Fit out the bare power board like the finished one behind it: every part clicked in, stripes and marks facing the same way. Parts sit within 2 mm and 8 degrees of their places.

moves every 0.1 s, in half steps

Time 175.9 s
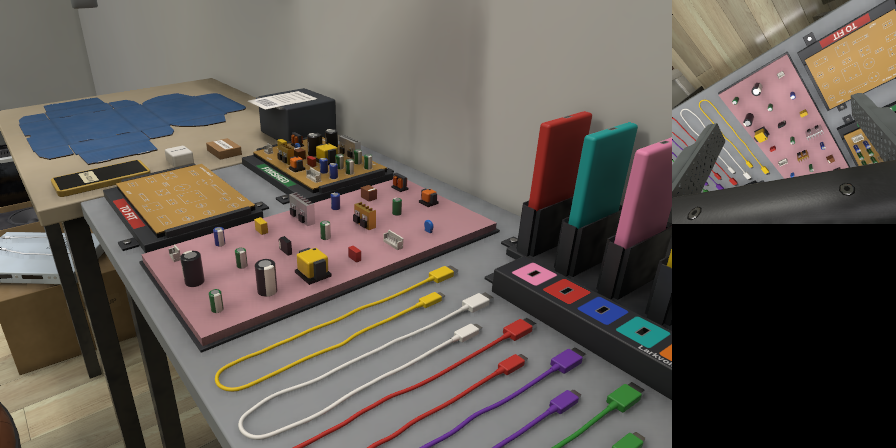C528 R437518398500600500472500596110

R498498500
R500498502500502500500
R502498502500504500500
R512504506500514500500
R524516511500526500500
R539540517500542500500
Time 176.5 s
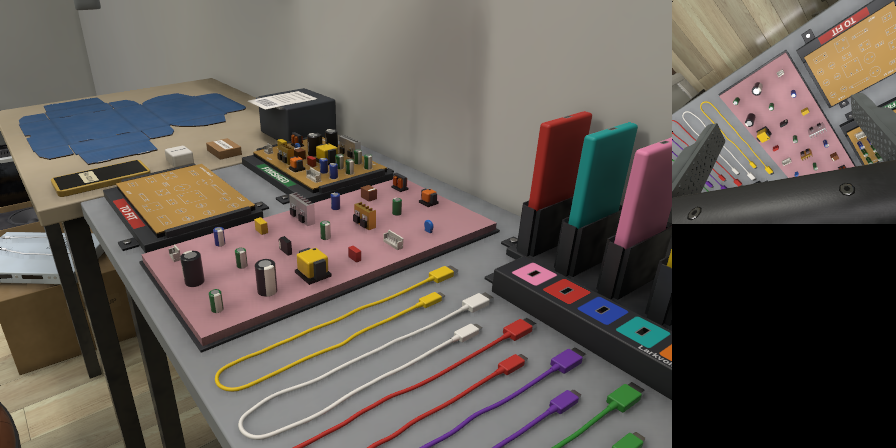C528 R439519398500600500478500598110

R551562522500554500460
R555586524500562500460
R557604526500566500460
R557620526500568498460
R557628526500568498477
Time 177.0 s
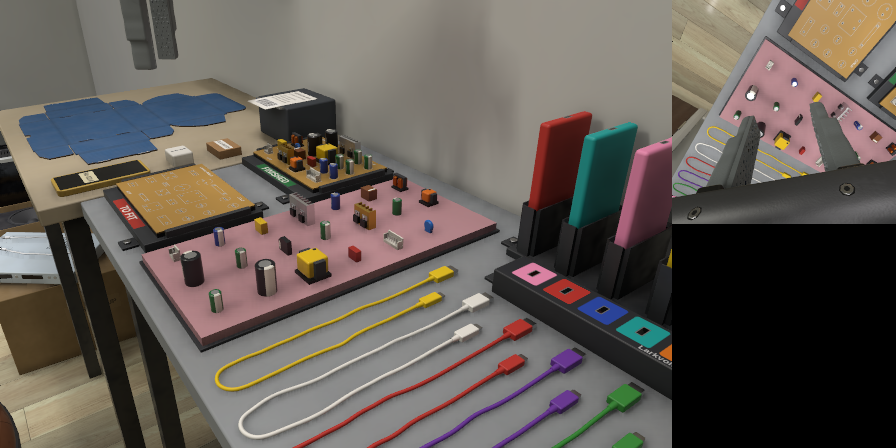C528 R450536403499600500521500598034

R559634526500568498500
R559634526500566500500
R559630526500566500500
R559620526500566500500
R555606524500562498500
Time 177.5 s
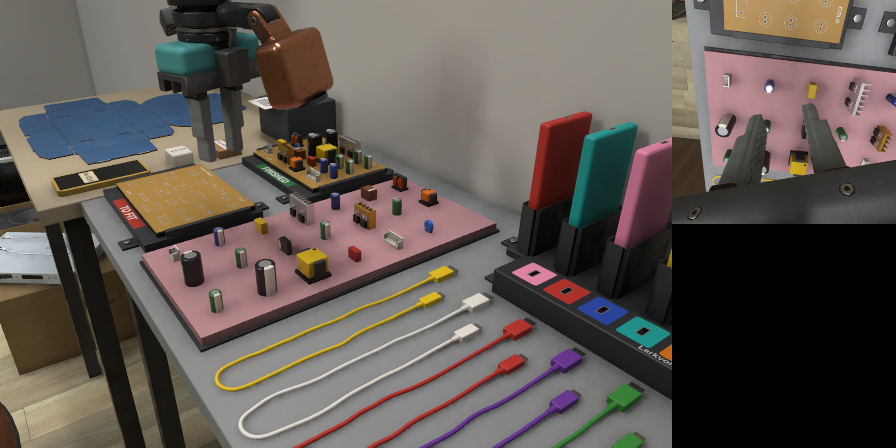C528 R463564409499600500564500577032

R549590522500556498500
R537568517500542498500
R524548511500526500500
R512526506500512500500
R504512502
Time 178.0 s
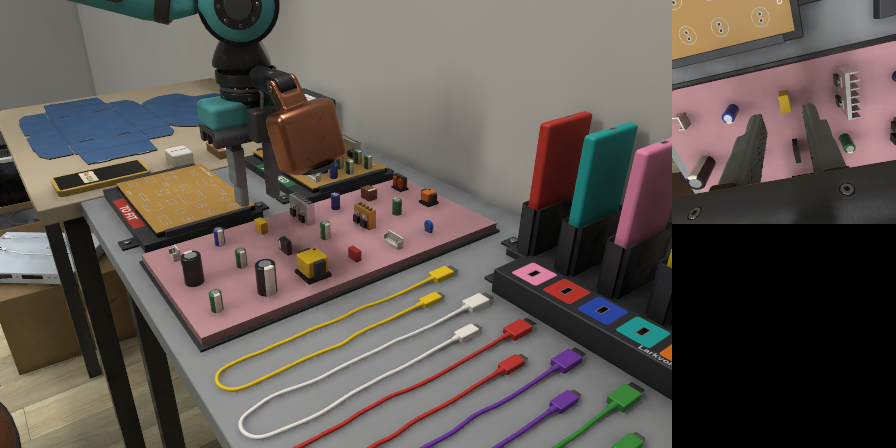C528 R471579412500600500583500555032

hold
hold
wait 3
R496494500
hold
hold
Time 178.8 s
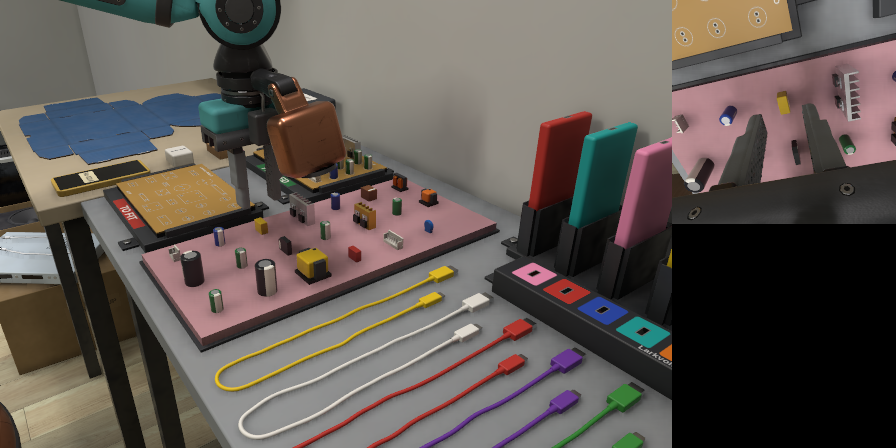C528 R471579412500600500584500555032

hold
R498500502500500500492
R498504502
R498510500
R498520500
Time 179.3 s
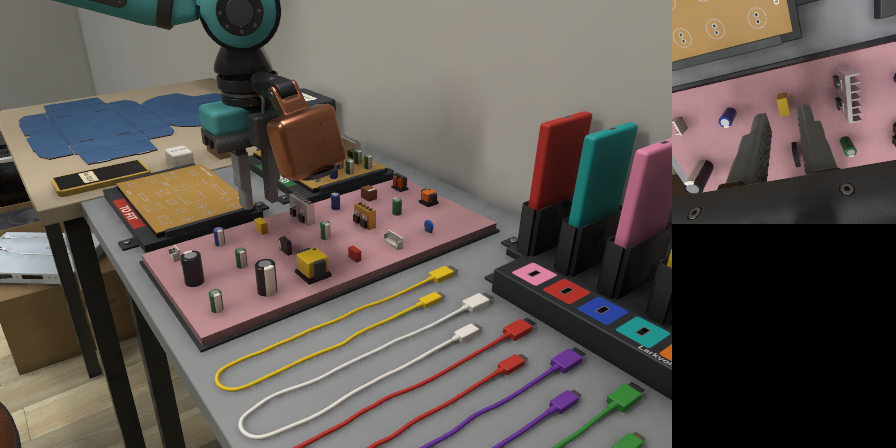C528 R471580412500600500584500555024

R498530500500502500500
R498538500
R498540500
R498532500
R496520500500500500495
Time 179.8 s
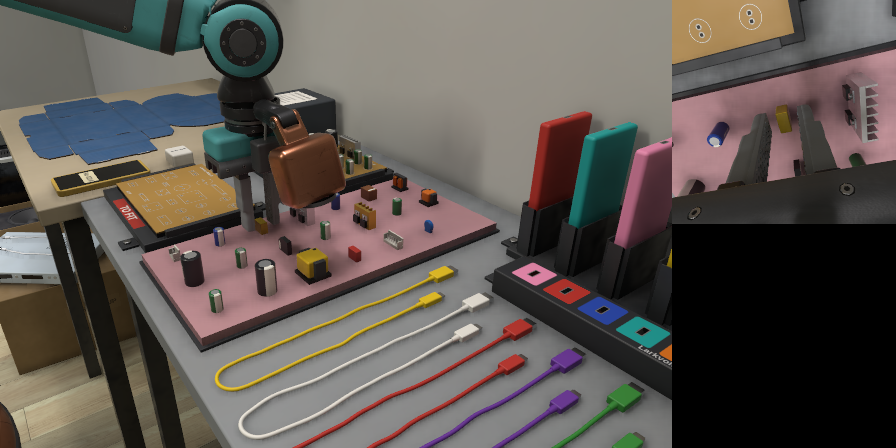C528 R471588412500600500584500554024

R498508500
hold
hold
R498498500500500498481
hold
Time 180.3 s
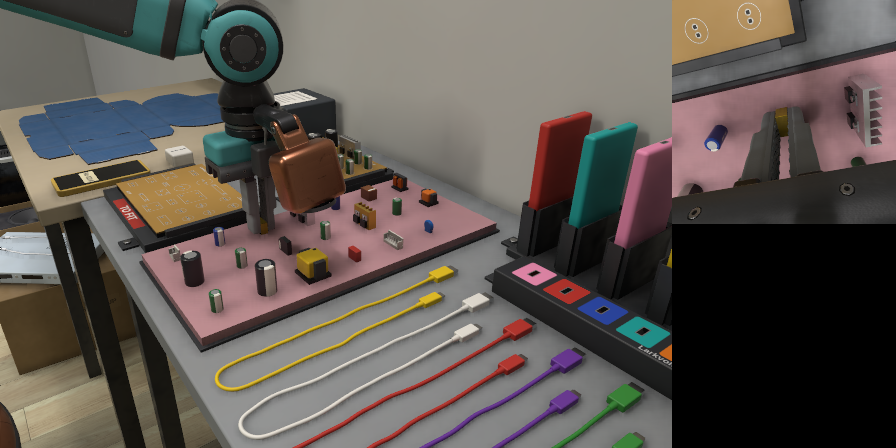C528 R471589412500600500584500554009

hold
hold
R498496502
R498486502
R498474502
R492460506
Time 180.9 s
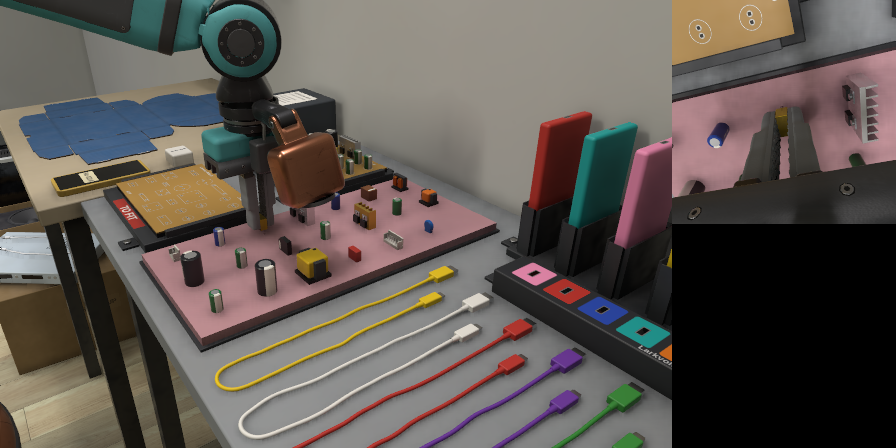C528 R471587412500600500584500554009

R483452513
R459460532
R434472556
R407488579
R390492594
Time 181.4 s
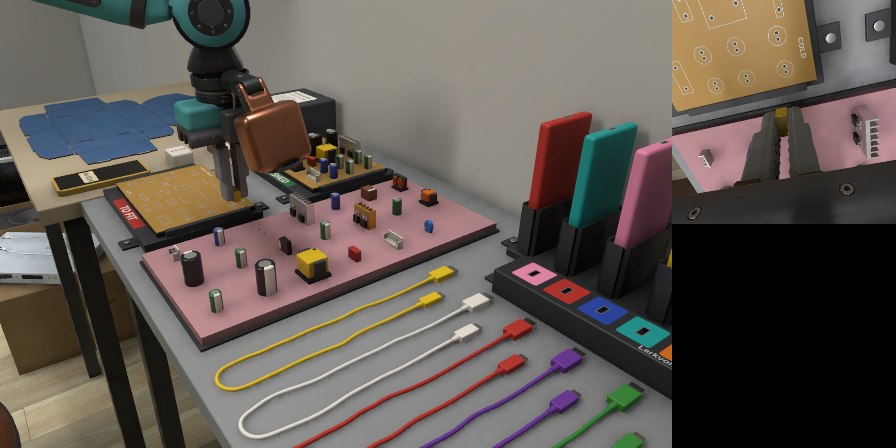C528 R460581422501600500584500554009

R380498602
R376498603500498502500
R376500603
R378504602
R386508594
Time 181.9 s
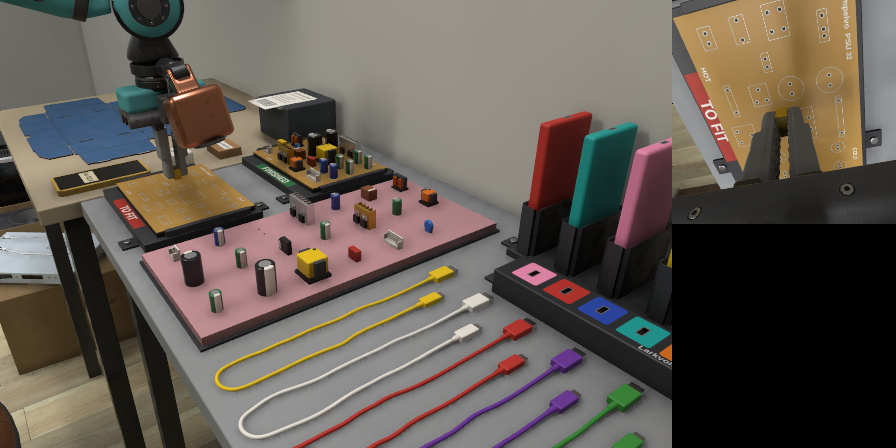C528 R435581443501600499584500555009

R401512582
R428512559
R455512538
hold
R492502506502500500500
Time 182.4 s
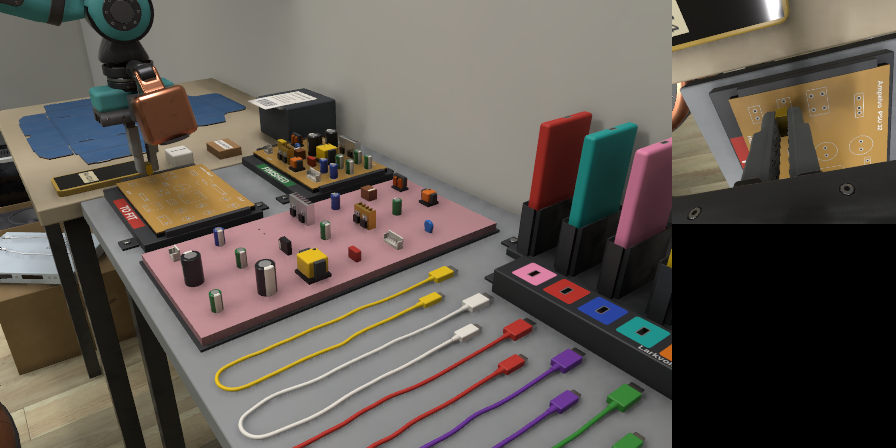C528 R423584453500600500584500555009

hold
hold
R500504500
R500510500
R500512500
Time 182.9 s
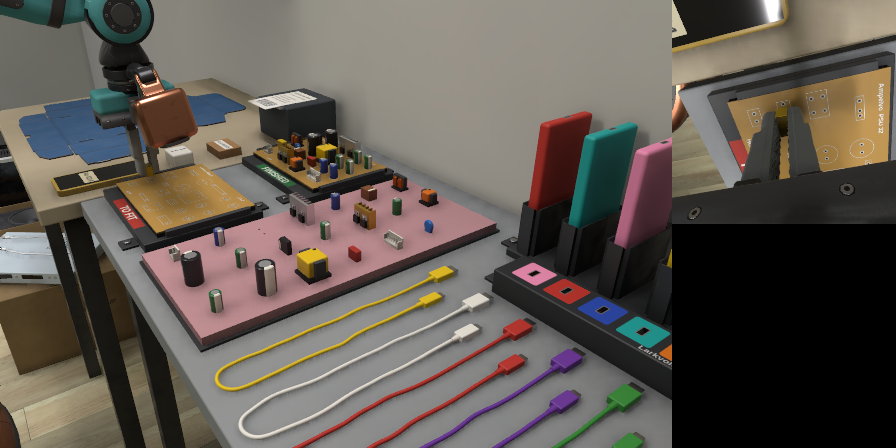C528 R423585453500600500584500555009

R500510500
R498504504
R498502508
R498508506
R498512502
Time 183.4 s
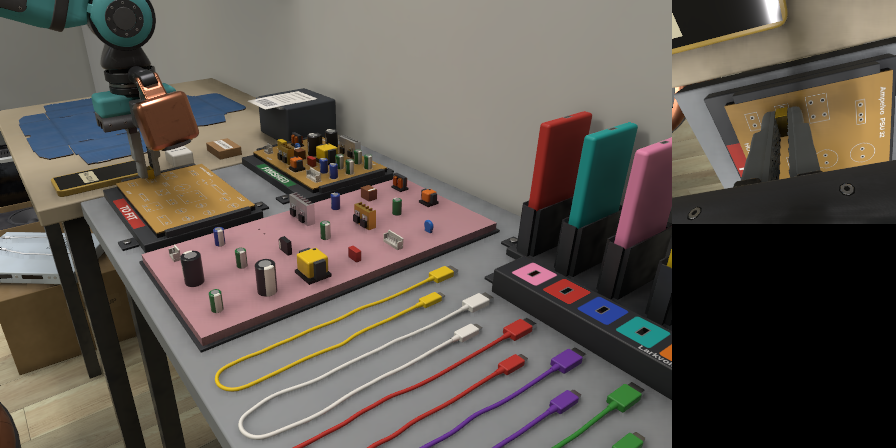C528 R423586454500600499584500555009

R498520500
R498522498
R498526498
R498530498
R498530500
R498526500
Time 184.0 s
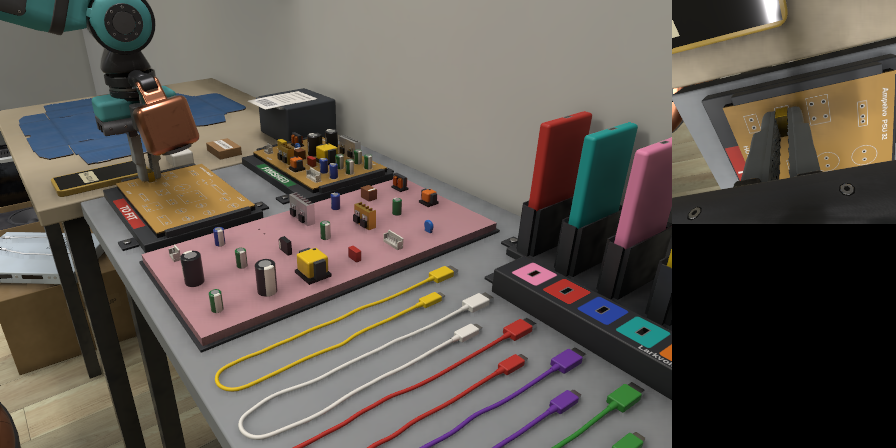C528 R423587453500600501584499555009

R498512500
R498498500
R496494500
hold
hold
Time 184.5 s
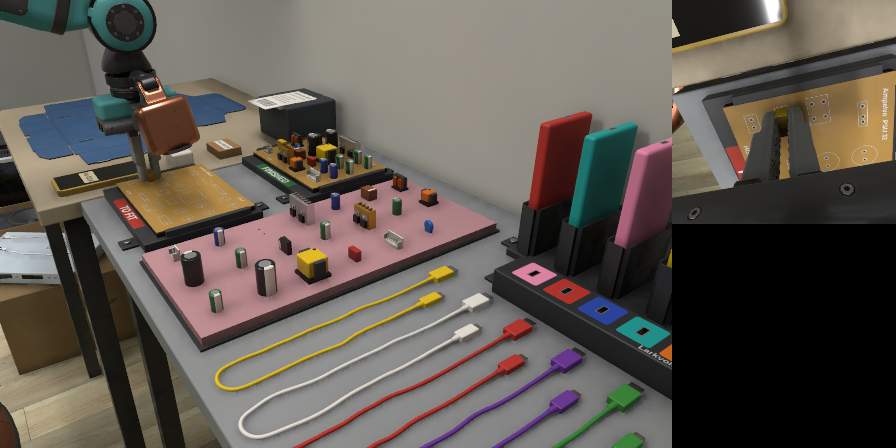C528 R423587453500600500584500555009

hold
R498496498
hold
hold
hold
R498498500
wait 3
R498498498500500500510
R498498498500500500505
hold
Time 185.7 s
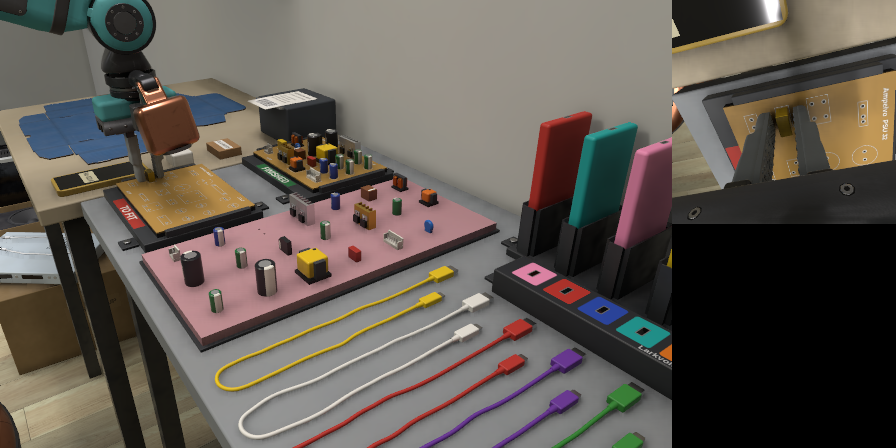C528 R423587453500600500584500555014

hold
R500492500
R500474500
R502452496
R517430485
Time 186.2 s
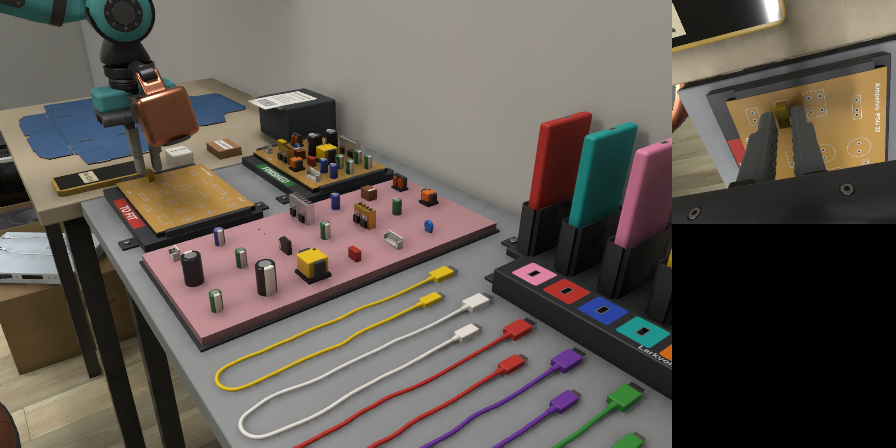C528 R423583453500600500584500555014

R537422467
R572436443
R599458422
R616480406
R624492401500500500508
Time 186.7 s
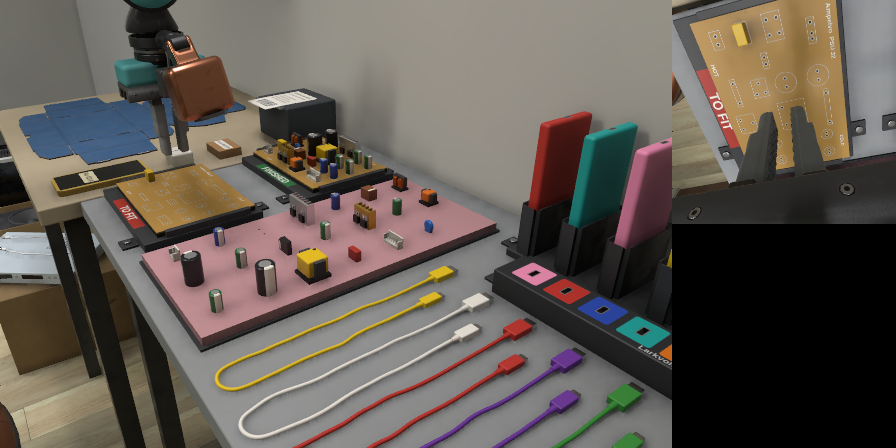C528 R440572440500600501584500555016

R626498399
R628500397
R628500397
R628498397
R628498399498500498500
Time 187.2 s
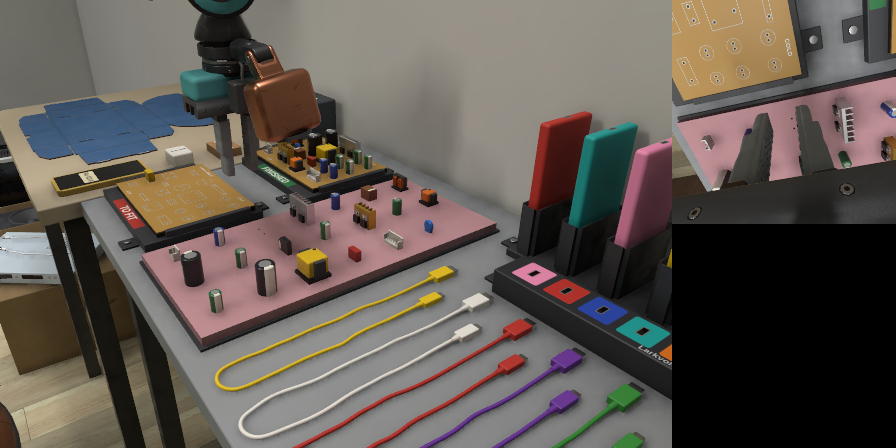C528 R467572419499600501583500555022

R628500399
R626512399
R624524401
R615542408
R599552422
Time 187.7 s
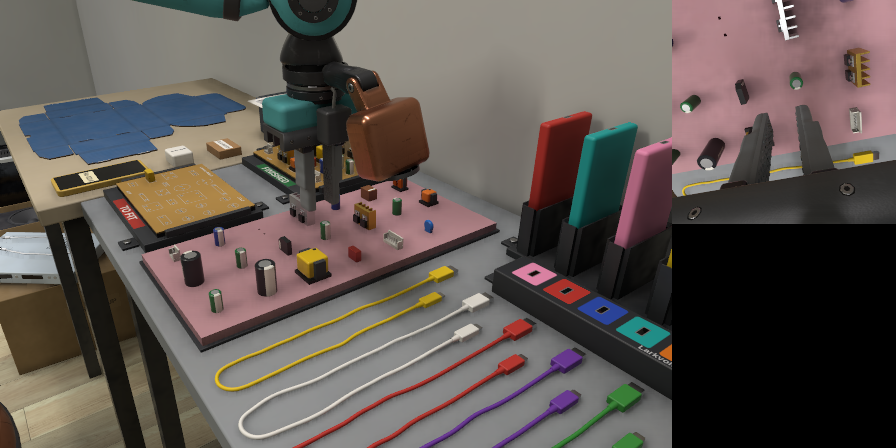C528 R493577399500600500583500555022

R570552445
R541540468
R517522485
R504508496
hold
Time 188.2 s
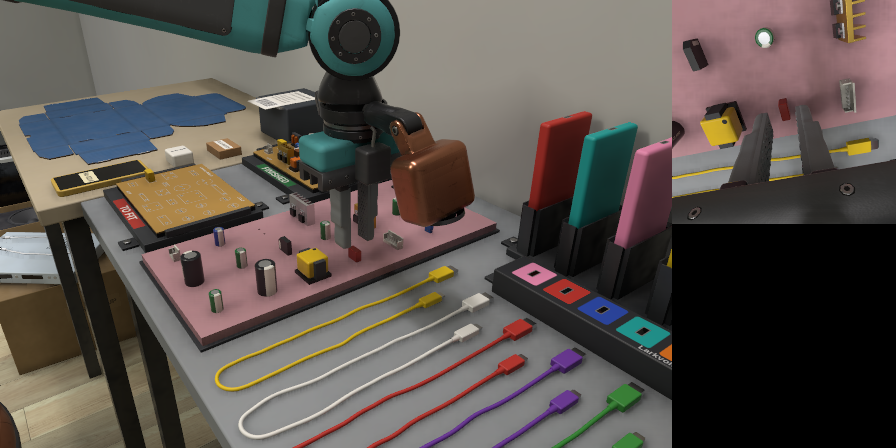C528 R500584393500600500584500555022

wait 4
R498496504
hold
hold
hold
R498498500
R498506500
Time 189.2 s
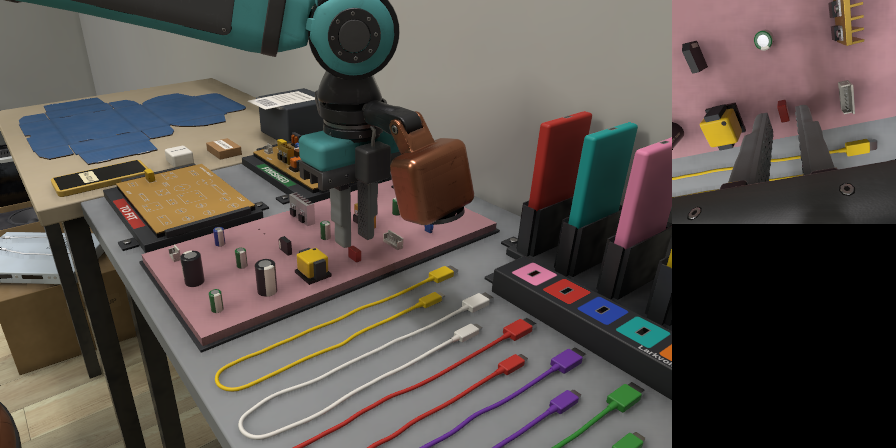C528 R500584393500600500584500555022

R498514498500502500500
R498522500
R498524500
R496518500
R498512500500500500495
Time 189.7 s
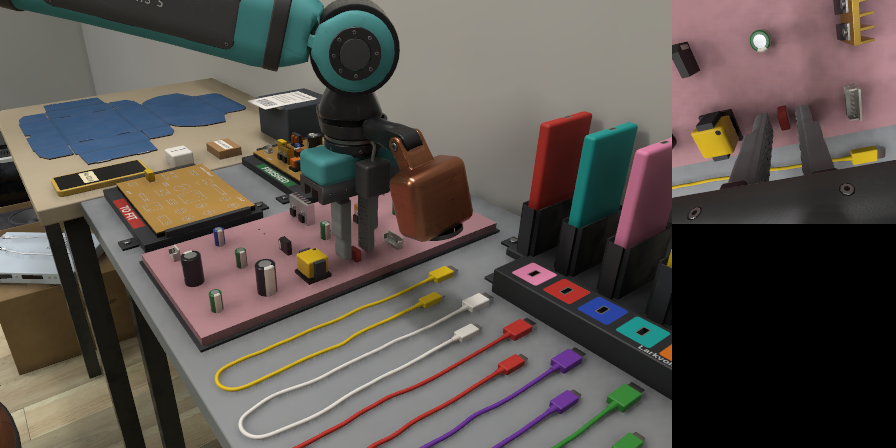C528 R500588393500600500584500554022

hold
R498500502
hold
R498496502500500500483
hold
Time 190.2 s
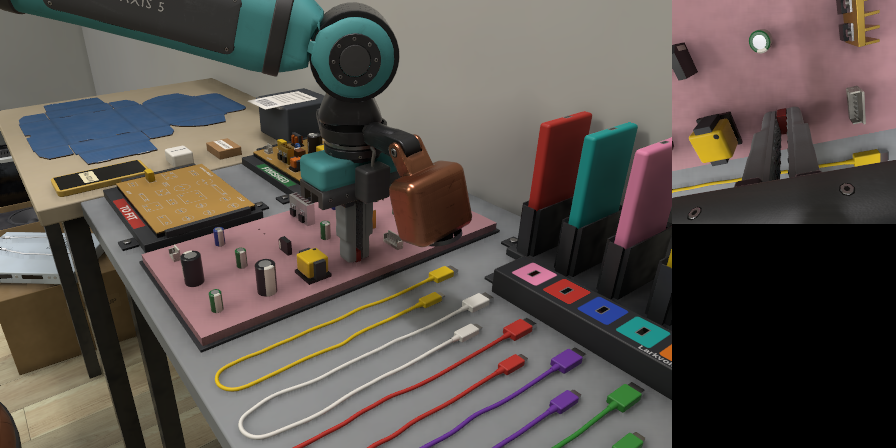C528 R500589393500600500584500554007

hold
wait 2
R498486502
R496472502
R490454506
R480446511
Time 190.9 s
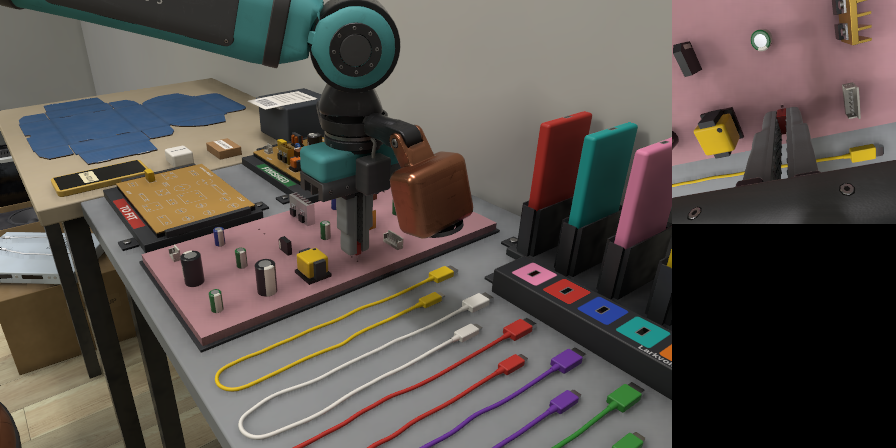C528 R500586393500600500584500554007

R455454528
R428470545
R398486564
R379492574
R369496581
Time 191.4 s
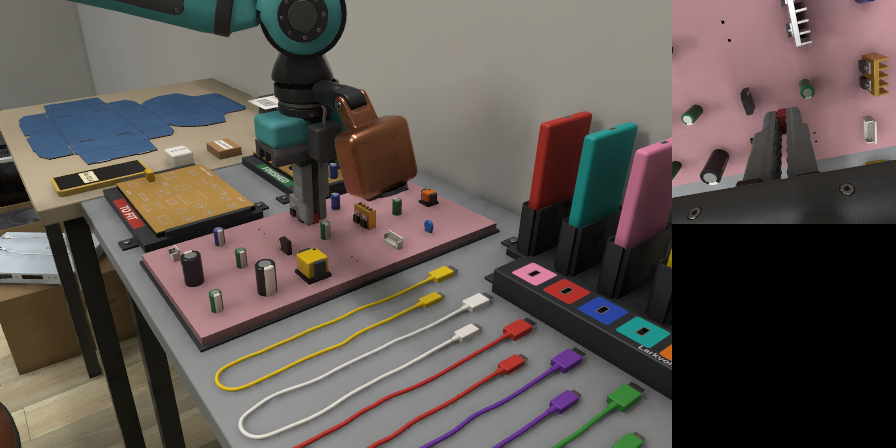C528 R486580402500600500584500554007

R365496583
R365496585
R365498585
R365502583
R367506581500498500500
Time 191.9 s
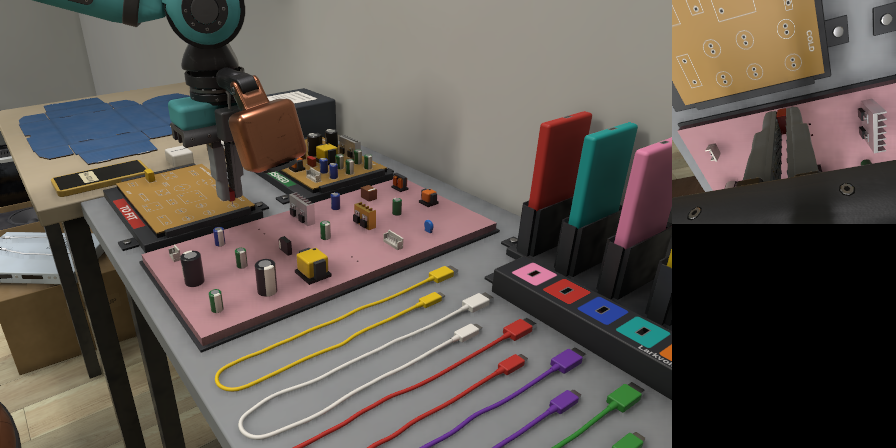C528 R458580420500600500584500554007

R377512575
R391516566
R422516547
R451514528
R477508513
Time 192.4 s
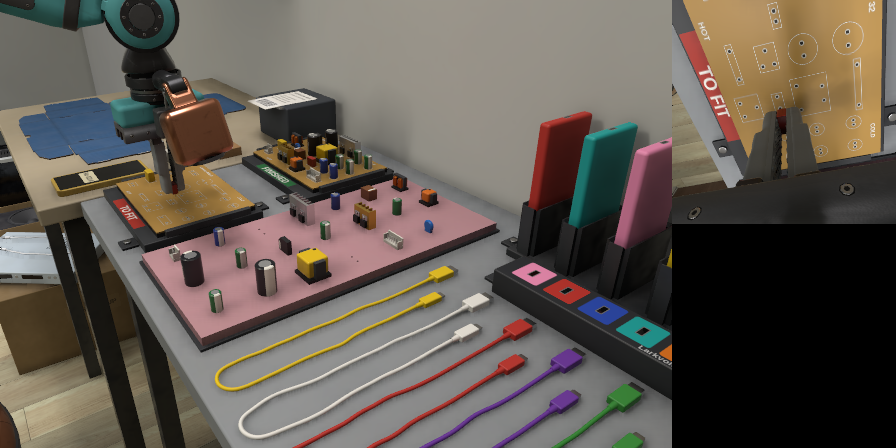C528 R438583432500600500584500555007

hold
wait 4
R498498498
R498498496
hold
hold
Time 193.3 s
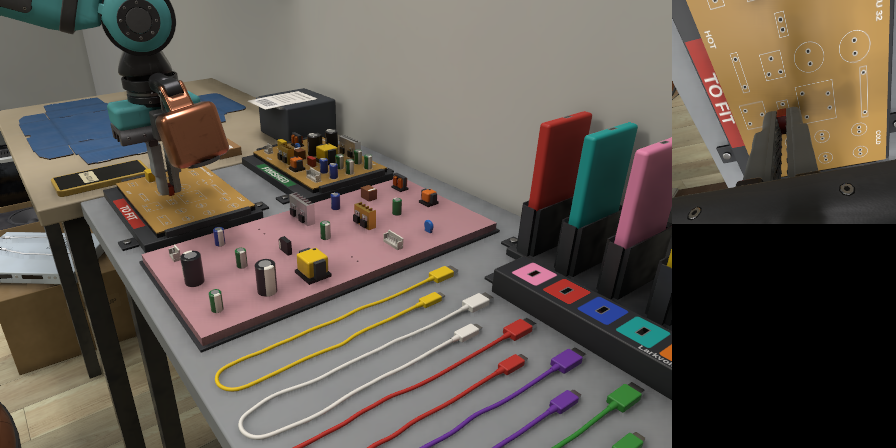C528 R437584432500600500584500555007

hold
R498504500
R498510500
R498512500
R498510502
R498504506
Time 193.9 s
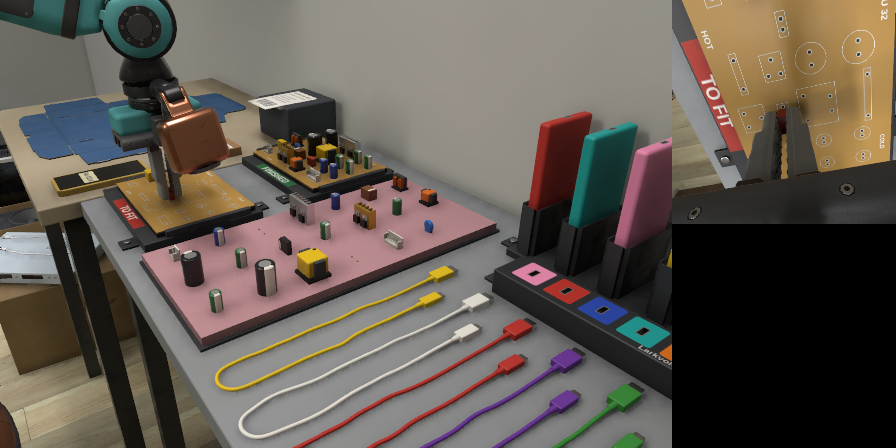C528 R437586432500600500584500555007

R498502508
R498506506
R498510502
R498518500
R498522498
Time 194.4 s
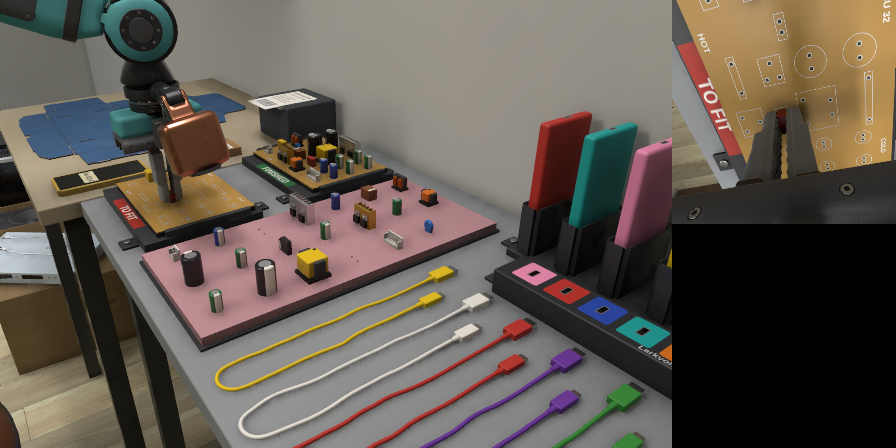C528 R437587433500600500584500555007

R498526498
R498530500
hold
R498526500
R498512500
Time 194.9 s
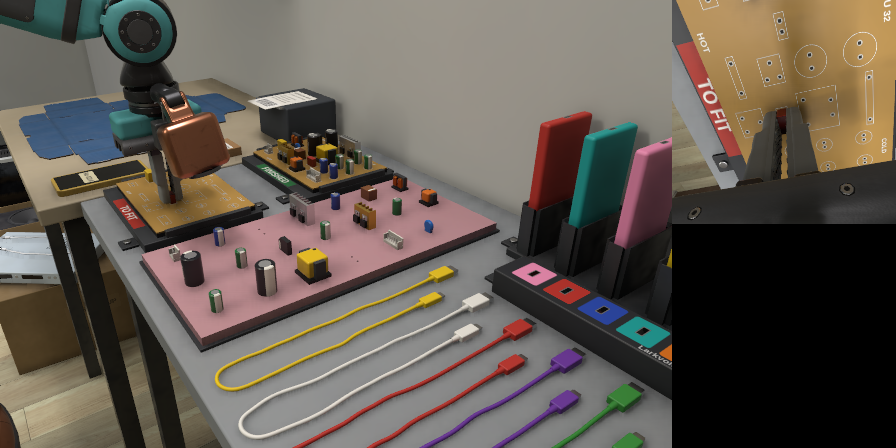C528 R437587433501600500584499555007

R498498500
R498494500
hold
hold
hold
R498494500500500500510
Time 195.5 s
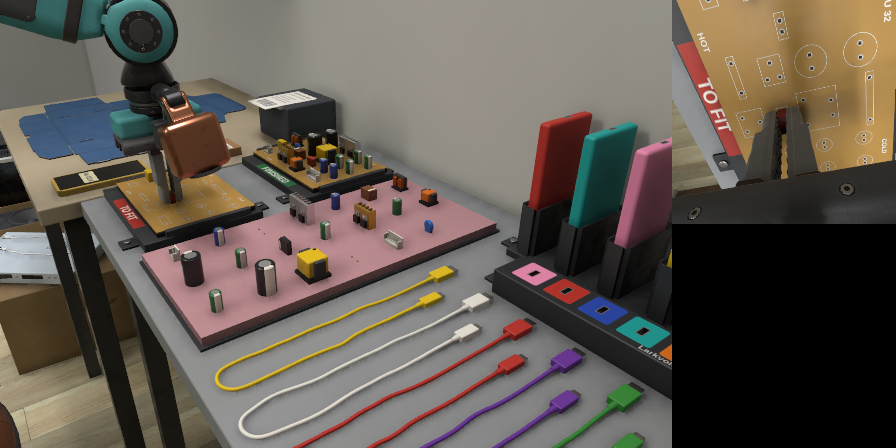C528 R437587433500600500584500555007

R498494500500500500505
hold
hold
R498494500
R498484500
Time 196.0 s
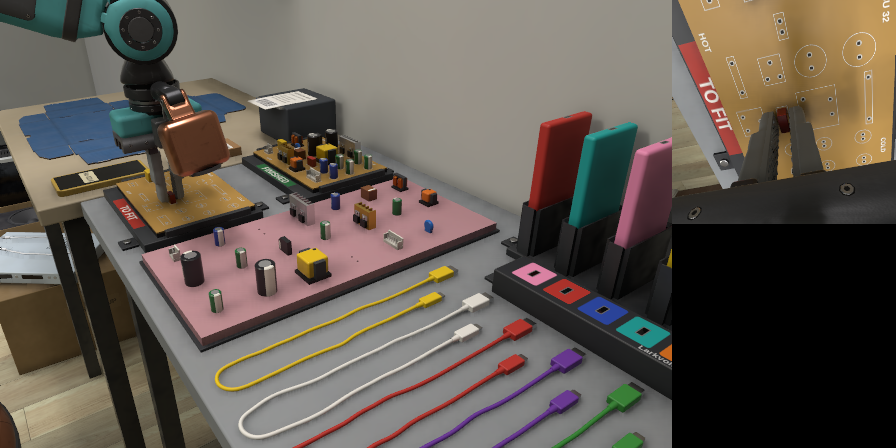C528 R437586433500600500584500555012

R502474498
R508464494
R527466487
R555474476
R587484463
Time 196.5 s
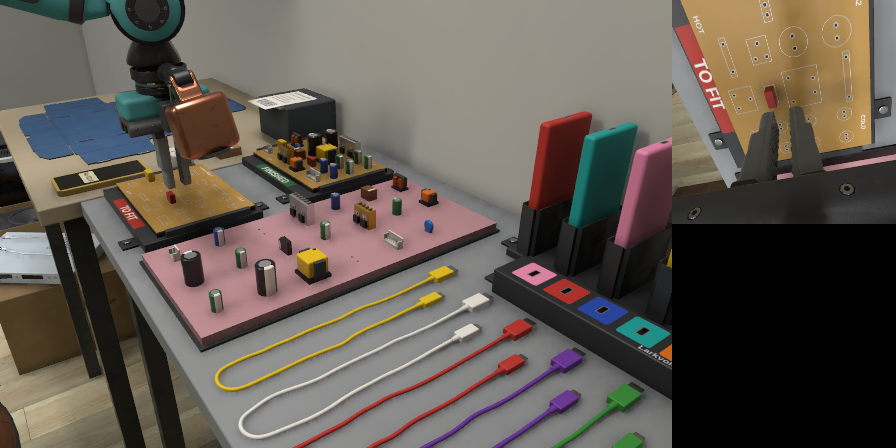C528 R442580430500600500584500555012

R612494452
R626496445500500500511
R632498443
R632498443
R632498443
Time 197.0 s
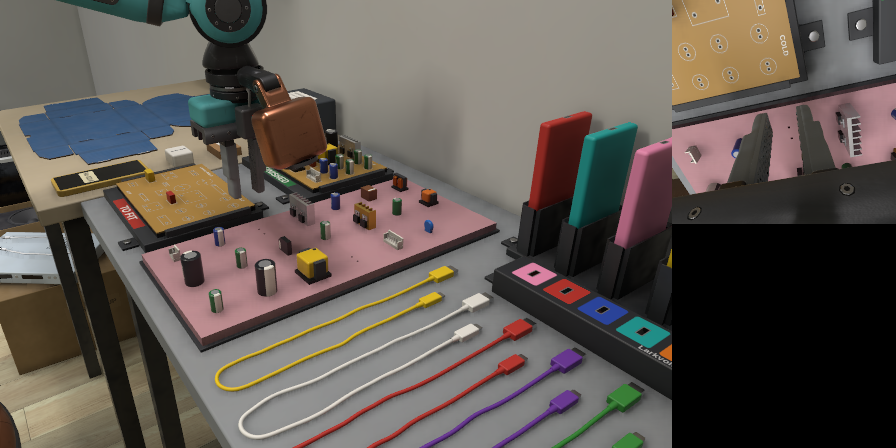C528 R469580419499600500584500555023

R632498441
R634498443
R634500443
R632504443
R626510445
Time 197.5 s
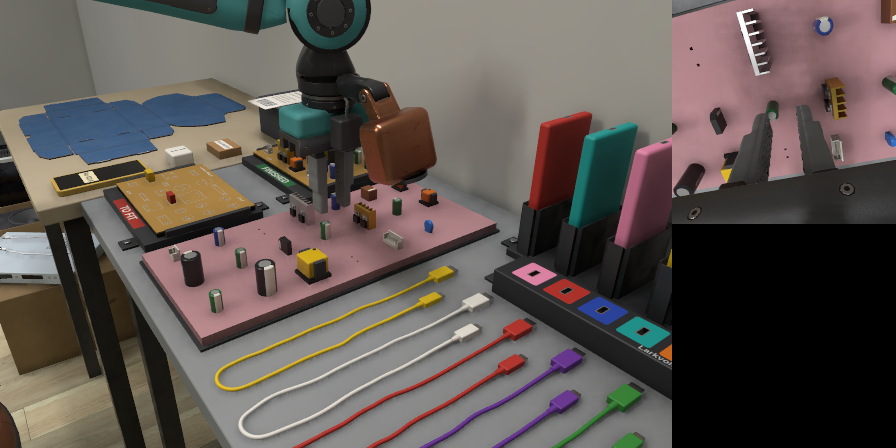C528 R497580408499600500584500555023

R614514450
R592516461
R561514476
R531508487
hold
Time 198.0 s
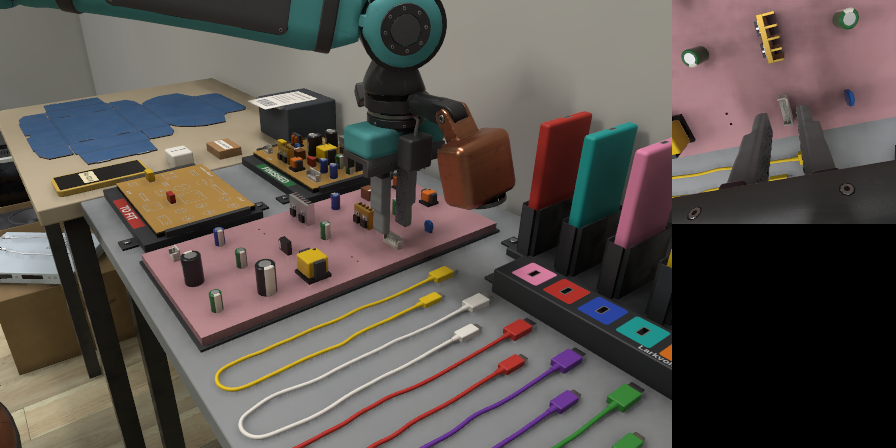C528 R512584401500600500584500555023

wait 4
R498498502
R498498504
hold
hold
hold
R498504500
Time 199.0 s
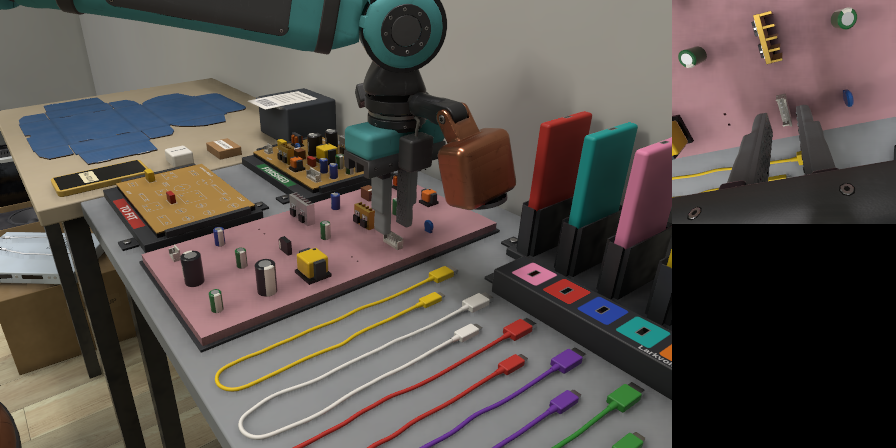C528 R513584401500600500584500555023

R498514500
R498524500
R498526502
R498522502
R498514502500500500495
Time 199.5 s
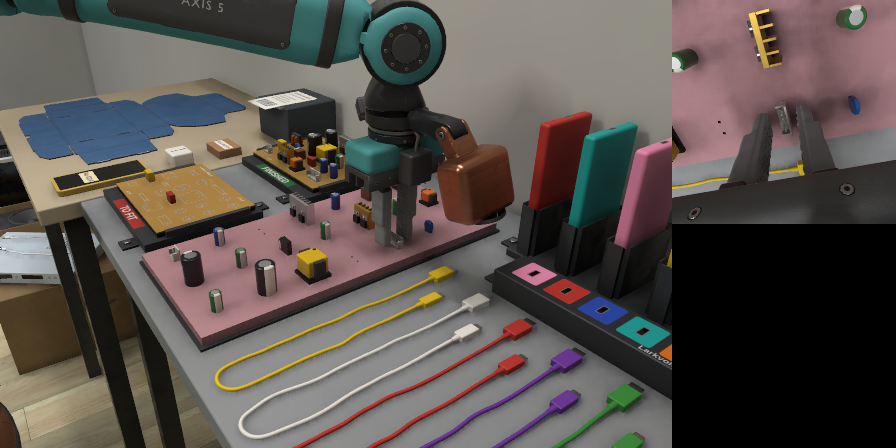C528 R513589401500600500584500555023

hold
R498500500500500500482
hold
hold
hold
R498494502
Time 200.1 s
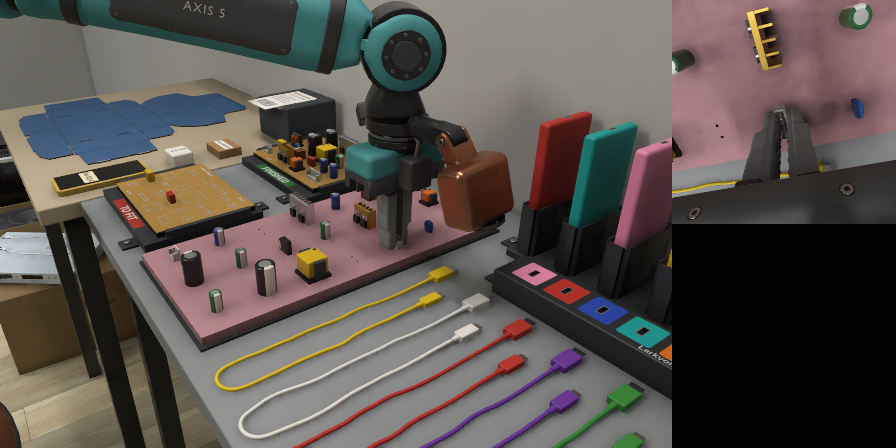C528 R513590401500600500584500555008

R498482502
R496466502
R490446504
R478436505
R448446512
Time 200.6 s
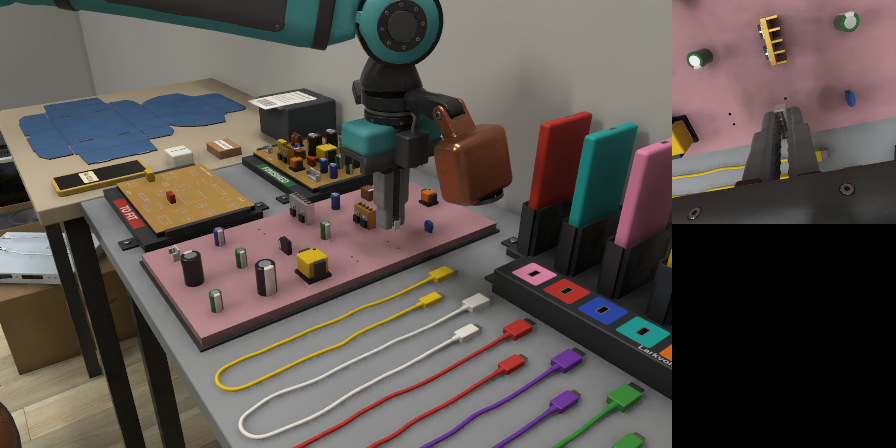C528 R511582402500600500584500555008

R415462521
R379480528
R357490533
R345496536
R342498538
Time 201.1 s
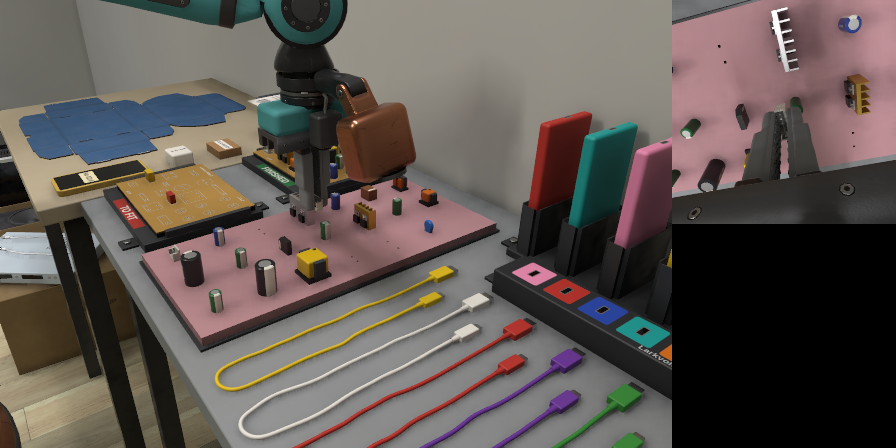C528 R485579407500600500584500555008

R342498538
R343498536
R343502536
R345510534
R355520533
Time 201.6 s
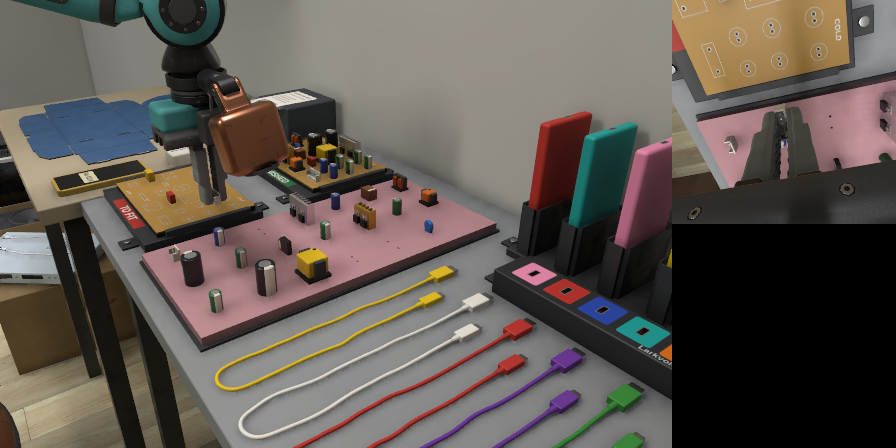C528 R453580415500600500584500555008

R373526529
R409526521
R444520512
R474512505
hold
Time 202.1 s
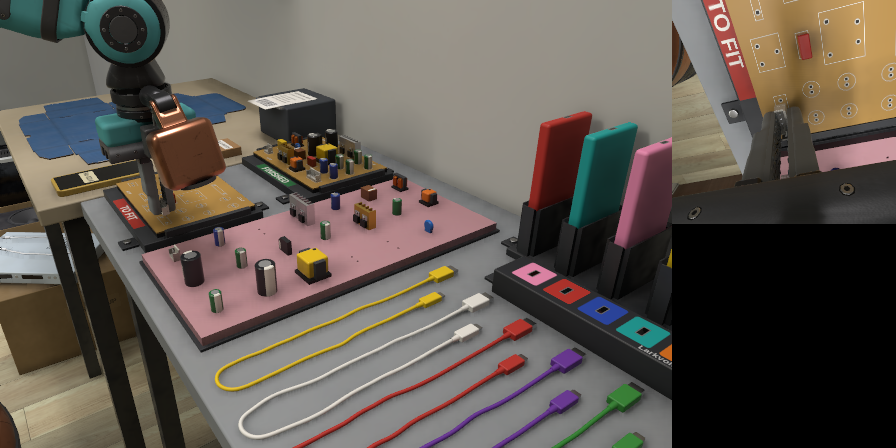C528 R438585418500600500584500555008

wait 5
R500498498
hold
hold
hold
hold
R498504500500502500500
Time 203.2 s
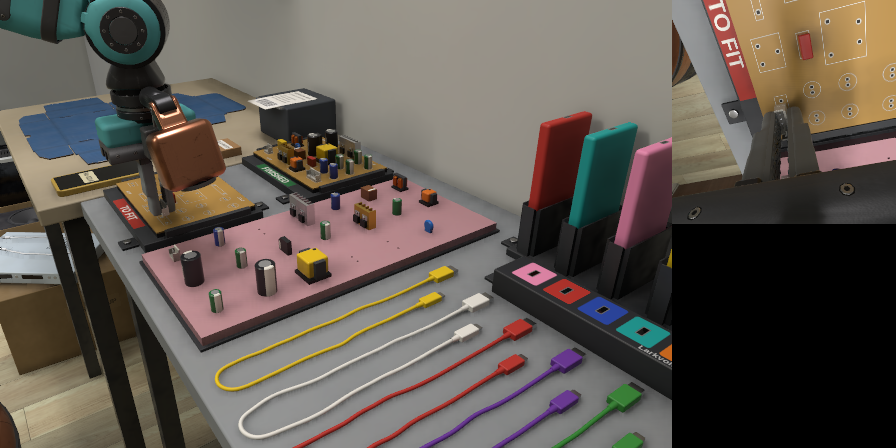C528 R438585418500600500584500555008

R498508500
R498512500
R498508500
R496506504
R496502508
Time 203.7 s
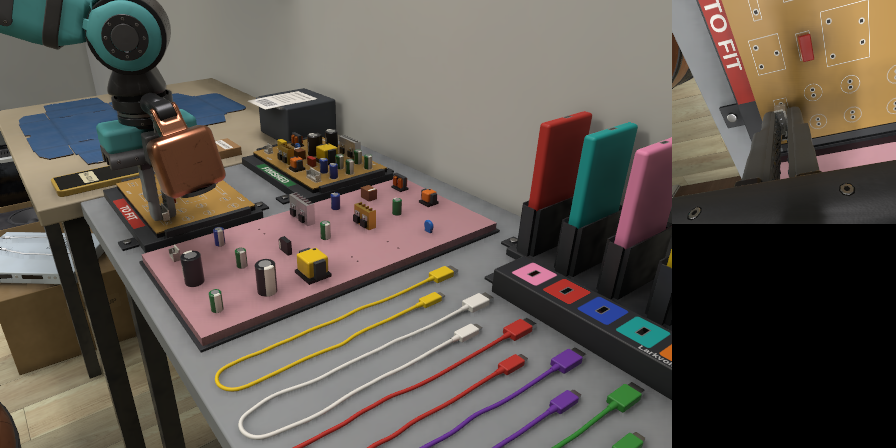C528 R438586418500600500584500554008

R496506508
R498512502
R498520500
R498524498
R498524498
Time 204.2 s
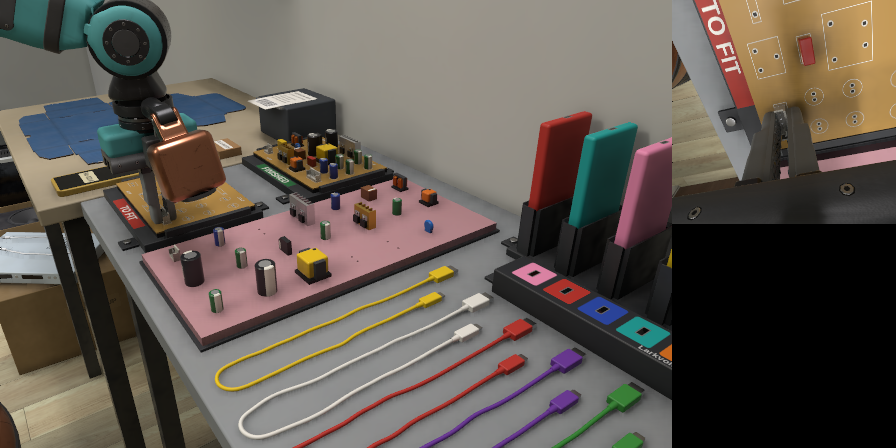C528 R438588418499600500584500554008

R498528498
hold
R498526500
R498512500
R498496500
R498494500
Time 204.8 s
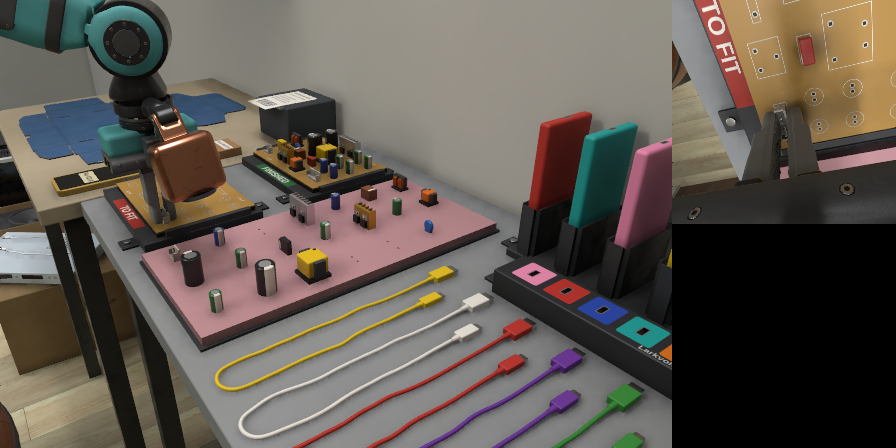C528 R438588418499600500584501554008

hold
hold
R498494500500500498500
hold
hold
R498498500500500500500
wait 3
R498498500500500500510
R498498500500500500505
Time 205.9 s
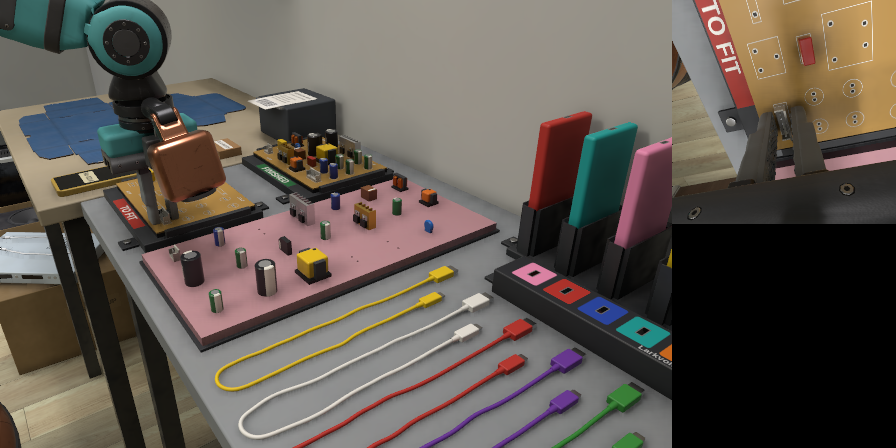C528 R438588418499600500584501554018

hold
hold
R498490500
R498472498500500498500
R502452492
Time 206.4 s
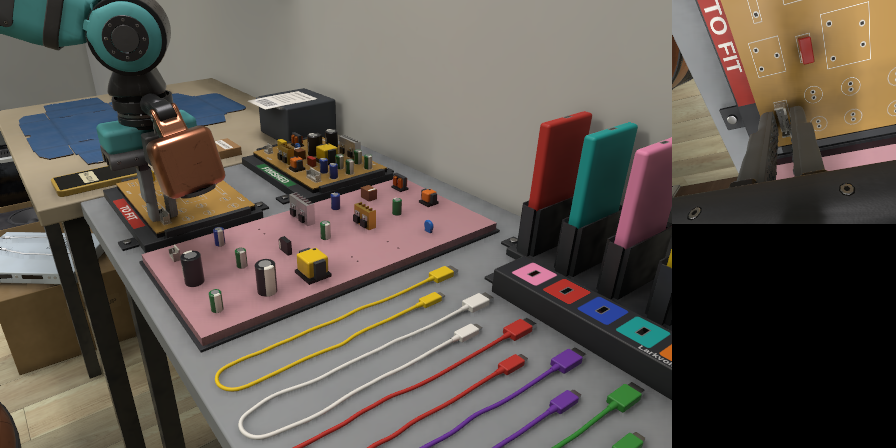C528 R438586418500600500584500554013

R507432476
R516432457500500500510
R527454427
R535488409
R538524403500498500500
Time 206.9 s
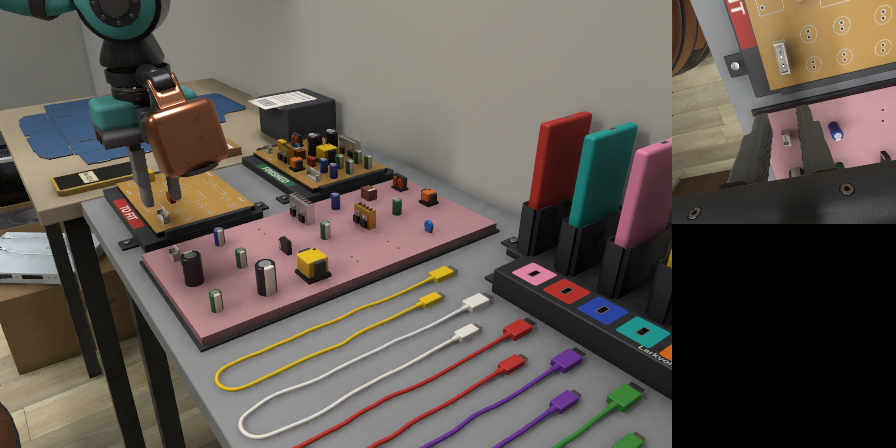C528 R442577406500600500584500554023

R531540415
R520540439
R511528464
hold
R500506496
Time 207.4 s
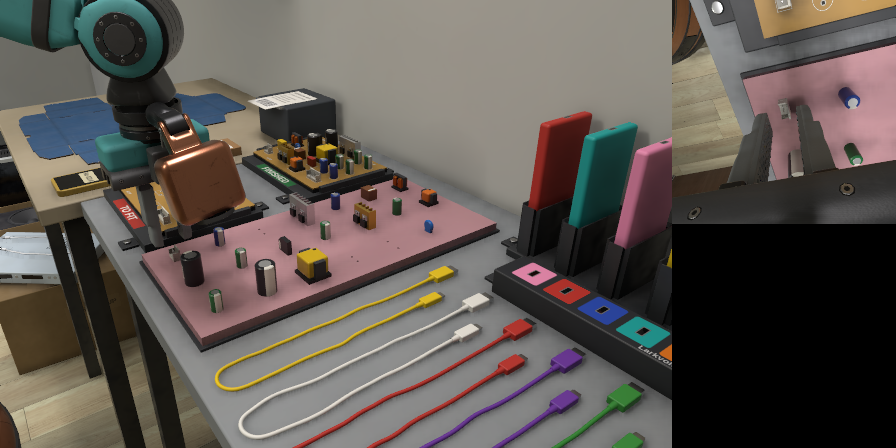C528 R447584396500600500584500555023

hold
hold
hold
R498506502
R498514502
R498522502
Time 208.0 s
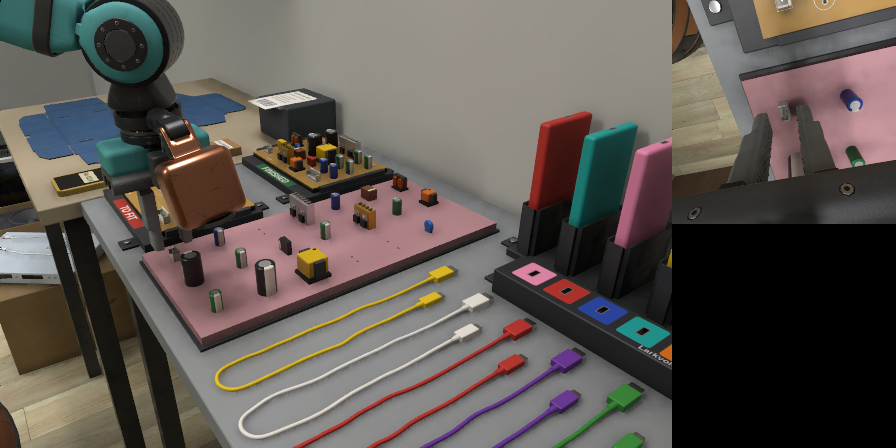C528 R446585396500600500584500555023

R498524502
R498520500
R498512500500500500495
hold
hold
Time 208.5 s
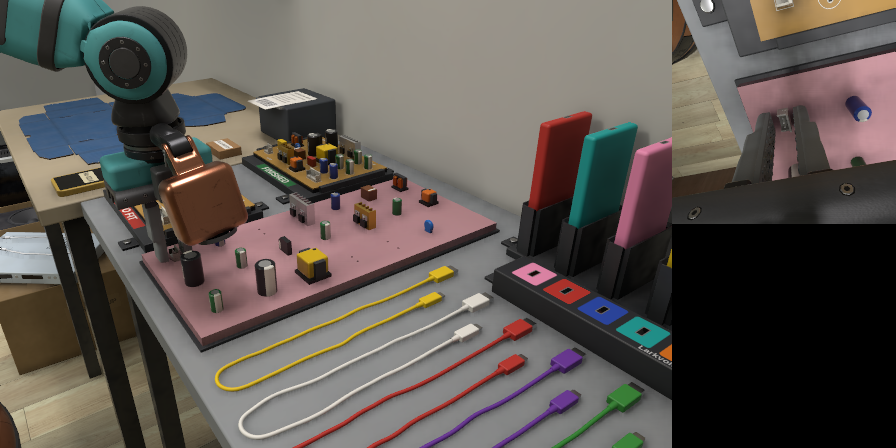C528 R446589396500600500584500555018

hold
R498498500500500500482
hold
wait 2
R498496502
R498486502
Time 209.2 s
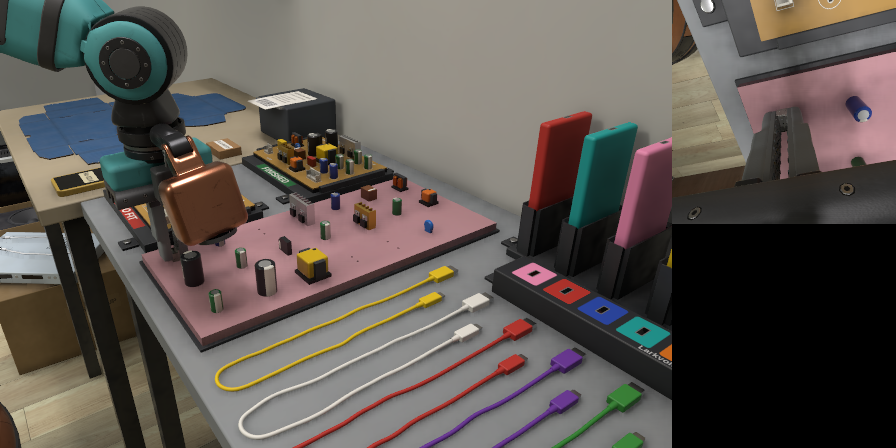C528 R446589396500600500584500555008

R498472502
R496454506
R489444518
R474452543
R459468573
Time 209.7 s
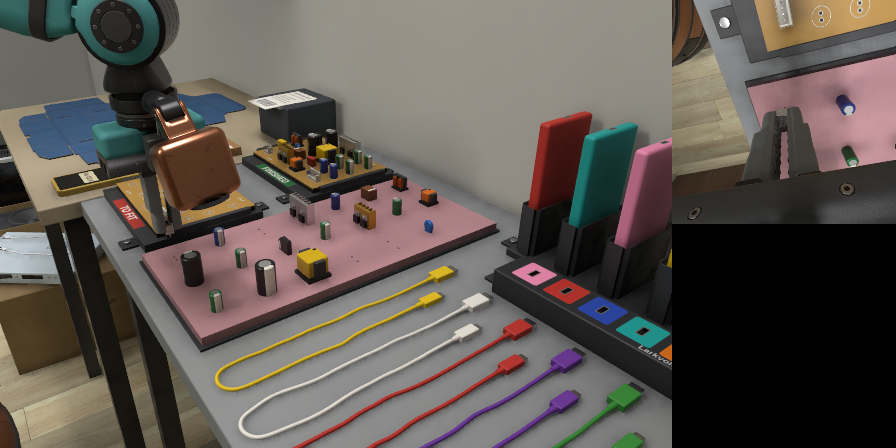C528 R444580400500600500584500555008

R442484602
R431492622
R425498631
R425498635
R425504635
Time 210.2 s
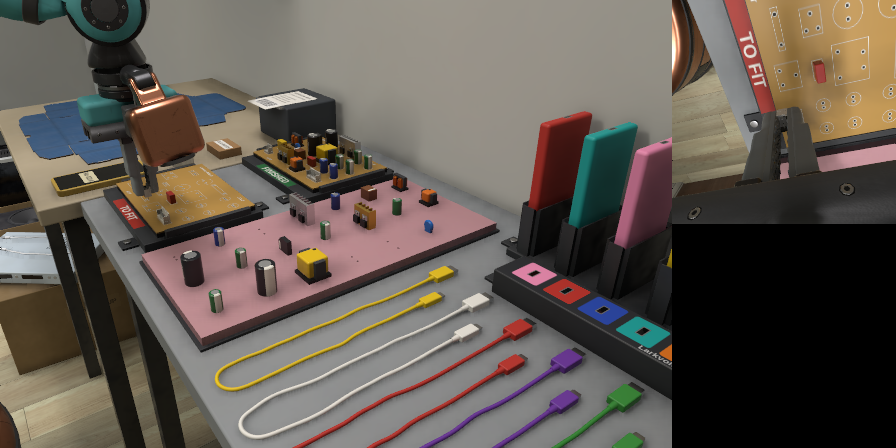C528 R430579425500600499584500555008

R427508633
R431514624
R438520608
R455520578
R472516547
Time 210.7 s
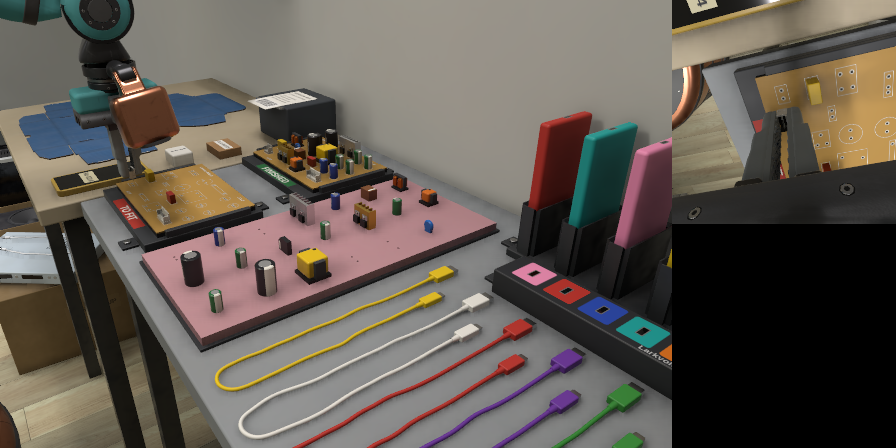C528 R418583448500600499584500555008

R487510522
hold
hold
hold
R498502500
R498508500
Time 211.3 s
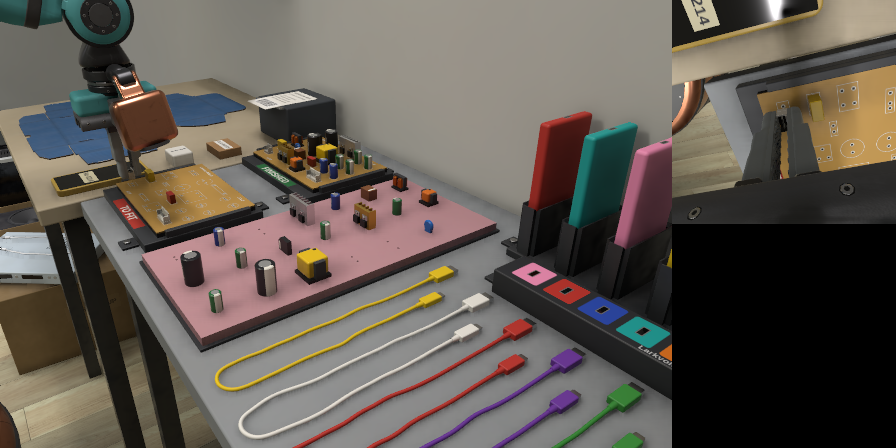C528 R417584449500600500584500555008

R498510500
R498510500
R498504504
R498502506
R498504504
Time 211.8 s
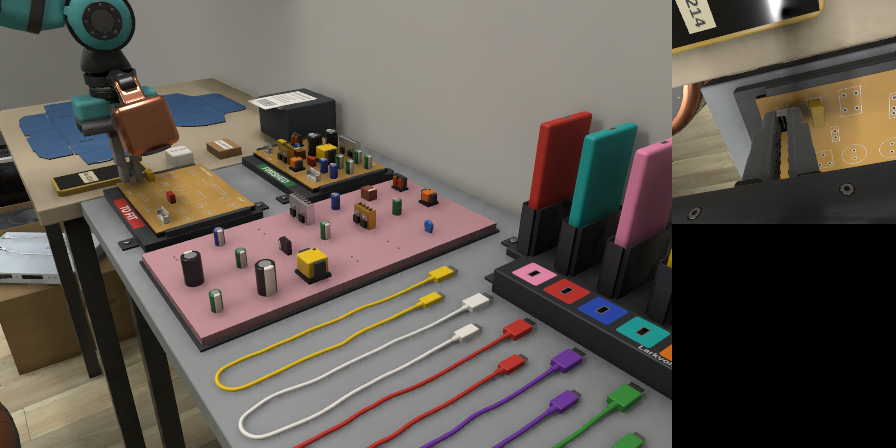C528 R417586450500600500584500555008

R498510502
R498520500
R498524498
R498528498
R498530498
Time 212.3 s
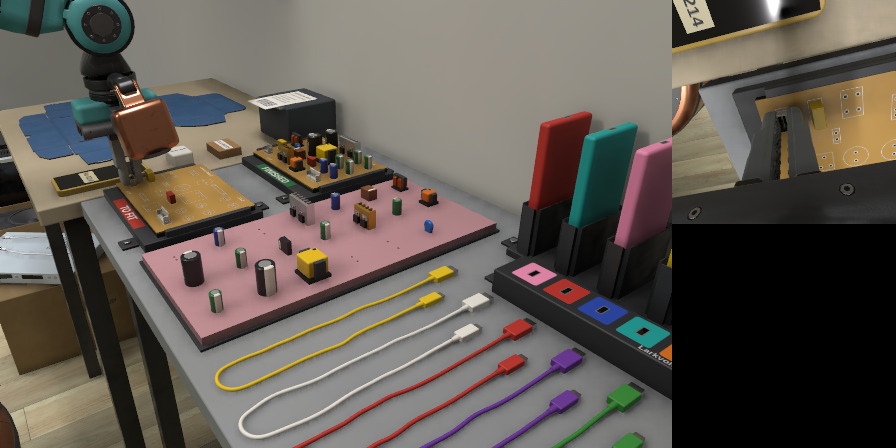C528 R417587450500600500584499555008

R498530500
R498526500
R498512500
R498498500
R498494500
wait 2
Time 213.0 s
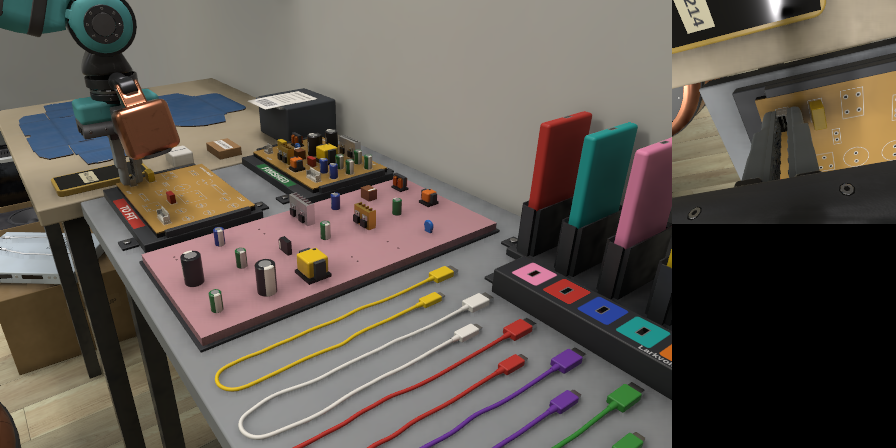C528 R417587450499600500584500555008

hold
R498498498
hold
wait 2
R498498500500500500510
R498498500500500500505
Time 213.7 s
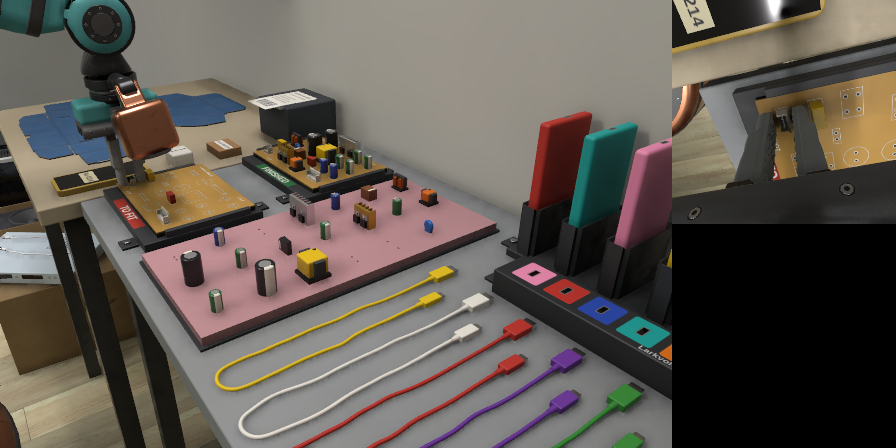C528 R417587450500600500584500555018

hold
hold
R498490498
R500474498
R508452498
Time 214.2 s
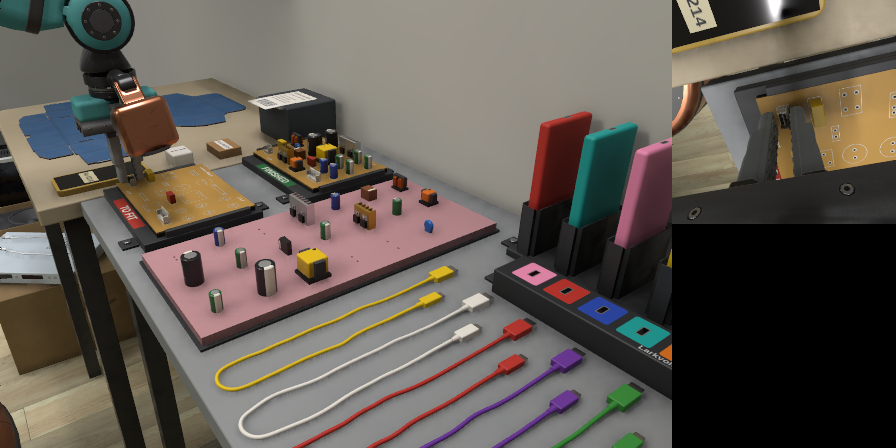C528 R417585450500600500584500555013

R526434495
R554430492
R589446485
R619468480
R637486477
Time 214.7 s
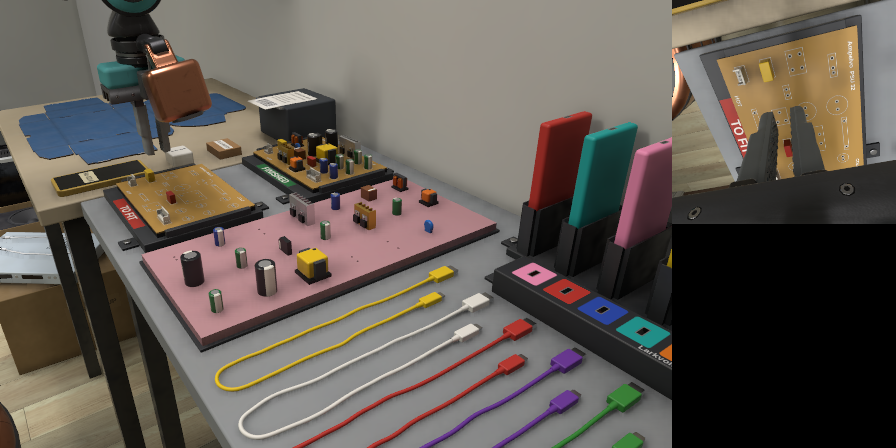C528 R433574447500600500584500555013

R645494475500500500516
R647496475
R647498475
R647498475
R647498475
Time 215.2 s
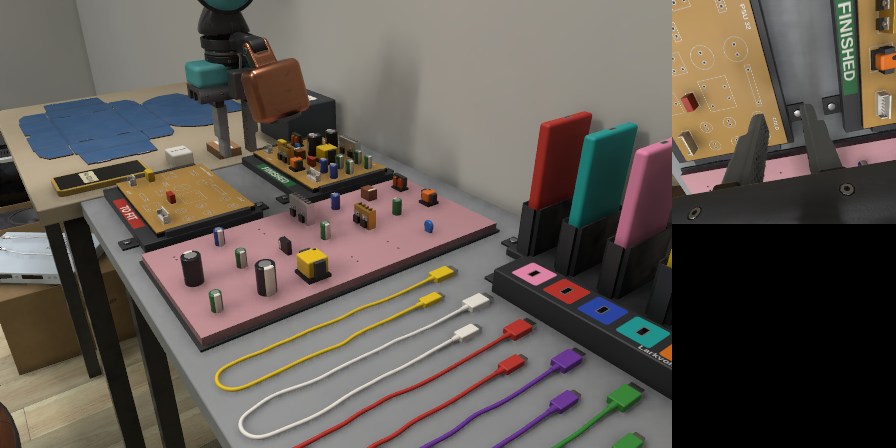C528 R463574443499600500584501555029

R647498475
R647502475
R647510475
R643522477
R631536479
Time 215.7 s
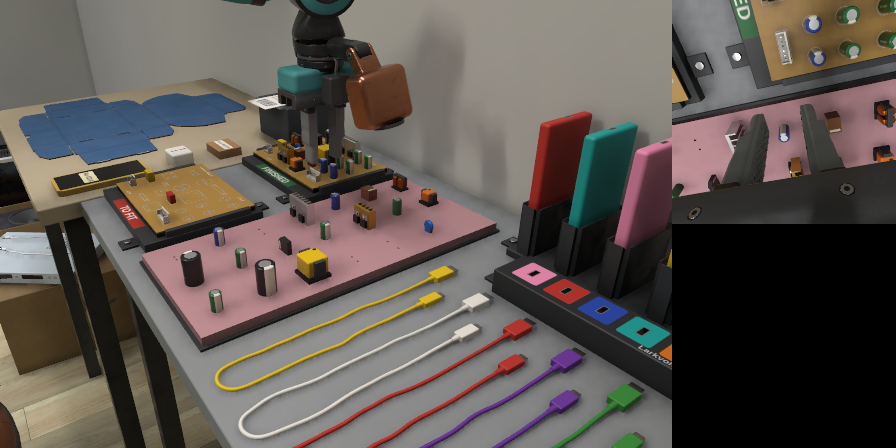C528 R494576438499600500583501555029

R607544482
R573540487
R540530493
hold
hold
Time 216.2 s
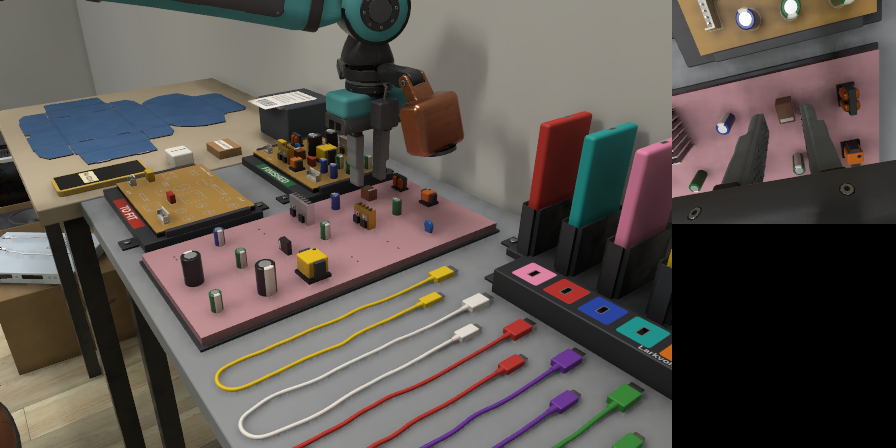C528 R507583436499600500584500555029

hold
R498506500
R500516500
R500526500
R500528500
R498522500
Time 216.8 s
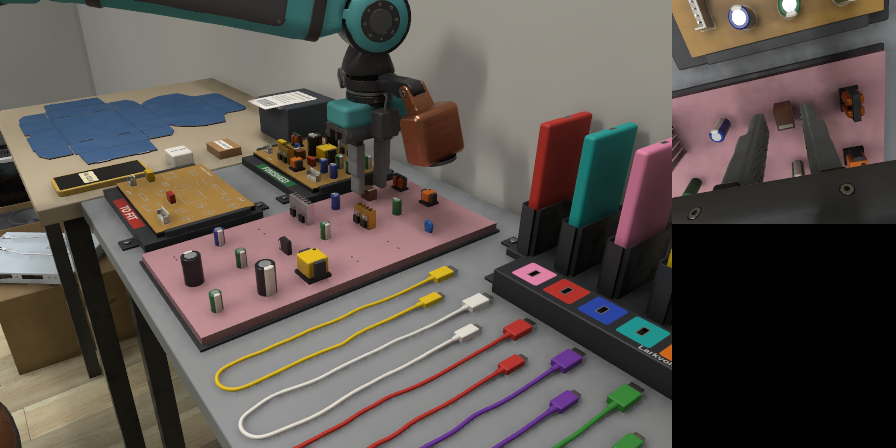C528 R507587436500600500584500555029

R498512500500500498495
R498504500
R498500500500500500476
hold
hold
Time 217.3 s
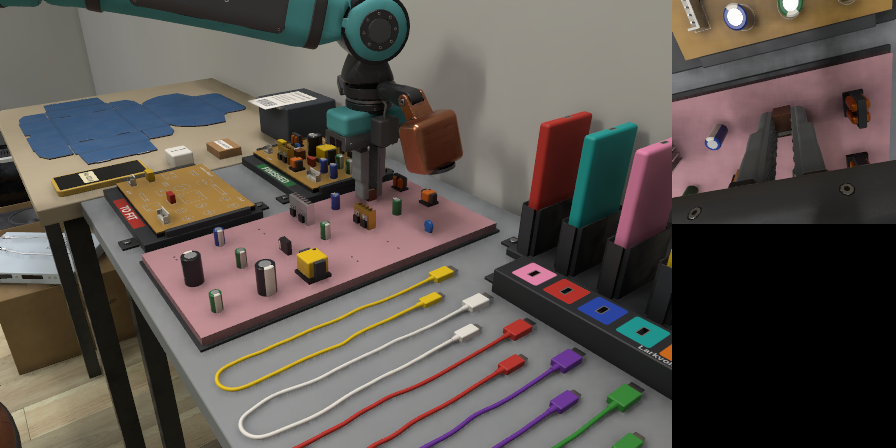C528 R507589436500600500584500555014

hold
R498496500
R498476500
R496452500500498498500
R484420501500486498500
R468406503500468498500
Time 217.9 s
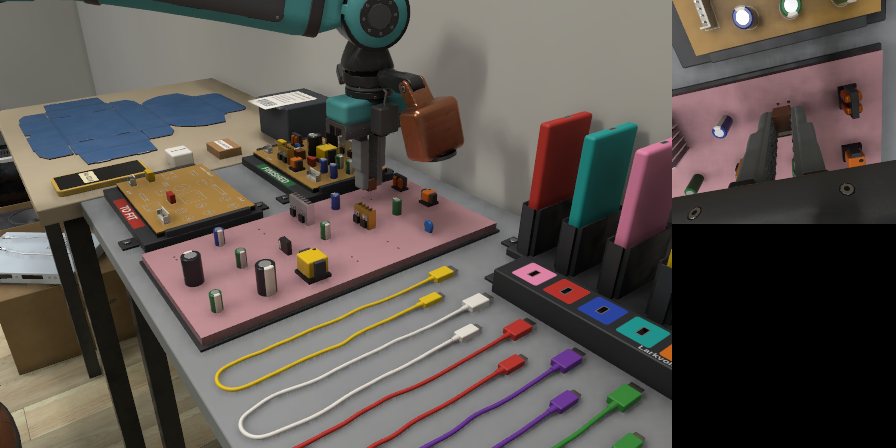C528 R507583436500600500583500556014

R444420504500442500500
R424444505500418500500
R408474507500398500500
R402488508500386500500
R398496508500382500500
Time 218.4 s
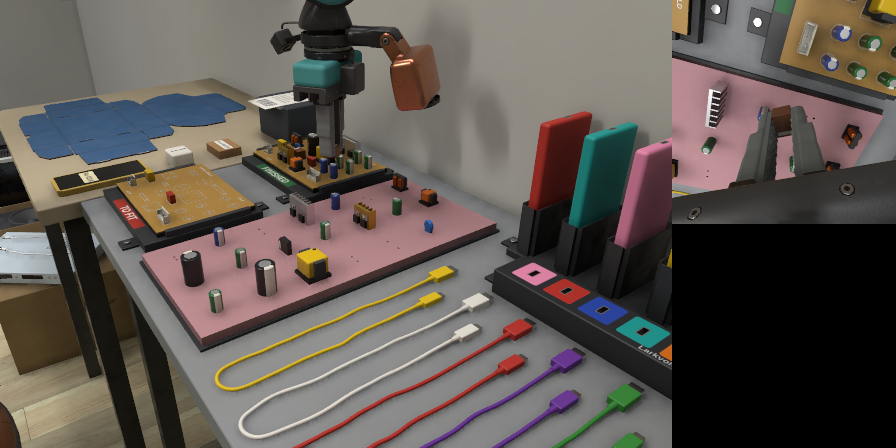C528 R492572437500600500538500592014

R400498506500380500500
R400498506500380500500
R400496506500380500500
R400496508500380500500
R398496506500380500500
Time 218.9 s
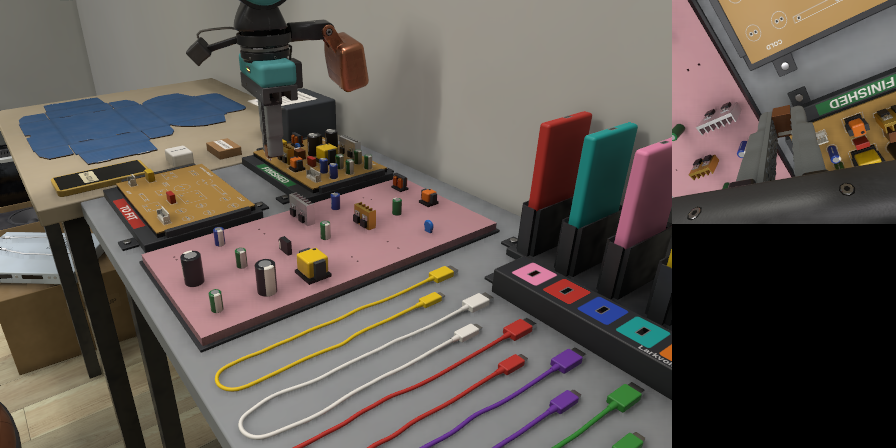C528 R472572438501600499454501589014

R398498506502380502500
R400498506502380502500
R400498506500378502500
R400500506500378500500
R400508506500380500500
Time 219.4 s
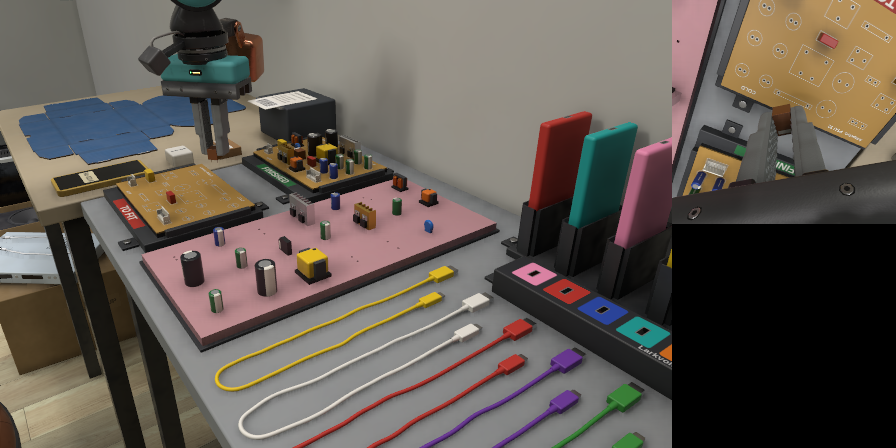C528 R451572440500600500402501522014

R402520506500384502500
R408540507500396502500
R420552505500412502500
R442552504500438502500
R464542503500462502500
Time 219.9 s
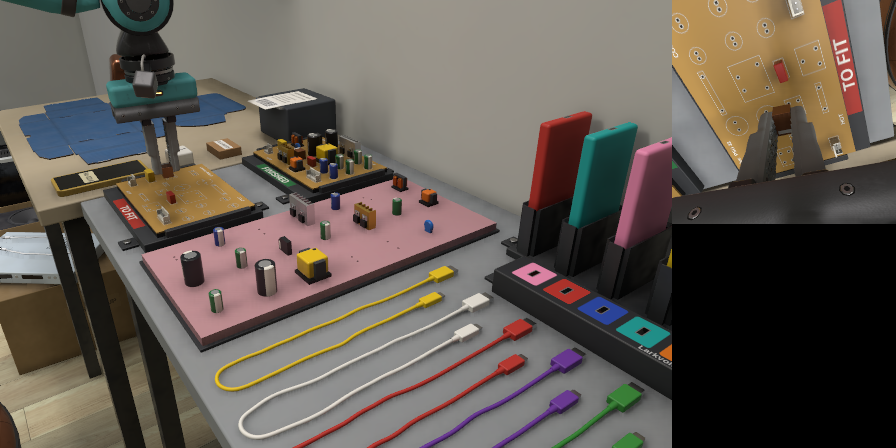C528 R433580441500600500412500452014

R482526499
R492512500502494500500
hold
hold
hold
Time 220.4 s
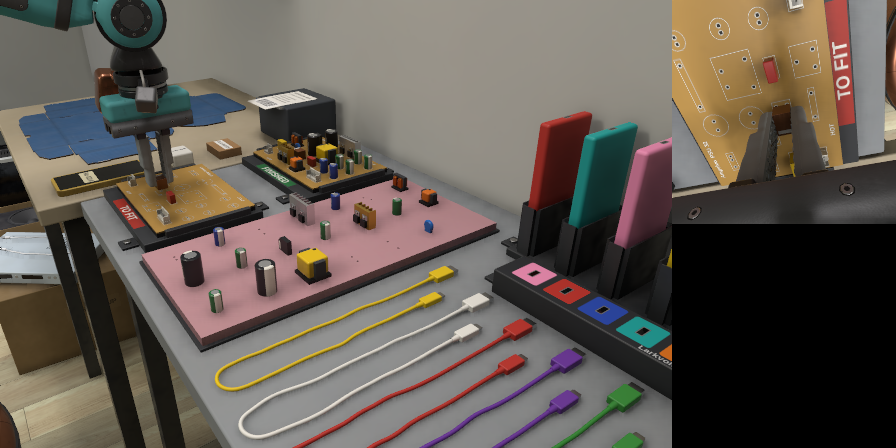C528 R431584441500600500416500446014

hold
R500500500
R500504500
R500508500
R498506502
R496502504
R496500506
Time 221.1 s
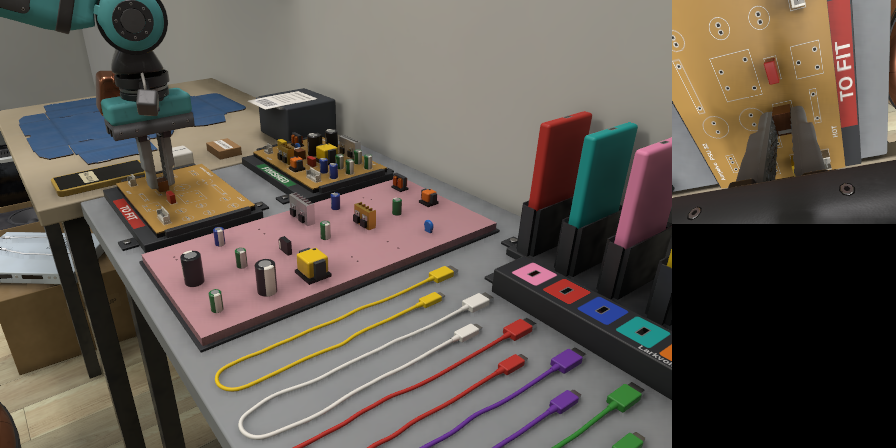C528 R431585441500600500416500446014

R496500506
R498502502
R498504498
hold
hold
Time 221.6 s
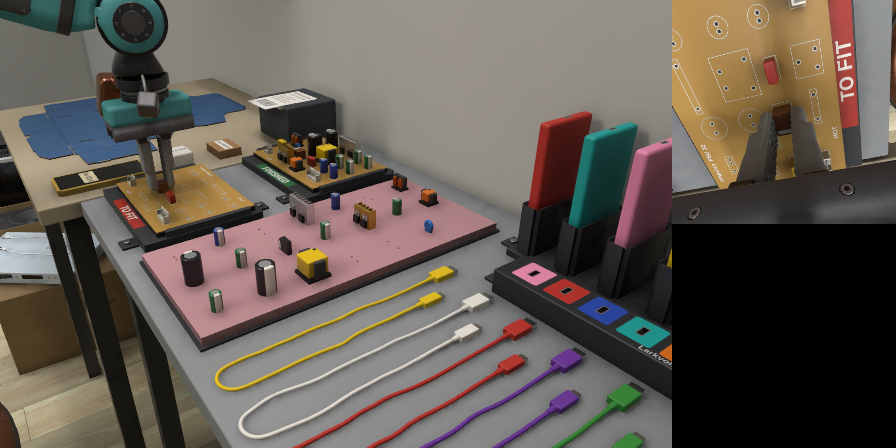C528 R431586441500600500416500446014

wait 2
R498502500
R498508500
R498516500
R498526500
R498532500
R498536500
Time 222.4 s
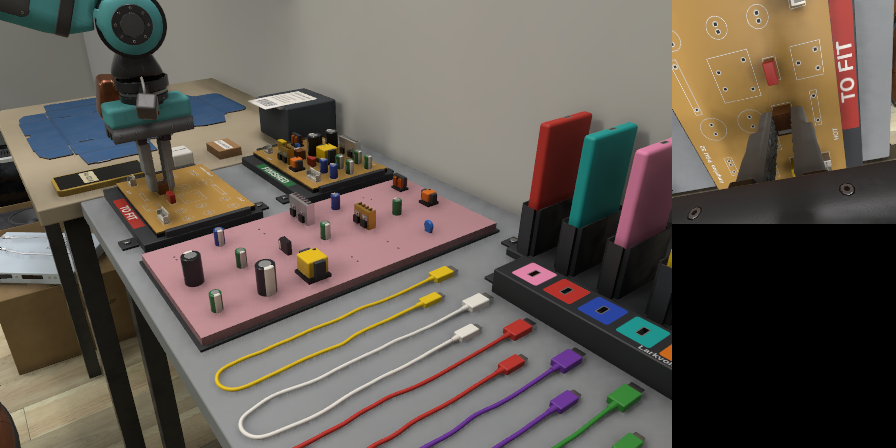C528 R431586441500600500416500446014

hold
R498532500500500502500
R498514500
R498498500
R498494500
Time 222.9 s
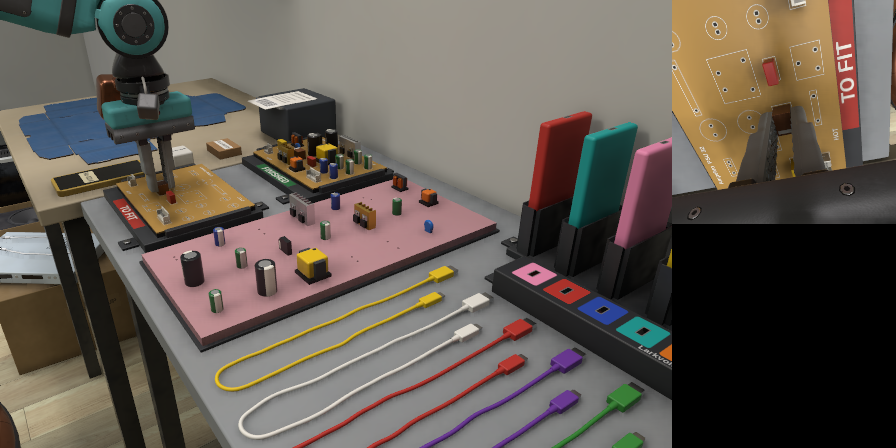C528 R431586441500600500416500446014

hold
hold
hold
R498496500500500500500
hold
hold
hold
R498498500
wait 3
R498498500500500500510
R498498500500500500505
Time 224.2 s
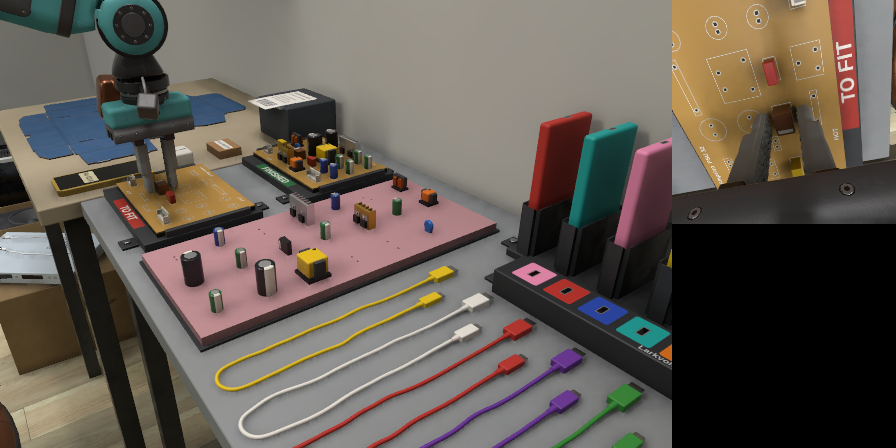C528 R431586441500600500416500446023

hold
hold
R498494498
R500476498
R506454496
R524432491
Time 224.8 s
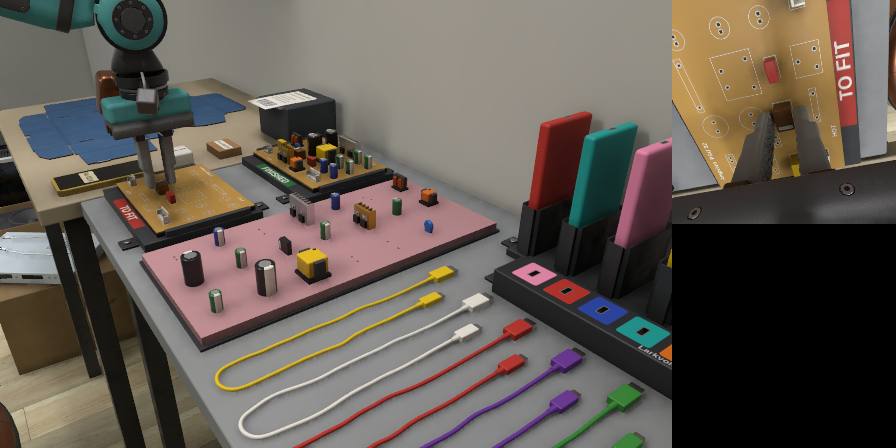C528 R431584441500600500416500446019

R549424482
R585438469
R618460458
R640482451
R650494446500500500500
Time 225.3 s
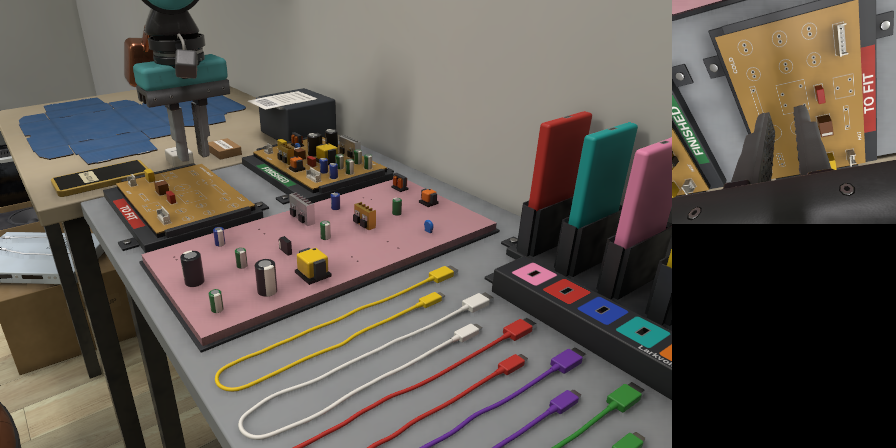C528 R449573435500600500416500445019

R652498444
R654498444
R654498446
R654498446
R654498446
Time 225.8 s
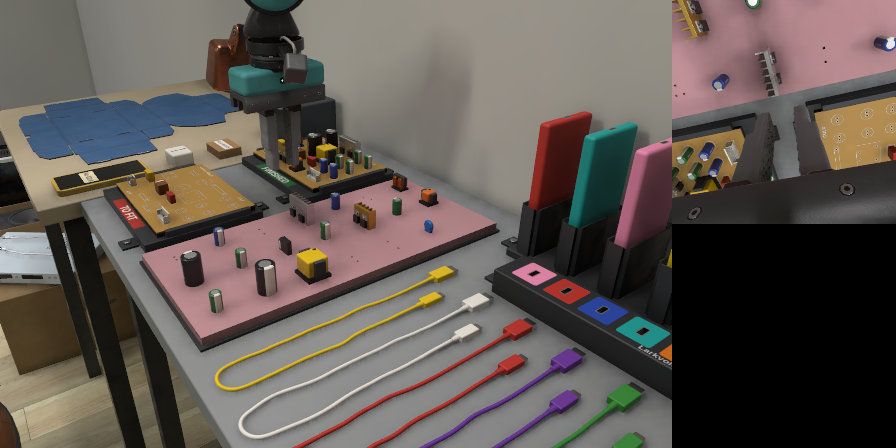C528 R481572424499600500416500445019

R654500446
R654510446
R650522446
R638540451
R618550458
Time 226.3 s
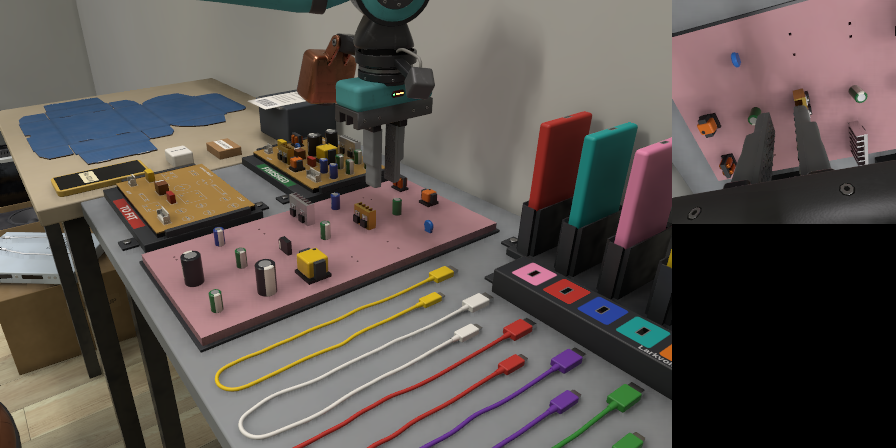C528 R513576413499600500416499445019

R583548471
R549536482
R520518493
R504506498
hold
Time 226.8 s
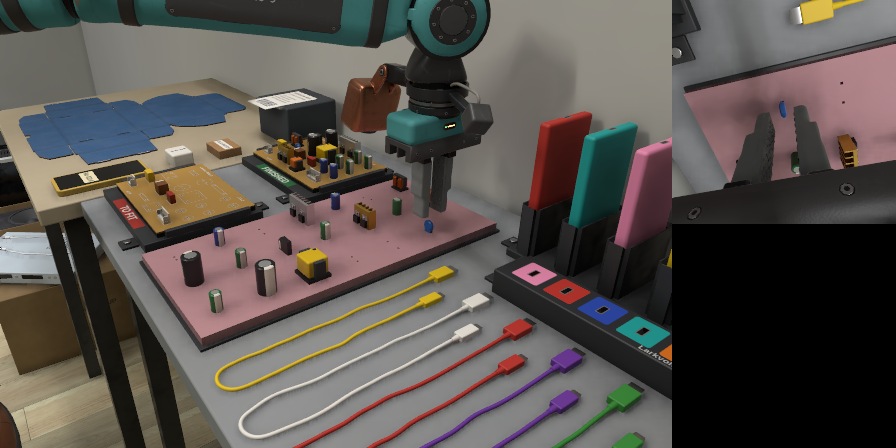C528 R525583409500600500416500445019

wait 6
R498496502
hold
hold
hold
R498506502500498500500
R498516502
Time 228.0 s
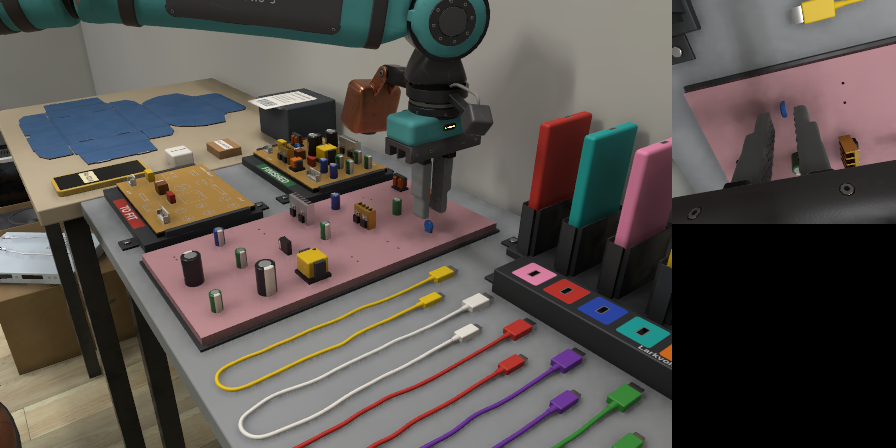C528 R525584409500600500416500445019

R498526502
R498528502
R496522500
R496512500500500500495
R498504500
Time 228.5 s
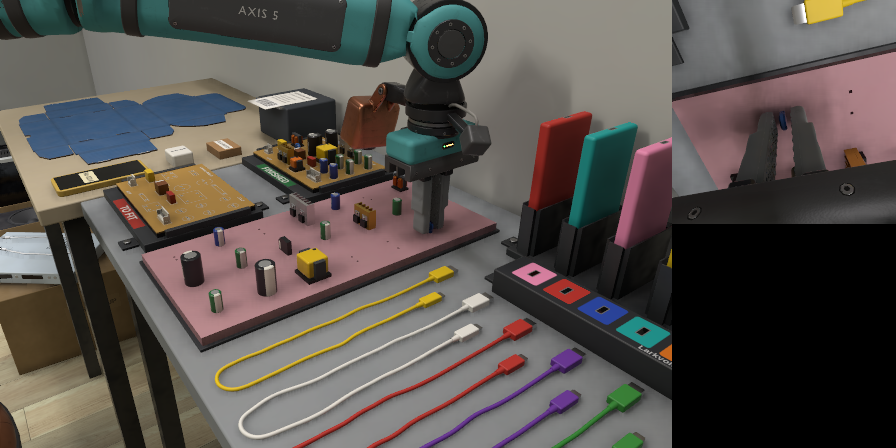C528 R525589409500600500417500445014

hold
hold
R498498502500500500486
hold
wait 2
R498492502
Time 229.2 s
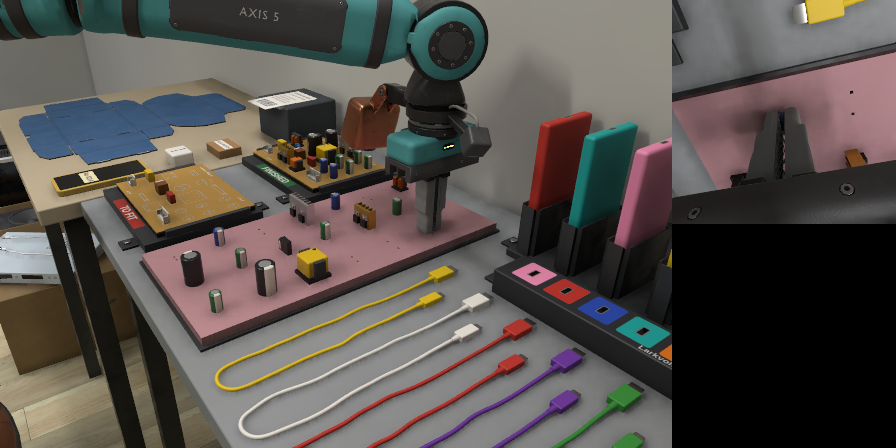C528 R525589409499600500417500445004

R496472502
R492444504
R478412509
R455394518
R423410531
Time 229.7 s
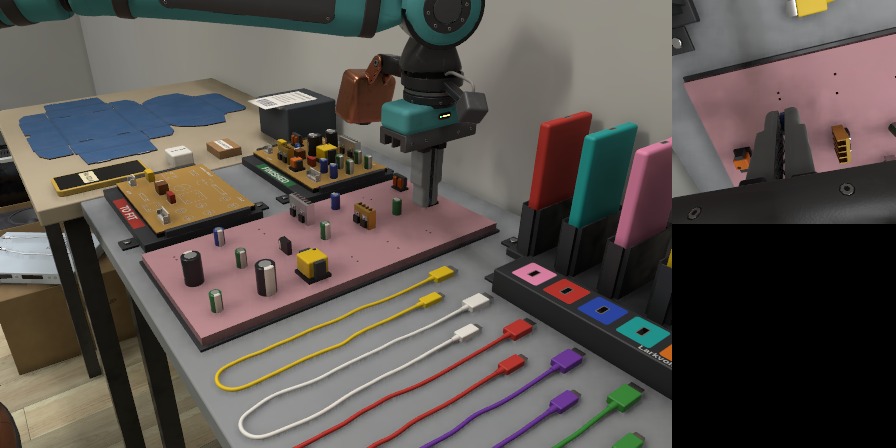C528 R522578410499600500417500445004

R394438544
R374470553
R364488559500500500500
R362496559
R360498559
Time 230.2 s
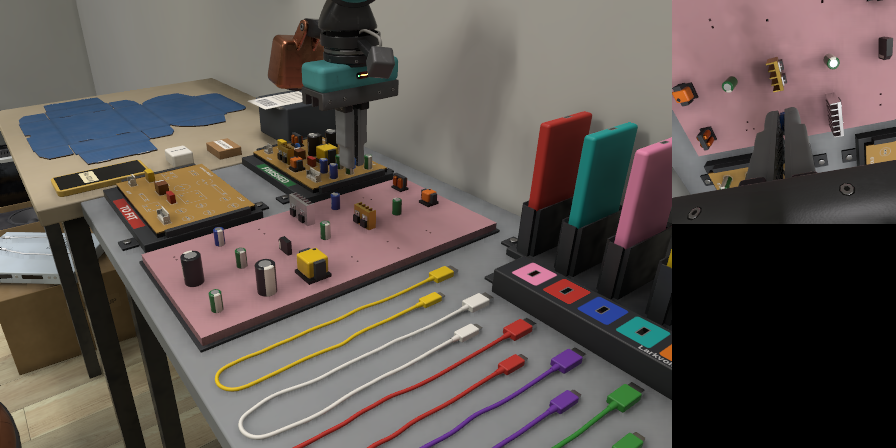C528 R498570420500600500417500445004

R360496559
R360496559
R360496559
R360498559
R362498559
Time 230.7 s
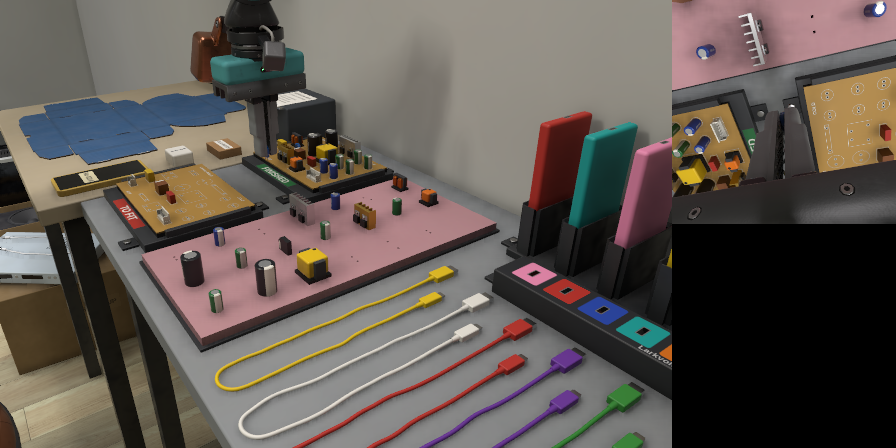C528 R469570433500600500417500445004

R362500559
R362510559
R362524557
R372546551
R388560544
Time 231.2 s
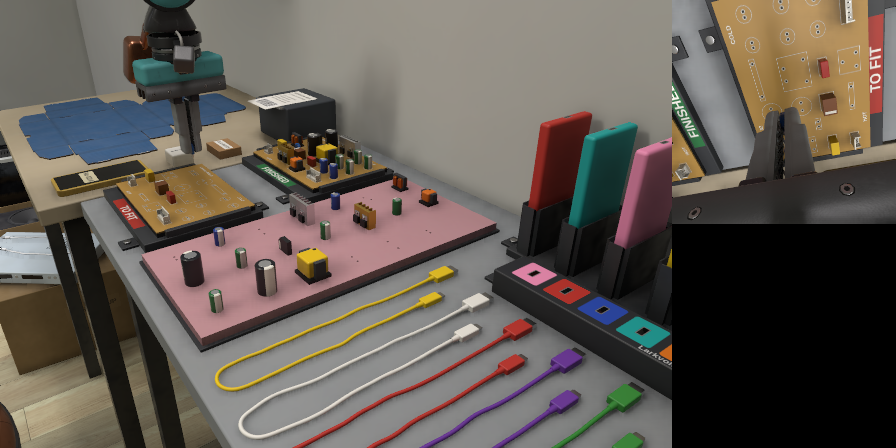C528 R441574445500600500417500445004

R421562531
R451550520
R478530509502502500500
hold
R496502500
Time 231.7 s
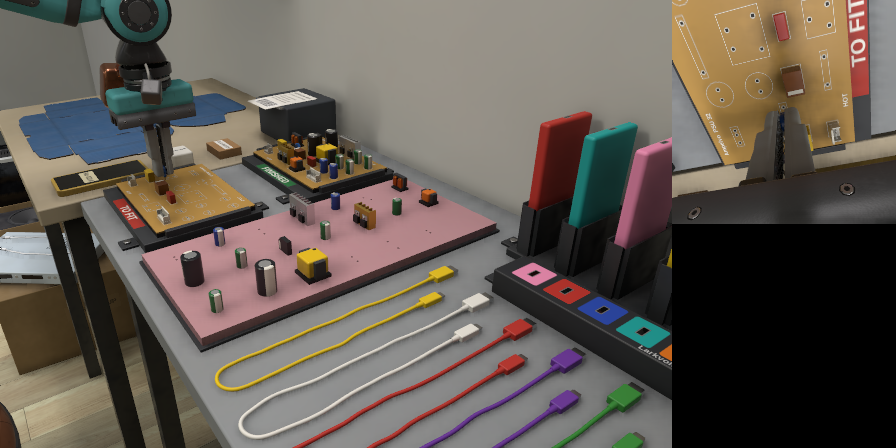C528 R430584449500600500416500445004

R498498498500500500500
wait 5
R500498498
hold
hold
R498504498
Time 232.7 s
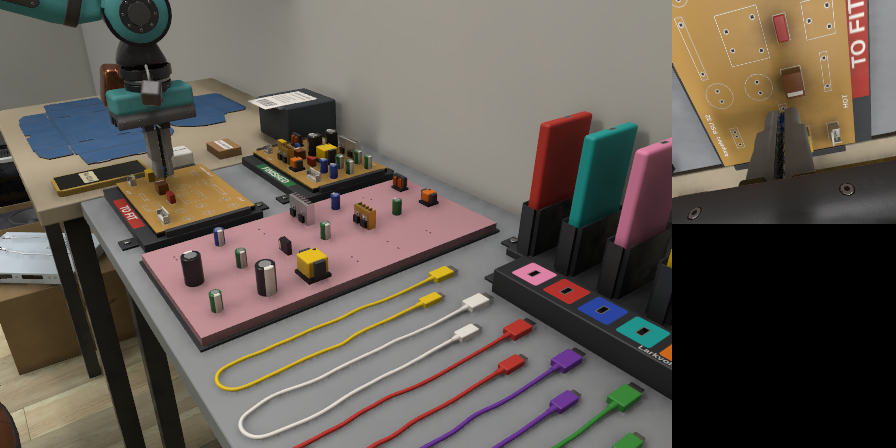C528 R430584449500600500416500445004

R498510498
R498512498
R498510500
R498504504
R496502508
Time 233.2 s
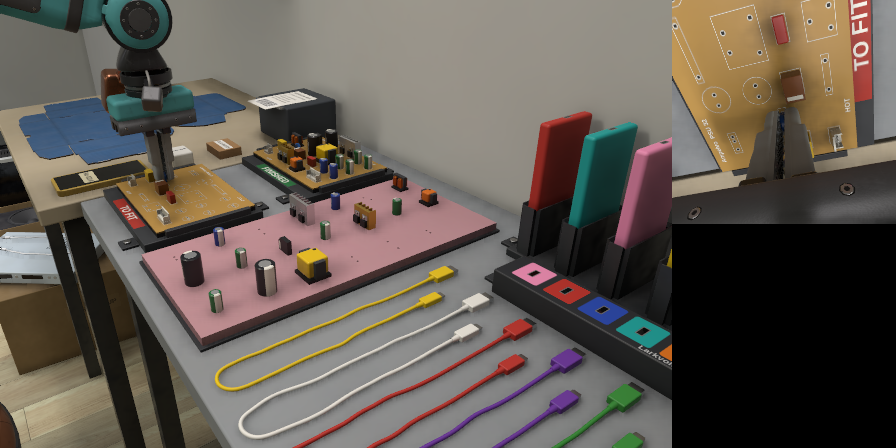C528 R430586449500600500416500445004

R498508506
R498512500
R498518498
R498520496
R500526496
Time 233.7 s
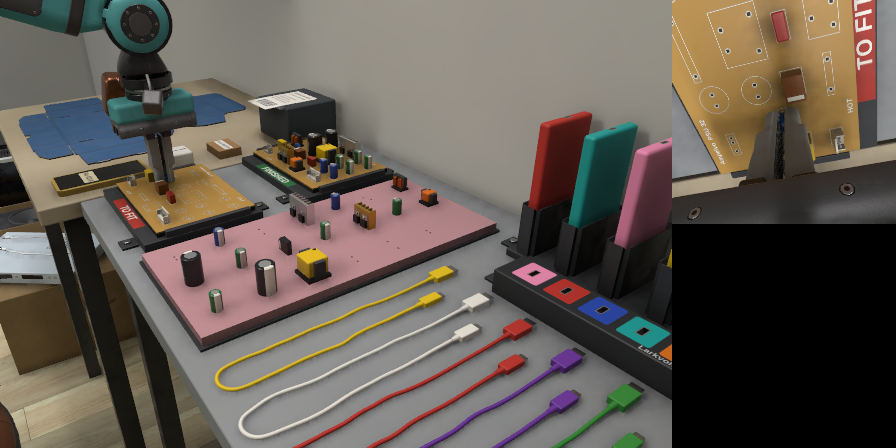C528 R430587449500600500416500445004

R500528498
hold
R498526498
R498512498
R498498498
R498494498
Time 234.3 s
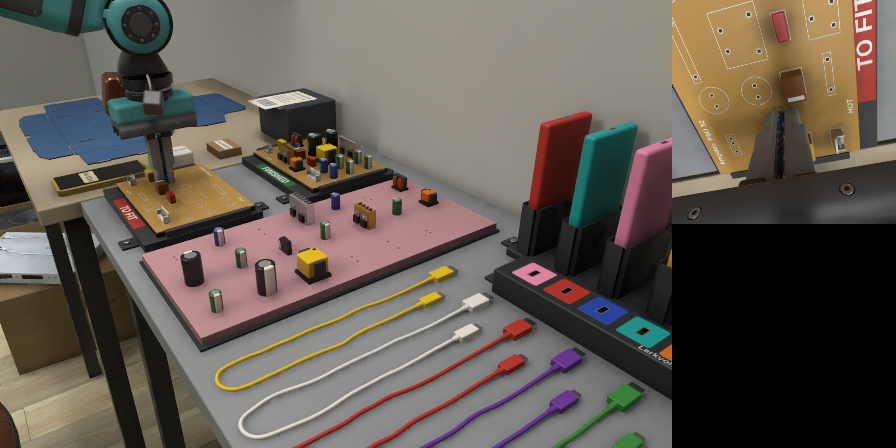C528 R430587449500600500416500445004

hold
hold
hold
R498494498500500500510
R498494498500500500506
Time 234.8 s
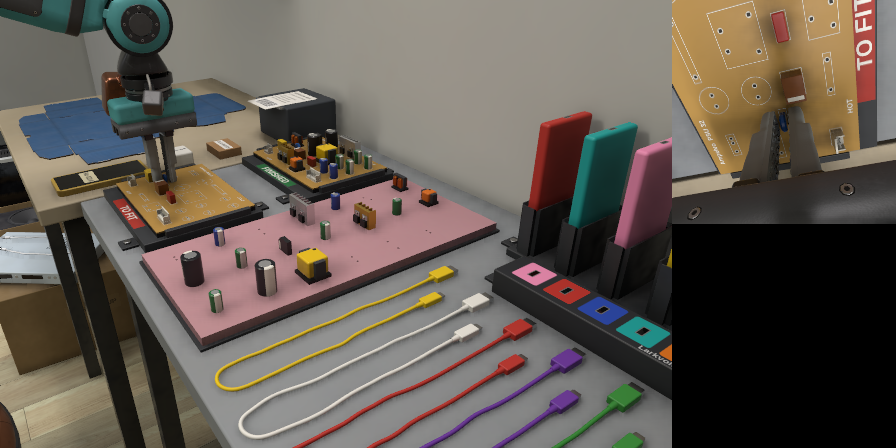C528 R430587449500600500416500445011

hold
hold
R500488498
R500472498
R508450488
R521432475
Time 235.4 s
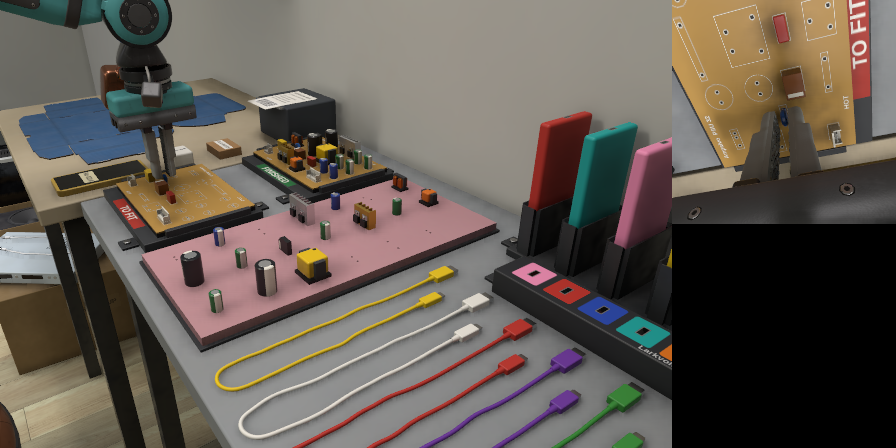C528 R430583449500600500416500445010

R546434452
R573450425
R594472403498500500510
R606488388
R610494384
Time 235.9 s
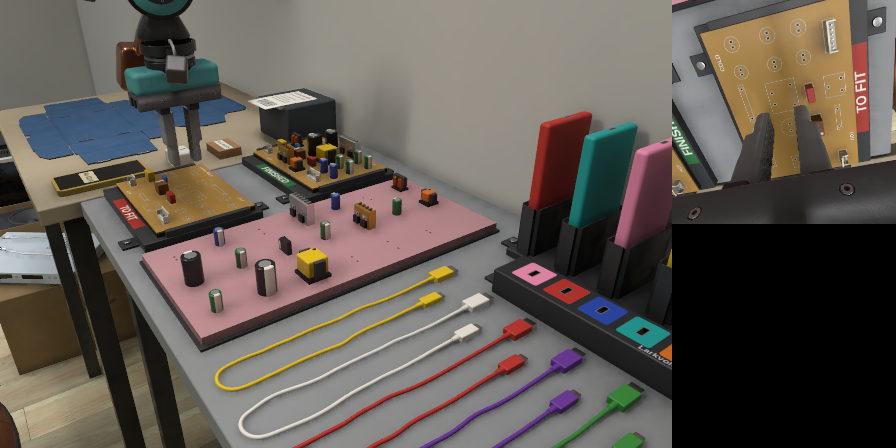C528 R445574434500600500416500445020

R610498382
R612504382
R610512382
R606524388
R596538397
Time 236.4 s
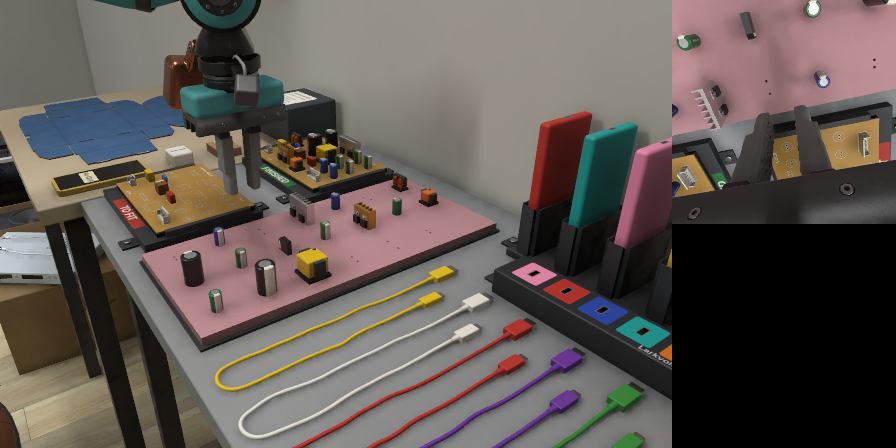C528 R468575410499600500416500445020

R577542419
R552538446
R527526471
hold
hold
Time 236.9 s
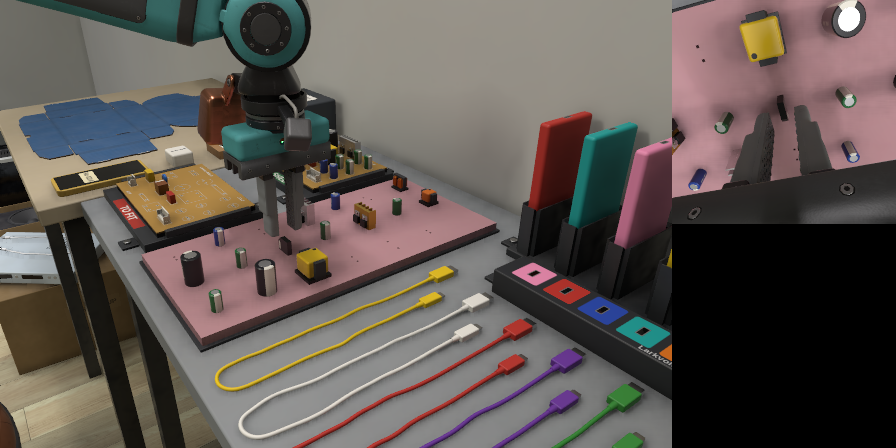C528 R479583398500600500416500445020

hold
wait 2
R498498502
R498498504
hold
hold
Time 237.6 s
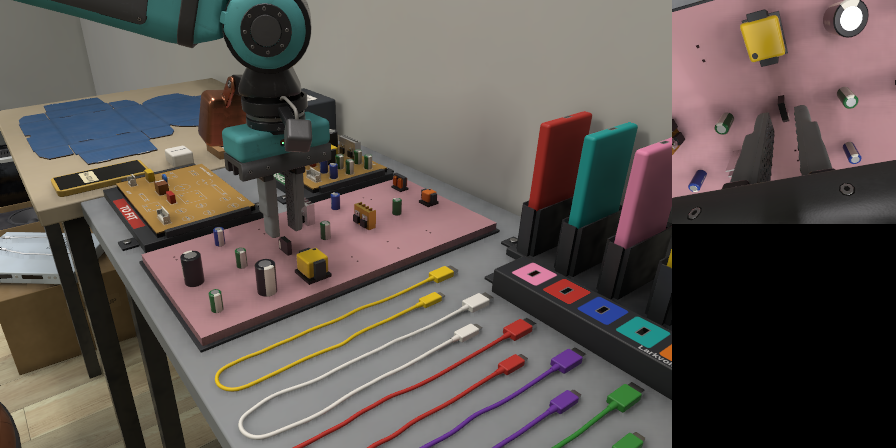C528 R480583399500600500416500445020

hold
R498506500
R498516502
R498526502
R498528502
R498522500
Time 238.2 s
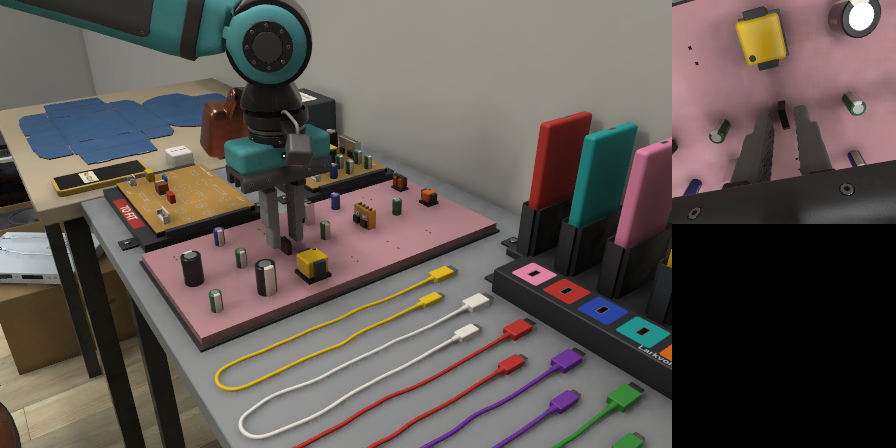C528 R480587399500600500416500445020

R496514500500500500495
R498506500
R498500502500500500485
hold
R498498502
hold
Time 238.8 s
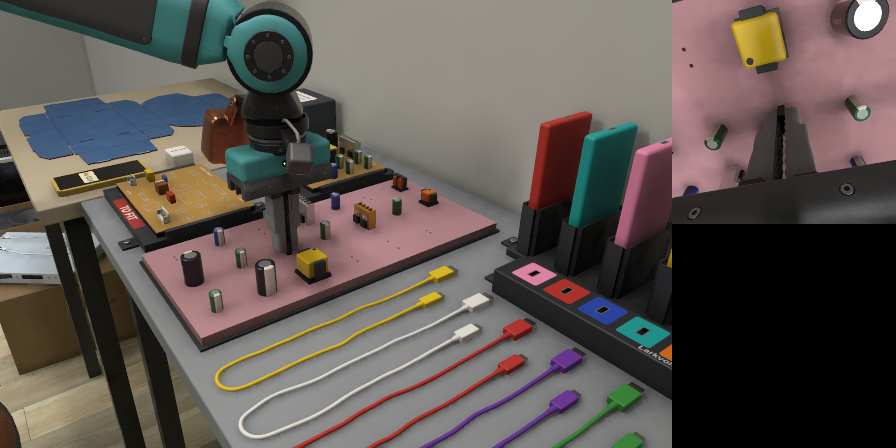C528 R479589399500600500416499445005

R498496500
R498486500
R498474502
R494460506
R487454518
R470460541
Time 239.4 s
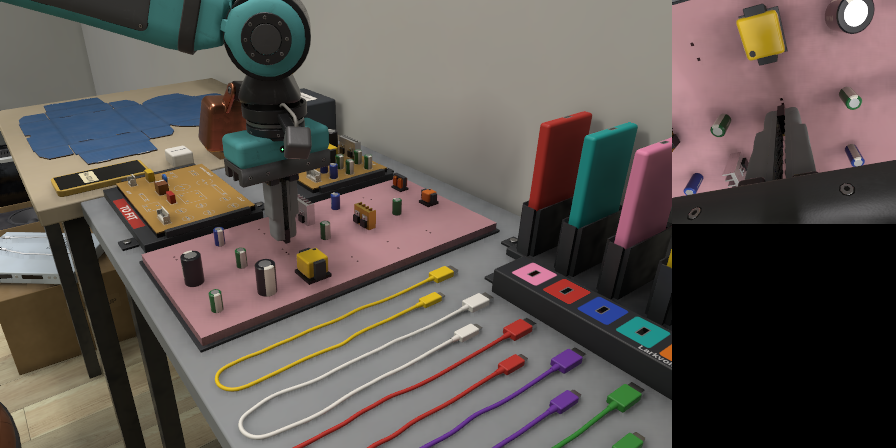C528 R479584400500600500416500445005

R451472568
R432486598
R420494615
R415498625502500500500
R413498627
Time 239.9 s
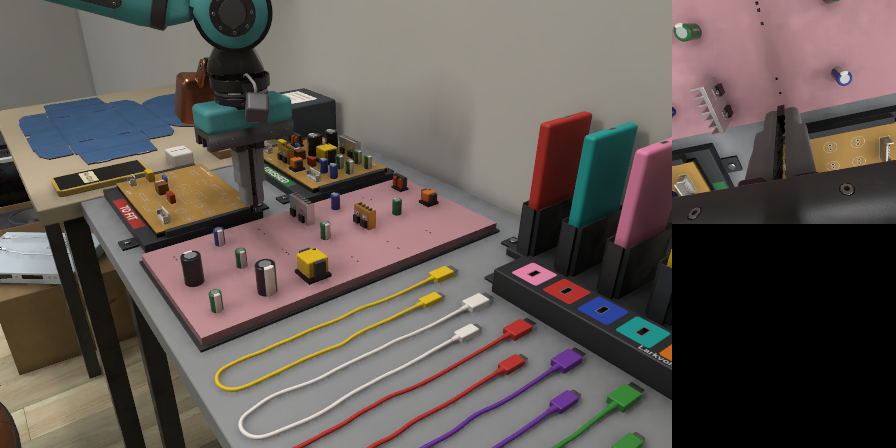C528 R466581418500600499416499445005

R413498629
R413498629
R413500629
R413504627
R420508617
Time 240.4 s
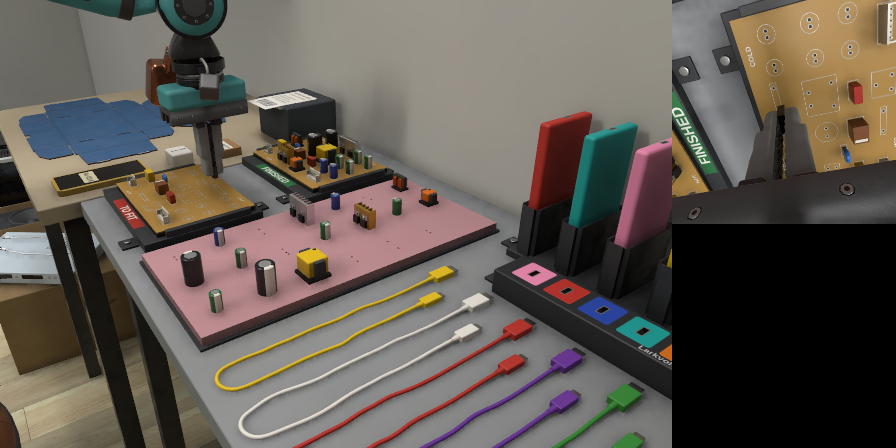C528 R449581445500600499416500445005

R430512603
R449512574
R468510545
R485506519
R494502506
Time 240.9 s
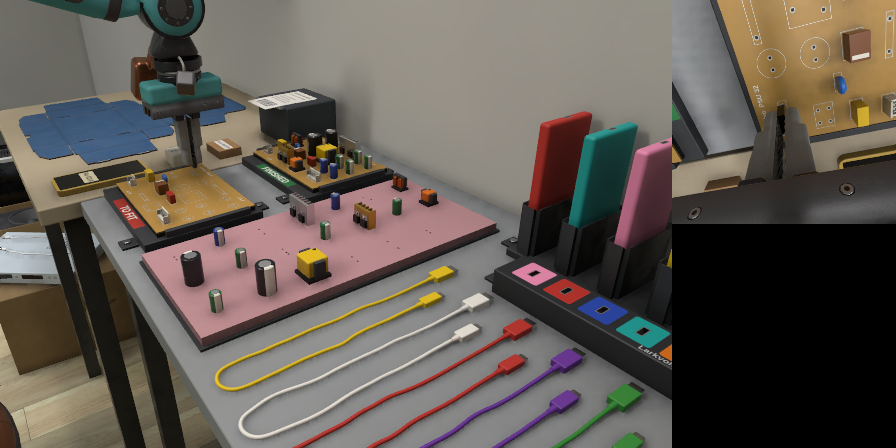C528 R438584460500600500416500445005

hold
hold
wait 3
R500496496
hold
hold
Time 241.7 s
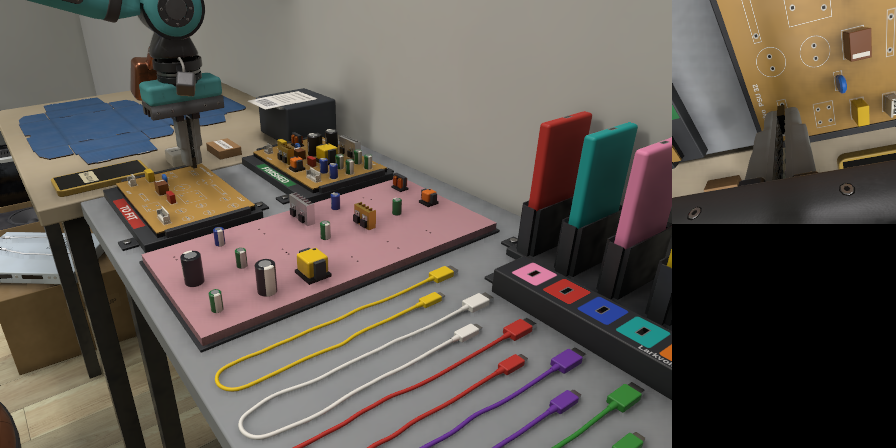C528 R439584460500600500416500445005

R498498498
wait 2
R498504500
R498510500
R498512500
R498510500
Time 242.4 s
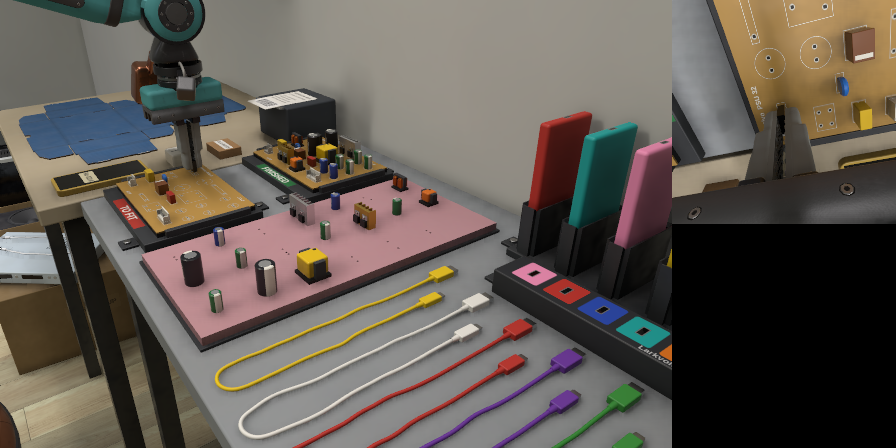C528 R438585460500600500416500445005

R498504504
R496504508
R496508508
R498512502
R498518498
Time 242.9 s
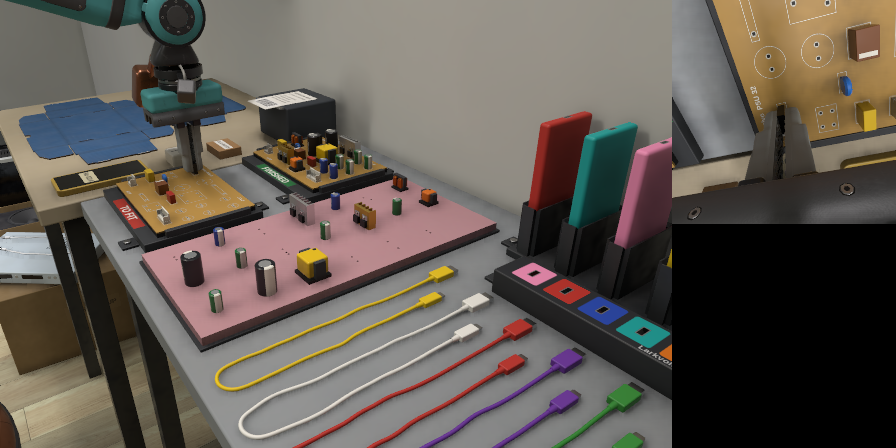C528 R438587460500600500416500445005

R498522498
R498528498
R498530498
hold
R498528498
R498514500
R498498500
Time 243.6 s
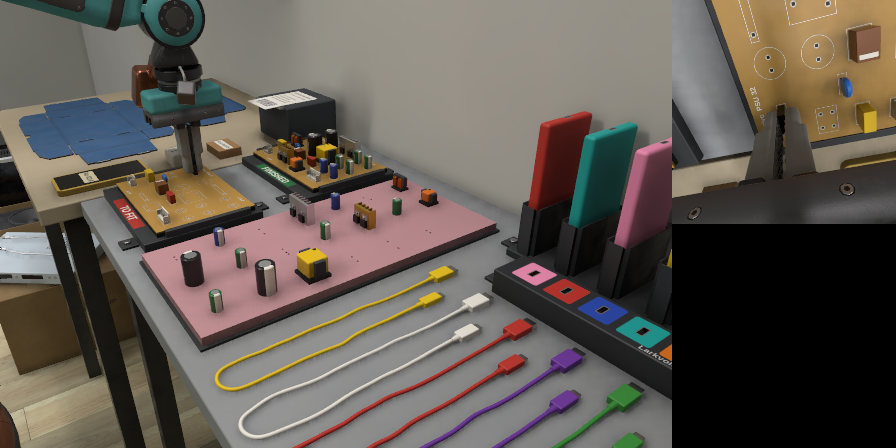C528 R438587460500600500416500445005

R498496500
hold
hold
R498494498
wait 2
R498494498500500500510
R498494498500500500505
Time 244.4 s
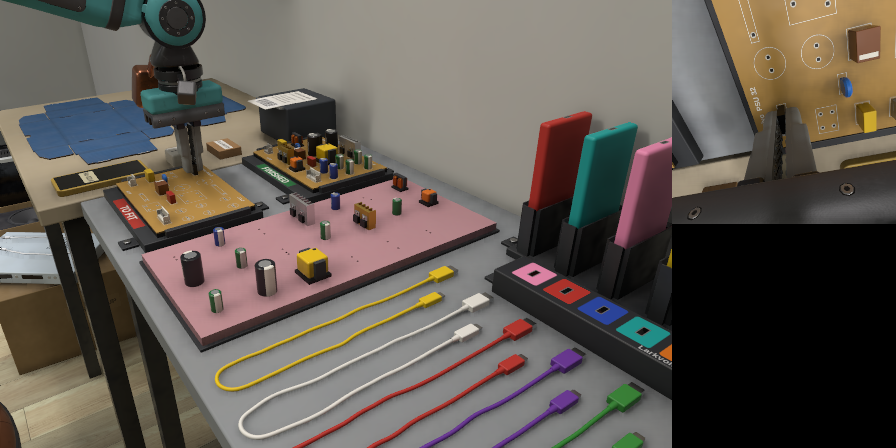C528 R438587460500600500416500445014

hold
hold
R498490500
R498474500
R502450498
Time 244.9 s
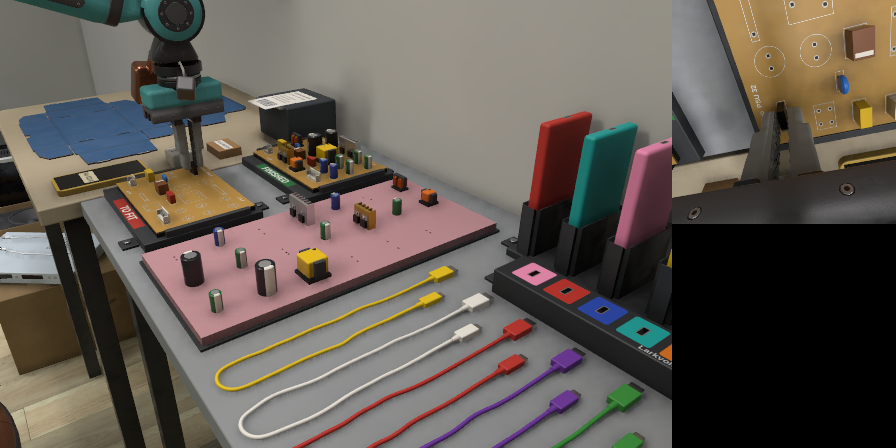C528 R438584460500600500416500445009

R510430494
R534430487
R567448476
R603472464
R632490455
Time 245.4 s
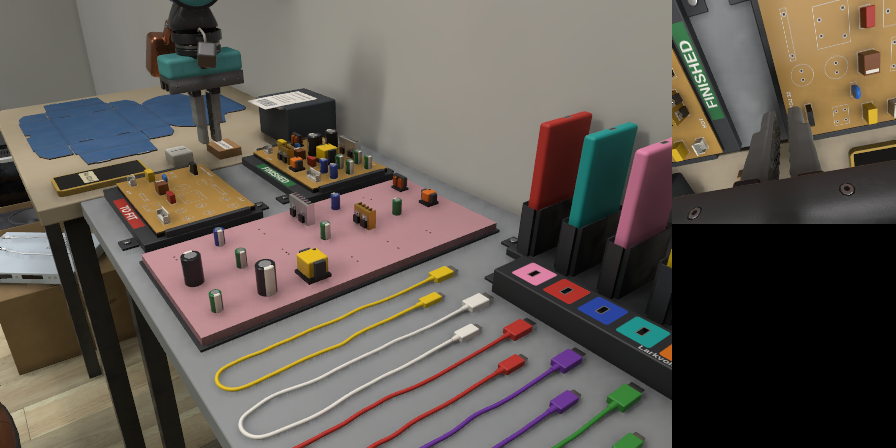C528 R450574456500600500416500445009

R648496447500500500521
R656498446
R658498446
R658498446498500498500
R658498446
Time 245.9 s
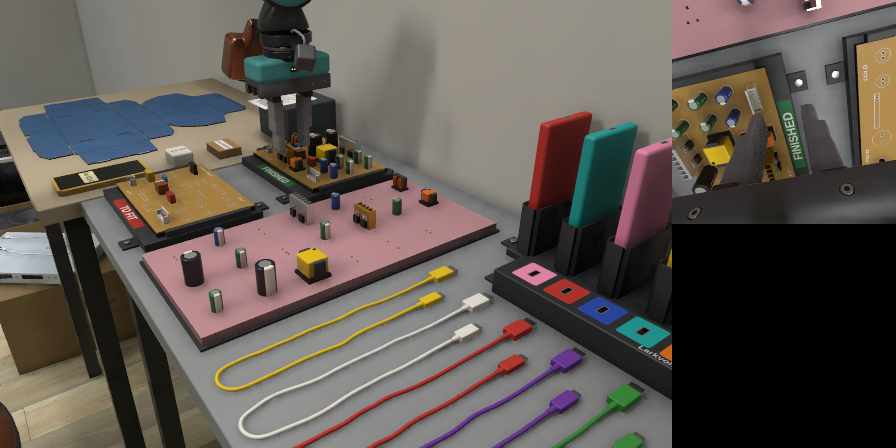C528 R483574446499600500416500445030

R656498446
R656502446
R656510446
R650524448
R638538453
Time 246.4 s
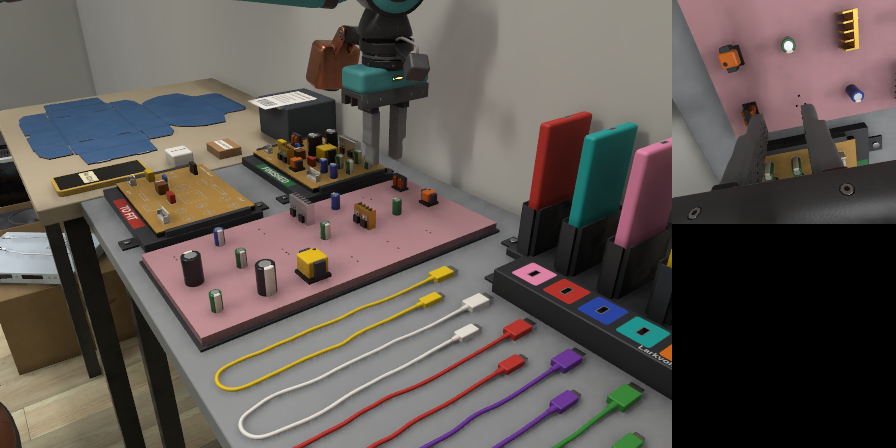C528 R515576434499600500416499445030

R607542464
R571538477
R536526487
hold
hold
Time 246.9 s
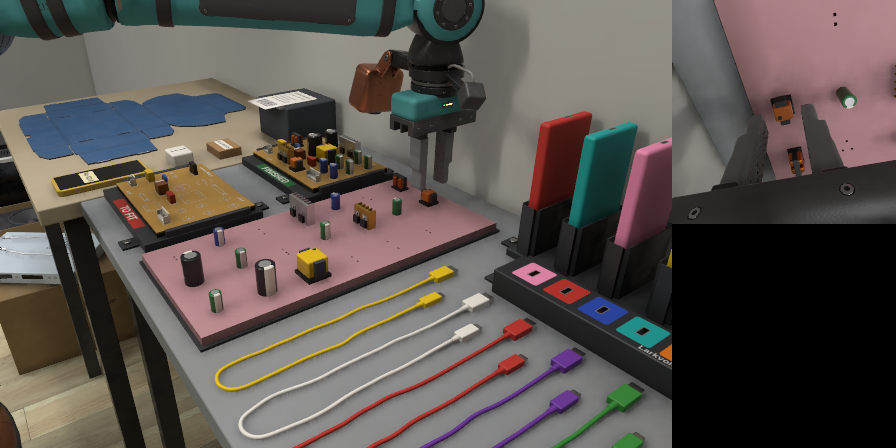C528 R528583430500600500416500445030

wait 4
R498496502
hold
hold
R498506502
R498516502
R498524502
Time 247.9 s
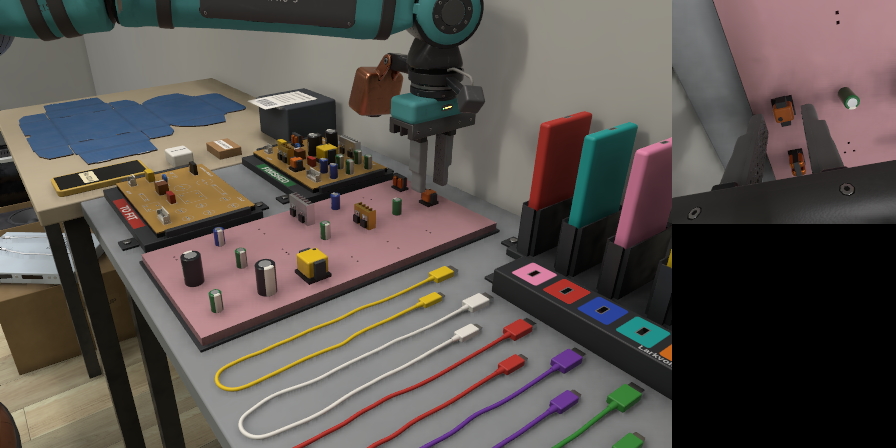C528 R528584431500600500416500445030

R498526502
R498520500
R498514500500500500495
R498506500
hold
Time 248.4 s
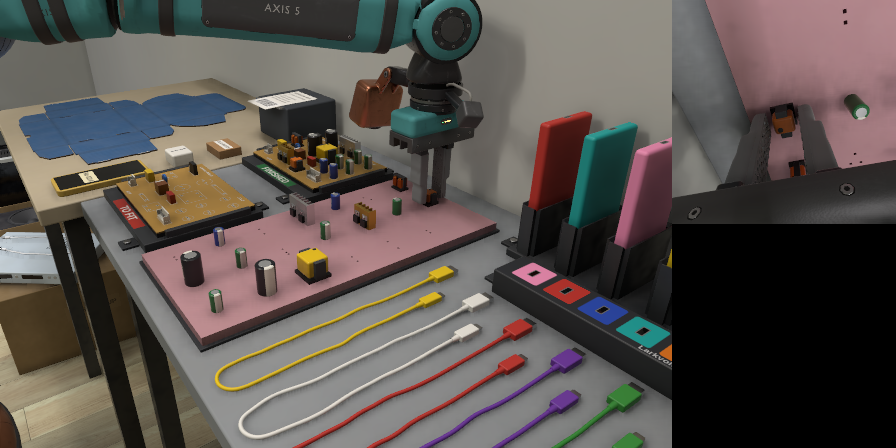C528 R528588431500600500416500445025

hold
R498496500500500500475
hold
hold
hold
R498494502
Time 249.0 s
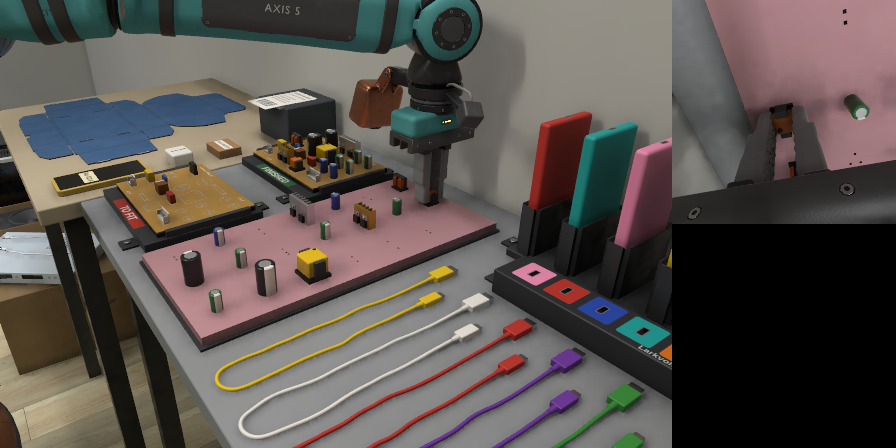C528 R528588431500600500416500445016

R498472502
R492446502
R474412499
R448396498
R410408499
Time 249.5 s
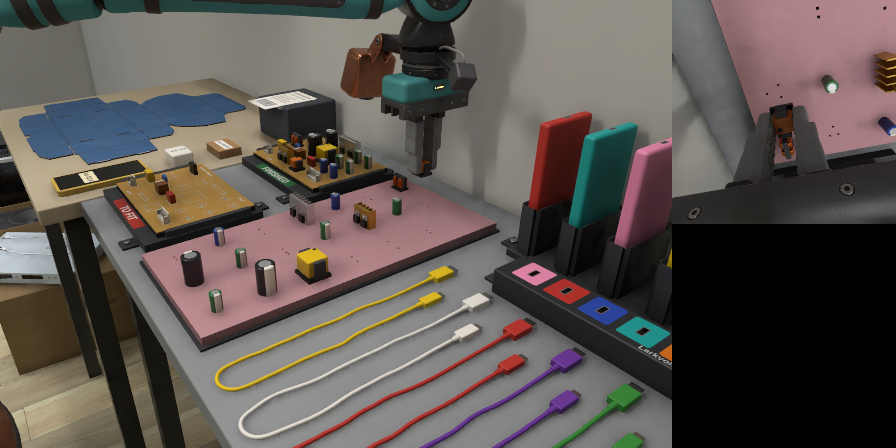C528 R523575431500600500416500445017

R376440497
R352470498
R342488498
R338494498
R336498498
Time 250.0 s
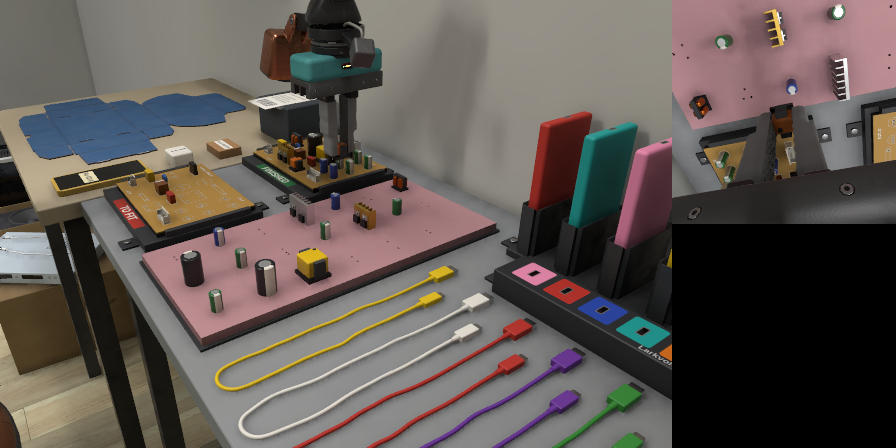C528 R493570430500600500416500445016

R336496498
R336496498
R338496498
R338500498
R338510498
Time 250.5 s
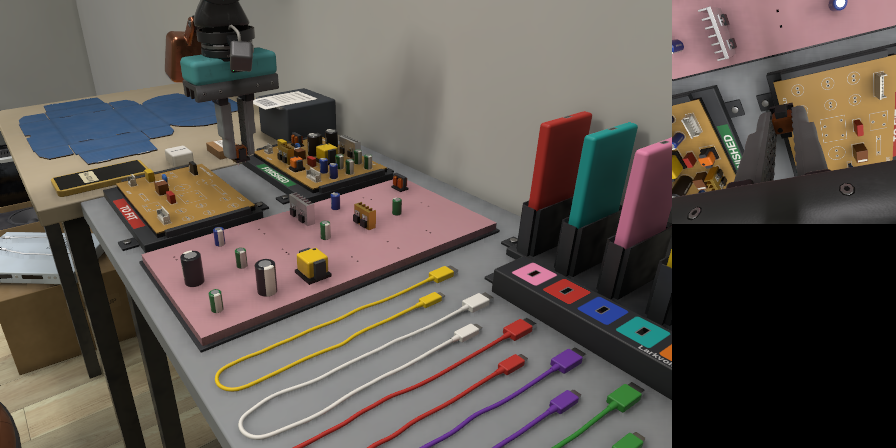C528 R460570429500600500416500445016

R338526496
R350546496
R370562497
R406562499
R442550498
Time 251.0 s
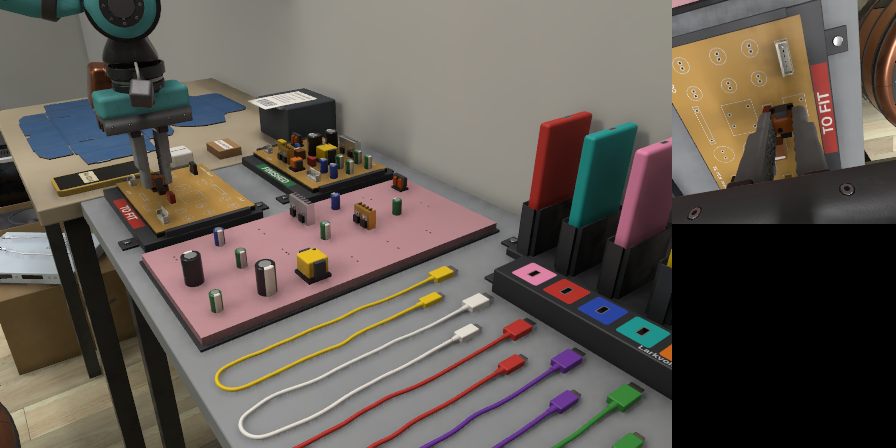C528 R433580429500600500416500445016

R472528499
hold
R496502500
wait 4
R500498498
hold
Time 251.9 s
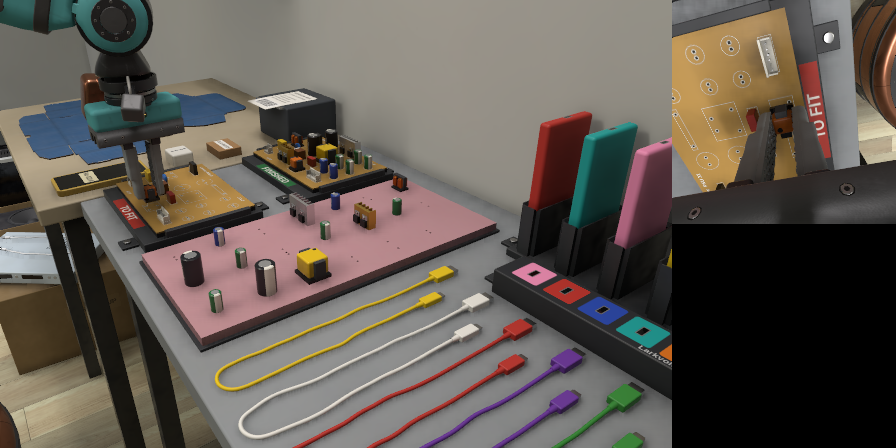C528 R431583429500600500416500445016

hold
hold
R498504500502500500500
R496508502
R496512502
R498510502
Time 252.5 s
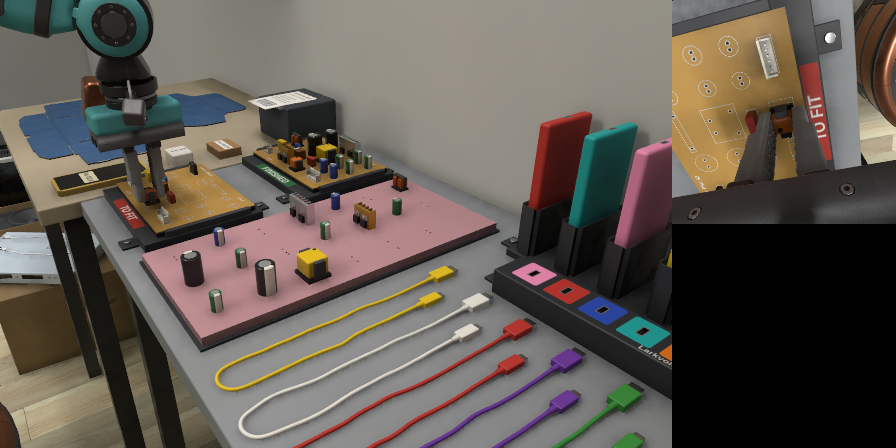C528 R431585429500600501416500445016

R498504506
R498502508
R496504506
R498510502
R498518500
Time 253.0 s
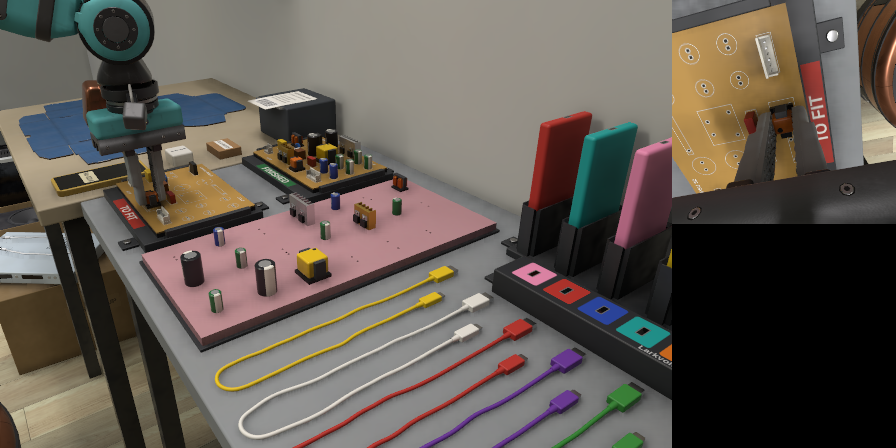C528 R430586429500600500416500445016

R498522498
R498528498
R498530498
R498530500
R498528500
R498512500
R498498500
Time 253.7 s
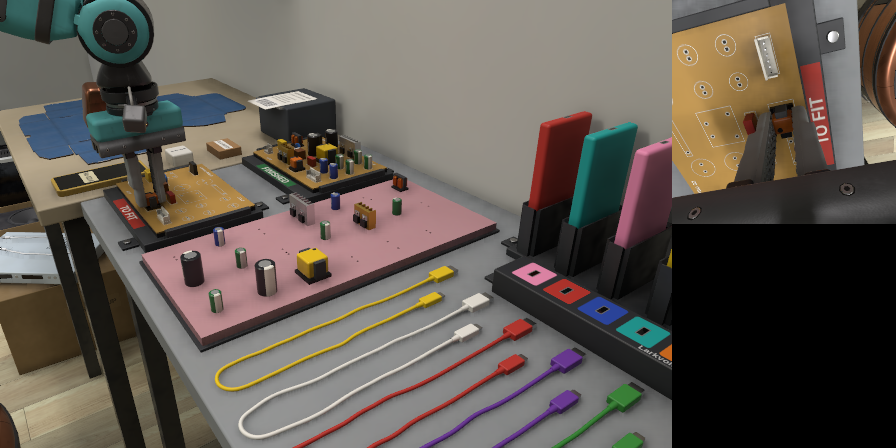C528 R430586429500600500416500445016

R498494500
hold
hold
hold
R498496500500500500500
hold
hold
hold
R498498500
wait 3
R498498500500500500510
R498498500500500500505
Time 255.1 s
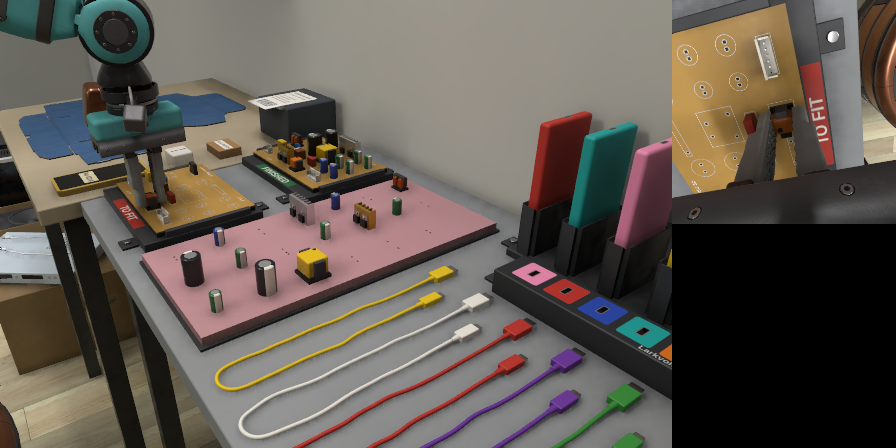C528 R430586429500600500416500445017

hold
hold
R498494500
R498478500502500500500
R498456500
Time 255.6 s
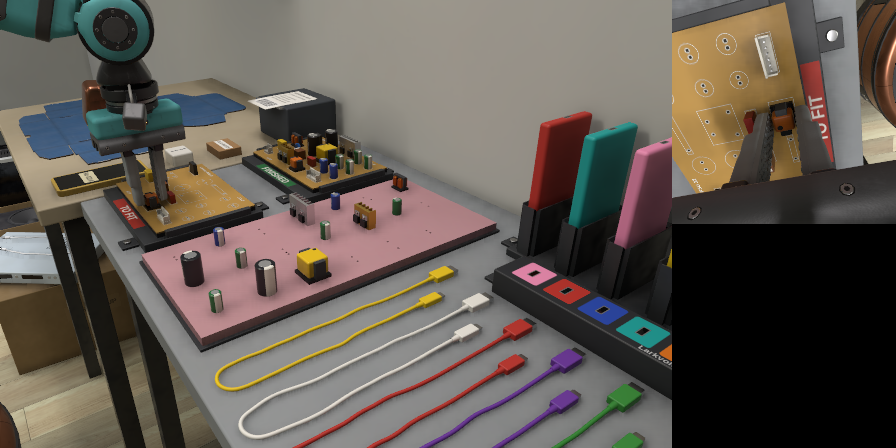C528 R430585429500600501416500445021

R500434498
R506426500
R522442503
R548462508
R582484513
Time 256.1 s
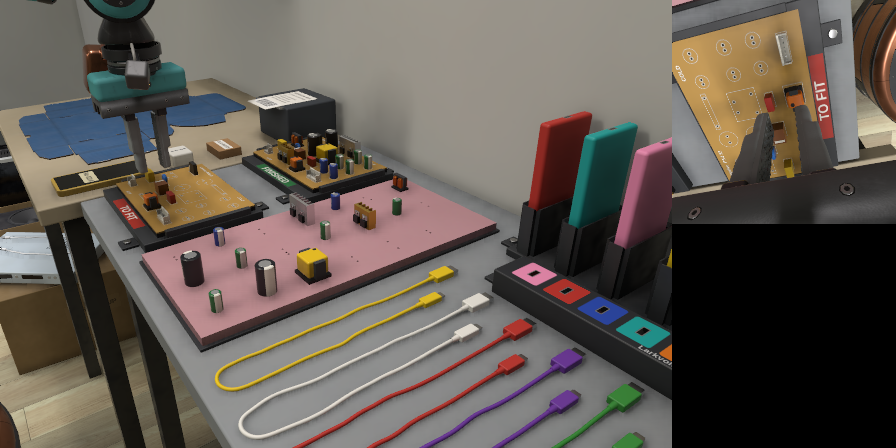C528 R435574430500600501416500445021

R611494516
R631498521
R641498521498500500508
R645498523
R645498523
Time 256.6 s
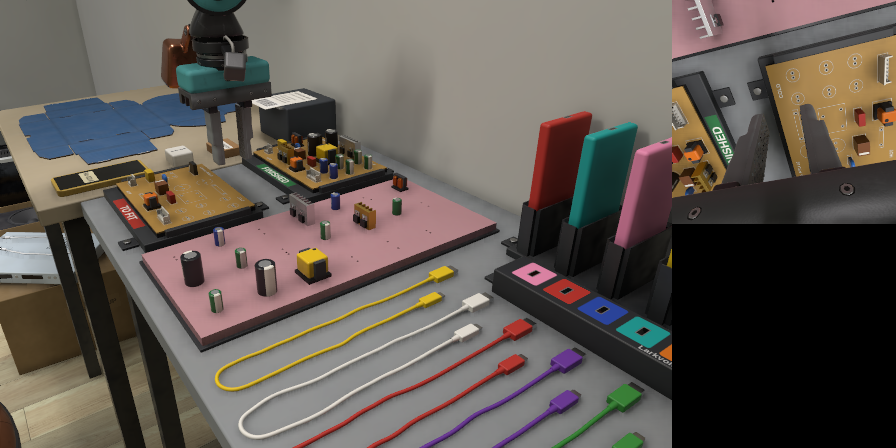C528 R463573434499600500416499445029

R645498523
R645498523
R645498523
R645502523
R645508523
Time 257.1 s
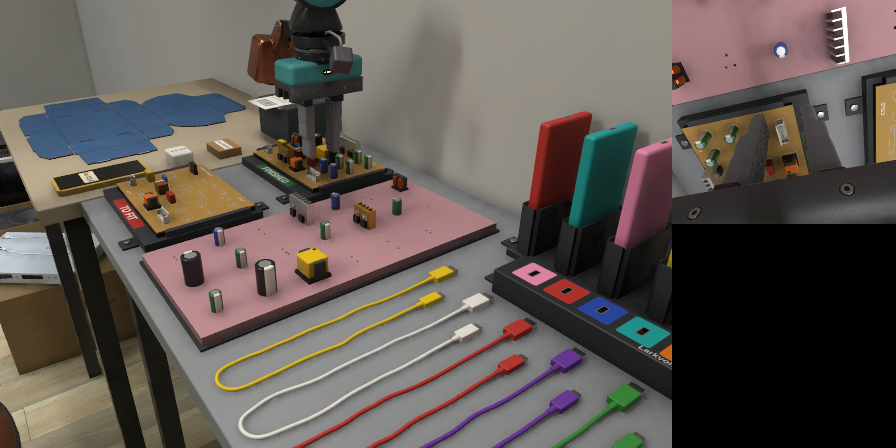C528 R493573440499600500416499445029

R641518523
R631530521
R611538518
R578538513
R546530508
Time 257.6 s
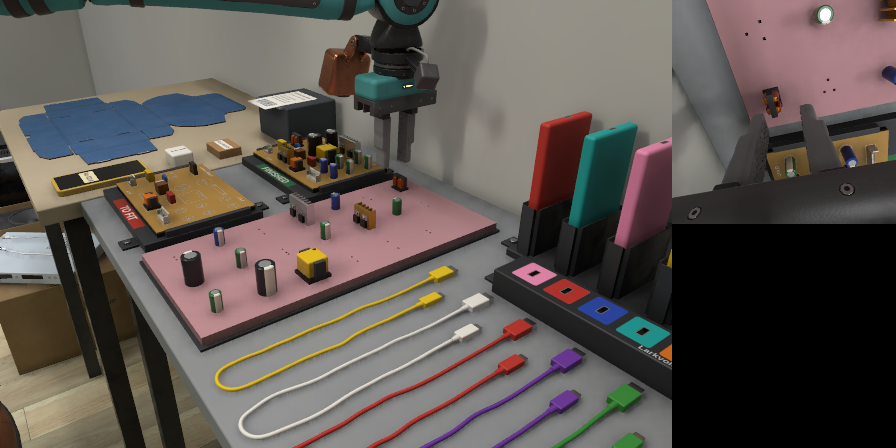C528 R518580444499600500416499445029

R520516503
hold
R500500500500500498500
hold
hold
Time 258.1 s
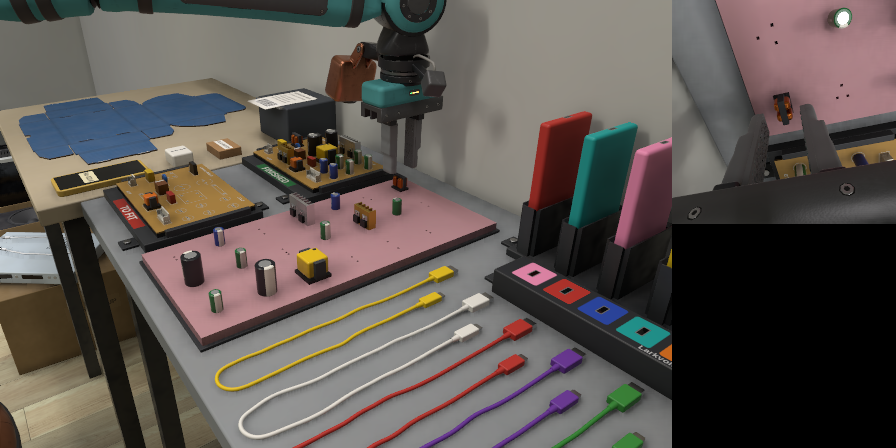C528 R519582444500600500416500445029

R498498500
R498508500
R498518500
R498526500
R500530500
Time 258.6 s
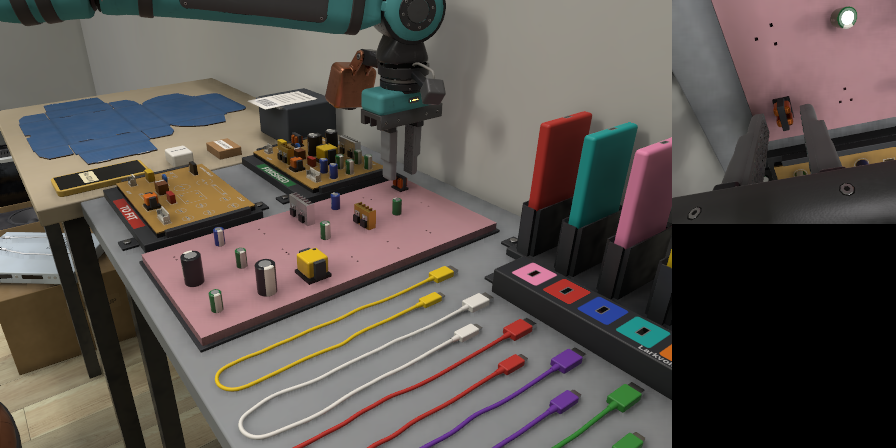C528 R519585444500600500416500445029

R498524500
R498516500500500500495
R498506500
hold
hold
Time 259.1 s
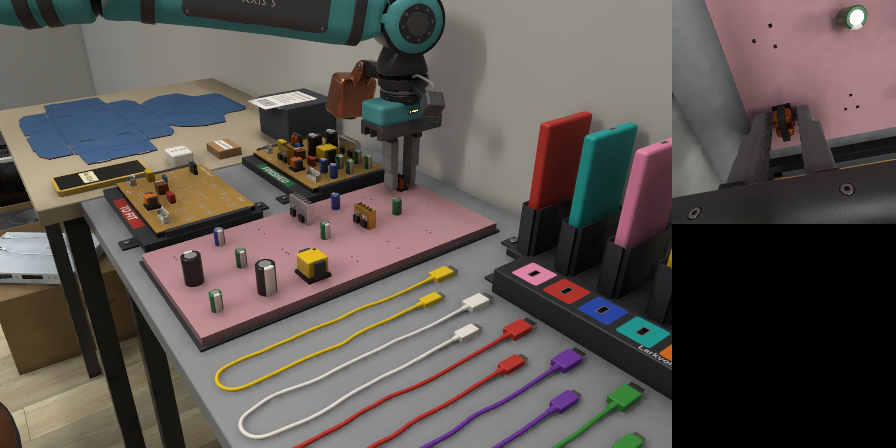C528 R519588444500600500416500445024

R498498500500500500476
hold
R498496500
hold
R498492500
R498474500
R494448500
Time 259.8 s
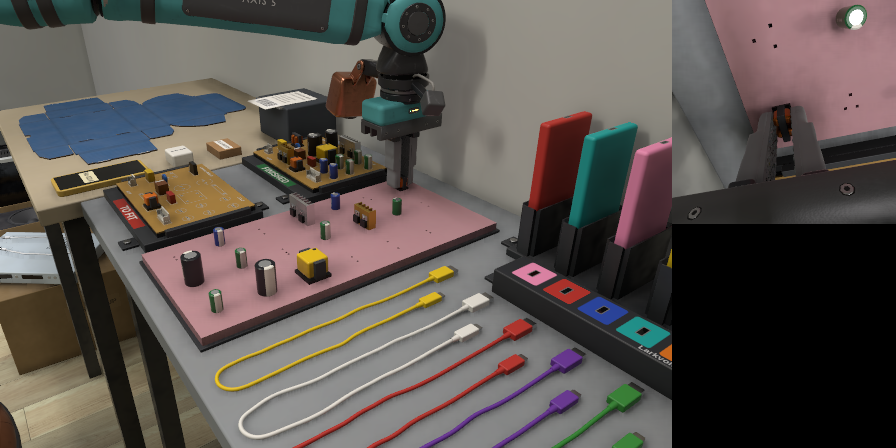C528 R519588444500600500416500445014

R476416503
R452400506
R415414513
R385442516
R363474521
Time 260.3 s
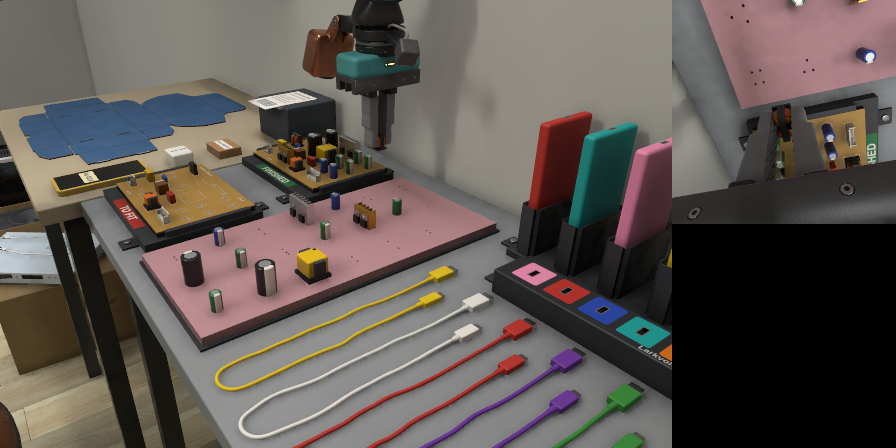C528 R508572445500600500416500445014

R353488523
R351494522
R349496522
R349498522
R349498522
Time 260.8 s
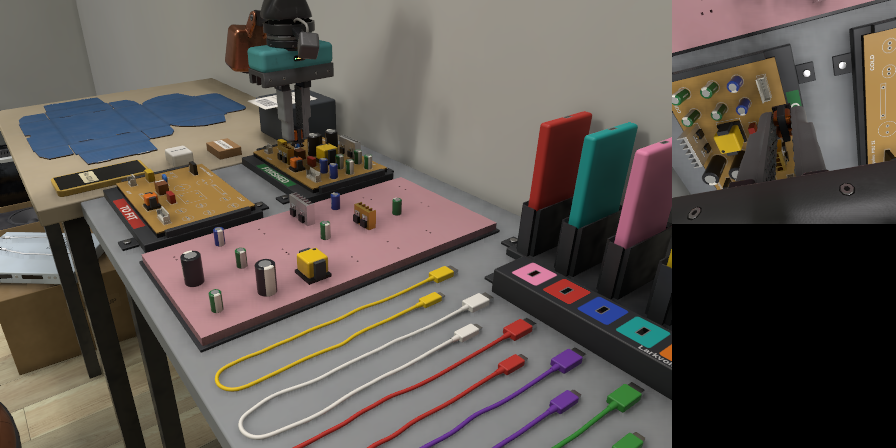C528 R478571450500600500416500445014

R349498522
R349498522
R349508522
R351522520
R363544519
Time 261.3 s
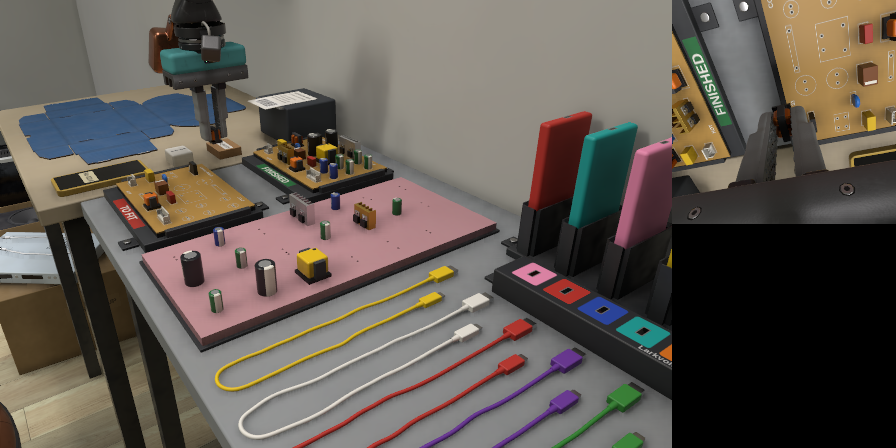C528 R447572455500600500416500445014

R381558518
R413558513
R446546508
R474526503
hold
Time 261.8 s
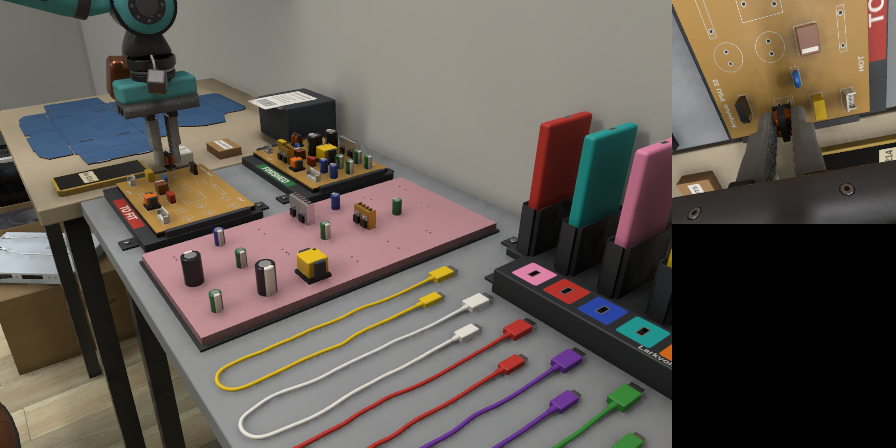C528 R430583457500600500416500445014

hold
hold
R498502498
R500508498
R498510498
R500508500
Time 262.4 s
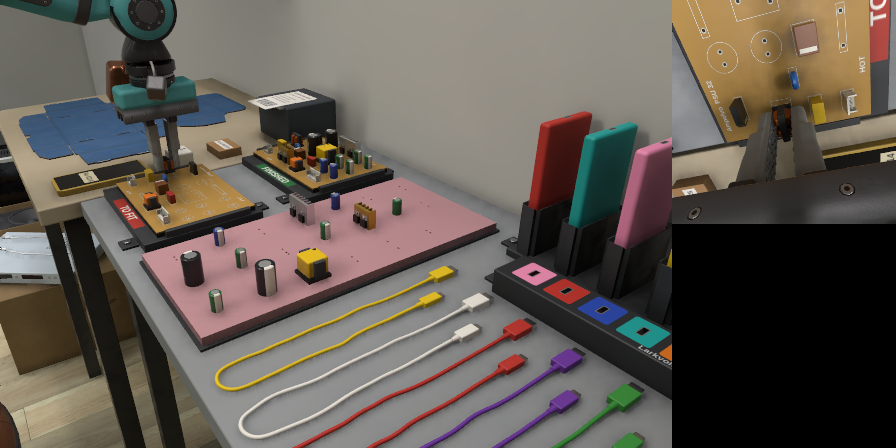C528 R429585457500600500416500445014

R498504504
R496502508
R498506506
R498510500
R498518498
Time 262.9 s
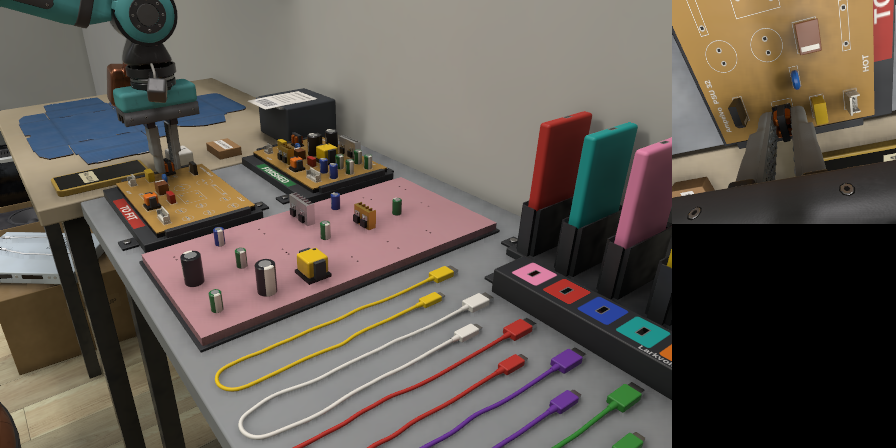C528 R429586458500600499416500445014

R498524496
R498524496
R498528498
hold
R498526498
R498510498
R498496498
R498492498
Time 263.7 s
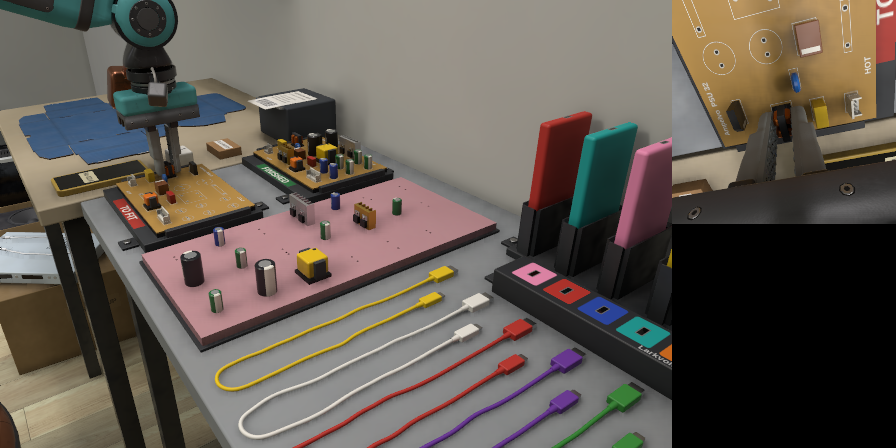C528 R429586458500600500416500445014

hold
hold
hold
R498496498
hold
hold
hold
R498498498
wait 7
R498498498500500500510
R498498498500500500505
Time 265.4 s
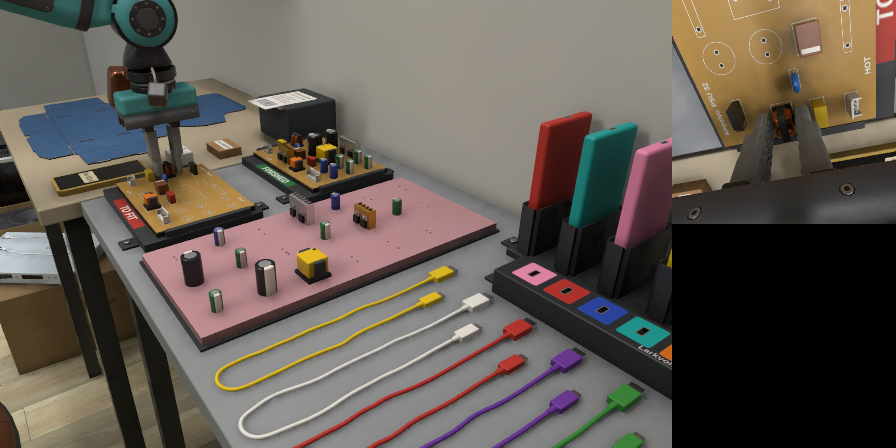C528 R429587458500600500416500445021

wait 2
R500496500
R498484500
R498470498
R500454492
R507446484
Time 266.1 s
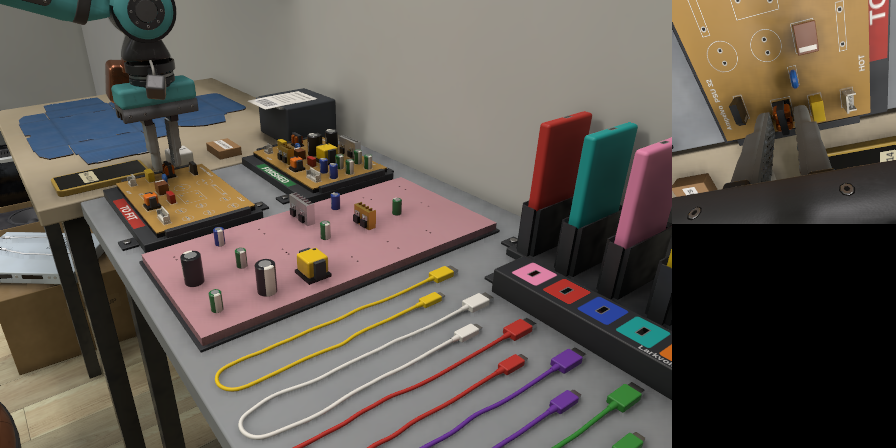C528 R429583457500600500416500445019

R522454459
R537470431
R554484398
R565494378500500500508
R569496366
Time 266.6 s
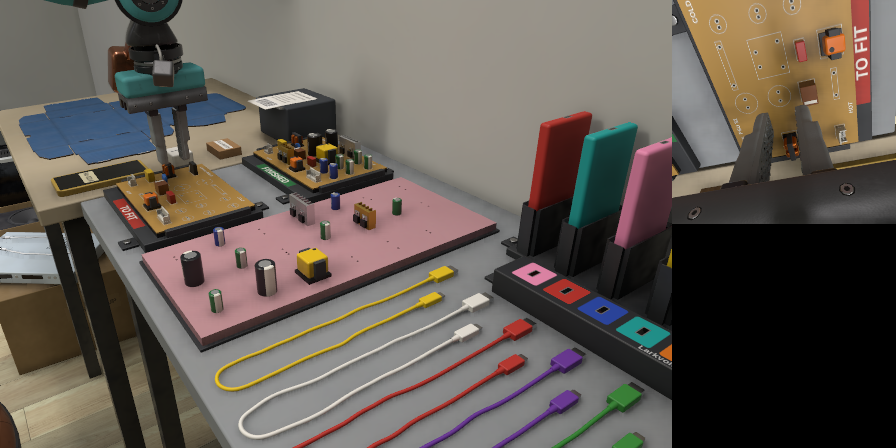C528 R437577443500600501416500445027

R573498363
R573502363
R573508365
R567516372
R560522386
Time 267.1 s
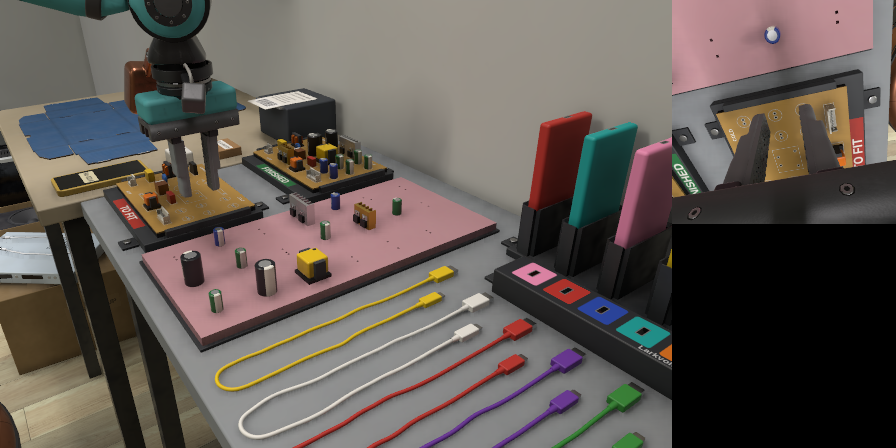C528 R453578415499600501416500445027

R543522418
R526518447
R511510476
R502502490
hold
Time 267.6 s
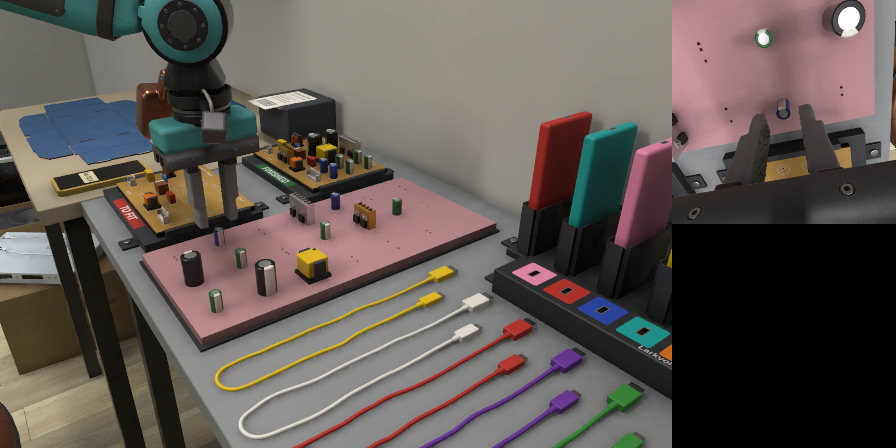C528 R459582404500600501416500445027

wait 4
R498498502
hold
hold
R498508502
R498518502
R498528502
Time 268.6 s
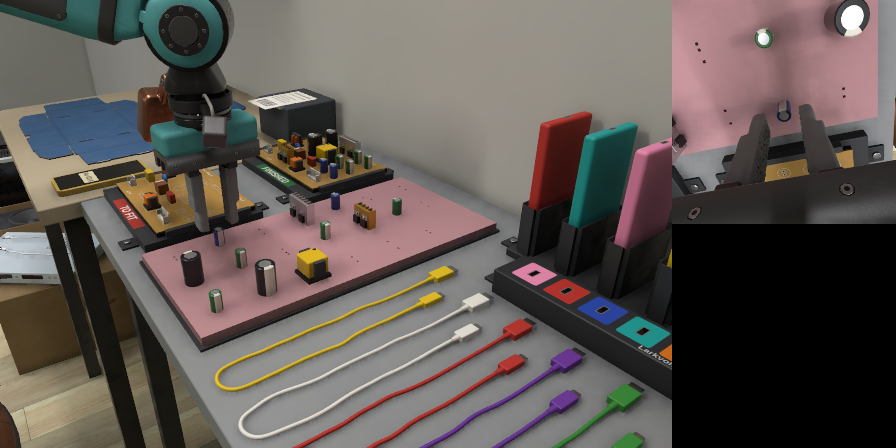C528 R459584404500600500416500445027

R498532502
R498526502
R498518502500500500495
hold
hold
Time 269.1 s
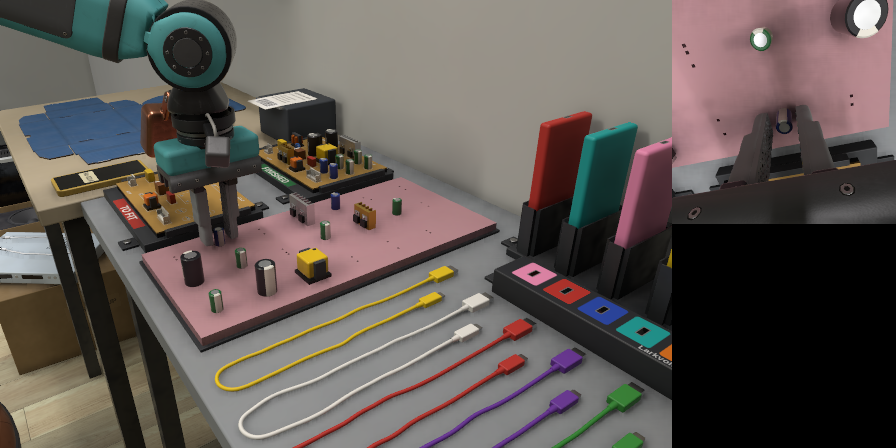C528 R459588404500600500416500445022

hold
R498498500500500498478
hold
hold
hold
R498496500
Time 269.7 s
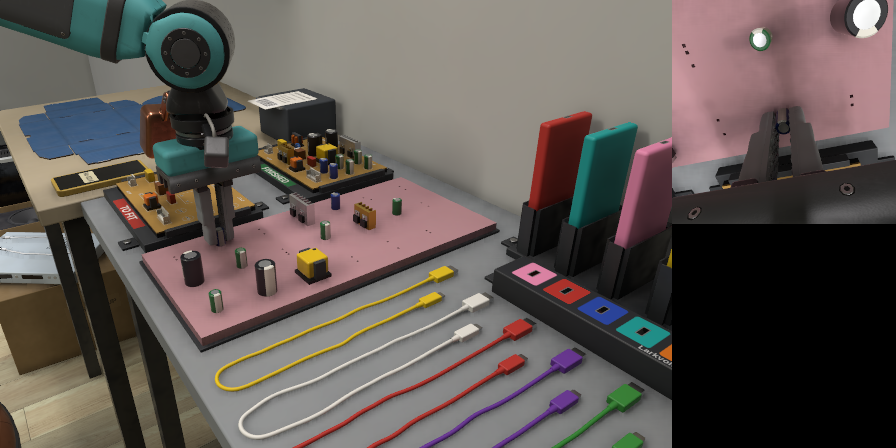C528 R459588404500600500416500445011

R498488500
R498480500
R498468502500504500500
R496462504500512500500
R492466510500536500500
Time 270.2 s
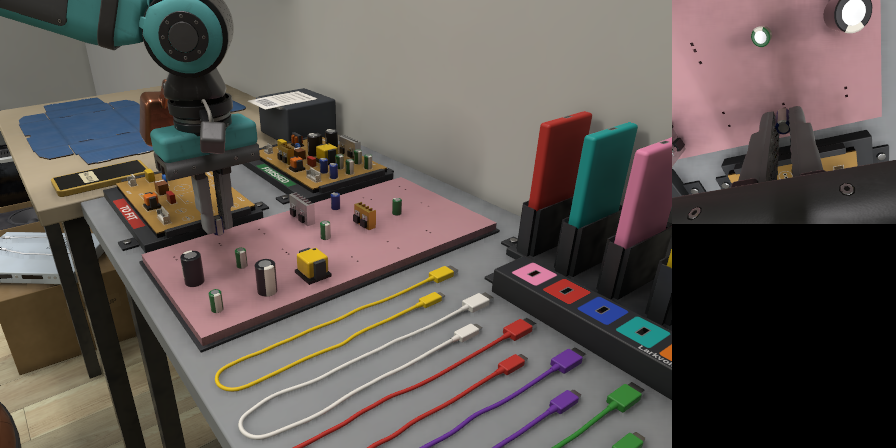C528 R458584405500600500414500448011

R485476515500560500500
R479488521500588500500
R477494525500608500500
R475496527500620500500
R475498529500626500500
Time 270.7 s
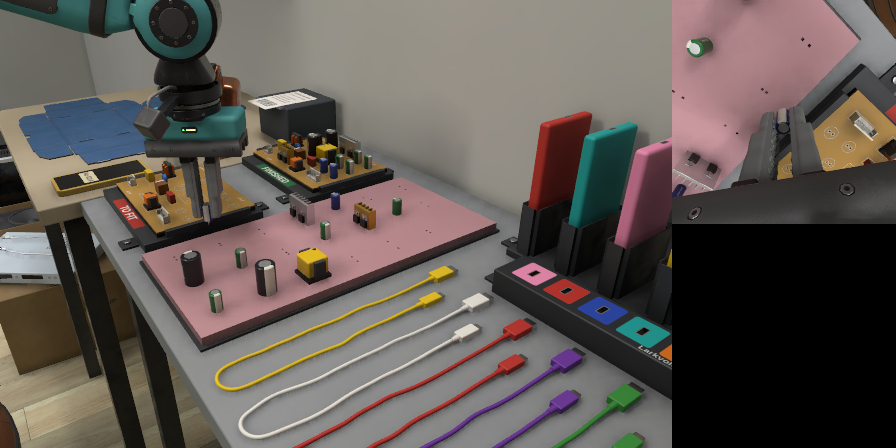C528 R455582409500600500401500514011

R475498529500626500500
R475498529500628500500
R475498529500628500500
R473498527500628500500
R473498527500626500500
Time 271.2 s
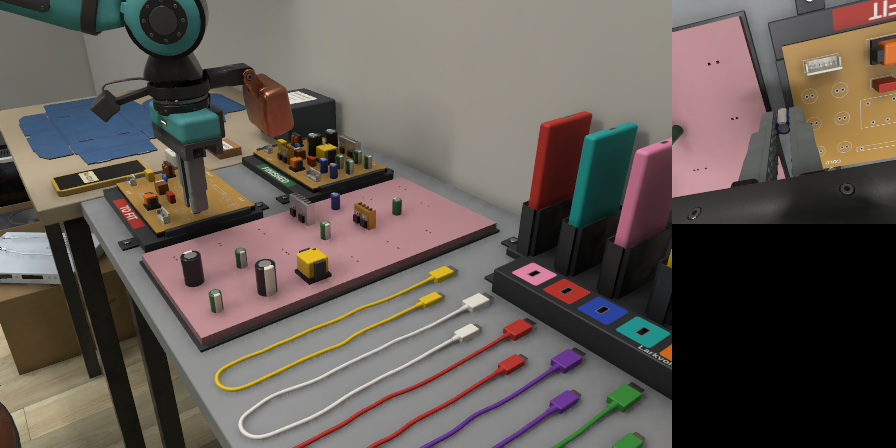C528 R450582415500600500451500587011

R475496527500626500500
R475496529500628500500
R475498529500628500500
R475500529500628500500
R475502527500624500500
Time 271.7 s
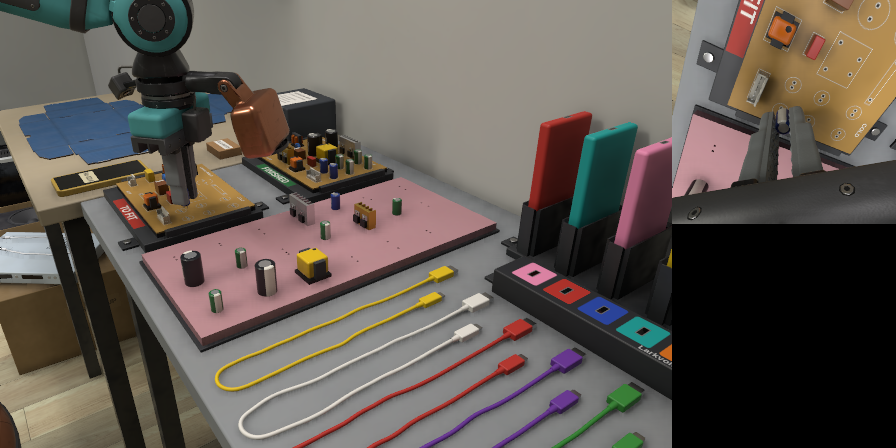C528 R445582421500600500540500592011

R477502525500612500500
R481504521500594500500
R485504517500566500500
R492504512500540502500
R494502506
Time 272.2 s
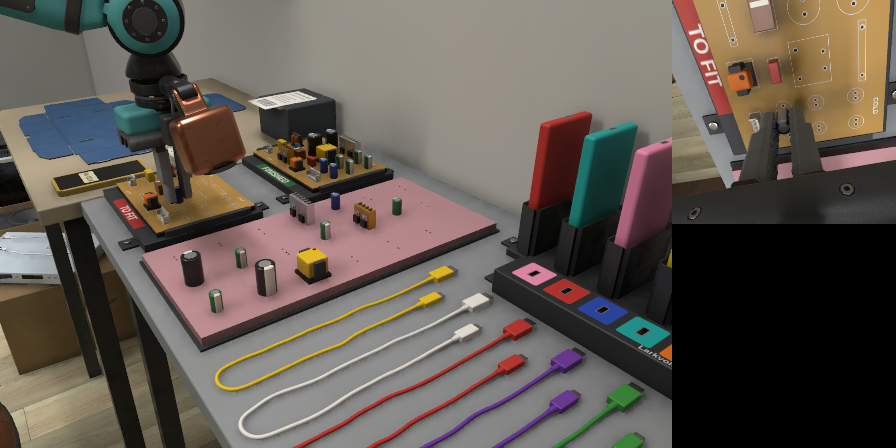C528 R442583425500600500582500557011

R498500502500508500500
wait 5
R498498498
hold
hold
R498504496
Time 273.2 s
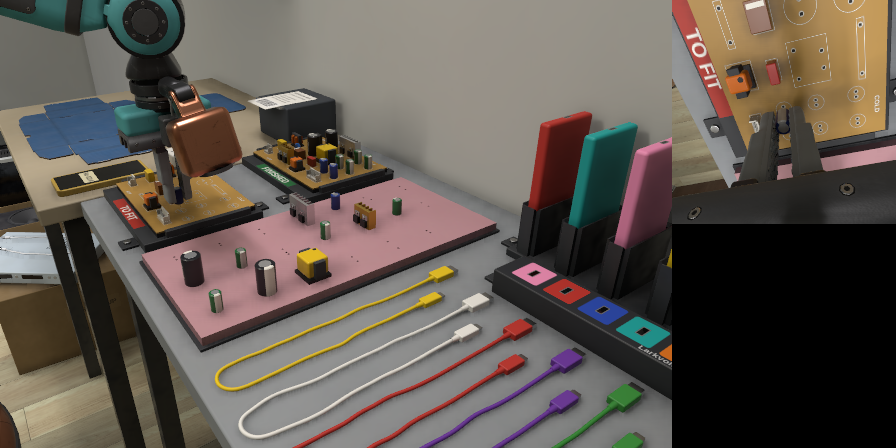C528 R442583425500600500583500555011

R498508496
R500510496
R500508500
R498504504
R496502508
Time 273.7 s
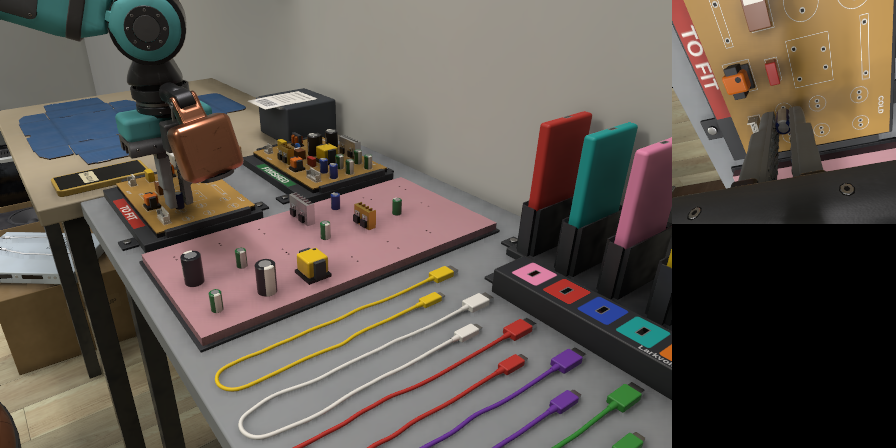C528 R442585424500600500583500555011

R496508506
R498512502
R498520500
R498522498
R498526498
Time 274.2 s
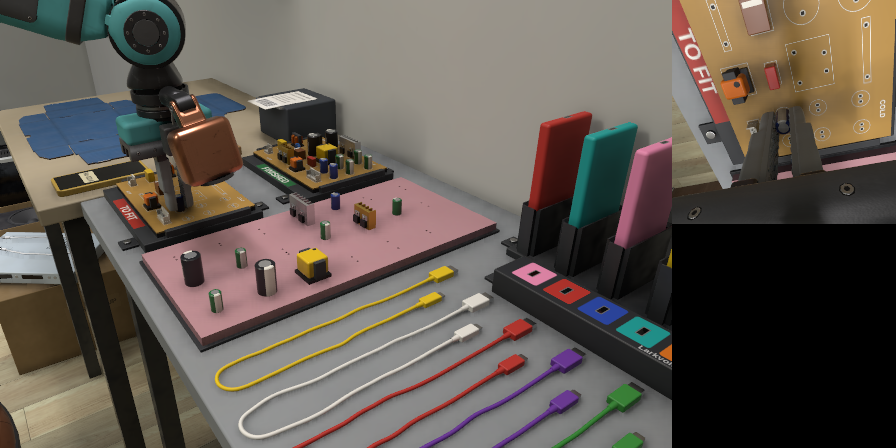C528 R442586425501600501583499555011

R498530498
R498530498
R498526498
R498512498
R498498498
R498494498
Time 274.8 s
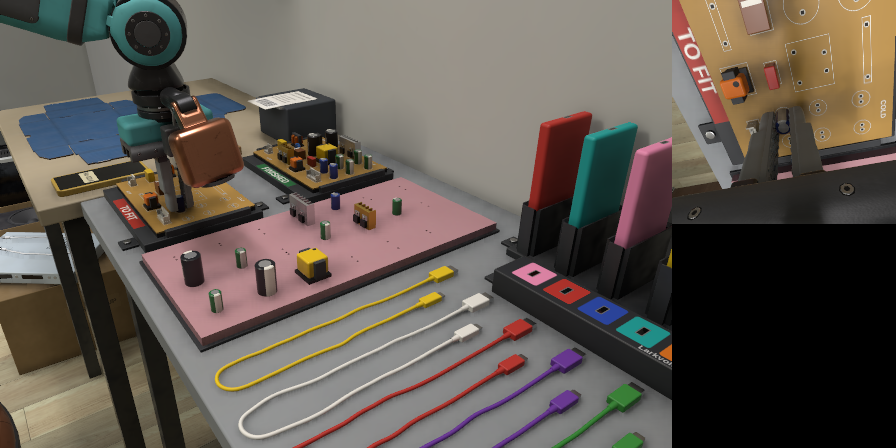C528 R442586425500600500583500555011

hold
hold
hold
R498496500
hold
hold
hold
R498498500
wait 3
R498498500500500500510
R498498500500500500506
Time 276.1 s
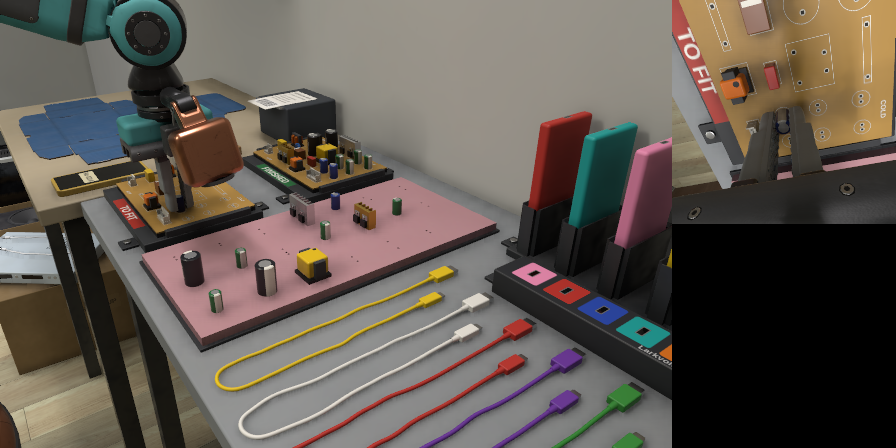C528 R442586425500600500583500555011

hold
hold
R498494500
R498476498
R500454498
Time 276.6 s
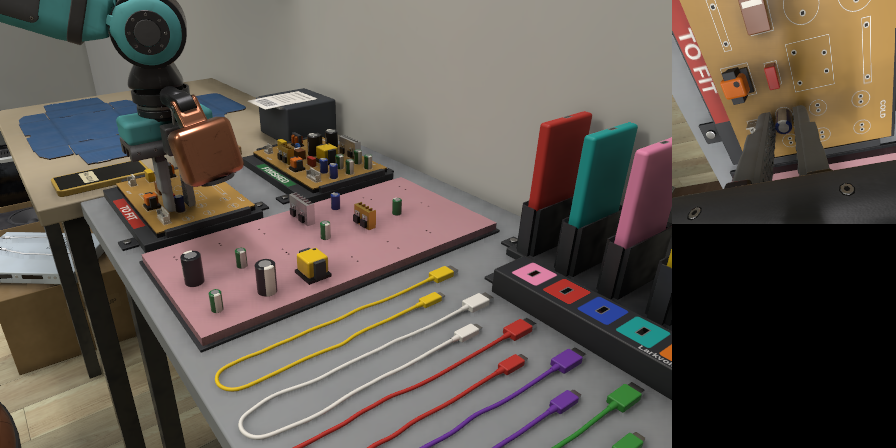C528 R442586425500600500583500555017

R508430498
R522424501
R556438504
R592460505500500500510
R632482509
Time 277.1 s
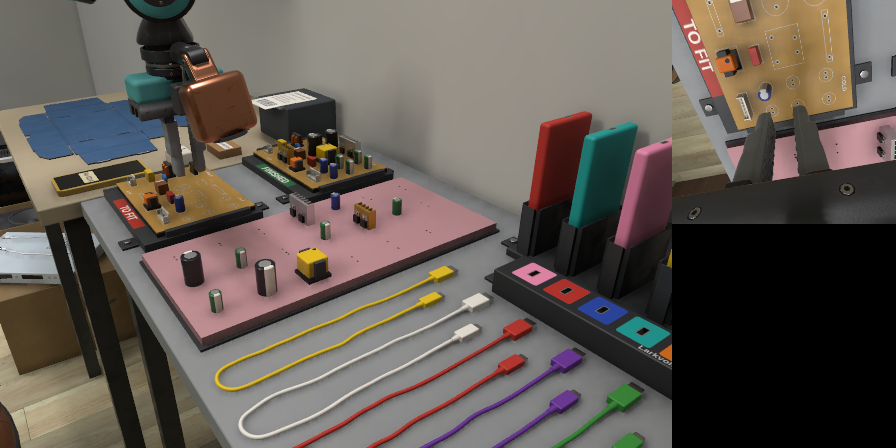C528 R449573425500600500584500555021

R654496510
R666508510
R664520508
R652534508
R630542507
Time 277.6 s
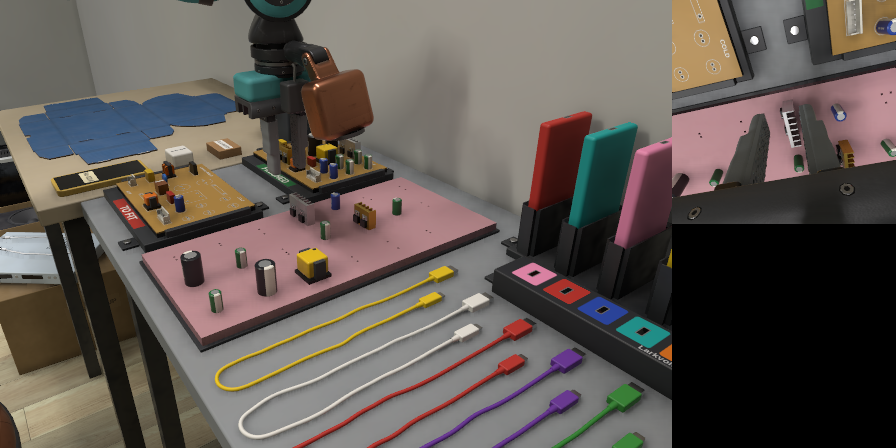C528 R482575427500600500583500555027

R592542505
R554532504
R522516503
hold
R500500500
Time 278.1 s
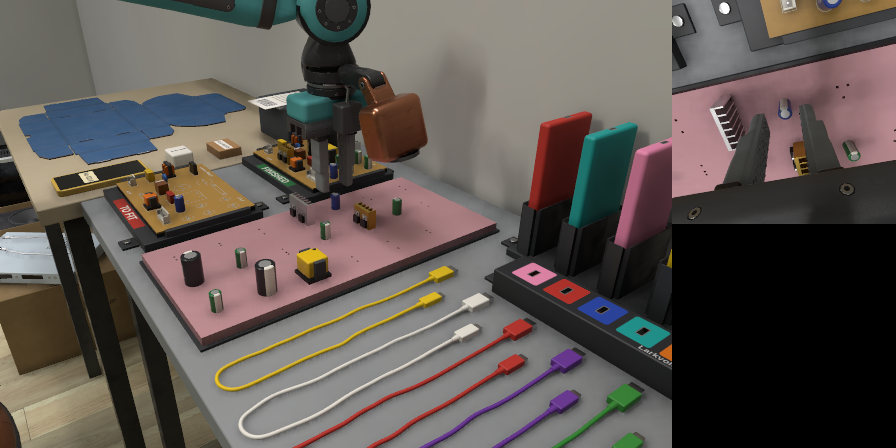C528 R495582428500600500584500555027

hold
hold
R498500500
R498508500
R498518500
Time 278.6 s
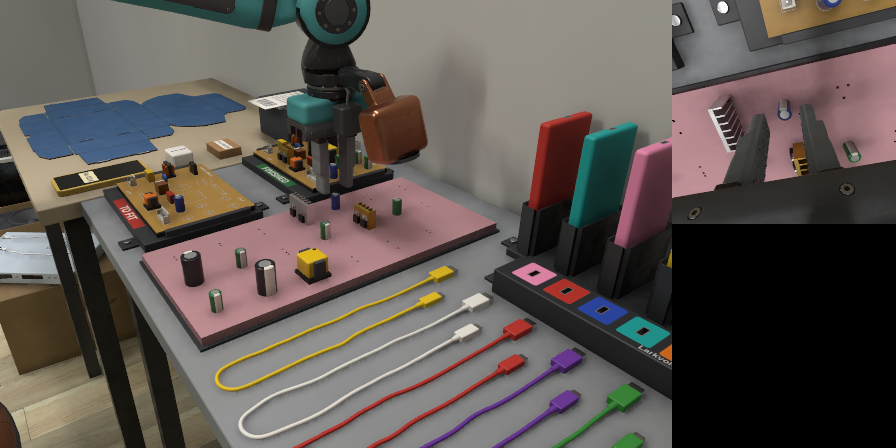C528 R495583428500600500584500555027

R500526500
R500530500
R500524500
R498516500
hold
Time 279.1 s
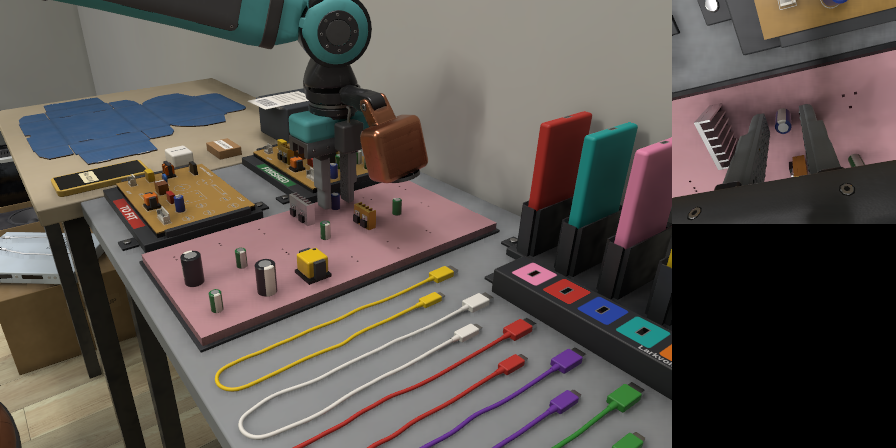C528 R495588428500600500584500555027

hold
hold
R498498500500500500495
hold
hold
hold
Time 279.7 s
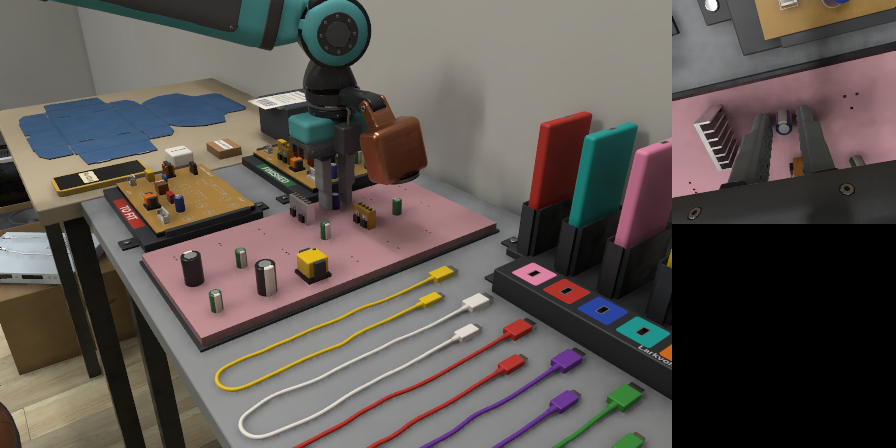C528 R495588428500600500584500555022

R498498500500500500478
hold
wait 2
R498484500
R496460500
R486428499
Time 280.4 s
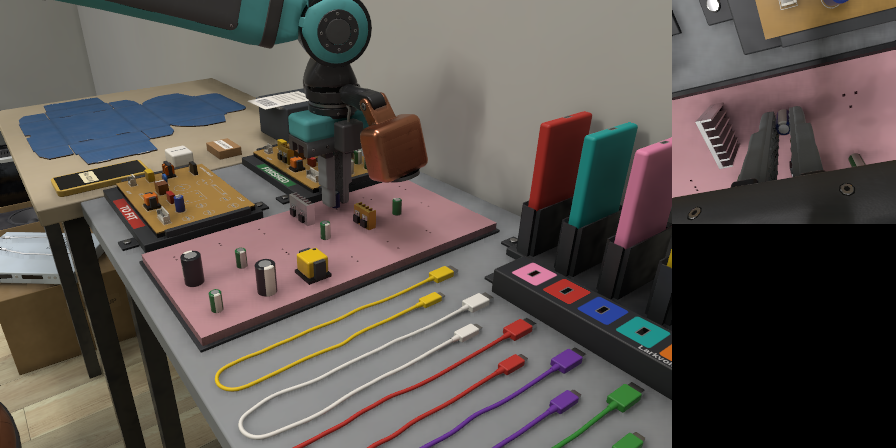C528 R495587428500600500584500555011

R468400495
R438400490
R407422485
R381456480
R365482477
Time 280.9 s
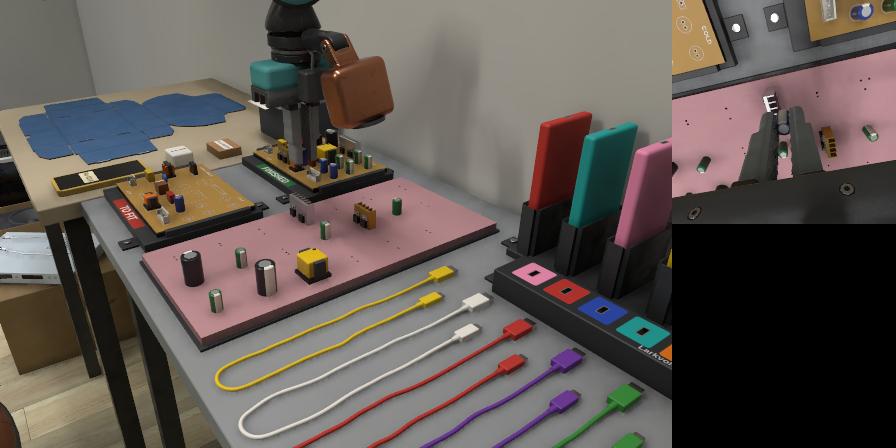C528 R482570426500600500584499555011

R359500475
R359518475
R365536475
R377556477
R403562482
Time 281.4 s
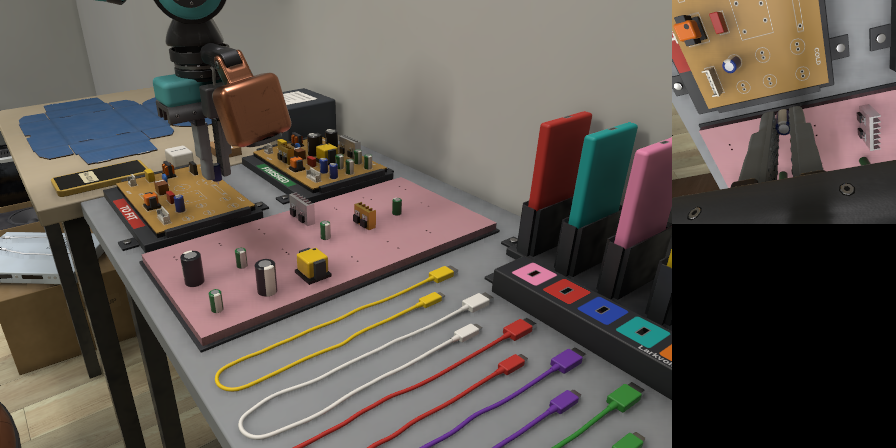C528 R454575420500600500584499555011

R434558490
R464540495
R484520497
hold
hold
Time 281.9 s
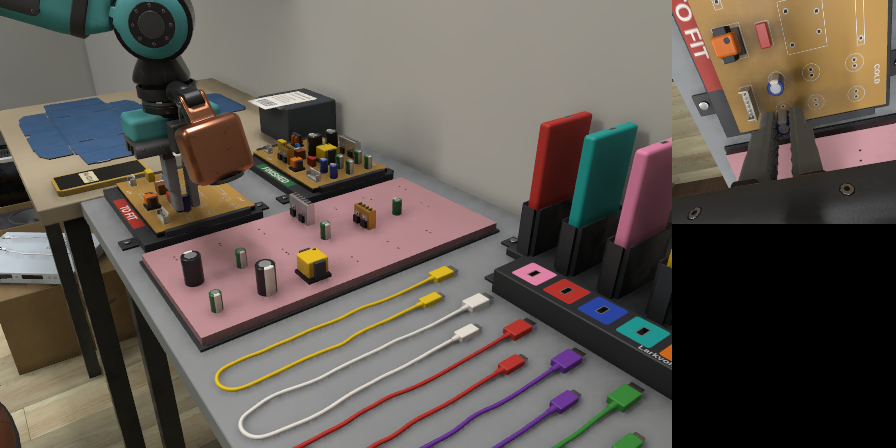C528 R445583419500600500584500555011

hold
R498504500
R498510500
R498512500
R498510500
R498504504
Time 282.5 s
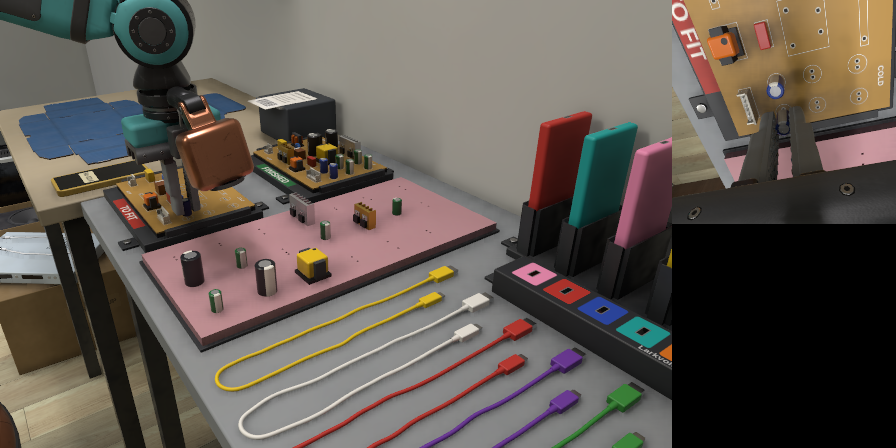C528 R445585419500600500583500555011

R496502508
R498508506
R498510502
R498518500
R498522498
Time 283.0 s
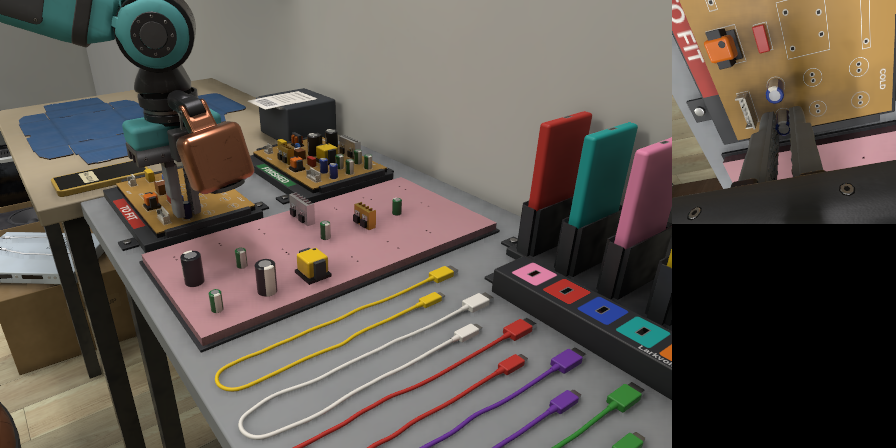C528 R445586419500600500584500555011

R498528498
R498530498
R498530500
R498528500
R498512500
R498498500
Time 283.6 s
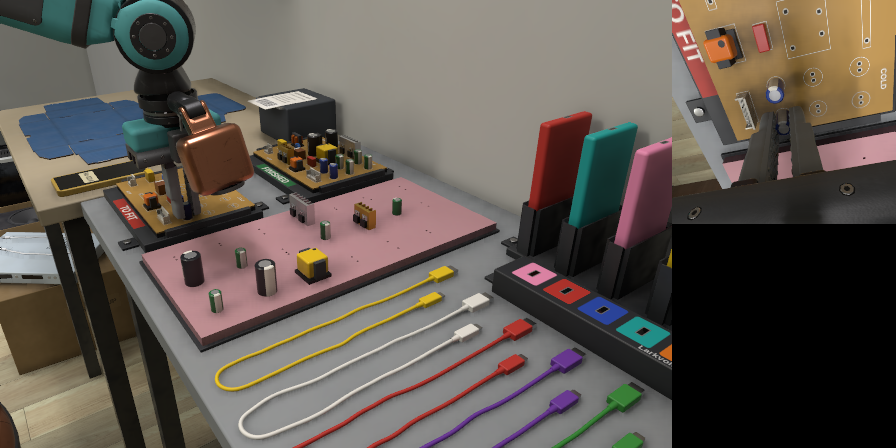C528 R445586419500600500584500555011

R498494500
hold
hold
hold
R498494500500500500510
R498494500500500500506
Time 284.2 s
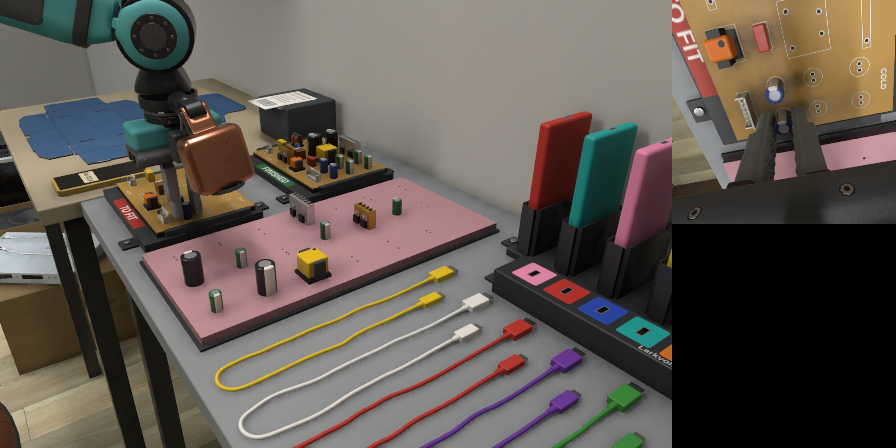C528 R445586419500600500584500555021

hold
hold
R498488500
R498472500
R502448500
R508428500
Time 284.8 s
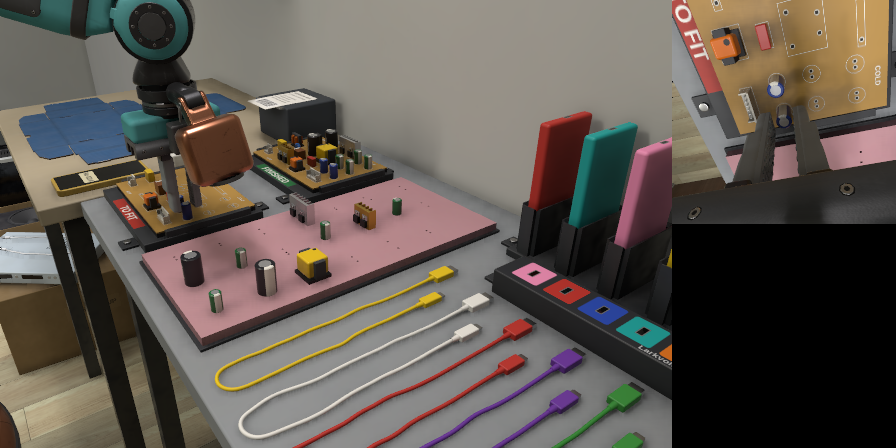C528 R445583419500600500584500555017

R530428501
R560446502
R596470504
R624488505
R638496505500500500510
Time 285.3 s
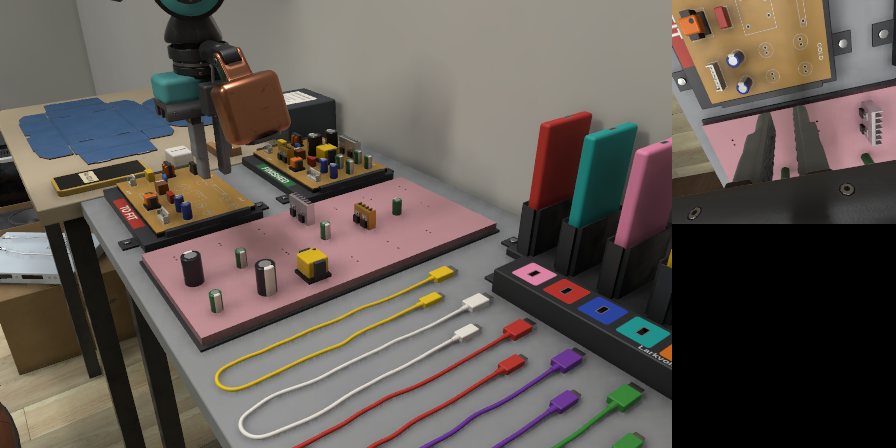C528 R459572420500600500583500555017

R644498507
R644498507
R644498507
R644504507
R646512507
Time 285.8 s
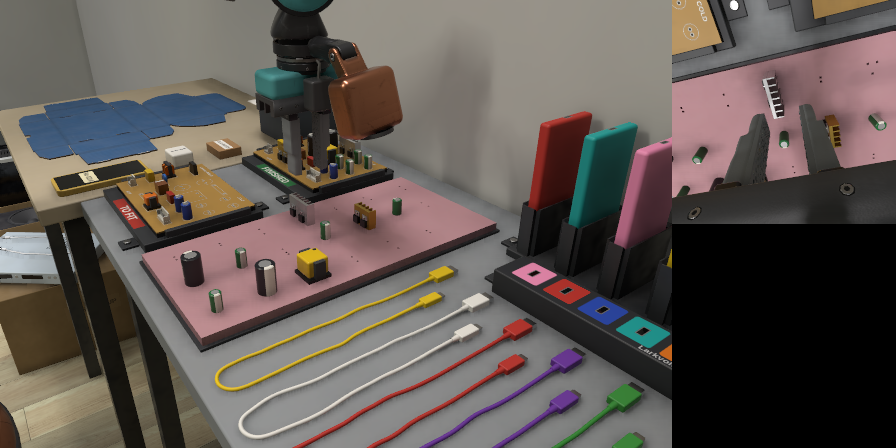C528 R489572421499600500584500555027

R638526507
R626538507
R598544504
R566538502
R534526501
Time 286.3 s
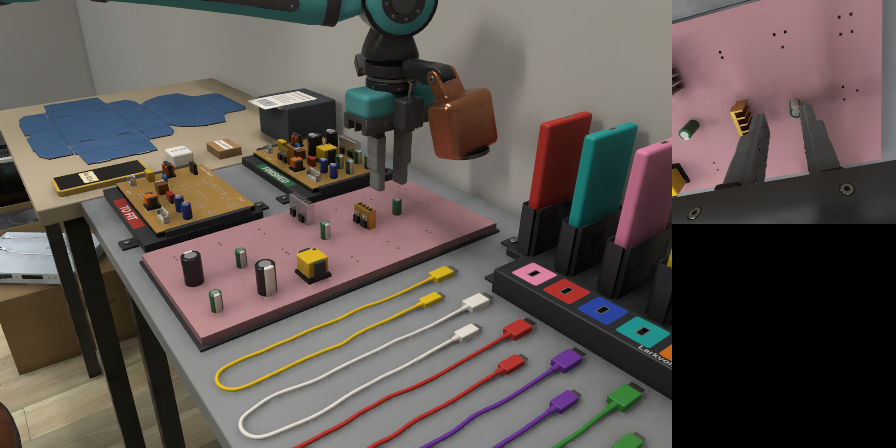C528 R514580422499600500583501555027

hold
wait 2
R498498500
hold
R498500500
R498508502
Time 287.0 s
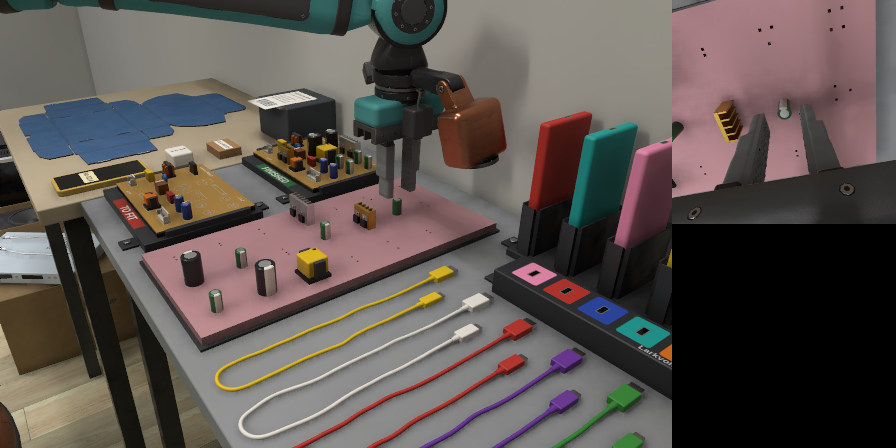C528 R516582422500600500584500555027

R498518502
R500526502
R500530500
R498524500
R498516500500502500495
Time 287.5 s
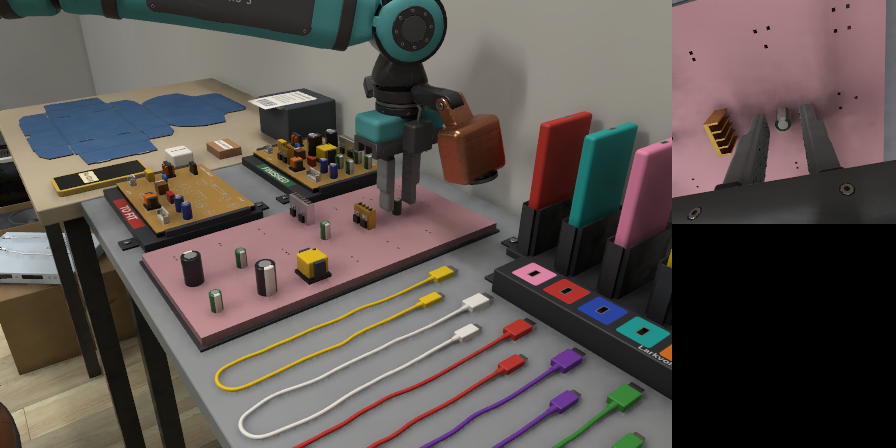C528 R516587423500600500584500555027

R498506500
R498500500500500500478
hold
hold
hold
R498494502
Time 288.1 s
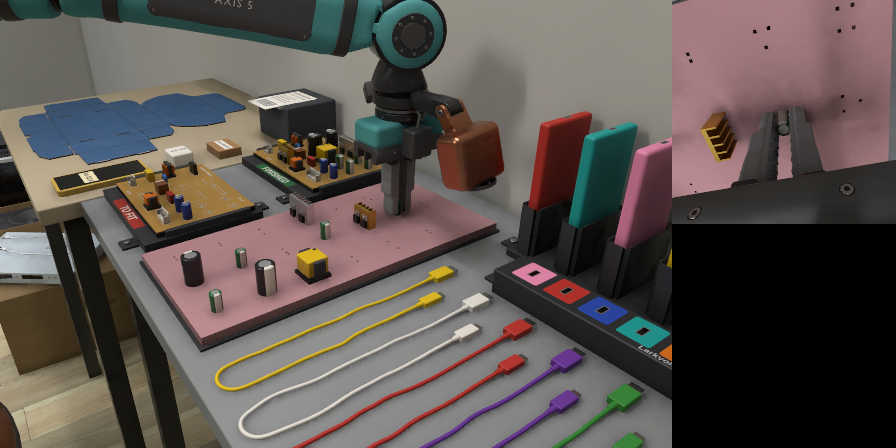C528 R516588422500600500584500555011

R498482502
R496466502498498498500
R486446501500486498500
R474436505500468500500
R454446508500442500500
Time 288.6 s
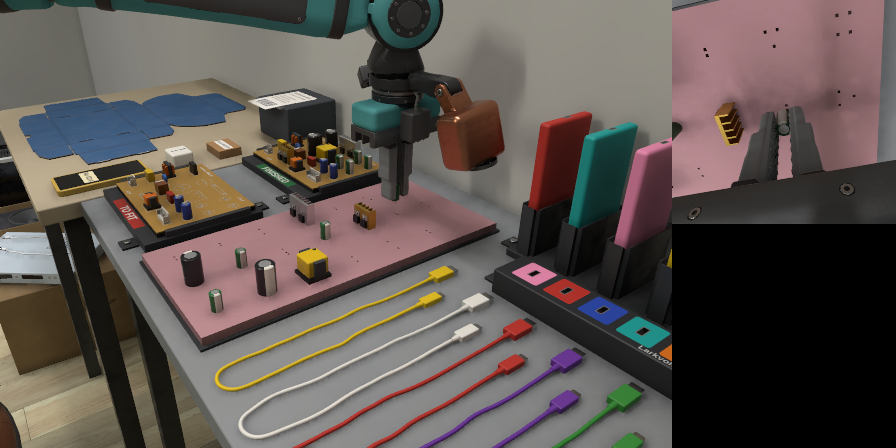C528 R514582423500600500580500560011

R440464512500418500500
R427482513500398500500
R421490515500386500500
R419496515500380500500
R419498517500380500500
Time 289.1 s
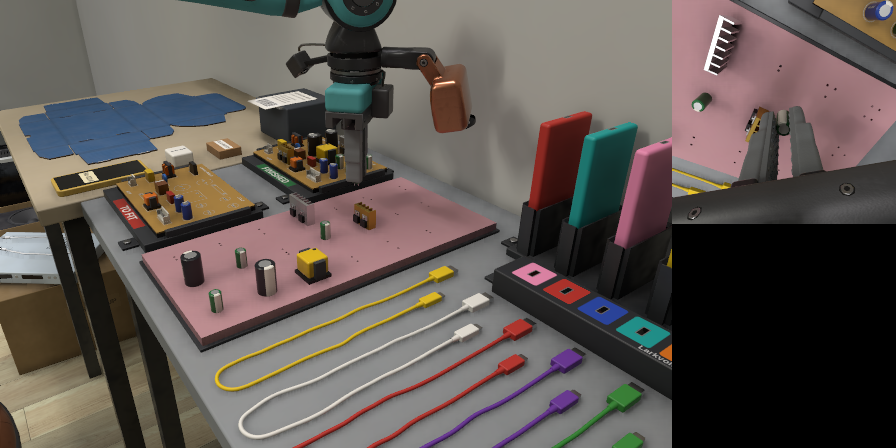C528 R501577425500600500522500598011

R419498515500380500500
R419498515500380500500
R419498515502380500500
R419496515502380500500
R419496515502380500500
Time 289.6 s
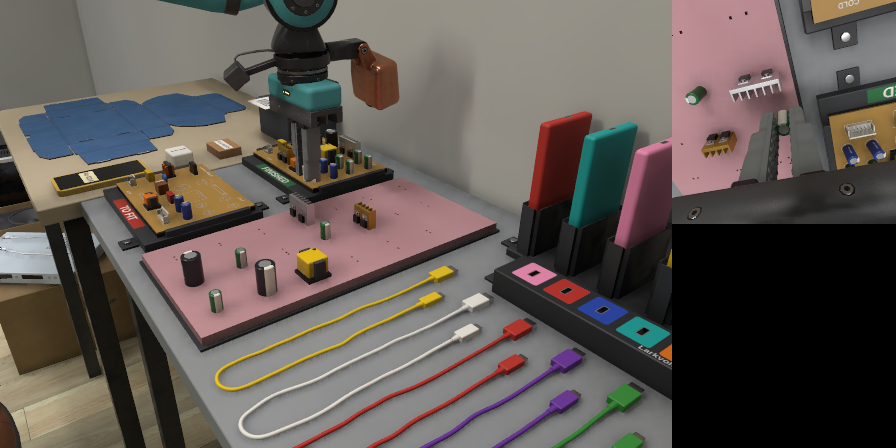C528 R484577428500600500439500580011

R419496515500380500500
R419498515500380500500
R419498515500380502500
R419504515500380502500
R421510513500382502500
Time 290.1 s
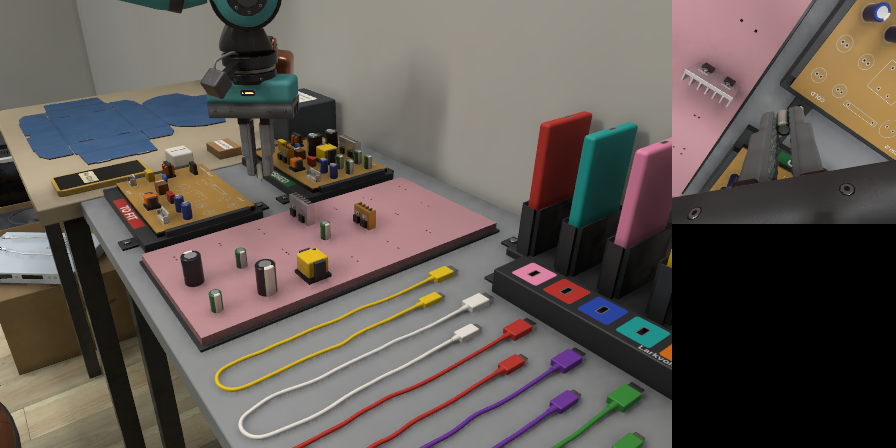C528 R468578432500600500400500505011

R428518511500394500500
R436526510500410500500
R454526508500438500500
R472522507500462500500
R486510503
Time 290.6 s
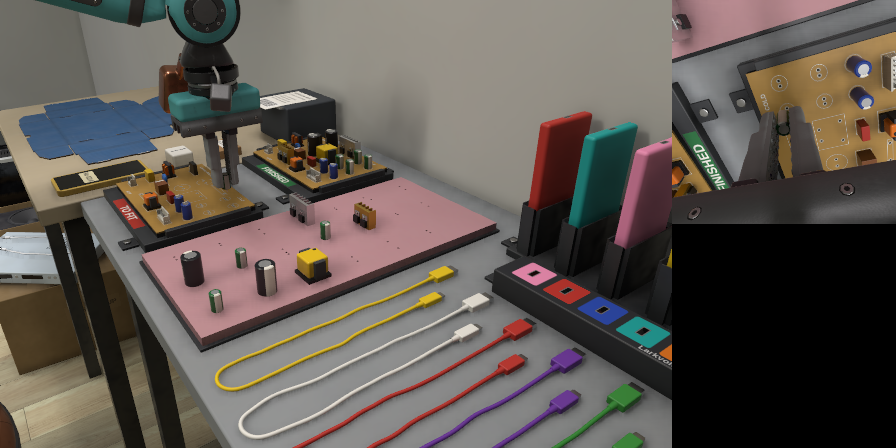C528 R456582434501600500415500448011

hold
hold
hold
hold
R498504498
R498510498498500500500
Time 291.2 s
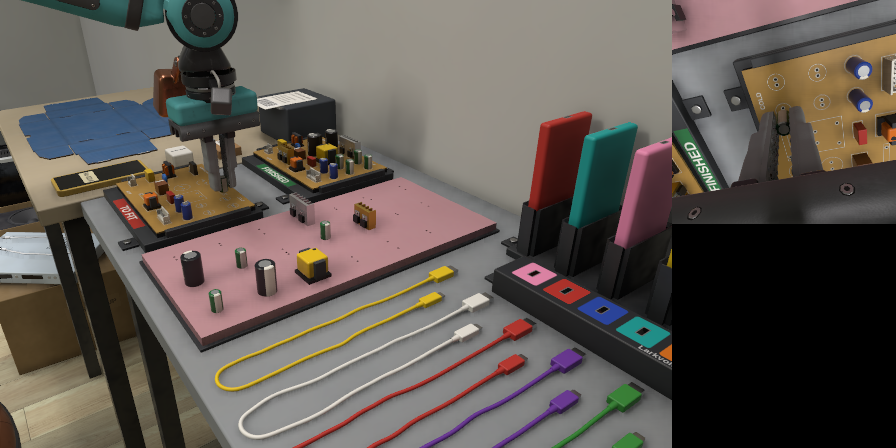C528 R455584434500600500416500446011

R498512498
R498510502
R498504506
R496502508
R498506506
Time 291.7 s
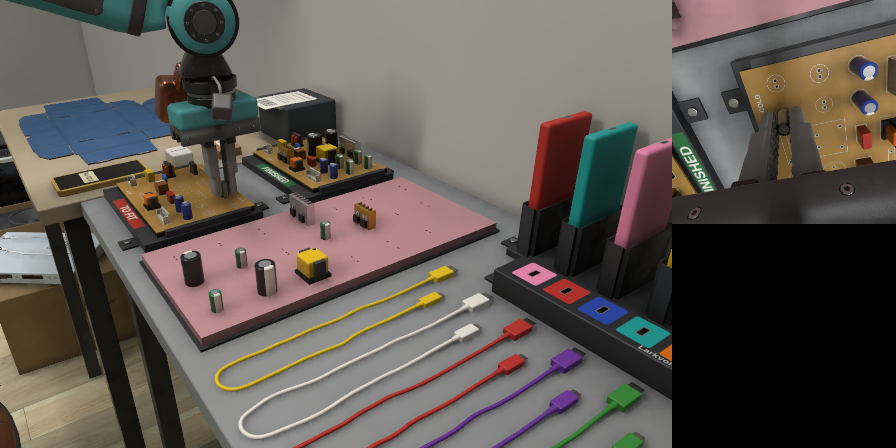C528 R455585434501600499416500446011

R498512500
R498520498
R498524498
R498524498
R498528498
hold
R498526498
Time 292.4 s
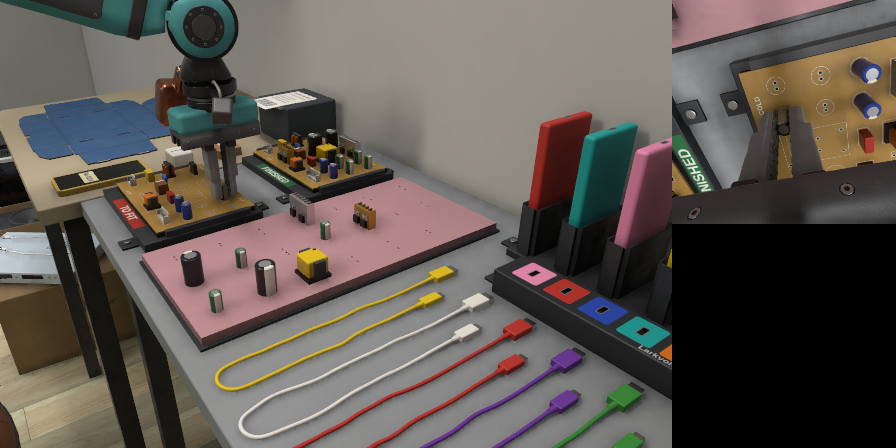C528 R455586434501600499416500445011

R498512500
R498498500
R498494500
hold
hold
hold
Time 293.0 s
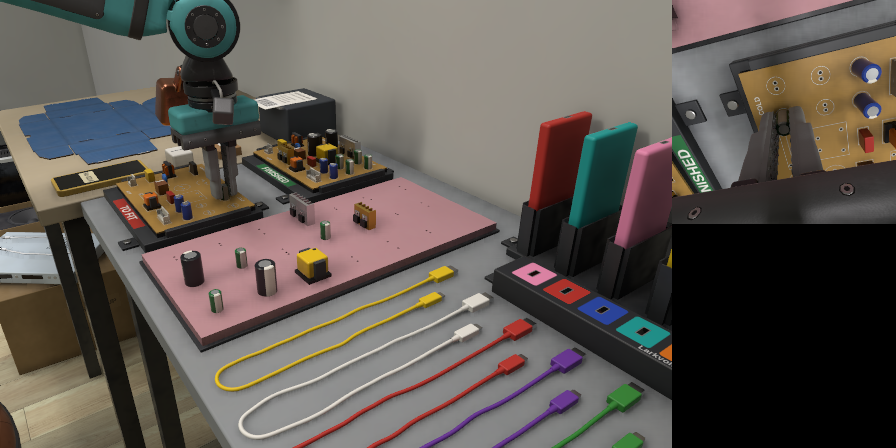C528 R455586434500600499416500446011

R498494498500500498510
R498494498500500500506
hold
hold
R498492500
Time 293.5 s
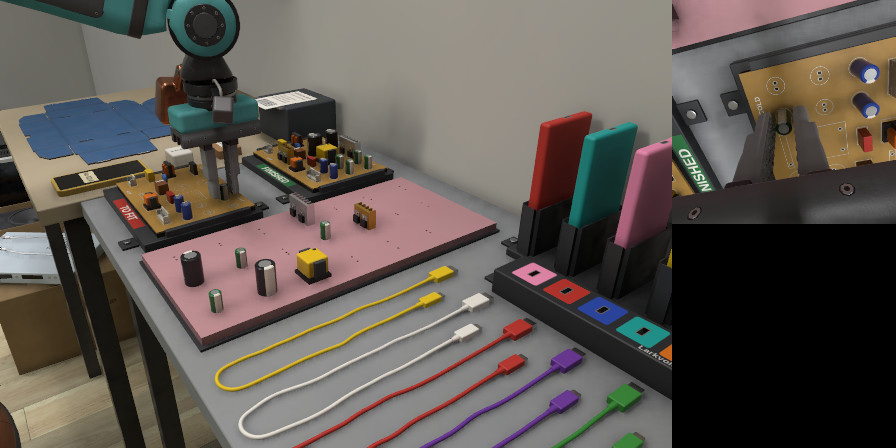C528 R455586434500600499416500446017

R498480500
R498464496
R500450490
R507450470
R514462442
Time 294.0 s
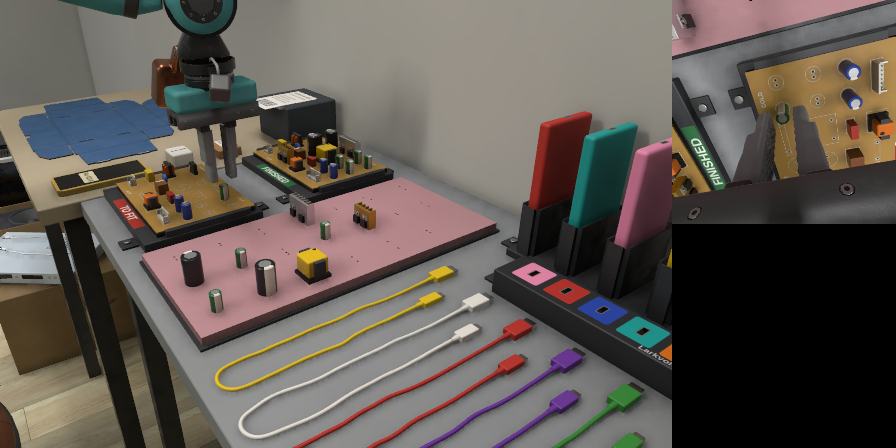C528 R456578431500600499416500445017

R523480409500500500510
R530492383
R535498369
R537504363500500500500
R535512367
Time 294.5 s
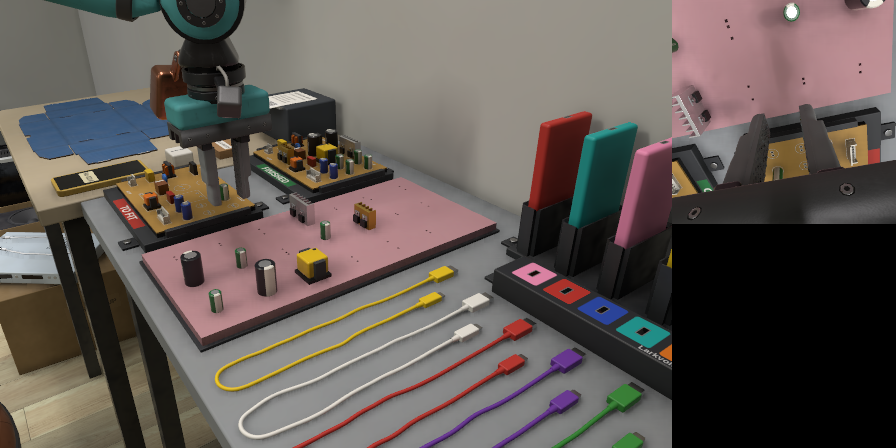C528 R463578407500600500416500445027

R533520377
R526522403
R516518435
R507512466
hold
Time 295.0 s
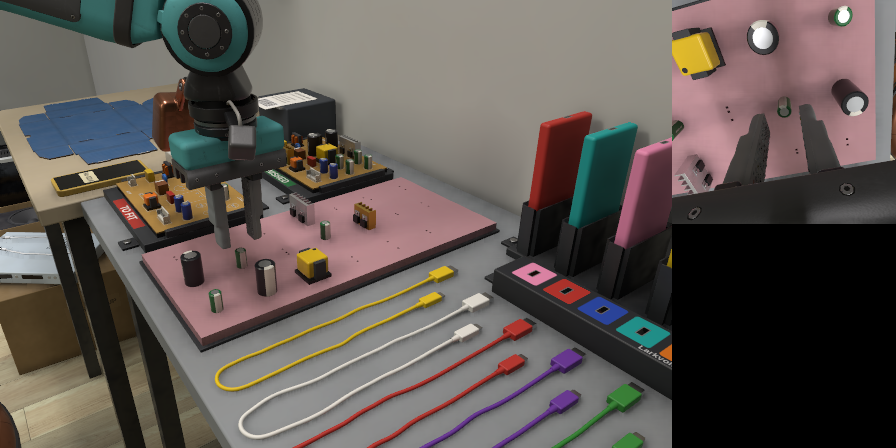C528 R467582391500600500416500445027

hold
R498498500
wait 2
R498508502
R498518502
R498528502500498500500
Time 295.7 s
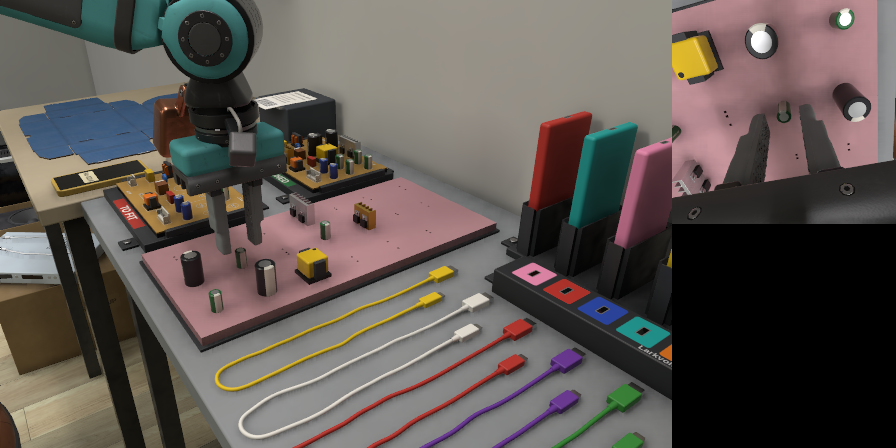C528 R468584391500600500416500445027

R498530500
R498524500
R498516500500500500495
hold
R498502502
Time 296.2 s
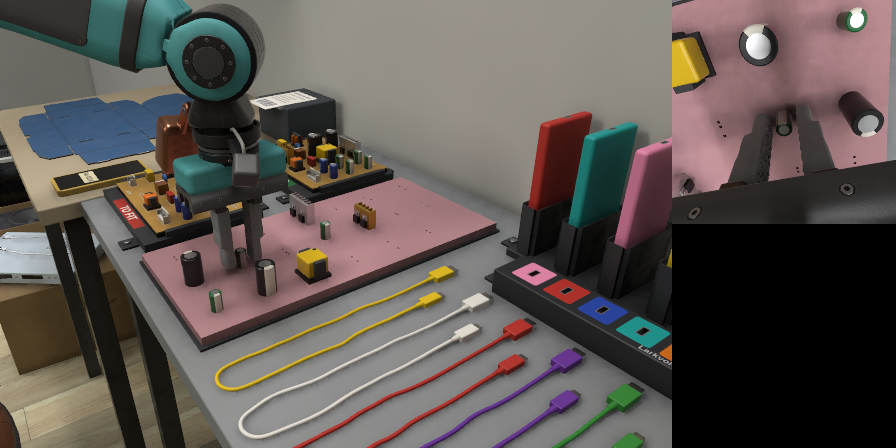C528 R467588391500600500417500445022

hold
R498498502500500500478
hold
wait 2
R498494500
R498472502
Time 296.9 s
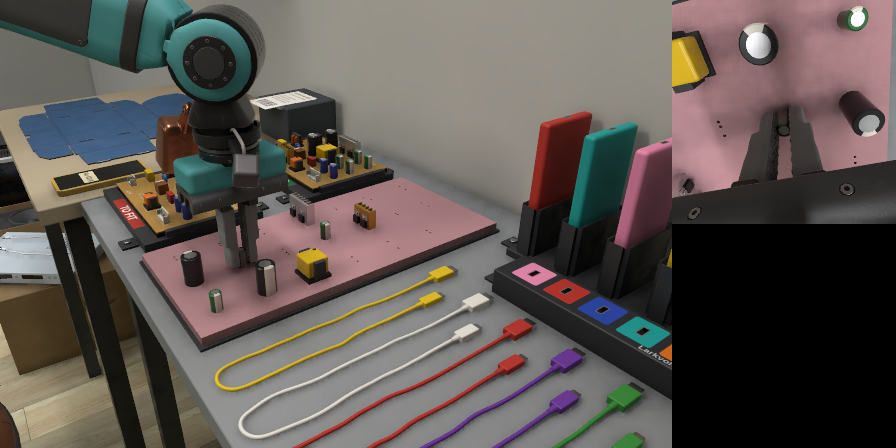C528 R467588391500600500417499445011

R496446506
R487412522
R474396543
R459410577
R444442606
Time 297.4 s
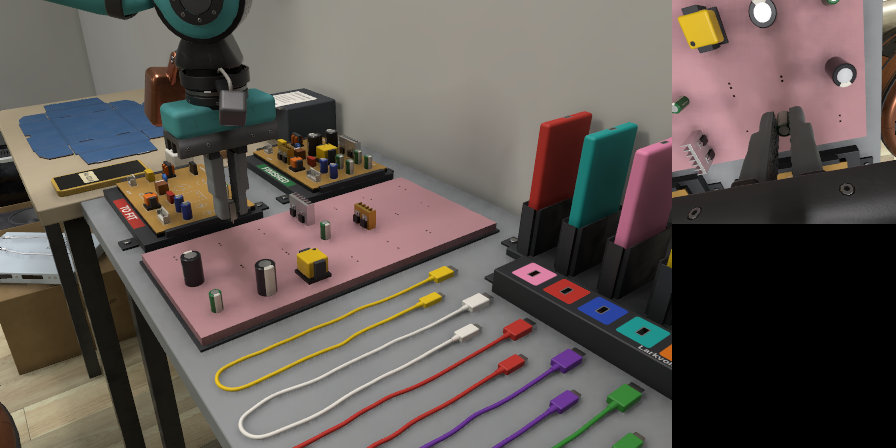C528 R464573396500600500417500445011

R435486628
R429518635
R431546630502500500500
R440562614
R457562582
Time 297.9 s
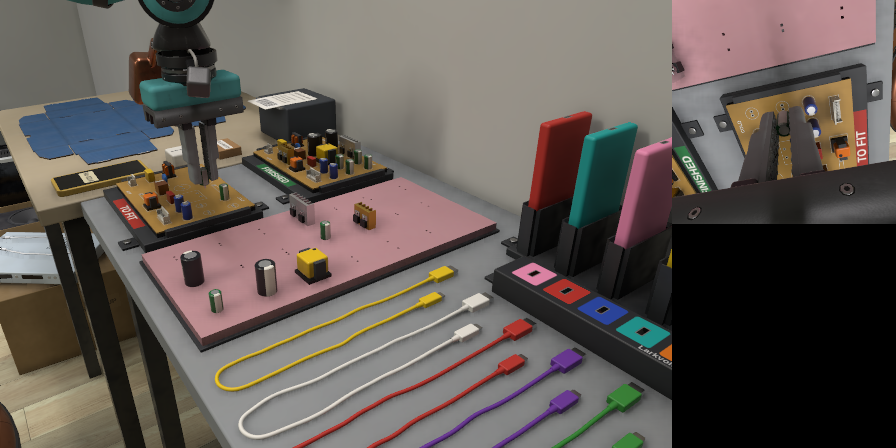C528 R451576422500600499417499445011

R472552551
R487532524
hold
hold
R498498500
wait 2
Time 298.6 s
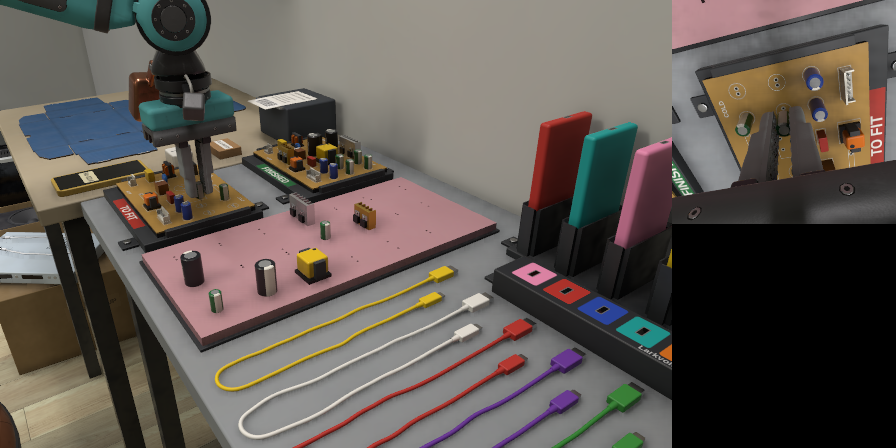C528 R448583429500600500417500445011

R498504498
R498510498
R498512498
R500510502
R498504506
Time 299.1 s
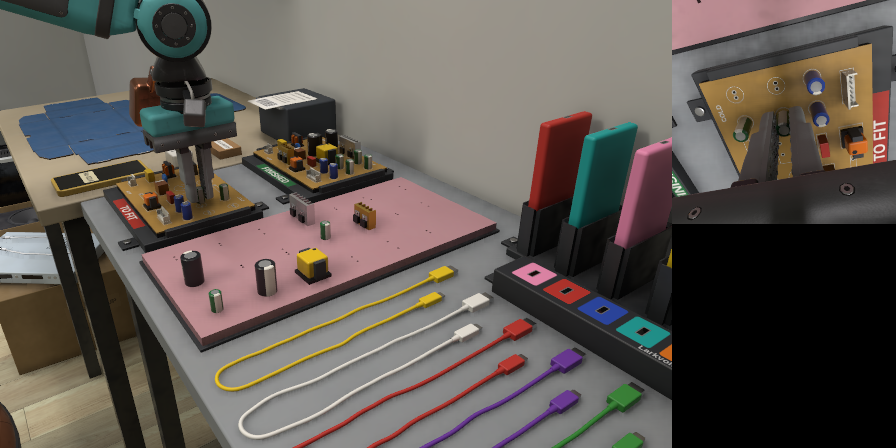C528 R448585429500600500417500445011

R496502510
R496506506
R498510502
R498518500
R498522498
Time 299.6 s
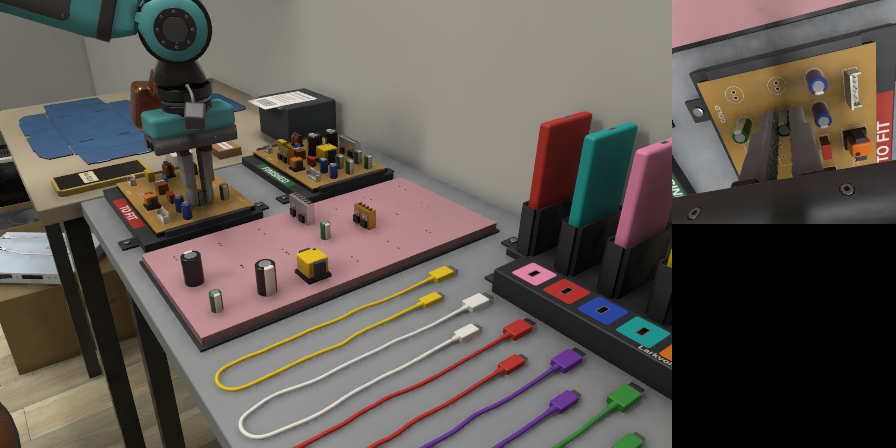C528 R448586429500600500417500445011

R498526498
R498530498
hold
R498526500
R498512500
R498498500
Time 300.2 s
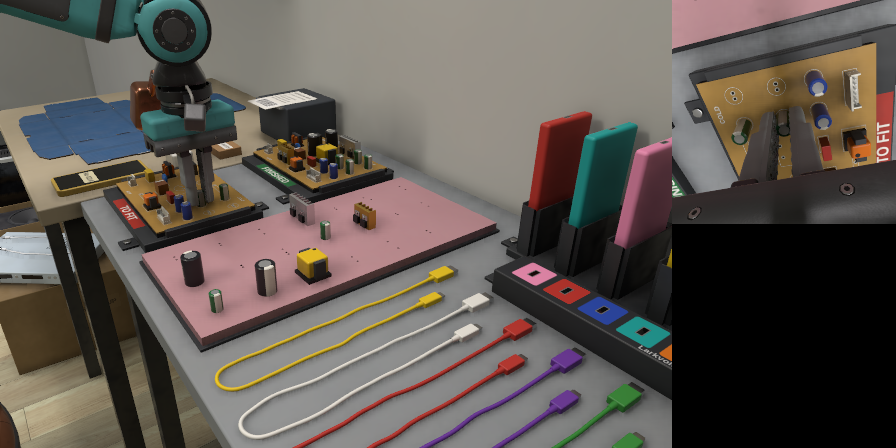C528 R448586429500600500417500445011

R498494500
hold
hold
hold
R498496500
hold
hold
hold
R498498500
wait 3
R498498500500500500510
R498498500500500500506
hold
hold
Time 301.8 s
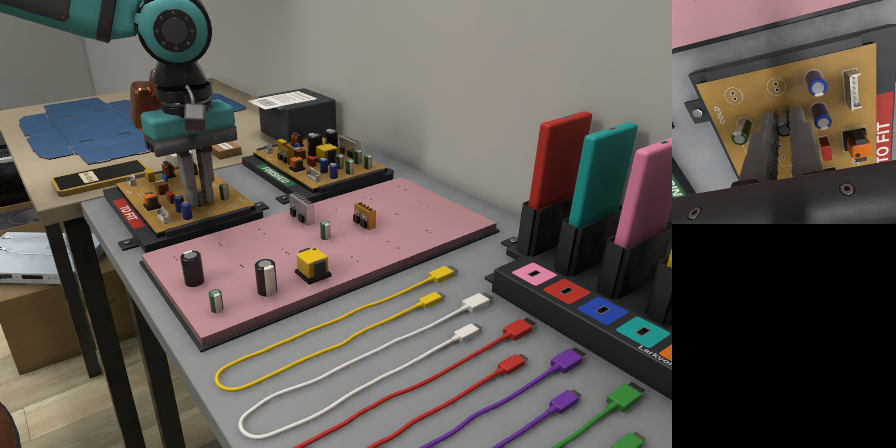C528 R448586429500600500417500445011

hold
hold
R498494500
R498482500
R500468498
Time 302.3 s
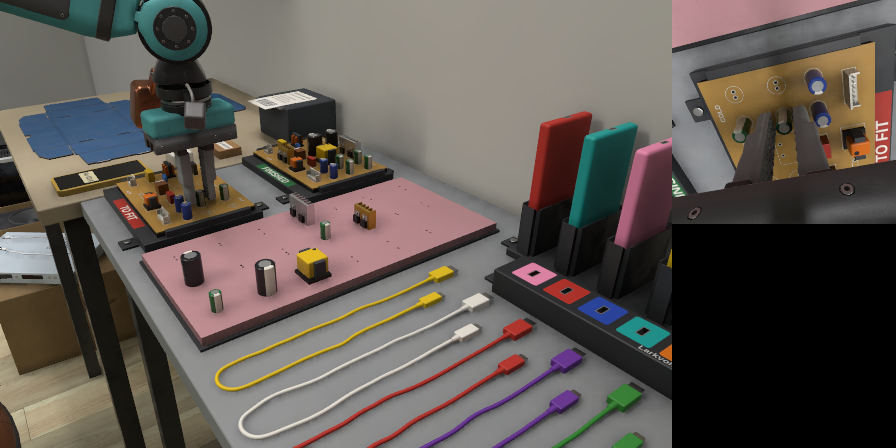C528 R448585429500600500417500445017

R506452496
R518448489
R547456476
R576474459500500500510
R608488444
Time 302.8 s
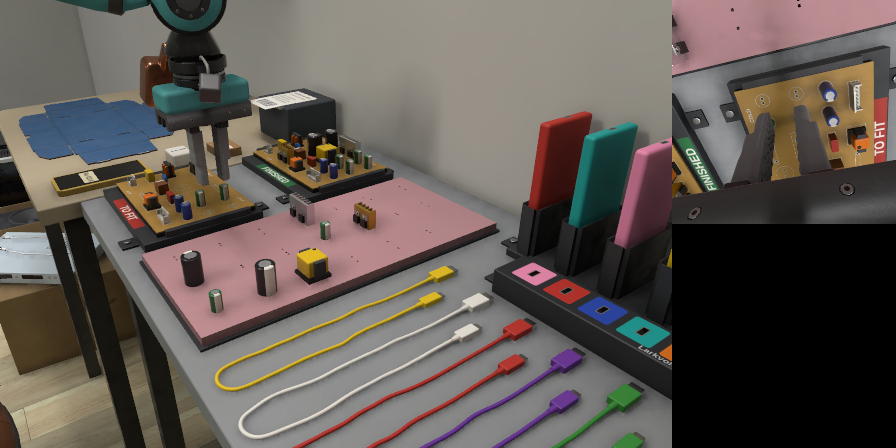C528 R456577425500600500417500445027

R627496435
R635502429
R635508429
R623516435
R606520442
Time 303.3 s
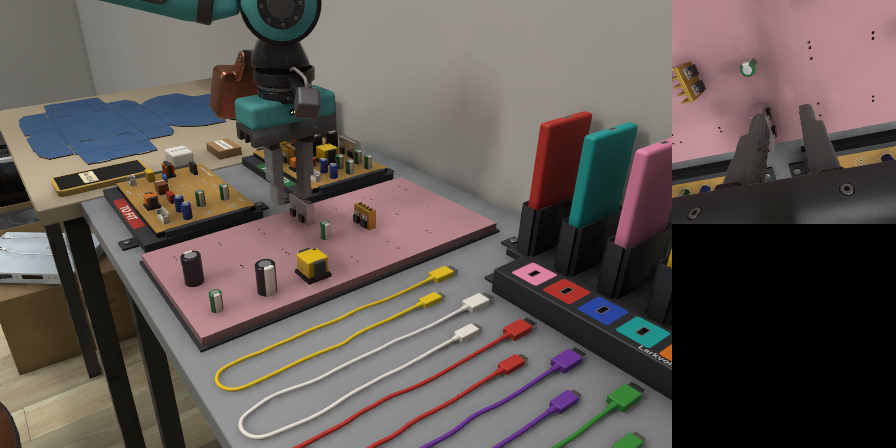C528 R484579411499600501417500445027

R576520459
R545516476
R518508491
hold
hold
hold
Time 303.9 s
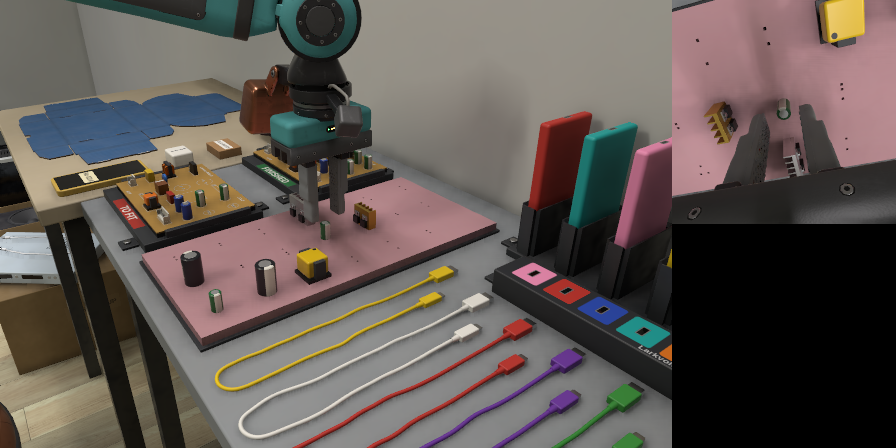C528 R492582407500600500417500445027

hold
hold
R498496502
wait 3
R498508500
R498518500
R498528500
R498530500
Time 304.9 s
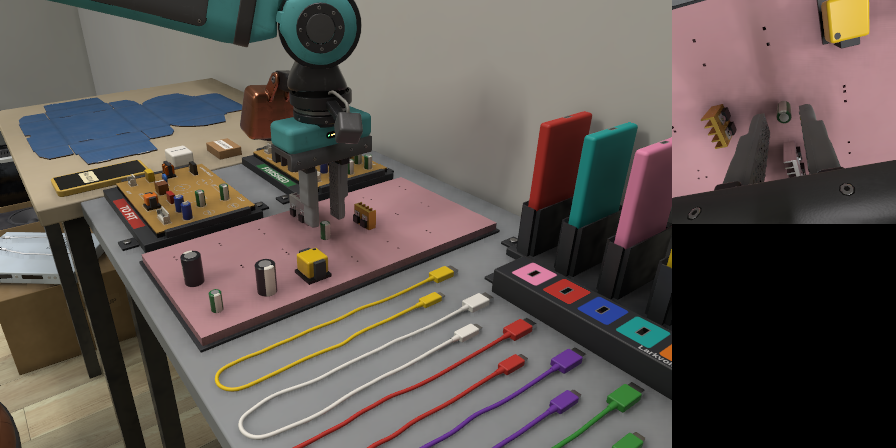C528 R492584407500600500417500445027

R498524500
R498516502500500500495
R498508502
hold
hold
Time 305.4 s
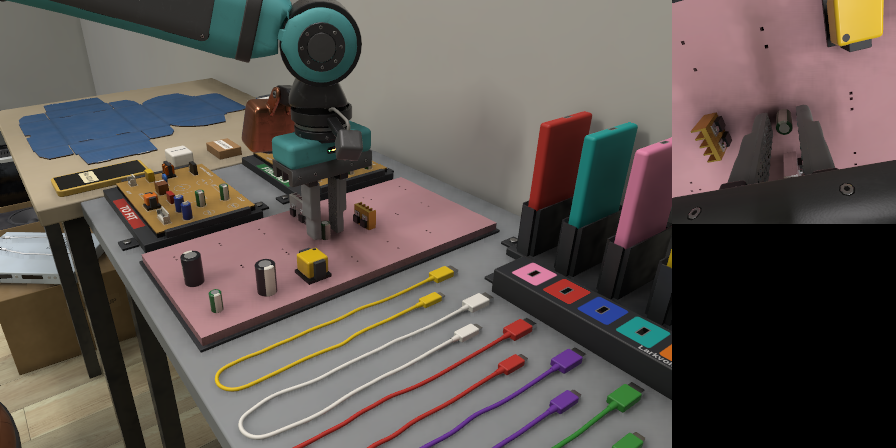C528 R492588407500600500417500445022

R498498500500500500478
hold
hold
hold
R498494500
R498482500
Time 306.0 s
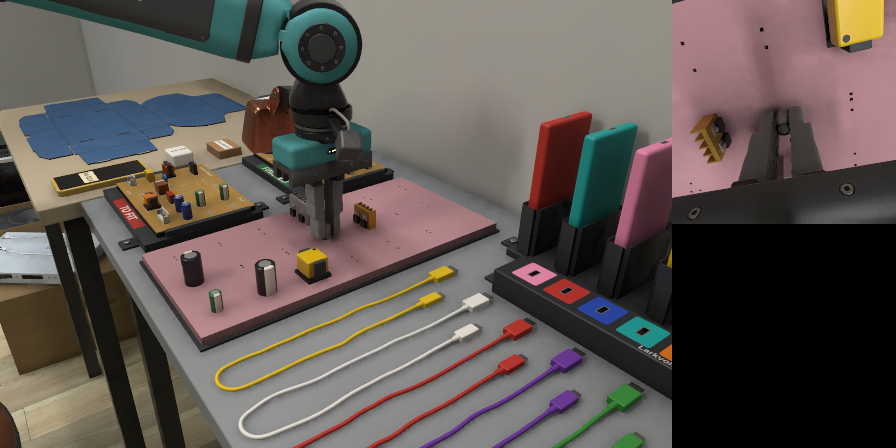C528 R492588407500600500417500445011

R496466502
R490446506
R479436513
R453444530
R422464551
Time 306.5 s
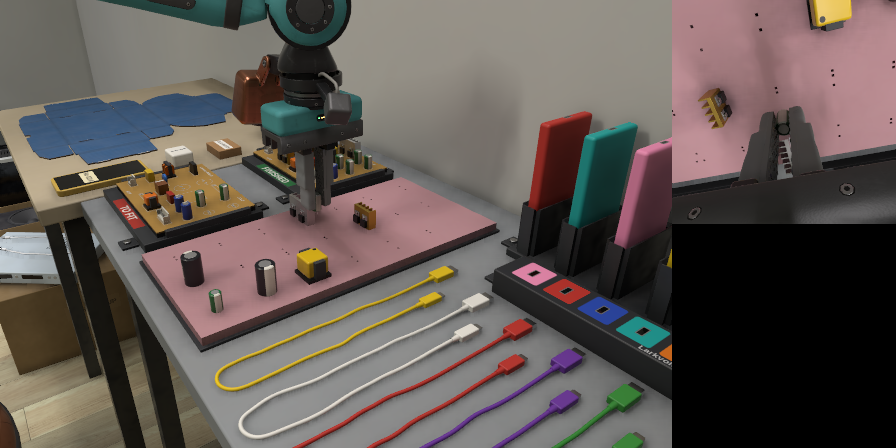C528 R488578409500600500416500445011

R391488572
R375502583
R373518583
R385526574
R418526555
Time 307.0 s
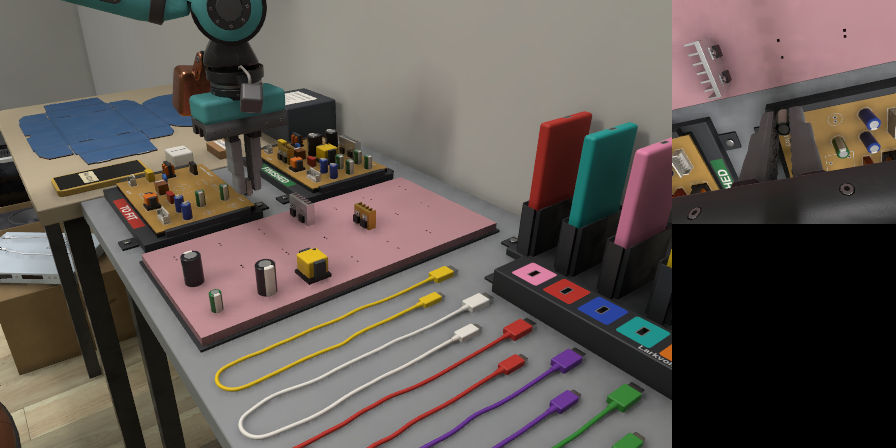C528 R464581425500600500417500445011

R449522534
R475512515
hold
hold
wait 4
R500498498
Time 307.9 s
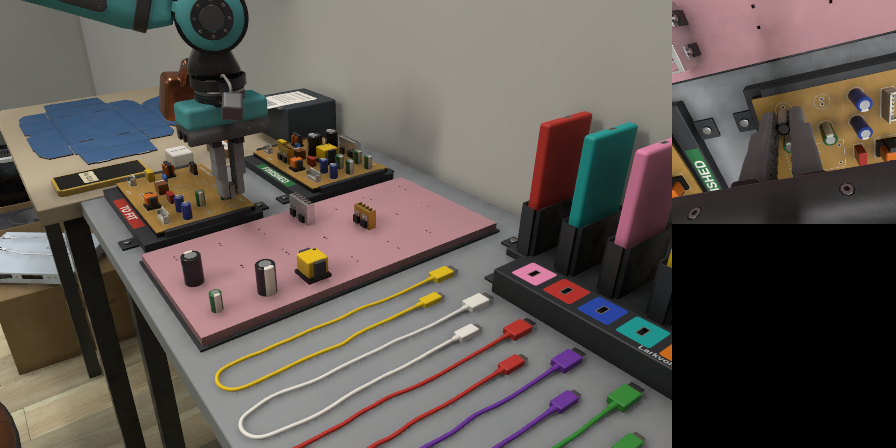C528 R459583428500600500417500445011

hold
hold
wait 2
R498504500
R498508500
R498512500
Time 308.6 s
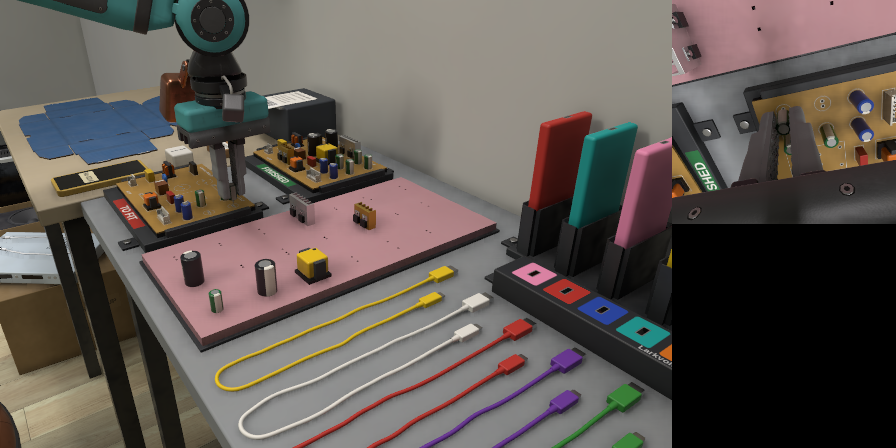C528 R459584428500600500417500445011

R498508502
R496504506
R496502510
R496506506
R498512502
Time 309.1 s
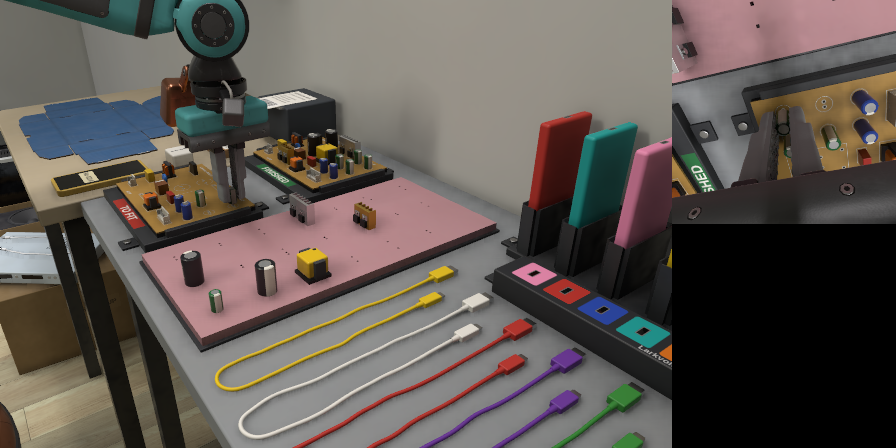C528 R459585428500600499417499445011

R498520498
R498524498
R498524498
R498528498
hold
R498526500
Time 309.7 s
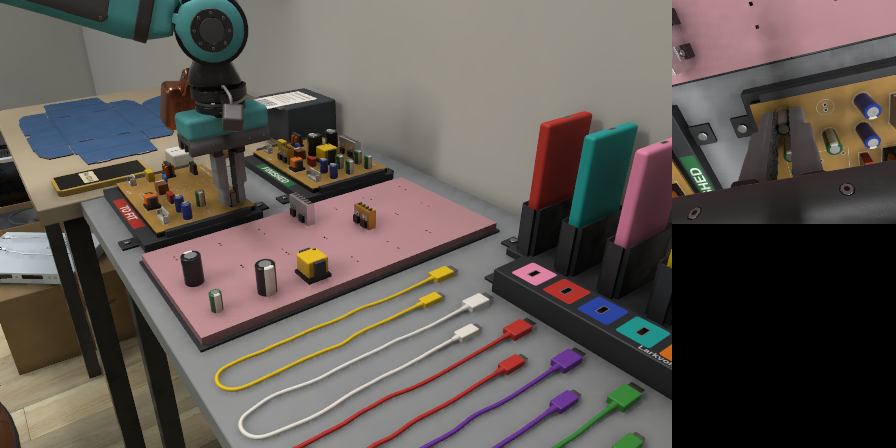C528 R459586428500600501417501445011

R498512500
R498496500
R498494500
hold
hold
hold
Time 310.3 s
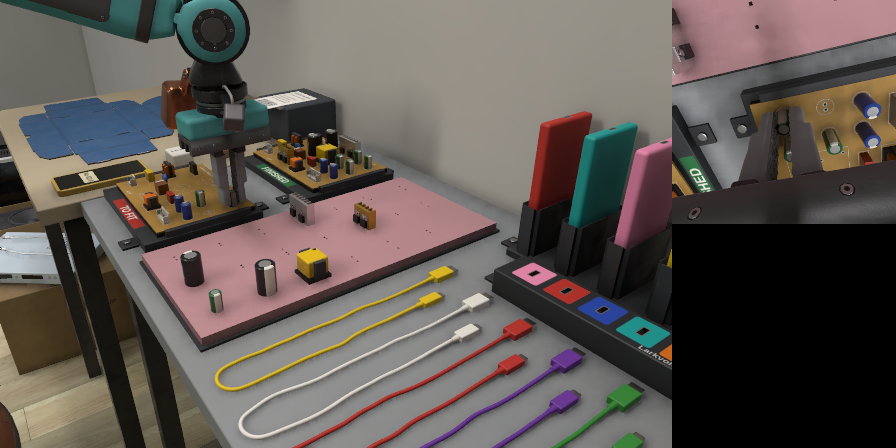C528 R459586428499600500417500445011

R498492500500500498510
R498492500500500498506
hold
hold
R498488498
R498470498
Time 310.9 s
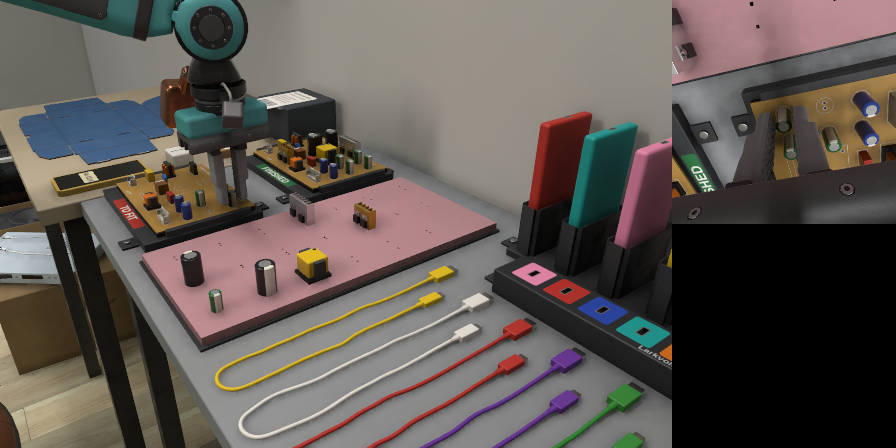C528 R459586428500600500417500445017

R499444484
R501422464
R505422428
R508440392
R511468360498502500510
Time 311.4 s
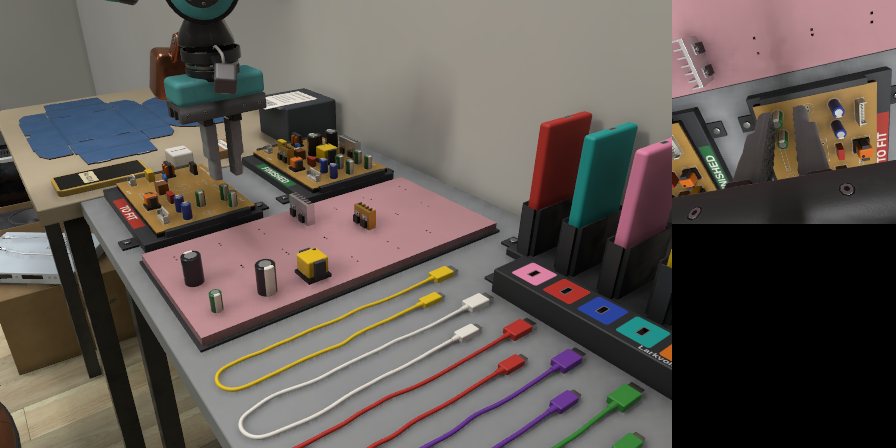C528 R460573419500600501417501445017

R512486342
R512500334498500500500
R510514332
R510530340
R509544354
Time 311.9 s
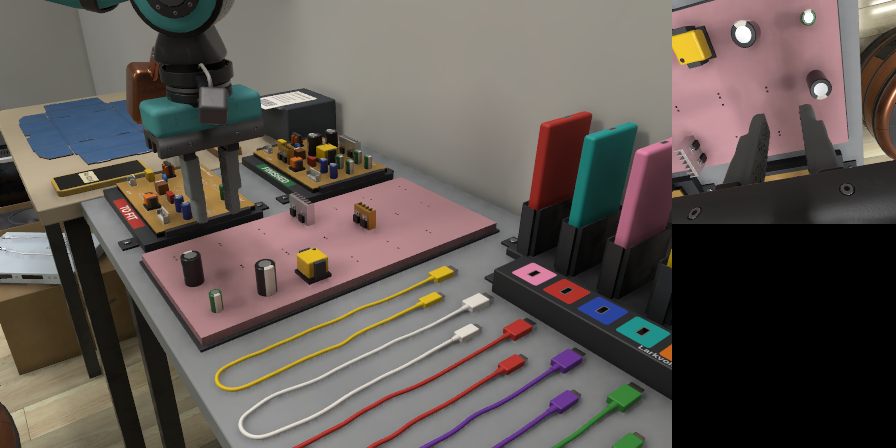C528 R463573386500600501417501445027

R508550384
R505546422
R502532458
R499516484
hold
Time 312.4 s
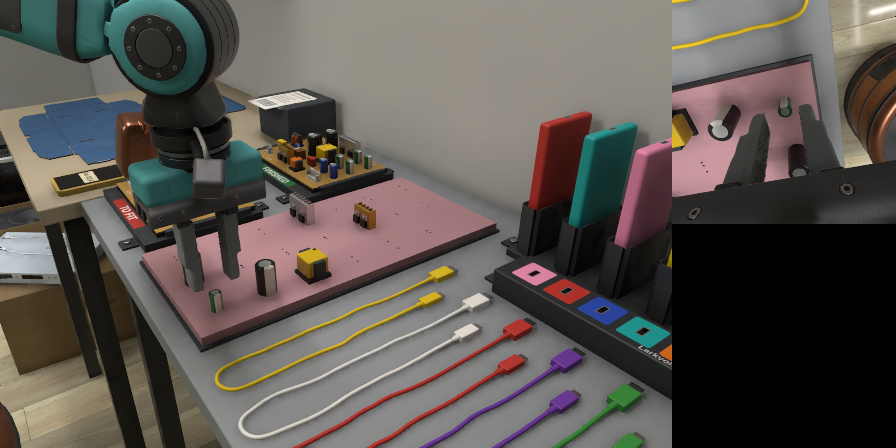C528 R464581369500600500417500445027

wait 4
R498498502
hold
hold
R498508504
R496518504
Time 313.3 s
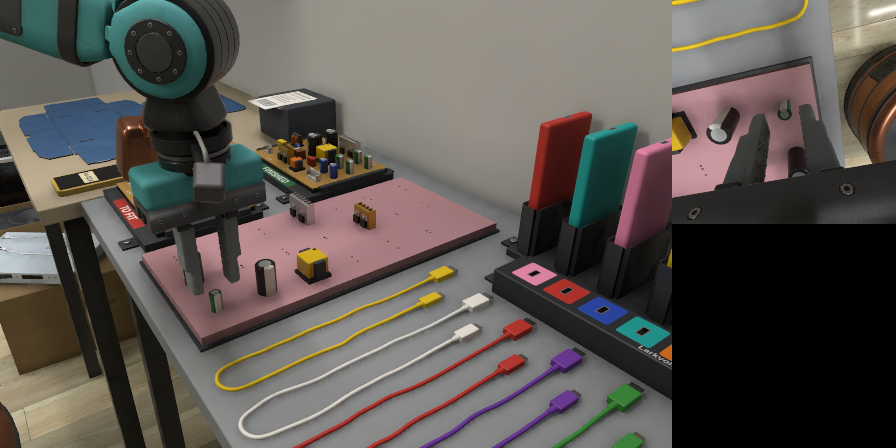C528 R464582369500600500417500445027

R496528504
R496530502
R498524500
R498516500500500500495
R498508500
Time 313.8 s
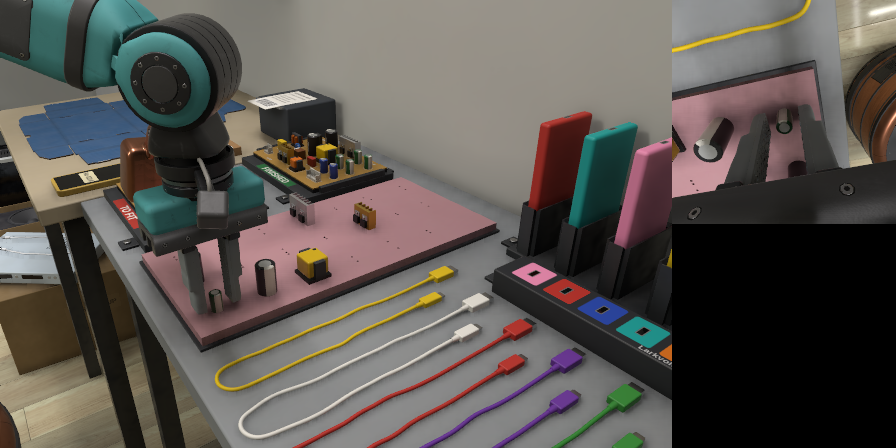C528 R464588370500600500417500445022

hold
R498498502
R498496502500500500478
hold
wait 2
R498494502
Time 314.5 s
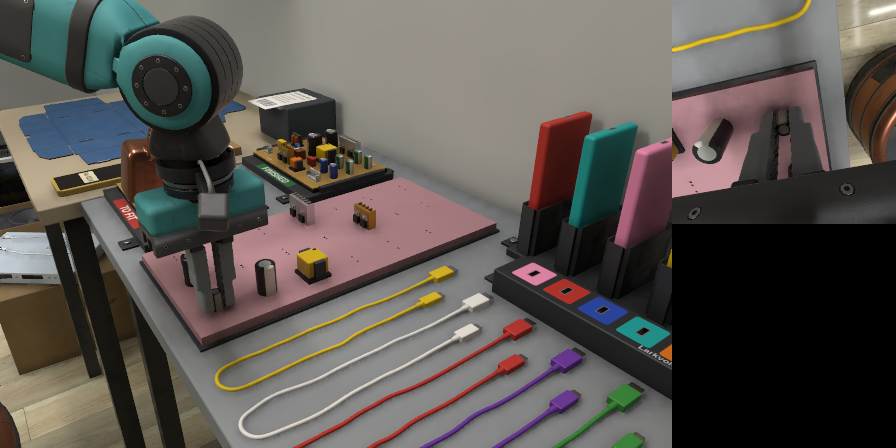C528 R464588370500600500417500445011

R498474502
R496446506
R493412524
R488392548
R481404583
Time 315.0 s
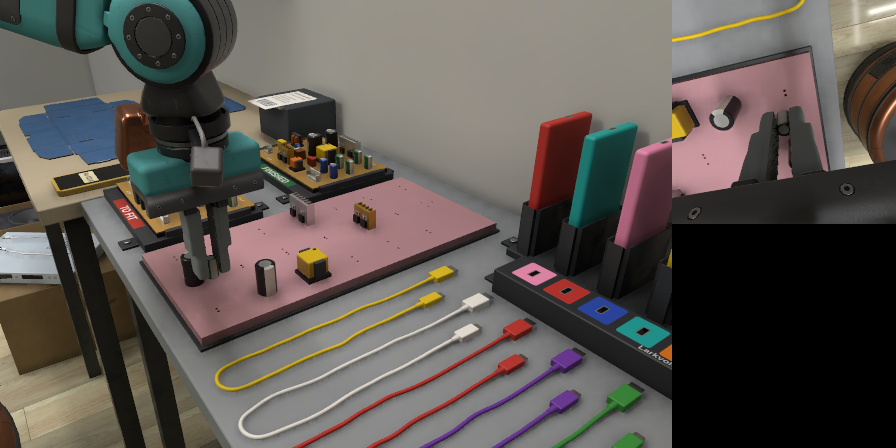C528 R463577372500600500417500445011

R472432613
R467464637
R464486649
R462508653
R462530651
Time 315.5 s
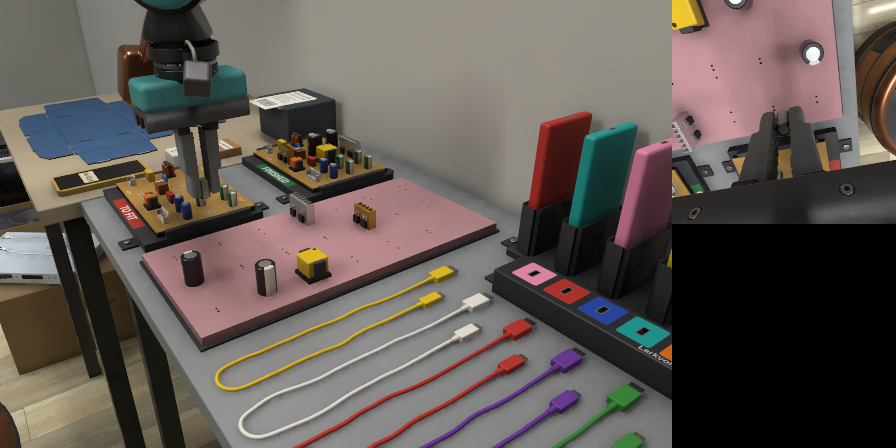C528 R457569399500600499416500445011

R467554639
R471570621
R479568587
R486556556
R491534526
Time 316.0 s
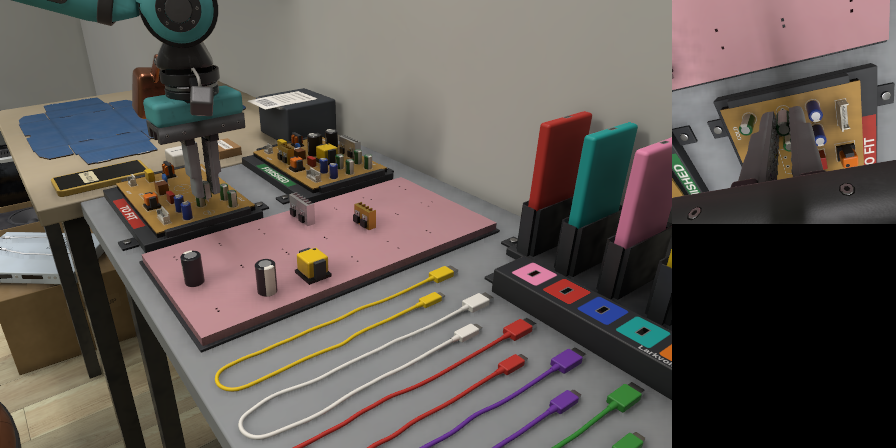C528 R452581422500600499417500445011

hold
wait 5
R498498498
hold
hold
R500504498
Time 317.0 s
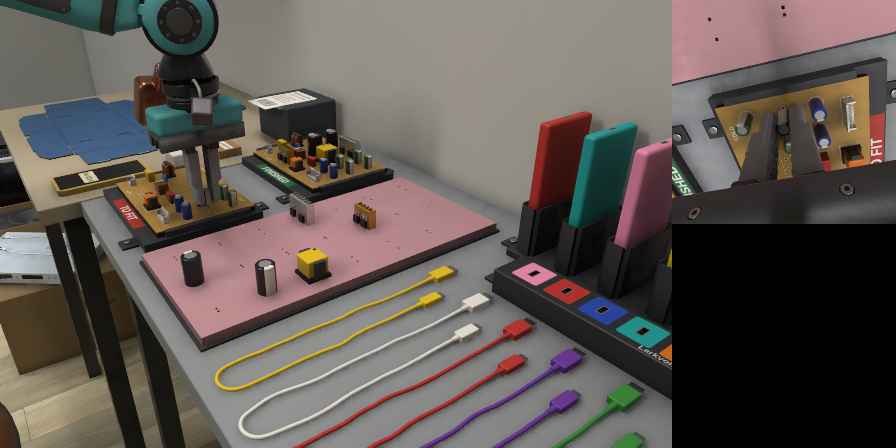C528 R452583423500600500417500445011

R500510498
R500512498
R498510500
R496504506
R496502508
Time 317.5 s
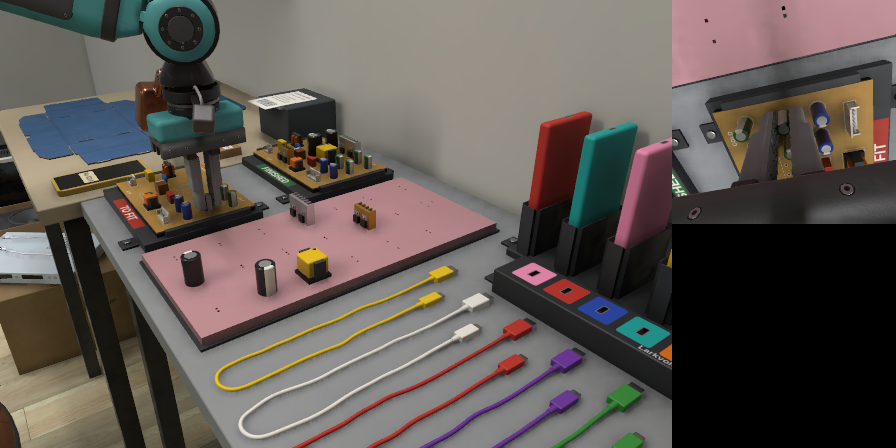C528 R452585423500600500417500445011

R496506506
R498512500
R498518498
R500520496
R500526496
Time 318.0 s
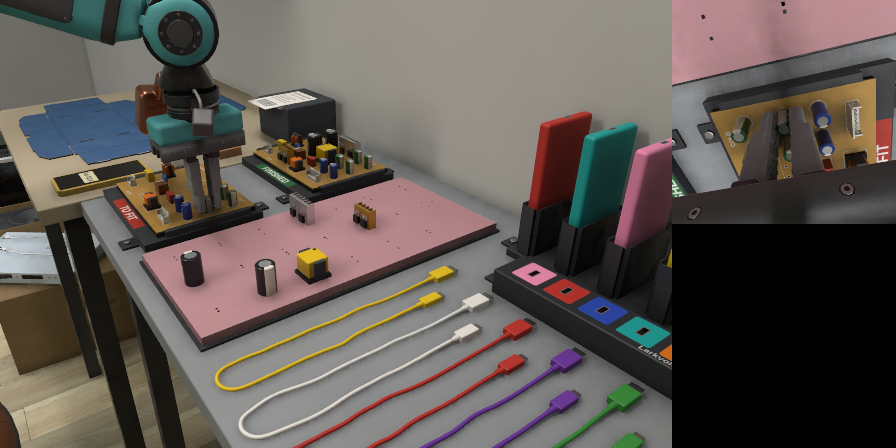C528 R452586423500600500417501445011

R500530498
R500530498
R500526498
R500512498
R500496498
R498494498
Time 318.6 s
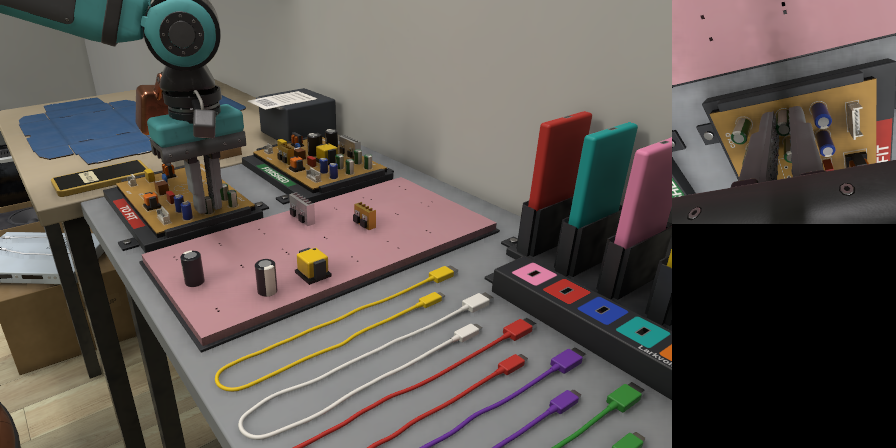C528 R452587423499600500417500445011

hold
hold
hold
R500492498500502500510
R500492498500502500506
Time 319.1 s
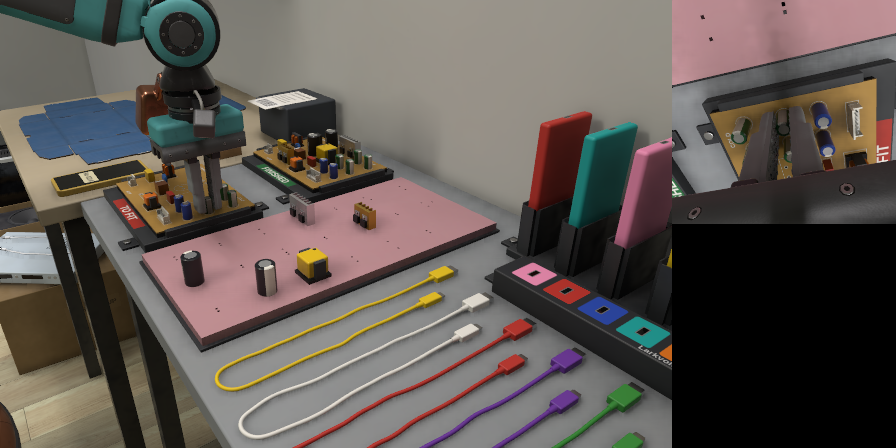C528 R452586423500600500417500445020

hold
R498498500
R498494500
R498486500
R498474500
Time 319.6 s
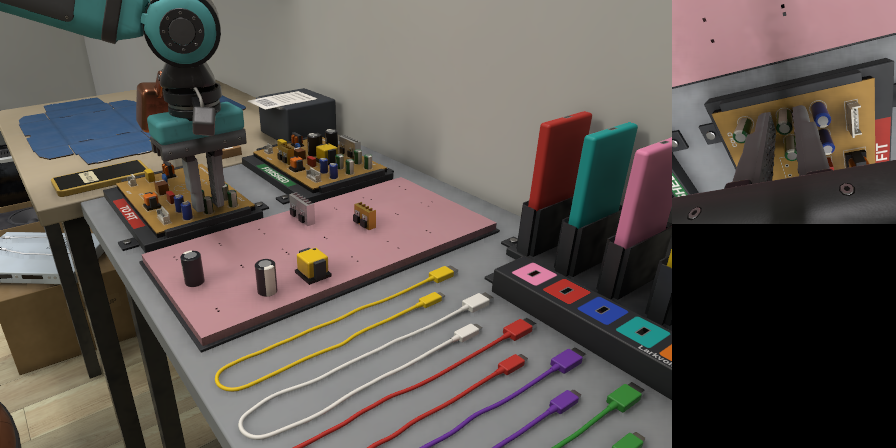C528 R452585423500600500416500446017

R500464500
R510464498
R530472495
R562482490
R597492484
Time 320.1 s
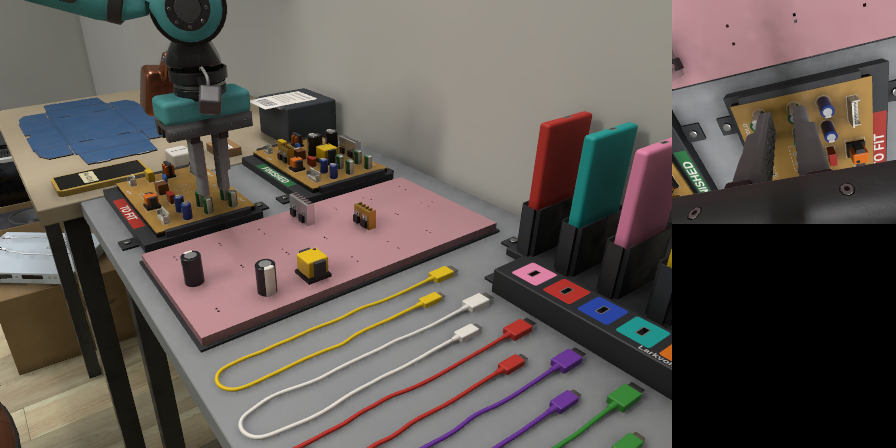C528 R456580422500600500416500446017

R623496481500498500509
R639498477
R645500477
R647500477498500498500
R639502479
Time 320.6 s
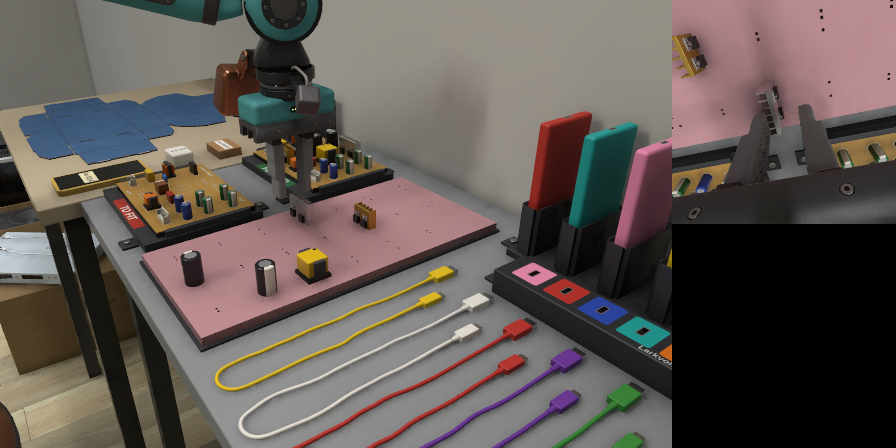C528 R484579418499600500417499445026

R627504479
R601506484
R566504488
R534502495
hold
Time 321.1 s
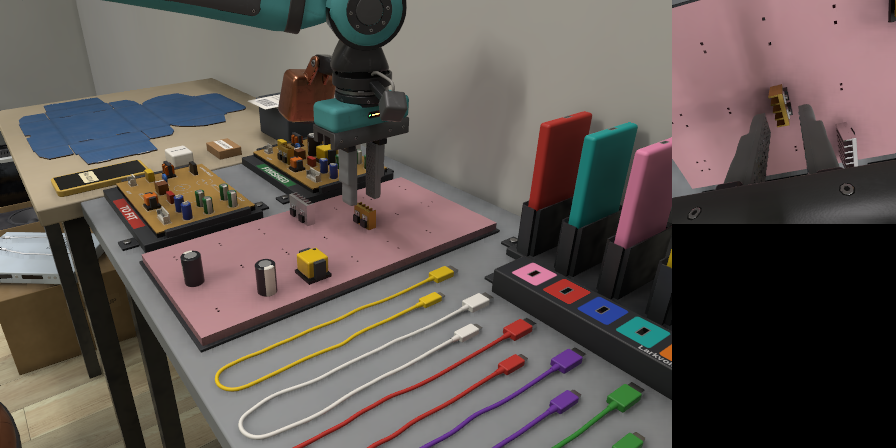C528 R504581415499600500417499445026

R502498500
hold
hold
R500504500
R500510500
R500516500
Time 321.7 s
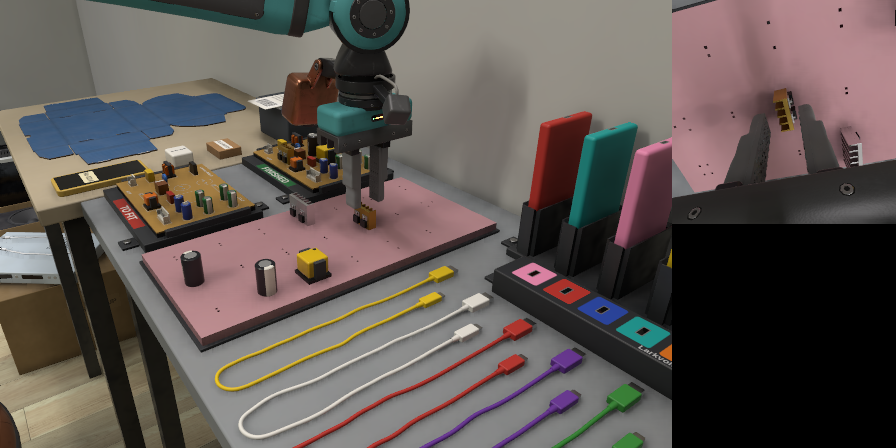C528 R505582415500600500417500445026

R498516500
R498512500
R498508500
R498504502
hold
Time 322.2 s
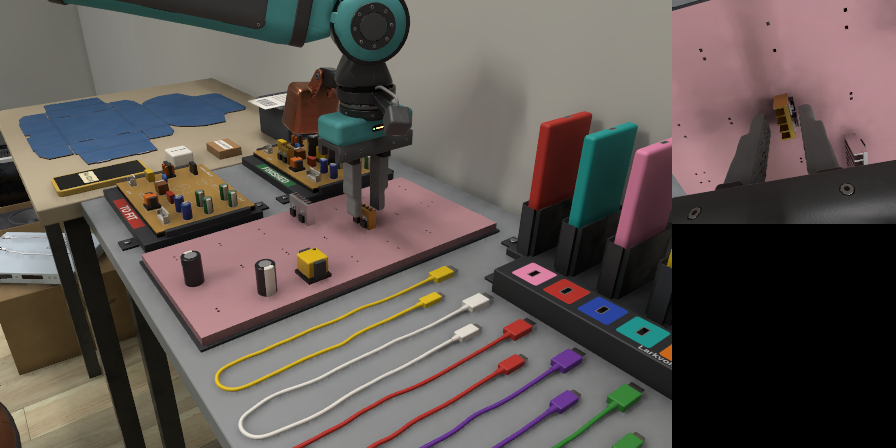C528 R505585415500600500417500445026

hold
R498498500500500500495
hold
hold
hold
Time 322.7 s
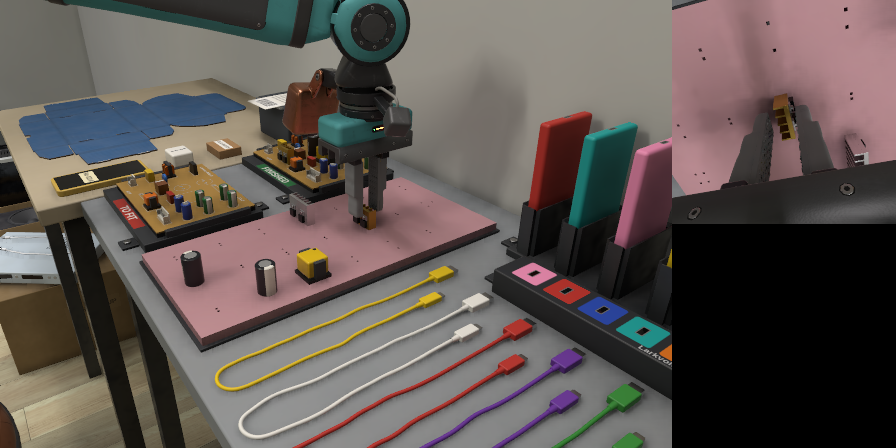C528 R505585415500600500417500445021

R498496500500500500479
hold
hold
hold
R496484502
R496460502
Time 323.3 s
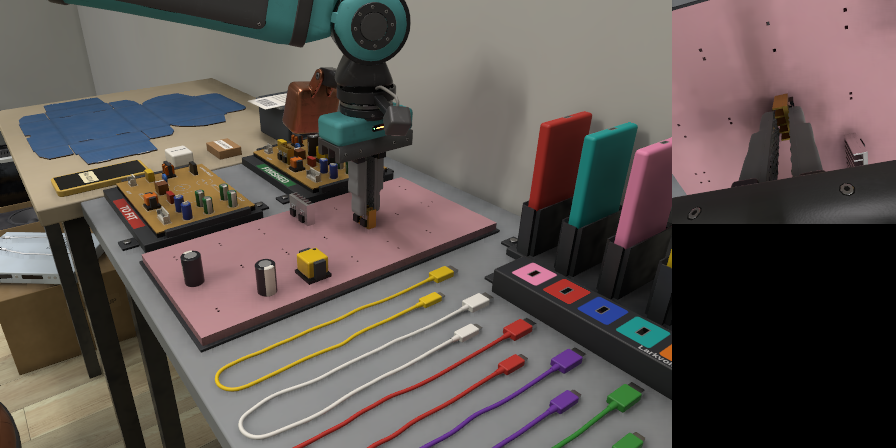C528 R505584415500600500417500445011

R486428505
R468400509
R437400518
R405422526
R381456536
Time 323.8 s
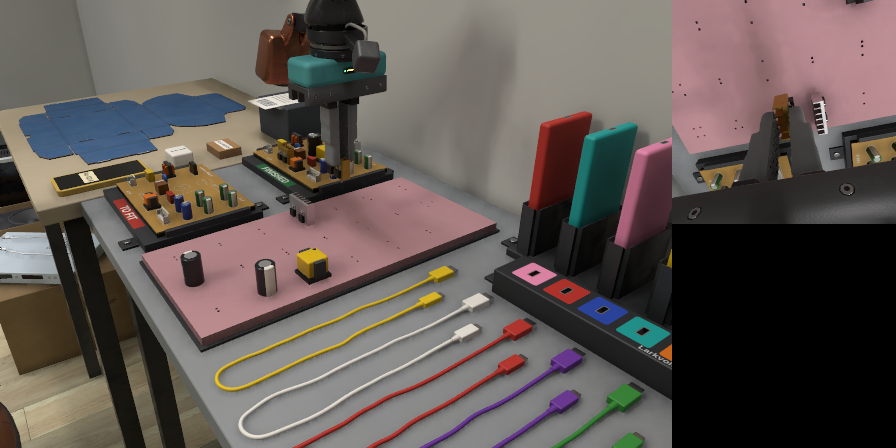C528 R494568418500600500417500445011

R366482541
R360494541
R358496541
R358496541
R358496541
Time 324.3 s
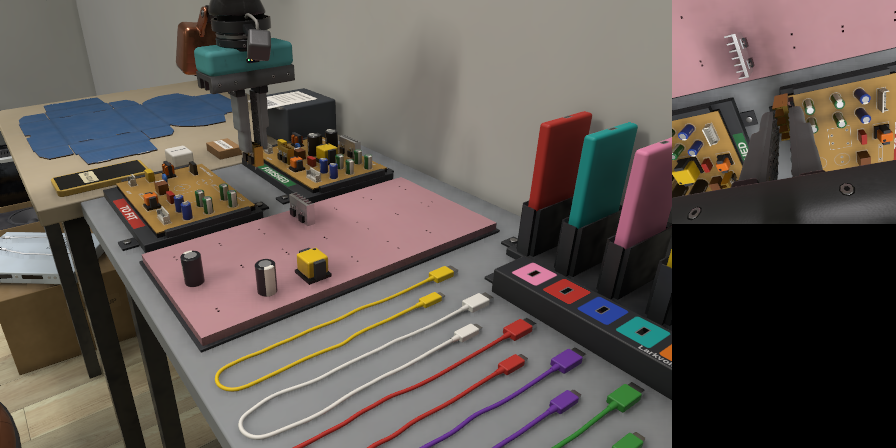C528 R466566426500600499417500445011

R358498541
R358498541
R358504541
R362518539
R377536533
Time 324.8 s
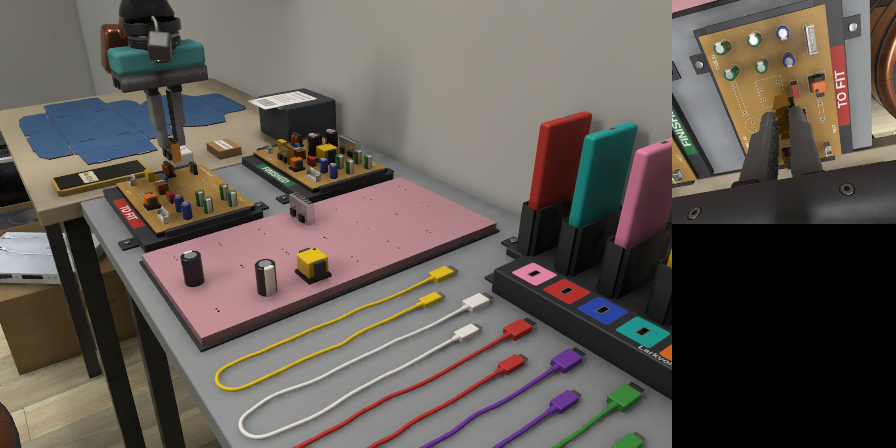C528 R437568435500600499416500445011

R403556526
R433562518
R464558511
R484540505
hold
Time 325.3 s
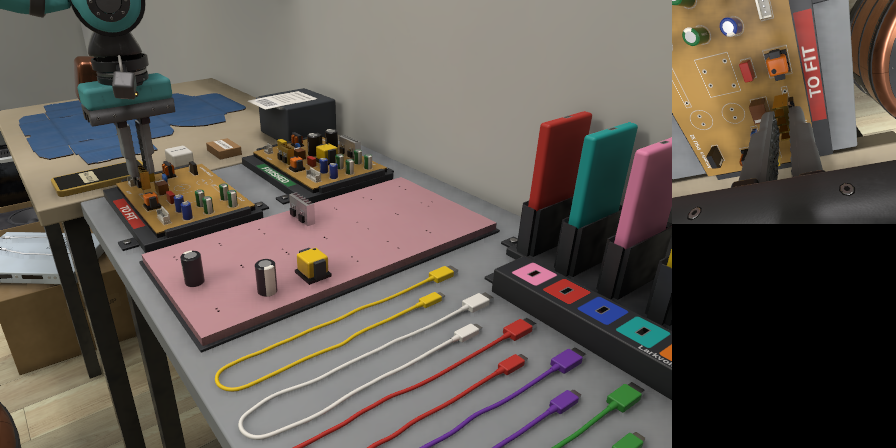C528 R426579438500600500417500445011

hold
hold
R498498498
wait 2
R500504498502500498500
R500508498
R500510498
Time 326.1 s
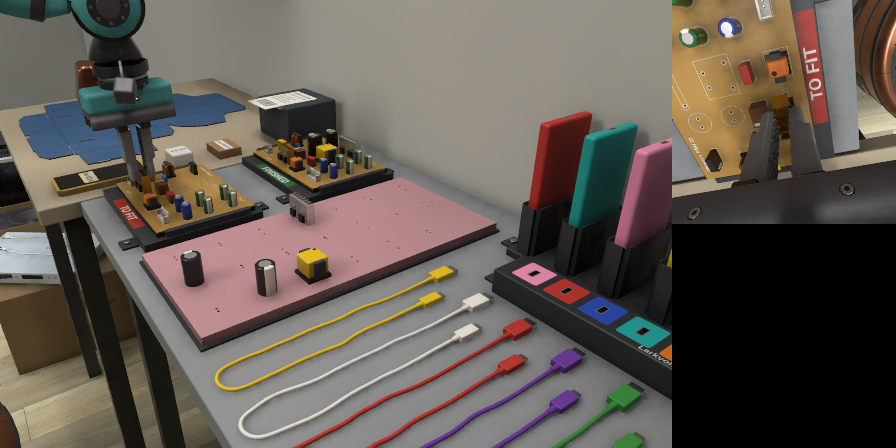C528 R426581438500600500417501445011

R498508500500500498500
R498504504
R496502508
R498506506
R498512500
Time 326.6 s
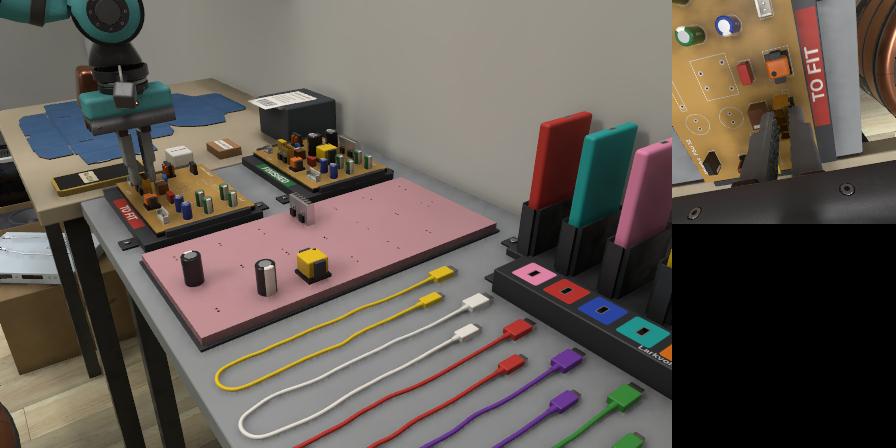C528 R426582438501600500417501445011

R500520498
R498524496
R500526496
R500528498
R498528498
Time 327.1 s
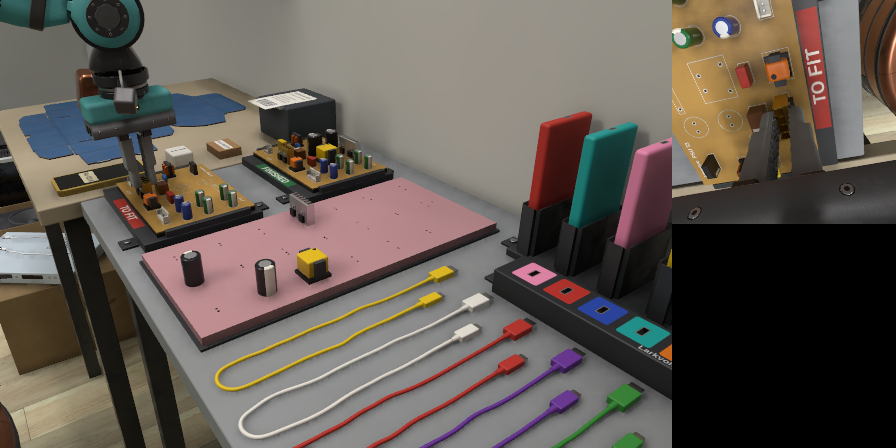C528 R426583438501600501417502445011

R498526498
R498510498
R498496498
R498492498
hold
hold
hold
R498496498
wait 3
R498498500
hold
hold
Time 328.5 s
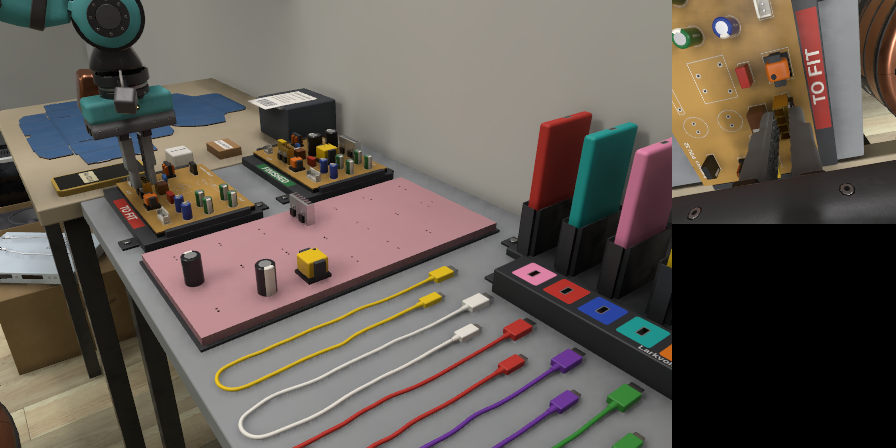C528 R426583438501600500417501445011

hold
R498498498500500500510
R498498498500500500505
hold
hold
hold
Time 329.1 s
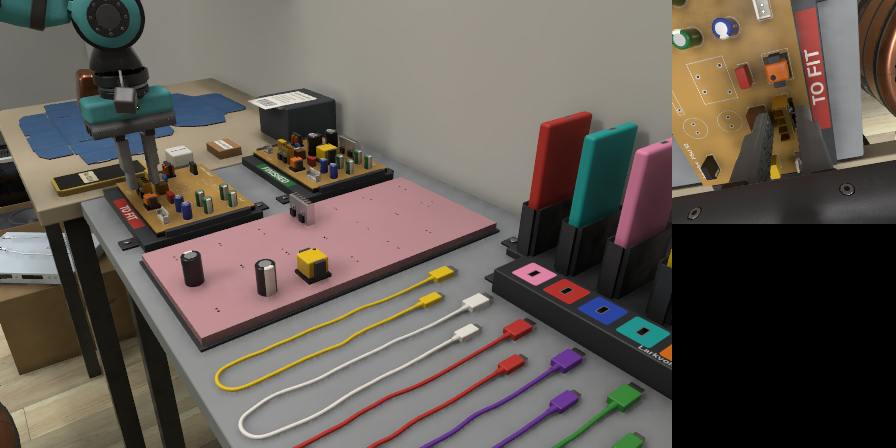C528 R426583438501600500417501445021

hold
hold
hold
R498494500
R500484500
R500472498
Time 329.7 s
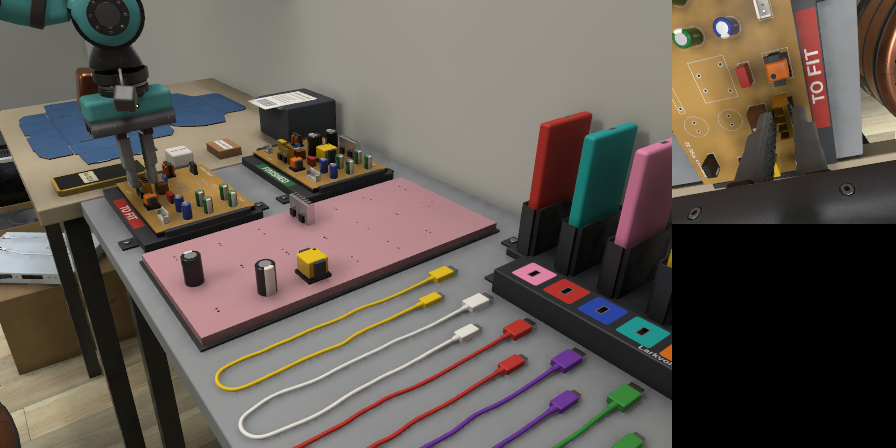C528 R426582438501600500417501445016

R504462494
R515460487
R537468467
R560480448
R585490427
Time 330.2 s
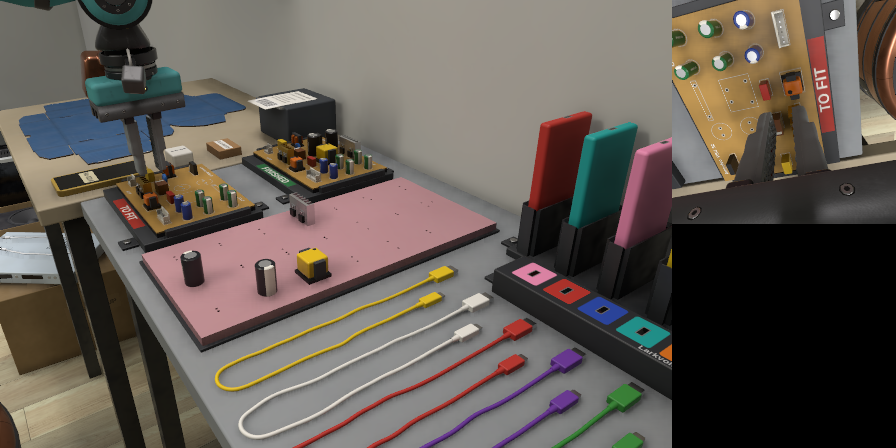C528 R433576432501600501417501445016

R597496416500500500524
R606498408
R610498404
R610498404498500500500
R610498404
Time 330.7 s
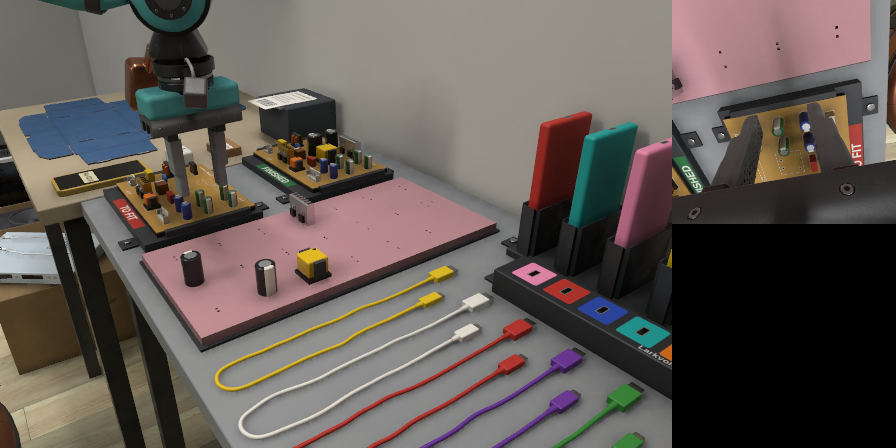C528 R455576414500600501417501445040

R610498404
R610500404
R610504406
R606510408498500500500
R597518416
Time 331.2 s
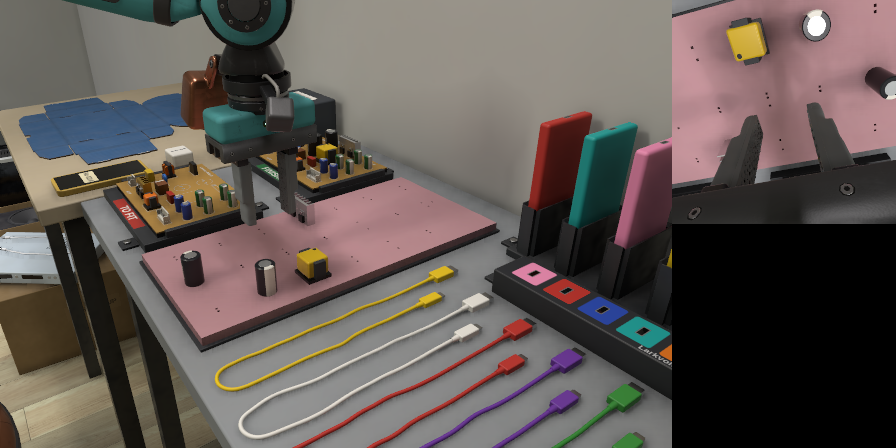C528 R478577394500600501417500445040

R583522427
R558520448
R535516469
R514508489
hold
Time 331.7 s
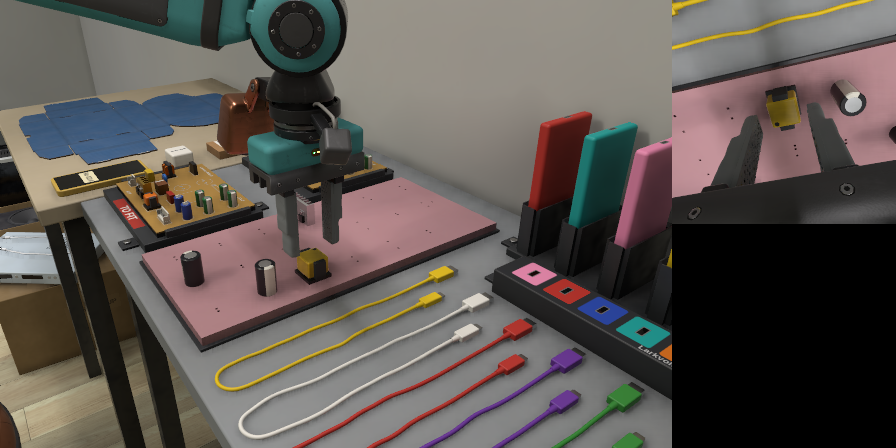C528 R488581385500600500417500445040

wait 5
R498496502
hold
hold
hold
R496504502
R496512502
R496520502
R498524502
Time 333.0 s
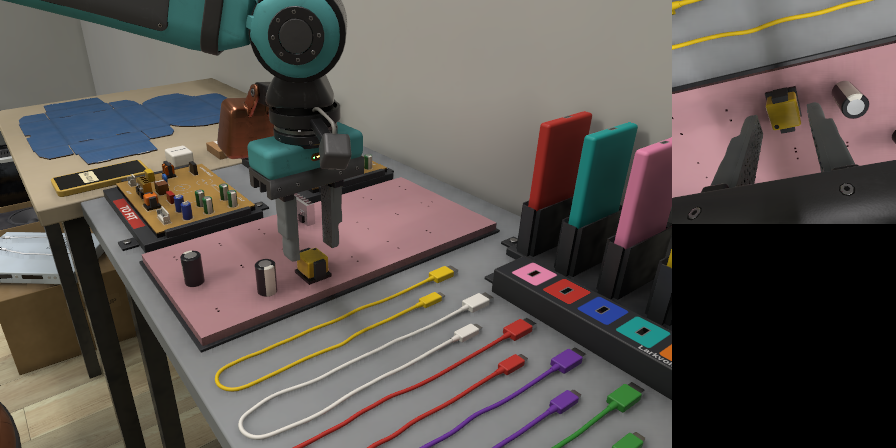C528 R488583385500600500417500445040

R498520502
R498512502
hold
hold
R498498502500500500496
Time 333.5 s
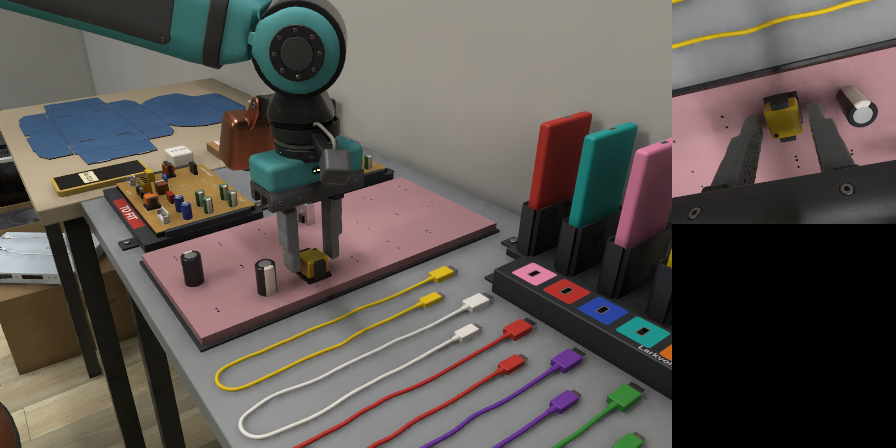C528 R488586385500600500417500445040

hold
hold
hold
R498496500500500500464
hold
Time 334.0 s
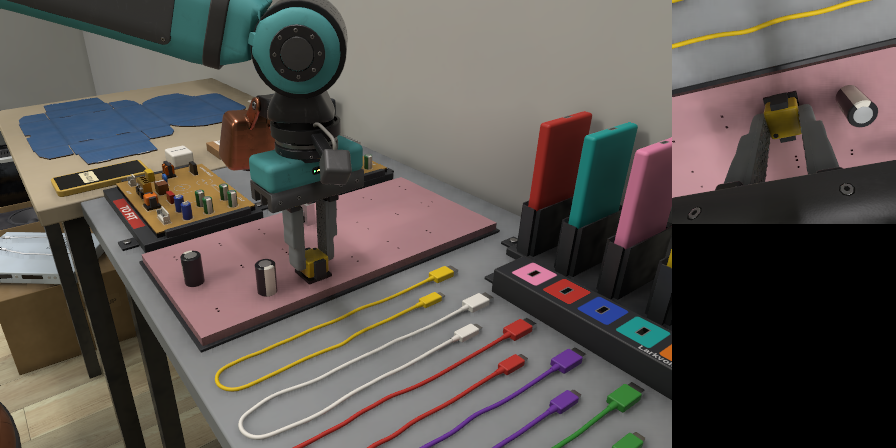C528 R488586385500600500417500445026

hold
hold
R498492502
R498472502
R494446506
R483412517
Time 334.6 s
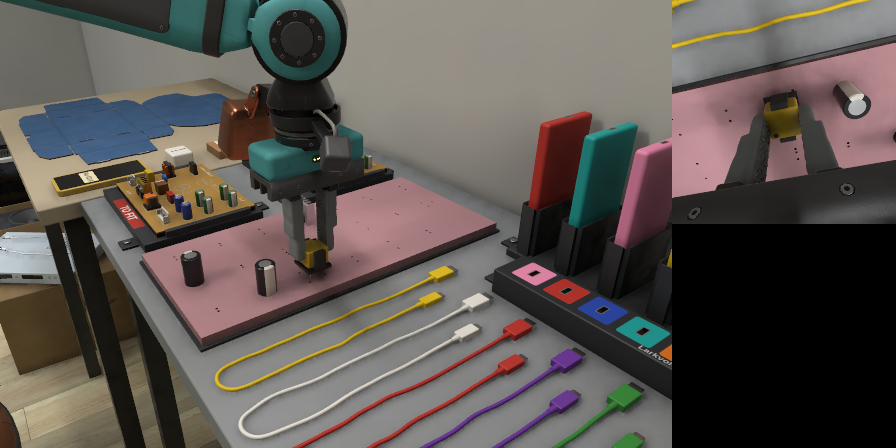C528 R488581386500600500417500445026

R469396533
R446408560
R427438581
R412472599
R406488605
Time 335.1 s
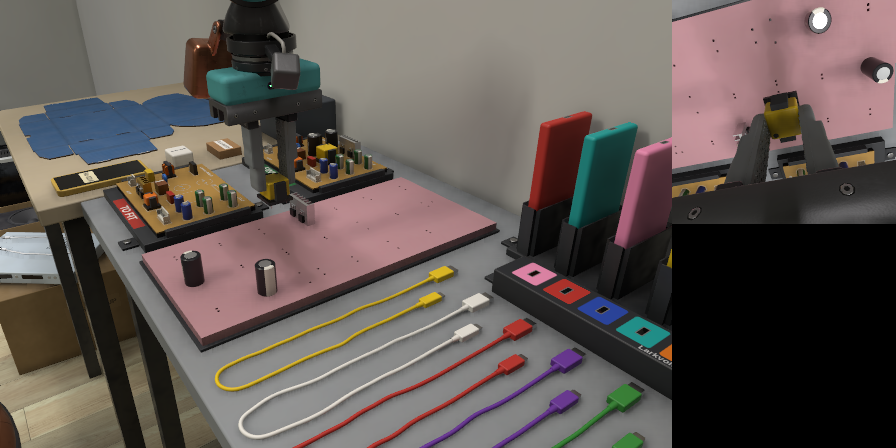C528 R476567400500600500417500445026

R404496607
R402496608
R402498608
R404500608
R406510605
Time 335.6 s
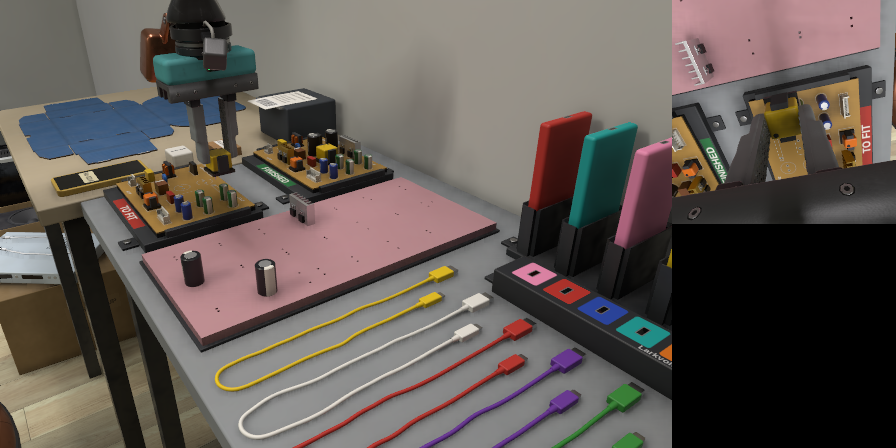C528 R456567422500600499416500445026

R410526601
R425546583
R442562564
R467562537
R481552517
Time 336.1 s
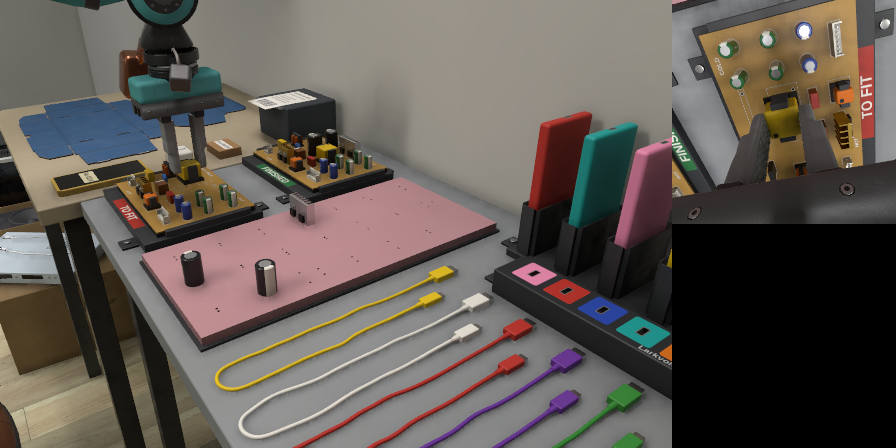C528 R443578437500600500417500445026

R494528504
hold
hold
R498498500
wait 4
R500498498
hold
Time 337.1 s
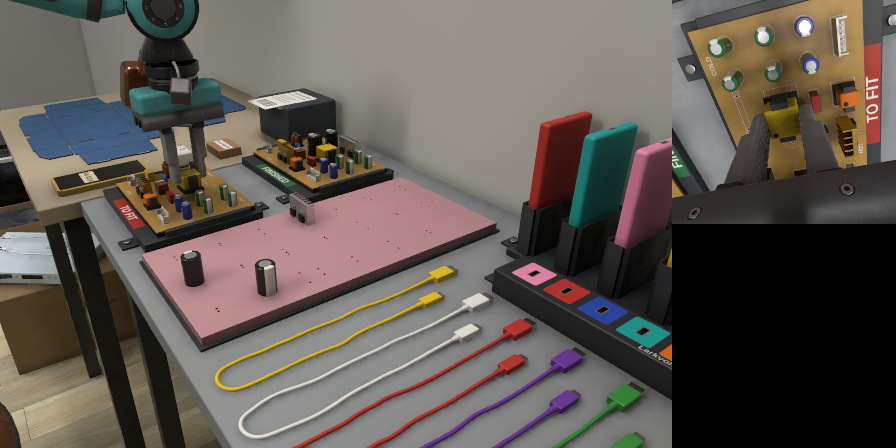C528 R443581437500600500417500445026

hold
R498498498
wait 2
R498502500
R498508500
R498510500502500500500
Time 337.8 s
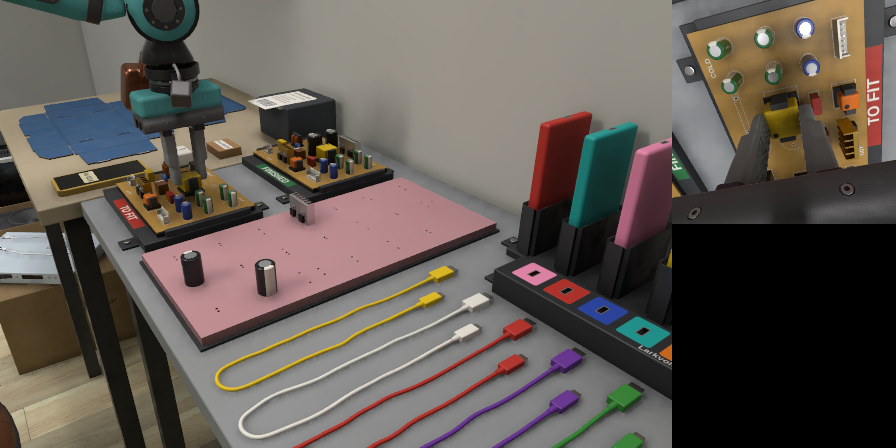C528 R443582437500600500417500445026

R496508502
R496504504
R496502508
R498506506
R498510502
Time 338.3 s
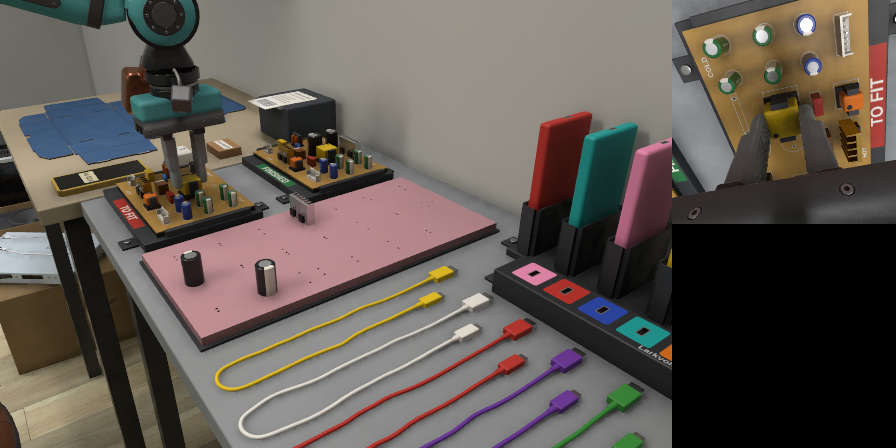C528 R443583437500600500416500445026

R498518500
R498522498
R498526498
R498530498
hold
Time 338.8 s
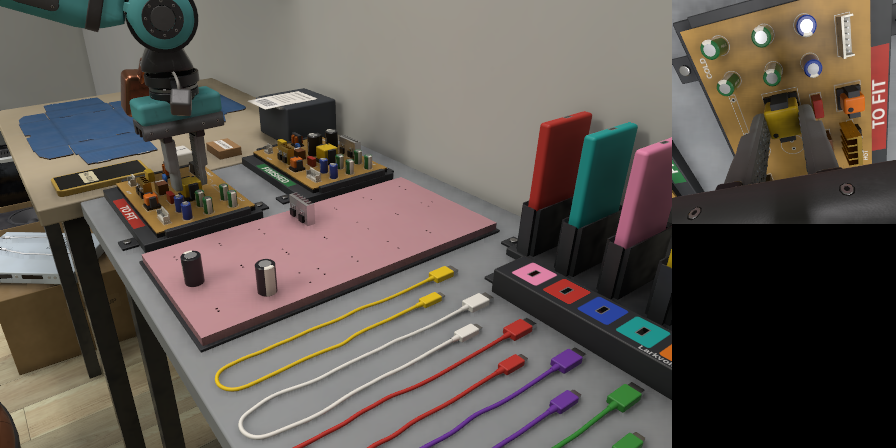C528 R443584437500600501417501445026

hold
R498512500
R498498500
R498494500
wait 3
R498494498500500502510
R498494498500500502505
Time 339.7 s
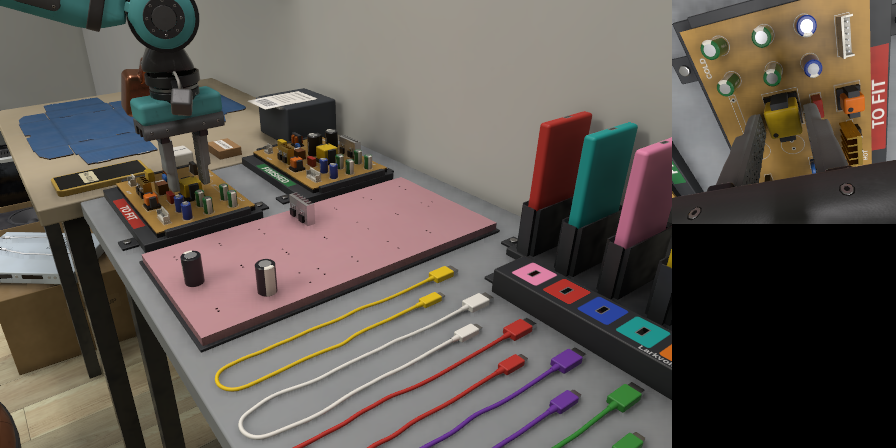C528 R443584437500600501417500445036

hold
hold
R498490500
R498474500
R502454498
R508436496
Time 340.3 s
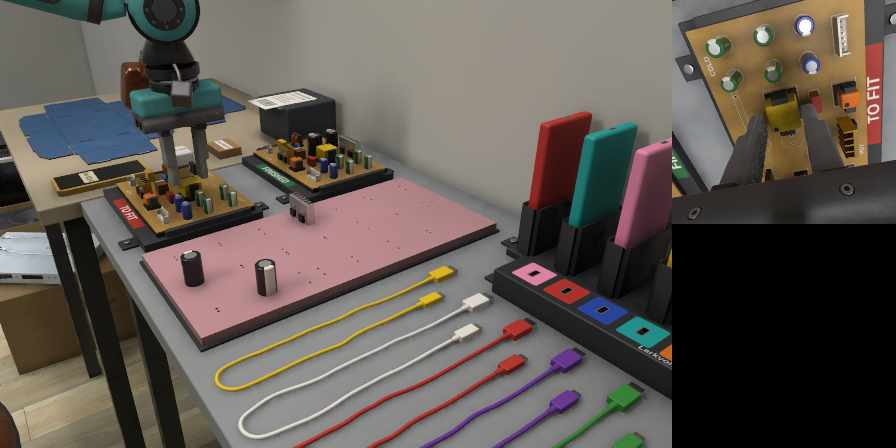C528 R443580437499600501417500445031

R527436487
R553452478
R583472465500500500495
R610490456
R622500449498500498500
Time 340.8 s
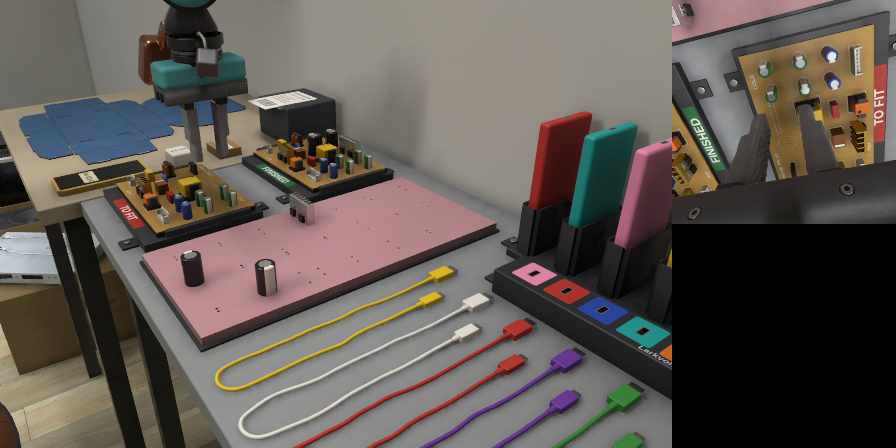C528 R455571432499600501417500445026

R628510447
R622522449
R612534454
R589538463
R559534474
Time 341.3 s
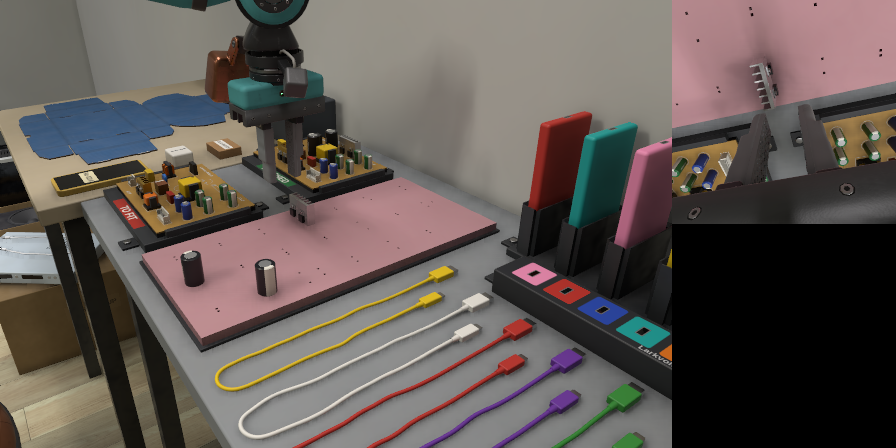C528 R480577422499600500417500445026

R531522485
R510510494
hold
hold
hold
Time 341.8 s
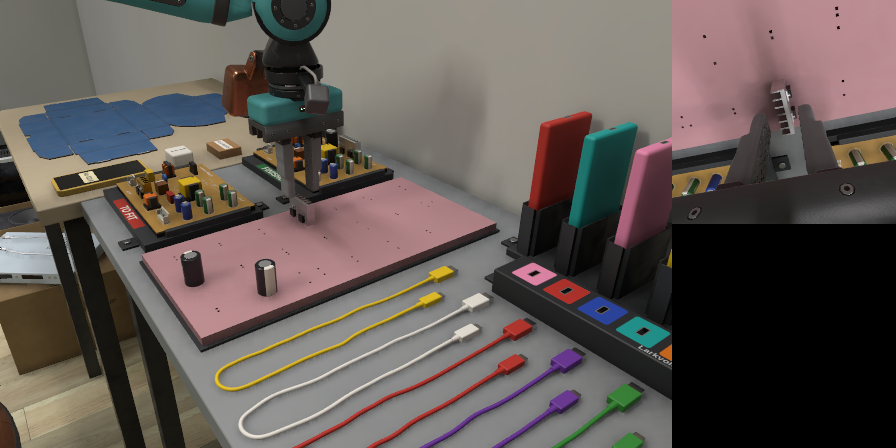C528 R484580420500600500417500445026

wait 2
R498506502
R498512502
R500522502
R500522500
R500518500
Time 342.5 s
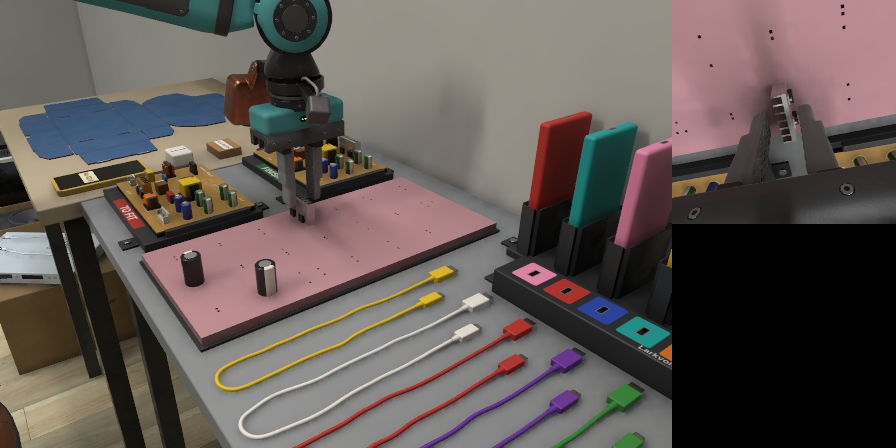C528 R484584421500600500417500445026

R498512500
hold
hold
hold
R498498500500500500495
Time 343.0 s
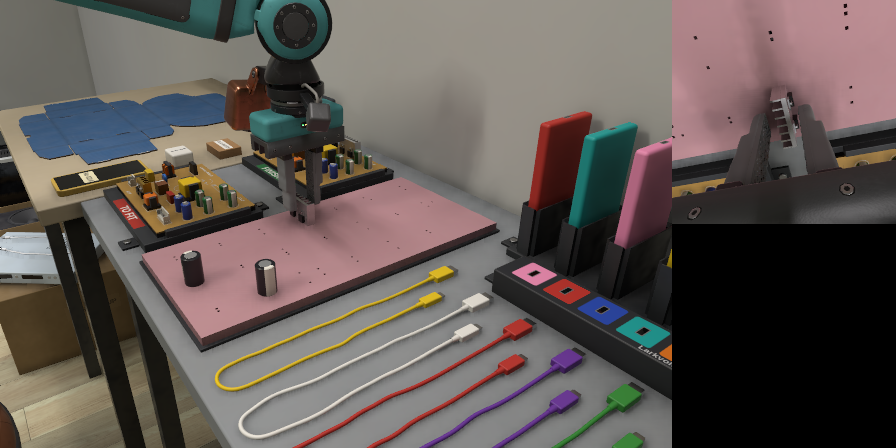C528 R484585421500600500417500445024

hold
hold
hold
R498496500500500500479
hold
hold
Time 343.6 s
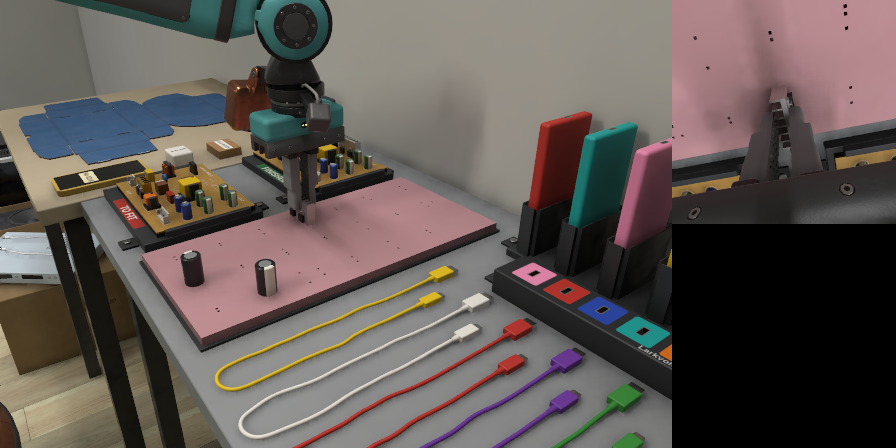C528 R484585421500600500417500445011

hold
R498486500
R496468502
R488442508
R473418519
R449418536
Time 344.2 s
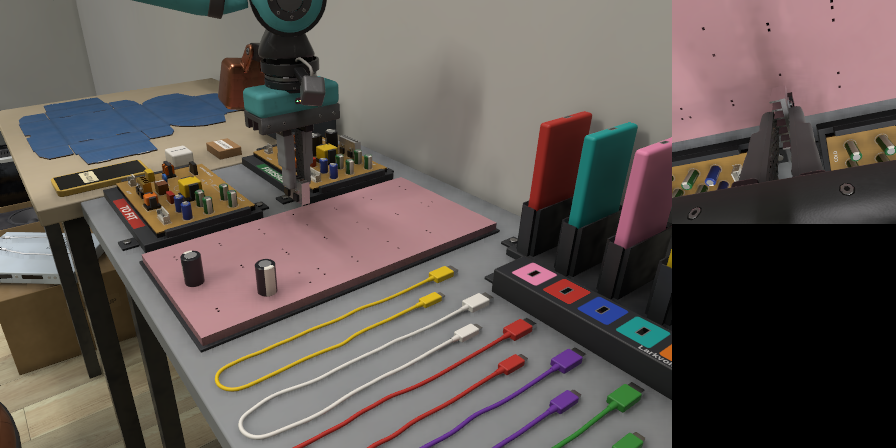C528 R482576422500600500417500445011

R422438553
R401464568
R389484578
R391498578
R397512572
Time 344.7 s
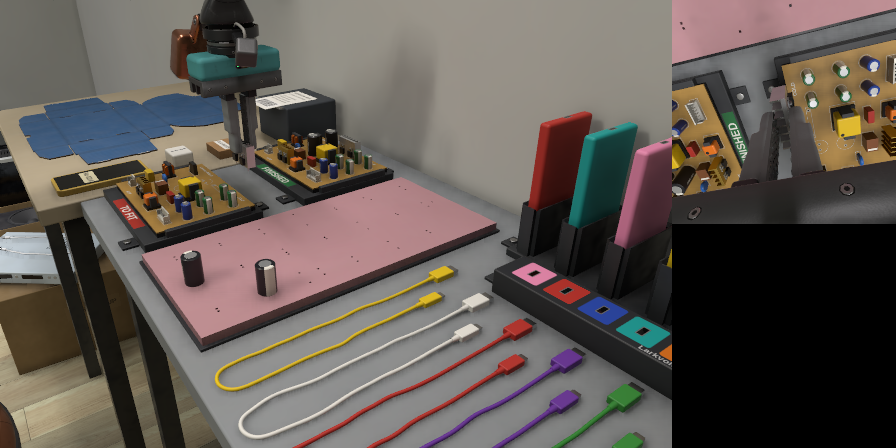C528 R462570436500600500417500445011

R420526555
R445542538
R471546519
R486544507
R494528502
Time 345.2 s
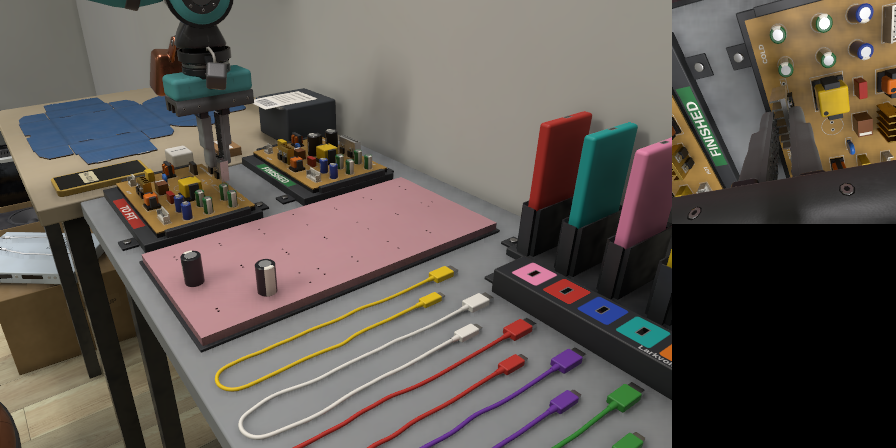C528 R452579443500600500417500445011

hold
R498502500
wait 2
R500504498500500498500
R500510498502500496500
R500512498
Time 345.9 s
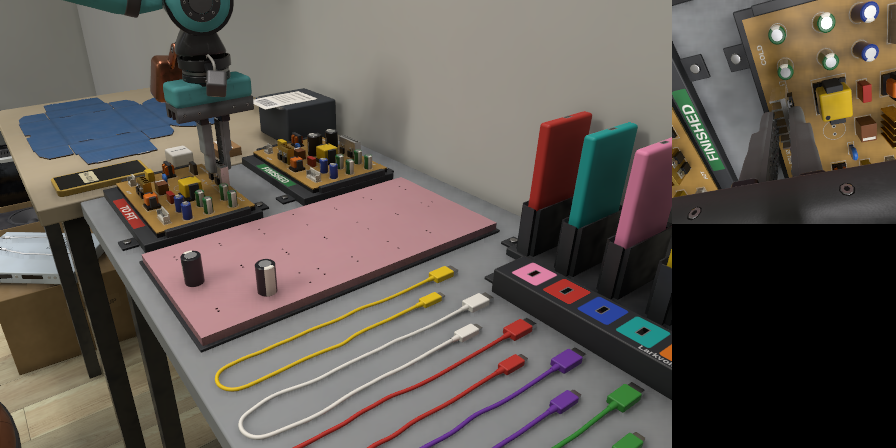C528 R453580443501600500417501445011

R498510500
R498504504
R496502508
R498506508
R498510502
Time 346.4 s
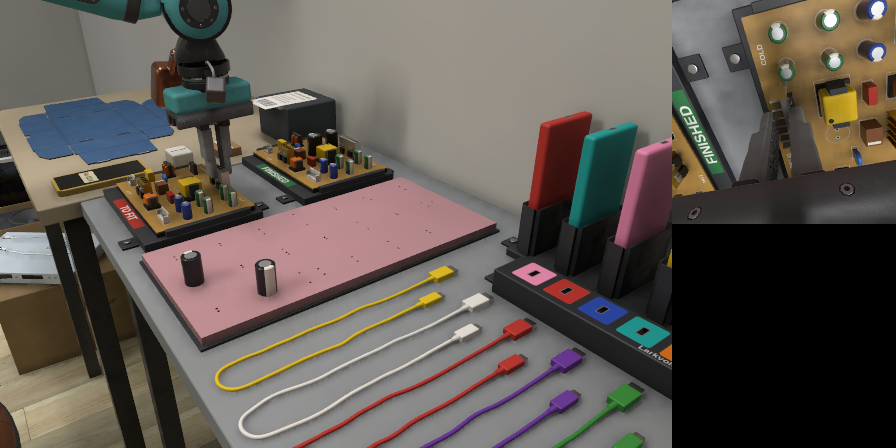C528 R452582443502600500417502445011

R498516498
R498522498
R498526498
R500530498
hold
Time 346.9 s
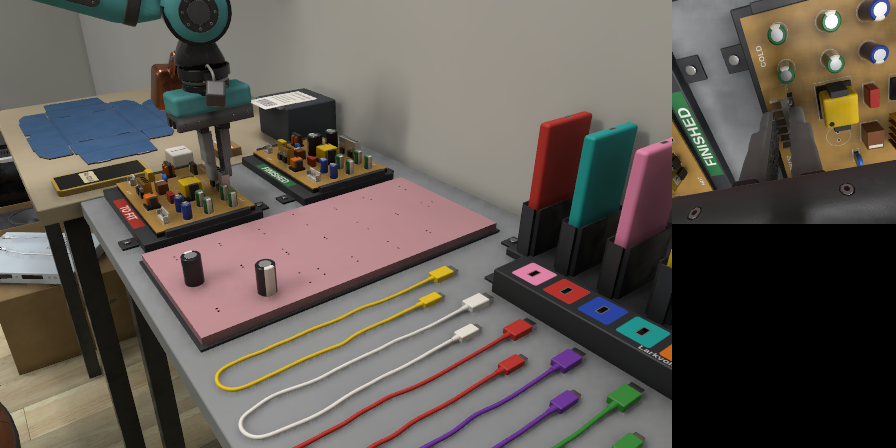C528 R452583443502600501417502445011

R498526500
R498512500
R498496500
R498494500
hold
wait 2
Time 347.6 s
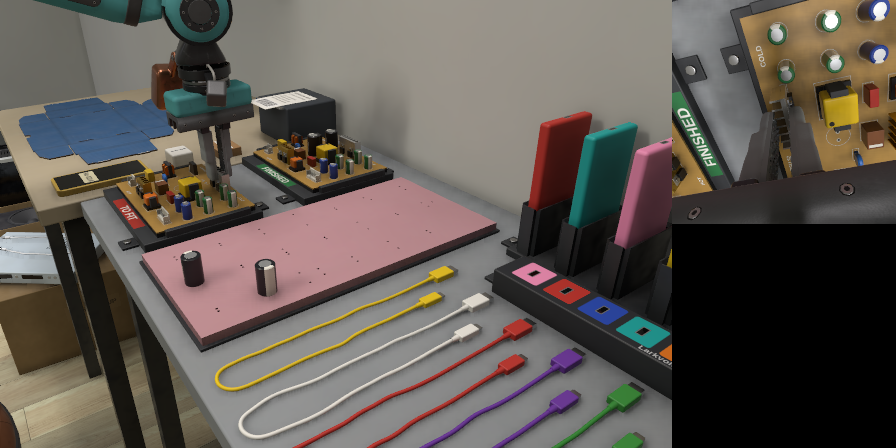C528 R452583443501600501417502445011

R498492498500500500510
R498492498500500500505
hold
hold
R498494500
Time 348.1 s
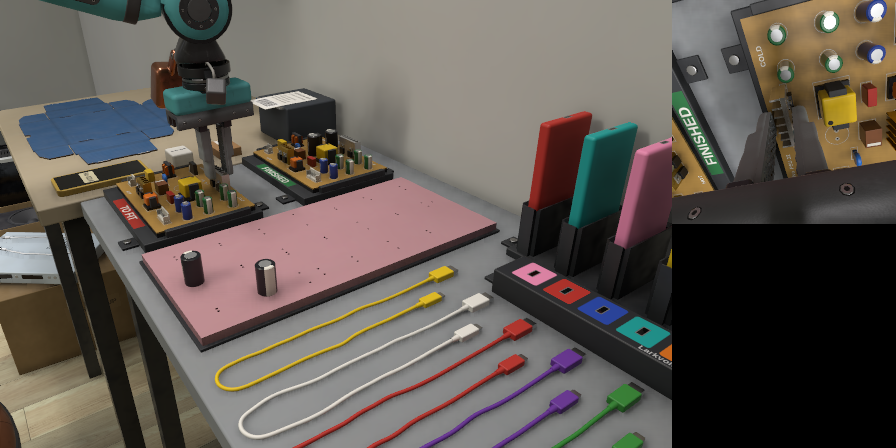C528 R452582443501600501417501445016

R498488500
R498478500
R500470498
R505470486
R509478466
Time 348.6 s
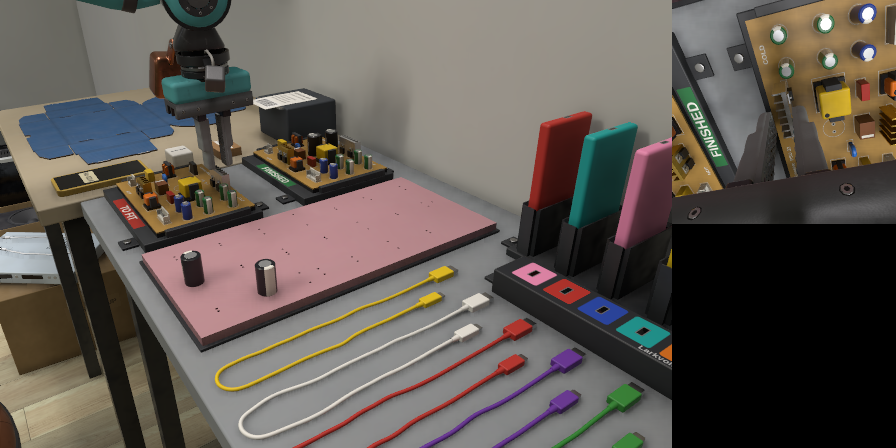C528 R453578442501600501417501445016

R520488437
R534494403
R545496374500500500520
R549496356
R552496350
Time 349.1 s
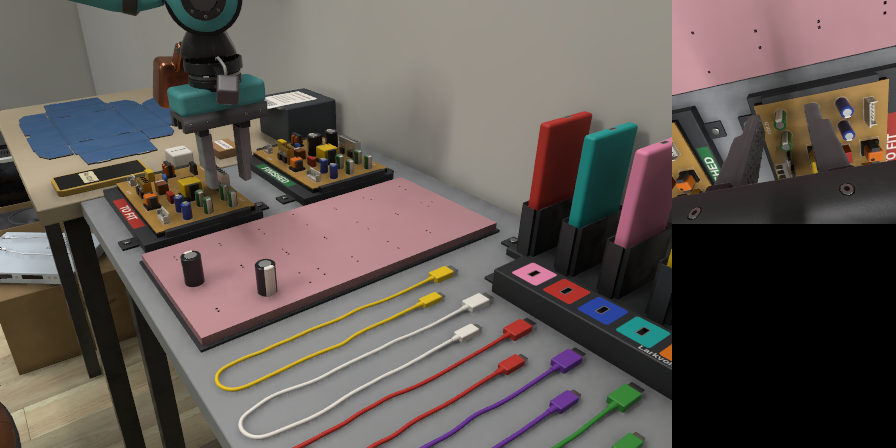C528 R461577420501600502417502445036

R552498348498500502500
R552500348
R552500348
R549504354
R545504368
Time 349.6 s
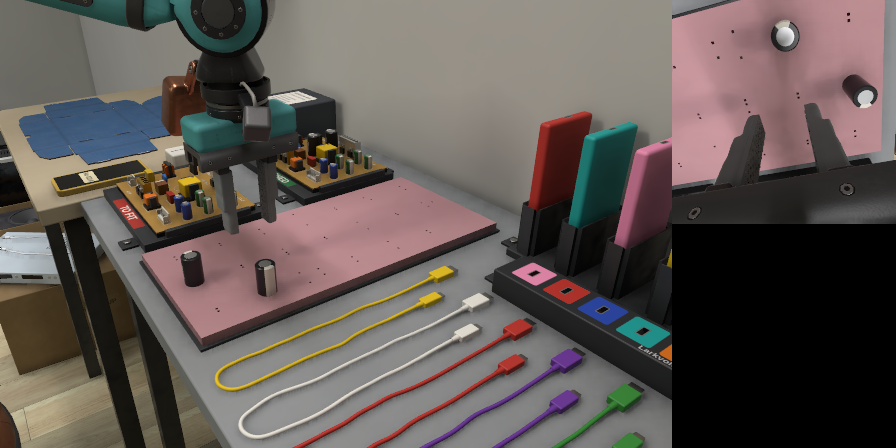C528 R472577389500600501417501445036

R536506395
R525504431496500500500
R511502462
hold
hold
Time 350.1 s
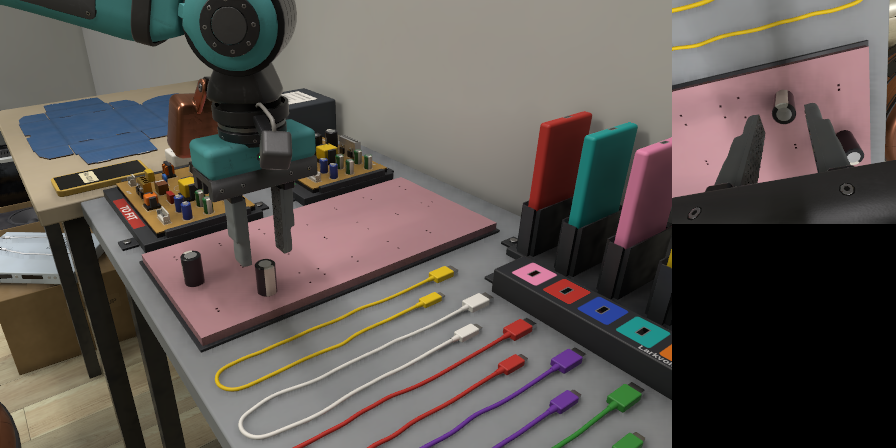C528 R476579377500600500417500445036

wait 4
R498498504
hold
hold
R498496502
hold
hold
R498508500
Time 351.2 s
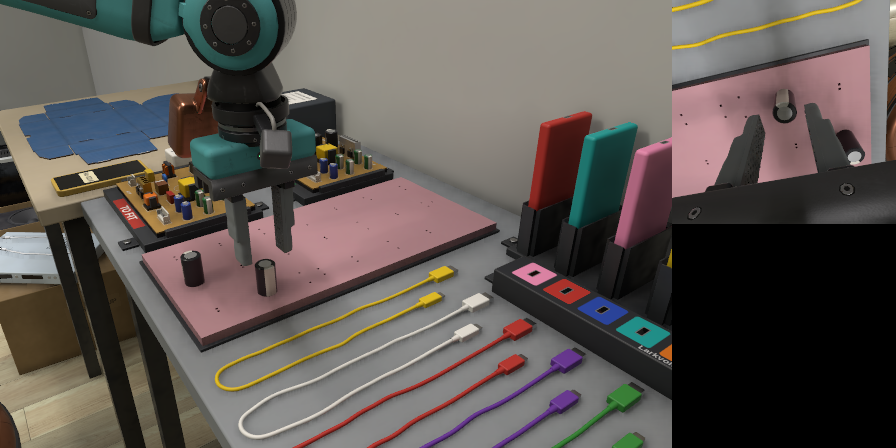C528 R476579378500600500417500445036

R496518500
R496530500
R498532502
R498528502
R498518502500500500495
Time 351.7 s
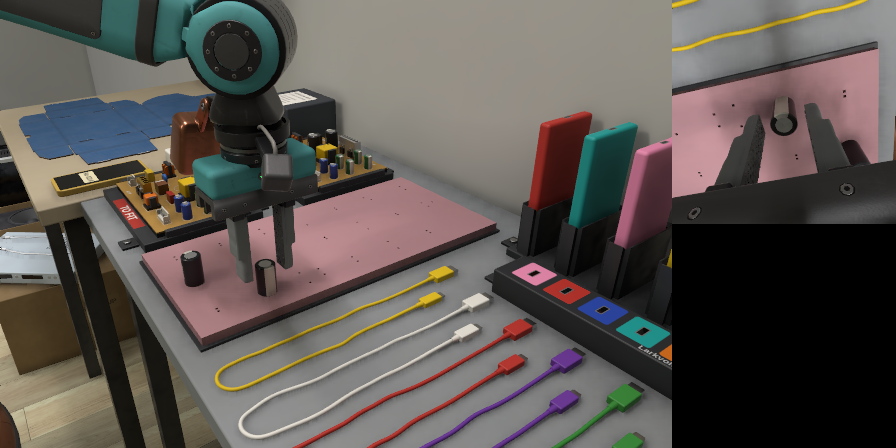C528 R476584377500600500417500445036

hold
R498500500500500500469
hold
hold
hold
R498494502
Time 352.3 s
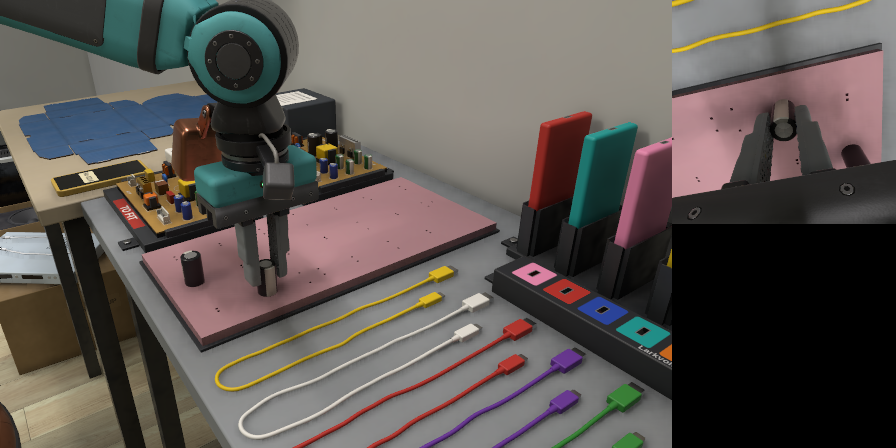C528 R476585377500600500417500445020

R498474502
R496448504500504498500
R491412516500516498500
R485392529500532500500
R476400553500558500500
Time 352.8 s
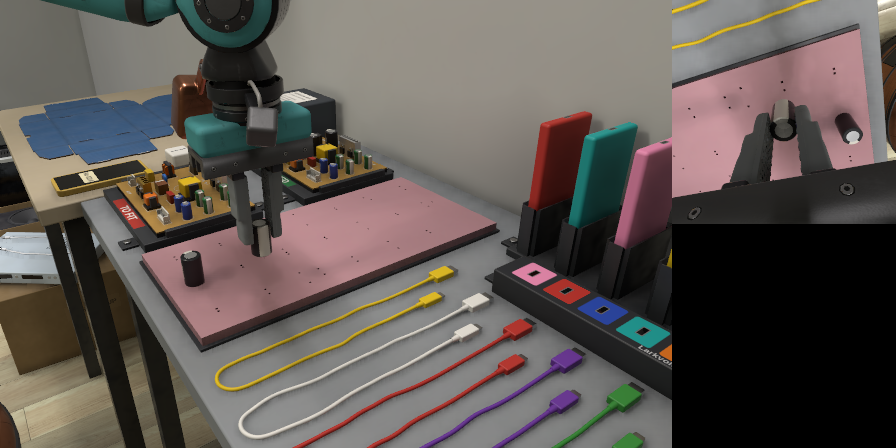C528 R475572380500600500411500454020

R467426573500582500500
R461458587500602500500
R456480594500612500500
R458494595500618500500
R458496597500620500500
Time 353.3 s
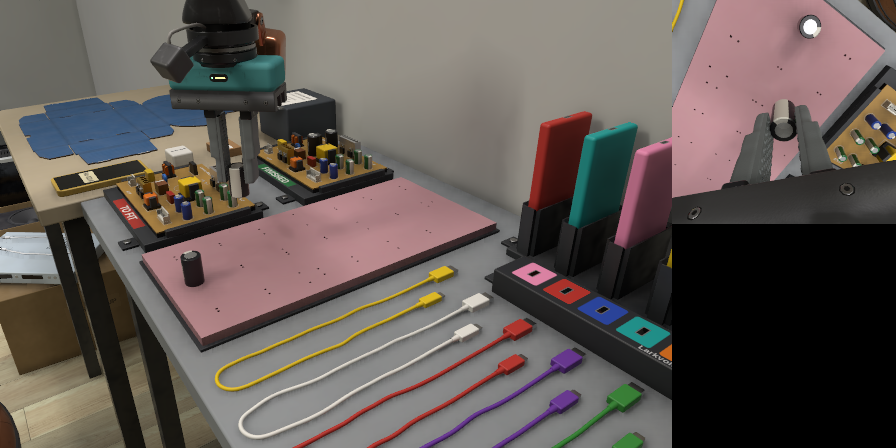C528 R467565398500600499404500527020

R456498594502622500500
R456498596502622498500
R456498594500622498500
R456498596500620500500
R458498595500620500500
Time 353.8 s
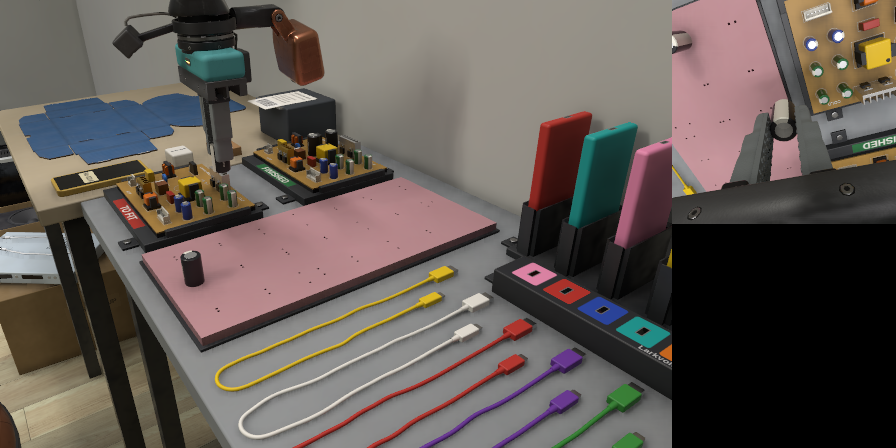C528 R459565418500600500459500591020

R458496595500620500500
R456498594500622500500
R456498594500622500500
R456498594500620500500
R459500593500618500500
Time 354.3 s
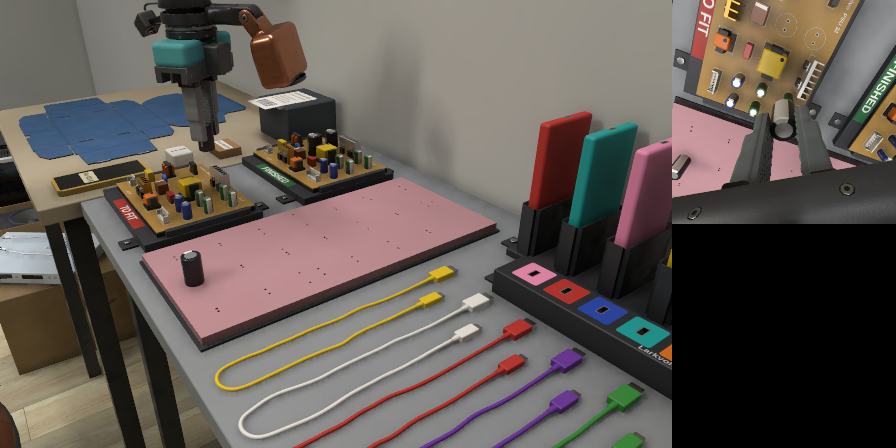C528 R450565437500600499543500590020

R461512587500606500500
R467530575502590500500
R476554553502562500500
R485570533502538500500
R491570514500518500500
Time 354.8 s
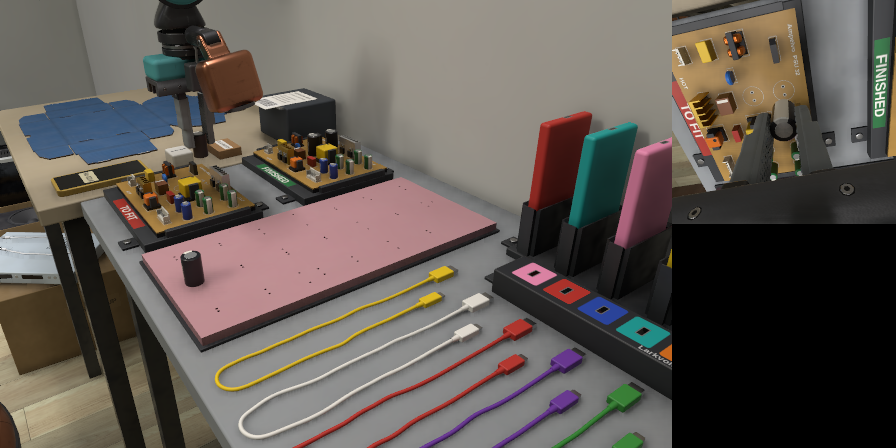C528 R445574450500600500583500556020

R496558506
R498534500
hold
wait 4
R498498498
R498498496
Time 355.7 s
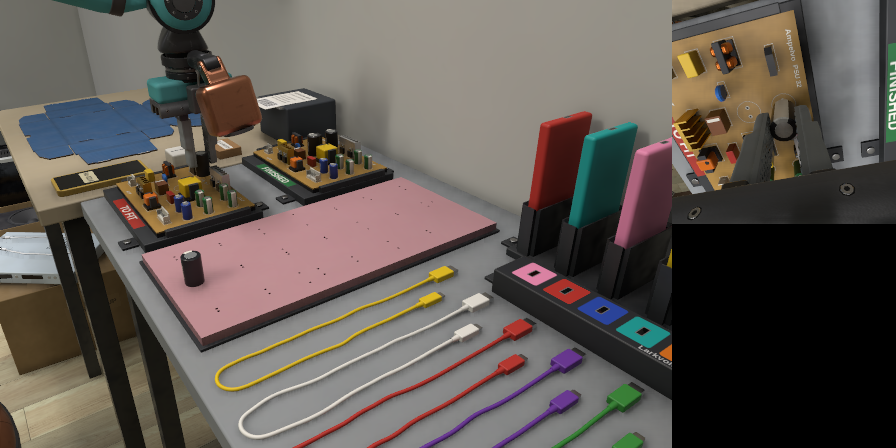C528 R445580450500600500584500555020

hold
hold
hold
R500504500
R500508498
R500512498
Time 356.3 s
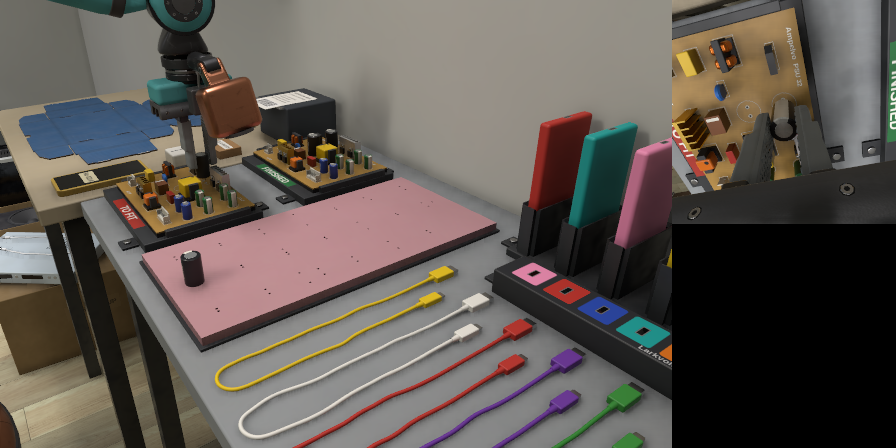C528 R445581450500600500584500555020

R498508500
R498504504
R496504508
R498508506
R498512502
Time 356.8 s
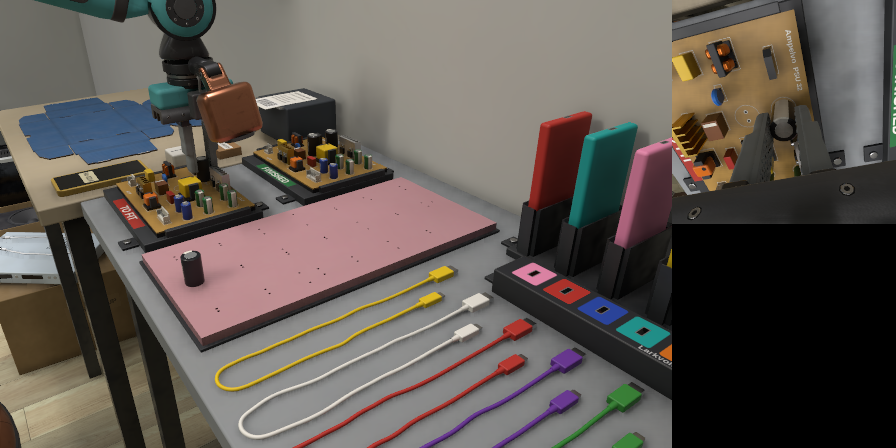C528 R445583450500600499584500555020

R498516498
R500522496
R500528496
R500530498
R500530498
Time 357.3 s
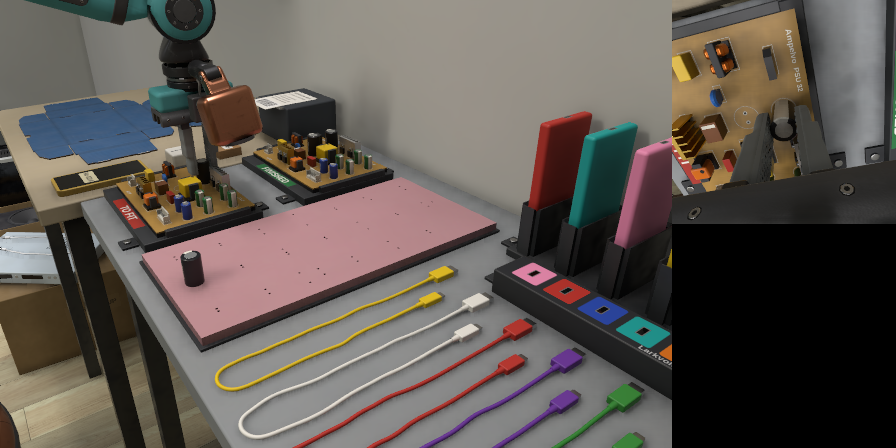C528 R445584450500600500584500555020

R500528500
R498514498
R498498498
R498496498
R498494498
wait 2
R498494498500500500510
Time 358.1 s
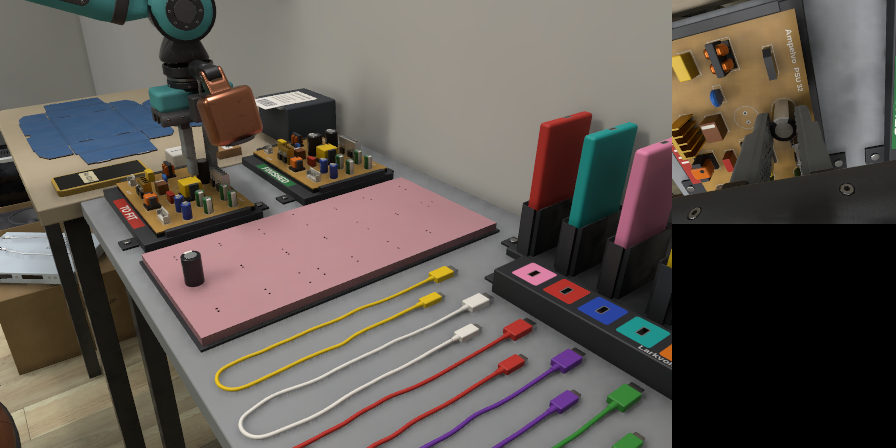C528 R445584450500600500584500555020

R498494498500500500506
R498492498
R500480500
R500460498
R500436494
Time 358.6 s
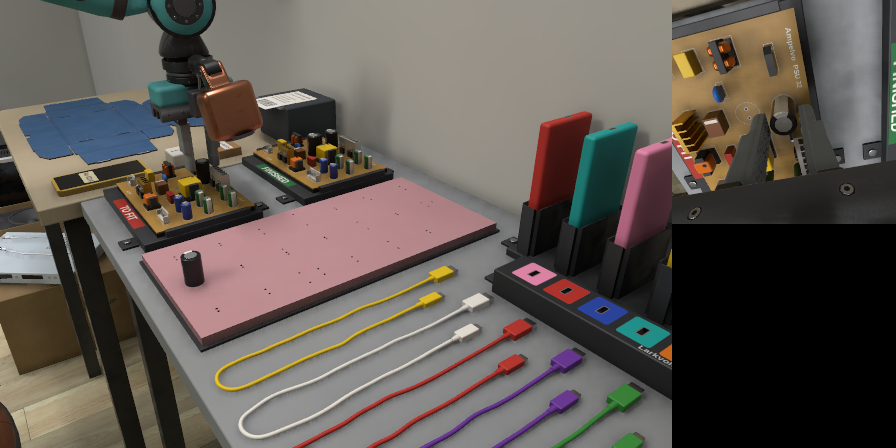C528 R445581450500600500584500555026

R501422482
R504434454
R509454424
R514478392
R519490373500500500510
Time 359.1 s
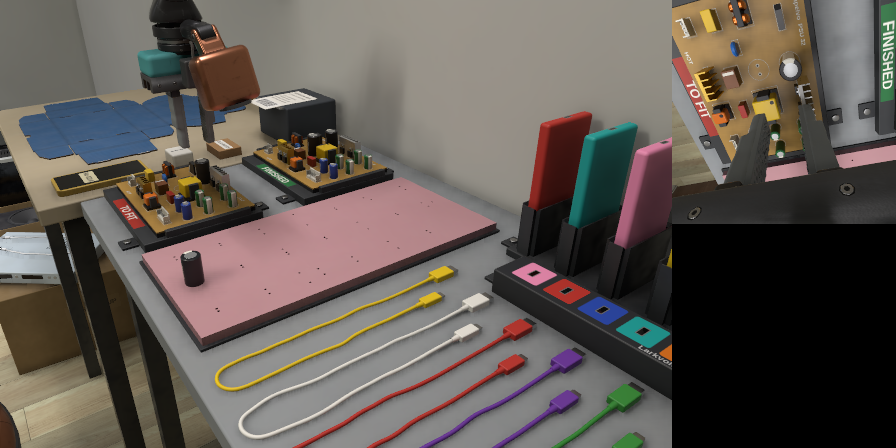C528 R446569440500600500584500555026

R519496361
R519498359
R519498357
R519500357
R519508357
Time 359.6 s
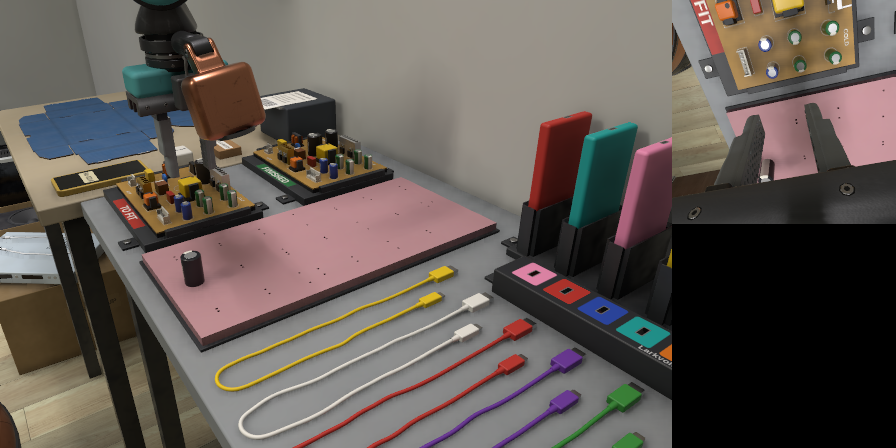C528 R451569411500600501584500555036

R519518361
R519534371
R516544387
R511544418
R506534448
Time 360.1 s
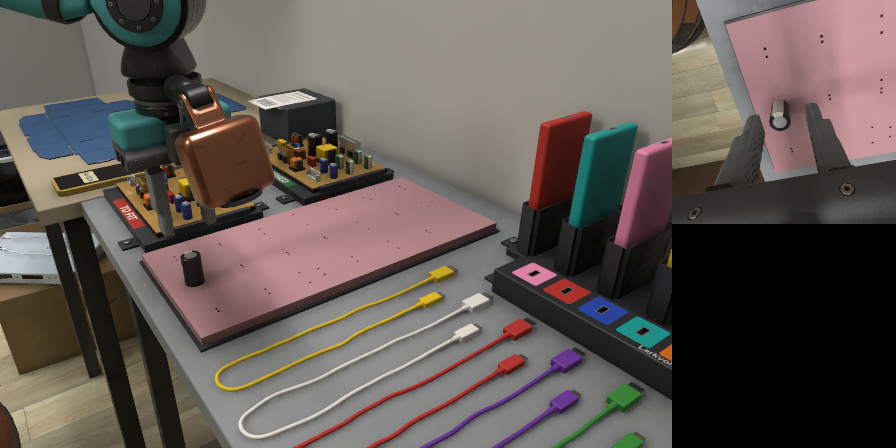C528 R455576386500600501584500555036

R501520476
hold
hold
R498498502
hold
hold
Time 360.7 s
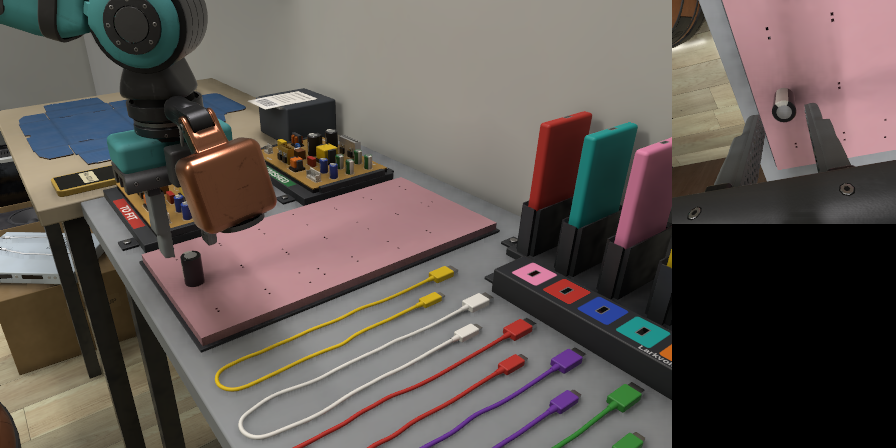C528 R455579382500600500584500555036

hold
hold
R498498504
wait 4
R496508500
R496518500
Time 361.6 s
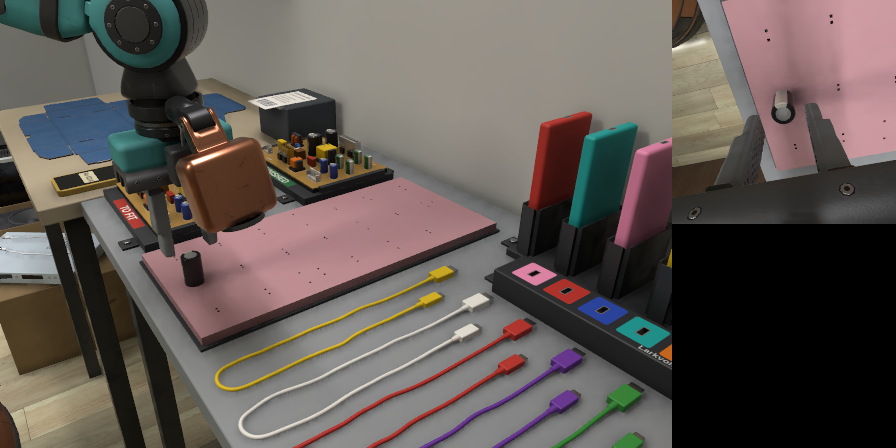C528 R455579383500600500584500555036

R496528500
R498532502
R498526502
R498518502500500500495
hold
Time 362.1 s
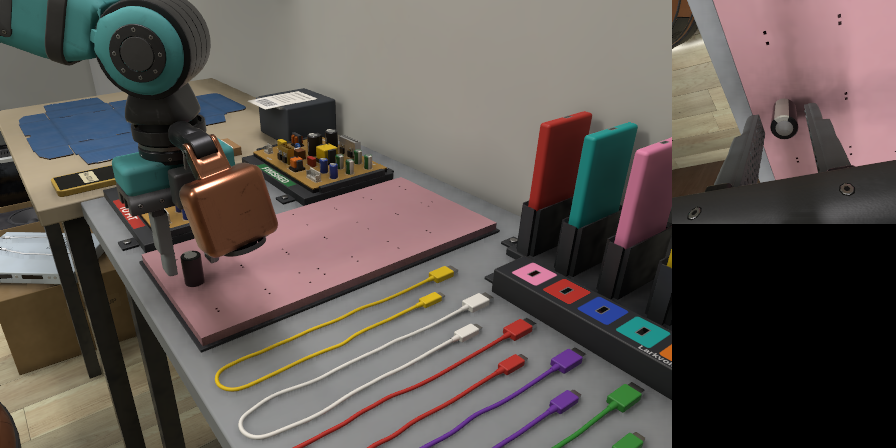C528 R455585383500600500584500555031

hold
hold
R498498500500500500469
hold
hold
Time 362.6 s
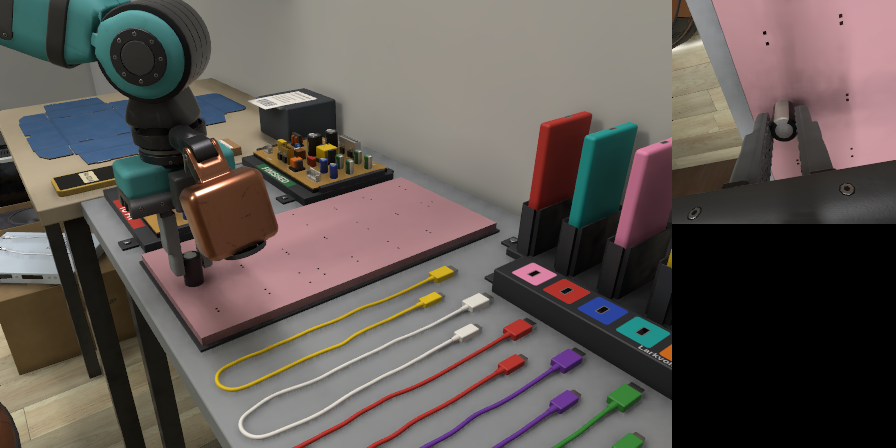C528 R455585383499600500584500555020

hold
R498494500
R498476502
R498450506
R491414526
R484390549
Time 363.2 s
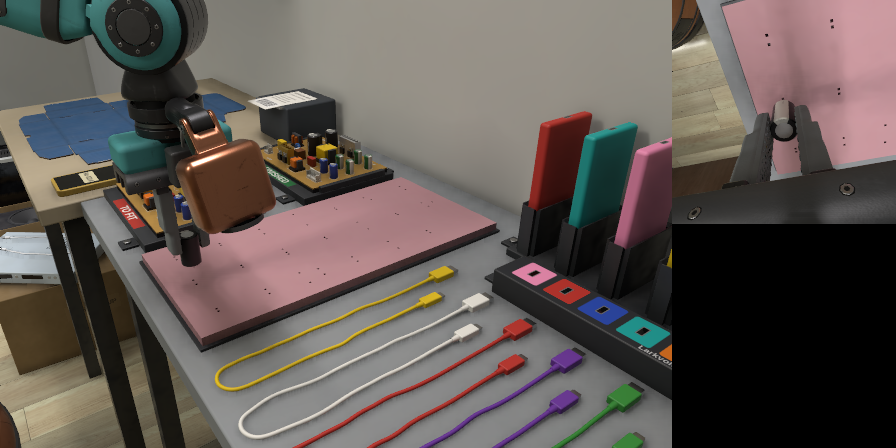C528 R455577385500600500584500555020

R473392587
R466414619
R459450645500500500500
R454476654
R452492658
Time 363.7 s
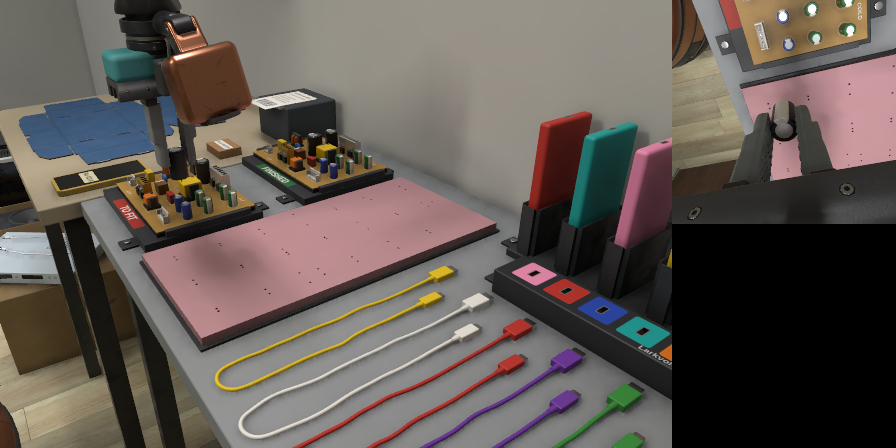C528 R447563410500600499584500555020

R452502658
R454516656
R454534648
R461560625
R470578595
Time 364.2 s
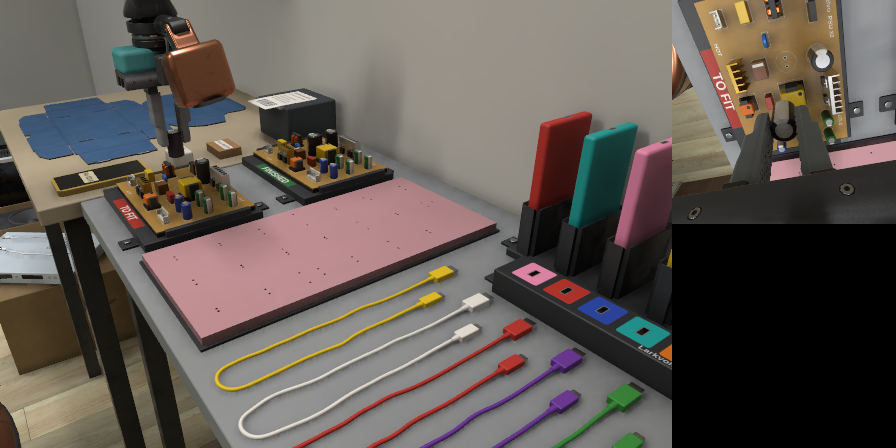C528 R439569440500600499584500555020

R482580555
R491566528
R496540508
hold
hold
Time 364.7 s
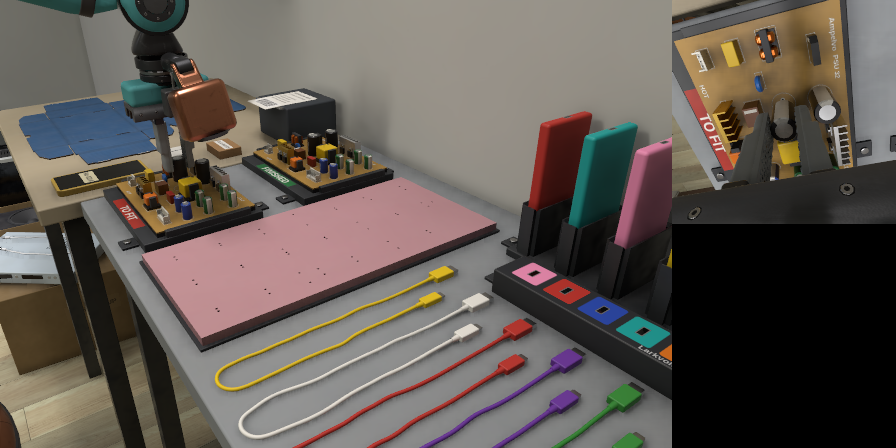C528 R437580445500600500584500555020

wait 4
R498498498
R498498496
hold
hold
hold
R498504500
R498508502
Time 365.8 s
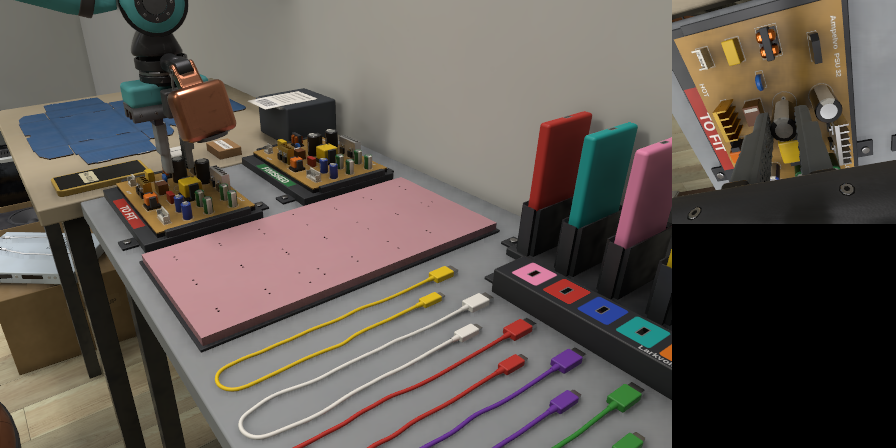C528 R437580445500600500584500555020

R498512502
R498508502
R498504504
R498504508
R498508506
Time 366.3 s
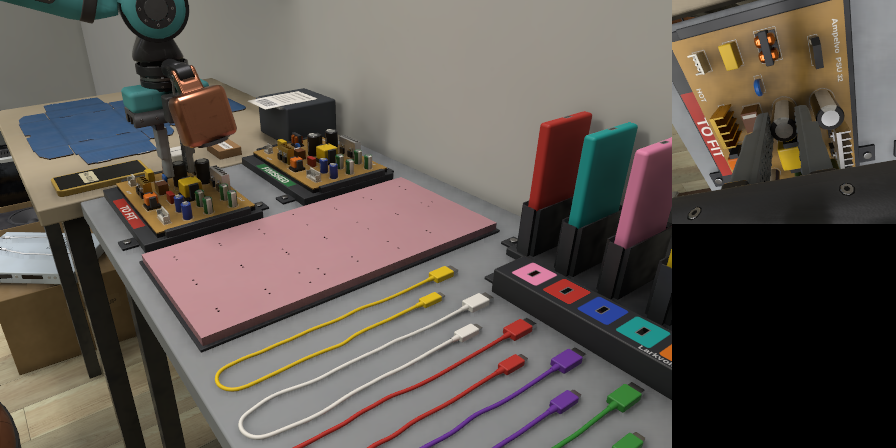C528 R437582446500600500584500555020

R498510500
R498516498
R498522496
R500528498
R500530498
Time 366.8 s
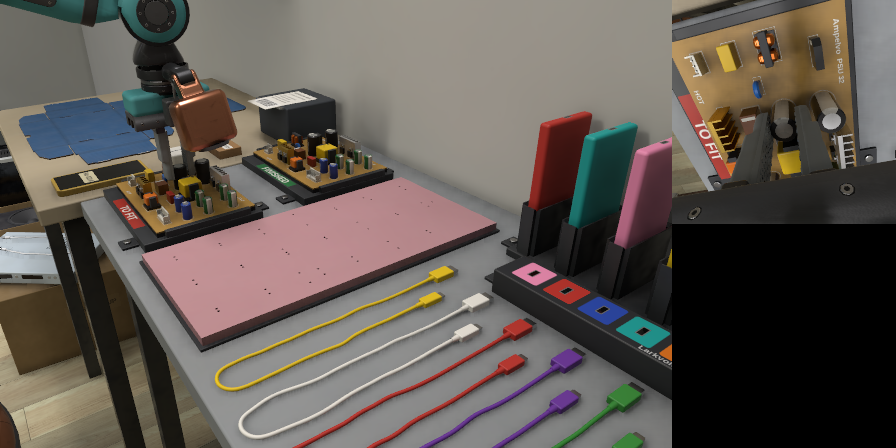C528 R437583446500600500584500555020

hold
R498528500
R498514500
R498498500
R498496498
R498494498
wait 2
R498494498500500500510
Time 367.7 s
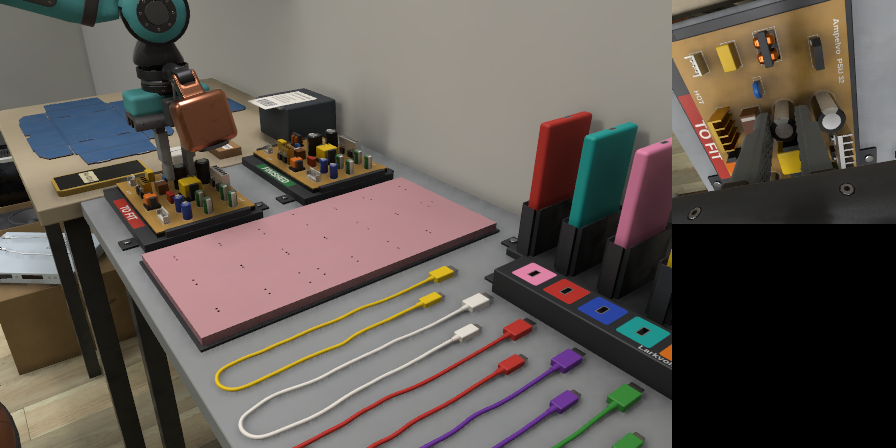C528 R437583446500600500584500555020

R498494498500500500506
hold
hold
R500496500
R498480502
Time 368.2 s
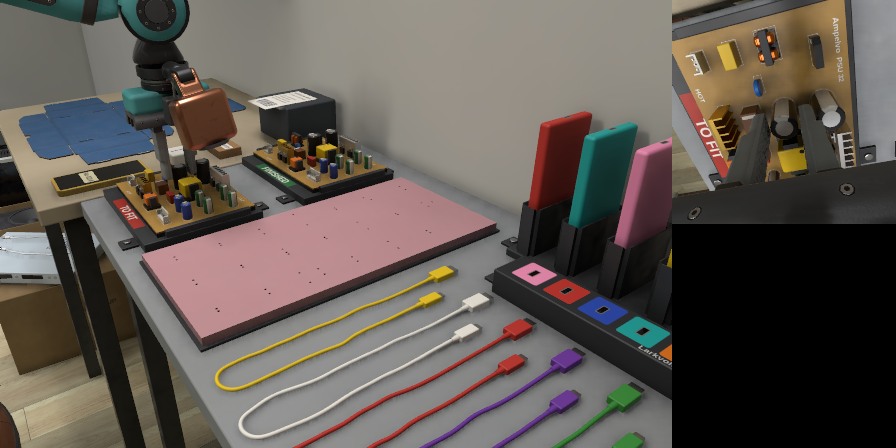C528 R437583445500600500584500555026

R496460504
R490424508
R482396511500500500540
R477378515500500500540
R473378519500500500540
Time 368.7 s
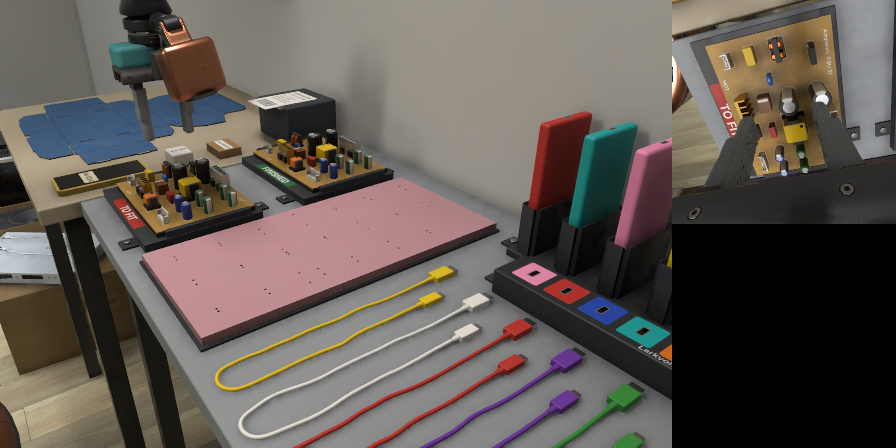C528 R435565448500600500584500555058

R471402521500500500540
R471432521500500500534
R471464519
R475484515
R482494511
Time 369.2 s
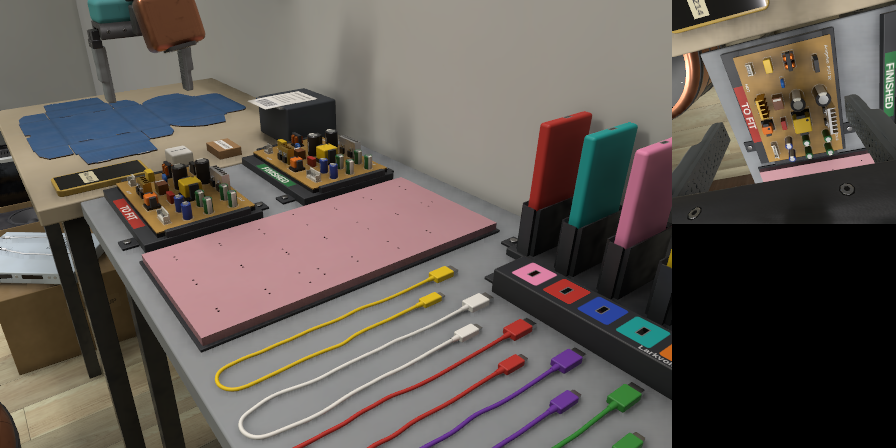C528 R429554452500600500584500555100

R488496508
R494498504
hold
hold
hold
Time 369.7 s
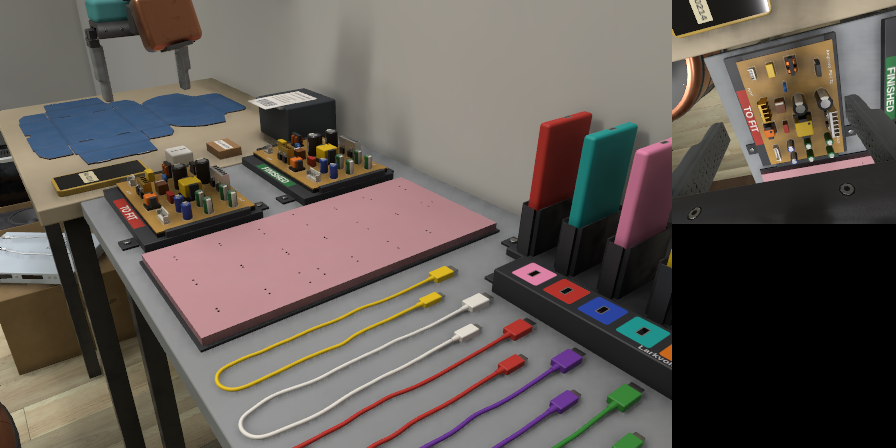C528 R428554452500600500584500555100

hold
hold
hold
hold
hold
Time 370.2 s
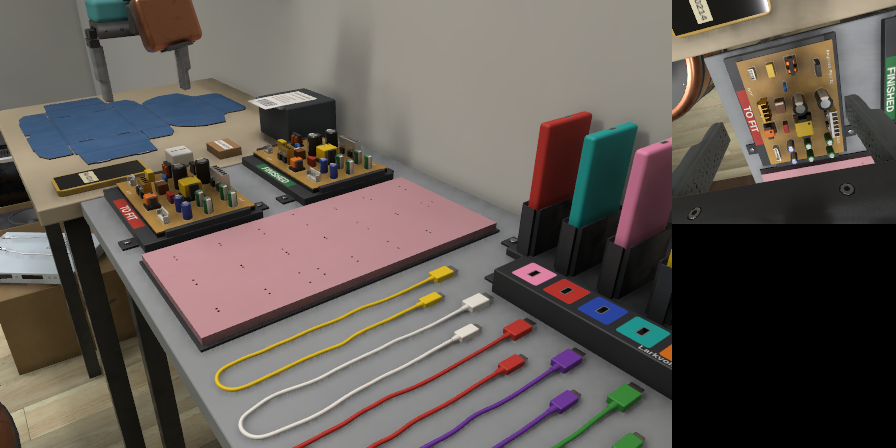C528 R428554452500600500584500555100

done
